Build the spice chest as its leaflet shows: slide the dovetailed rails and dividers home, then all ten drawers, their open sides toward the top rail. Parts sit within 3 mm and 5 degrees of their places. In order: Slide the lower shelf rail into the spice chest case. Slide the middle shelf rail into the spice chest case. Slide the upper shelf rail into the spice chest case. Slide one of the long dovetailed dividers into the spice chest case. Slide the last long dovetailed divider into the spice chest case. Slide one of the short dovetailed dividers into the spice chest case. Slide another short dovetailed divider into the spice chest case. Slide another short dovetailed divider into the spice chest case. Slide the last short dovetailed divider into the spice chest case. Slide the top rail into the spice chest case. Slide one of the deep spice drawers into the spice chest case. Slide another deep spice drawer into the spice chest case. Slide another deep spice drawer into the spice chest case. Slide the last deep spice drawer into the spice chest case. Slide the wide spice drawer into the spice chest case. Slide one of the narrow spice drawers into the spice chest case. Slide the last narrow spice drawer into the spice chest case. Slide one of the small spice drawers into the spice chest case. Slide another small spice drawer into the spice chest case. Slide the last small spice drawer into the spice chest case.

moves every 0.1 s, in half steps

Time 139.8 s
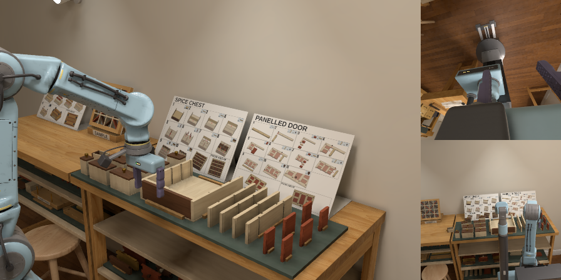C519 R455627516499600499576500435072e393543474

hold
R500494500
R500480500e500482500
R500464500e500464500
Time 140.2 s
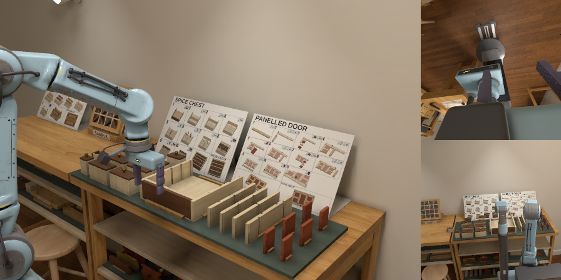C519 R455623516500600499576500435072e393542474

R500454500e500456500
R500454500e498458498
R500460500e500460500
R500472500e504462502
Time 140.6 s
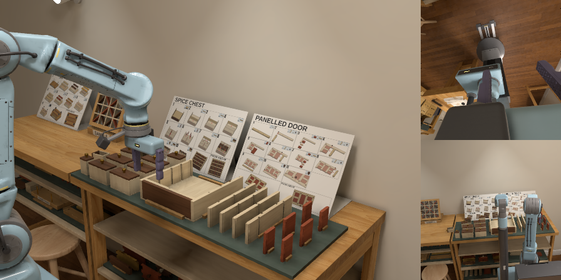C519 R455614516500600499576500435072e393532474

R500488500e504478502
hold
hold
hold
hold
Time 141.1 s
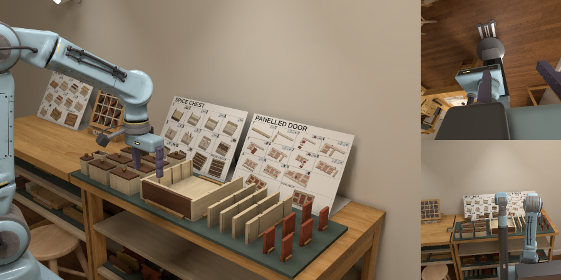C519 R455613516499600499576500435072e393529474

B501500500
B509500500
B523500500
B537500500
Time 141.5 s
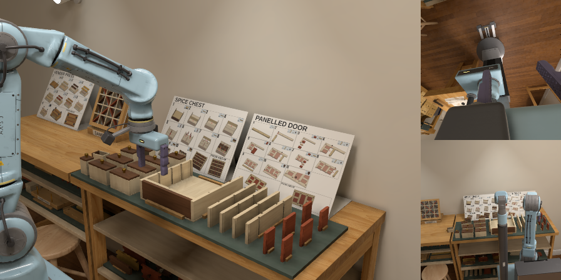C519 R459613521500600500576500435072e396529477

B548500500
B553500500
B553500500
B549500500
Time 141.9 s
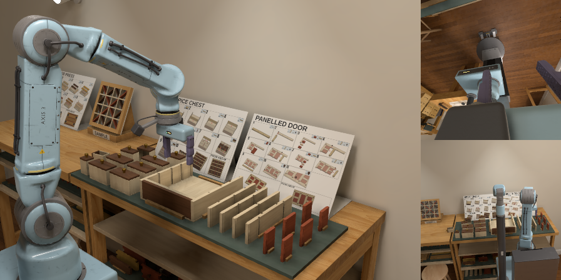C519 R475613539499600499576500435072e411529494

B541500500
B527500500
B512500500
hold
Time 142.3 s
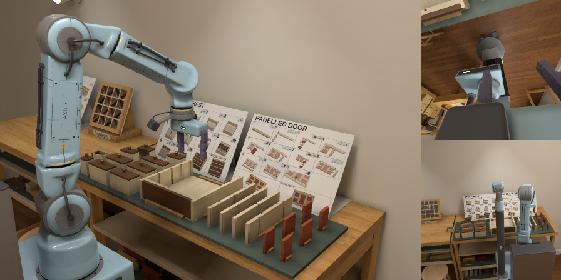C519 R481613547499600499576500435072e419529504

hold
hold
hold
hold
R510508506500500500460
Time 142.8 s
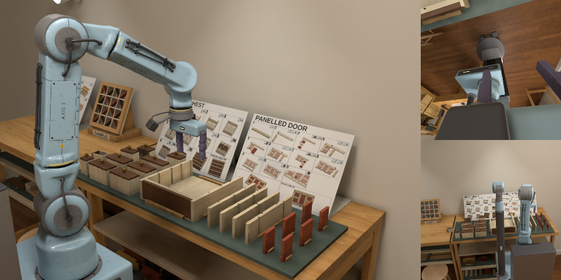C519 R481613546499600499576500435072e419529504

R523518513500500500460
R541532526500500500460
R557544536500500500464
R568552539
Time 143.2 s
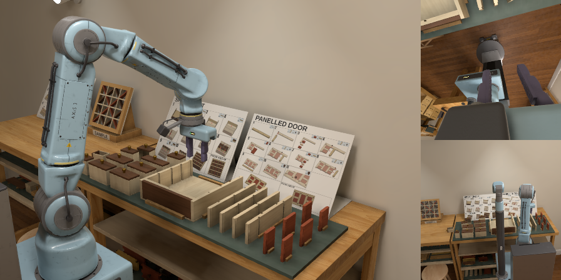C519 R489620552499600499576500435035e429532510

R570554541
R568552541
R570554543
R572554543
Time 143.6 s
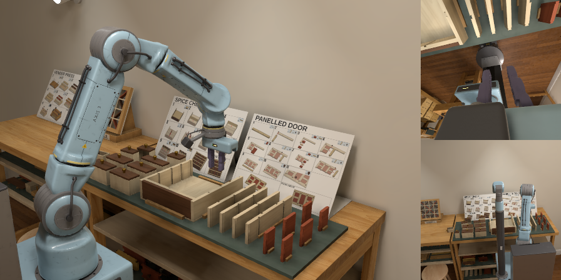C519 R505632561499600499576500435026e447539521

R572554543
R572554543
R570554541
R570554541
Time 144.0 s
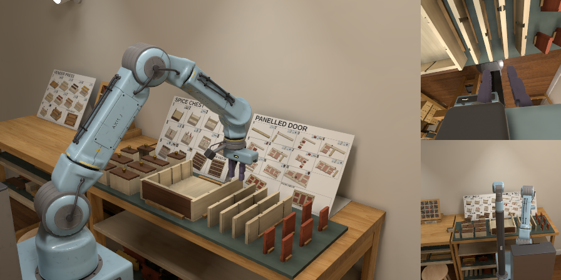C519 R520644570499600499576500435026e463550531

R572554541
R570554541
R566552539
R549546530
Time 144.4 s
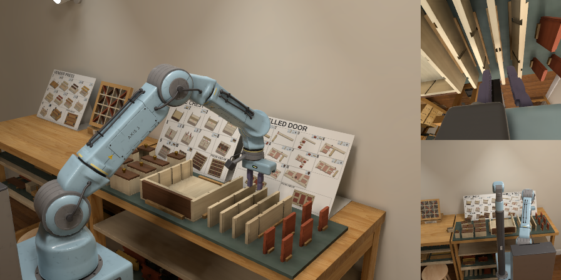C519 R533655578499600499576500435026e476565539

R531538517
R514526507
R504514502
R500506500
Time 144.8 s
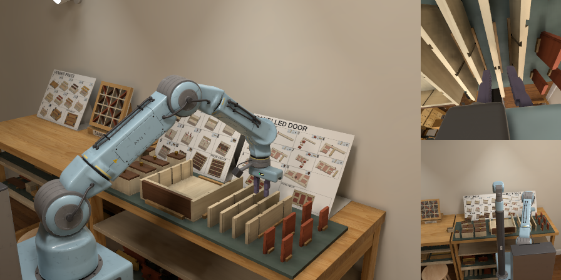C519 R539663582499600499576500435026e480571542

R500504500
hold
R500502500
hold
hold
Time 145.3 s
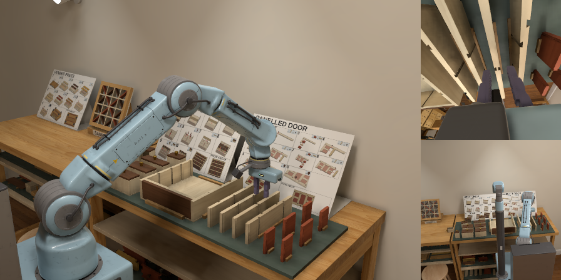C519 R539664582499600499576500435026e480571542

hold
R500510498
R500520496
R500532496
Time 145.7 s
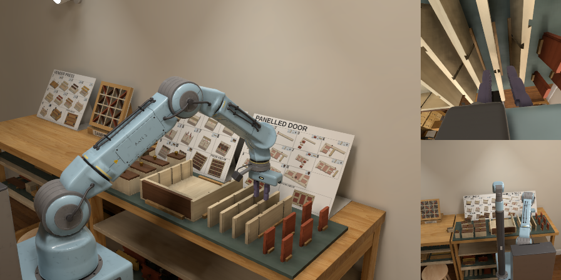C519 R539666581499600499576500435026e481572542

R502540498
R502540500
R502534498
R502524498
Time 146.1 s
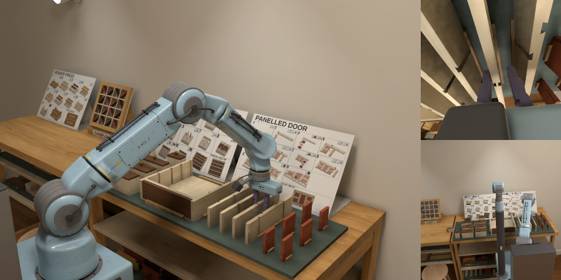C519 R539675581499600499576500435026e483576543

R504514498
hold
hold
R500500500500500500474
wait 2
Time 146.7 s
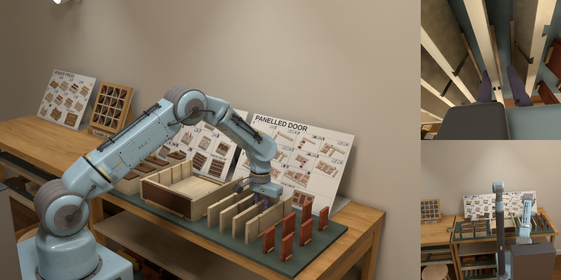C519 R540676581499600499576500435026e484577543

hold
hold
hold
hold
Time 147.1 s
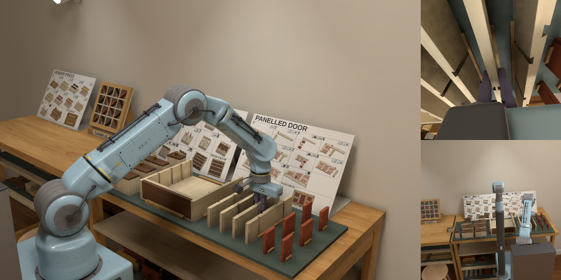C519 R540676581499600499576500435012e484577543

hold
hold
hold
R500484500
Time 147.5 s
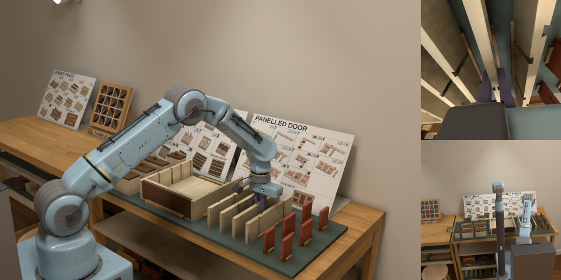C519 R540676581499600499576500435011e484577543

R500462500
R498432500
R498408500
R496402500500504500500
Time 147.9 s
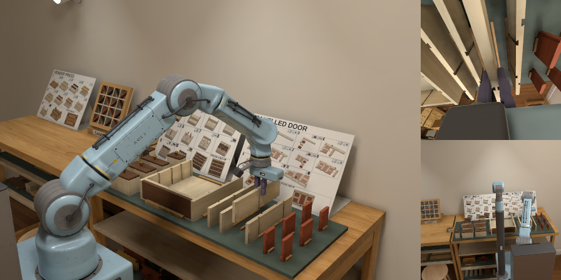C519 R540659581500600500576500435011e480571541

R490412504500508500500
R476440513500516500500
R459470522500528500500
R441490534500544502500
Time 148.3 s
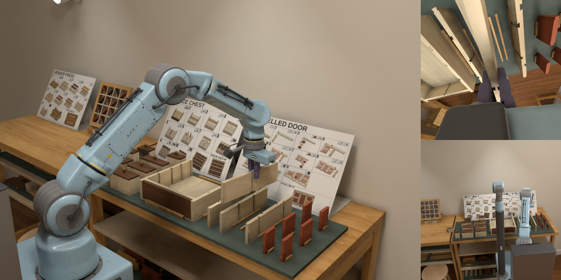C519 R533648584500600500563500422011e473563541

R430496541500554502500
R420500545498558500500
R416500547498562500500
R414500547500564500500
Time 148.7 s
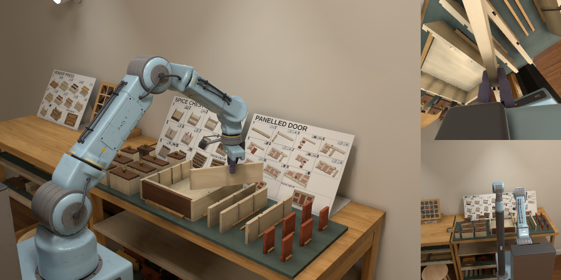C519 R517648593500600499528499404011e461558548

R416500547500564500500
R416500547500564502500
R416500549500564502500
R416500547500562502500
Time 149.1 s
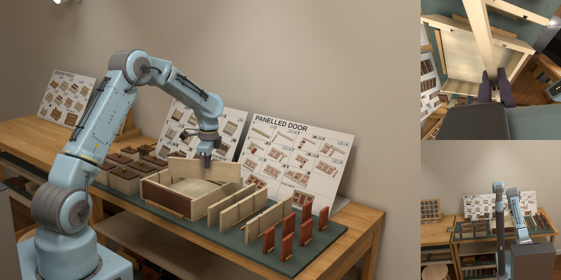C519 R496648605499600499473499404011e447555555

R418500545500560502500
R427502539498554500500
R441506532498544500500
R461514524500530502500
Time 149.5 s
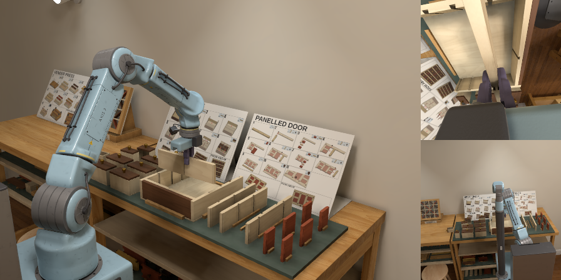C519 R481649613499600499439498420011e435555561

R478520513500518502500
R492516504
R496510502
R498506500
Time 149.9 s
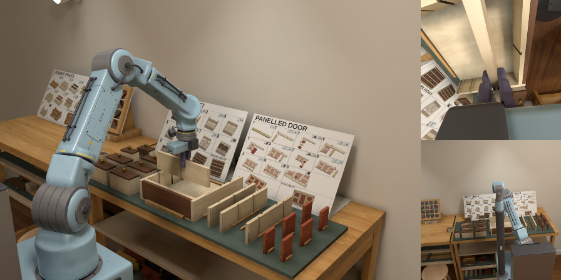C519 R479653614499600499435498424011e434557564

R500506500
hold
hold
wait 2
R498508496500500498500
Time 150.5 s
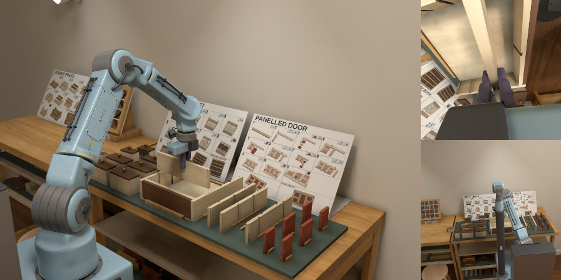C519 R479653614499600499435498424011e434557564

R498514494
R498516496500500498500
R500514498
R500514500
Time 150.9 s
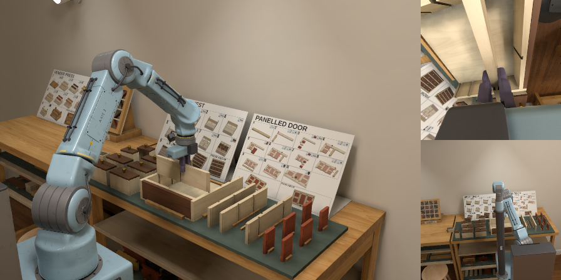C519 R479656613500600499435499424011e434558565

R500512500
R500508500
hold
hold
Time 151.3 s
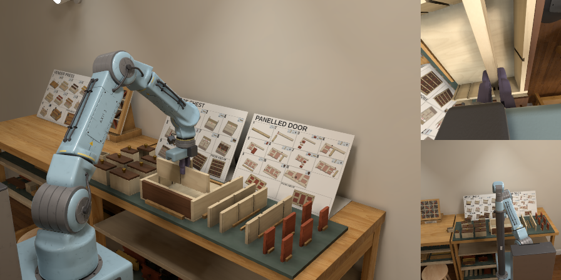C519 R479658613500600499435499424011e434558566

R500514500
R500532500
R502550500
R502560500
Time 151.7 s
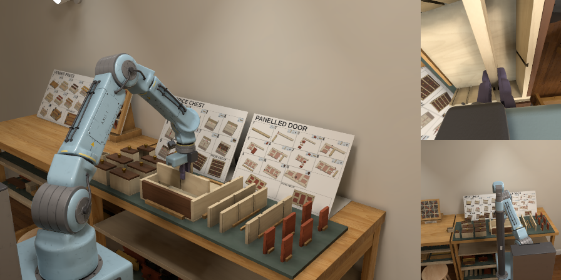C519 R479665613500600499435499424011e435561568

R502554500
R500538500
R500522500
R500512500500500500513
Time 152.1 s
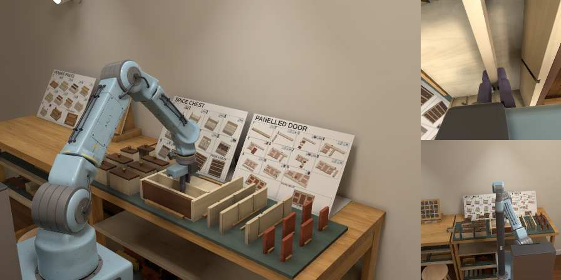C519 R479674613500600499435499424011e437566572

hold
hold
hold
R500500500
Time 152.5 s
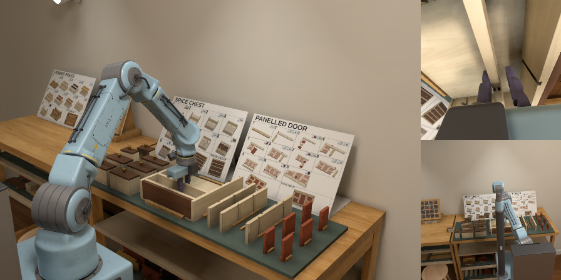C519 R479675613500600499435499424024e438566572

hold
hold
R502500502
R504496504
R502482502
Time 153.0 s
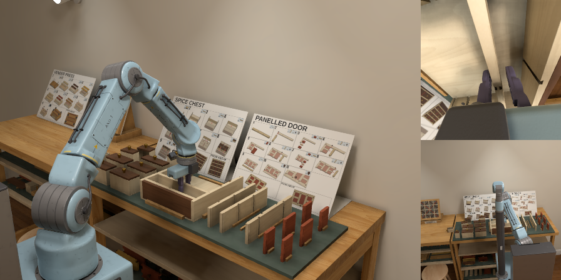C519 R480674614500600499435499424024e438566572

R502468500
R504454498500494500500
R510450496500488500500
R520462491500478500500
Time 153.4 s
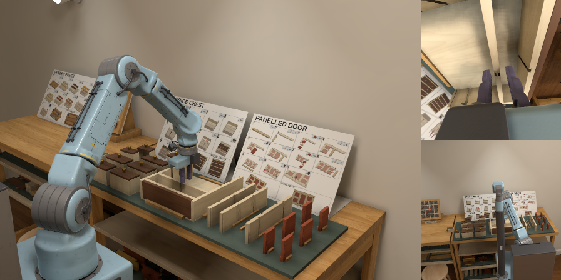C519 R481665613500600499439499421024e437562568

R532478489500466500500
R543492484500452500500
R549498478500444500500
R553500478500440500500
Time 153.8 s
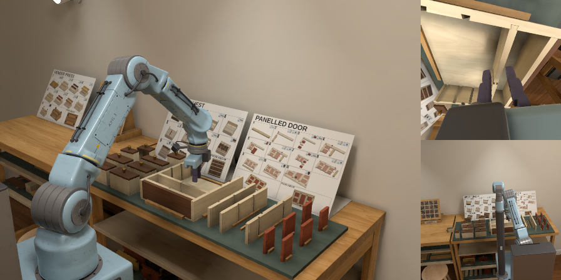C519 R491662609500600499475499403024e444561563

R555500478500440500500
R555500478500440500500
R553500478500438500500
R553500478500438500500
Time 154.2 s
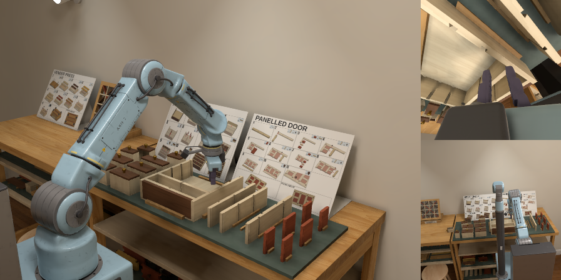C519 R503662604500600499521499402024e456562558

R555500478500438500500
R555500476500438500500
R551500478500442500500
R543502482500450500500
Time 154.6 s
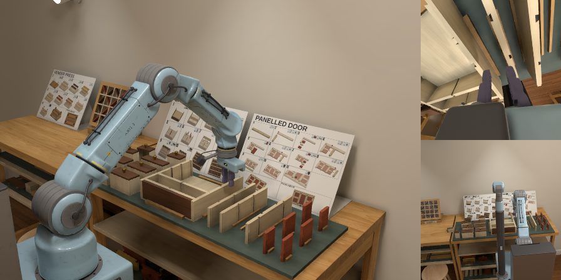C519 R515662600499600499562500422024e466565552

R535506487500460500500
R526510491502472500500
R516514493502484500500
R506514496500492500500
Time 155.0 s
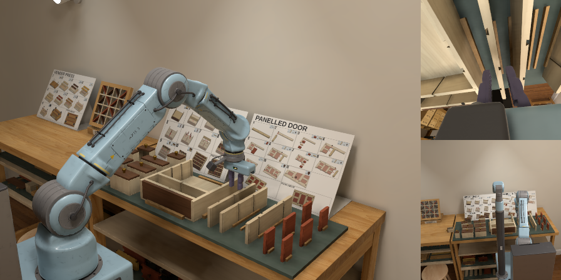C519 R519664598499600500575501434024e471567549

R502512500
R500508500
R500504500
R500502500
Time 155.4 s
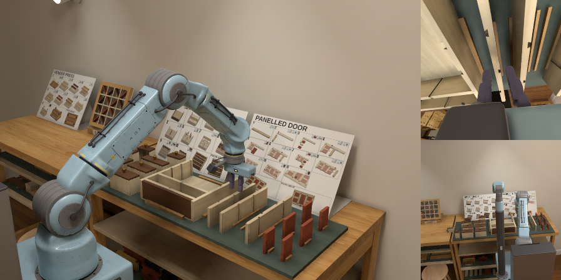C519 R520666598499600500576500435024e472568550

hold
hold
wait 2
R500512500
R502526498
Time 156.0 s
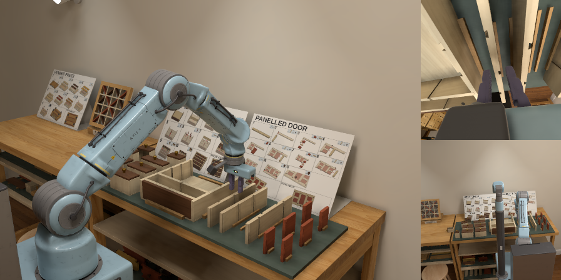C519 R520668597499600500576500435024e472569550

R504536498
R504540498
R502530498
R504518496
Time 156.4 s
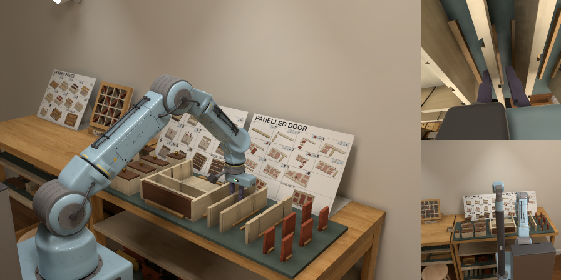C519 R520675597499600500576500435024e474573552

hold
hold
R500500500500500498476
hold
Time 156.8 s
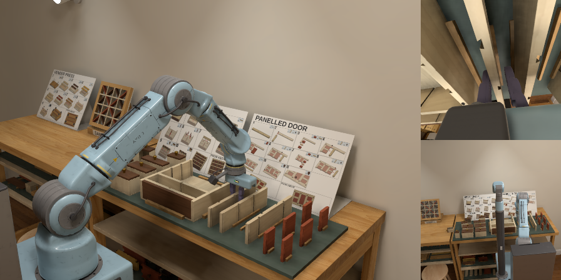C519 R521676597500600500576500435018e475573552

hold
hold
hold
hold
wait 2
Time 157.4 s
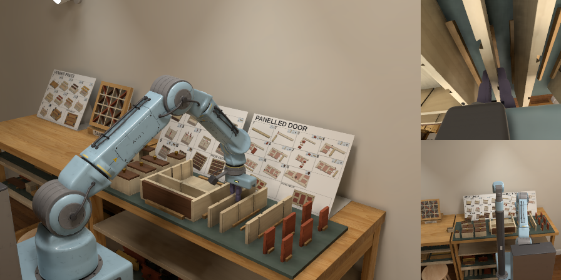C519 R521676597500600500576500435011e475573552

R500482500
R500462500
R500432500
R498410500
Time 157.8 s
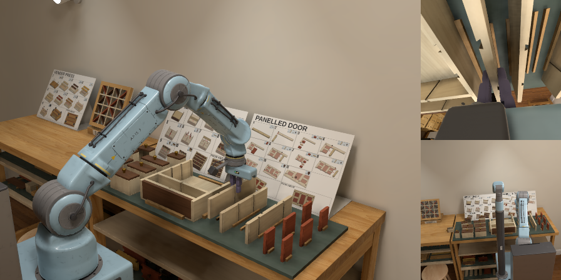C519 R521665597500600500576500435011e472569550

R496404502500504500500
R494416504500508502500
R486442513500518502500
R477468521500530500500
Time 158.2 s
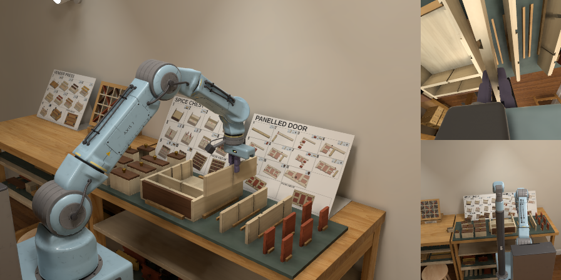C519 R518649599500600500569500427011e466561547

R467488531498544500500
R463496537500556500500
R460500540500560500500
R456498540500562500500
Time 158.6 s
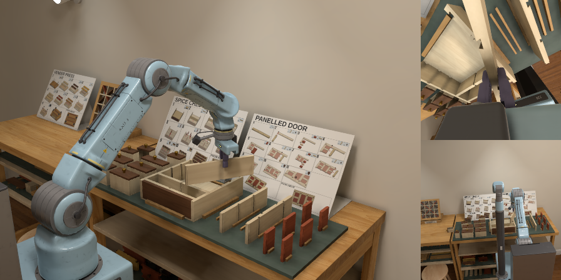C519 R510648607500600499532499405011e459561553

R456500542500564500500
R456500542500564500500
R456500542500562500500
R456500542500562500500
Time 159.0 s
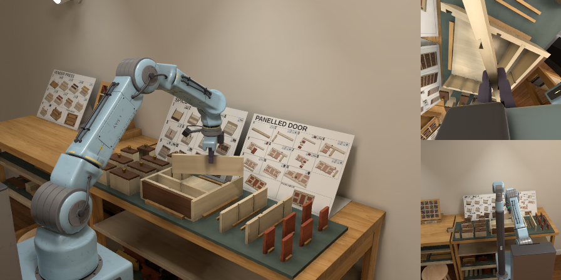C519 R500648616500600499484499401011e451562561

R458500542500562500500
R460502540500560500500
R465504533500552500500
R473506527500542502500
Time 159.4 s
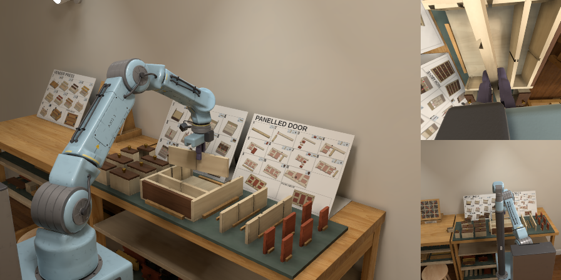C519 R492649624500600499445499417011e443564567

R483512519500528502500
R488518510500516500500
R494516504500508500500
R498510500
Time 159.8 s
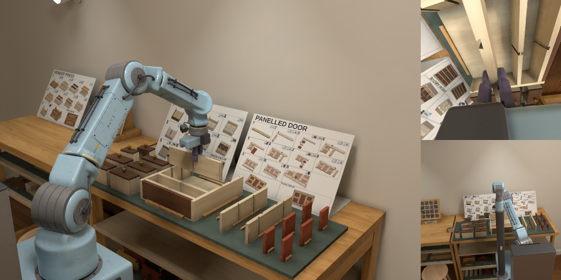C519 R490652626500600498435499424011e441566570

R500508500
hold
R500502500
hold
hold
R500500500
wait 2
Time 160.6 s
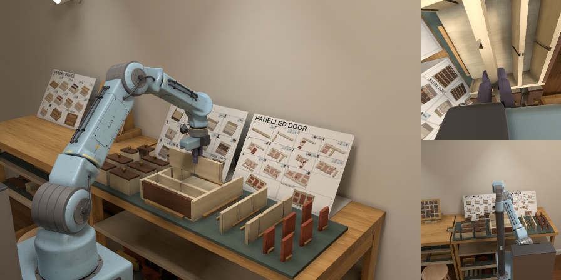C519 R490653626500600498435498424011e441567571

R500508500
R500516502500500498500e506504500
R500518502e508504502
R500512500e504504502
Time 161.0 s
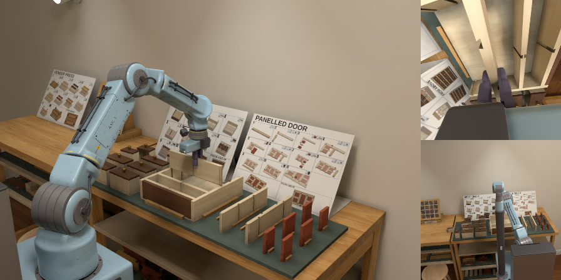C519 R490656626500600498435499424011e442567571

R500512500e502506504
R500514500
hold
R500502500
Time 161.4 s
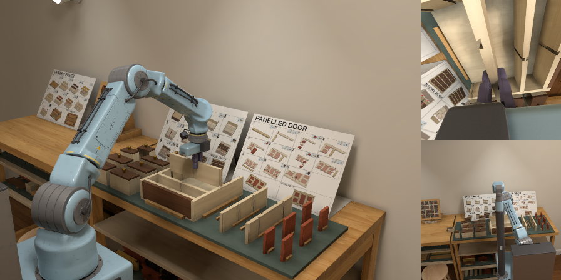C519 R490659626500600498435499424011e442569572

hold
hold
R500514500
R500532500
R502552500
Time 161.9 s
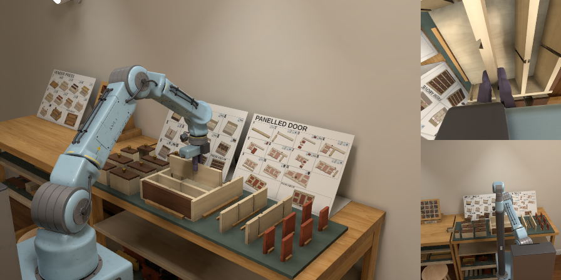C519 R490662626501600498435499424011e443570573

R500560500
R500552500
R500538500
R502522500
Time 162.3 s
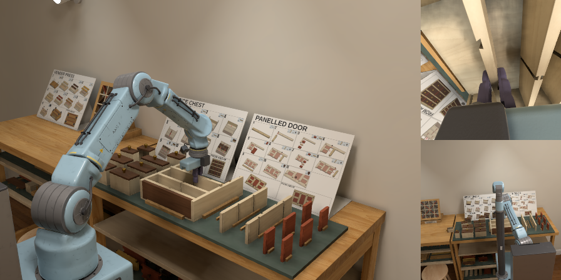C519 R490673626500600498435499424011e445575576

R502512500500500500513
hold
R500502500
hold
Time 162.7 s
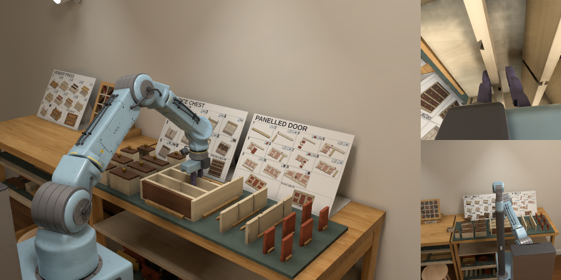C519 R490675626500600498435499424024e445576576

hold
R500500500
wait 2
R502500502
R504496504
R502482504
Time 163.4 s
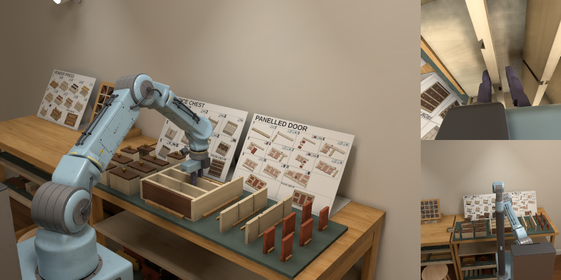C519 R490674626500600498435499424024e445576576

R502466500
R506450494502496500500
R513444485500488500500
R527460473500478500500
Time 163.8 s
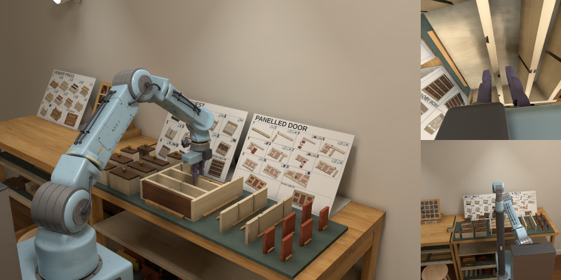C519 R492665625500600499438499421024e445571573

R542484458500466500500
R560496442500454500500
R569498429500444500500
R575498425500440500500
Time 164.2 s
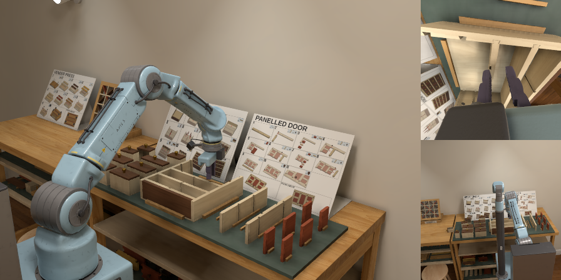C519 R504662613501600499468500405024e454567564

R575500425498438500500
R577502423498438500500
R575500425500440500500
R577498425500438500500
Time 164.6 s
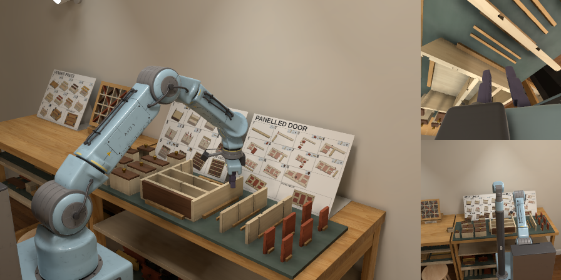C519 R521662596500600499515499401024e467567552

R577500425500438500500
R575502423500438500500
R573500425500440500500
R563500435500448500500
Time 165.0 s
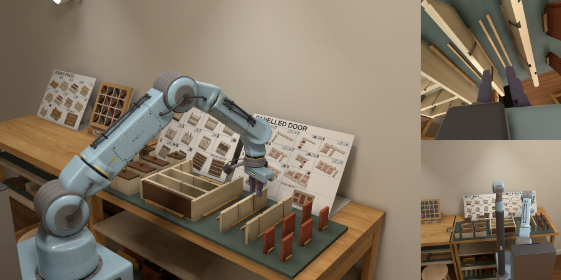C519 R537662580500600500558500419024e479569540

R554504448500458500500
R537510465500472500500
R521516479500482500500
R510514492
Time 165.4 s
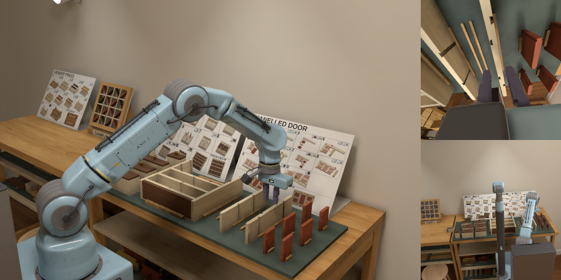C519 R546664571499600500576500435024e485572534

R504512498
R500508500
R498504500
R500502500
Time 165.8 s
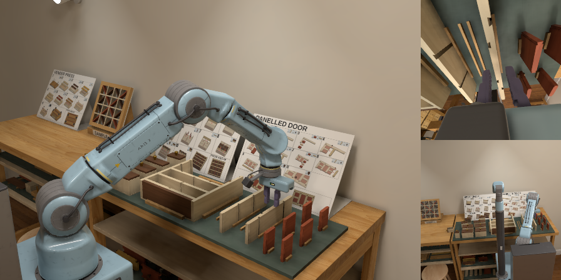C519 R546666571499600500576500435024e486573534

R500502500
hold
hold
hold
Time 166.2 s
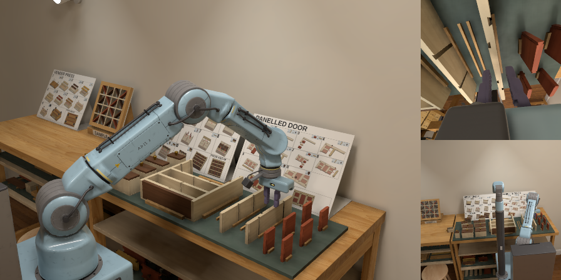C519 R546667571499600500576500435024e486573534

R500512500
R502526498
R502536498
R502540498
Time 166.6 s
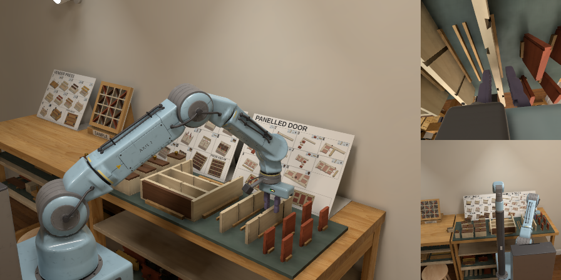C519 R547672571499600500576500435024e488576534

R504532498
R504518498
R502506498
hold
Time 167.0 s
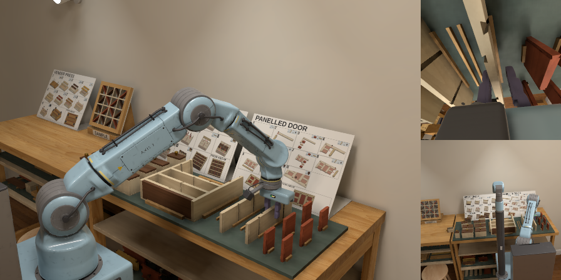C519 R547676570499600500576500435024e489578535

R500500500500500500476
hold
hold
hold
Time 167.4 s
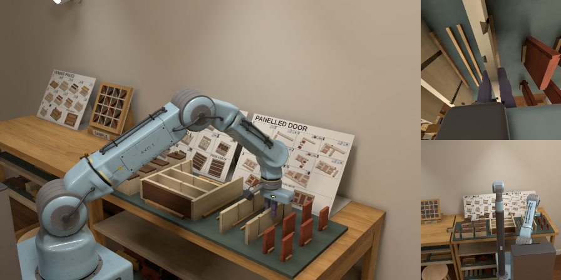C519 R547676570499600500576500435011e489578535

hold
hold
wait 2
R500484500
R500464500
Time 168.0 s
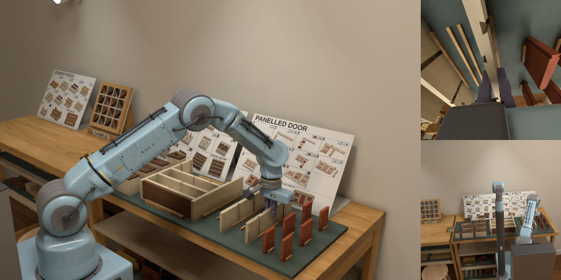C519 R547675570499600500576500435011e489578534

R500436500
R498414500
R496404502
R494410506500504500500
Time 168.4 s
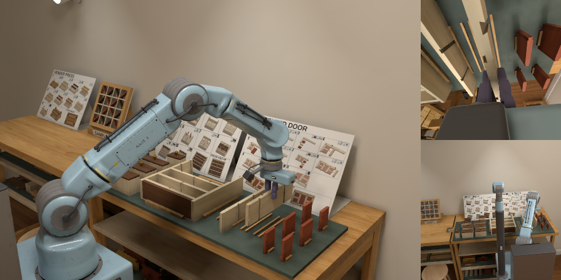C519 R547658570500600500576500435011e484570532

R485436519500514500500
R473466535500524500500
R458488556498536500500
R447496570500546500500
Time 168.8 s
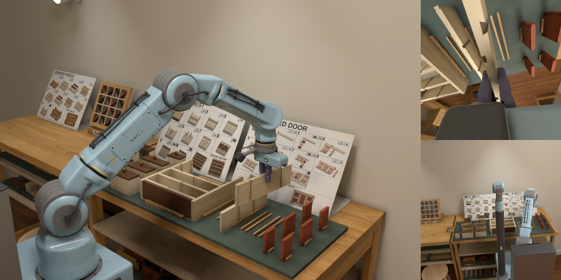C519 R541648578500600500563500422011e478565537

R441500578500550500500
R441500580500552500500
R437500585500554500500
R437500585500554500500
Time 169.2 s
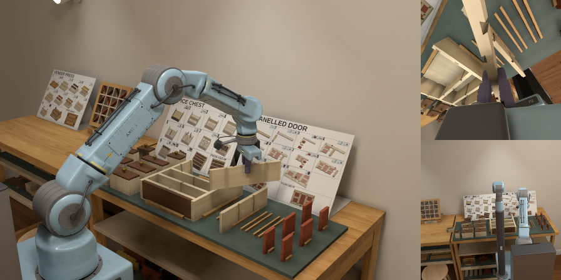C519 R528648596500600499527499404011e469565549

R437500583500554500500
R437500583500556500500
R437500583500556500500
R439500584500554500500
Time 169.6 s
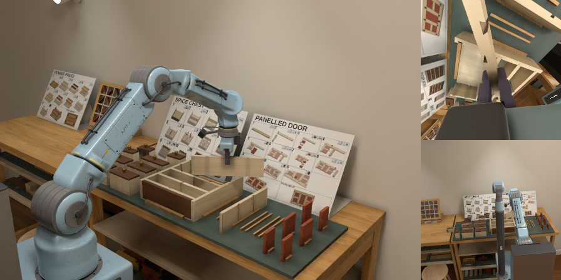C519 R515648612500600499490499401011e459567561

R437500583500554500500
R437500583500554500500
R445502572500548500500
R456506562502540500500
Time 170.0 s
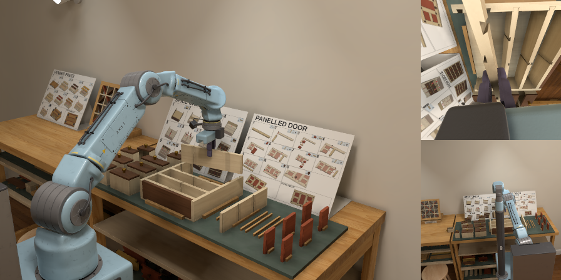C519 R500649632500600498448498415011e450574572

R470512541502528500500
R483518523500516500500
R492518510
R498512504
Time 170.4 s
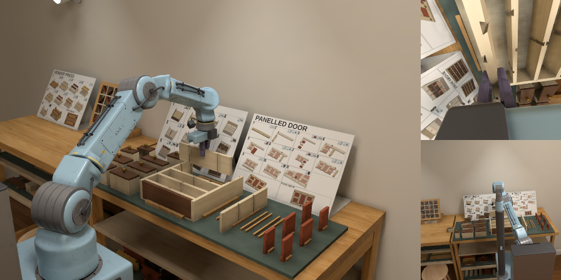C519 R496652638500600498436499424011e448578576

R500508500
hold
R500502498
hold
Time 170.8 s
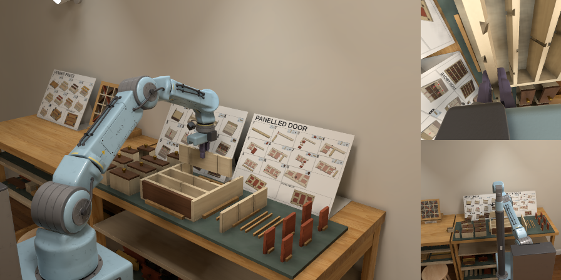C519 R496653638500600498436499423011e448578577

R500500500
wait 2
R500508500500502500500
R500516502
R500516502
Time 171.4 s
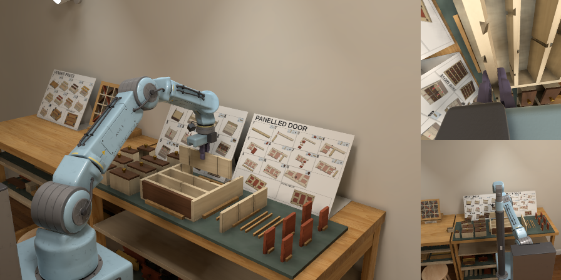C519 R496655638500600498435499424011e448579577

R500512500
R500514498
R500514500
R500508500
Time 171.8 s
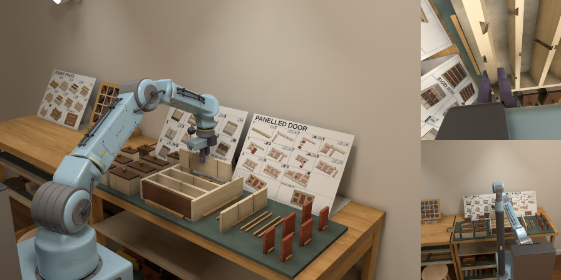C519 R496658638500600498435499424011e448580578

hold
hold
hold
R500514500
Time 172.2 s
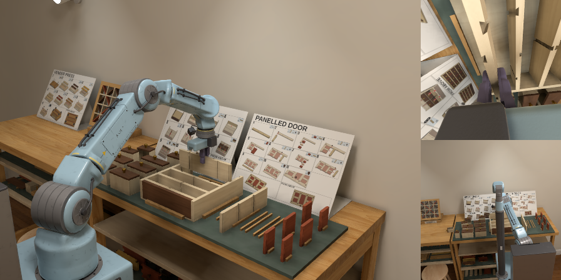C519 R496659638500600498435499424011e448580578

R500532500
R500552502e512520506
R500560500
R502554500
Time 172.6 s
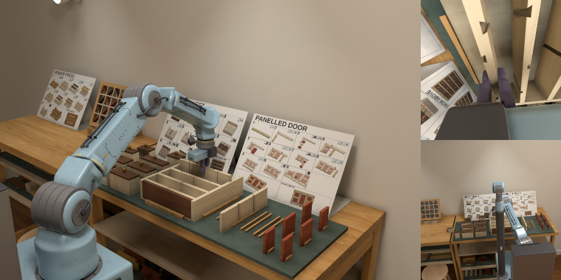C519 R496670638500600498435499424011e450584579

R500538500
R502522502
R502514502500500500513
hold
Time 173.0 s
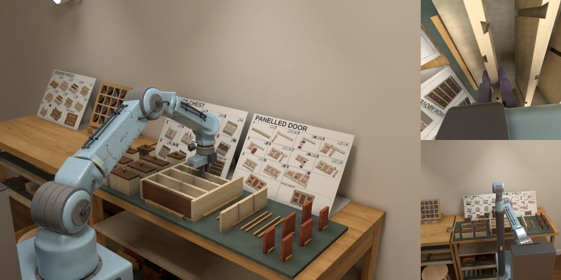C519 R496675638500600498435499424016e451587580

hold
hold
hold
hold
R500498502
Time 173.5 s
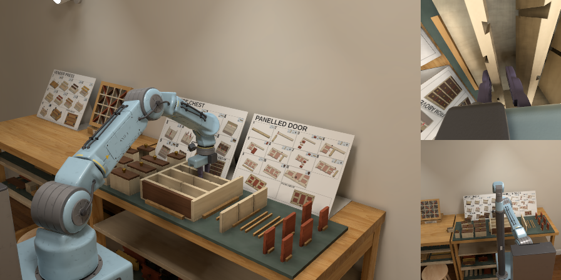C519 R496675638500600498435499424024e451587580

R502496504
R502484502
R502470500
R504452494500496500500
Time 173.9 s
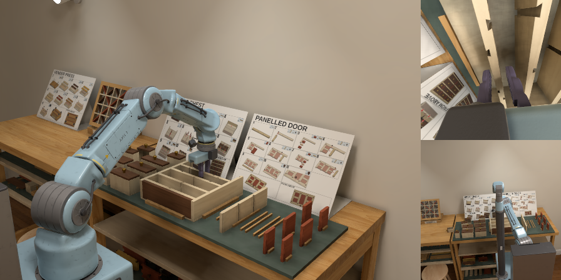C519 R496671639500600498435499424024e451586580

R511444486500492500500
R525458467500482500500
R540480450500472500500
R553496436500464502500
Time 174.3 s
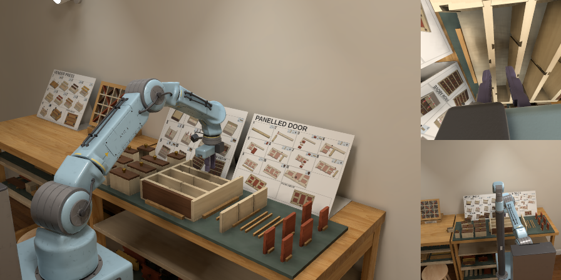C519 R503662630500600499449499414024e453579574

R561500426500458502500
R565500419500454500500
R563500419500454500500
R563498419500454500500
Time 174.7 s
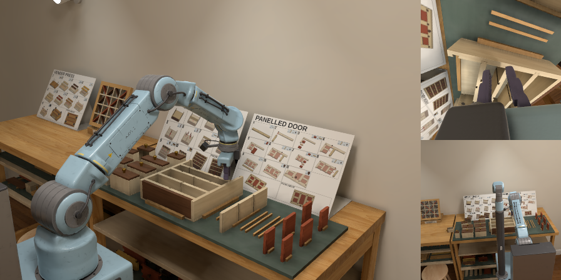C519 R517662613500600499482499402024e463574564

R563500421500456500500
R565500419500456500500
R565500419500456500500
R565500419500454500500
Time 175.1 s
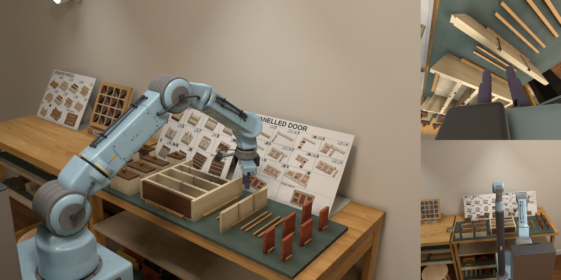C519 R532662595500600500516500401024e473572552

R563500421500454500500
R563500419500454500500
R565500419500454500500
R565500419500456500500
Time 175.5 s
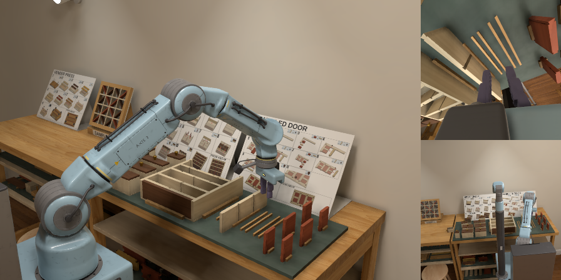C519 R546662577499600500549500413024e483573540

R563500421500456500500
R559500426500458498500
R553504434500462500500
R538510452500472500500
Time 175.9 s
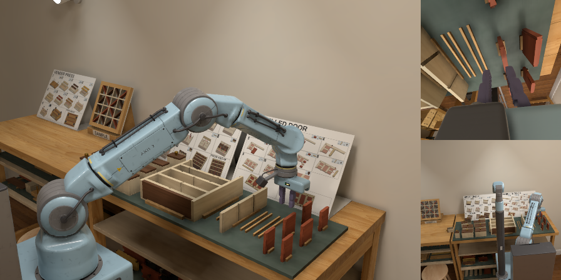C519 R558663562499600500573501432024e491577529

R521516473500484500500
R508516490
R504512496
R500506500
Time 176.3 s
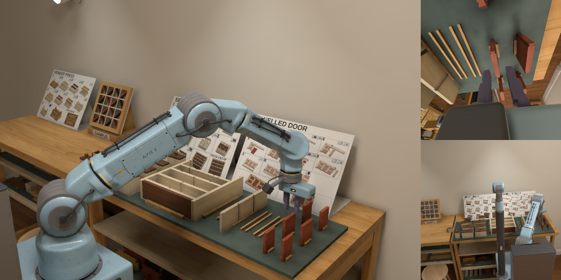C519 R560666559499600500576501435024e493580527

R500504500
R500504500
hold
hold
hold
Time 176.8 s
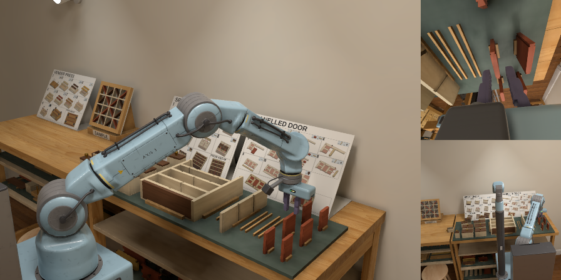C519 R560666559499600500576501435024e494580527

R500514500
R502526498
R504538498
R504540498
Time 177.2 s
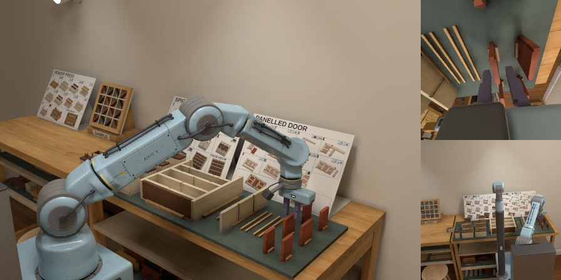C519 R560672559499600500576501435024e495583527

R502530498
R502518498
R502506498
hold
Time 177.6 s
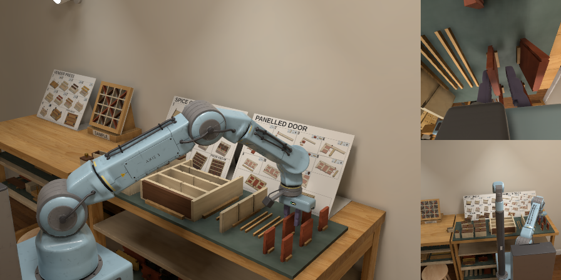C519 R561676559499600500576501435024e496585527

R500500500500498500484
R500500500
hold
hold
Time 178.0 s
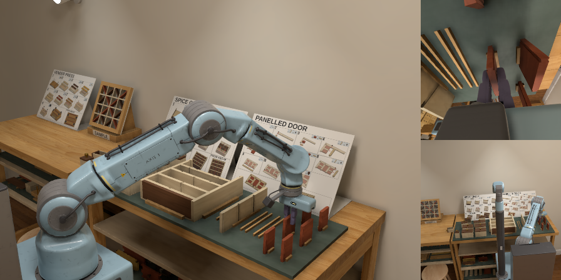C519 R561676559499600500576501435009e496585527

R500500500500500500497
hold
R500500500500500500497
hold
hold
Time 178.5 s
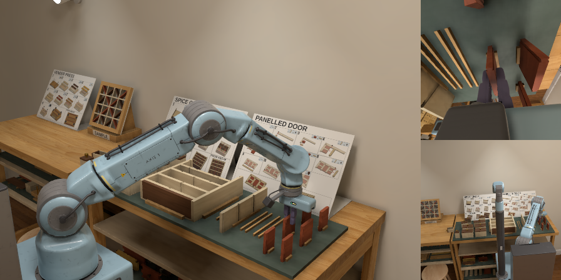C519 R561676559499600500576501435009e496585527

R500484500
R500464500
R500436500
R498414500
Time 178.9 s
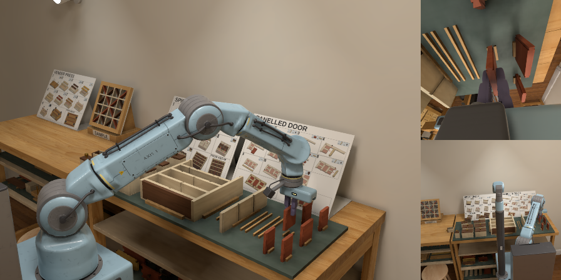C519 R561666559499600500576501435009e494581527

R496404500
R492412504
R477438519
R455464536
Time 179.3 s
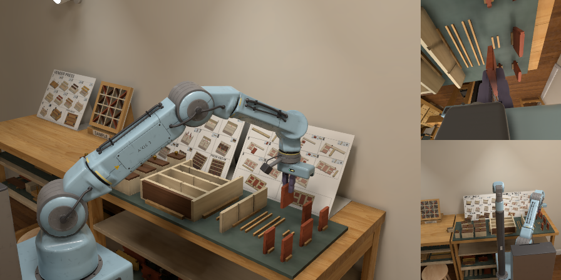C519 R557649562499600500576501435009e489573526

R436484551
R424496559
R418502563e459464522
R417502565e461468522
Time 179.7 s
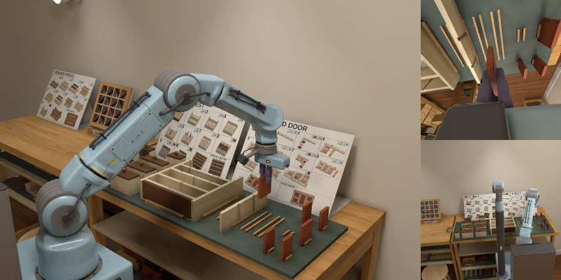C519 R540648575499600500576500435009e480564531

R416500563
R418500563
R418500563500500500500
R419500565
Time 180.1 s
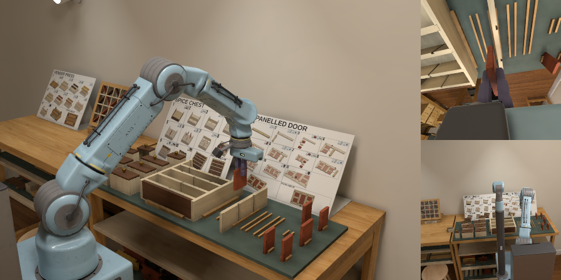C519 R522648589499600500576500435009e471559538

R418500563
R418500563
R418500563
R418500563
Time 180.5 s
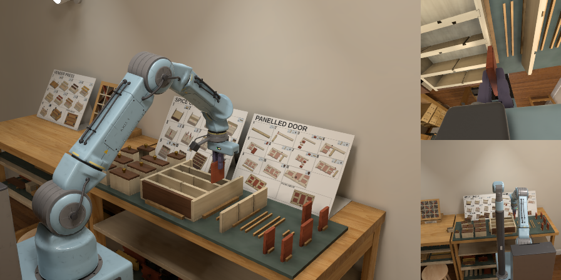C519 R504648603500600500576500435009e462556545

R416500563
R418500563
R420502563
R426504559
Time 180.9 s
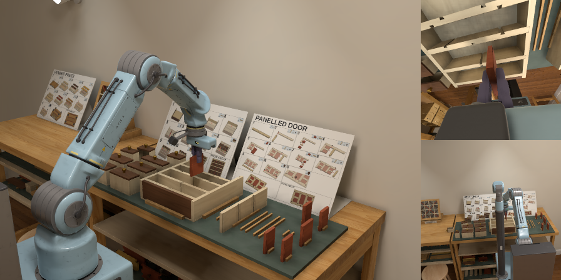C519 R488649615500600500576500435009e454556553

R448512542
R469520523
R488520510
R496514504
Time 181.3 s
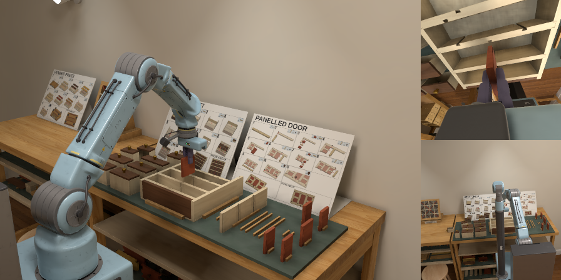C519 R480652622500600499576500435009e451558557

R500508500
R500504498
R500502500500500498500
hold
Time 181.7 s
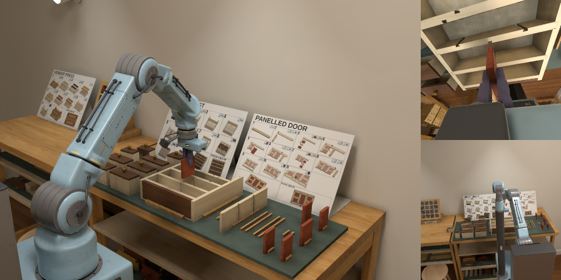C519 R480653622500600499576499435009e451559558

hold
hold
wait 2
R502508500
R502514502
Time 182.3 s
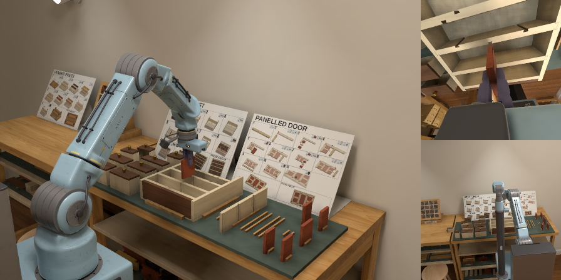C519 R480655622501600499576499436009e451559558

R502516502
R500514500
R500514500
R500514500
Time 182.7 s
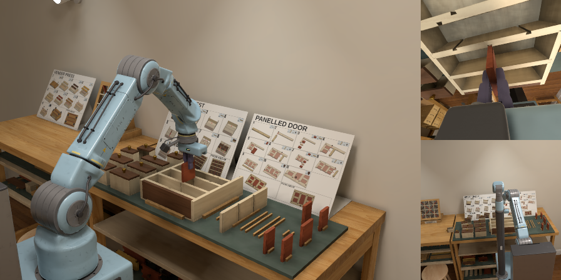C519 R480657622500600499576499436009e451561559

R500508500
R500502500
hold
hold
R500516500
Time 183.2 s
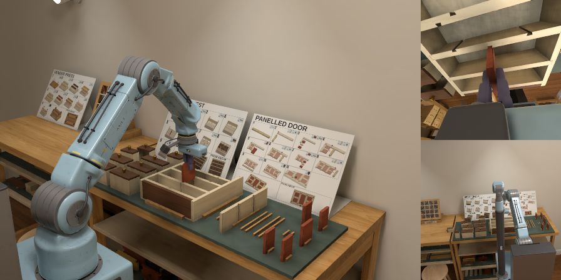C519 R480658622501600500576499436009e452561560

R500532500
R500552500
R500562498
R500554498
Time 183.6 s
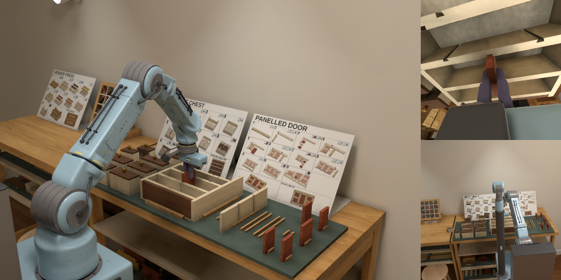C519 R480669622501600500576499436009e454566563

R498538498
R498524498
R498514500500500502513
hold
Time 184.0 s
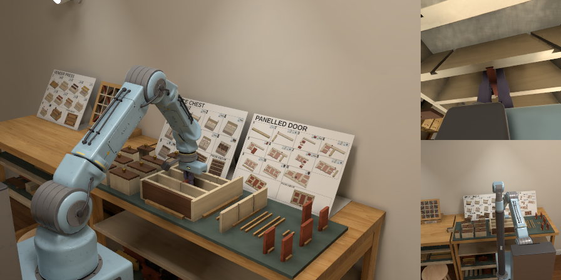C519 R480675622500600500576500436010e455569565

hold
R500500500
hold
hold
R498498502
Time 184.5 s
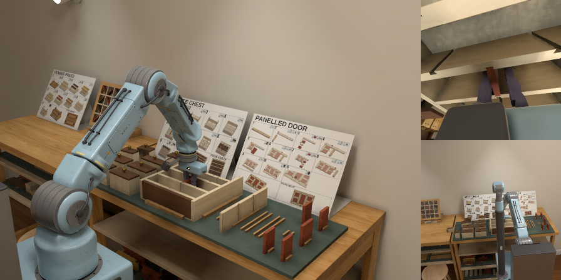C519 R480675622500600500576500436022e455569565

R496496504
R498484502
R500468500500500498503
R506450494500500500503
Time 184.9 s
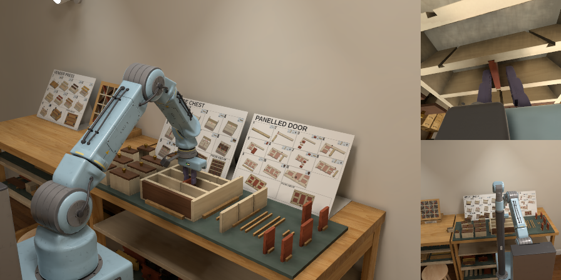C519 R480670622500600500576500436025e454567564

R514444487
R537460471
R558482454
R574496443
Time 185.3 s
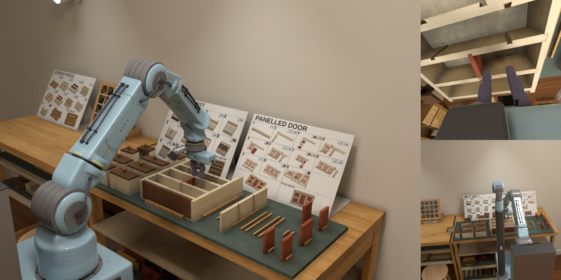C519 R489662614500600500576500436025e456562558

R578500439
R582500437e544502458
R581500435e544504458
R581500435e542504460
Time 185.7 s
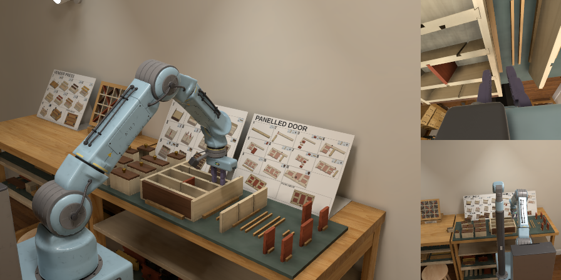C519 R507662600499600500576500436025e466562549

R582500437e541506462
R582500437e541510462
R581500435
R580500437
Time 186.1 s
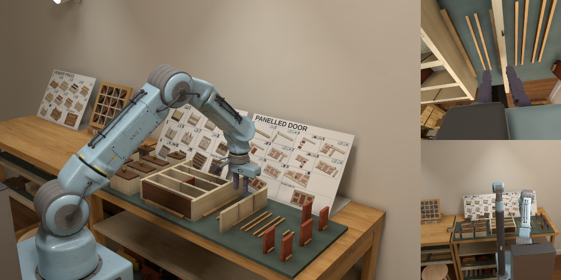C519 R525662586499600500576500436025e475564540

R580500437
R582500437
R581500435
R581500435
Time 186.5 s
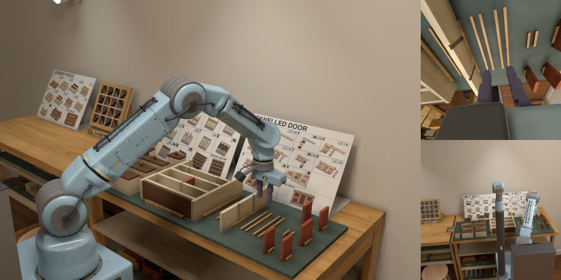C519 R543662572499600500576501436025e484569533

R580498437
R580500437
R582502437
R582502437
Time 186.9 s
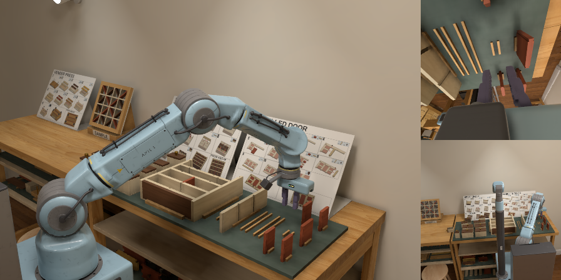C519 R561662558499600500576501436025e492577526

R574502443
R554510458
R533518475
R514516489
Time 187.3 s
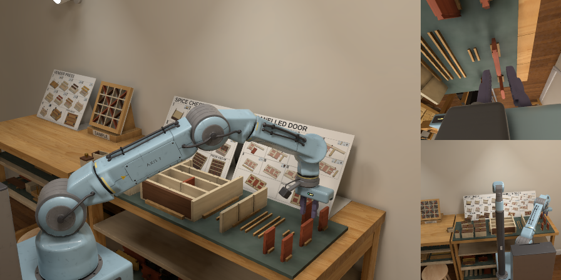C519 R571665550499600500576501436025e499587522

R504512496
R500506500
R500506500
hold
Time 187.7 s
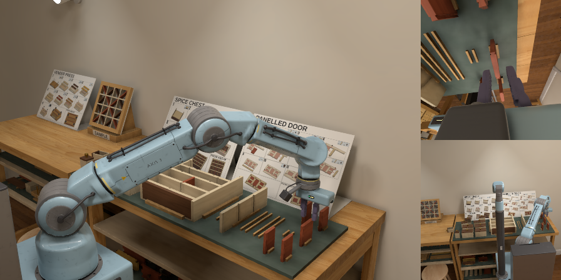C519 R571666550499600500576501435025e500588522

hold
hold
R500514500
R502528498
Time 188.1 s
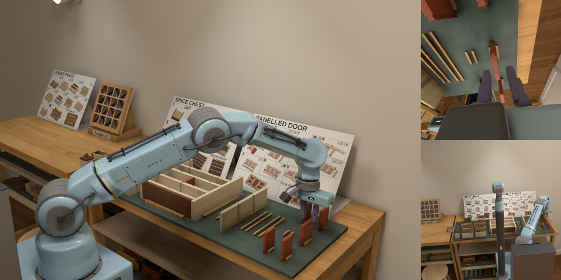C519 R571669550499600500576501436025e500588522

R502538498
R502540498
R502530498
R504518498
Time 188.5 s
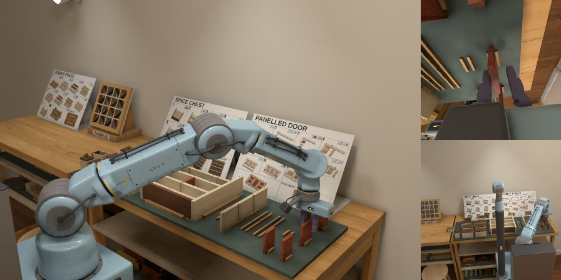C519 R572676549499600500576501435025e502592522

R504508498
hold
hold
R498500500500500500483
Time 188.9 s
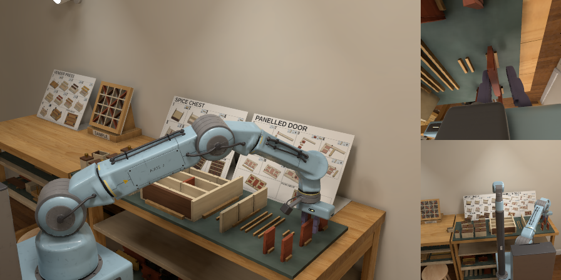C519 R572677549499600500576501435025e502593522

hold
hold
hold
R500498500500500500497
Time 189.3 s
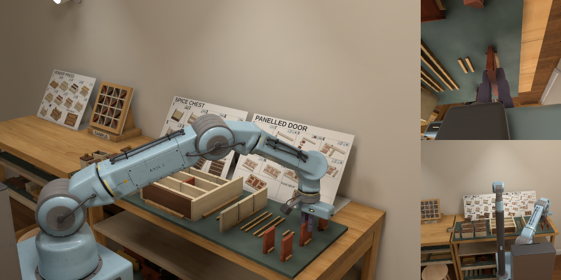C519 R572677549499600500576501435009e502593522

hold
R500500500500500500497
hold
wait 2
R500482500
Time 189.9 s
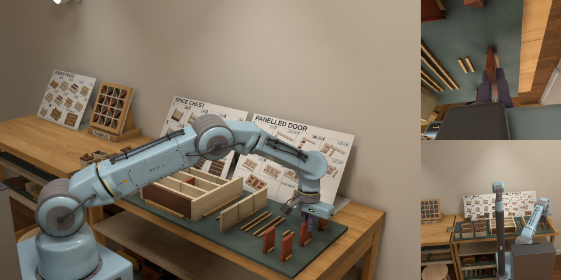C519 R572676549499600500576501435009e502593522

R500462500
R500432500
R498412500
R496402502
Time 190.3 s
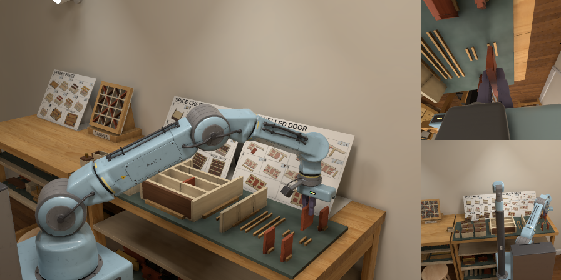C519 R572660549500600500576500435009e499587521

R490410504
R471440517
R445466532
R424486545
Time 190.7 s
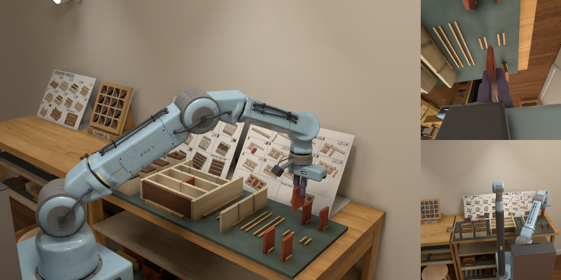C519 R563648554500600500576500435009e492576522

R412496552e450440512
R408500554e451446514
R408500554e451452518
R406500556e451456522
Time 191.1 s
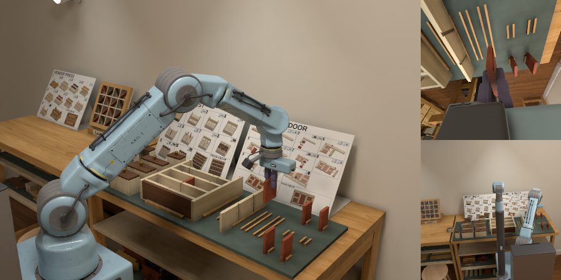C519 R546648564500600500576500435009e481563526

R408502556e451462524
R408500554e453466524
R406500554e453470522
R408500554e455474524
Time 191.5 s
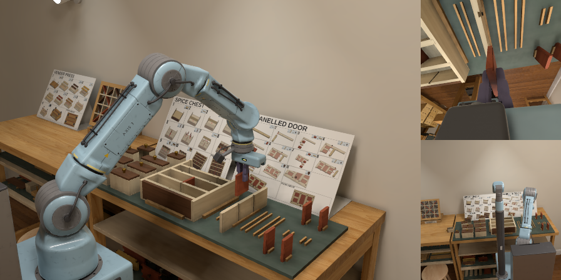C519 R522648578500600500576500435009e470556531

R408500556e455478526
R408500556e455482526
R406500554e457484526
R406500554e457486526
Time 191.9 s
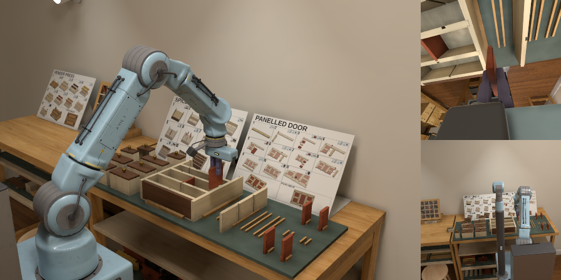C519 R502648590500600500576500435009e460551536

R408500554e459490528
R408500556e459492528
R410500556e461494528
R410502552e463496529
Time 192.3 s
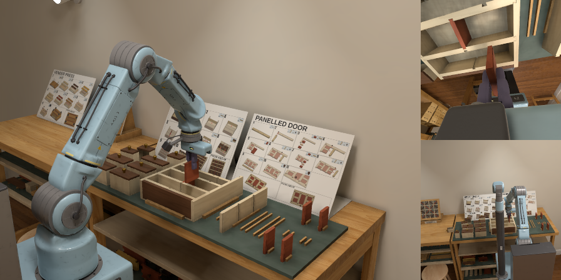C519 R482648602500600500576500435009e451549543

R414504549e465500529
R437512537e477506527
R465522521e491510520
R486520509e501508514
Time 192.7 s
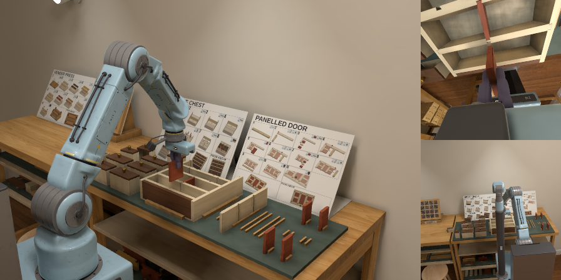C519 R470652609500600500576500435009e446550548

R494512502e502506508
R500506500500500500500e502504504
R502504500e502502502
R500502500
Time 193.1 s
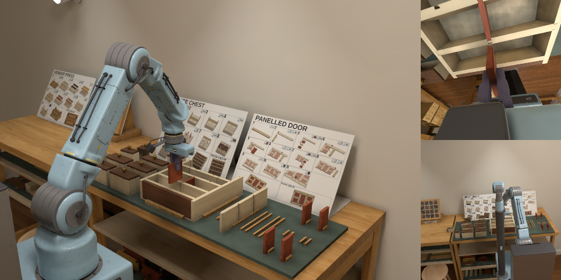C519 R469653609500600500576500435009e446551549

R500502500
hold
hold
hold
R500510500
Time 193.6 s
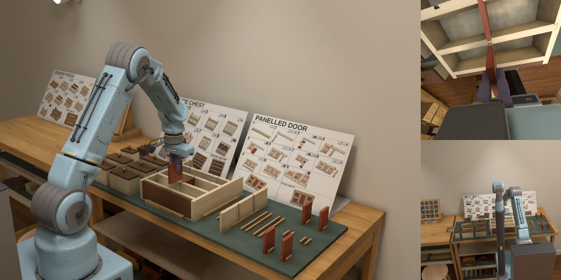C519 R470654609500600500576500435009e446551549

R500518500
R498518502
R500514502
R500514500
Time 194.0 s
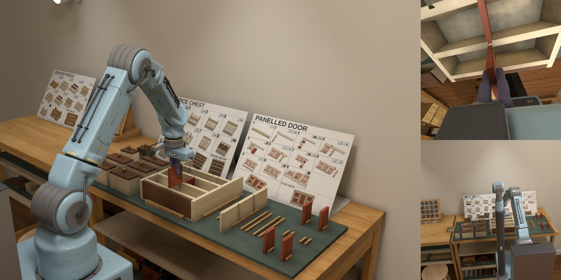C519 R469657610500600499576500435009e447552551

R500514498
R500508500
hold
hold
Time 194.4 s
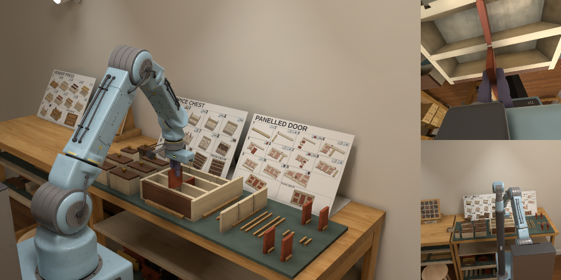C519 R469659609500600500576500435009e448553552

R500516500
R500532500
R500552500
R500560500
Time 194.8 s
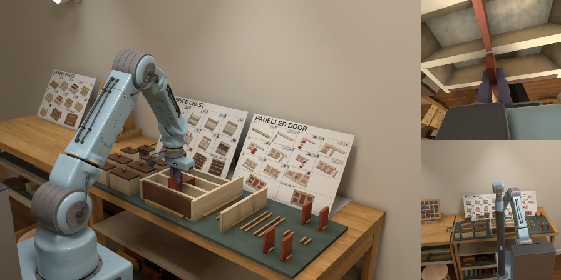C519 R469667609500600499576500435009e449556555

R500554500
R500538500
R498522500
R498512500500500500513
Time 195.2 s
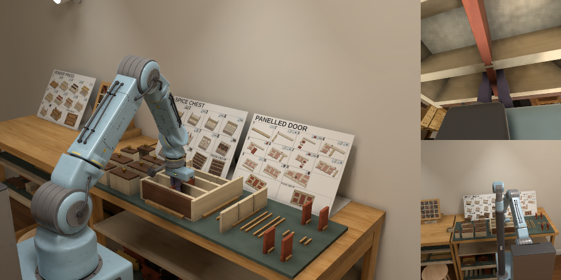C519 R469675609500600499576500435009e451561559

R500504500
hold
hold
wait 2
R498498502
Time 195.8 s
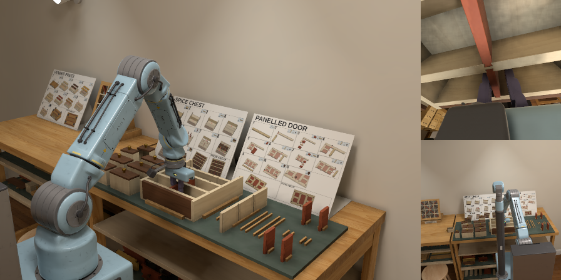C519 R469675609500600499576500435022e452561560

R496494504
R496482502
R500466500500500500503
R508448496
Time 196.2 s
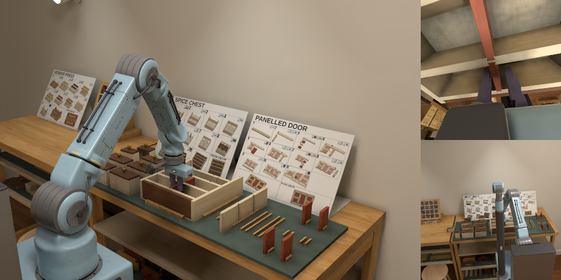C519 R469671610500600500576500435022e450559558

R520440493500500498500
R549458484502500496500
R579482473504500496500
R597496468506500496500
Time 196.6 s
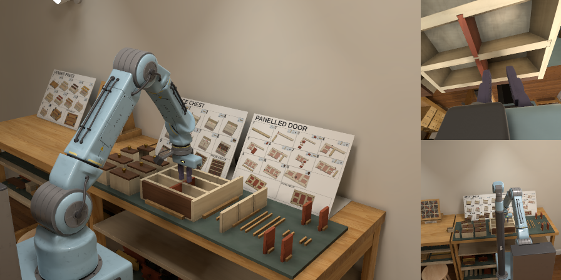C519 R479662606502600501576499435025e452555551

R603498466506500496500
R603500466506500496500
R607502466506500496500
R605500466506500494500
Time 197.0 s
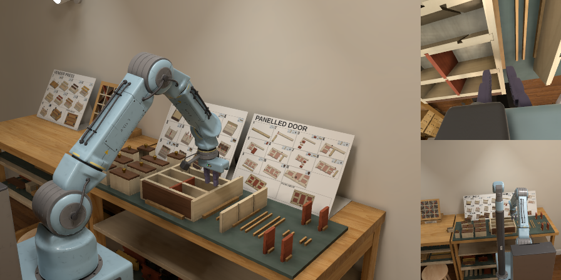C519 R499662600505600505576500435025e463558545

R605500464508500494500
R605498464508500494500
R605498466506500494500
R603500468506500496500
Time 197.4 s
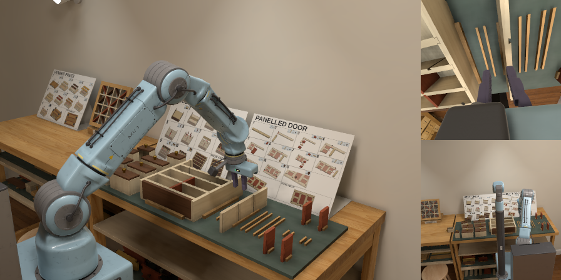C519 R525662591509599511577500436025e474562538

R605500466506500496500e557536464
R605500464506500494500
R605500464506500494500
R605500466508502494500
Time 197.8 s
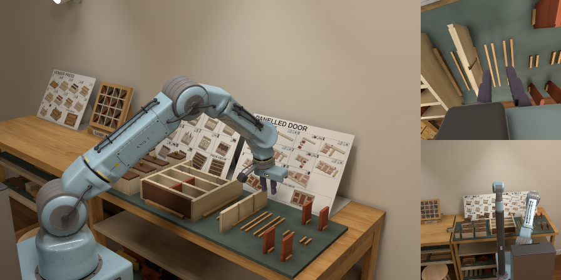C519 R549662584513598515577500436025e486571531

R605498466508500494500
R607498466506500494500
R605498468506500496500
R595500470506500496500
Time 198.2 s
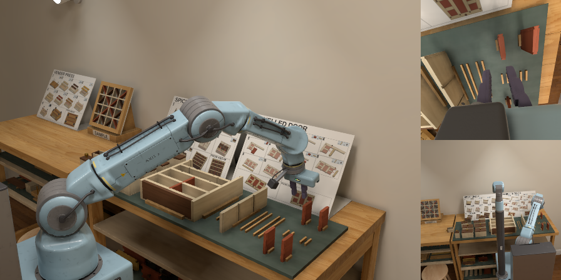C519 R572662576516597520577501436025e497585526

R585500473506500494500
R569506477
R549516484504500498500
R532520491
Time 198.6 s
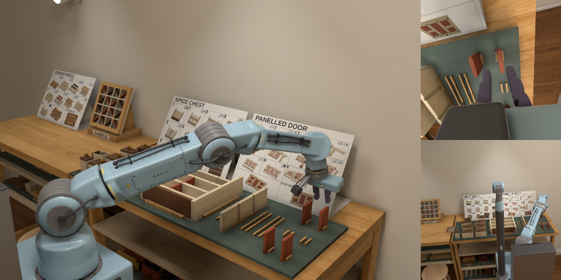C519 R587663571518596523577501436025e504602526

R514514495
R502508500
R500506502
hold
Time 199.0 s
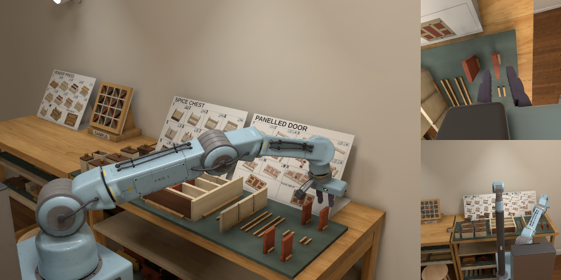C519 R589666570519595524577501436025e505606526

R500504500
hold
R500500500
hold
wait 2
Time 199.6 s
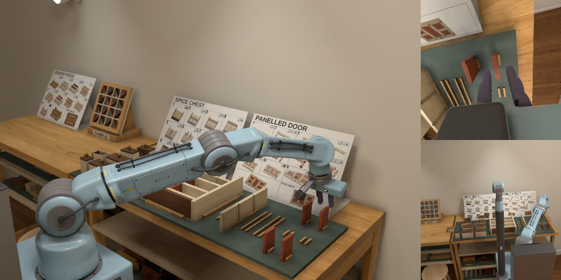C519 R589666571519595524577501436025e505606526

R500514500
R502528498500502498500
R502538498
R502540498
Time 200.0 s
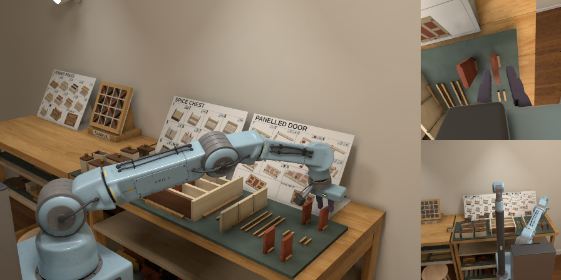C519 R589671570520595523576500435025e505607526

R502532498
R504518498
hold
hold
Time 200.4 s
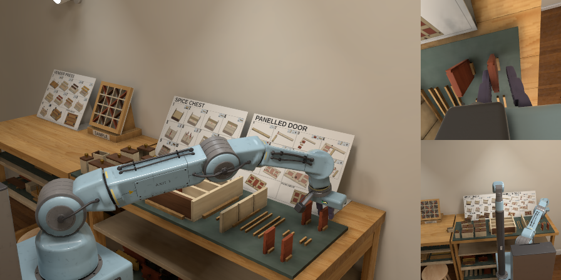C519 R590676570520595523576500435025e506610526

R500500500500500500483
hold
hold
hold
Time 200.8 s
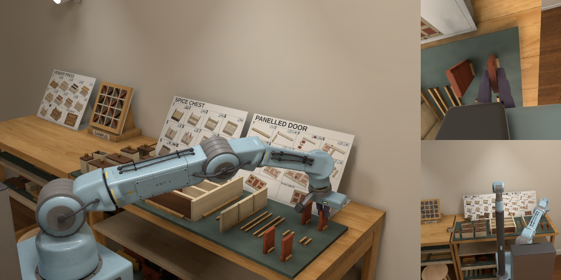C519 R590676570520595523576500435009e506610526

R500500500500500500497
hold
hold
R500484500
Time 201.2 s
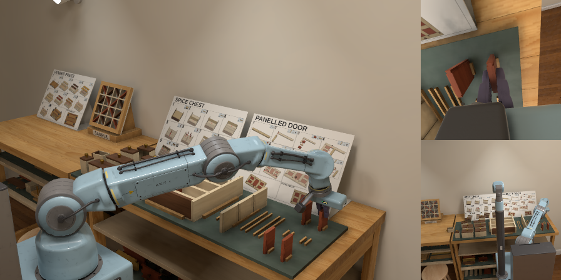C519 R590676570520595523576500435009e506610526

R500464500
R498436500
R498416500
R496406500
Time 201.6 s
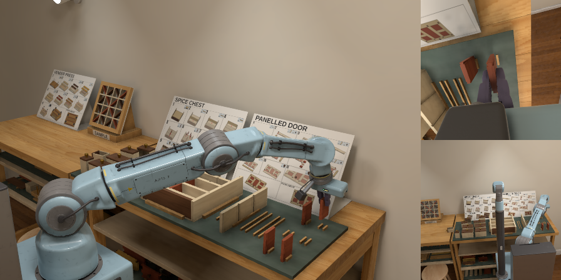C519 R590663570520595523576500435009e504604526

R490412502
R472438513
R453464526
R435484539
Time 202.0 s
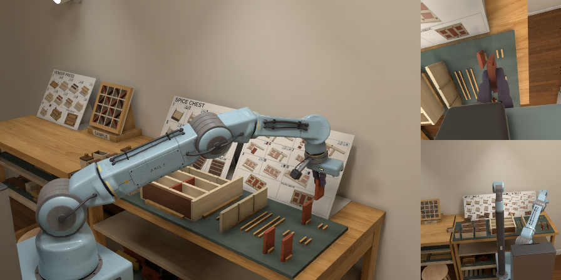C519 R585650572520595523576500435009e500591526

R424494545
R416500549
R412500552e456438512
R412500554e457448514
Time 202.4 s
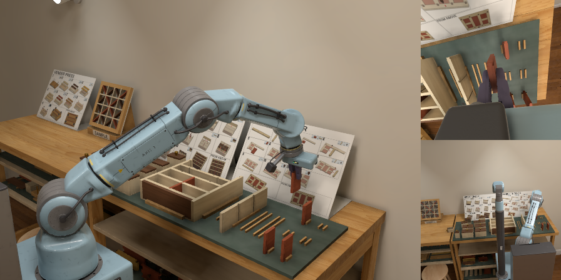C519 R566648583520595523576500435009e490575528

R412500554
R412500554
R410500554
R412500552
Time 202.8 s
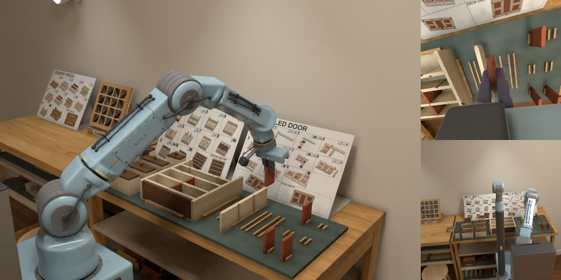C519 R549648594520595523576500435009e480566533

R412500552
R412500552
R414500553
R414500553
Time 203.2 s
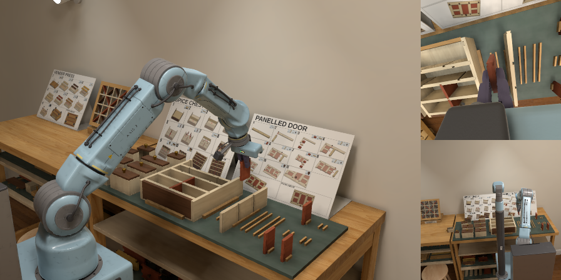C519 R527648607520595523576500435009e469560540

R412502554
R414502551
R418504549
R437512537
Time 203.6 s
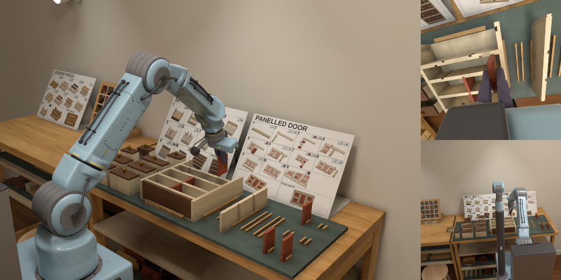C519 R508649618520595523576500435009e459557548

R463518521
R484518511
R494514504
R498510500
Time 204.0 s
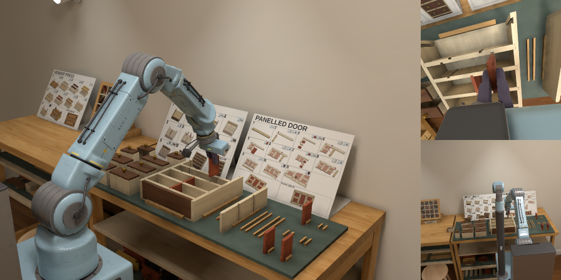C519 R503652621520595523576500435009e457558551

hold
R502504500
hold
hold
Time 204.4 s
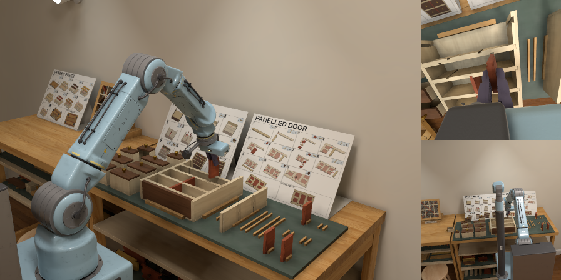C519 R503654621520595523576500435009e457558552

hold
R500508502
R500516502
R500516502
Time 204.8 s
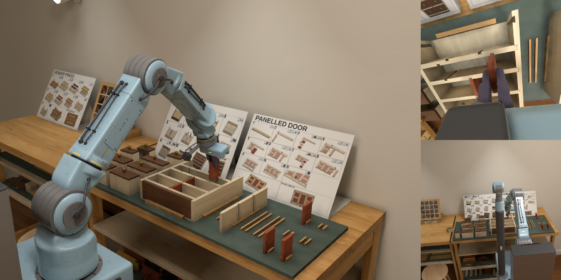C519 R503656622520595523576500435009e457559552

R500512500
R500514500
R500516500
hold
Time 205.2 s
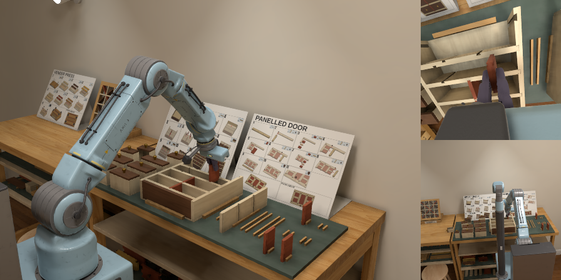C519 R503659622520595523576500435009e458560553

hold
hold
hold
R500514500
R500532500
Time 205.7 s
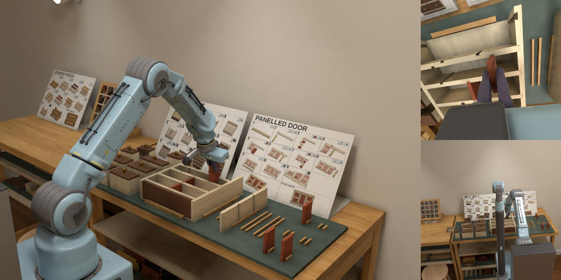C519 R503660622520595523576500435009e458561554

R500552500
R500562500
R500554500
R500538500
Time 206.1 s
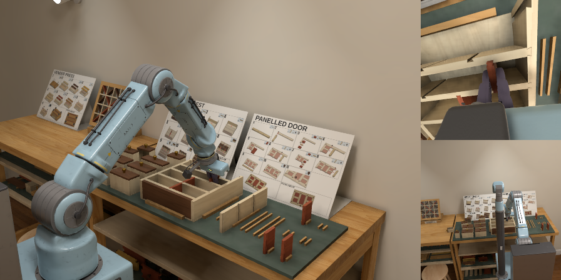C519 R503673622520595523576500435009e461567558

R500522500
R500512500500500500513
hold
hold
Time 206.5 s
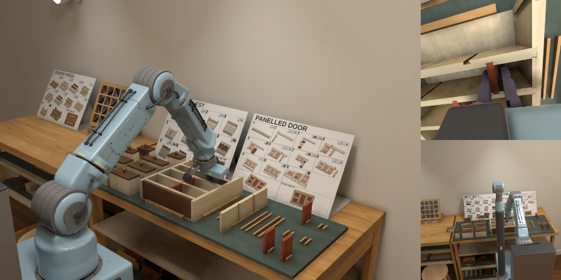C519 R503675622520595523576500435021e462568560

R500500500
hold
hold
R498498502
R496496504
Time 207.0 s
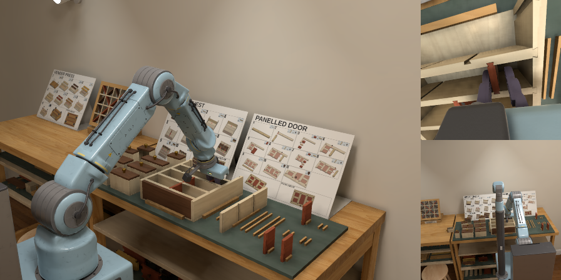C519 R502675622520595523576500435022e462568560

R496482502
R500466500500500500503
R506448496500500500503
R516442489
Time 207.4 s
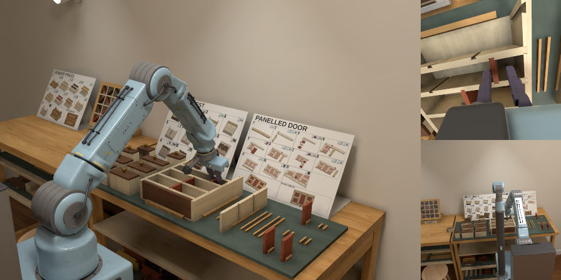C519 R503666622520595523576500435025e460565557

R541456476498500502500
R567480463498500504500
R584498455496500504500
R590500448496500504500
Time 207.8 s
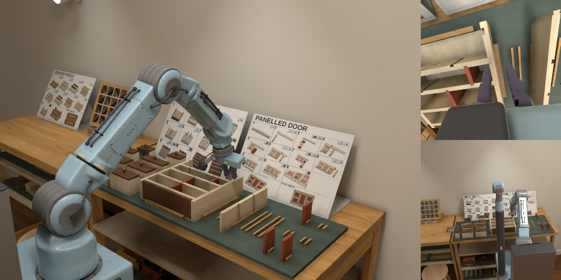C519 R516662614518596521576500435025e467564550

R592500448496500504500
R596500446496500504500e559530462
R594500448496500504500e557534464
R594500446496500502500e553538470
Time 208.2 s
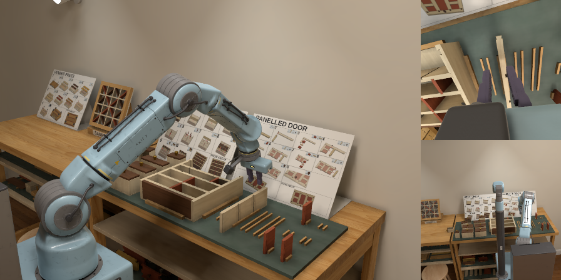C519 R539662601514597518576501435025e480571542

R592500448494500502500
R592500448494502504500
R594502448496502504500
R594502446496500502500
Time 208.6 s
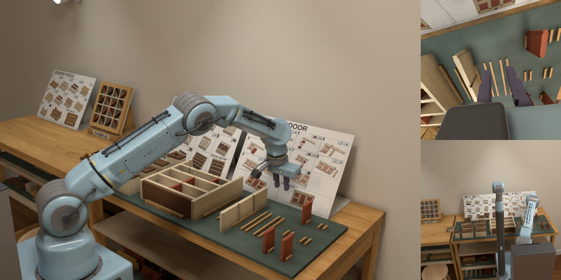C519 R560662590512598514576500435025e490582537

R584500453496500502500
R576500459496500502500
R563508465498500502500
R543516476
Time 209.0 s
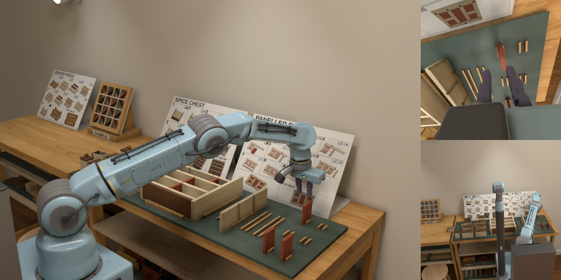C519 R575663581510599512576501435025e499597535

R526516487
R512514496498500500500
R502510500
R498506502
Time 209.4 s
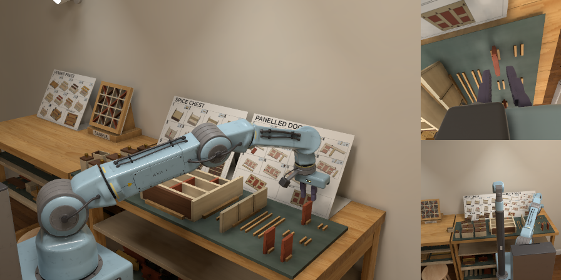C519 R577666580509599511576500435025e501604536

hold
R500502500
hold
hold
R502502500
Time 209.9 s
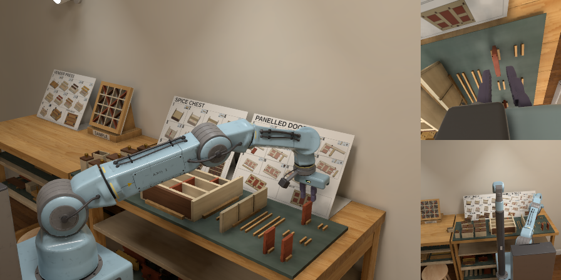C519 R577666580510599511576500435025e501604536

R502514498
R502528496
R502538496
R502542498
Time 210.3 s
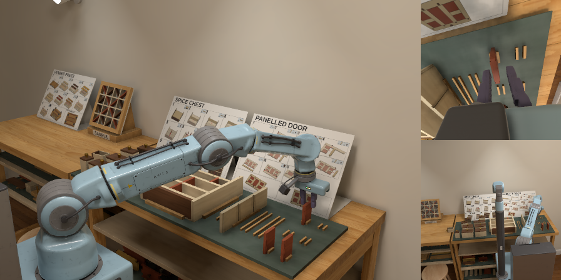C519 R577673579510599511576500435025e501606536

R504532498
R504518496
R502506498
R500502500
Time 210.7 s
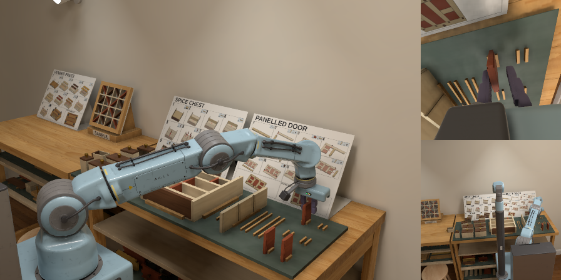C519 R578676579510599511576500435025e502609535

R500500500500500500483
hold
hold
hold
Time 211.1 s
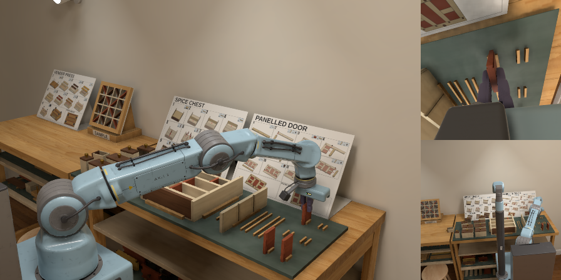C519 R578676579510599511576500435009e502609535

R500500500500500500497
hold
hold
R500484500
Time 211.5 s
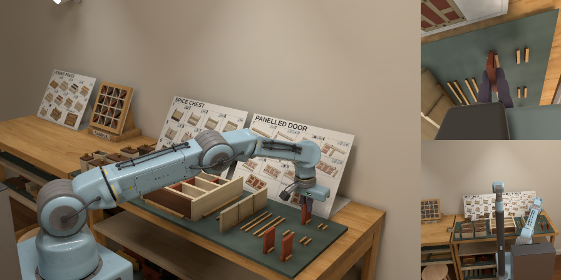C519 R578676579509599511576500435009e502609535

R500462500
R500432500
R496410500
R494400500
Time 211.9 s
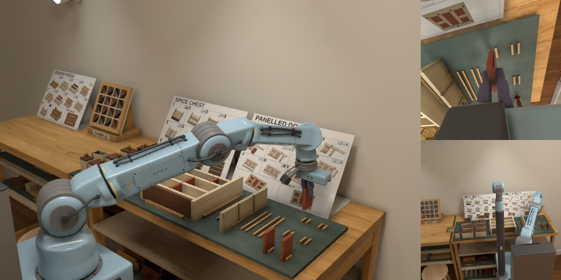C519 R578663579510599511576500435009e501603535

R486412505
R467440519
R441470536
R422488549
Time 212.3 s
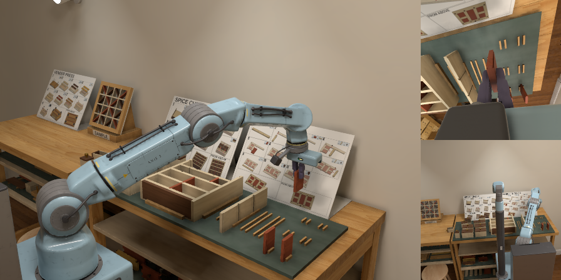C519 R568648585510599511576500435009e495590536

R412496556
R410500558e456438512
R408500558
R410500558
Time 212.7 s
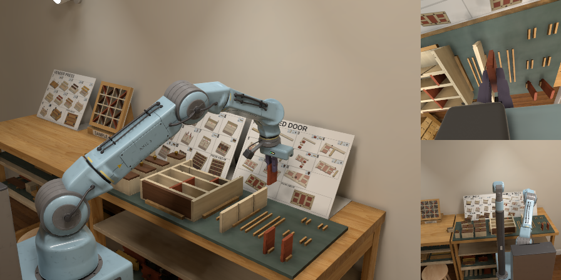C519 R551648596510599511576500435009e485575539

R408500560
R408500560
R408500558
R410500558
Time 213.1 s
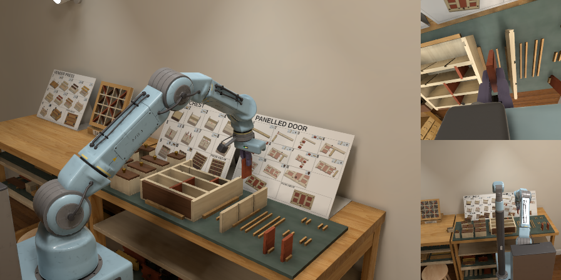C519 R528648610510599511576500435009e474568546

R408500558
R408500560
R410500558
R410500558500500502500
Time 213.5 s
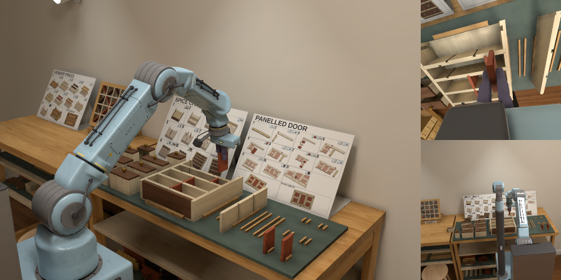C519 R508648623510599511576500435009e464564553

R410500558
R410500558
R408500560
R408500560
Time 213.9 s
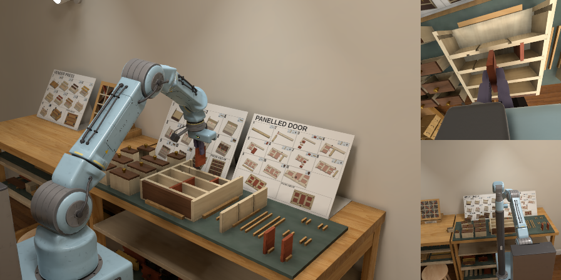C519 R487648636509599511576500435009e454563561

R416504553500498500500
R441514538
R465522523
R484520511
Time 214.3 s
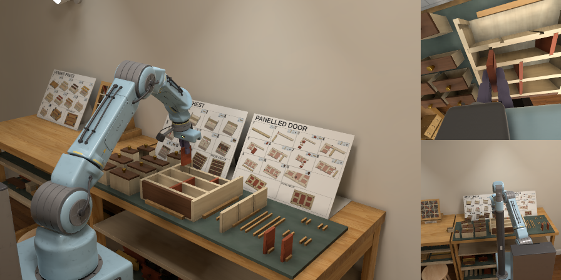C519 R476652644509599511576500435009e447566567

R494512502
R500506500
R502504500
hold
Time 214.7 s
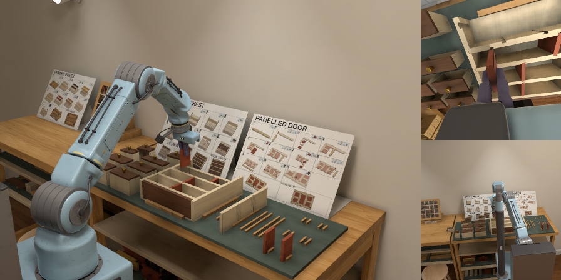C519 R476653644509599511576500435009e447566568

R500502500
R500502500
hold
hold
hold
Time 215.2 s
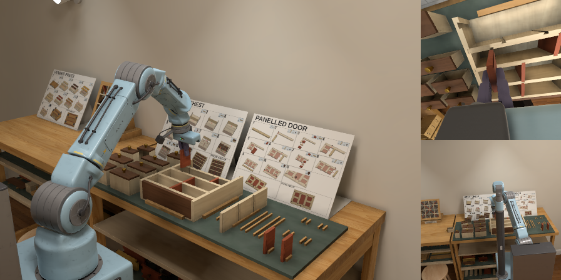C519 R476653644509599511576500435009e447566568

R500508500
R500516500
R500518500
R500514500
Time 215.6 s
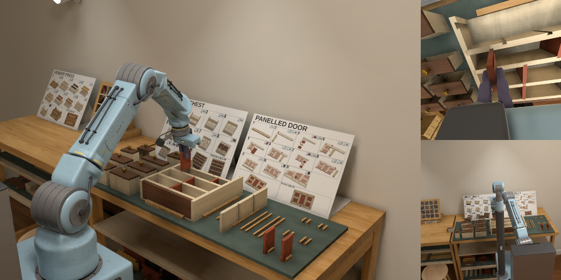C519 R476656644509599511576500435009e448568568

R500512500e508506500
R500514500
hold
hold
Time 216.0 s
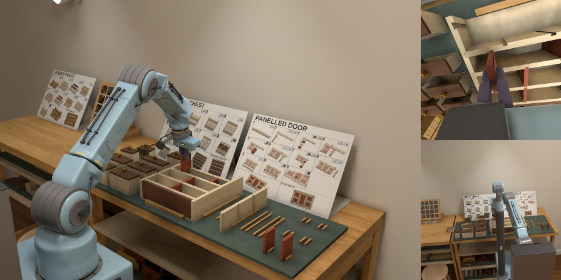C519 R476659644509599511576500435009e449569569

hold
hold
hold
R498500498
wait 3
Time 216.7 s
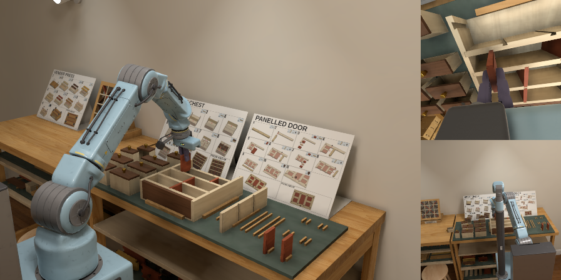C519 R476659644510599512576500435009e449568569

R498514498
R498532498
R500552500
R500564500
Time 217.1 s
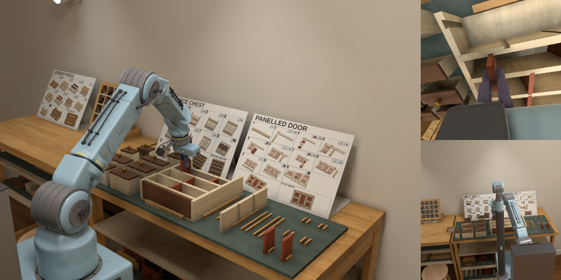C519 R475667644509599511576500435009e450571571

R500556500
R500542500500500500497
R500522500500500500500
R500512500500500500513
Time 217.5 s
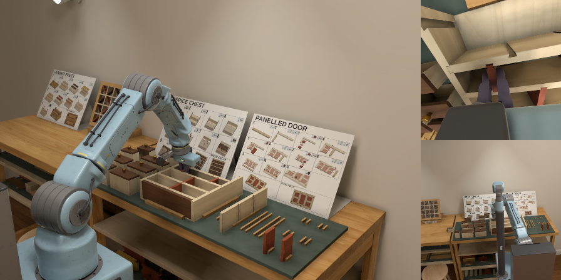C519 R475675643509599511576500435009e451576573

hold
hold
hold
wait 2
R498498502
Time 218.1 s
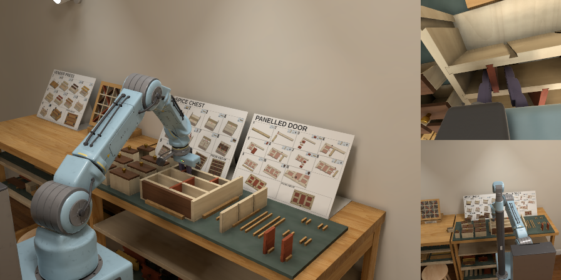C519 R475675644509599511576500436022e451576574

R496494502
R496482502
R500466500
R506448492
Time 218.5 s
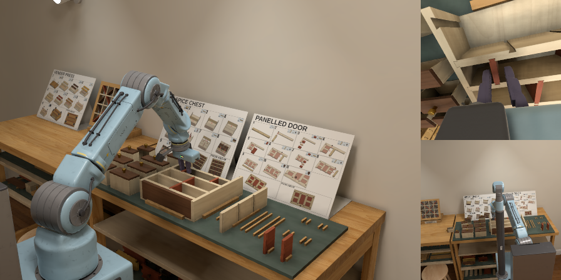C519 R475669644509599511576500435022e450574573

R513444479
R530462455498500500500
R547484430496500502500
R561496414
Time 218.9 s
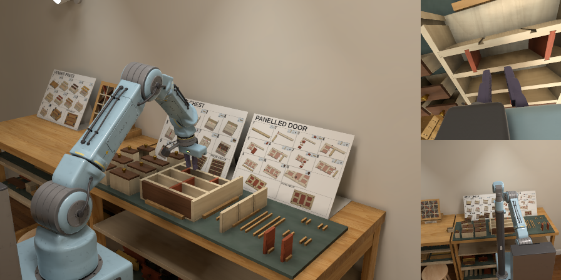C519 R483662632508599510576500435022e453566565

R562500409498502502500
R561502412498500502500
R562502409496500502500
R562500409496500502500
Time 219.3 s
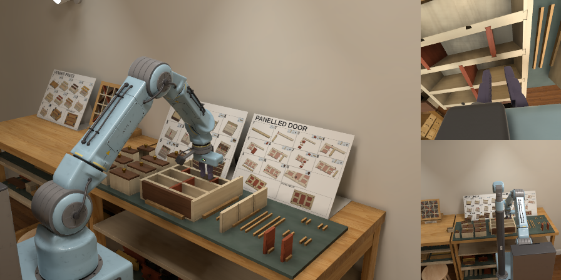C519 R497662612507599508576500435022e460561553

R562500409496500502500
R563500411496500502500
R562500409e540494440
R562500409498500502500e538496440
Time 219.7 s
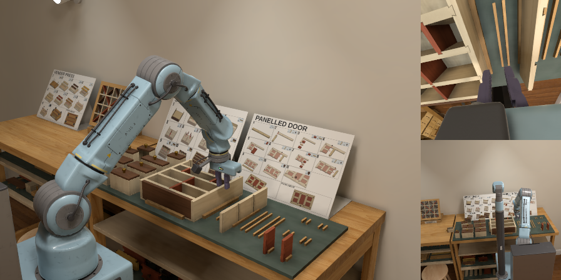C519 R511662592505600506576500435022e468559540

R562500409498500504500
R563500411496500502500
R562500409496502502500
R562500409
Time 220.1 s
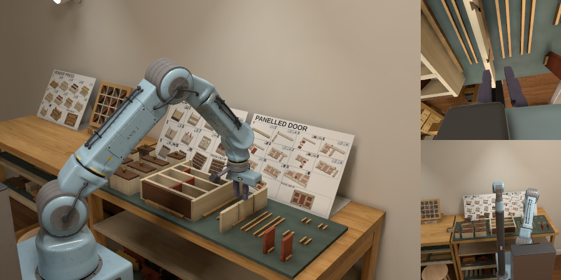C519 R525662572503600504576500435022e475559529

R564500409498500502500
R562500409496500502500
R560500410496500502500
R562500409496500502500
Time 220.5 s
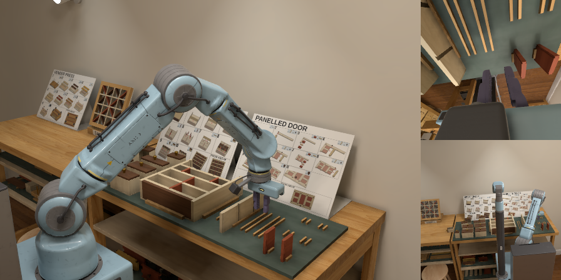C519 R539662552501600502576500435022e481561518

R562500409498500502500
R561502412498500502500
R559504416498500502500
R544510438498500502500
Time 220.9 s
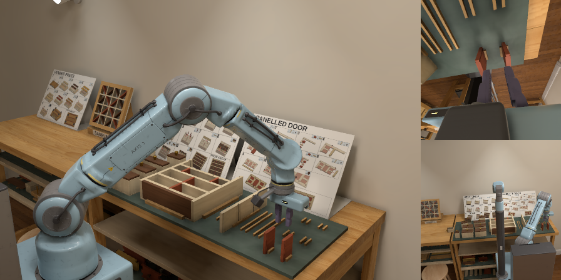C519 R552663533499600501576501435022e487565508

R527518463
R511516484
R504512496
R500508500
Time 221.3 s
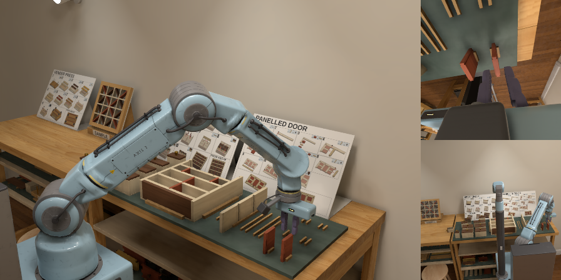C519 R554666530499600500576501435022e490569506

hold
R500504500
hold
hold
hold
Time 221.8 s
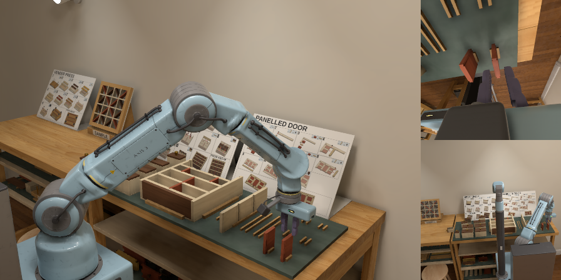C519 R554667530499600500576501435022e491569506

R500512500
R502524500
R504536498
R504538498
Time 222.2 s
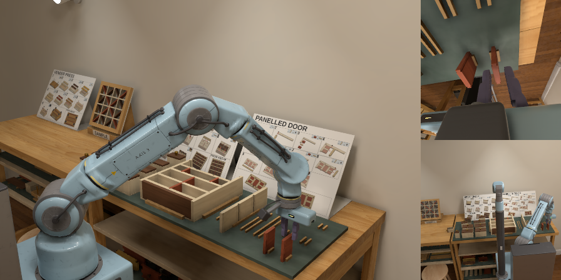C519 R554672530499600500576501435022e493572506

R504528498
R504516498
R502506498
Re502502494
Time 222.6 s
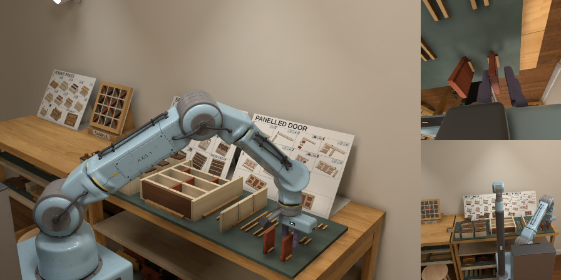C519 R555676529499600500576501435022e494574506

hold
R500500500498500500486
hold
hold
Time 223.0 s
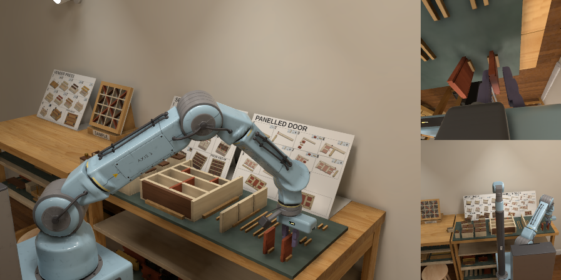C519 R555676529499600499576500435014e495574506

hold
R500500500500500500497
hold
hold
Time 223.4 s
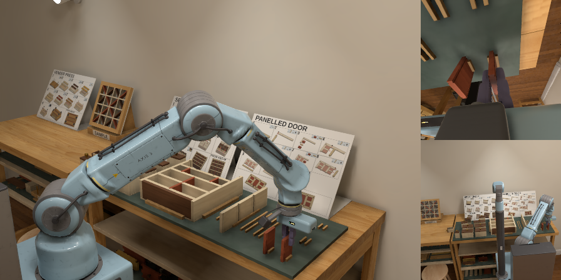C519 R555676529499600499576500435009e495574506

R500484500
R500464500
R500434500
R498410500
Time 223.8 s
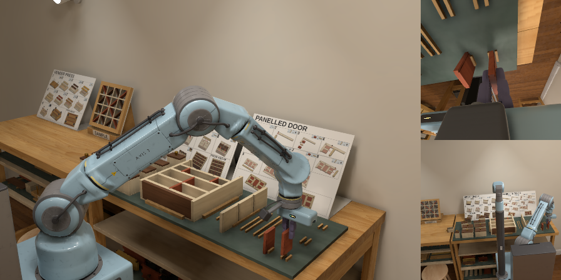C519 R555670529499600499576500435009e492570505

R498402502
R494412510
R485442533
R474468559
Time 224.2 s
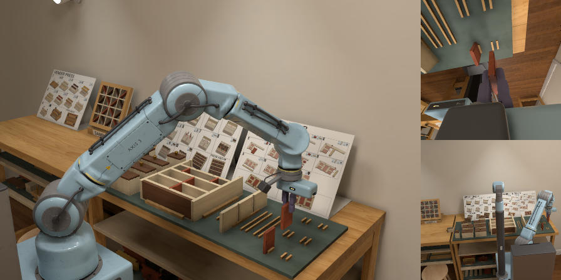C519 R554651531500600500576500435009e485562507

R465488581
R460498592
R456500598
R456500598
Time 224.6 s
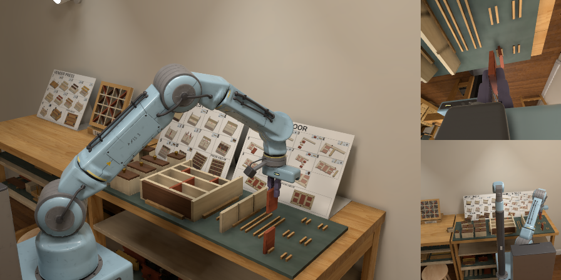C519 R545648552499600499576500435009e481560517

R456500598e488500543
R456500598
R458500596
R456500598502498500500
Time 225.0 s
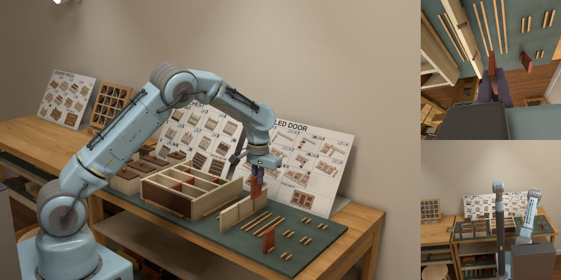C519 R535648573499600499576500435009e478560527

R456500598
R456500598
R456502598
R458500598
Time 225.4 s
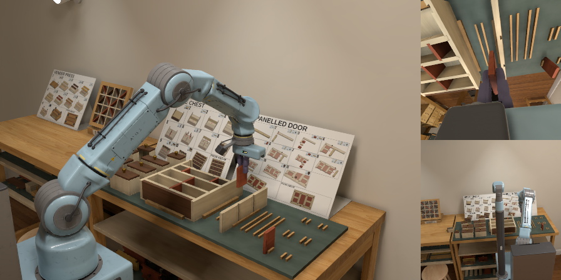C519 R525648595499600500576500435009e475564540

R458498598
R456500598
R456500598
R458500596
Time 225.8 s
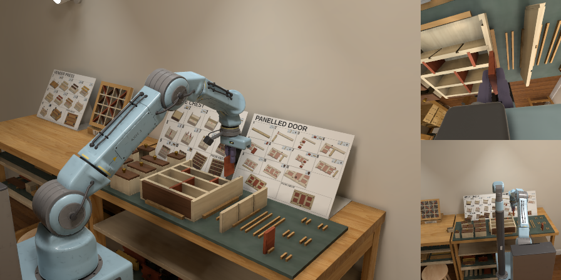C519 R516648617500600500576500435009e471570553

R458502596
R460506590
R471514565
R484520539
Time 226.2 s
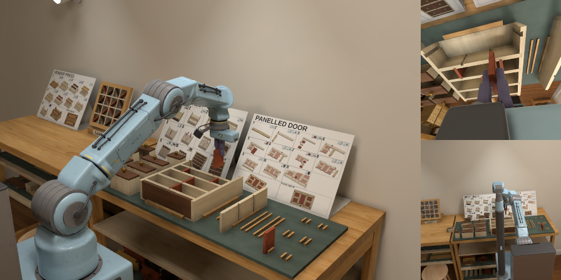C519 R507650635500600499576500435009e467580566

R495518516
R498512504
R500508500
R502506500
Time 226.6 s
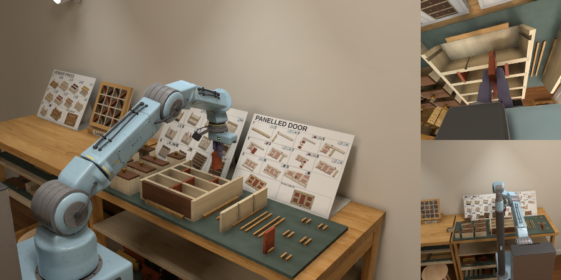C519 R506653637500600500576500436009e466583568

hold
hold
R500500498
hold
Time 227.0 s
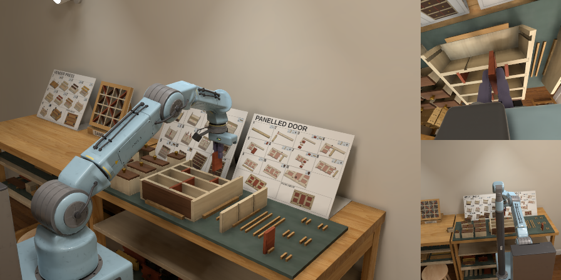C519 R506653637500600500576500435009e467583568

hold
hold
R500508500
R500516500
R500518500
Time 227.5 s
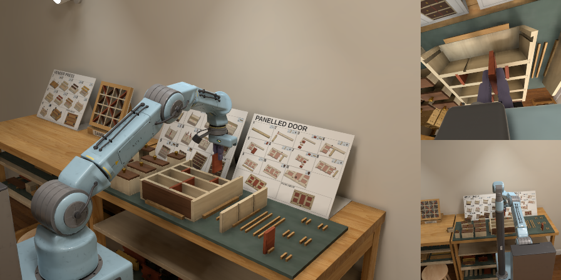C519 R506655637500600500576500435009e467583568

R500514500
R500512500
R500514500
hold
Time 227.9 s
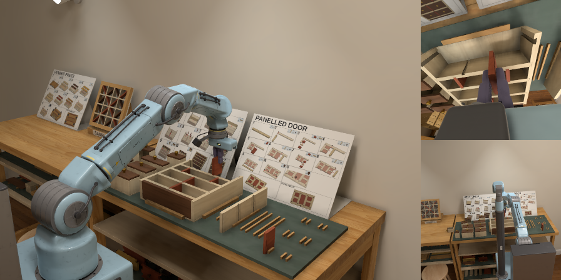C519 R506659637500600500576500436009e467585568

hold
hold
R500516500
R500534500
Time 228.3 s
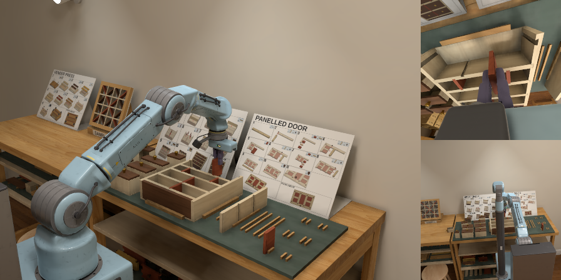C519 R506661637500600500576500436009e468585569

R500552500
R500562500
R500554500
R498538500
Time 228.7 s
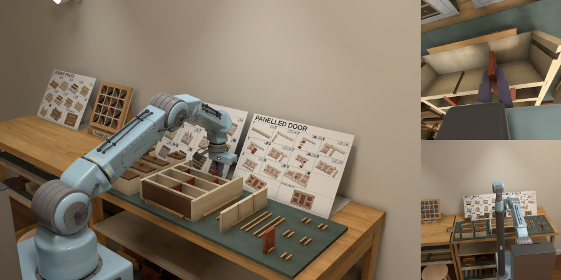C519 R506673637500600500576500435009e469590570

R498520500
R498512500498500500513
hold
hold
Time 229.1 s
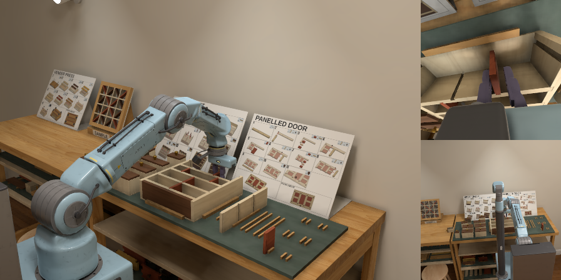C519 R506675637500600499576499436022e469592571

hold
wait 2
R498498502
R496496504
R496484504
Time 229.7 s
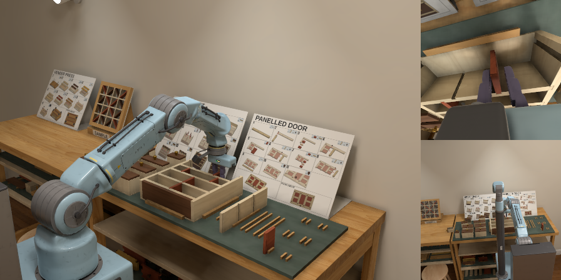C519 R506674637500600499576500435022e469592571

R500468500500500500503
R502452492500500500503e501474482
R505444482
R516458457
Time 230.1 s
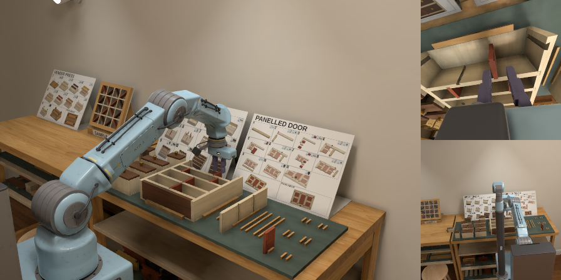C519 R506665636500600499576500435025e469586568

R525480433
R533496415
R534498409
R536500404
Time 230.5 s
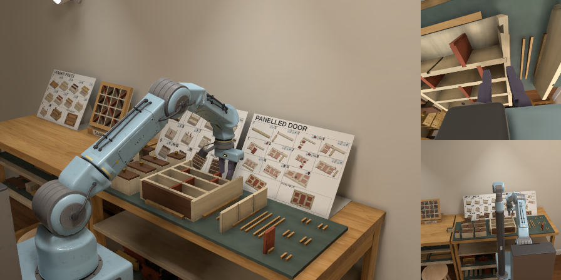C519 R513662618500600499576500435025e473576556

R536500404
R536500404500502500500
R536500404
R536500402
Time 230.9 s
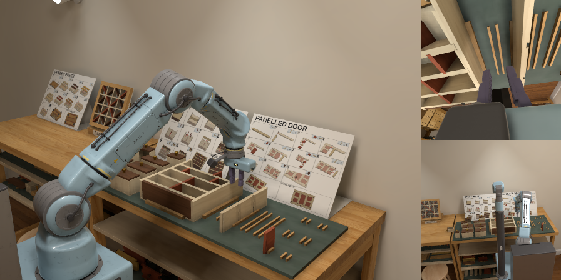C519 R521662597500600499576500435025e476568543

R536500404
R536500406
R536500404
R536500404
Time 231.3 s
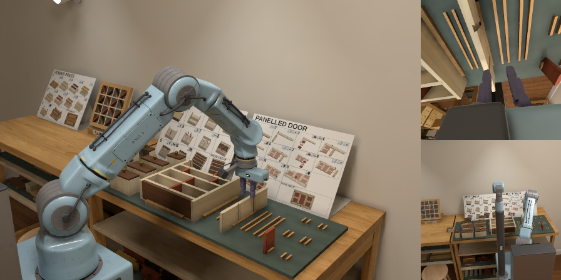C519 R529662576500600499576500435025e479564531

R536500402
R536500404e518492437
R536500406e518496439
R536502404
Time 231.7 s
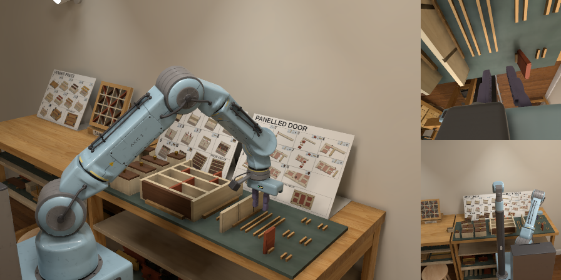C519 R537662555499600500576500435025e483562517

R533504415
R525510435
R514516461
R505516484500500500500
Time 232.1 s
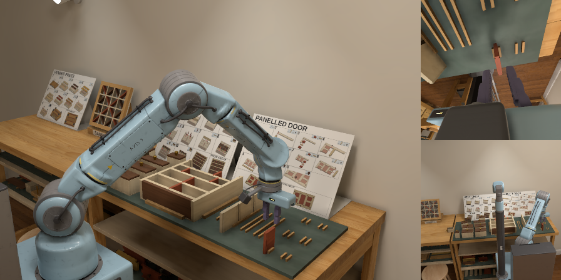C519 R543664540499600500576500435025e485563510

R502510496
R502506500
R500506500
R500504500
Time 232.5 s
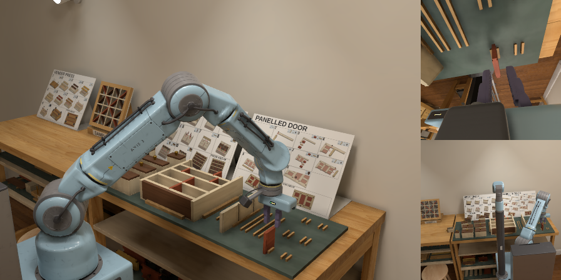C519 R543666540499600500576500435025e486564509

hold
hold
hold
R502512498
R502526498
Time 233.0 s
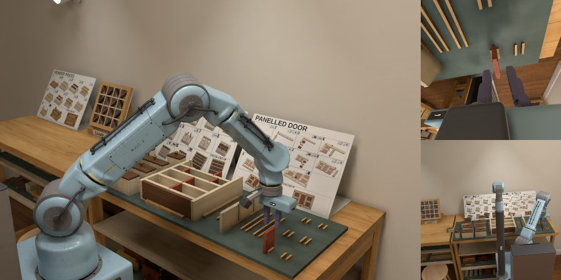C519 R543667540499600500576500435025e487564510

R502536498
R502538498
R504530498
R504518498
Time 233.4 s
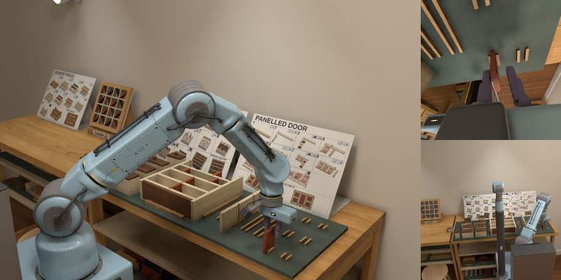C519 R544675539499600500576500435025e490569510

hold
hold
R500500500500500500483
hold
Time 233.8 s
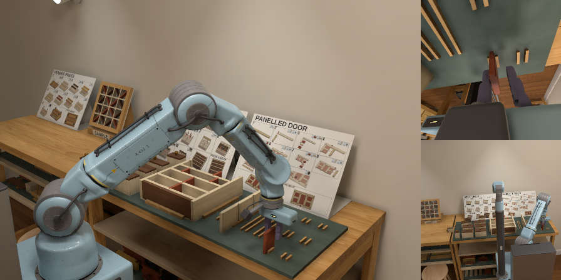C519 R544676539499600500576500435024e490569510

hold
hold
R500500500500500500497
hold
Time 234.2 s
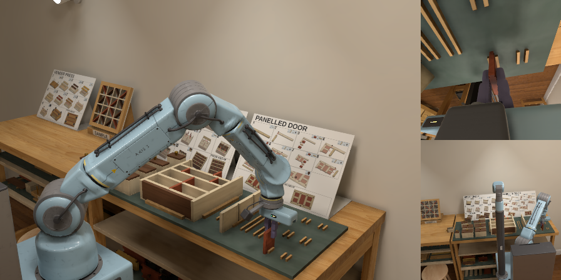C519 R544676539499600500576500435009e490569510

hold
R500482500
R500462500
R500430500
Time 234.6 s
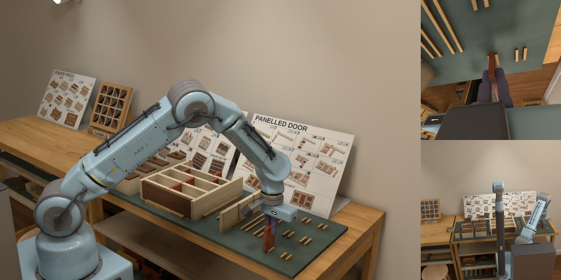C519 R544673539499600500576500435009e489567510

R498408500
R496404504
R492416512
R482444541
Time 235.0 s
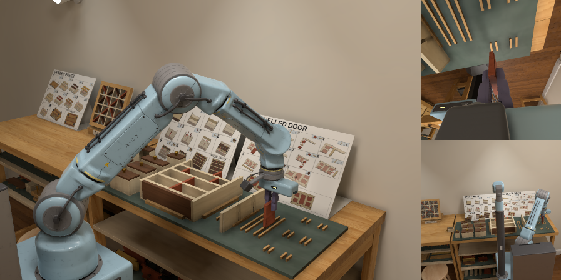C519 R543652540499600500576500435009e480558509

R469472567
R459492588
R456498596
R452500600
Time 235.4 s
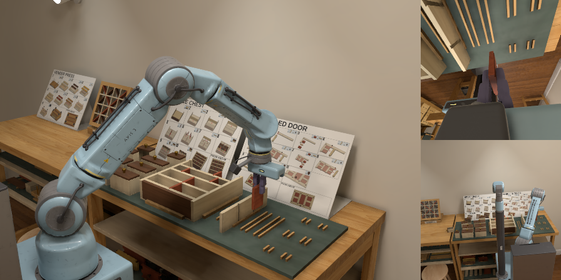C519 R536648555499600500576500435009e476556518

R452500600
R454500598e490508546
R454500600
R454500600
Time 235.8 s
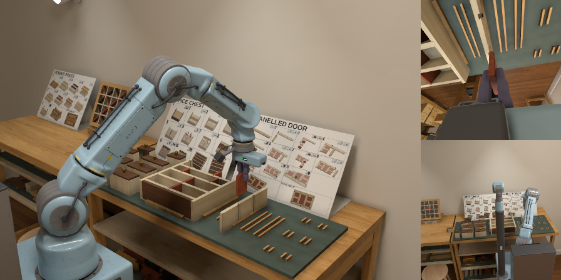C519 R524648580499600499576500435009e473557529

R454502600
R454500600
R454500598
R454500598
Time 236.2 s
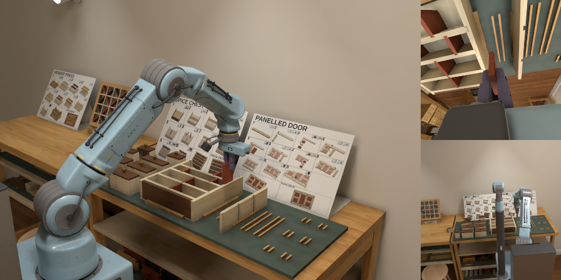C519 R515648599499600499576500435009e470561542

R454500600
R452500600
R452500600
R454500600
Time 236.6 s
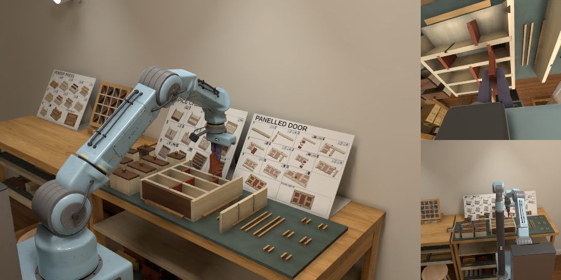C519 R503648624500600499576500435009e466569557

R454500598502498502500
R454502598
R458504592500500500500
R469514569
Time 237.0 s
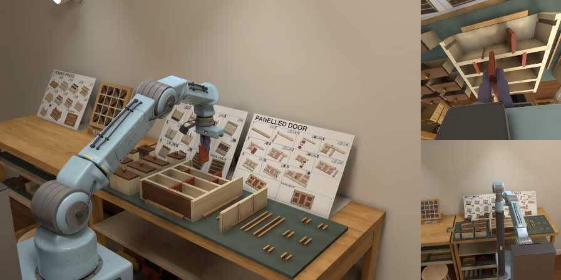C519 R494649643499600499576501435009e460582572

R482522541
R493518516
R498512506
R500508500
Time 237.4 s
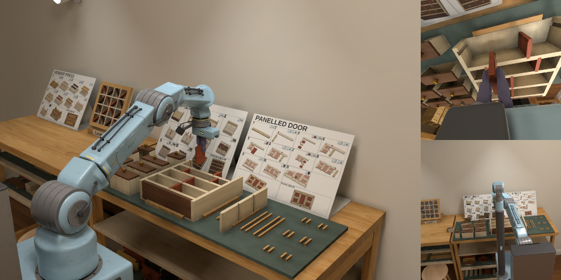C519 R491653651499600499576500435009e459589577

hold
R500502500
hold
hold
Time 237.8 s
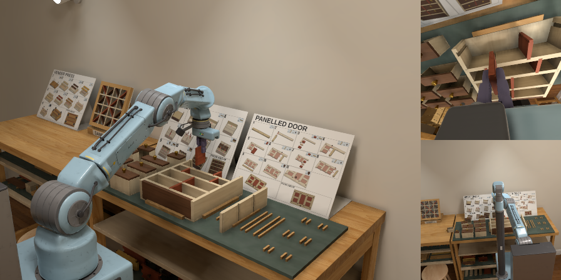C519 R491653651499600499576500435009e459589577

hold
R500510500
R500518500
R500518500
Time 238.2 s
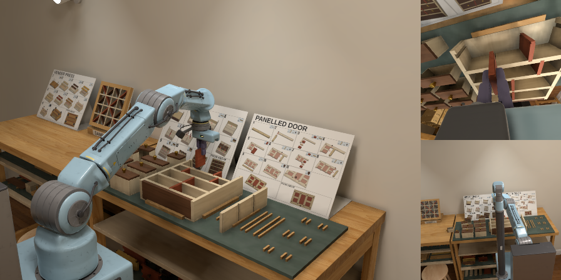C519 R491656651499600499576500435009e459589577

R500514500
R500514500
R500514500
hold
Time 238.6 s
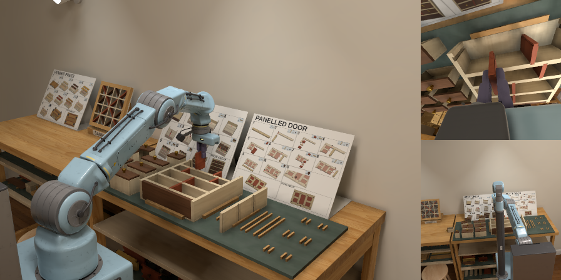C519 R491659651499600499576500435009e459590577

hold
R500500500
hold
R500502500
R500514500
R500532500
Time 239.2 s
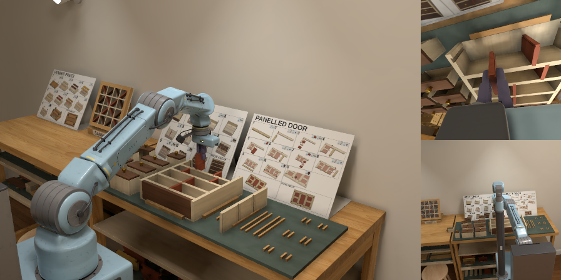C519 R491660651499600499576500435009e460591578

R500552500
R500564500
R500554500
R500536500e508518502
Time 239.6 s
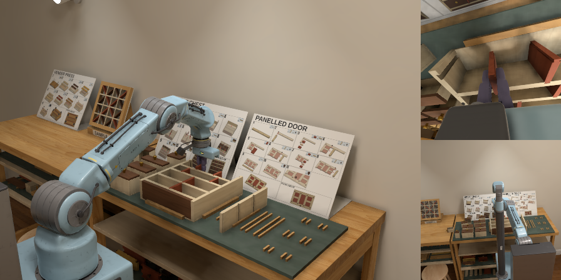C519 R491673651499600499576500435009e461596579

R498520500e506510502
R498512502500500498513e502506502
hold
hold
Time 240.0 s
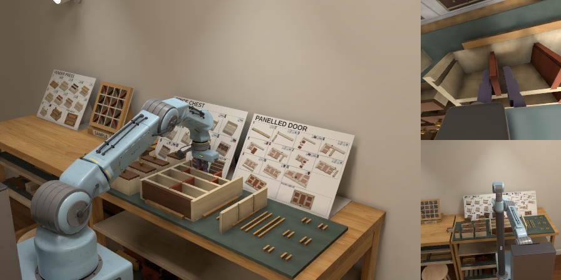C519 R490675651500600499576500435022e462597579

hold
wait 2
R498500502
R496496502
R496482502
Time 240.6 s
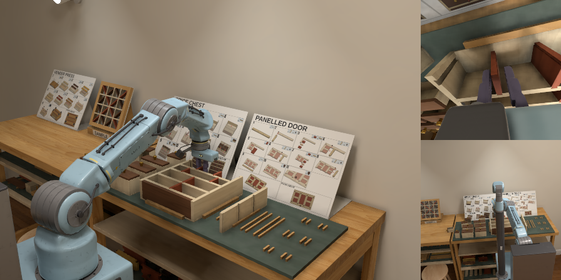C519 R490675651500600499576500435022e461597579

R500466500500500500504
R504448494
R509440484
R524458457
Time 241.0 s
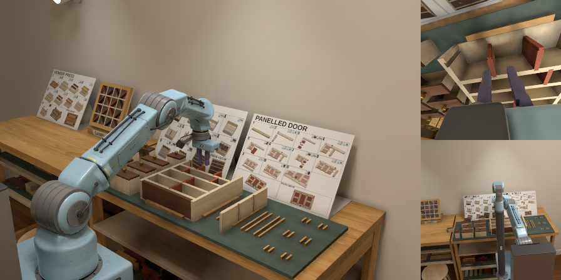C519 R491663649500600499576500435026e461591577

R539482432
R549494416
R550498410
R552500408
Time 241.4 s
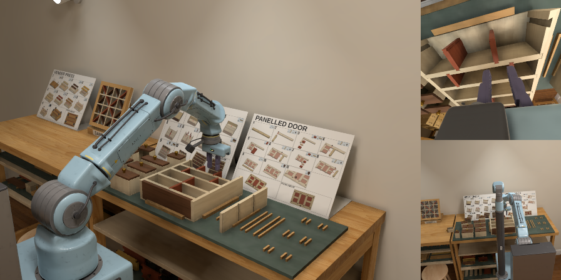C519 R502662630500600499576500435026e467579565

R554500406
R554500408
R554500408
R552500408e532478439
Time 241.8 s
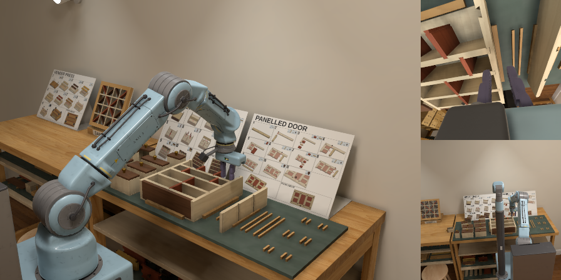C519 R514662610500600500576500435026e473572552

R552500408
R552500410
R549504416
R536510439
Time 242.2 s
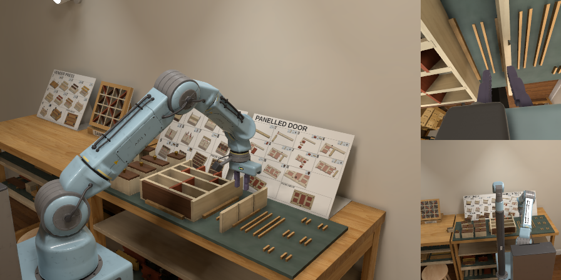C519 R525663591500600500576500435026e479568539

R522516461
R509516484
R504512494
R500508500
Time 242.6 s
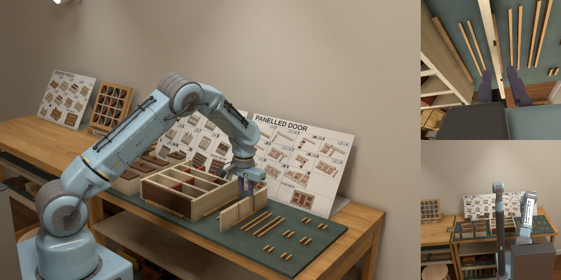C519 R527666587500600500576500435026e481569536

R500506500
hold
R500502500
hold
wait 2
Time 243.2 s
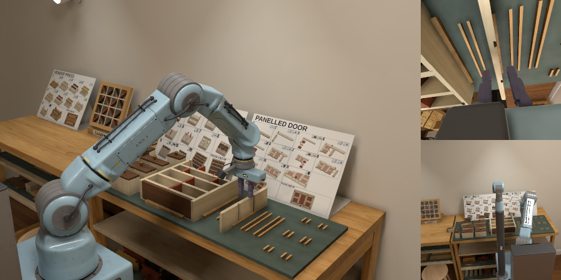C519 R527666587500600499576500435026e481569537

R502512500
R504526498
R504536498
R502538498
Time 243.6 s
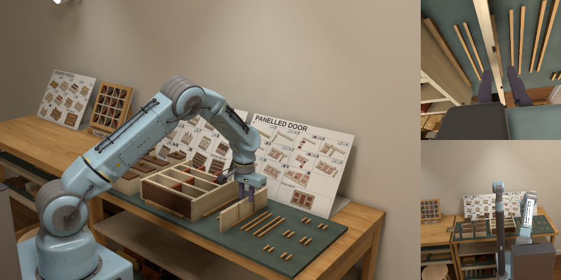C519 R528671587500600499576500435026e483572538

R502530498
R504518498
hold
hold
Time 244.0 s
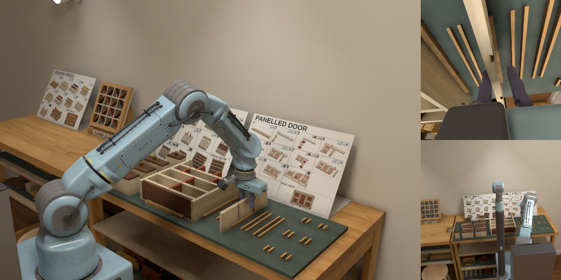C519 R528676587500600499576500435026e485574538

R500500500500500500474
hold
hold
hold
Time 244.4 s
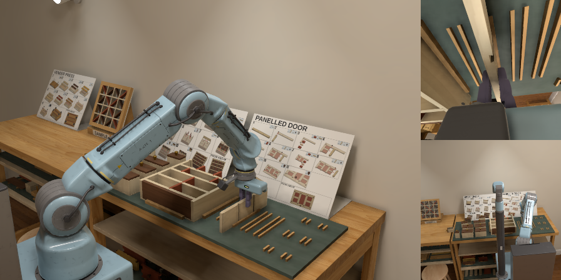C519 R528676587500600499576500435011e485574538

hold
hold
hold
hold
R498484500
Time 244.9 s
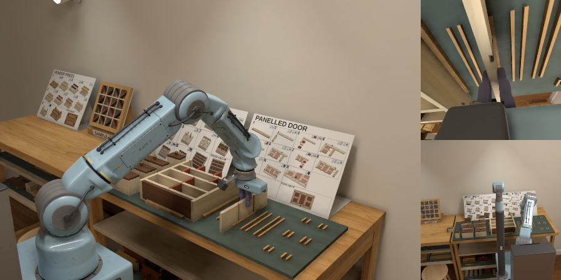C519 R528676587500600499576500435011e485574538

R498462500
R500432500
R500410500
R498404502500504500500
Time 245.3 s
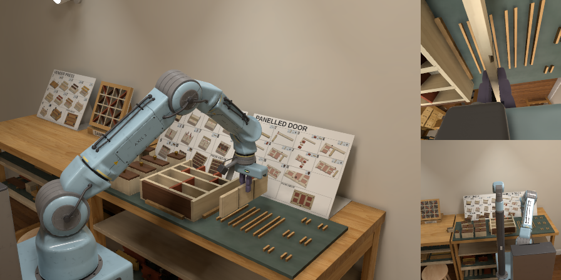C519 R528659587500600500576500435011e480567536

R496414510500508500500
R491442524500518500500
R484468541500530500500
R476488561500542500500
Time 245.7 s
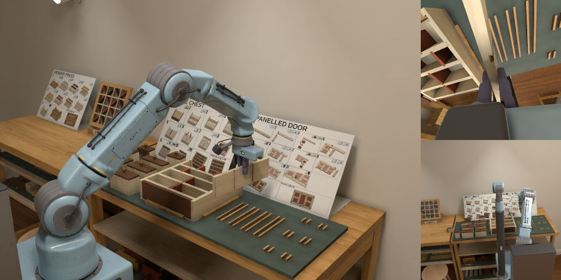C519 R525648593500600500563500422011e475563537

R473496575500552500500
R469500583500560500500e484524557
R467500587500562500500
R467500587500562500500
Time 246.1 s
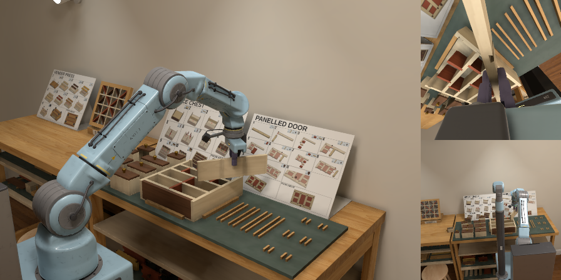C519 R519648612500600499522499402011e471568550

R465500587500564500500
R465500587502564500500
R467500587502562500500
R467500587500562500500
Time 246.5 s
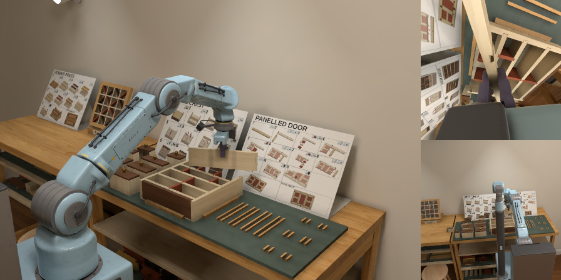C519 R511648631500600499473499404011e465577565

R467500585500562500500
R473502573500554500500
R478506559500542500500
R486514541502530500500
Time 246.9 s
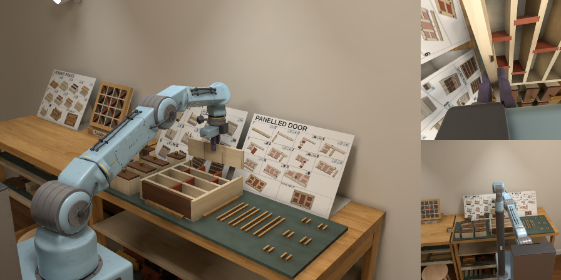C519 R505649646500600498440499420011e461592577

R491520524502518500500
R496516510
R500514504
R502506500500500500500
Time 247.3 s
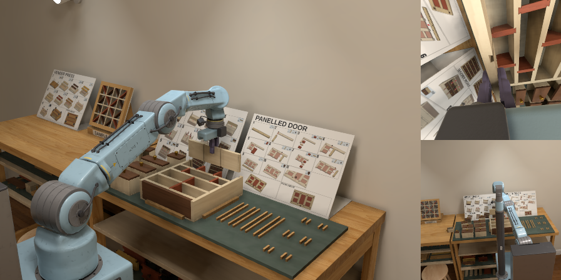C519 R504653648500600499435499424011e461597580

R500504498
hold
R500500500
hold
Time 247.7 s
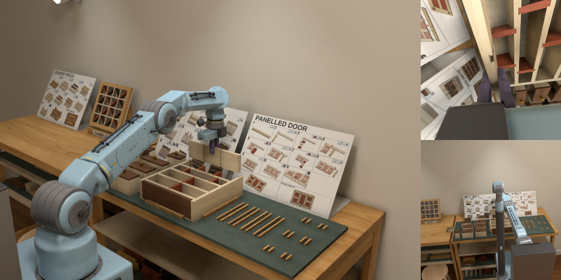C519 R504653648500600499435499424011e461597580

hold
hold
R498508498
R498516498
R498516498
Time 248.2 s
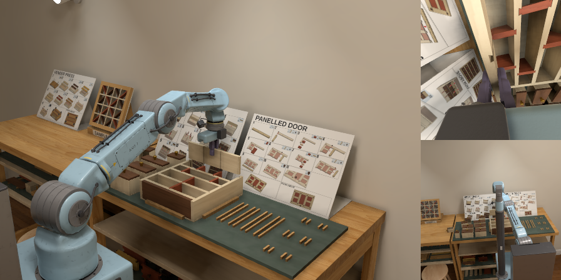C519 R504655648500600499435499424011e461597579

R498514500
R500514500
R500514500
hold
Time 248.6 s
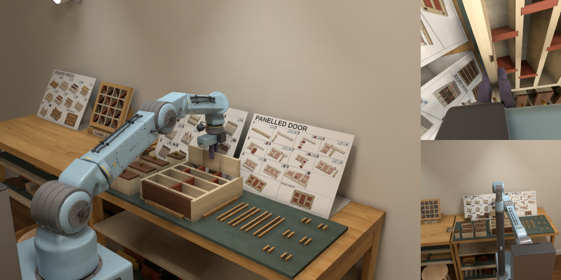C519 R504658648499600499435499424011e461597580

hold
hold
R500516500
R502532500
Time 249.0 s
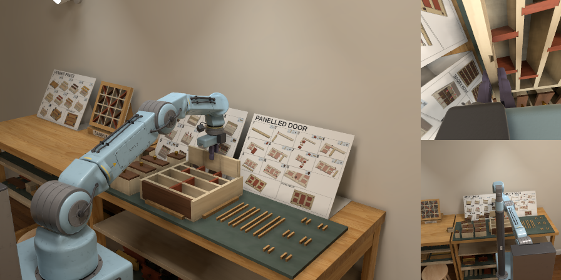C519 R504660648500600499435499424011e461597580

R502552502
R500560502
R500554502
R502538500
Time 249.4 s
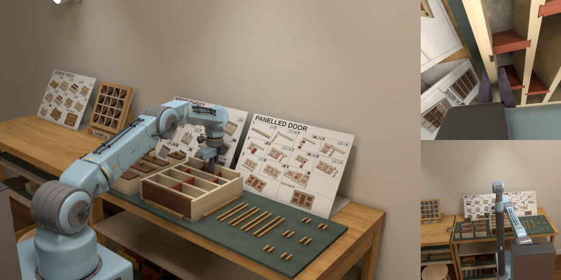C519 R504671648500600499435499424011e462602581

R502522500
R502512502500500500513
R500506502
hold
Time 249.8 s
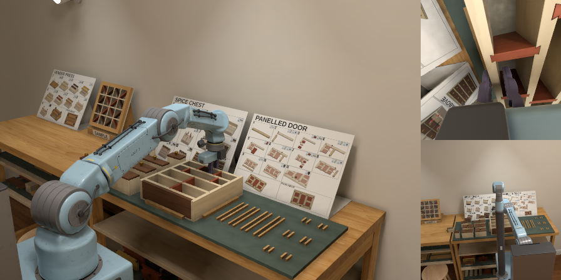C519 R504675648500600499435499424024e462603581

hold
hold
hold
R502498502
R504494504
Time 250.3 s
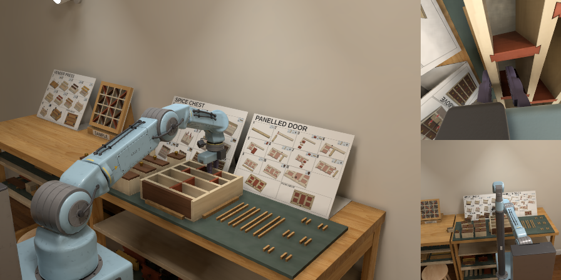C519 R504675648500600499435499424024e462604581

R504482502
R500466500
R498440500
R490426500500502500508
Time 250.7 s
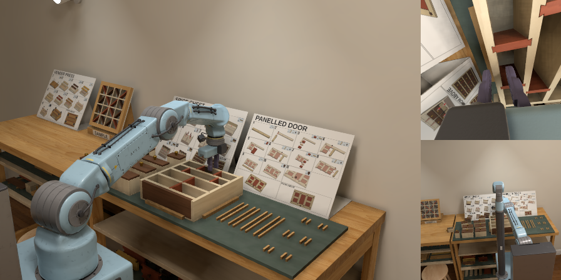C519 R505667648500600499435499424024e462601581

R468438495500506500500
R442466492500510500500
R418486493500514500500
R402496492500518500500e445426488
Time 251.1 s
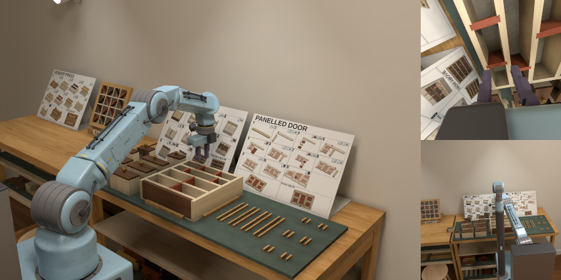C519 R495658648500600499431499428032e453586579

R394498490500520500500
R391498488500520500500
R392500490500520500500
R394500490500520500500
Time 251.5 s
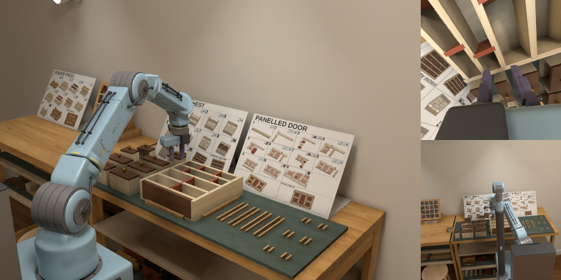C519 R469658645500600500420500440032e439573576

R396500490500520502500
R394500490500520502500
R394500490498518500500
R394500490498518500500
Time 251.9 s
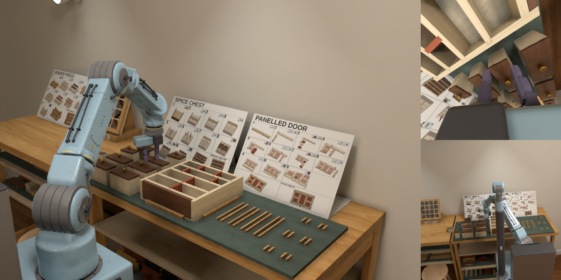C519 R446658643500600499412500453032e425566575

R396502492500520502500
R404504492500518502500
R428510493500512500500
R456516496500508500500
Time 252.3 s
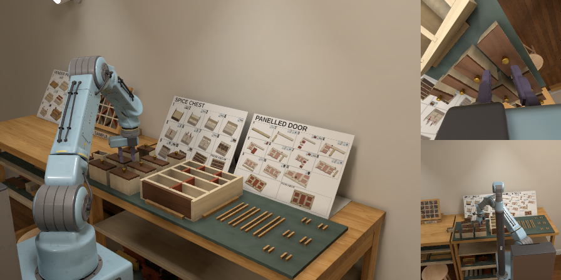C519 R425659641500600500406500465032e413563574

R482516499
R496512500
R498506500
R500504500
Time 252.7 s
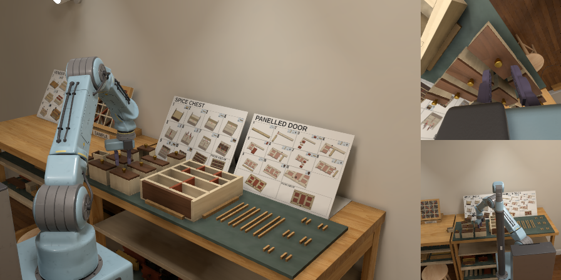C519 R423662641500600499406499467032e411564574

R500504500
hold
hold
hold
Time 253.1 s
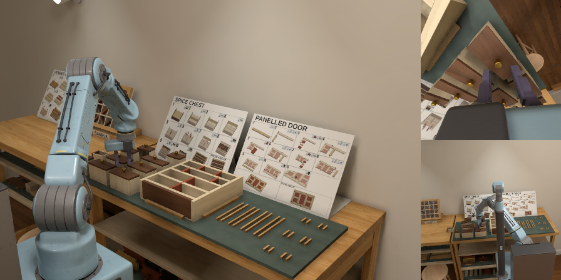C519 R423662641500600499406499466032e411564575

R498510496500500498500
R496522492
R494532494
R496536496e506514512
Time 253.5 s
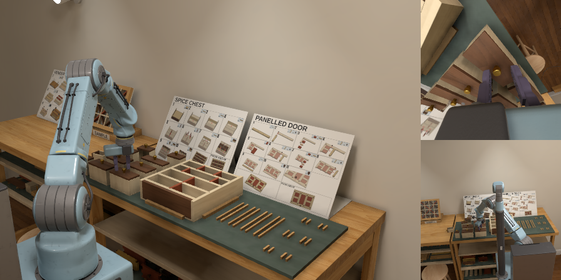C519 R422668640500600499406500466032e410565576

R496528498
R496514498
R496506498
hold
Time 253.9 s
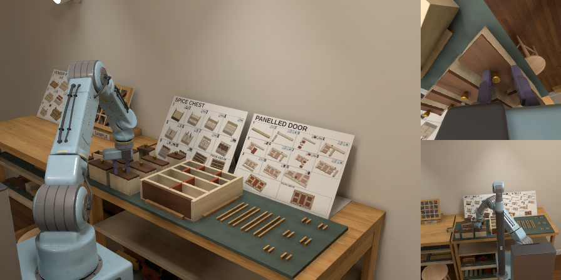C519 R421670639500600499406500466032e411566577

R498506500498500500490
R498506500498500500490
R498506500500500498490
R498506500500498498475
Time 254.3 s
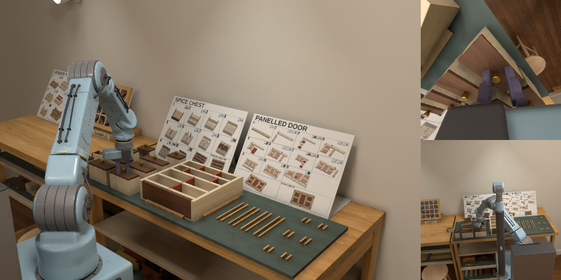C519 R421670639501600499406500466021e411567577

hold
R500506500500500500500
hold
hold
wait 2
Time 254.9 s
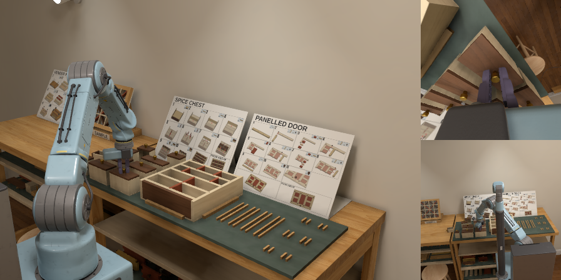C519 R421670639500600499406500466013e411566577

R500490500
R500470500
R500436500
R500410500
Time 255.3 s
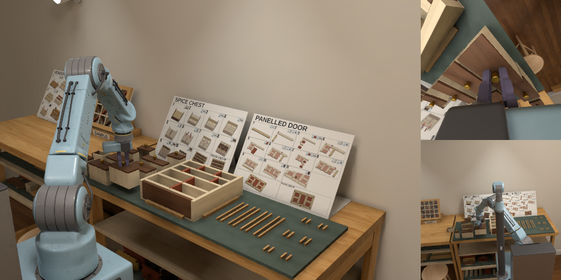C519 R421660639501600499406500466013e410563574

R502402498
R508408496
R526434487
R547460476
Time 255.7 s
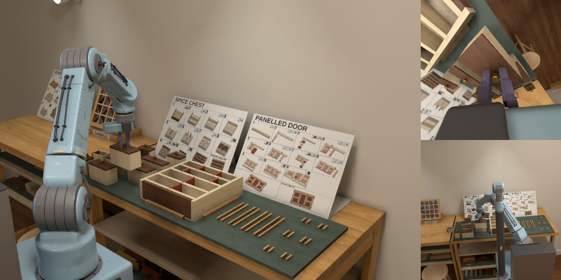C519 R425643637501600499406501466013e411555566

R571484463
R586496455
R592500452502500500500
R592500452
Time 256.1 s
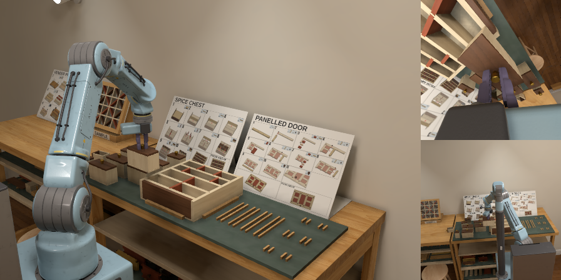C519 R444642627501600500406501466013e419551560

R590502452e549488476
R584506457500500500500
R561516470
R531524483
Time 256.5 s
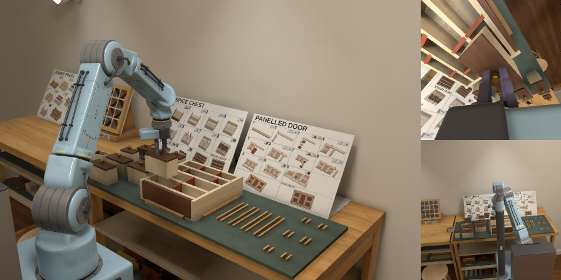C519 R459644619500600500406501466013e428549556

R512520494
R504512498
R500508500
hold
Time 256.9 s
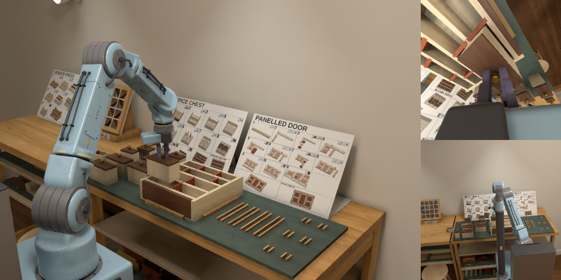C519 R460647619501600500406501466013e429550557

R500502500
hold
hold
R500500500
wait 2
R498508500500498500500
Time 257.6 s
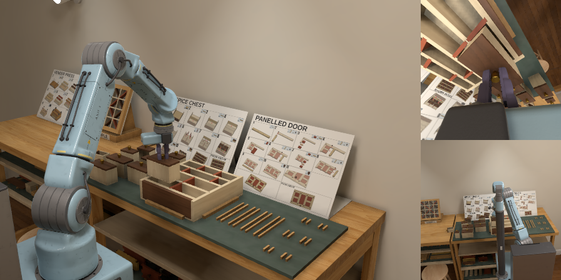C519 R460648619501600500406501466013e429550558

R498516498498498500500
R500516498
R500512500
R500514500
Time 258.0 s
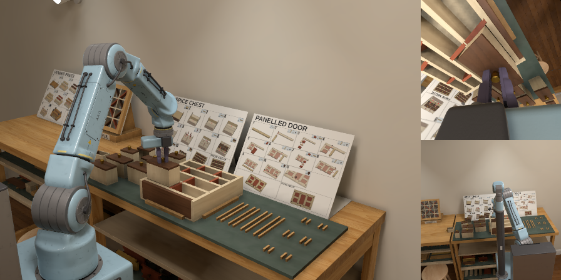C519 R460651619501600500406500465013e429552559

R500514500
R500508500
hold
hold
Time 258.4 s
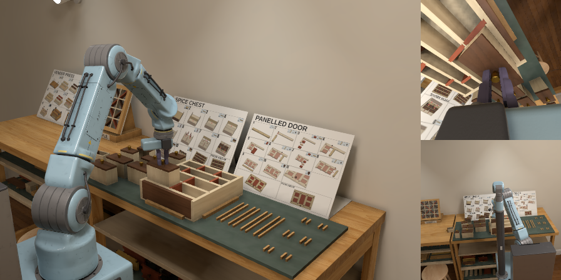C519 R460653619501600499406500465013e430552560

R500514500
R500530500
R500548500
R500558500
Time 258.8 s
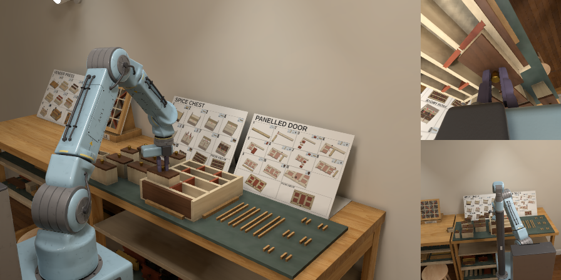C519 R460661619501600499406500465013e431555563

R500552500
R502540500
R502524498
R500512500500500500512
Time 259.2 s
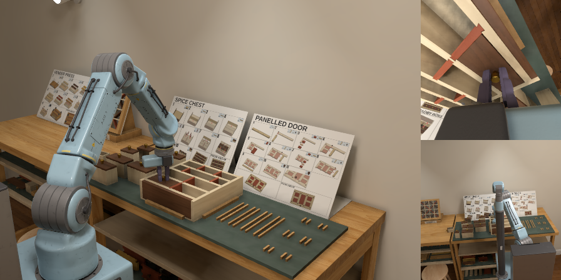C519 R460668618500600500406500465013e432559567

R500504500
hold
hold
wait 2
R502502500
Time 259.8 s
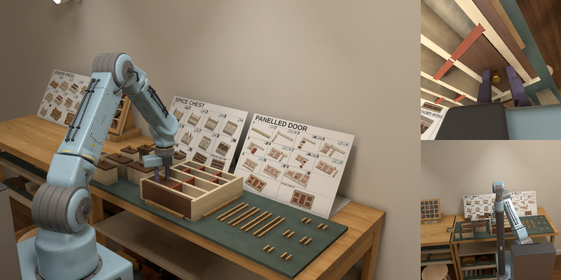C519 R460668619500600499406500465025e432559567

R504500502
R502488502
R500474502500500500506
R494458506
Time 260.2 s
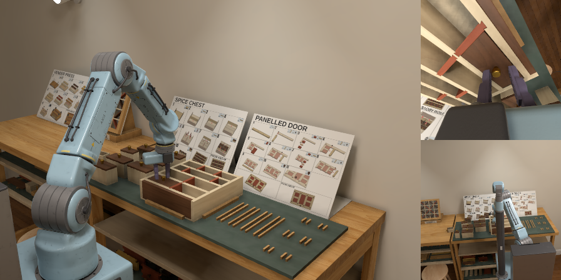C519 R461665619500600499406500465031e432558566

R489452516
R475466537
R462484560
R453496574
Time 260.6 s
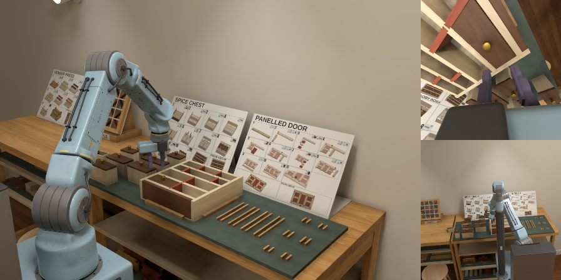C519 R454658629500600499406500465031e428558567

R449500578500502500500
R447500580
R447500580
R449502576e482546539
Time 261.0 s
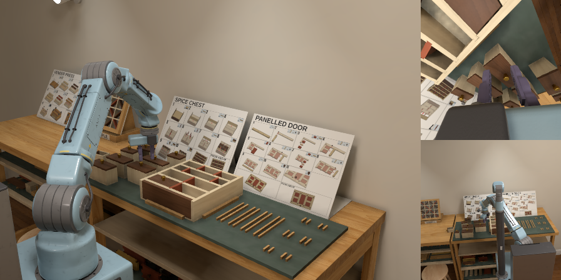C519 R443658646500600499406500466031e422567576

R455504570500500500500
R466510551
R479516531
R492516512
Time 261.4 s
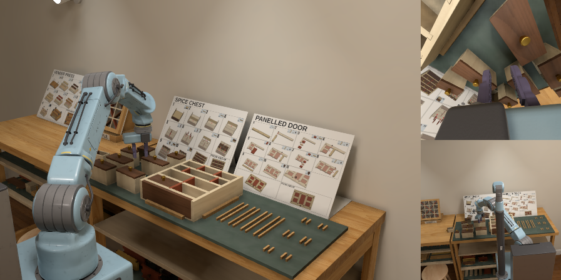C519 R436661656500600499406500466031e419576583

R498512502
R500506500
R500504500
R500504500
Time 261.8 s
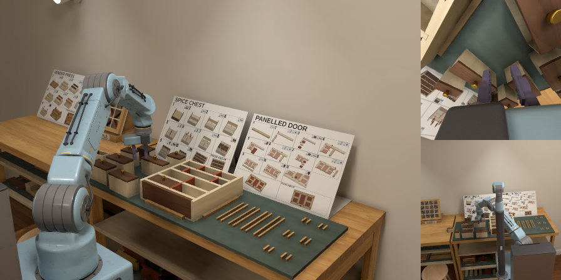C519 R436662656500600499406500466031e419577584

hold
hold
R498488496
R492478488500502500500
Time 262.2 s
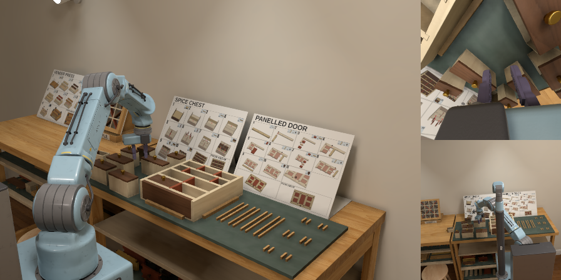C519 R436661655500600499406500466031e419576583

R475478465
R460488442
R449496426500502500500
R447502424
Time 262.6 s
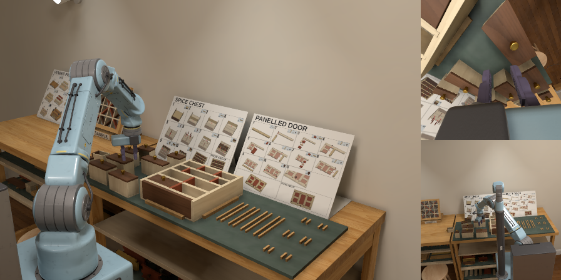C519 R427659642500600499405500467031e413565576

R460510442
R477516465
R489516484
R496512496
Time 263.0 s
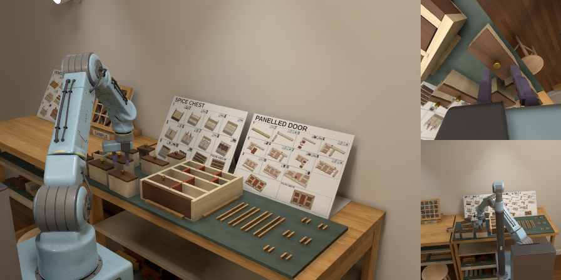C519 R422661635500600499405500468031e409560571

R500508500
hold
R500502500
hold
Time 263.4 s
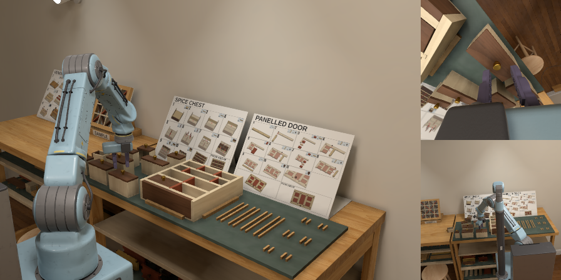C519 R422663635500600499405500468031e409561572

hold
hold
R500510500500502500500
R498522500
R496532498
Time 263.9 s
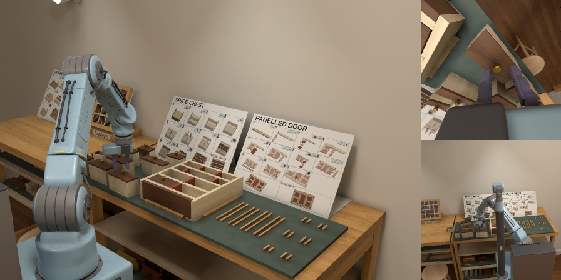C519 R422665635500600499405500468031e409562573

R496534498
R496526498
R496514500
hold
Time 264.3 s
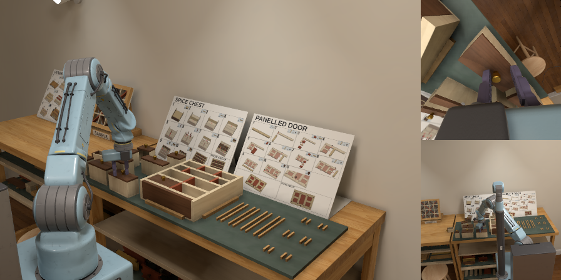C519 R421670635500600499405500468031e409564575

hold
R498504500500500500490
R498504500500500498490
R498504500500500498471
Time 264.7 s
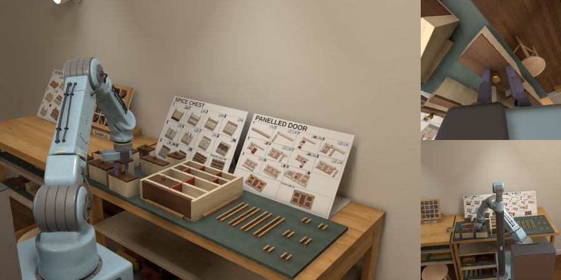C519 R421670635501600499405500468022e409564575

hold
R500504500500500500500
R500504500
hold
hold
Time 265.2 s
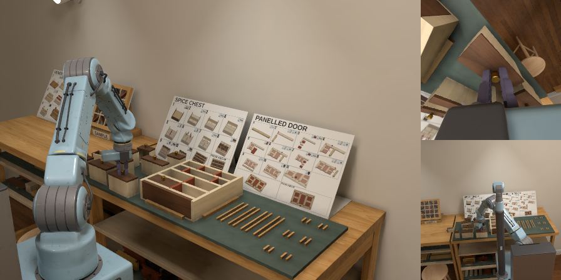C519 R420670635500600499405500468013e409564575

R500490500
R500470500e506484488
R500438500
R502414500
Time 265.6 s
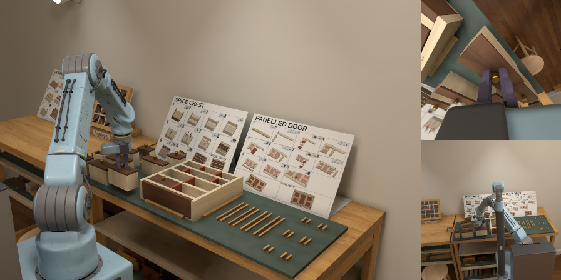C519 R421661635501600499405500468013e409561572

R500404500
R502406498
R518424497
R538446496
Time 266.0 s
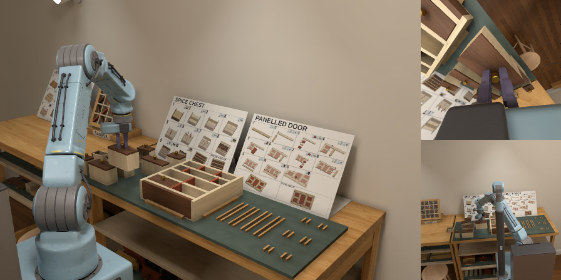C519 R423642635501600499405500468013e409553564

R566472495
R588492494500498500500
R600500494
R602500492
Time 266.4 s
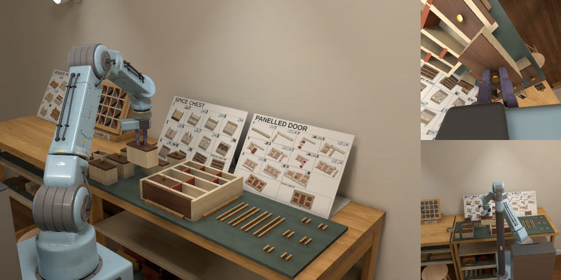C519 R443640633500600499405500467013e417553563

R602500492
R602502492502498500500
R596506492
R588510493
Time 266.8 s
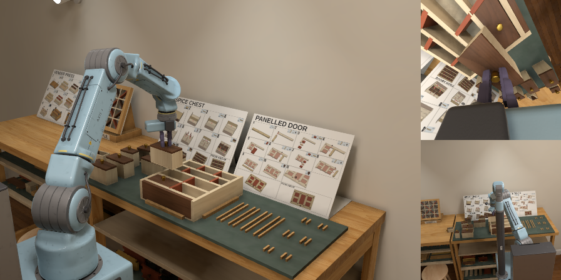C519 R464641632500600500406500467013e429556564

R560522496
R530530497
R510524500
R502514500
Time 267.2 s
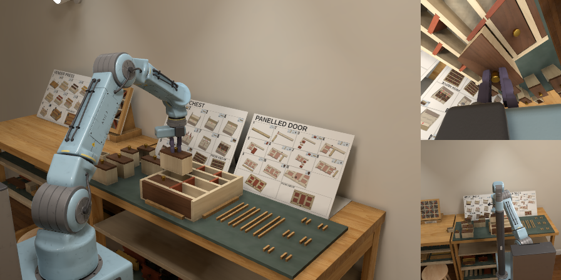C519 R471646631500600500406500467013e434559567

R500508500
hold
R500502500
R500502500
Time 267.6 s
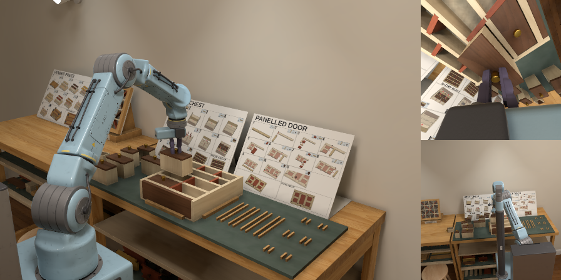C519 R471647631500600500406500467013e434560567

hold
hold
hold
R498510500498498500500
R498520500
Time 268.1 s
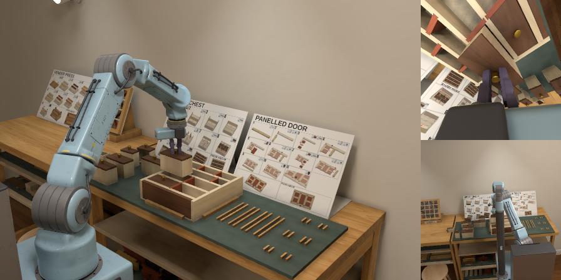C519 R471648631500600499406500466013e434560567

R500520502
R500514500
R500512500
R500514500
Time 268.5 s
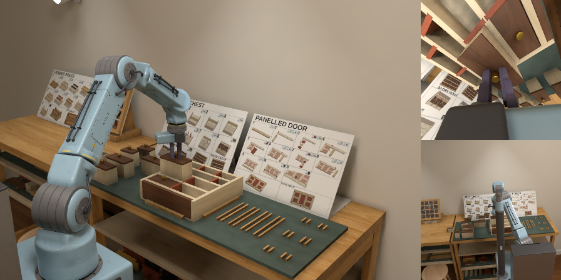C519 R471652631500600499406500466013e434562569

Re508502500
hold
hold
R500500500
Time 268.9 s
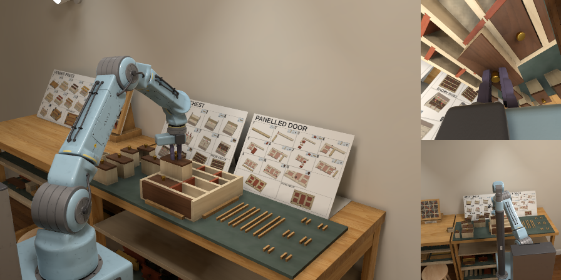C519 R470653631500600499406500466013e435562569

R500502500
R500514500
R500528500
R500546500
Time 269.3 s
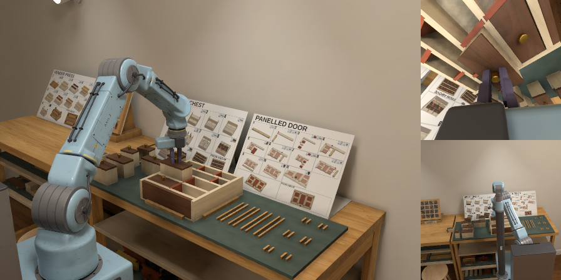C519 R471657631500600499406500466013e436563570

R500558500
R500554500
R502540500
R500524498
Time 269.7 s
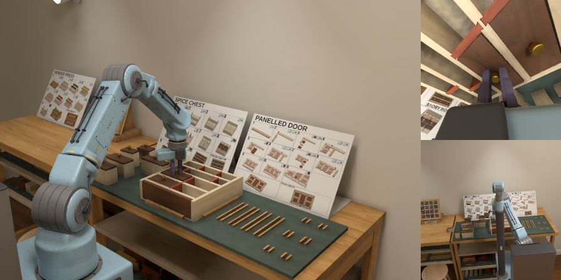C519 R471668631500600499406500466013e437568574

R500512500500500500512
R500504500
hold
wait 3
R502502500
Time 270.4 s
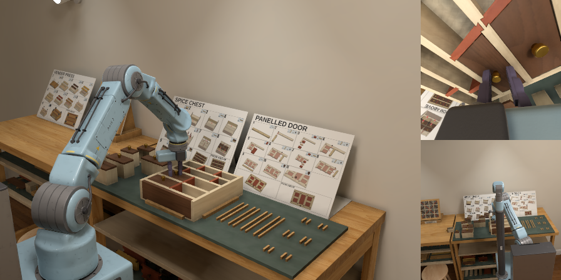C519 R471669631500600499406500466025e438569574

R504500502
R504488502
R500472502500500500506
R490456502
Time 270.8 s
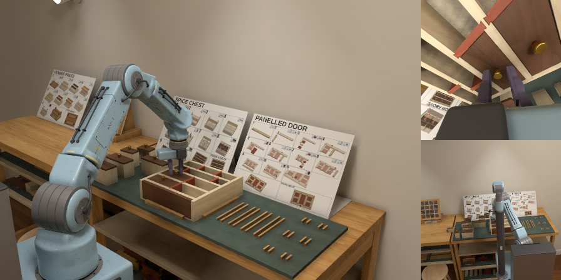C519 R471666632500600499406500466026e437568573

R478450507
R453466518
R429484529
R415496535
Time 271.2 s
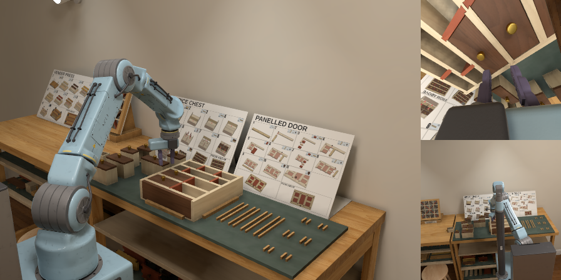C519 R461658635500600499406500466031e431564573

R411500538
R407502538
R405500538e455510514
R409500538e459512514
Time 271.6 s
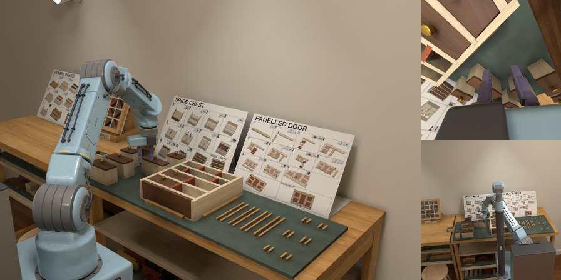C519 R441658644500600499406500466031e420566576

R409500538
R407500538
R407500538
R407500538
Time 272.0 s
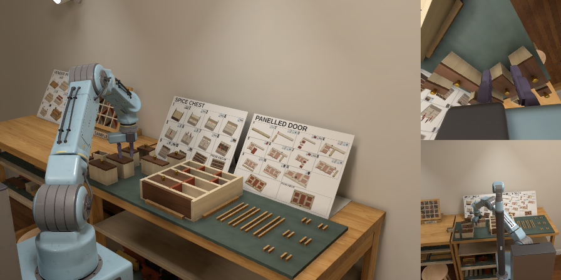C519 R421658652500600499406500466031e409570580

R407502538
R411502536
R419502533
R439510524
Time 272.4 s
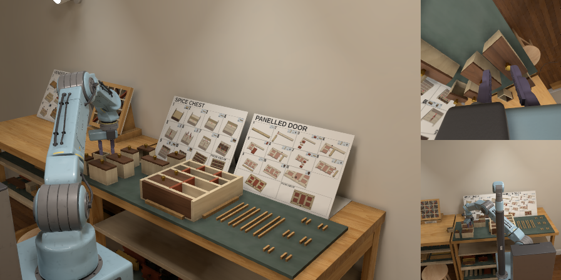C519 R404658659500600499406500466031e399577584

R463516516
R486516507
R496512502
R500508500
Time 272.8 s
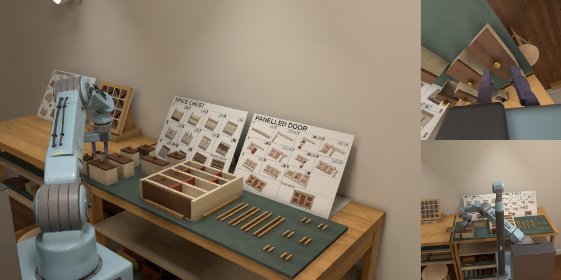C519 R396662662500600499406500466031e396581586

R500504500
R500504500
hold
hold
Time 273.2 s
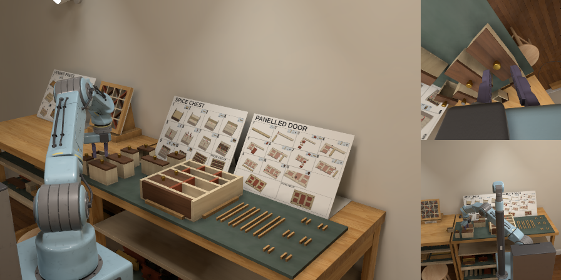C519 R396663662500600499406500466031e396581586

hold
R500510498
R498522498
R496532498
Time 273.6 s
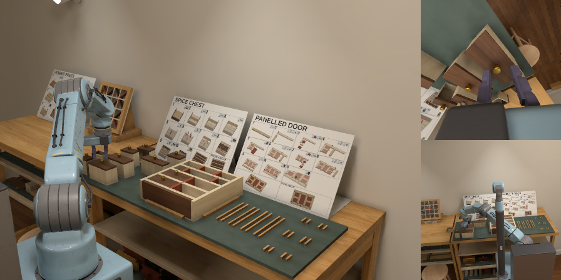C519 R396666661500600499406500466031e396582586

R496534498
R496528498
R496516498
hold
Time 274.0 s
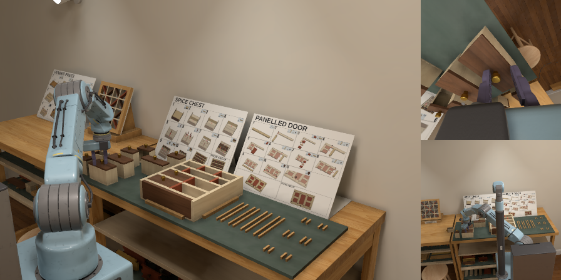C519 R395670661500600499406500466031e396584587

R498506500500500498490
R498506500500500498490
R498506500500500500490
R500506500500500500476
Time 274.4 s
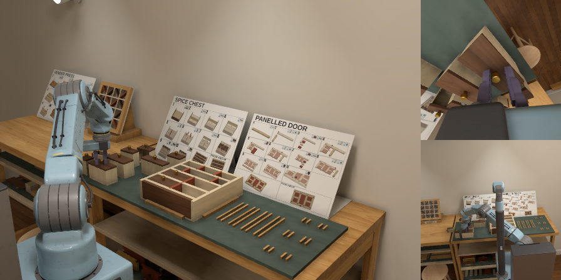C519 R395670661500600499406500466020e395584587

hold
hold
hold
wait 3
R500490500
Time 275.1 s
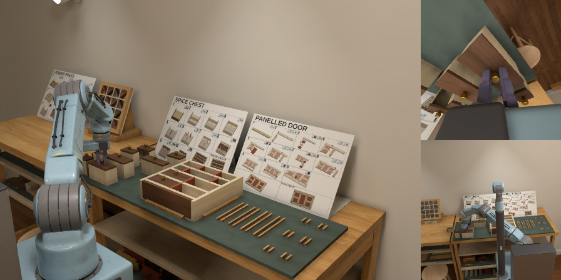C519 R395670661500600499406500466013e395584587

R500470500
R500436498
R500412498
R500398500
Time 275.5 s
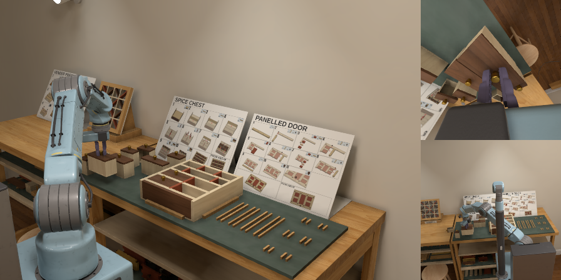C519 R395658661501600500406501466013e395578584

R504402498
R520424489e519466481
R539450480
R563476469
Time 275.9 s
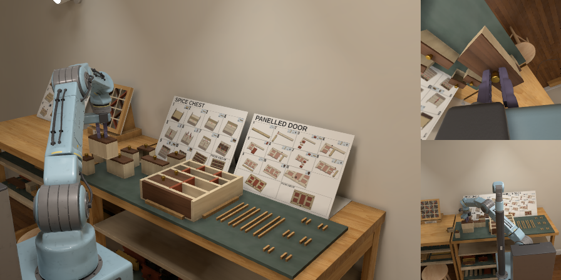C519 R400641659501600500406501466013e399570579

R582492459
R592498452
R594500452
R592500454
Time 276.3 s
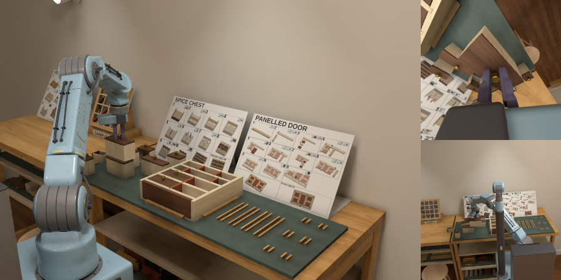C519 R419640649501600500406500466013e407561572

R594500452
R594500452
R592500452
R592500454
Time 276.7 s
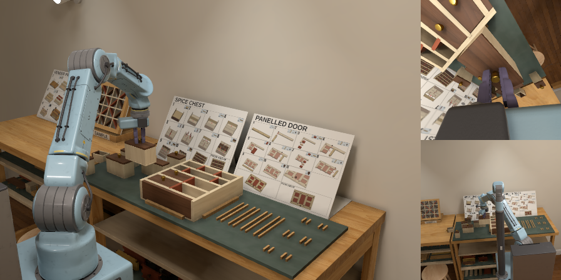C519 R440640639500600499406500466013e417556567

R592498454
R592500452
R592500452
R594500452
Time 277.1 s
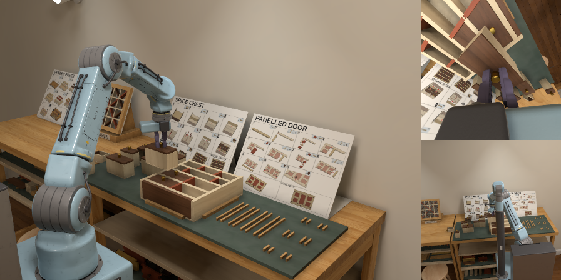C519 R460640628500600499406500466013e426554562

R594500452e553496480
R594500454
R594500454
R590504454
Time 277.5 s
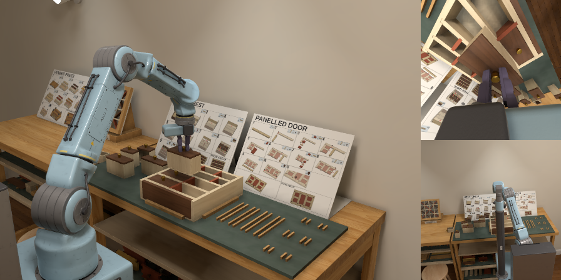C519 R481640618500600499406500466013e437553558

R580508459
R557520472
R529528485
R510524496
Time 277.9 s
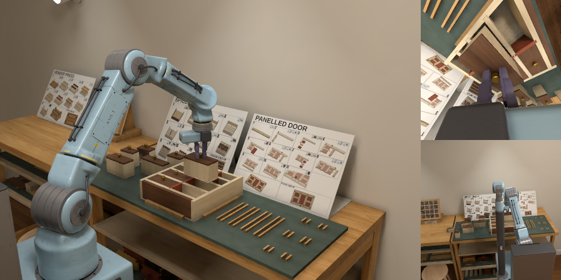C519 R494644611500600499406500466013e445556557

R502514500
R500508500502500500500
R500504500
R500502500
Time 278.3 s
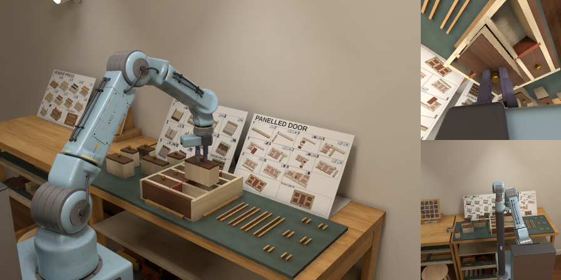C519 R495647611500600500406500466013e445556558

hold
hold
hold
R500510500498500500500
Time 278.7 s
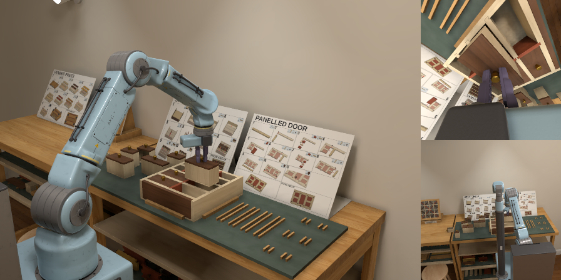C519 R494647611500600500406500466013e445556558

R500520500
R500520500
R500516500
R500514500
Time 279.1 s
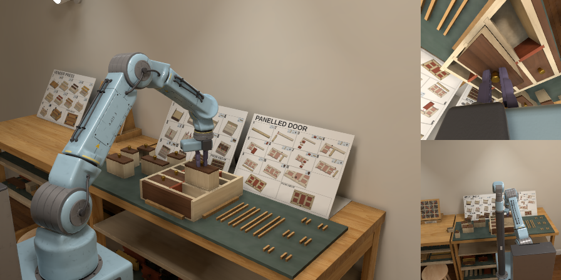C519 R494651611500600499406500466013e446558559

R500514500
R500508500500498500500
hold
hold
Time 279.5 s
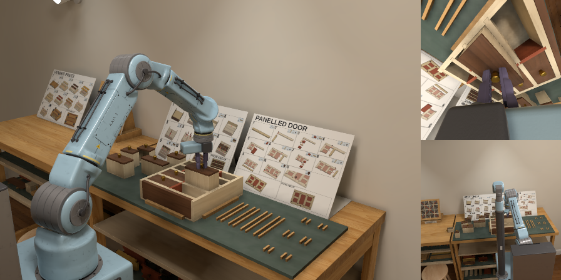C519 R494653611500600499406500465013e447559560

R500512500
R500528500
R500548500
R500560498
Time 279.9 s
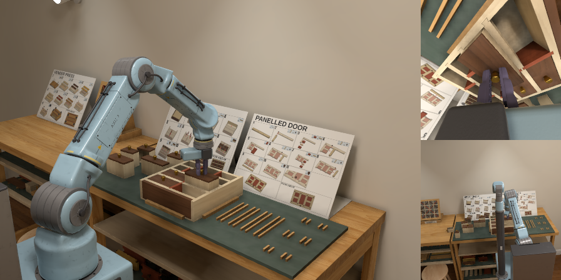C519 R494661611500600499406500465013e448561562

R502554498
R500540500
R500522500
R500514500500500500512
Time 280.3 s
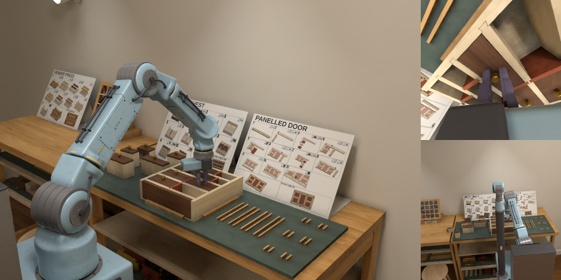C519 R495668611500600499406500465014e450565565

hold
hold
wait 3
R500502502
R504500502
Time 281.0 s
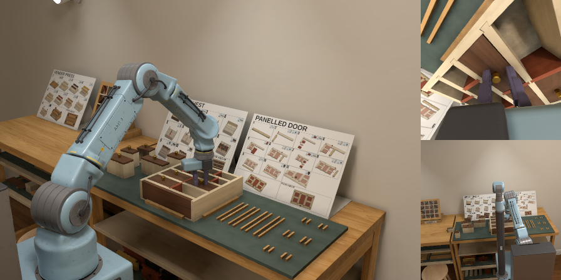C519 R495669611500600499406500465025e450566565

R502486502
R500470502500500500506
R490456508
R479454517
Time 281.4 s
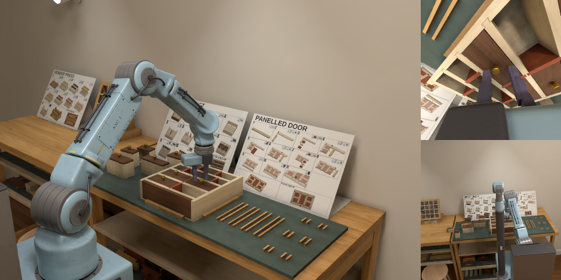C519 R494663612500600499406499465031e449563564

R455468534
R434486551
R422498561
R420502563500502500500e461510526
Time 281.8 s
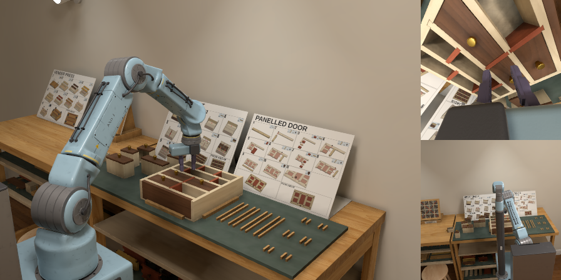C519 R481658622500600499406500465032e440562567

R420500563
R420500563
R418500563
R418500563
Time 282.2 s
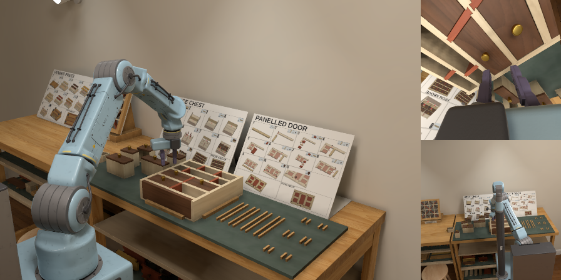C519 R466658634500600499406500466032e431566573

R418500563
R418500563
R420500563
R420500563
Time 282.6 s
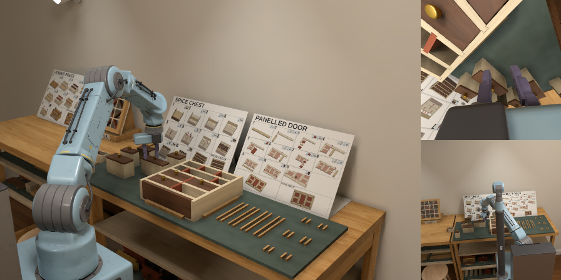C519 R446658650500600499406500466032e421572580

R418500563500500500500
R418500563
R418500563
R420502563
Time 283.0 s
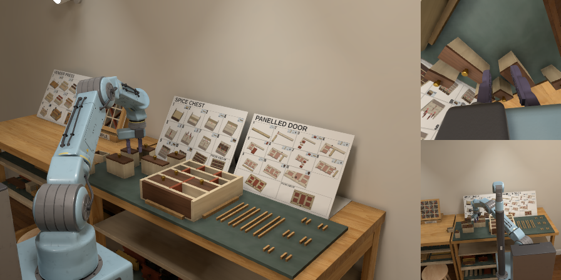C519 R428658664500600499406500466032e412583588

R426502559
R434502555
R448506542
R461516532
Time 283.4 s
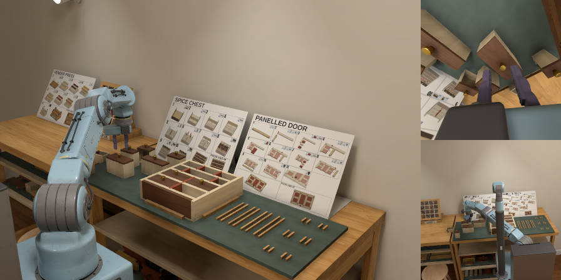C519 R413659675500600499406500466032e407599595

R481518519
R494514508
R500508502
R500506500
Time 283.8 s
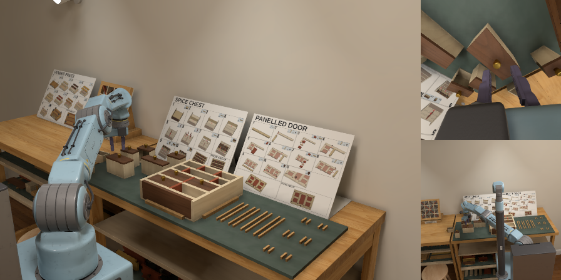C519 R410662678500600499406500466032e407606597

hold
R502502500
hold
R500502500500502500500
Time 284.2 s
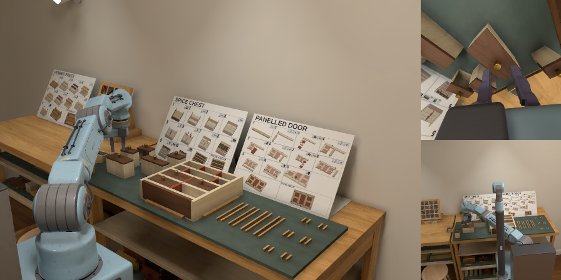C519 R410663678500600499406500466032e407606597

hold
hold
hold
R498510498
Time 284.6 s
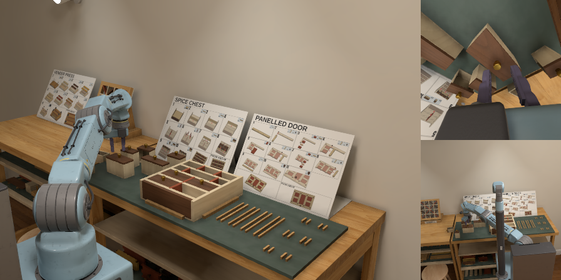C519 R410663678500600499406500467032e407606597

R496522496
R494530498
R496532500
R496526498
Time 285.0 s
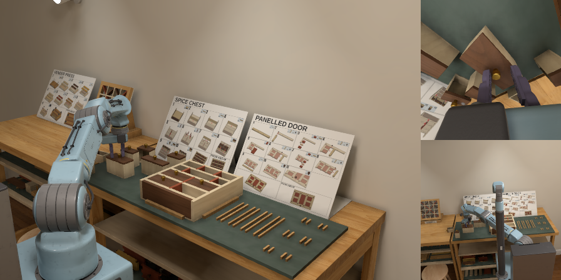C519 R409670677500600499406500467032e406607597

R496514498
R496504498
R498504500
hold
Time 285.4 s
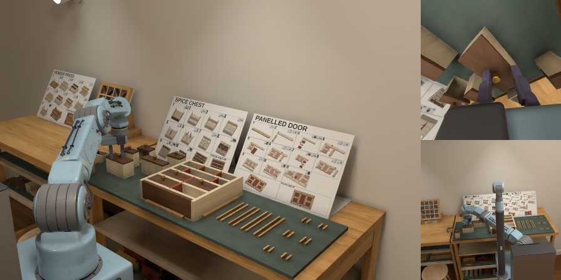C519 R409670677500600499406500467032e406607597

R498504500500500500490
R498504500500500500490
R498504500500500500490
R500504500500500500476
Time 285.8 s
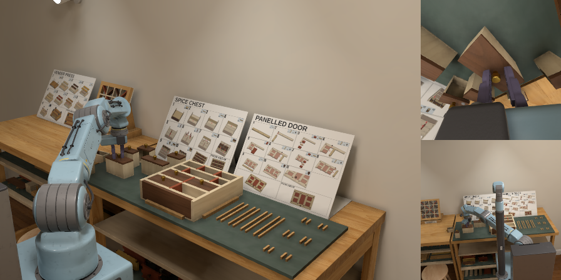C519 R409670677500600499406500467020e406606597

hold
hold
hold
hold
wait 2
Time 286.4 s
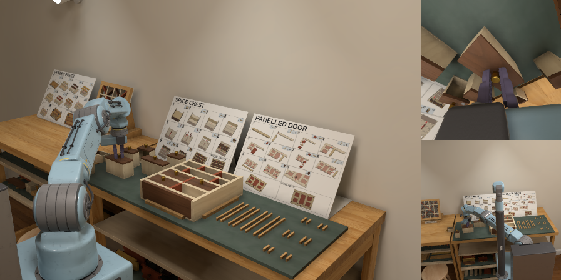C519 R409670677500600499406500467013e405606597

R500486500
R500466500
R500430496
R502406490
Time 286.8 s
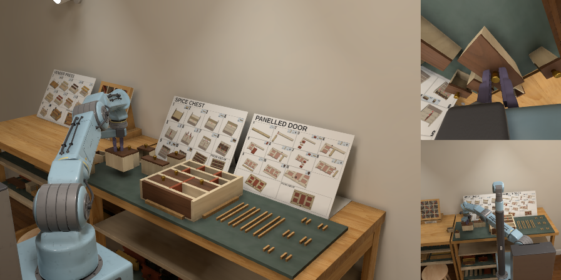C519 R409660677500600499406500467013e405603596

R501396486
R505402482
R519430471
R536460459
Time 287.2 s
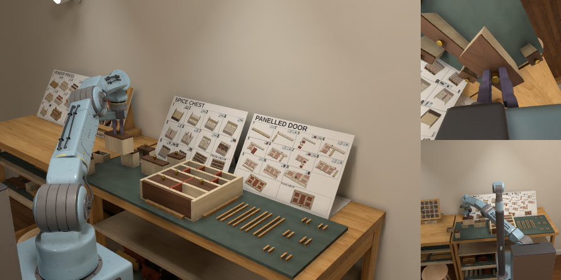C519 R411643672500600500406500467013e406590591

R550482448
R560494438e522416453
R567498431e528422451
R573498427e530430451
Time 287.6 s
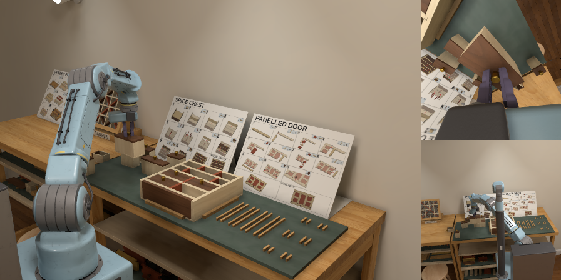C519 R425640658500600500406500467013e410572581

R575500423
R577500421
R577500421500502500500
R577500423
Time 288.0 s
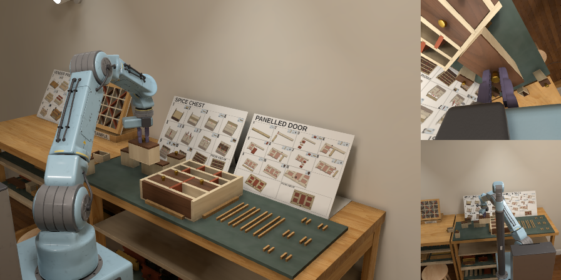C519 R442641640500600500405500467013e416559570

R577498423
R577498423
R577500423
R579500421
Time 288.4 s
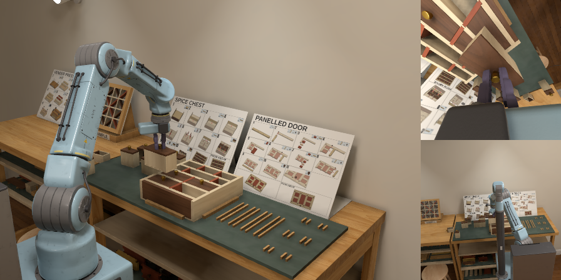C519 R459641623500600500405500467013e423552561

R577500421
R577500423
R575502425
R575504425
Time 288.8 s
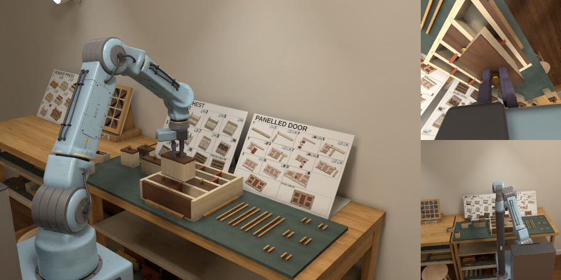C519 R476641606500600500405500467013e431547552

R562512439
R539526462
R517530483500500500500
R506522494
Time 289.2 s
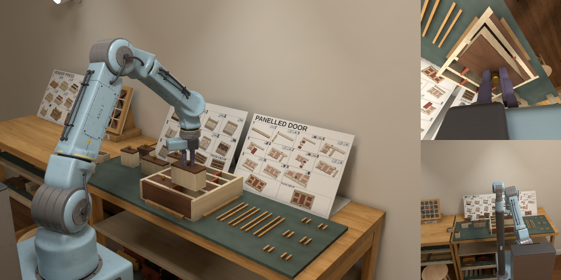C519 R484646599500600500405500467013e436548551

R500512498
R500506500
R500504500
hold
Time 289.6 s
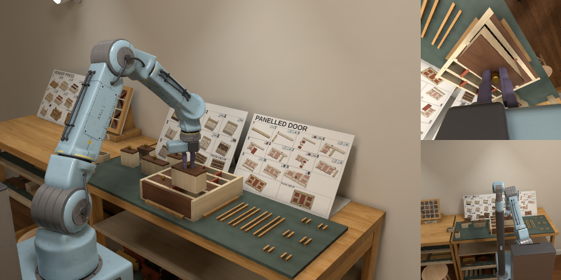C519 R484648599500600500405500467013e437548551

hold
hold
R500508500
R502516498
R502516498
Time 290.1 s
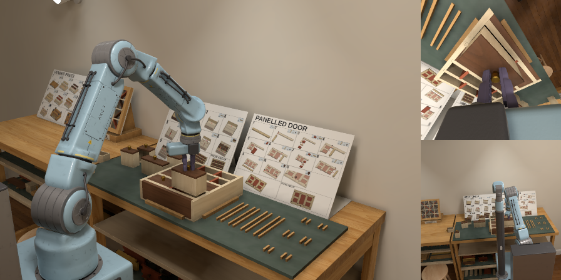C519 R484650598500600500405500468013e437549552

R502512498
R500514500
R500514500
R500508500
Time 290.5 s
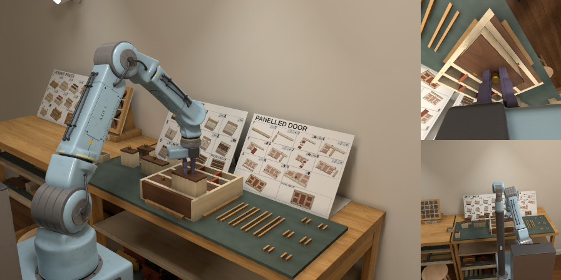C519 R484653598499600500405499467013e438550553

R500502500
hold
hold
R500514500
R500530500e514512507
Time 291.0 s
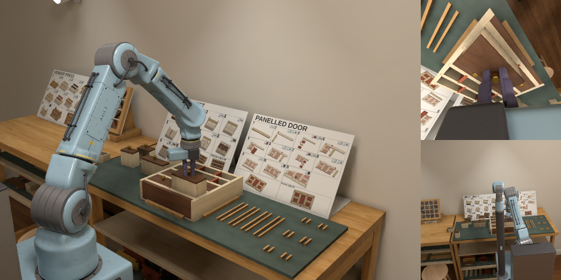C519 R484655598500600500405500467013e439551554

R500548500
R500558500
R500552500
R500540500
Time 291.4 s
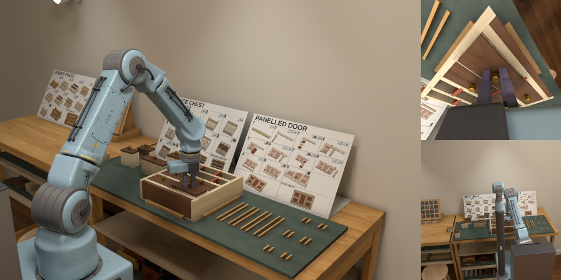C519 R484666598499600500405499467013e443555558

R502524500
R502514500500500500512
hold
hold
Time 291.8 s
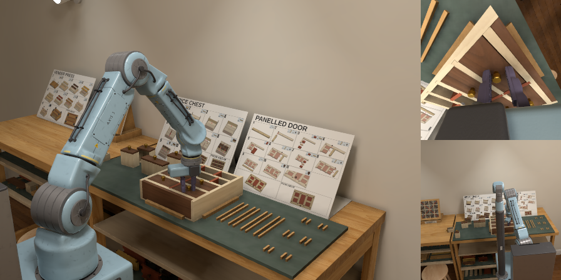C519 R485668598500600500405500467023e444557559

hold
R498504500
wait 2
R502504502
R504500502
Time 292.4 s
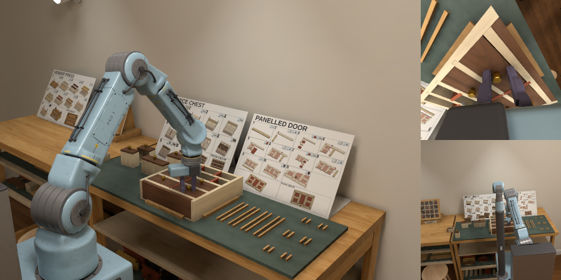C519 R485668598499600500405499467026e444557559

R502488502
R500472502500500500506
R494454510
R489450524
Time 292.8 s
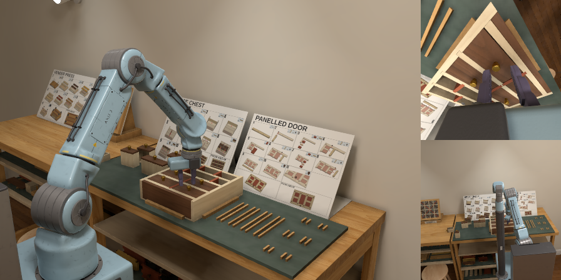C519 R484661600499600500405499467032e442555558

R476468549
R463488572
R455498586
R456500590
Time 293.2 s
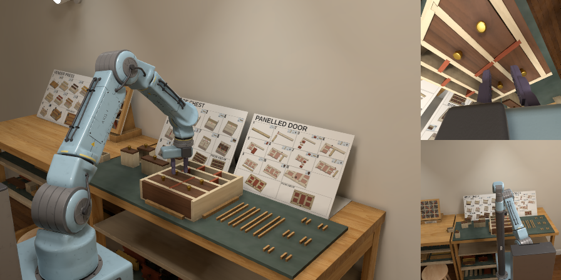C519 R476658616499600499405499467032e436557563

R456500592
R454500592
R454500590
R454500590500500498500
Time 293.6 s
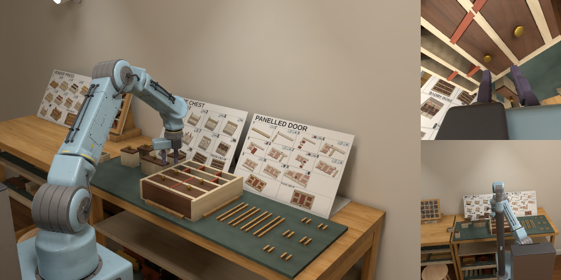C519 R467658634499600499405499468032e431565573

R454500592
R454500590
R456500590
R455500588
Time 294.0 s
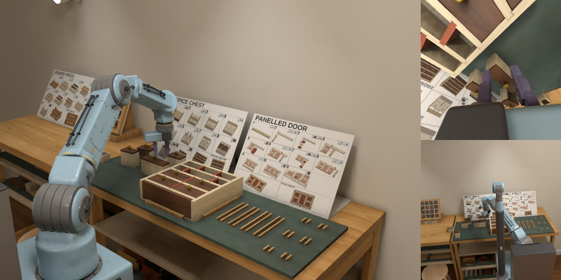C519 R456658656500600499405500468032e426578584

R459502580
R467502567
R474504559
R480514545500498500500
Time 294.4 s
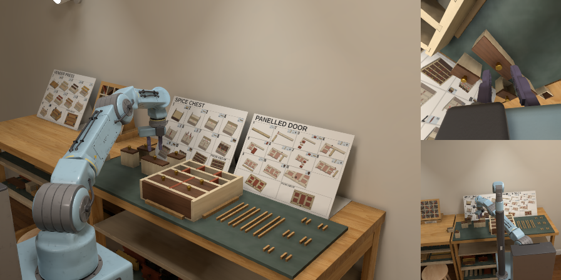C519 R448659671500600499405500468032e425596592

R487518527
R494514512
R500510504
R502508500
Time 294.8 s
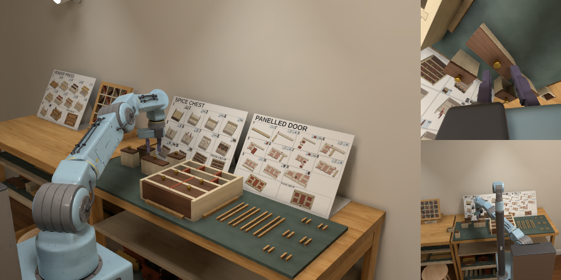C519 R447662673500600499406500467032e426604595

hold
R500502500
hold
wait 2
R498512498
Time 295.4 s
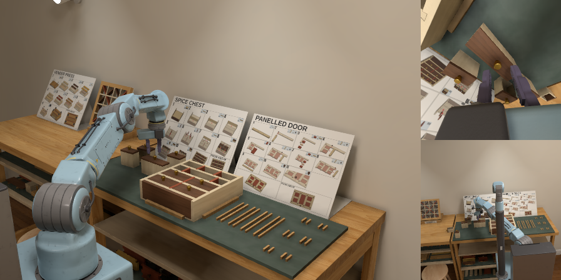C519 R447662673500600499406500467032e426604595

R496522498
R494530498500498500500
R496534498
R496526498
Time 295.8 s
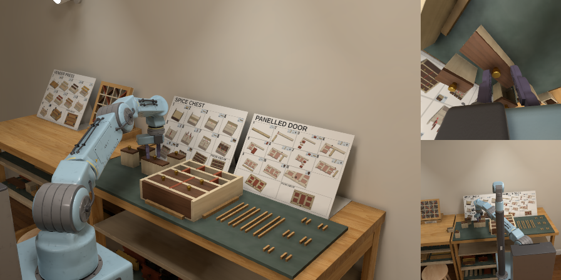C519 R446669672500600499406500466032e425604595

R496516500
R496506500
hold
hold
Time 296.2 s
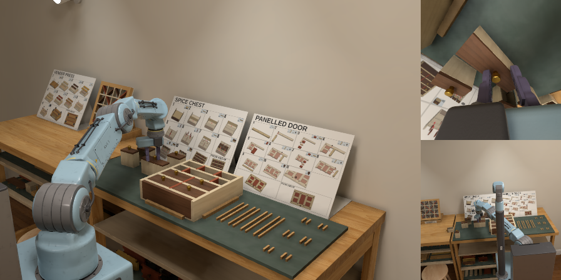C519 R446670672500600499406500466031e425604595

R498504500500500500490
R498504500500500500490
R498504500500500500490
R498504500500500500473
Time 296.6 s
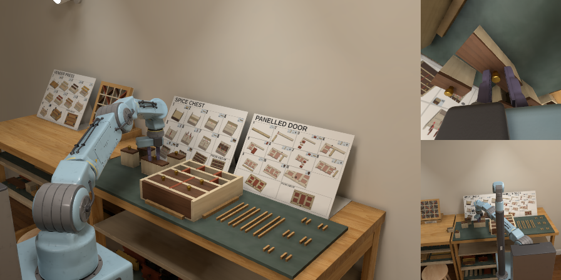C519 R446670672500600499406500466020e425604595

hold
hold
R500504500
hold
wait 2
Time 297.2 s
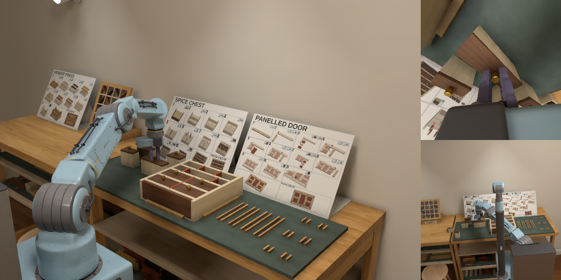C519 R446670672500600499406500466013e424604595

R500488500
R500470500
R500438498
R500416496
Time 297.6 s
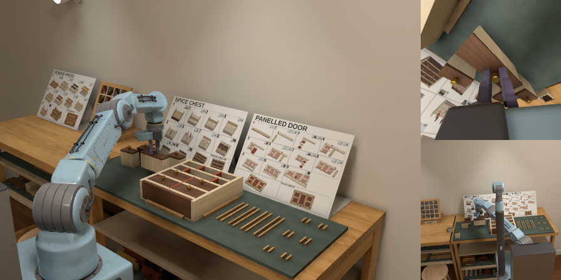C519 R446663672500600499406500466013e424601594

R500404494
R500404492
R511424482
R527448473
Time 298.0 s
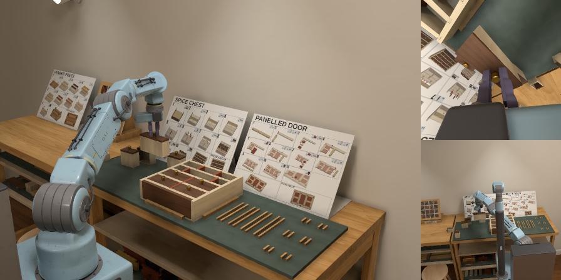C519 R447643669500600499406500466013e425593591

R550472458
R568492443
R578498437e530436459
R578498437
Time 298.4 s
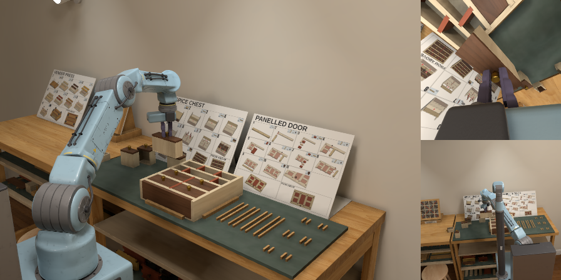C519 R462640657500600499406500466013e429579584

R577500435
R576500437
R578500437500500500500
R580500437
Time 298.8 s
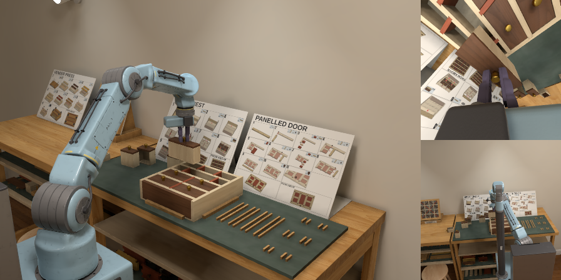C519 R479641643500600500406500466013e437571576

R576504439
R566512445500500500500
R545524462
R521530481
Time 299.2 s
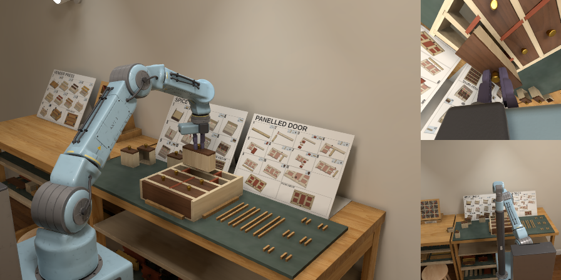C519 R492644633500600500406500466013e444568571

R508524496
R502514500
R500508500
hold
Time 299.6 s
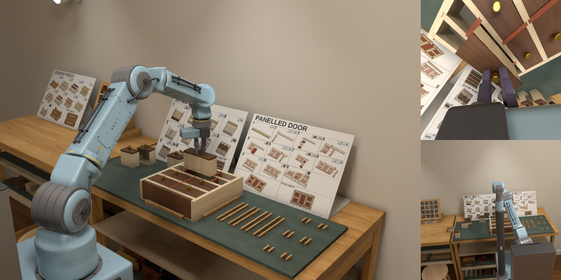C519 R492647632500600500406500466013e444569572

R500502500
hold
hold
R498508500
R498516500498498500500
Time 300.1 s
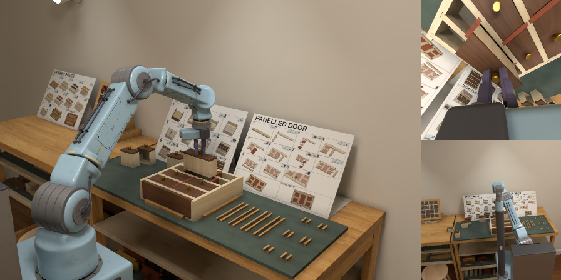C519 R492649632500600500406500466013e444569572

R498518500
R500514500
R500512500
R500512500
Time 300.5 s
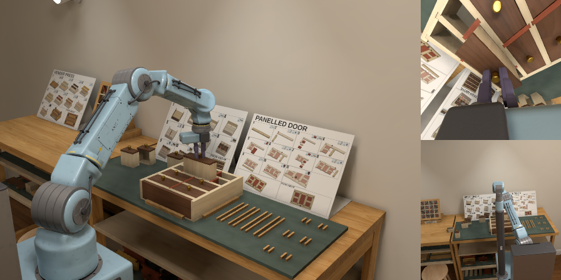C519 R492652632500600499406499465013e445571573

R500508500
hold
hold
R500514500
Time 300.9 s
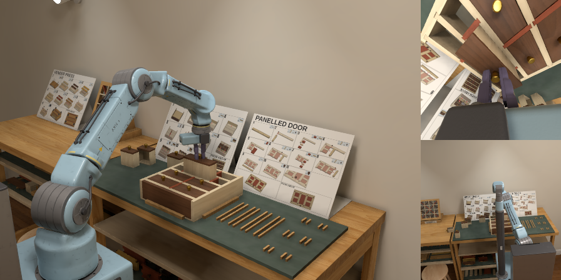C519 R492653632500600499406500465013e445571573

R500530500
R500548500
R500558500
R500552500
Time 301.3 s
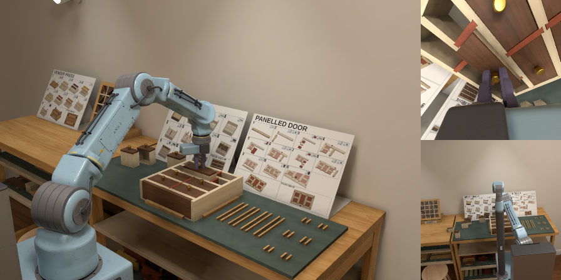C519 R492664632500600499406499465013e446575575

R500540498
R502524498
R502514500500500500512
hold
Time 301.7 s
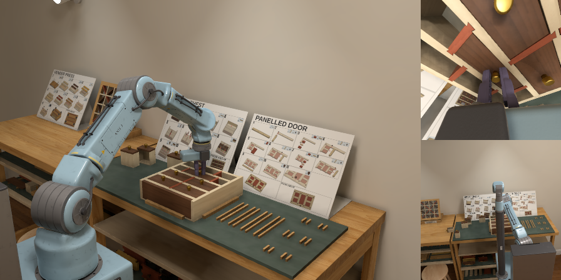C519 R492669632500600499406499465014e447578577

hold
hold
hold
hold
R502502502
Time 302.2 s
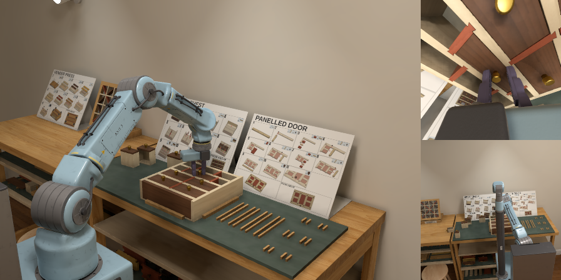C519 R492669632500600499406499465025e447578577

R504498502
R502484502
R498468502500502500506
R486454505
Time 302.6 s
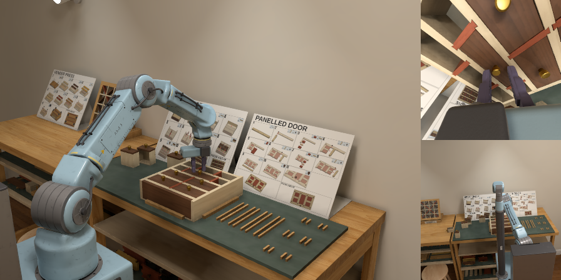C519 R492664633500600499406499466030e447577576

R472452511502500500500
R443468524
R417490533504500502500
R402500540506500502500e454484504
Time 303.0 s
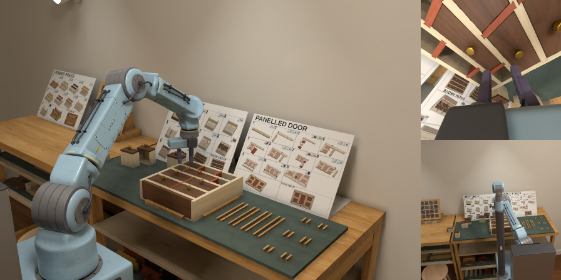C519 R478658639499600501406500466031e439572576

R400498540506500502500
R402498540504500502500
R400500542504500502500
R400500540504500502500
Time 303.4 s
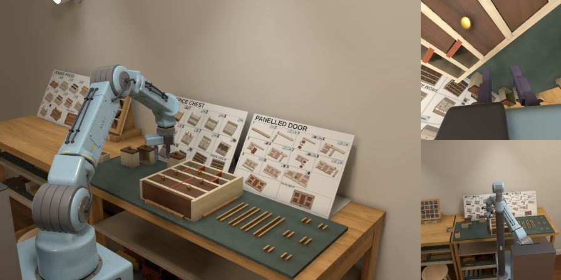C519 R459658646498600505406500466031e428570578

R402500540504500502500
R400500540506500502500
R400500540506500502500
R400500542506500502500
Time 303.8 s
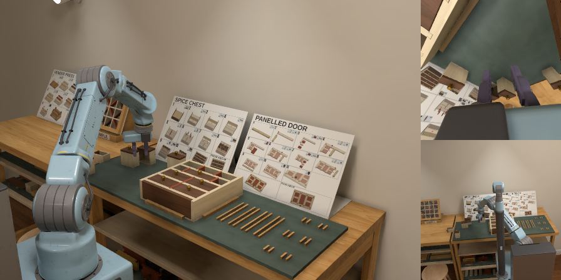C519 R434658656497600509406500466031e416571580

R400500542504500502500
R400500540504500502500
R400500540506500502500
R400500540506500502500
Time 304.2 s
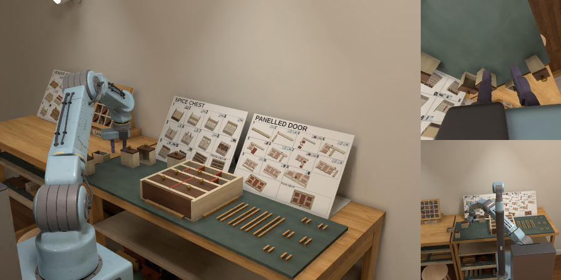C519 R411658665496599512406500466031e404576583

R402500540506502502500
R402500540
R400500542504500502500
R404500540506500504500
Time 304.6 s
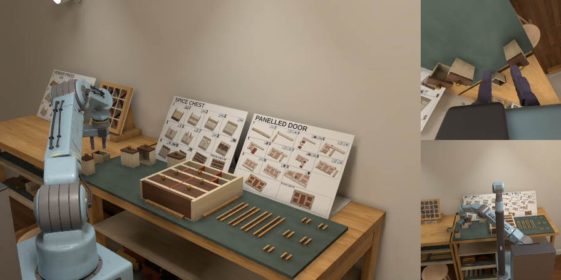C519 R389658674495599516406500467031e393584587

R411502536506500502500
R431510529504500502500
R459518518
R484516509
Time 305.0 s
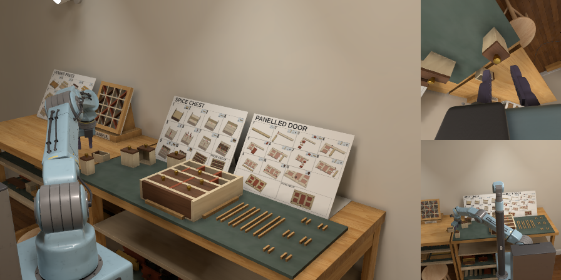C519 R376661679494598518405500467031e387594590

R496510502
R500508500
R500506500
hold
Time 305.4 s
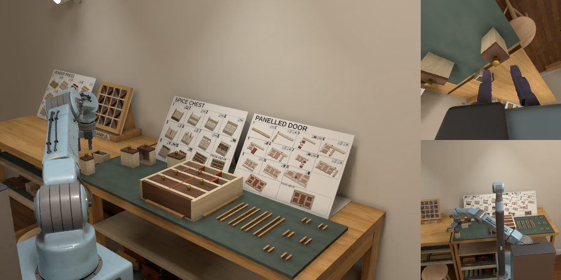C519 R376662679494598518405500467031e387595590

hold
hold
R500512498502498500500
R498524496
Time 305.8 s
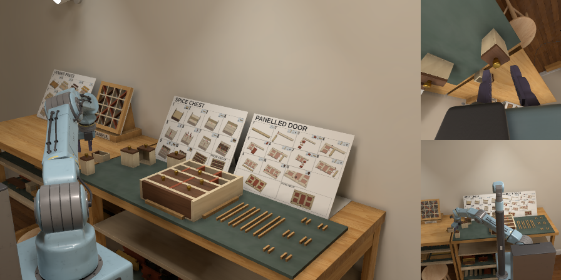C519 R376663679494598519406500467031e387595590

R498530496
R498534498
R496526498
R494516498
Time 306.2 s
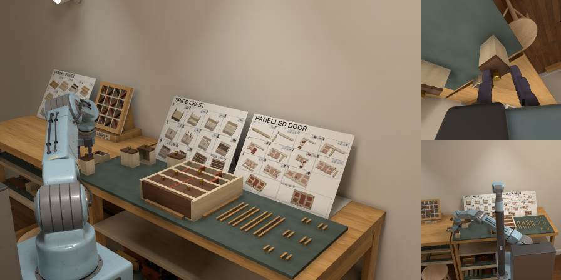C519 R375670679494598519406500466031e386596591

hold
hold
R498506500498500500468
hold
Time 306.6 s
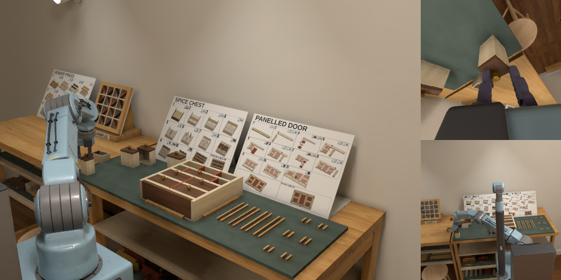C519 R375670679494598519406500466026e385597591

hold
hold
hold
hold
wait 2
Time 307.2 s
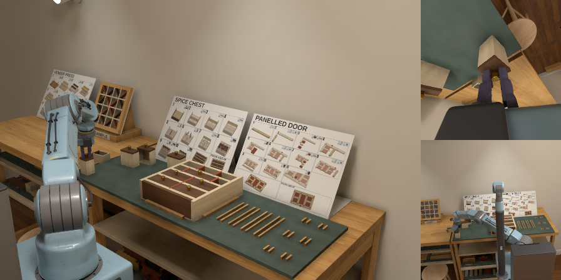C519 R375670679493598519406500467013e386597591

R500490498
R500470498
R500436500
R502412500
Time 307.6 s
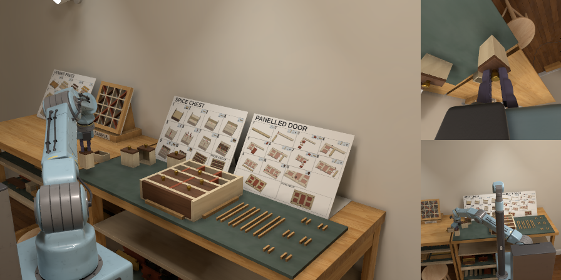C519 R375663678494598519406500466013e386594590

R502402498
R508408498
R528434491
R551462484500500500500
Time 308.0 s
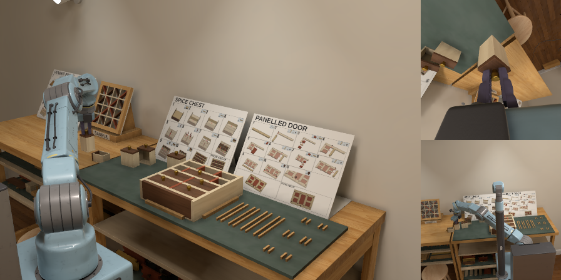C519 R378644678494598519406500466013e388586587

R577482477
R593494472e549446478
R599500470
R599500470
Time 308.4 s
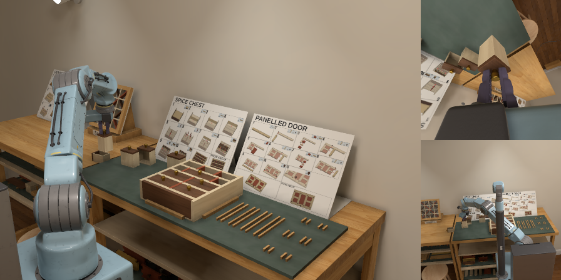C519 R400642671493598519406500466013e397575582

R599500470
R601500468500502500500
R601500468
R599500470
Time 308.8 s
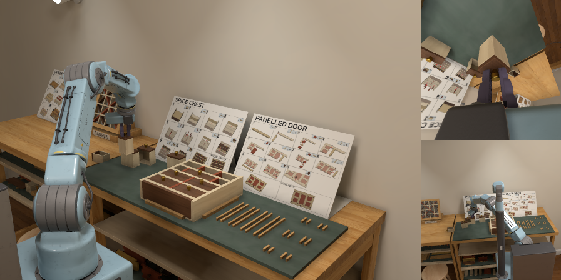C519 R422642664493598519406500467013e408568578

R601500470
R599500470498502500500
R599500470
R599500470
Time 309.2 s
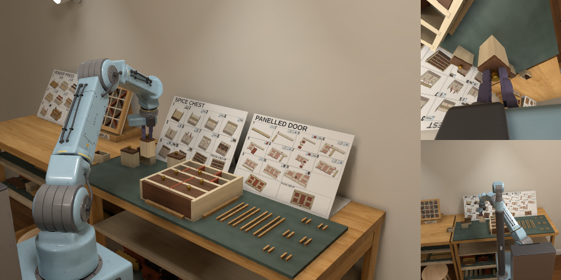C519 R441642659493598518405500468013e419565575

R601500468
R599500470
R597502470500502498500
R591506472
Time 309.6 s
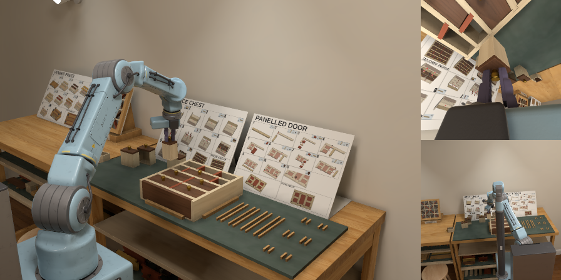C519 R466642651494598518405500468013e431565573

R567512479
R540520488
R516518495
R504512500
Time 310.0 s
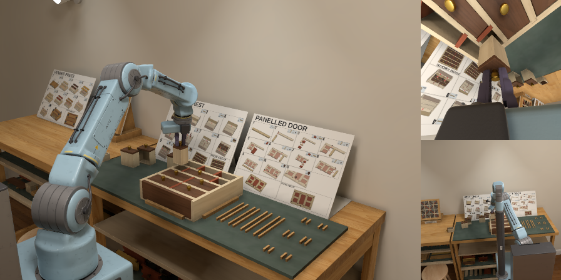C519 R473646649494598518405500468013e437567573

R500508500
R500506500
hold
hold
R500500500
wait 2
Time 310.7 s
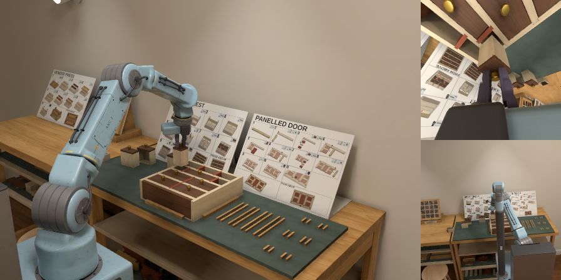C519 R473647649494598518405500468013e437568573

R498508500
R498516500
R498516500
R500512500
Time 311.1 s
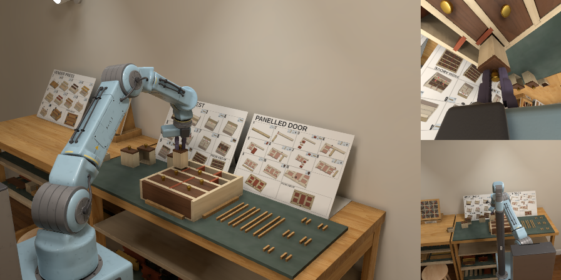C519 R473650649494598518405500468013e437568574

R500512500
R500514500
R500510500
hold
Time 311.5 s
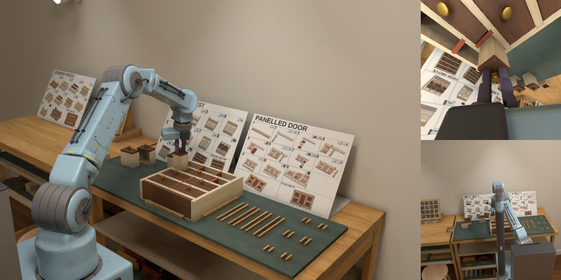C519 R473652649494598518405500468013e437569574

hold
R500514500
R500530500
R500548500498500500500
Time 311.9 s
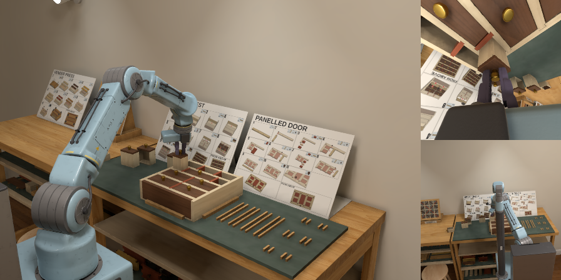C519 R473655649494598518405500468013e438571575

R500558500
R500554500
R500540498
R500524498
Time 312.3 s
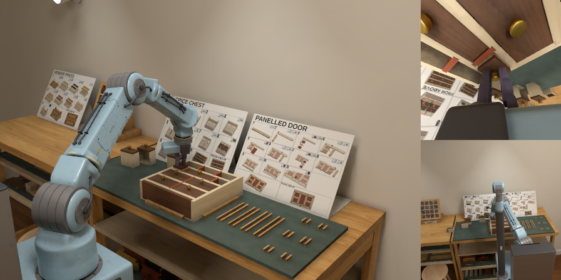C519 R473667648494598518405500468013e439576578

R502512500500500500512
hold
R500500500
hold
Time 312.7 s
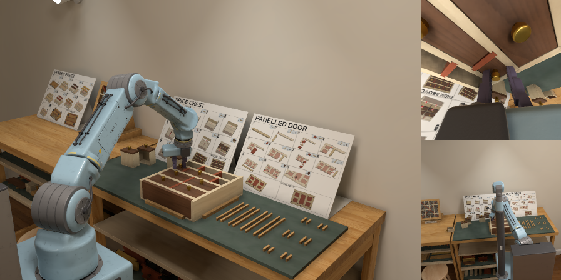C519 R473668649494598518405500468025e439576579

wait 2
R502500502
R506496502
R504490500
R500480498
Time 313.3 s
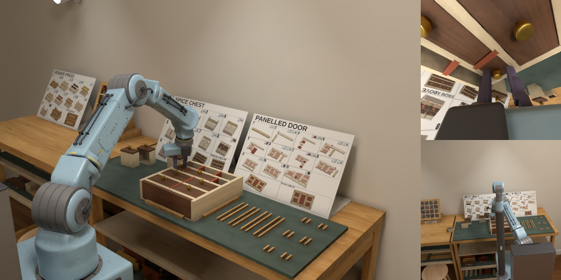C519 R474667649494598518405500469025e439576579

R496464498
R496454500
R496460500e501480486
R498474500e504486490
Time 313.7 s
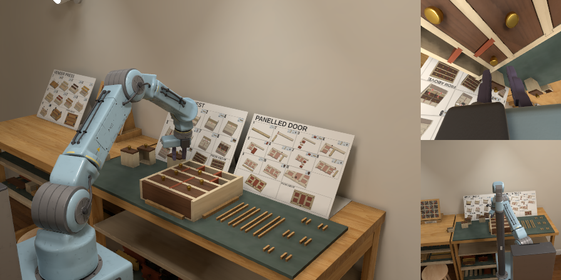C519 R473659649494598518405500468025e439572576

R502488500e502494496
Re500500498
hold
hold
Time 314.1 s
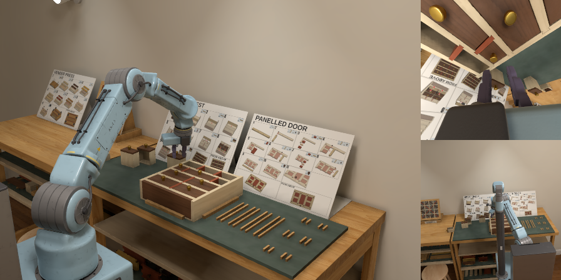C519 R473657649494598518405500469025e439571576

hold
B504500500
B508500500
B507500500
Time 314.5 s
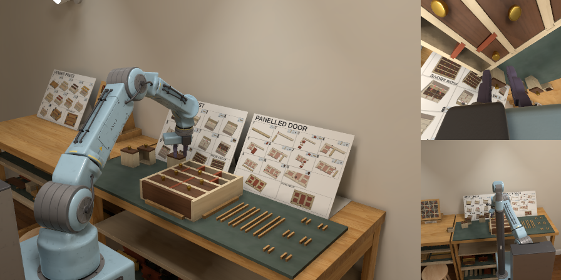C519 R475657650494598518405500468025e440571577

B502500503
B499500511
B499500522
B500500533
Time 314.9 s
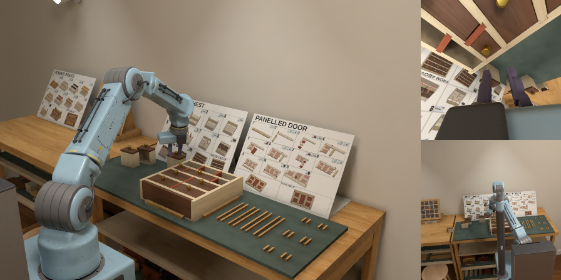C519 R467657653493598517407500464025e437571578

B500500543
B500500553
B500500561
B500499568
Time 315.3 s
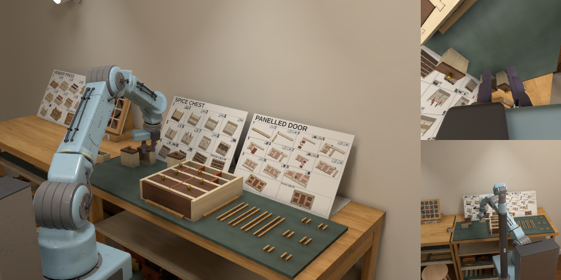C519 R438657662490598516414500449025e422571583

B500499572
B501501575
B501501577
B500499576
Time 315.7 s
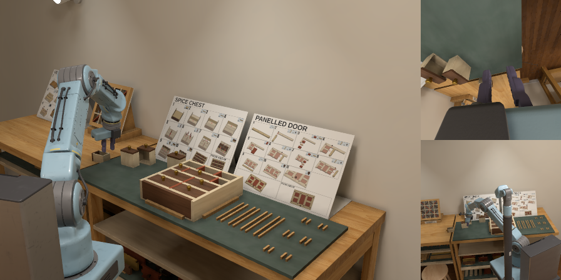C519 R397657666487598513428500430025e400571585

B499499574
B500500570
B500501564
B500500556
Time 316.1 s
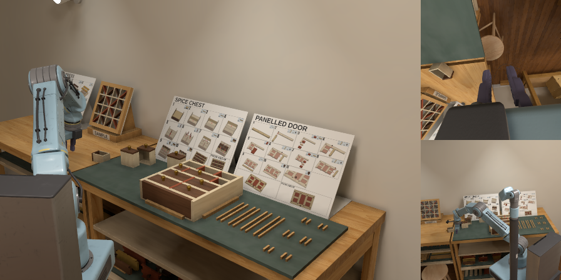C519 R360657661485598510444500417025e380571583

B500500548
B500500538
B500500527
B500500516
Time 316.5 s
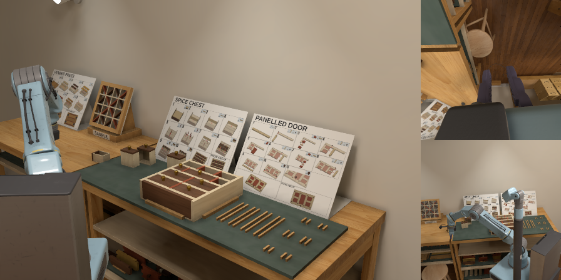C519 R343657656484598509453500412025e368571579

hold
hold
R500500500
hold
hold
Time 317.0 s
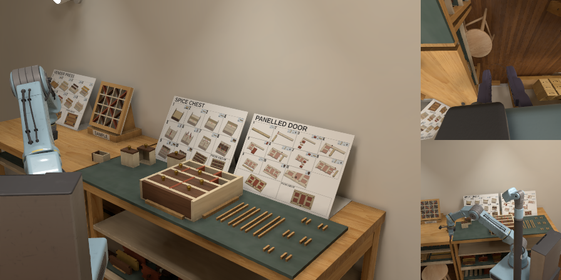C519 R342657655484598508454500411025e368571579

R502500502500494500500
R504502506500488502500
R506502510500476504500
R509504514500464506500
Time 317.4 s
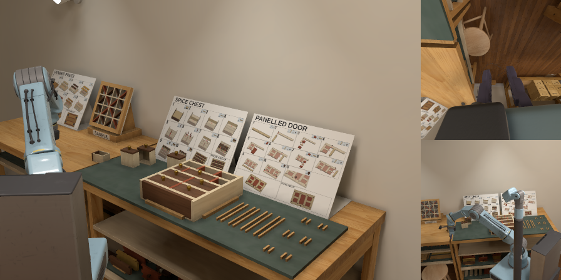C519 R342657656481598507463499407025e370572580

R515506517500454508500
R517506521500444510500
R519506519500440510500
R521506515500440510500
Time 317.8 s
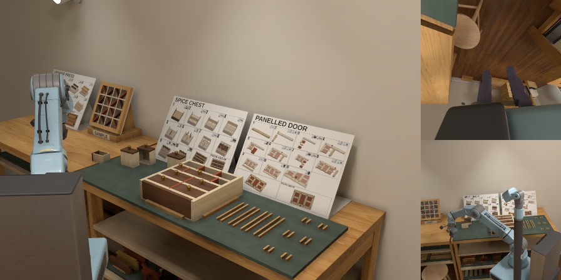C519 R346659660473596497503498400025e379579588

R520506511498438510500
R522506509496438510500
R522506503496438510500
R524506497496438510500
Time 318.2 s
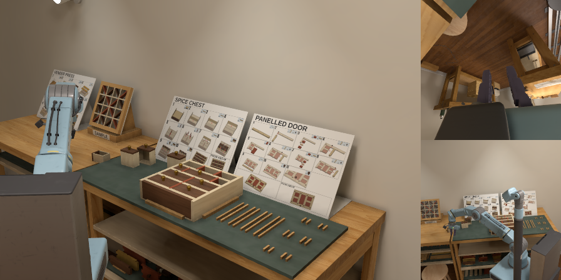C519 R351660662470594482548498412025e386589595

R526506493494438508500
R528508489492438508500
R529508485490438506500
R531506485490438504500
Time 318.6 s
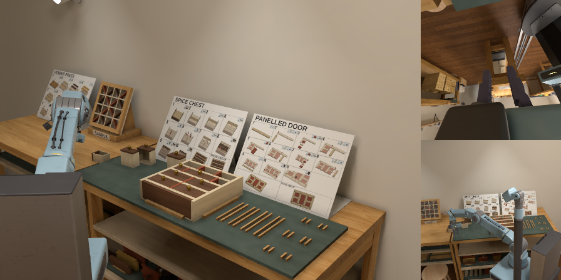C519 R357661660477590464583499444025e387601599

R531506483490438504500
R533506481490436502500
R535506479490438502500
R533508479488438500500
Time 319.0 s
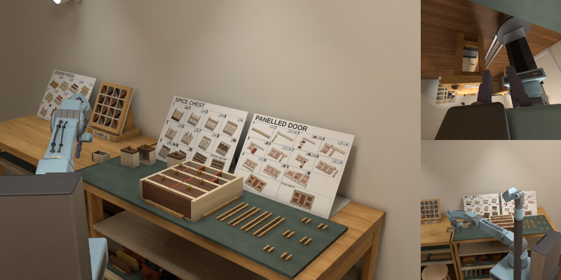C519 R365662656495587451599499488025e385610601

R537506484488436498500
R536506491488436496500
R536506499490438496500
R534506505490438496500
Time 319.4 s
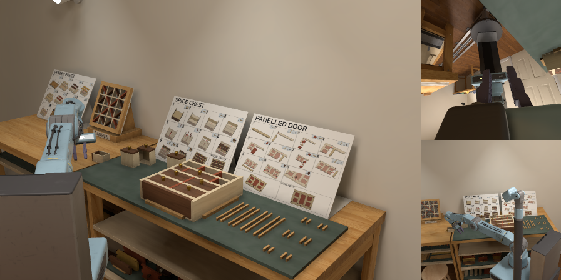C519 R373664654521582447594499535025e380615602

R535504513490436494500
R533504521492436492500
R531506529492438492500
R529506535494438490500
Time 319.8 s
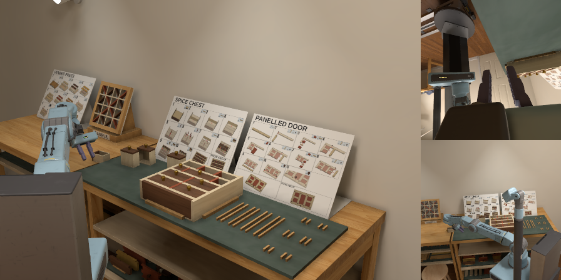C519 R380664658548577458567499574025e376618601

R526506543496438490500
R522502549496438490500
R518506561498436490500
R515506569500436490500
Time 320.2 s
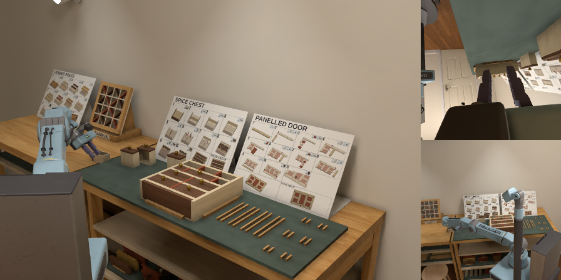C519 R385665667566572479532499595025e373616600

R513504574500436488500
R509506576500436488500
R507506578502438490500
R507504580506438492500
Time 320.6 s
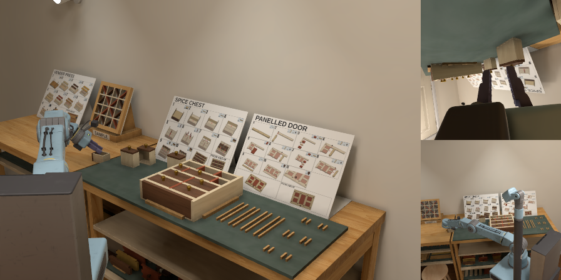C519 R388667683574566512484500599025e374616600

R505506582506436492500e528476503
R503504582508436492500e534478505
R501504580510438494500e534484507
R499504578508440494500e536496505
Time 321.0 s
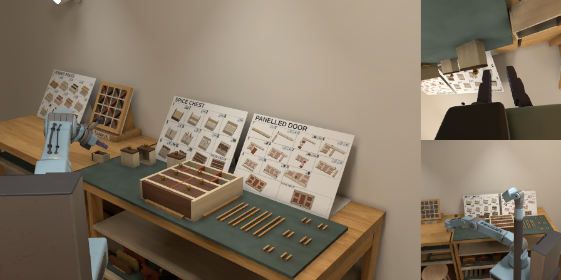C519 R389668703562559552436500577025e380613601

R499506568508448494500e534506507
R500510554506456496500
R500514538504468498500
R499516524504482500500
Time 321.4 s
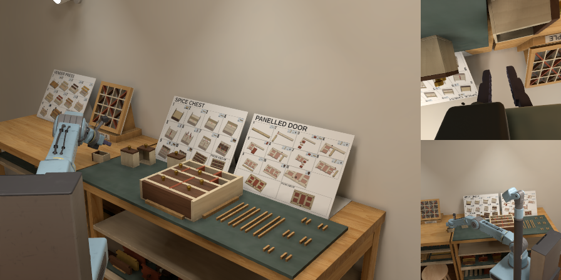C519 R389670714545554571415501552025e386616603

R498514512502492502500
R498512504
R500508500
R498506500
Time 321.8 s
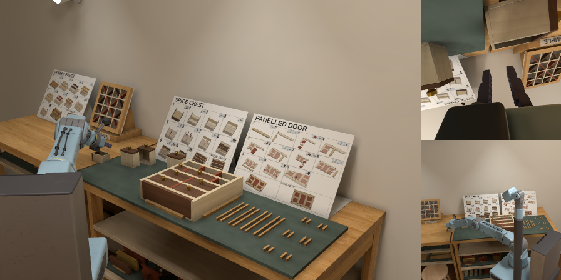C519 R389672716542554573413500549025e387618603

R500502500
R500502500
hold
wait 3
R500500502
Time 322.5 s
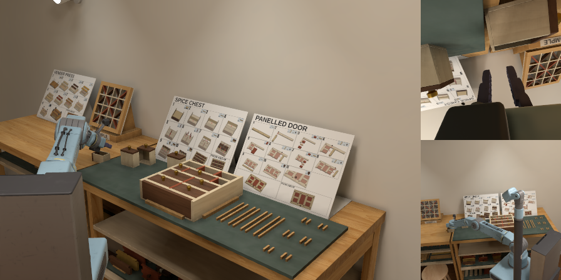C519 R389673716542554573413500549025e387618603

hold
hold
hold
R496506498504502498500
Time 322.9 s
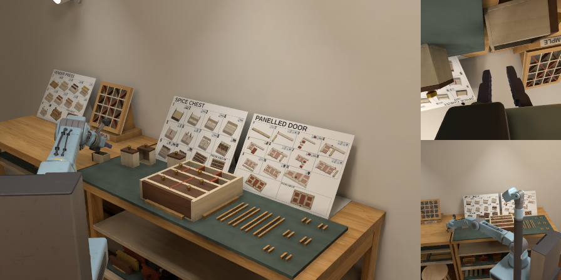C519 R389673716542554573413500549025e387619603

R490514494508504496500
R486526495508504494500
R488536496506504496500
R494538500504502498500
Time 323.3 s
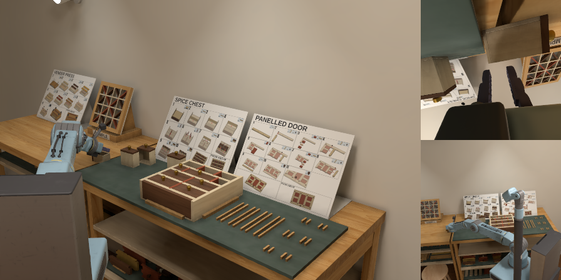C519 R387678715545549575415500552025e382623603

R500530504
R500520506
R498512508
hold
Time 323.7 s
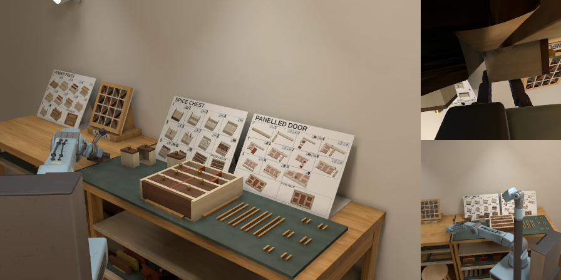C519 R387683716546548575415500552025e382631603

hold
hold
R500500500500500500474
hold
hold
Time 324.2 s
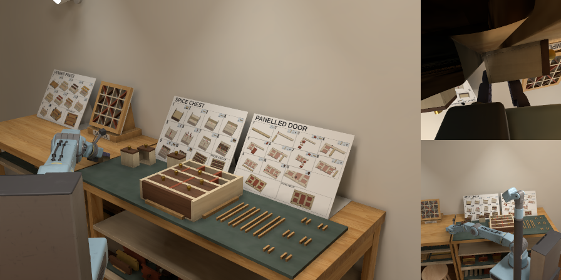C519 R386683716546548575415500552019e382631603

hold
hold
hold
hold
hold
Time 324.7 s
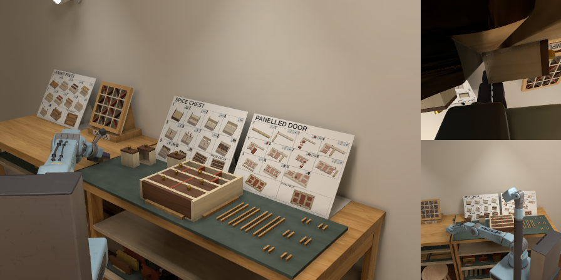C519 R386683716546548575415500552002e382631603

R500484500
R502466498
R506446490500502500500
R511442480500504500500
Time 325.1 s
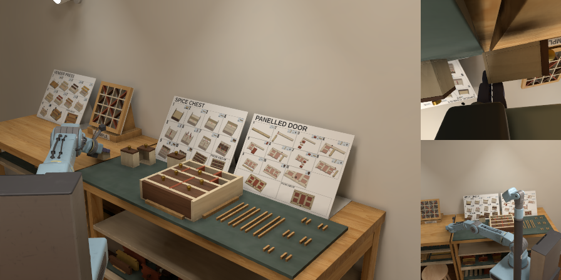C519 R387676716546548575415500552002e382623603

R520460459500508500500
R530484441498512500500e505410484
R537496426498514502500e509414482
R547498414498516502500
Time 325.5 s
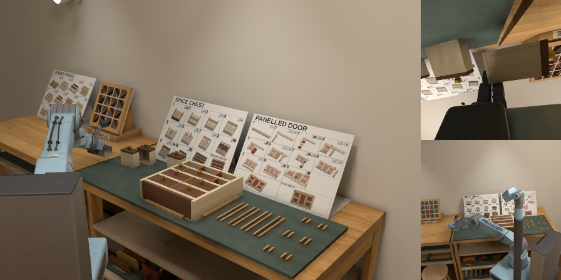C519 R393671704551548571419500558002e383603599

R552500402498520500500
R552502400498520500500
R550502400498520502500
R552502400498522502500
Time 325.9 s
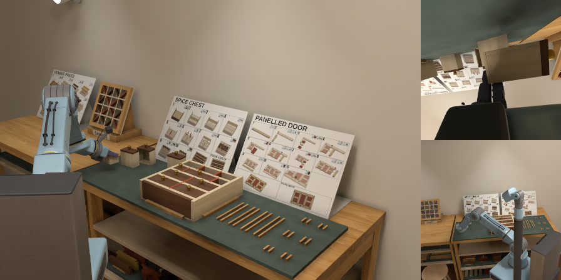C519 R404670682560549563428500569002e383586593

R552502400498520502500
R550502402498520500500e513456477
R552502400498520500500
R552502400498520502500
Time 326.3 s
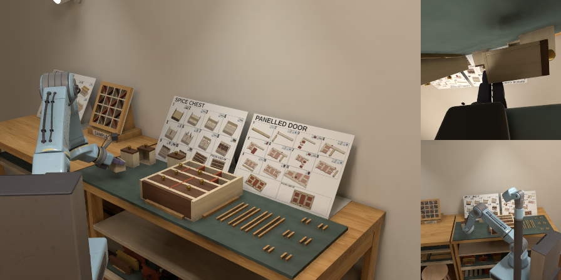C519 R415670660568550554438500579002e385576587

R550504402500520502500
R548506404500520500500
R541512418498516500500
R528520447498512500500
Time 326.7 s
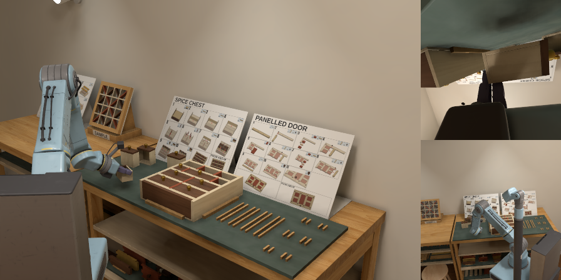C519 R425671642573551545448499586002e387570584

R515524473
R506520490
R502512498500502500500
R500508500
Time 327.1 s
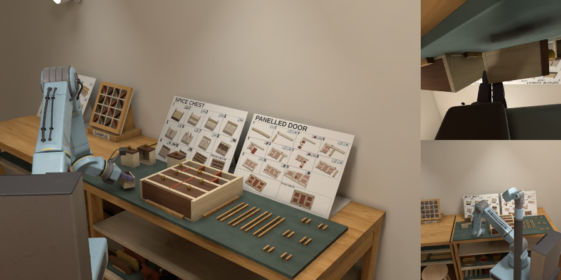C519 R428675636575551541452500588002e388572585

hold
R500502500
hold
hold
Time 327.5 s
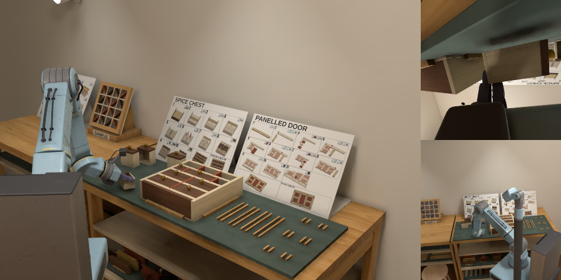C519 R428676636575551541452500588002e388573586

hold
R498508500
R498514500
R500514500
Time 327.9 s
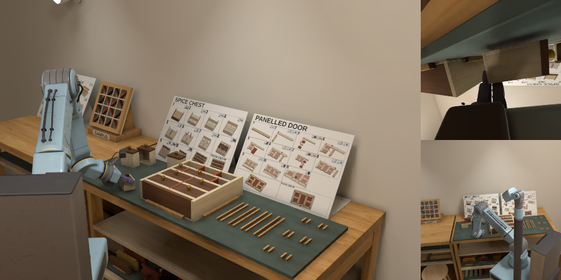C519 R427678636575551541452500588002e387574587

R500512500
R500510500
R500508500500500502510
hold
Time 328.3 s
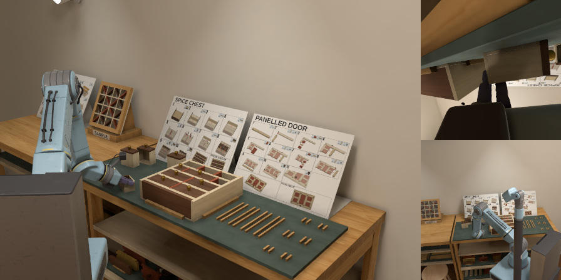C519 R427680636575551541452500588007e387576588

hold
hold
hold
hold
R500500498
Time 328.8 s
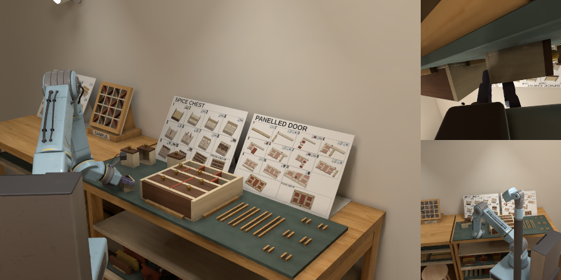C519 R427680636575552541452499588016e388576588

R502498496
R502484496
R500470498
R498462500500506500500e505474482
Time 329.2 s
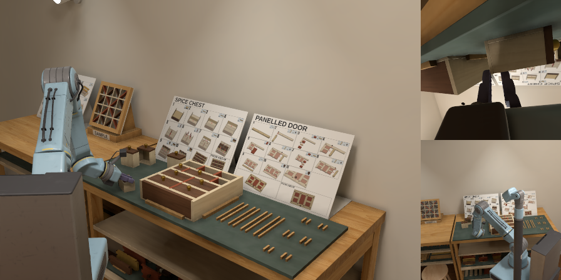C519 R428677635575552541452500588016e388573586

R498460502500516500540e505476484
R496468504500528500540
R492480506500538502540
R488492506500548502534
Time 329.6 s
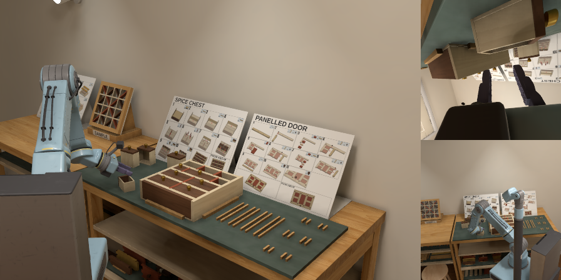C519 R426669637582552522475499597043e388570584

R486496507498556502500
R482500507498562502500
R482500507500562504500
R480500507500560504500
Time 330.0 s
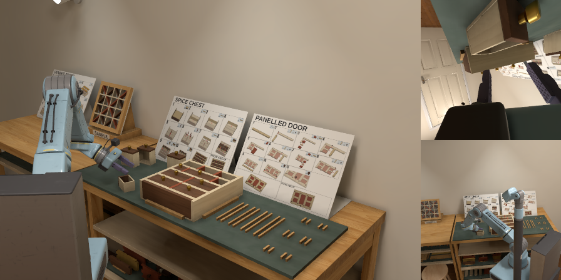C519 R423669638582554483521499598057e386580590

R480500507500560502500e507560532
R480502509500562502500
R480502507500562504500
R478500507500560504500
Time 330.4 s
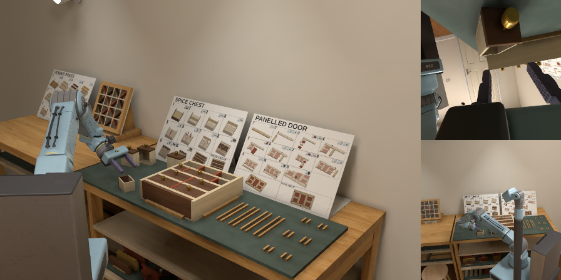C519 R419669639567556451559500581057e388593597

R480502509500556502500
R482504509500548502500
R486504507500538500500
R490504502500526500500
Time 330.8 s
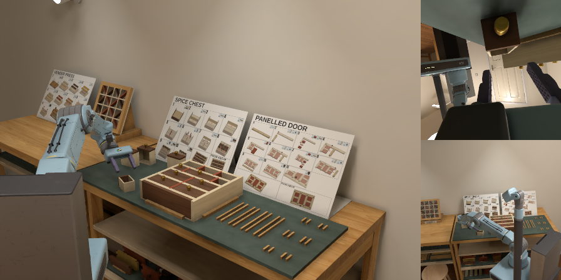C519 R414670641543557430585500553057e391607602

R494508502500516502500
R496510502500508502500
R500510500500504500500
R500508498
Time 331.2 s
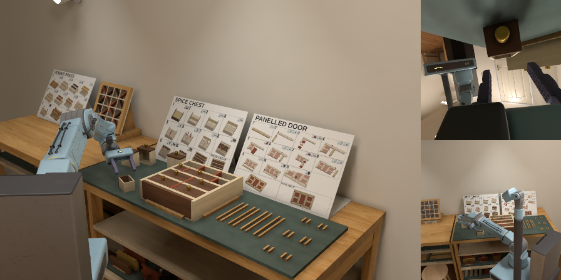C519 R413672641538557428588501547057e392611603

R500504500
R500502500
R500502500
hold
hold
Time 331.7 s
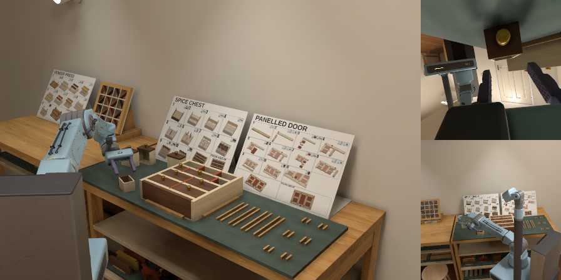C519 R413673641538557428588501547057e392612603

R500512502500498498500
R500524504
R498536504
R500542502500498500500
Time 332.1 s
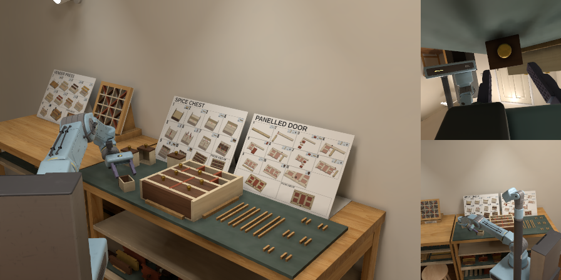C519 R413677642540557428588500548057e392616603

R502540500
R504532498
R506520498
R506510496
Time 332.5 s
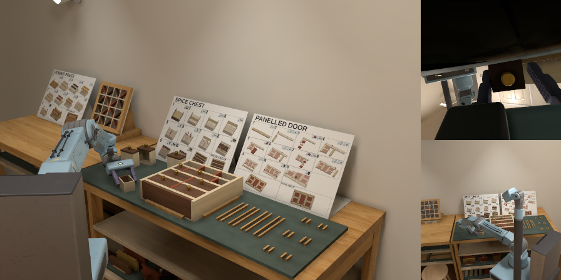C519 R414684642540557428587500549057e393620604

R504504498
hold
hold
R500500500500500500460
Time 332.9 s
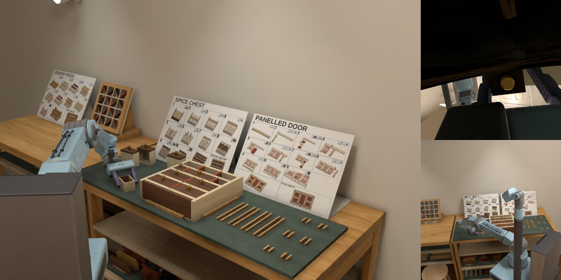C519 R415685641540557428587500549057e393620604

R500500500500500500460
R500500500500500500460
R500500500500500500460
R500500500500500500490
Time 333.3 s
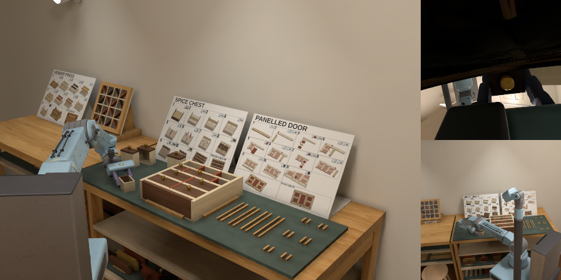C519 R415685641540557428587500549043e393620604

R500500500500500500490
R500500500500500500490
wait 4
R500482500
R500462500
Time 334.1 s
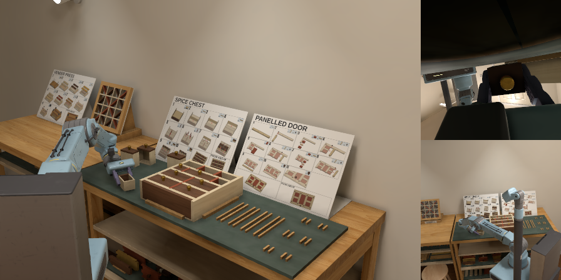C519 R415682641540557428587500549043e393619604

R500436498
R500420500
R500432506506496508500
R502458512515494515500
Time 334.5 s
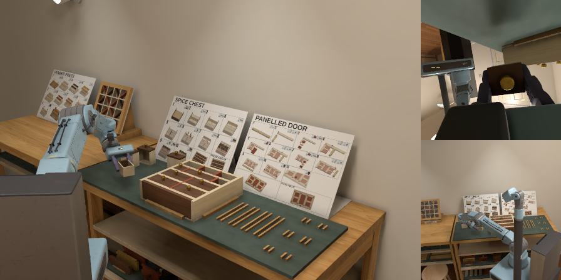C519 R415668642539561431586502551043e392608602

R507478520523490525500
R507490528531486535500
R507498534540484540500e561424474
R505502536544482544500e571426471
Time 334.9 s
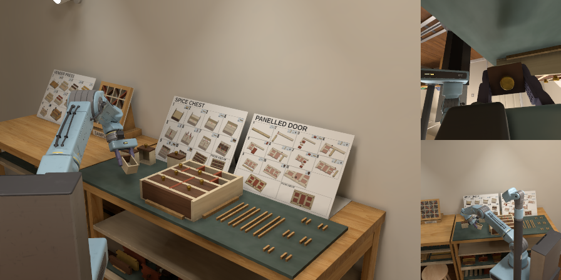C519 R416666648526584453578511561043e402593598

R506504538544482546500
R504504540544482546500
R504502540544482546500
R506500538544482546500
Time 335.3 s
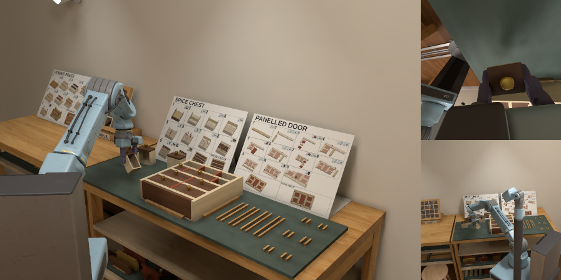C519 R417667656501598481566514574043e418582591

R506502538544482546500
R505502536542482544500
R505502532538484541500
R503504528533486535500
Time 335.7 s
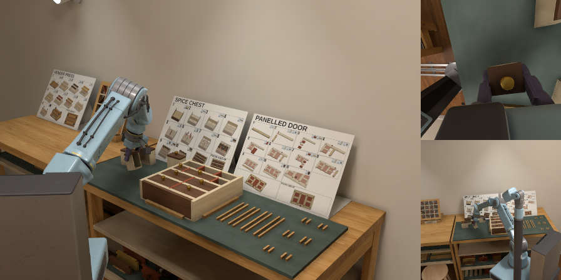C519 R418667664467594511550507586043e437582585

R503508524527488531500
R503512518523490527500
R503520514519494519500
R502526508510496512500
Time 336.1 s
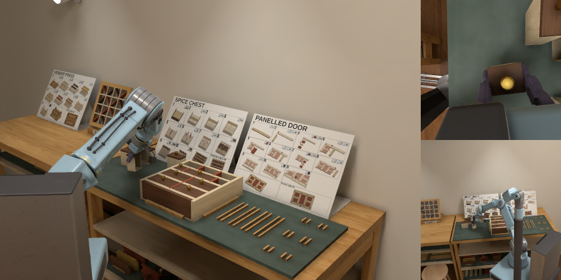C519 R418671668450584523543501590043e449590583

R500524504504498506500
R502516502
R502508498
R500506498
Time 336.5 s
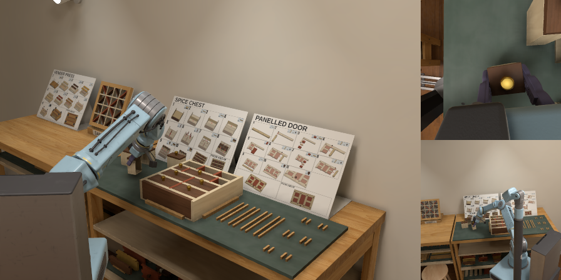C519 R418674668449583524543501590043e452593583

hold
R500502500
hold
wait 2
R500506500
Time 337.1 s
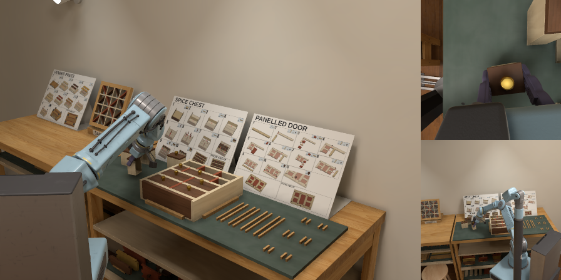C519 R418674668449583523543501590043e452594583

R500514500
R500516500
R500512500
R500510500
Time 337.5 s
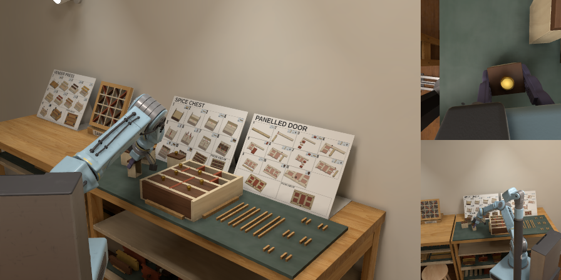C519 R418677668449583524543501590043e452595584

R500508500500500500513
hold
hold
hold
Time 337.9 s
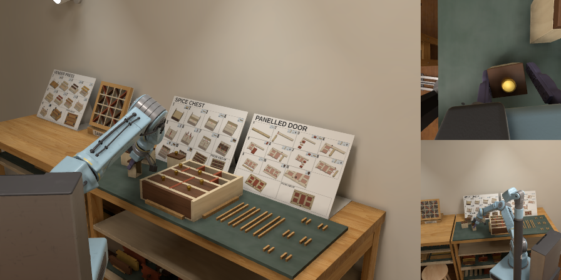C519 R418678668449583523543501590056e452596584

hold
hold
R498498498
R498496496
R498484496
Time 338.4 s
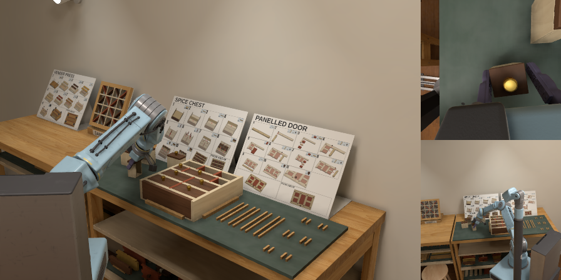C519 R418677668449583523543501590056e452596584

R500466498
R500440500
R500424500500500498500
R500436500496506494500
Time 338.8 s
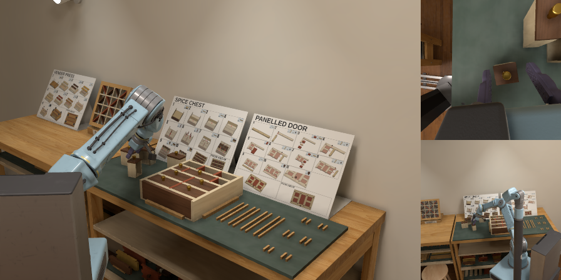C519 R418664668450583523544501590056e450588581

R500458504490514490476
R500478508483524485500
R500486508479534481500
R502492508475540475500
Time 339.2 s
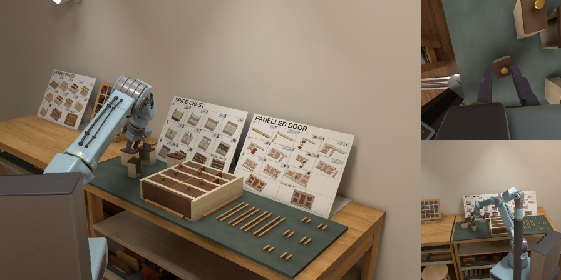C519 R419659669465592520562506578032e440580582

R504496510473544471500
R502500510473544473500
R502502506473540475500
R502506506477534477500
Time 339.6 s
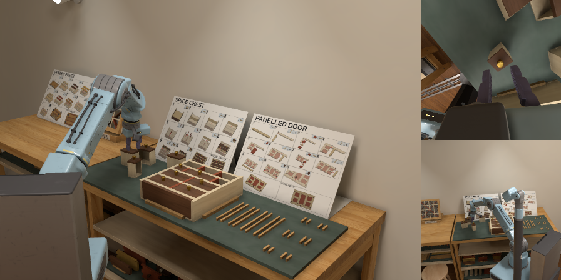C519 R419659671489599508584505554032e423580588

R500506506481528481500
R500508502487520486500
R500508502492512490500
R500510500496506496500
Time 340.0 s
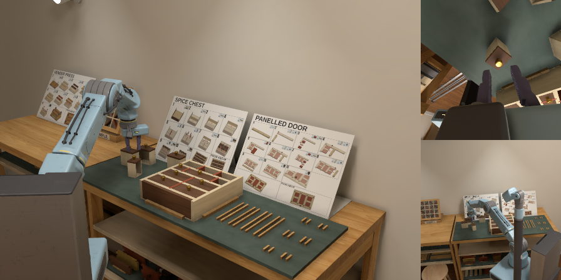C519 R419660671500600500591500542032e416585593

R500512500
R502508500
R500506500
R500504500
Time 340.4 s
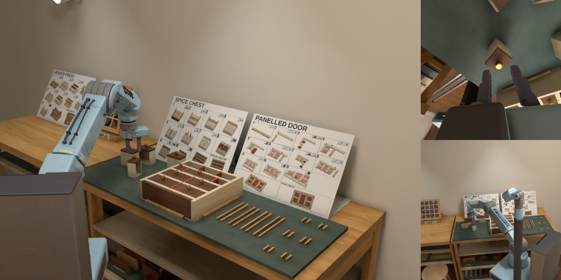C519 R419662671499600500591501541032e416585593

hold
hold
R504512500498498500500
R508524502
R508532502500498498500
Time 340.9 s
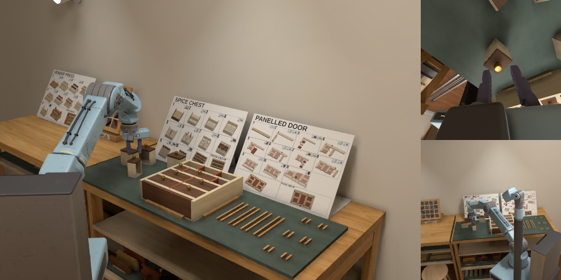C519 R420665671499600499591501542032e416588594

R504532502
R502528502
R504518502
R504506502
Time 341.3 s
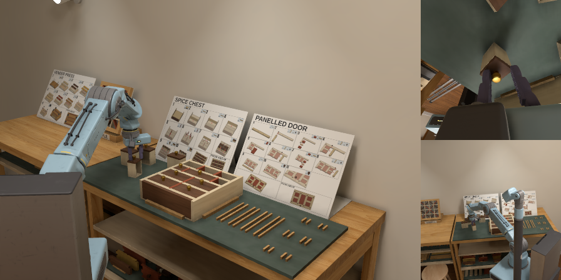C519 R421670672500600499590500543032e417590595

hold
hold
R502504500500500500468
hold
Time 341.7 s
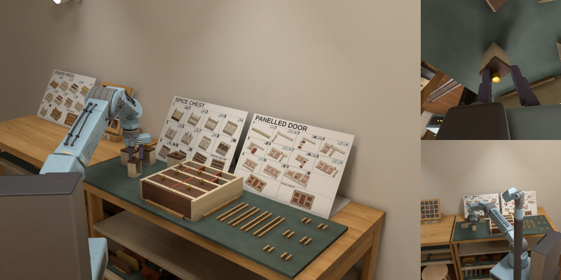C519 R421670672500600499590500543030e417590595

hold
hold
hold
hold
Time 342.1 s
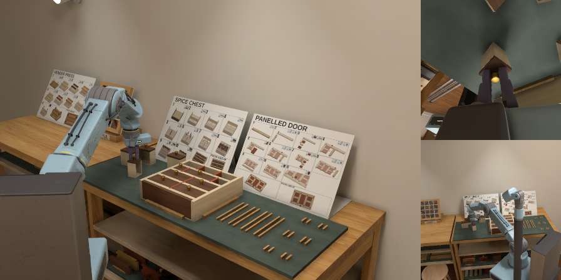C519 R421670672500600500590500543013e417590595

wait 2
R500488500
R500466500
R500432500
R500408498
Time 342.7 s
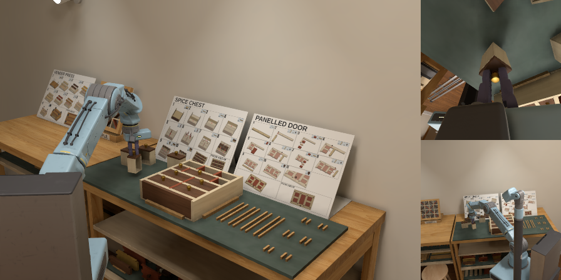C519 R422663672500600500590500543013e416587594

R500398498
R506404496500498500500
R523430483500490500500
R547460470498480500500
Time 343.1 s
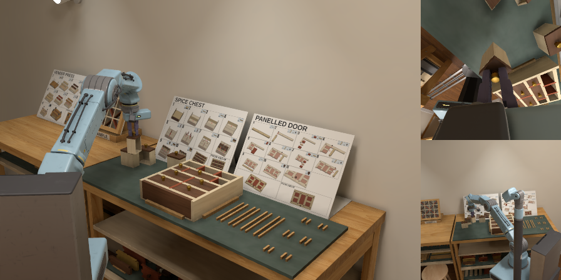C519 R424643670500600500589500546013e416579589

R570484455498470500500
R584496447500464500500
R590498440502462500500
R592500440500462500500
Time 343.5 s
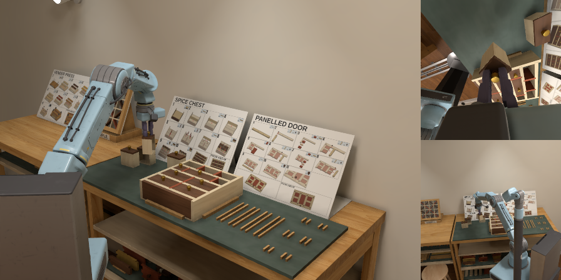C519 R441641659500600500574500567013e427570581

R590500442500462500500
R590500442500462500500e560478454
R590498440500462500500
R592500440500462500500
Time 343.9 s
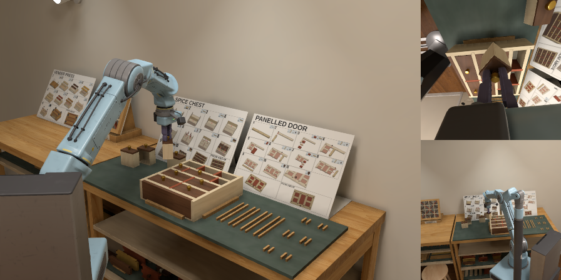C519 R461641646500600500551500586013e440565571

R590500440500462500500
R590500440500462500500
R592500442500462500500
R592500442500462500500
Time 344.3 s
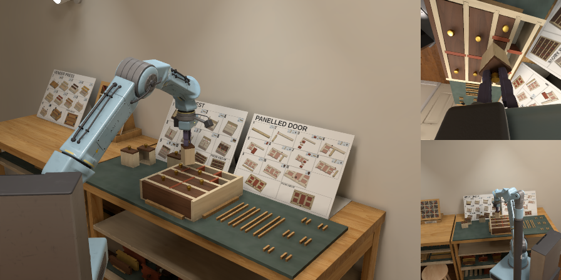C519 R481641633499600500524500597013e451563561

R590500442500464500500
R590500442500464500500
R588504442500462500500
R580510447500466500500
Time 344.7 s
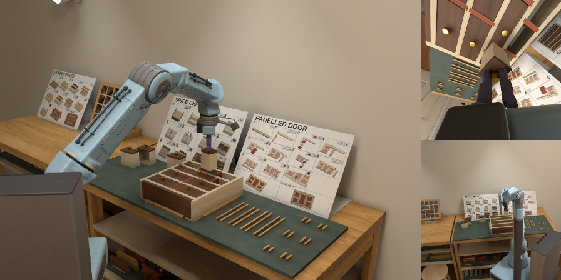C519 R501641620499600500496500600013e461565553

R557520464500476500500
R531530481500486500500
R512526494
R502514498
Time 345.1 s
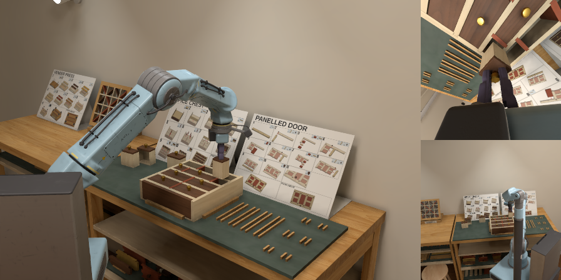C519 R510646615499600500483500599013e466568550

R500508500
R500506500
hold
R500500500
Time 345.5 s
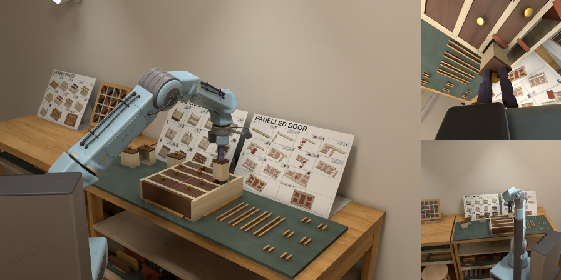C519 R510647615499600500483500599013e467569550

hold
hold
hold
R498508500
R496514500498498498500
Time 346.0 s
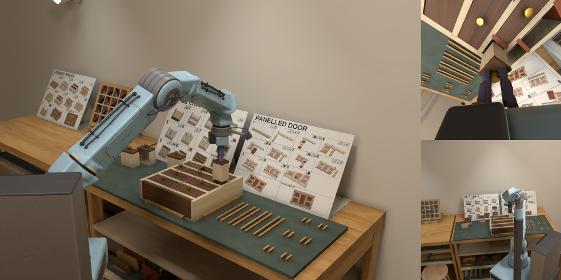C519 R509649615499600500483500599013e467569550

R498516500
R498514500
R500514500
R500512500
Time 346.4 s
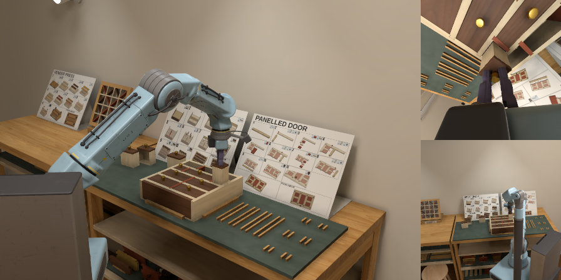C519 R509652615500600499482501598013e467570551

R500508500
hold
hold
R500514500
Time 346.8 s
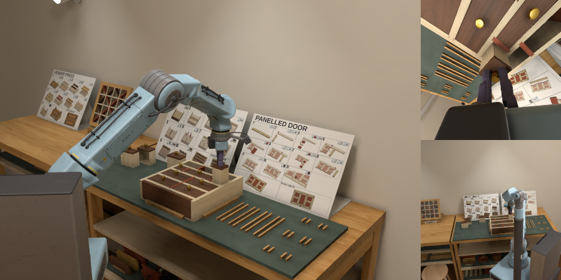C519 R509653615500600499483501598013e467570551

R500530500
R502548500
R500560500
R500554500
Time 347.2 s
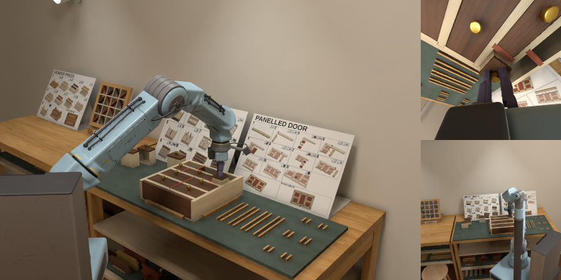C519 R509664615500600499483501598013e470574553

R500540500
R500524500
R500514500500500500513
hold
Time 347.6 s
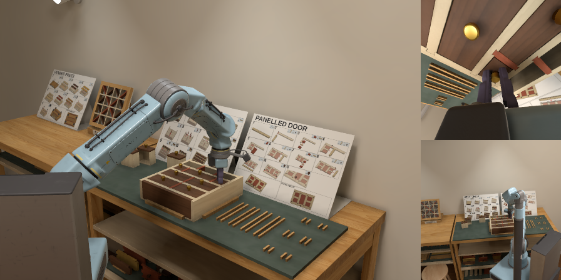C519 R509669615500600499483501598016e471577554

hold
hold
hold
hold
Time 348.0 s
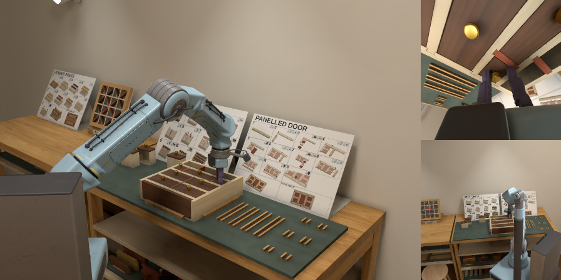C519 R509668615500600499483501598026e471577554

R502500496
R502498494
R500486496
R498470500500500500506
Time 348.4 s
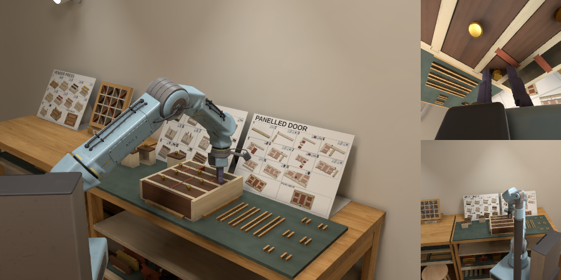C519 R509666614500600499483501598026e471576553

R494456508
R489450520502498498500
R474466543502492494500
R461486566504490490500
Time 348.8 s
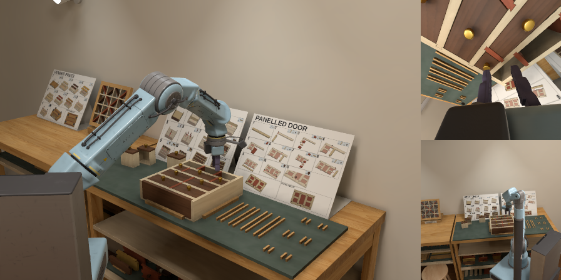C519 R506658619502600500480500598032e467572555

R453498580504488490500
R451498582504486490500
R449498584506486488500
R447500586506486488500
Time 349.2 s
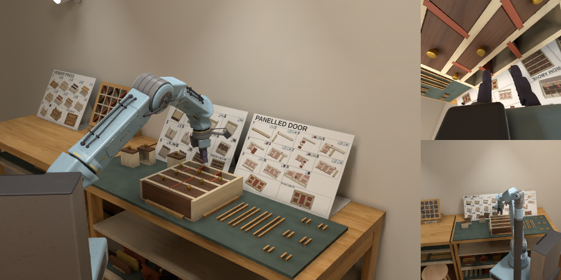C519 R494658639511599505469499595032e459575565

R447500586506486488500
R449500586506488488500
R447500586506486488500
R447500586506486488500
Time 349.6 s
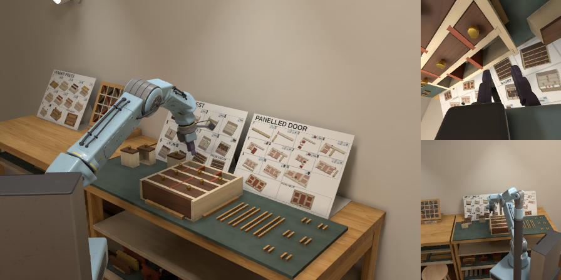C519 R482658658519598510459499591032e450581577

R449498584506486488500
R449498584506486488500
R449500584506488490500
R453504578504488490500
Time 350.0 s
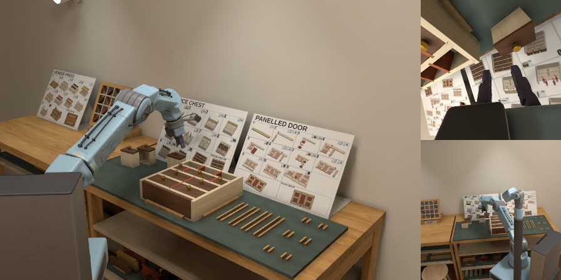C519 R472658675525596515452499587032e440592589

R466510557504490492500
R481516533502494494500
R493514514
R496512506
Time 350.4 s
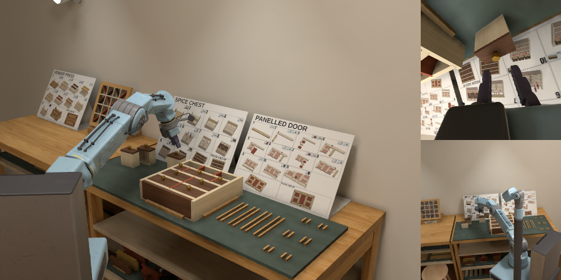C519 R467661683529594517447501585032e434602595

R500508500
hold
R500502500
R500502500
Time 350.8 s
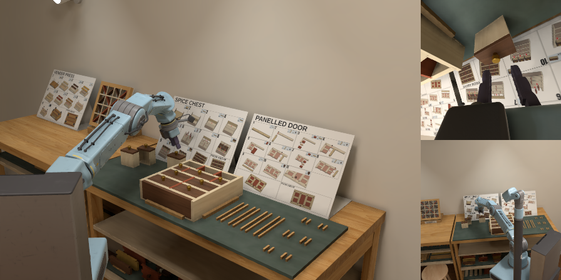C519 R467662683529594518447500585032e434602595

hold
hold
hold
R498510500
R496522502
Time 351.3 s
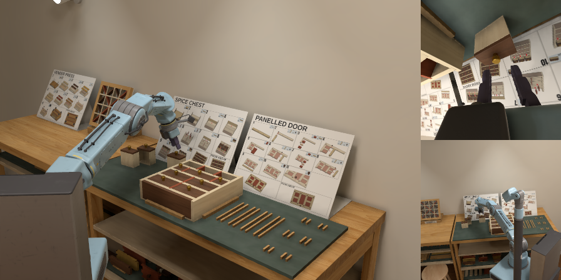C519 R467663683529594518447500585032e435602595

R496532502
R496534502
R498526504
R498516504
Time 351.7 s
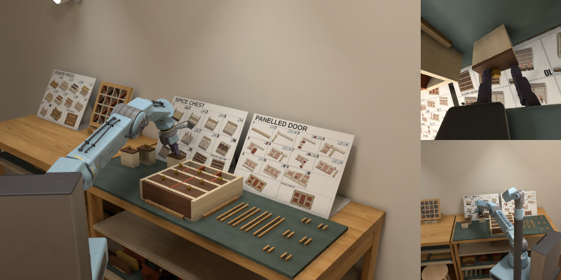C519 R466669684529594517447500585032e434606596

hold
hold
R500502500498502500490
R500502500498502500490
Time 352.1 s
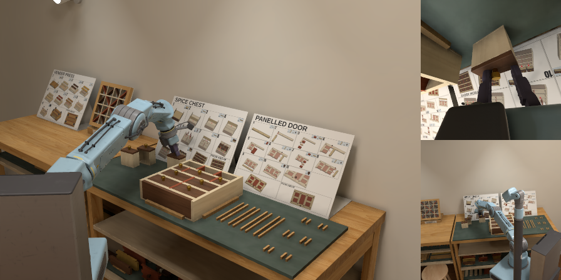C519 R466670684529594517448501585032e434607596

R500502500500500500490
R502502500500498500474
hold
R500502500
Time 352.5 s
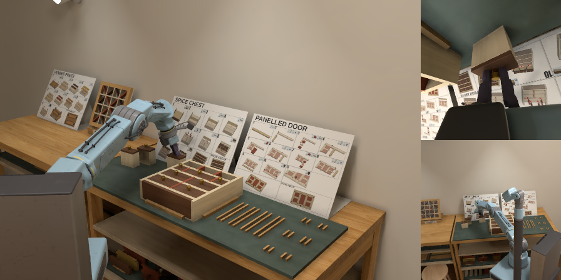C519 R466670684529594517447500585014e434607596

hold
hold
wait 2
R500486500
R500464498
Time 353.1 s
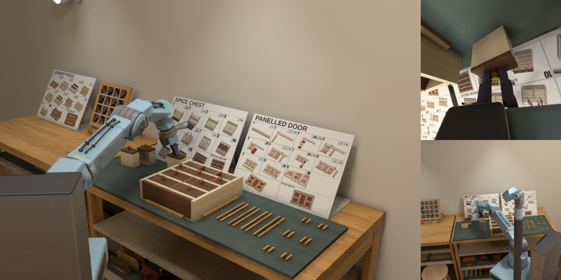C519 R466670684529594517447501585013e434607596

R500430496
R500408494
R498398492
R499402486500502500500
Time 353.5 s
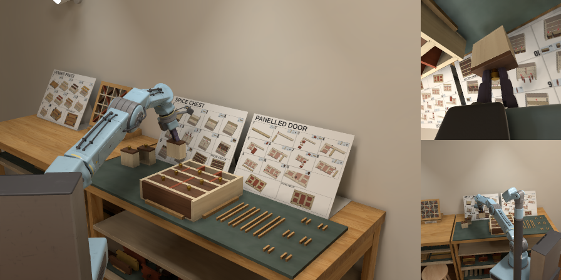C519 R466651683529594517447501585013e433599594

R515430469
R532460449500502500500e532422453
R547482430498504500500e542418438
R553494418498504500500e541420434
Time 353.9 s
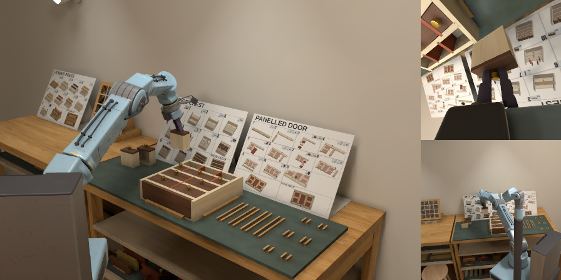C519 R472640673529594516449501586013e438583585

R557504414500504500500e539428432
R555510418500504500500e536446441
R540520442e526472461
R521530469498502500500e515492483
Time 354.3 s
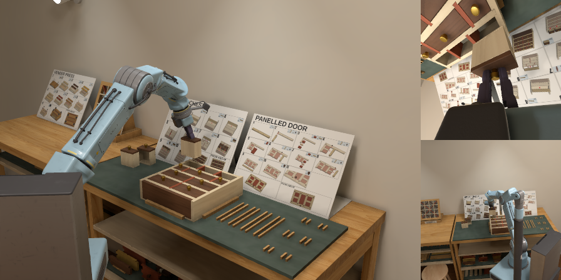C519 R483642656530594516451501587013e445571573

R508528490
R502516498
R500510498
R500506500
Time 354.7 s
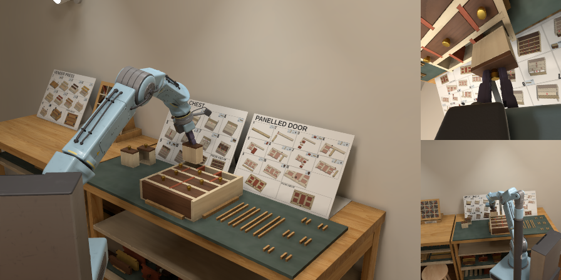C519 R484646655530594515452502587013e446572573

hold
hold
R500500500
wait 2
R500506500
R500512502498500500500
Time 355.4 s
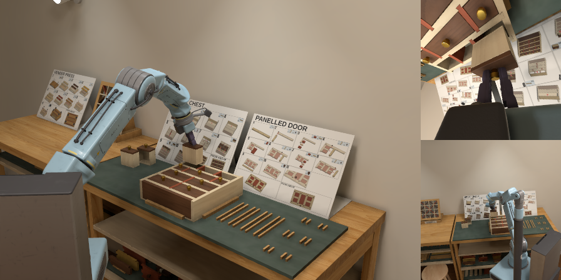C519 R484647655530594515452502587013e446572573

R500516502496500500500
R500514502
R500512500
R500512500
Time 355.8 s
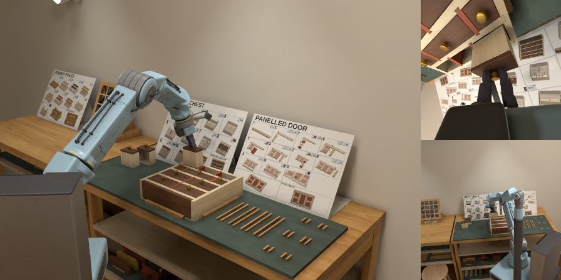C519 R484651655530595513452503587013e447574574

R500510500
hold
hold
hold
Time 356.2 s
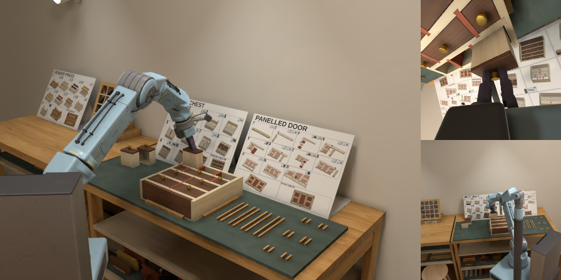C519 R484652655530595513452503587013e447574574

R500512500
R500530500
R500550500
R500558500
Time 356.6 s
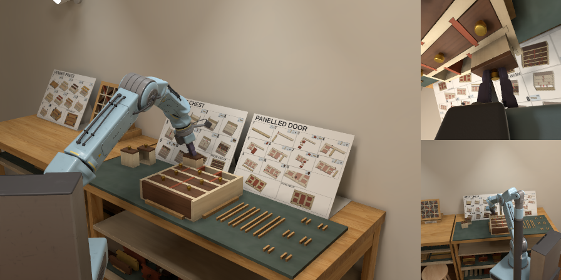C519 R484660655530595513452503587013e448577576

R500554500
R502540500
R502524500
R502514500500500500513
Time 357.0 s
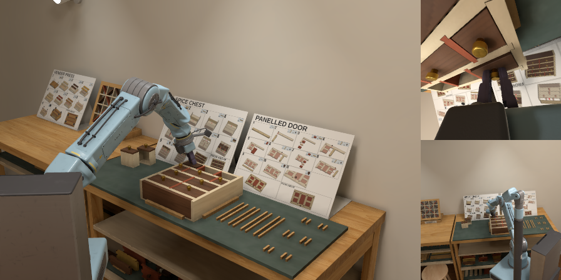C519 R484667655530595513452503587013e449581578

hold
hold
R498500500
hold
hold
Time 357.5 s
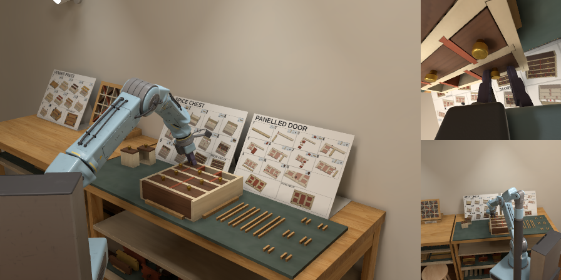C519 R485668655530595513452503587026e449581578

hold
R502500498
R502496496
R502484496
R500470498500500500506
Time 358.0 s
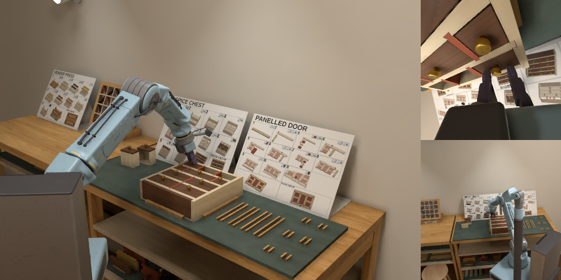C519 R485665654530595513452504587026e449580577

R490458504502498500500
R479454515
R455468530502494498500
R436488545502492496500
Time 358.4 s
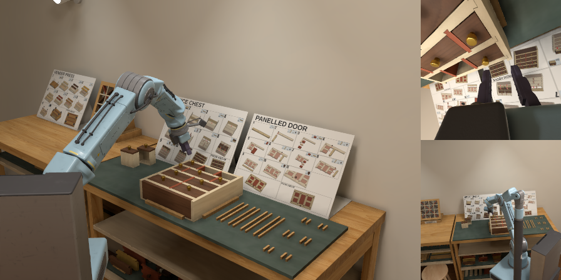C519 R478658659530594515449503586032e445576577

R422496553504490496500
R416500555504490498500
R418502553504490498500
R418500555504490496500
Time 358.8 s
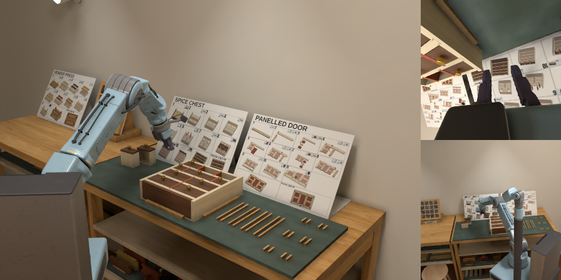C519 R460658671531593520442502582032e435579584

R416498555504490496500
R414500555504490498500
R416500555504490498500
R416498555504490496500
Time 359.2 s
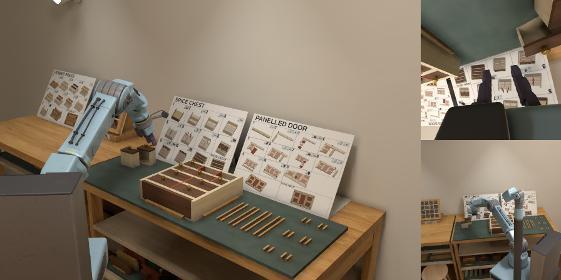C519 R441657683532591525436501577032e424585591

R416500555504490496500
R416502555504490498500
R420500553504490498500
R426502551504490498500
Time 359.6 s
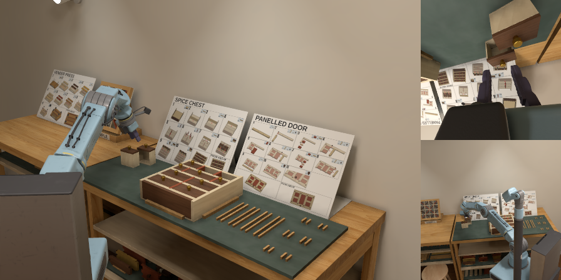C519 R423657695531590530431500572032e412595598

R445510538504492498500
R469518521502496498500
R488514508
R494512504
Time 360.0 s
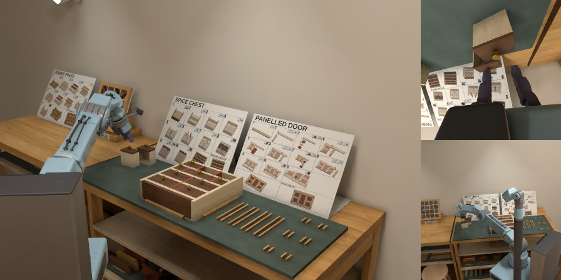C519 R416660699532589532429500570032e405605602

R498508502
R500506500
hold
hold
R500500500
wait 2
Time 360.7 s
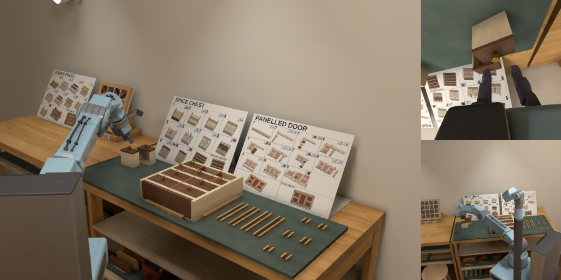C519 R416662699532589532429500570032e405606602

R498512500500498500500
R496524500
R496532500
R496534502502500498500
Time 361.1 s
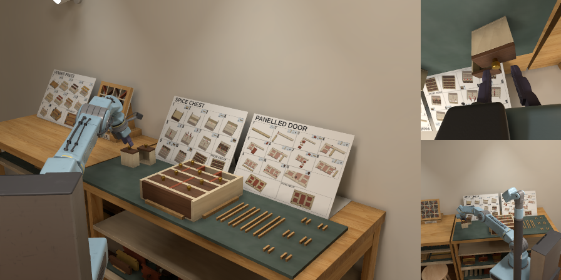C519 R416666699531589532428500570032e405607602

R496528502
R496516502
hold
R500504502
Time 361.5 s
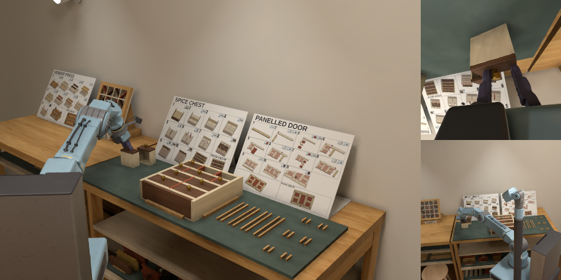C519 R415670700532589533428500570032e405609602

R500504502500498500490
R500504502500498500490
R500504500498500502490
R500504500498500502477
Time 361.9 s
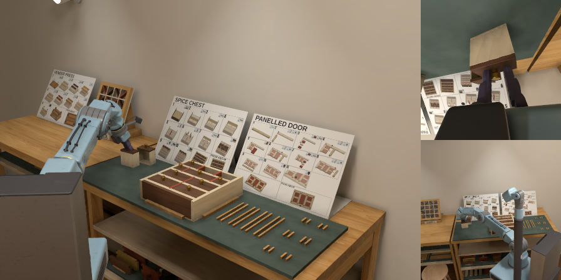C519 R415670700532589533428500569021e405609603

R500504500500500500500
hold
hold
hold
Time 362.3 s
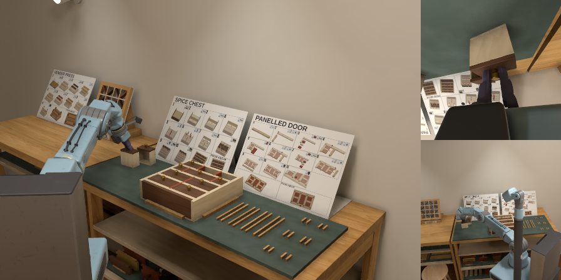C519 R415670700532589533428500569013e405609602

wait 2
R500488500
R500468500
R502434496
R502410492
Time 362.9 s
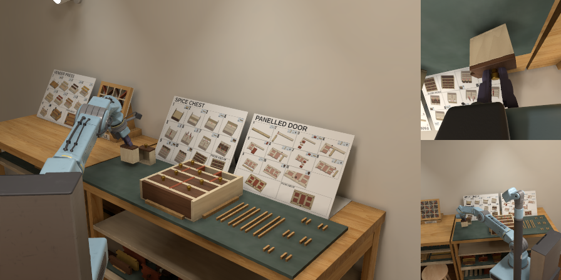C519 R415662700532589533428500569013e405605602

R502398490
R504404488
R521428479
R543454468500502500500e539436474
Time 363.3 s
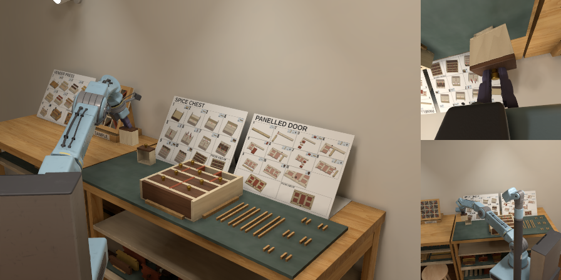C519 R417643697532589533428500569013e406594598

R564478455498504500500e557430464
R580494447498504500500e562428455
R588500440500504500500
R590500440500504500500
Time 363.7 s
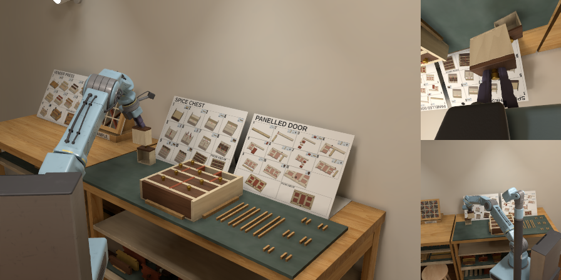C519 R434640686533589532430500571013e419578589

R588500442498504500500
R588500442498504500500
R590500440
R588500440500504500500
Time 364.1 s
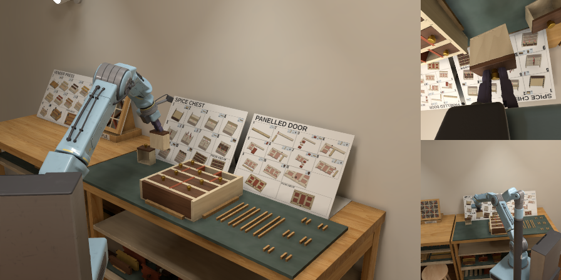C519 R453640673534589530431501573013e430569579

R588500440
R590500440498504500500
R590500440498504500500
R588500442498504500500
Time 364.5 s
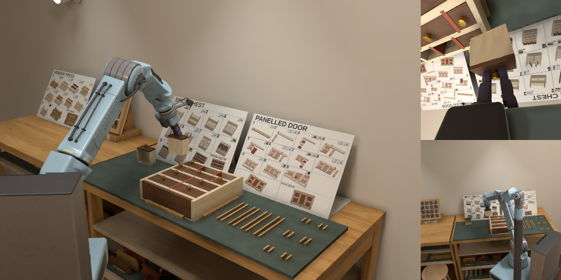C519 R473640660534589529434501575013e440564570

R588500442500504500500
R590500442500504500500
R586504443498504500500
R578510449498504500500
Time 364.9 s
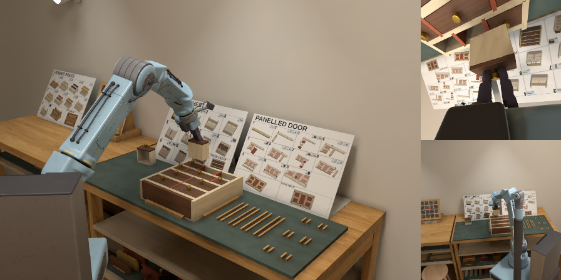C519 R490640648535590528436502577013e449562561

R553520466
R529530481
R512524494
R502514498
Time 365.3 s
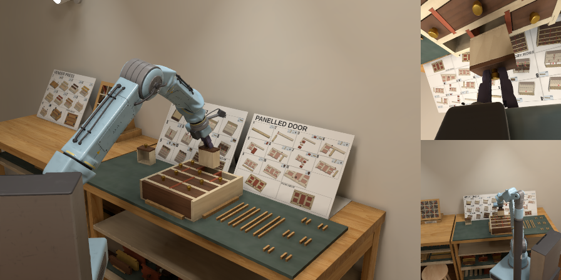C519 R501645642535590527437502577013e453564559

R498508500
hold
R500502500
hold
R500502500
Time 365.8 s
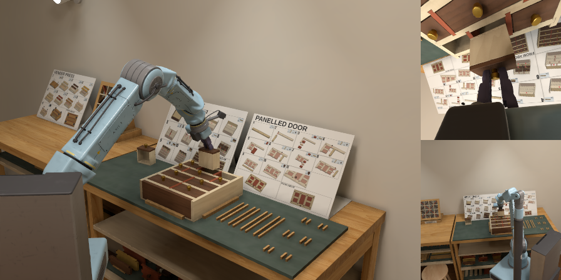C519 R500646642535590527437502577013e453564560

hold
hold
hold
R500508500502500500500
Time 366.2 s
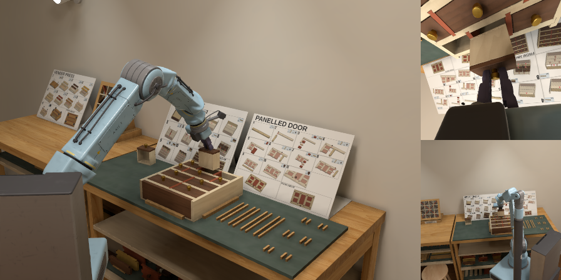C519 R500647642535590527437502577013e453564560

R502516500502500502500
R502516500
R500514500
R498514500
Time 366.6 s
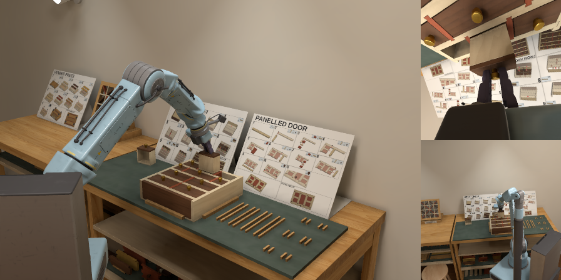C519 R500650642534590527437501577013e454566560

R500514500
hold
R500502500
hold
hold
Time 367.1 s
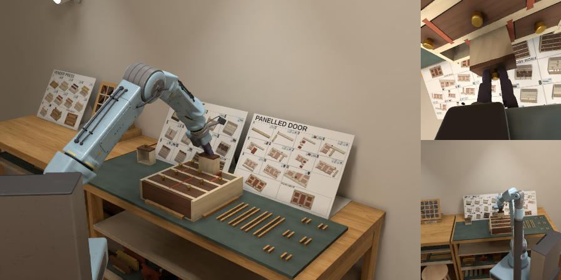C519 R501652642535590527437501577013e455566561

R500514500
R500530500
R500548500
R500558500
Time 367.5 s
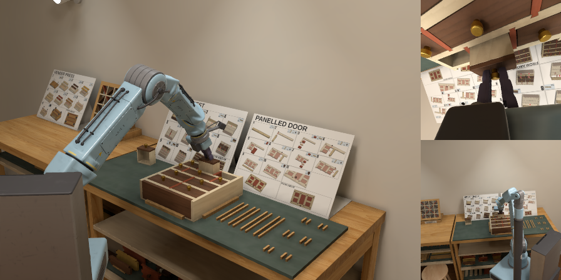C519 R500658642534590527437501577013e455569563

R500554500
R500540500
R500522500
R502514500500500500512
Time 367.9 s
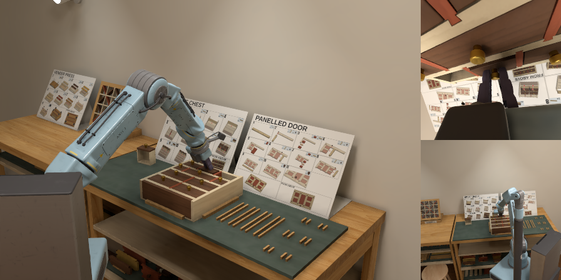C519 R500667641535590527437501577013e456573566

R502506500
hold
hold
hold
hold
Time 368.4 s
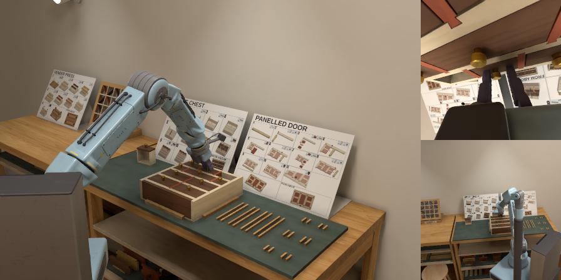C519 R501668641535590527437501577025e456573566

R502500498
R504496496
R502482496
R498466500500500500506
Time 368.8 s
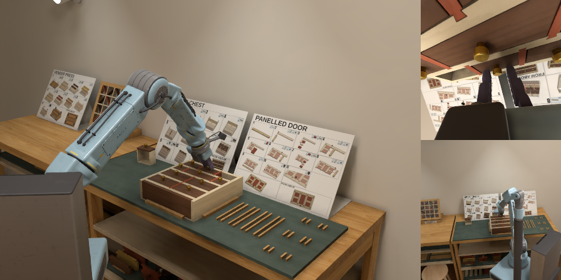C519 R501665641535590527437501577026e456572565

R486456513
R473456527502496500500
R448472550504492498500
R431492567502490498500
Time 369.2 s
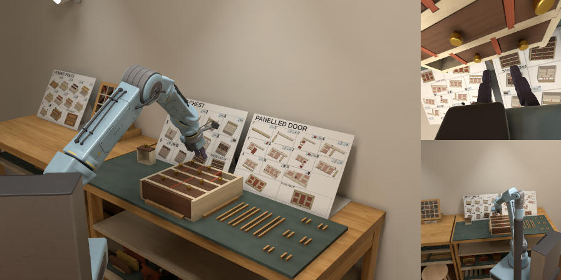C519 R495658647534589530434500575031e452569566

R423500577502490498500
R421500577504490498500
R421498575504488496500
R421500577504488496500
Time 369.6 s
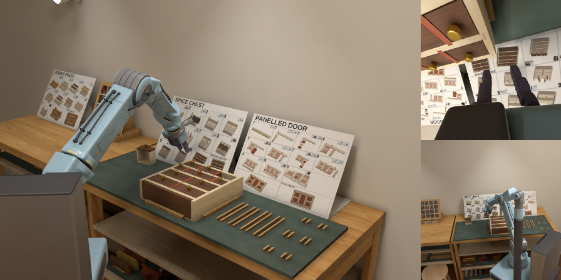C519 R477658664533588534428500570031e444573575

R419500579504488498500
R419500577504488498500
R421498577504490498500
R421498577504490498500
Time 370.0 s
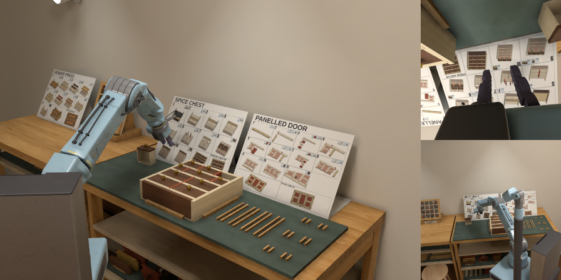C519 R457657683532586540422499563031e434581585

R419500577504488496500
R421500577504488496500
R425500573502488498500
R431500567502490498500
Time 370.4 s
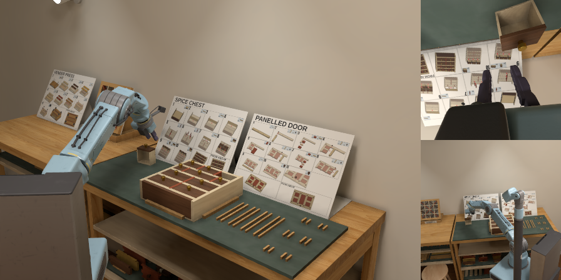C519 R440658699530585544417500556031e424594595

R446506552504492498500
R461516538
R481516521502498500500
R492514508
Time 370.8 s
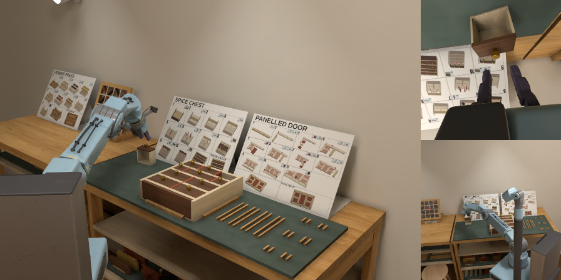C519 R433660706529584546415500553031e416607601

R500508500
R502506500
hold
R500502500
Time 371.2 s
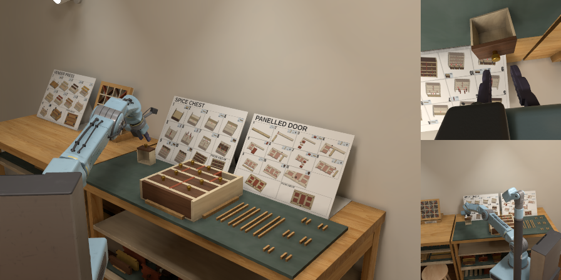C519 R433662706529584546415500553031e416608601

hold
hold
R498510502500498500500
R496522502
R496532502
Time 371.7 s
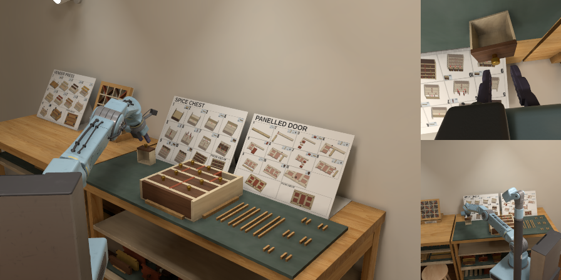C519 R433663706529584547415500553031e416609601

R496534502
R496528504
R496514504
R498506500
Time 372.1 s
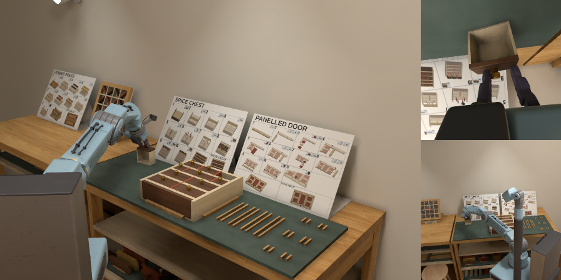C519 R432669707529584547415500553031e415613602

hold
hold
R500504500498500500490
R500504500498500500490
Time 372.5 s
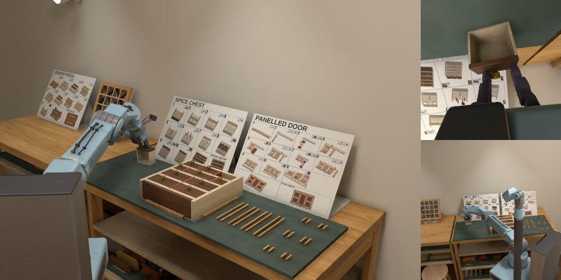C519 R432669707529584546415500553031e415613602

R500504500500500500490
R500504500500500500476
hold
hold
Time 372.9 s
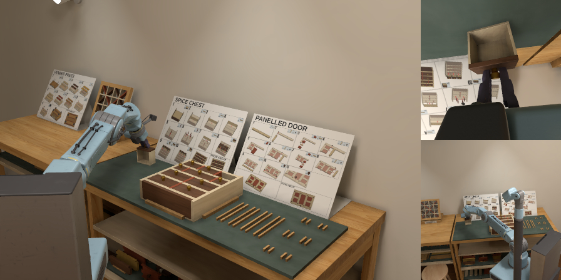C519 R432669707529584547415500553014e415613602

hold
hold
hold
hold
R500488498
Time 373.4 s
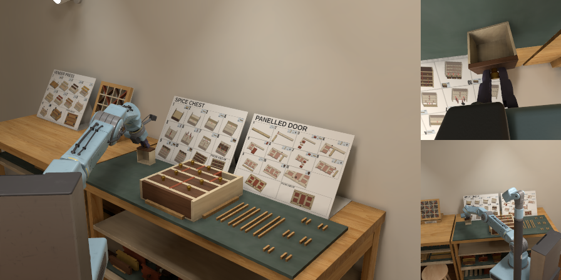C519 R432669707529584546415500553013e415613602

R500472496
R504458488500508500500
R507458476500520500500
R510472460498532500500
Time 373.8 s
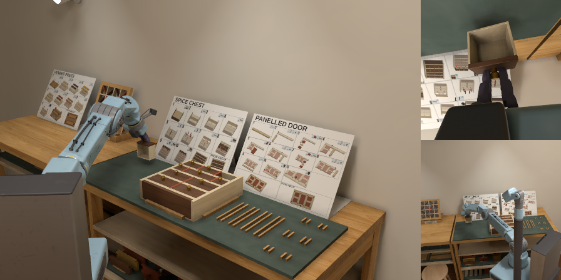C519 R433661703533584543421500561013e415606601

R514486443498544500500
R517496431498554498500e487444480
R519500423498560498500
R521502419498562500500
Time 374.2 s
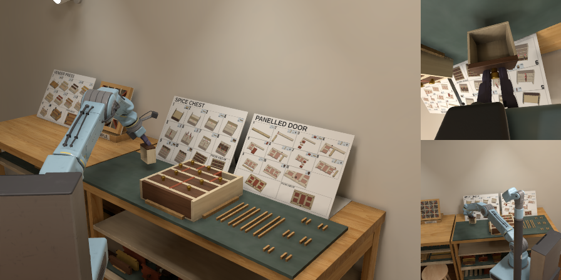C519 R436660690547584528447501585013e412593597

R517502421498560500500
R513504431498554500500
R512508443498544498500
R506516462498530498500
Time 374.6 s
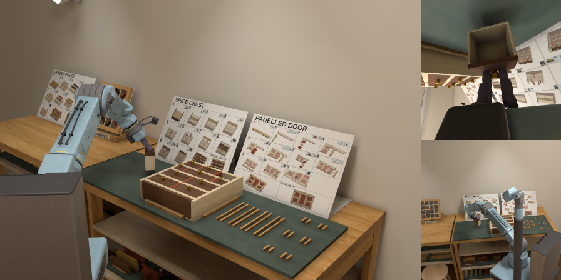C519 R440661675554584507484502599013e409588595

R503520478500518500500
R502518492
R502514498500502500500
R500508500
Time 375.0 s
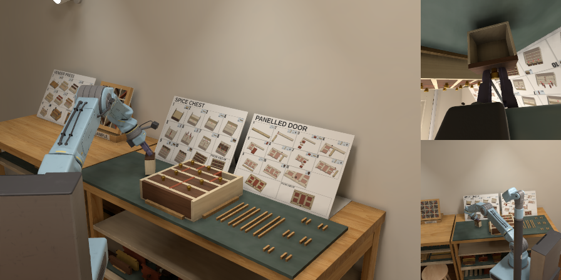C519 R440665672555584503492502600013e409589596

R500506500
hold
R500502500
hold
hold
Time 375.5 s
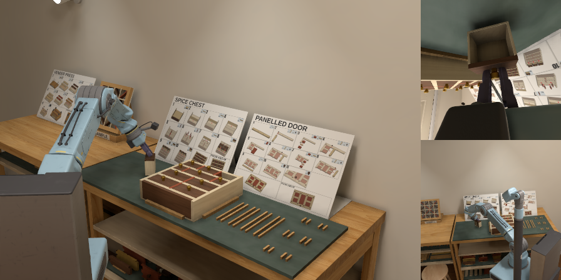C519 R440666672555584503492502600013e409589596

R500506500
R500514500500500498500
R500516500
R500512500
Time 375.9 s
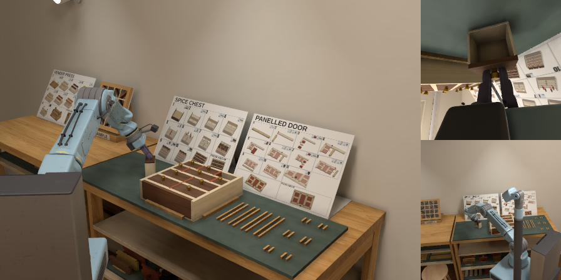C519 R440668672555583503492502600013e408591596

R500508500502500500500
R500506500502500500513
hold
R500504500
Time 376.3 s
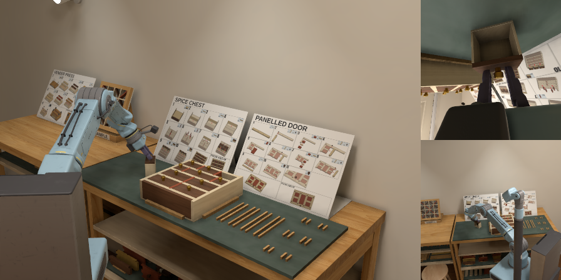C519 R440669672556583503492501600026e408591596

hold
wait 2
R500502498
R500500496
R500488496
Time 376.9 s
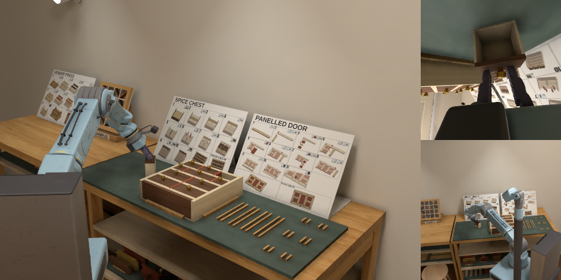C519 R440669671556583503492501600026e408590596

R500472498498500502500
R500460498498500506500
R500458498498500512506
R500468500499500524500
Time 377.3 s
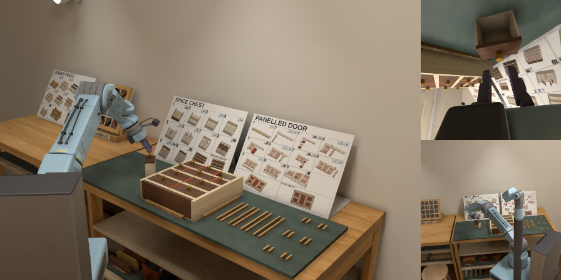C519 R440661671550587503492502600030e410586594

R498482500499500534500
R500496498498500544500
R498500498496500550500
R498504498496502546500
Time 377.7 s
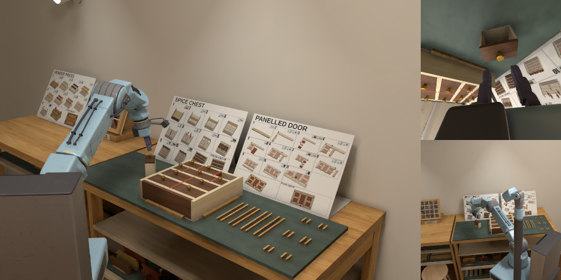C519 R440659671519598500492501600032e422586592

R498506500498502538500
R498506500499500528500
R500508500501500518500
R498512500500500508500
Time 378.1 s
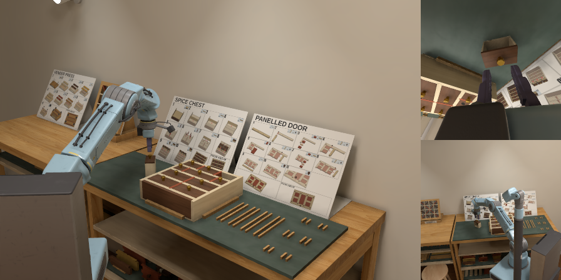C519 R439661671500600500492500600032e430589592

R500512500
R500508500
R500504500
R500502500
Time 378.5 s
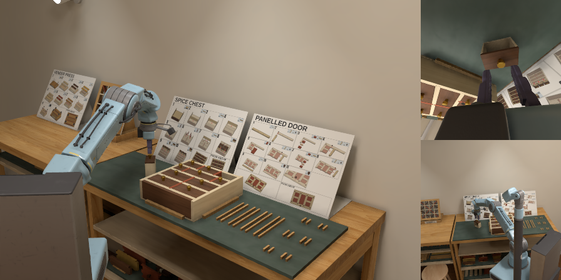C519 R439662671500600500492500600032e431590592

R500502500
hold
hold
hold
R498510506
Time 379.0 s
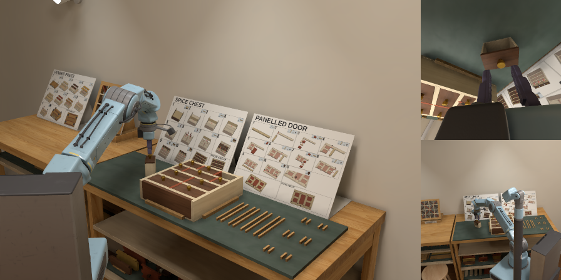C519 R439663671500600500492500600032e431590592

R496520512500502502500
R496530512
R498532510500502500500
R498528508
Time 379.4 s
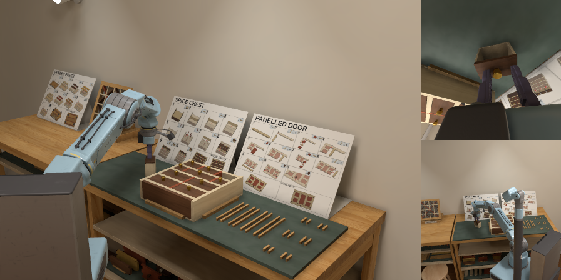C519 R439669673499600500494500600032e430596594

R500516506
R500506502
hold
hold
R500504500500500500468
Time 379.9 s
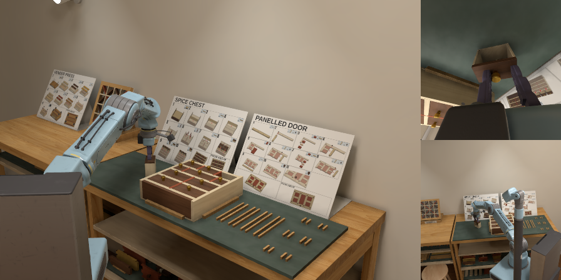C519 R439670674500600500494500600032e430598595

hold
hold
hold
hold
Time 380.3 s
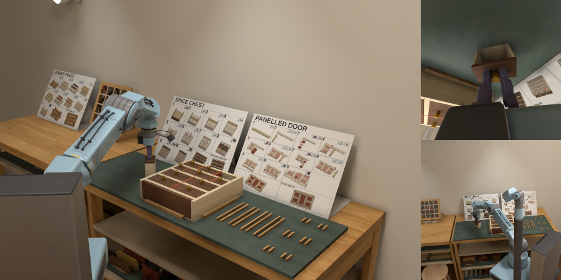C519 R439670674500600500494500600013e430598595

hold
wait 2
R500488500
R500468498
R500436498
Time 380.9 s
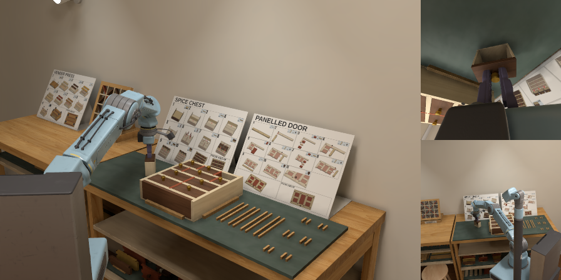C519 R439667674500600500494500600013e429596595

R500414500
R500402500
R502406498498502500500
R512428492498510500500
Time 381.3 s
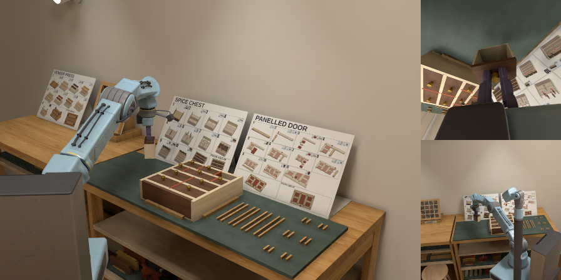C519 R439649674500600500494500600013e427591593

R522456487500520500500
R537478479500532500500
R549492470500544500500
R561498466500554500500
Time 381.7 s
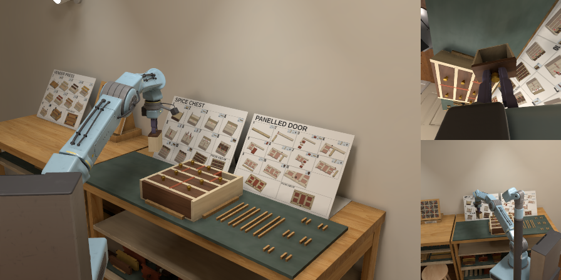C519 R446641669500600499518501598013e430585589

R567498461500558500500
R568500459500560500500
R568500459500562500500
R567500461500560500500
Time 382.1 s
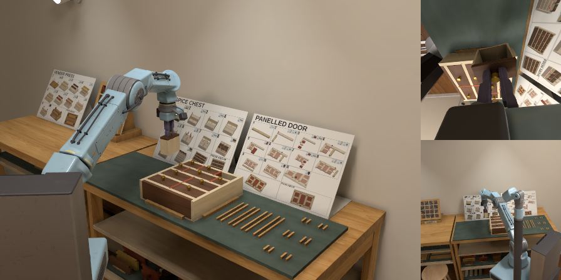C519 R461641661500600500560500580013e437579583

R568500459500560500500
R568500459500560500500e531488477
R568498459498562500500e531494479
R567500461498560500500
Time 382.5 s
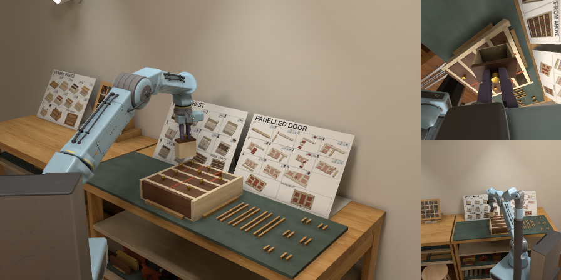C519 R477641652499600499590501543013e444576578

R567500461500560498500
R569500461500560498500
R568498459500562500500
R566500459500562502500
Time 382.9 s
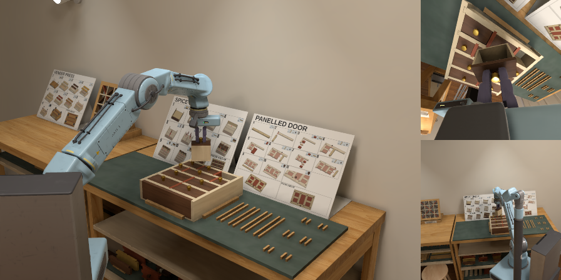C519 R492641643500600499600500498013e449576574

R567500461500560500500
R567500461498558500500
R565502463498556500500
R555508468500550500500
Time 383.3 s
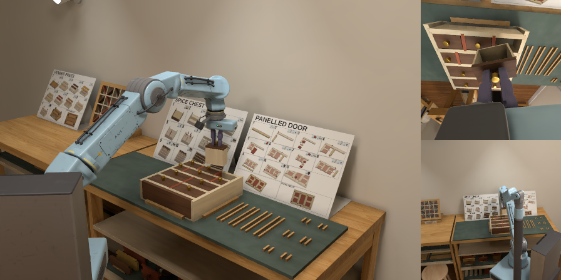C519 R506641634499600499589500454013e455579572

R543514474500540500500
R527520483500524500500
R516528491500514500500
R506524496
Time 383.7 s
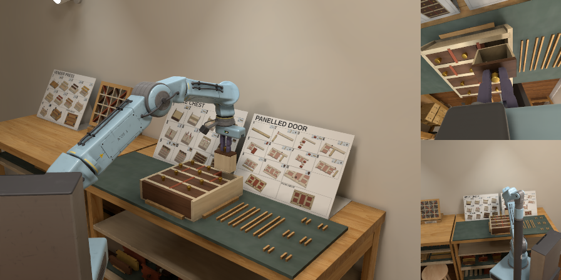C519 R513645630499600499577500436013e458581571

R502514500
R500506500500500500500
R500504500
R500502500
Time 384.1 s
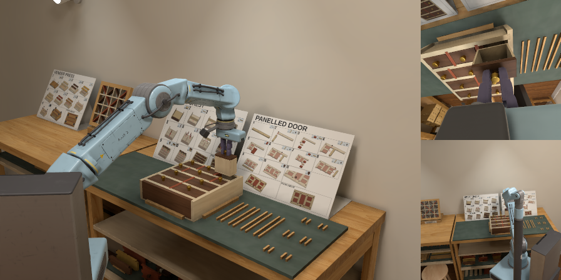C519 R513648630499600499576500435013e459582571

hold
hold
R502508500
R502516500502500500500
R502518500
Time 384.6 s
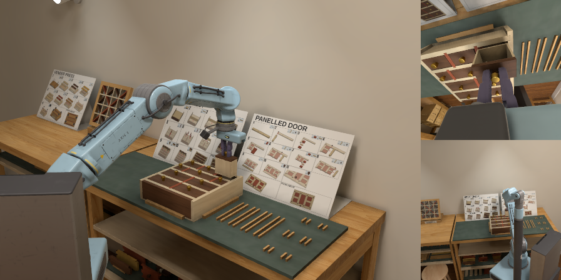C519 R513650630499600500576501435013e459582571

R500514500
R500514500
R500514500
hold
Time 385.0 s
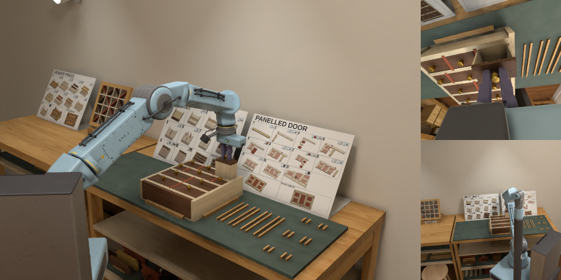C519 R514653630499600500576501435013e459583572

R500502500
hold
hold
R500514500
R500530500
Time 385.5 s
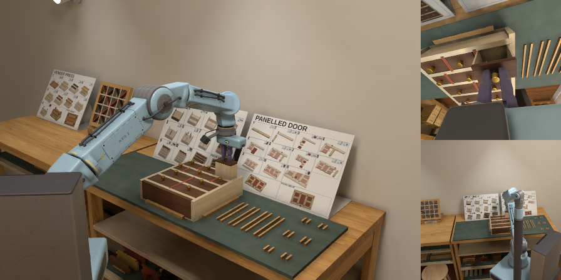C519 R514654630499600500576501435013e460584572

R500548500
R500558500
R500554500
R500540500
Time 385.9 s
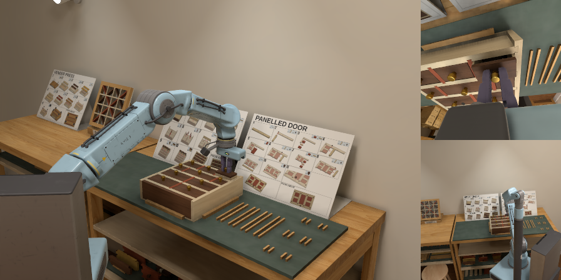C519 R514666630499600500576501435013e461588573

R500522500
R498512500500500498513
R498506500
hold
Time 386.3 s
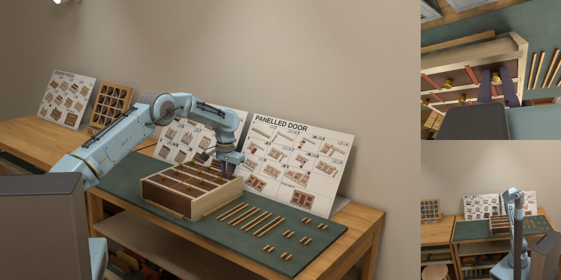C519 R513669630500600500576500435020e461589574

hold
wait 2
R498502502
R498498504
R498486502
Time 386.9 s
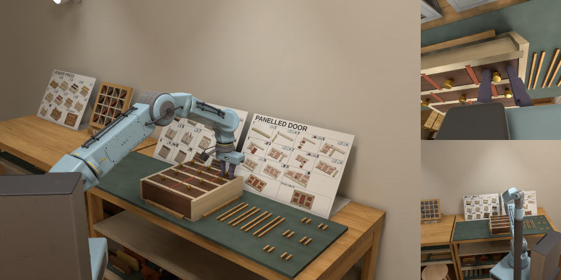C519 R513669631500600500576500435026e461589574

R500470498500500502524
R498442492
R494422488
R479414475
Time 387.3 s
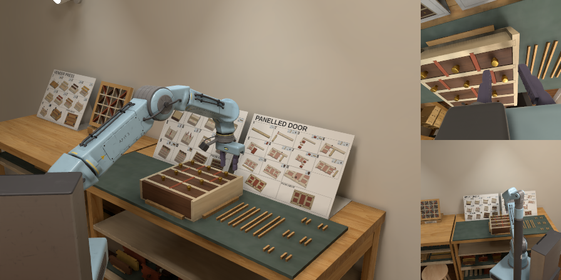C519 R512657629499600500576501435049e459583572

R466418461
R460426454500500498500
R460436454
R469454465
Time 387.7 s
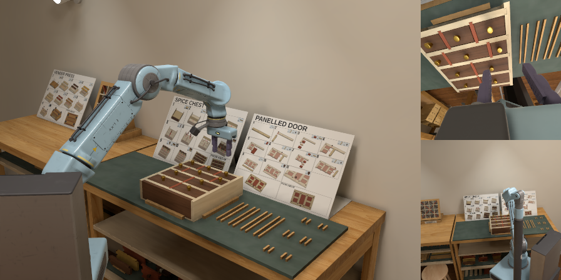C519 R505642621500600500576500435050e450565563

R481472479
R492488490
hold
R500500500
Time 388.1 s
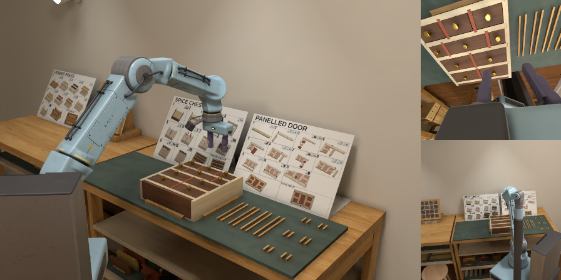C519 R502637617500600500576500435050e448560560

hold
hold
hold
hold
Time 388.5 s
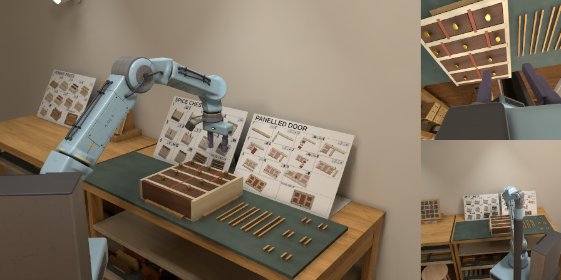C519 R502637617500600500576500435050e448560560

hold
hold
hold
hold
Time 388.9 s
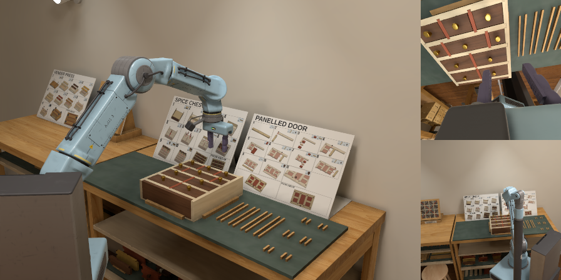C519 R502637617500600500576500435050e448561560

done
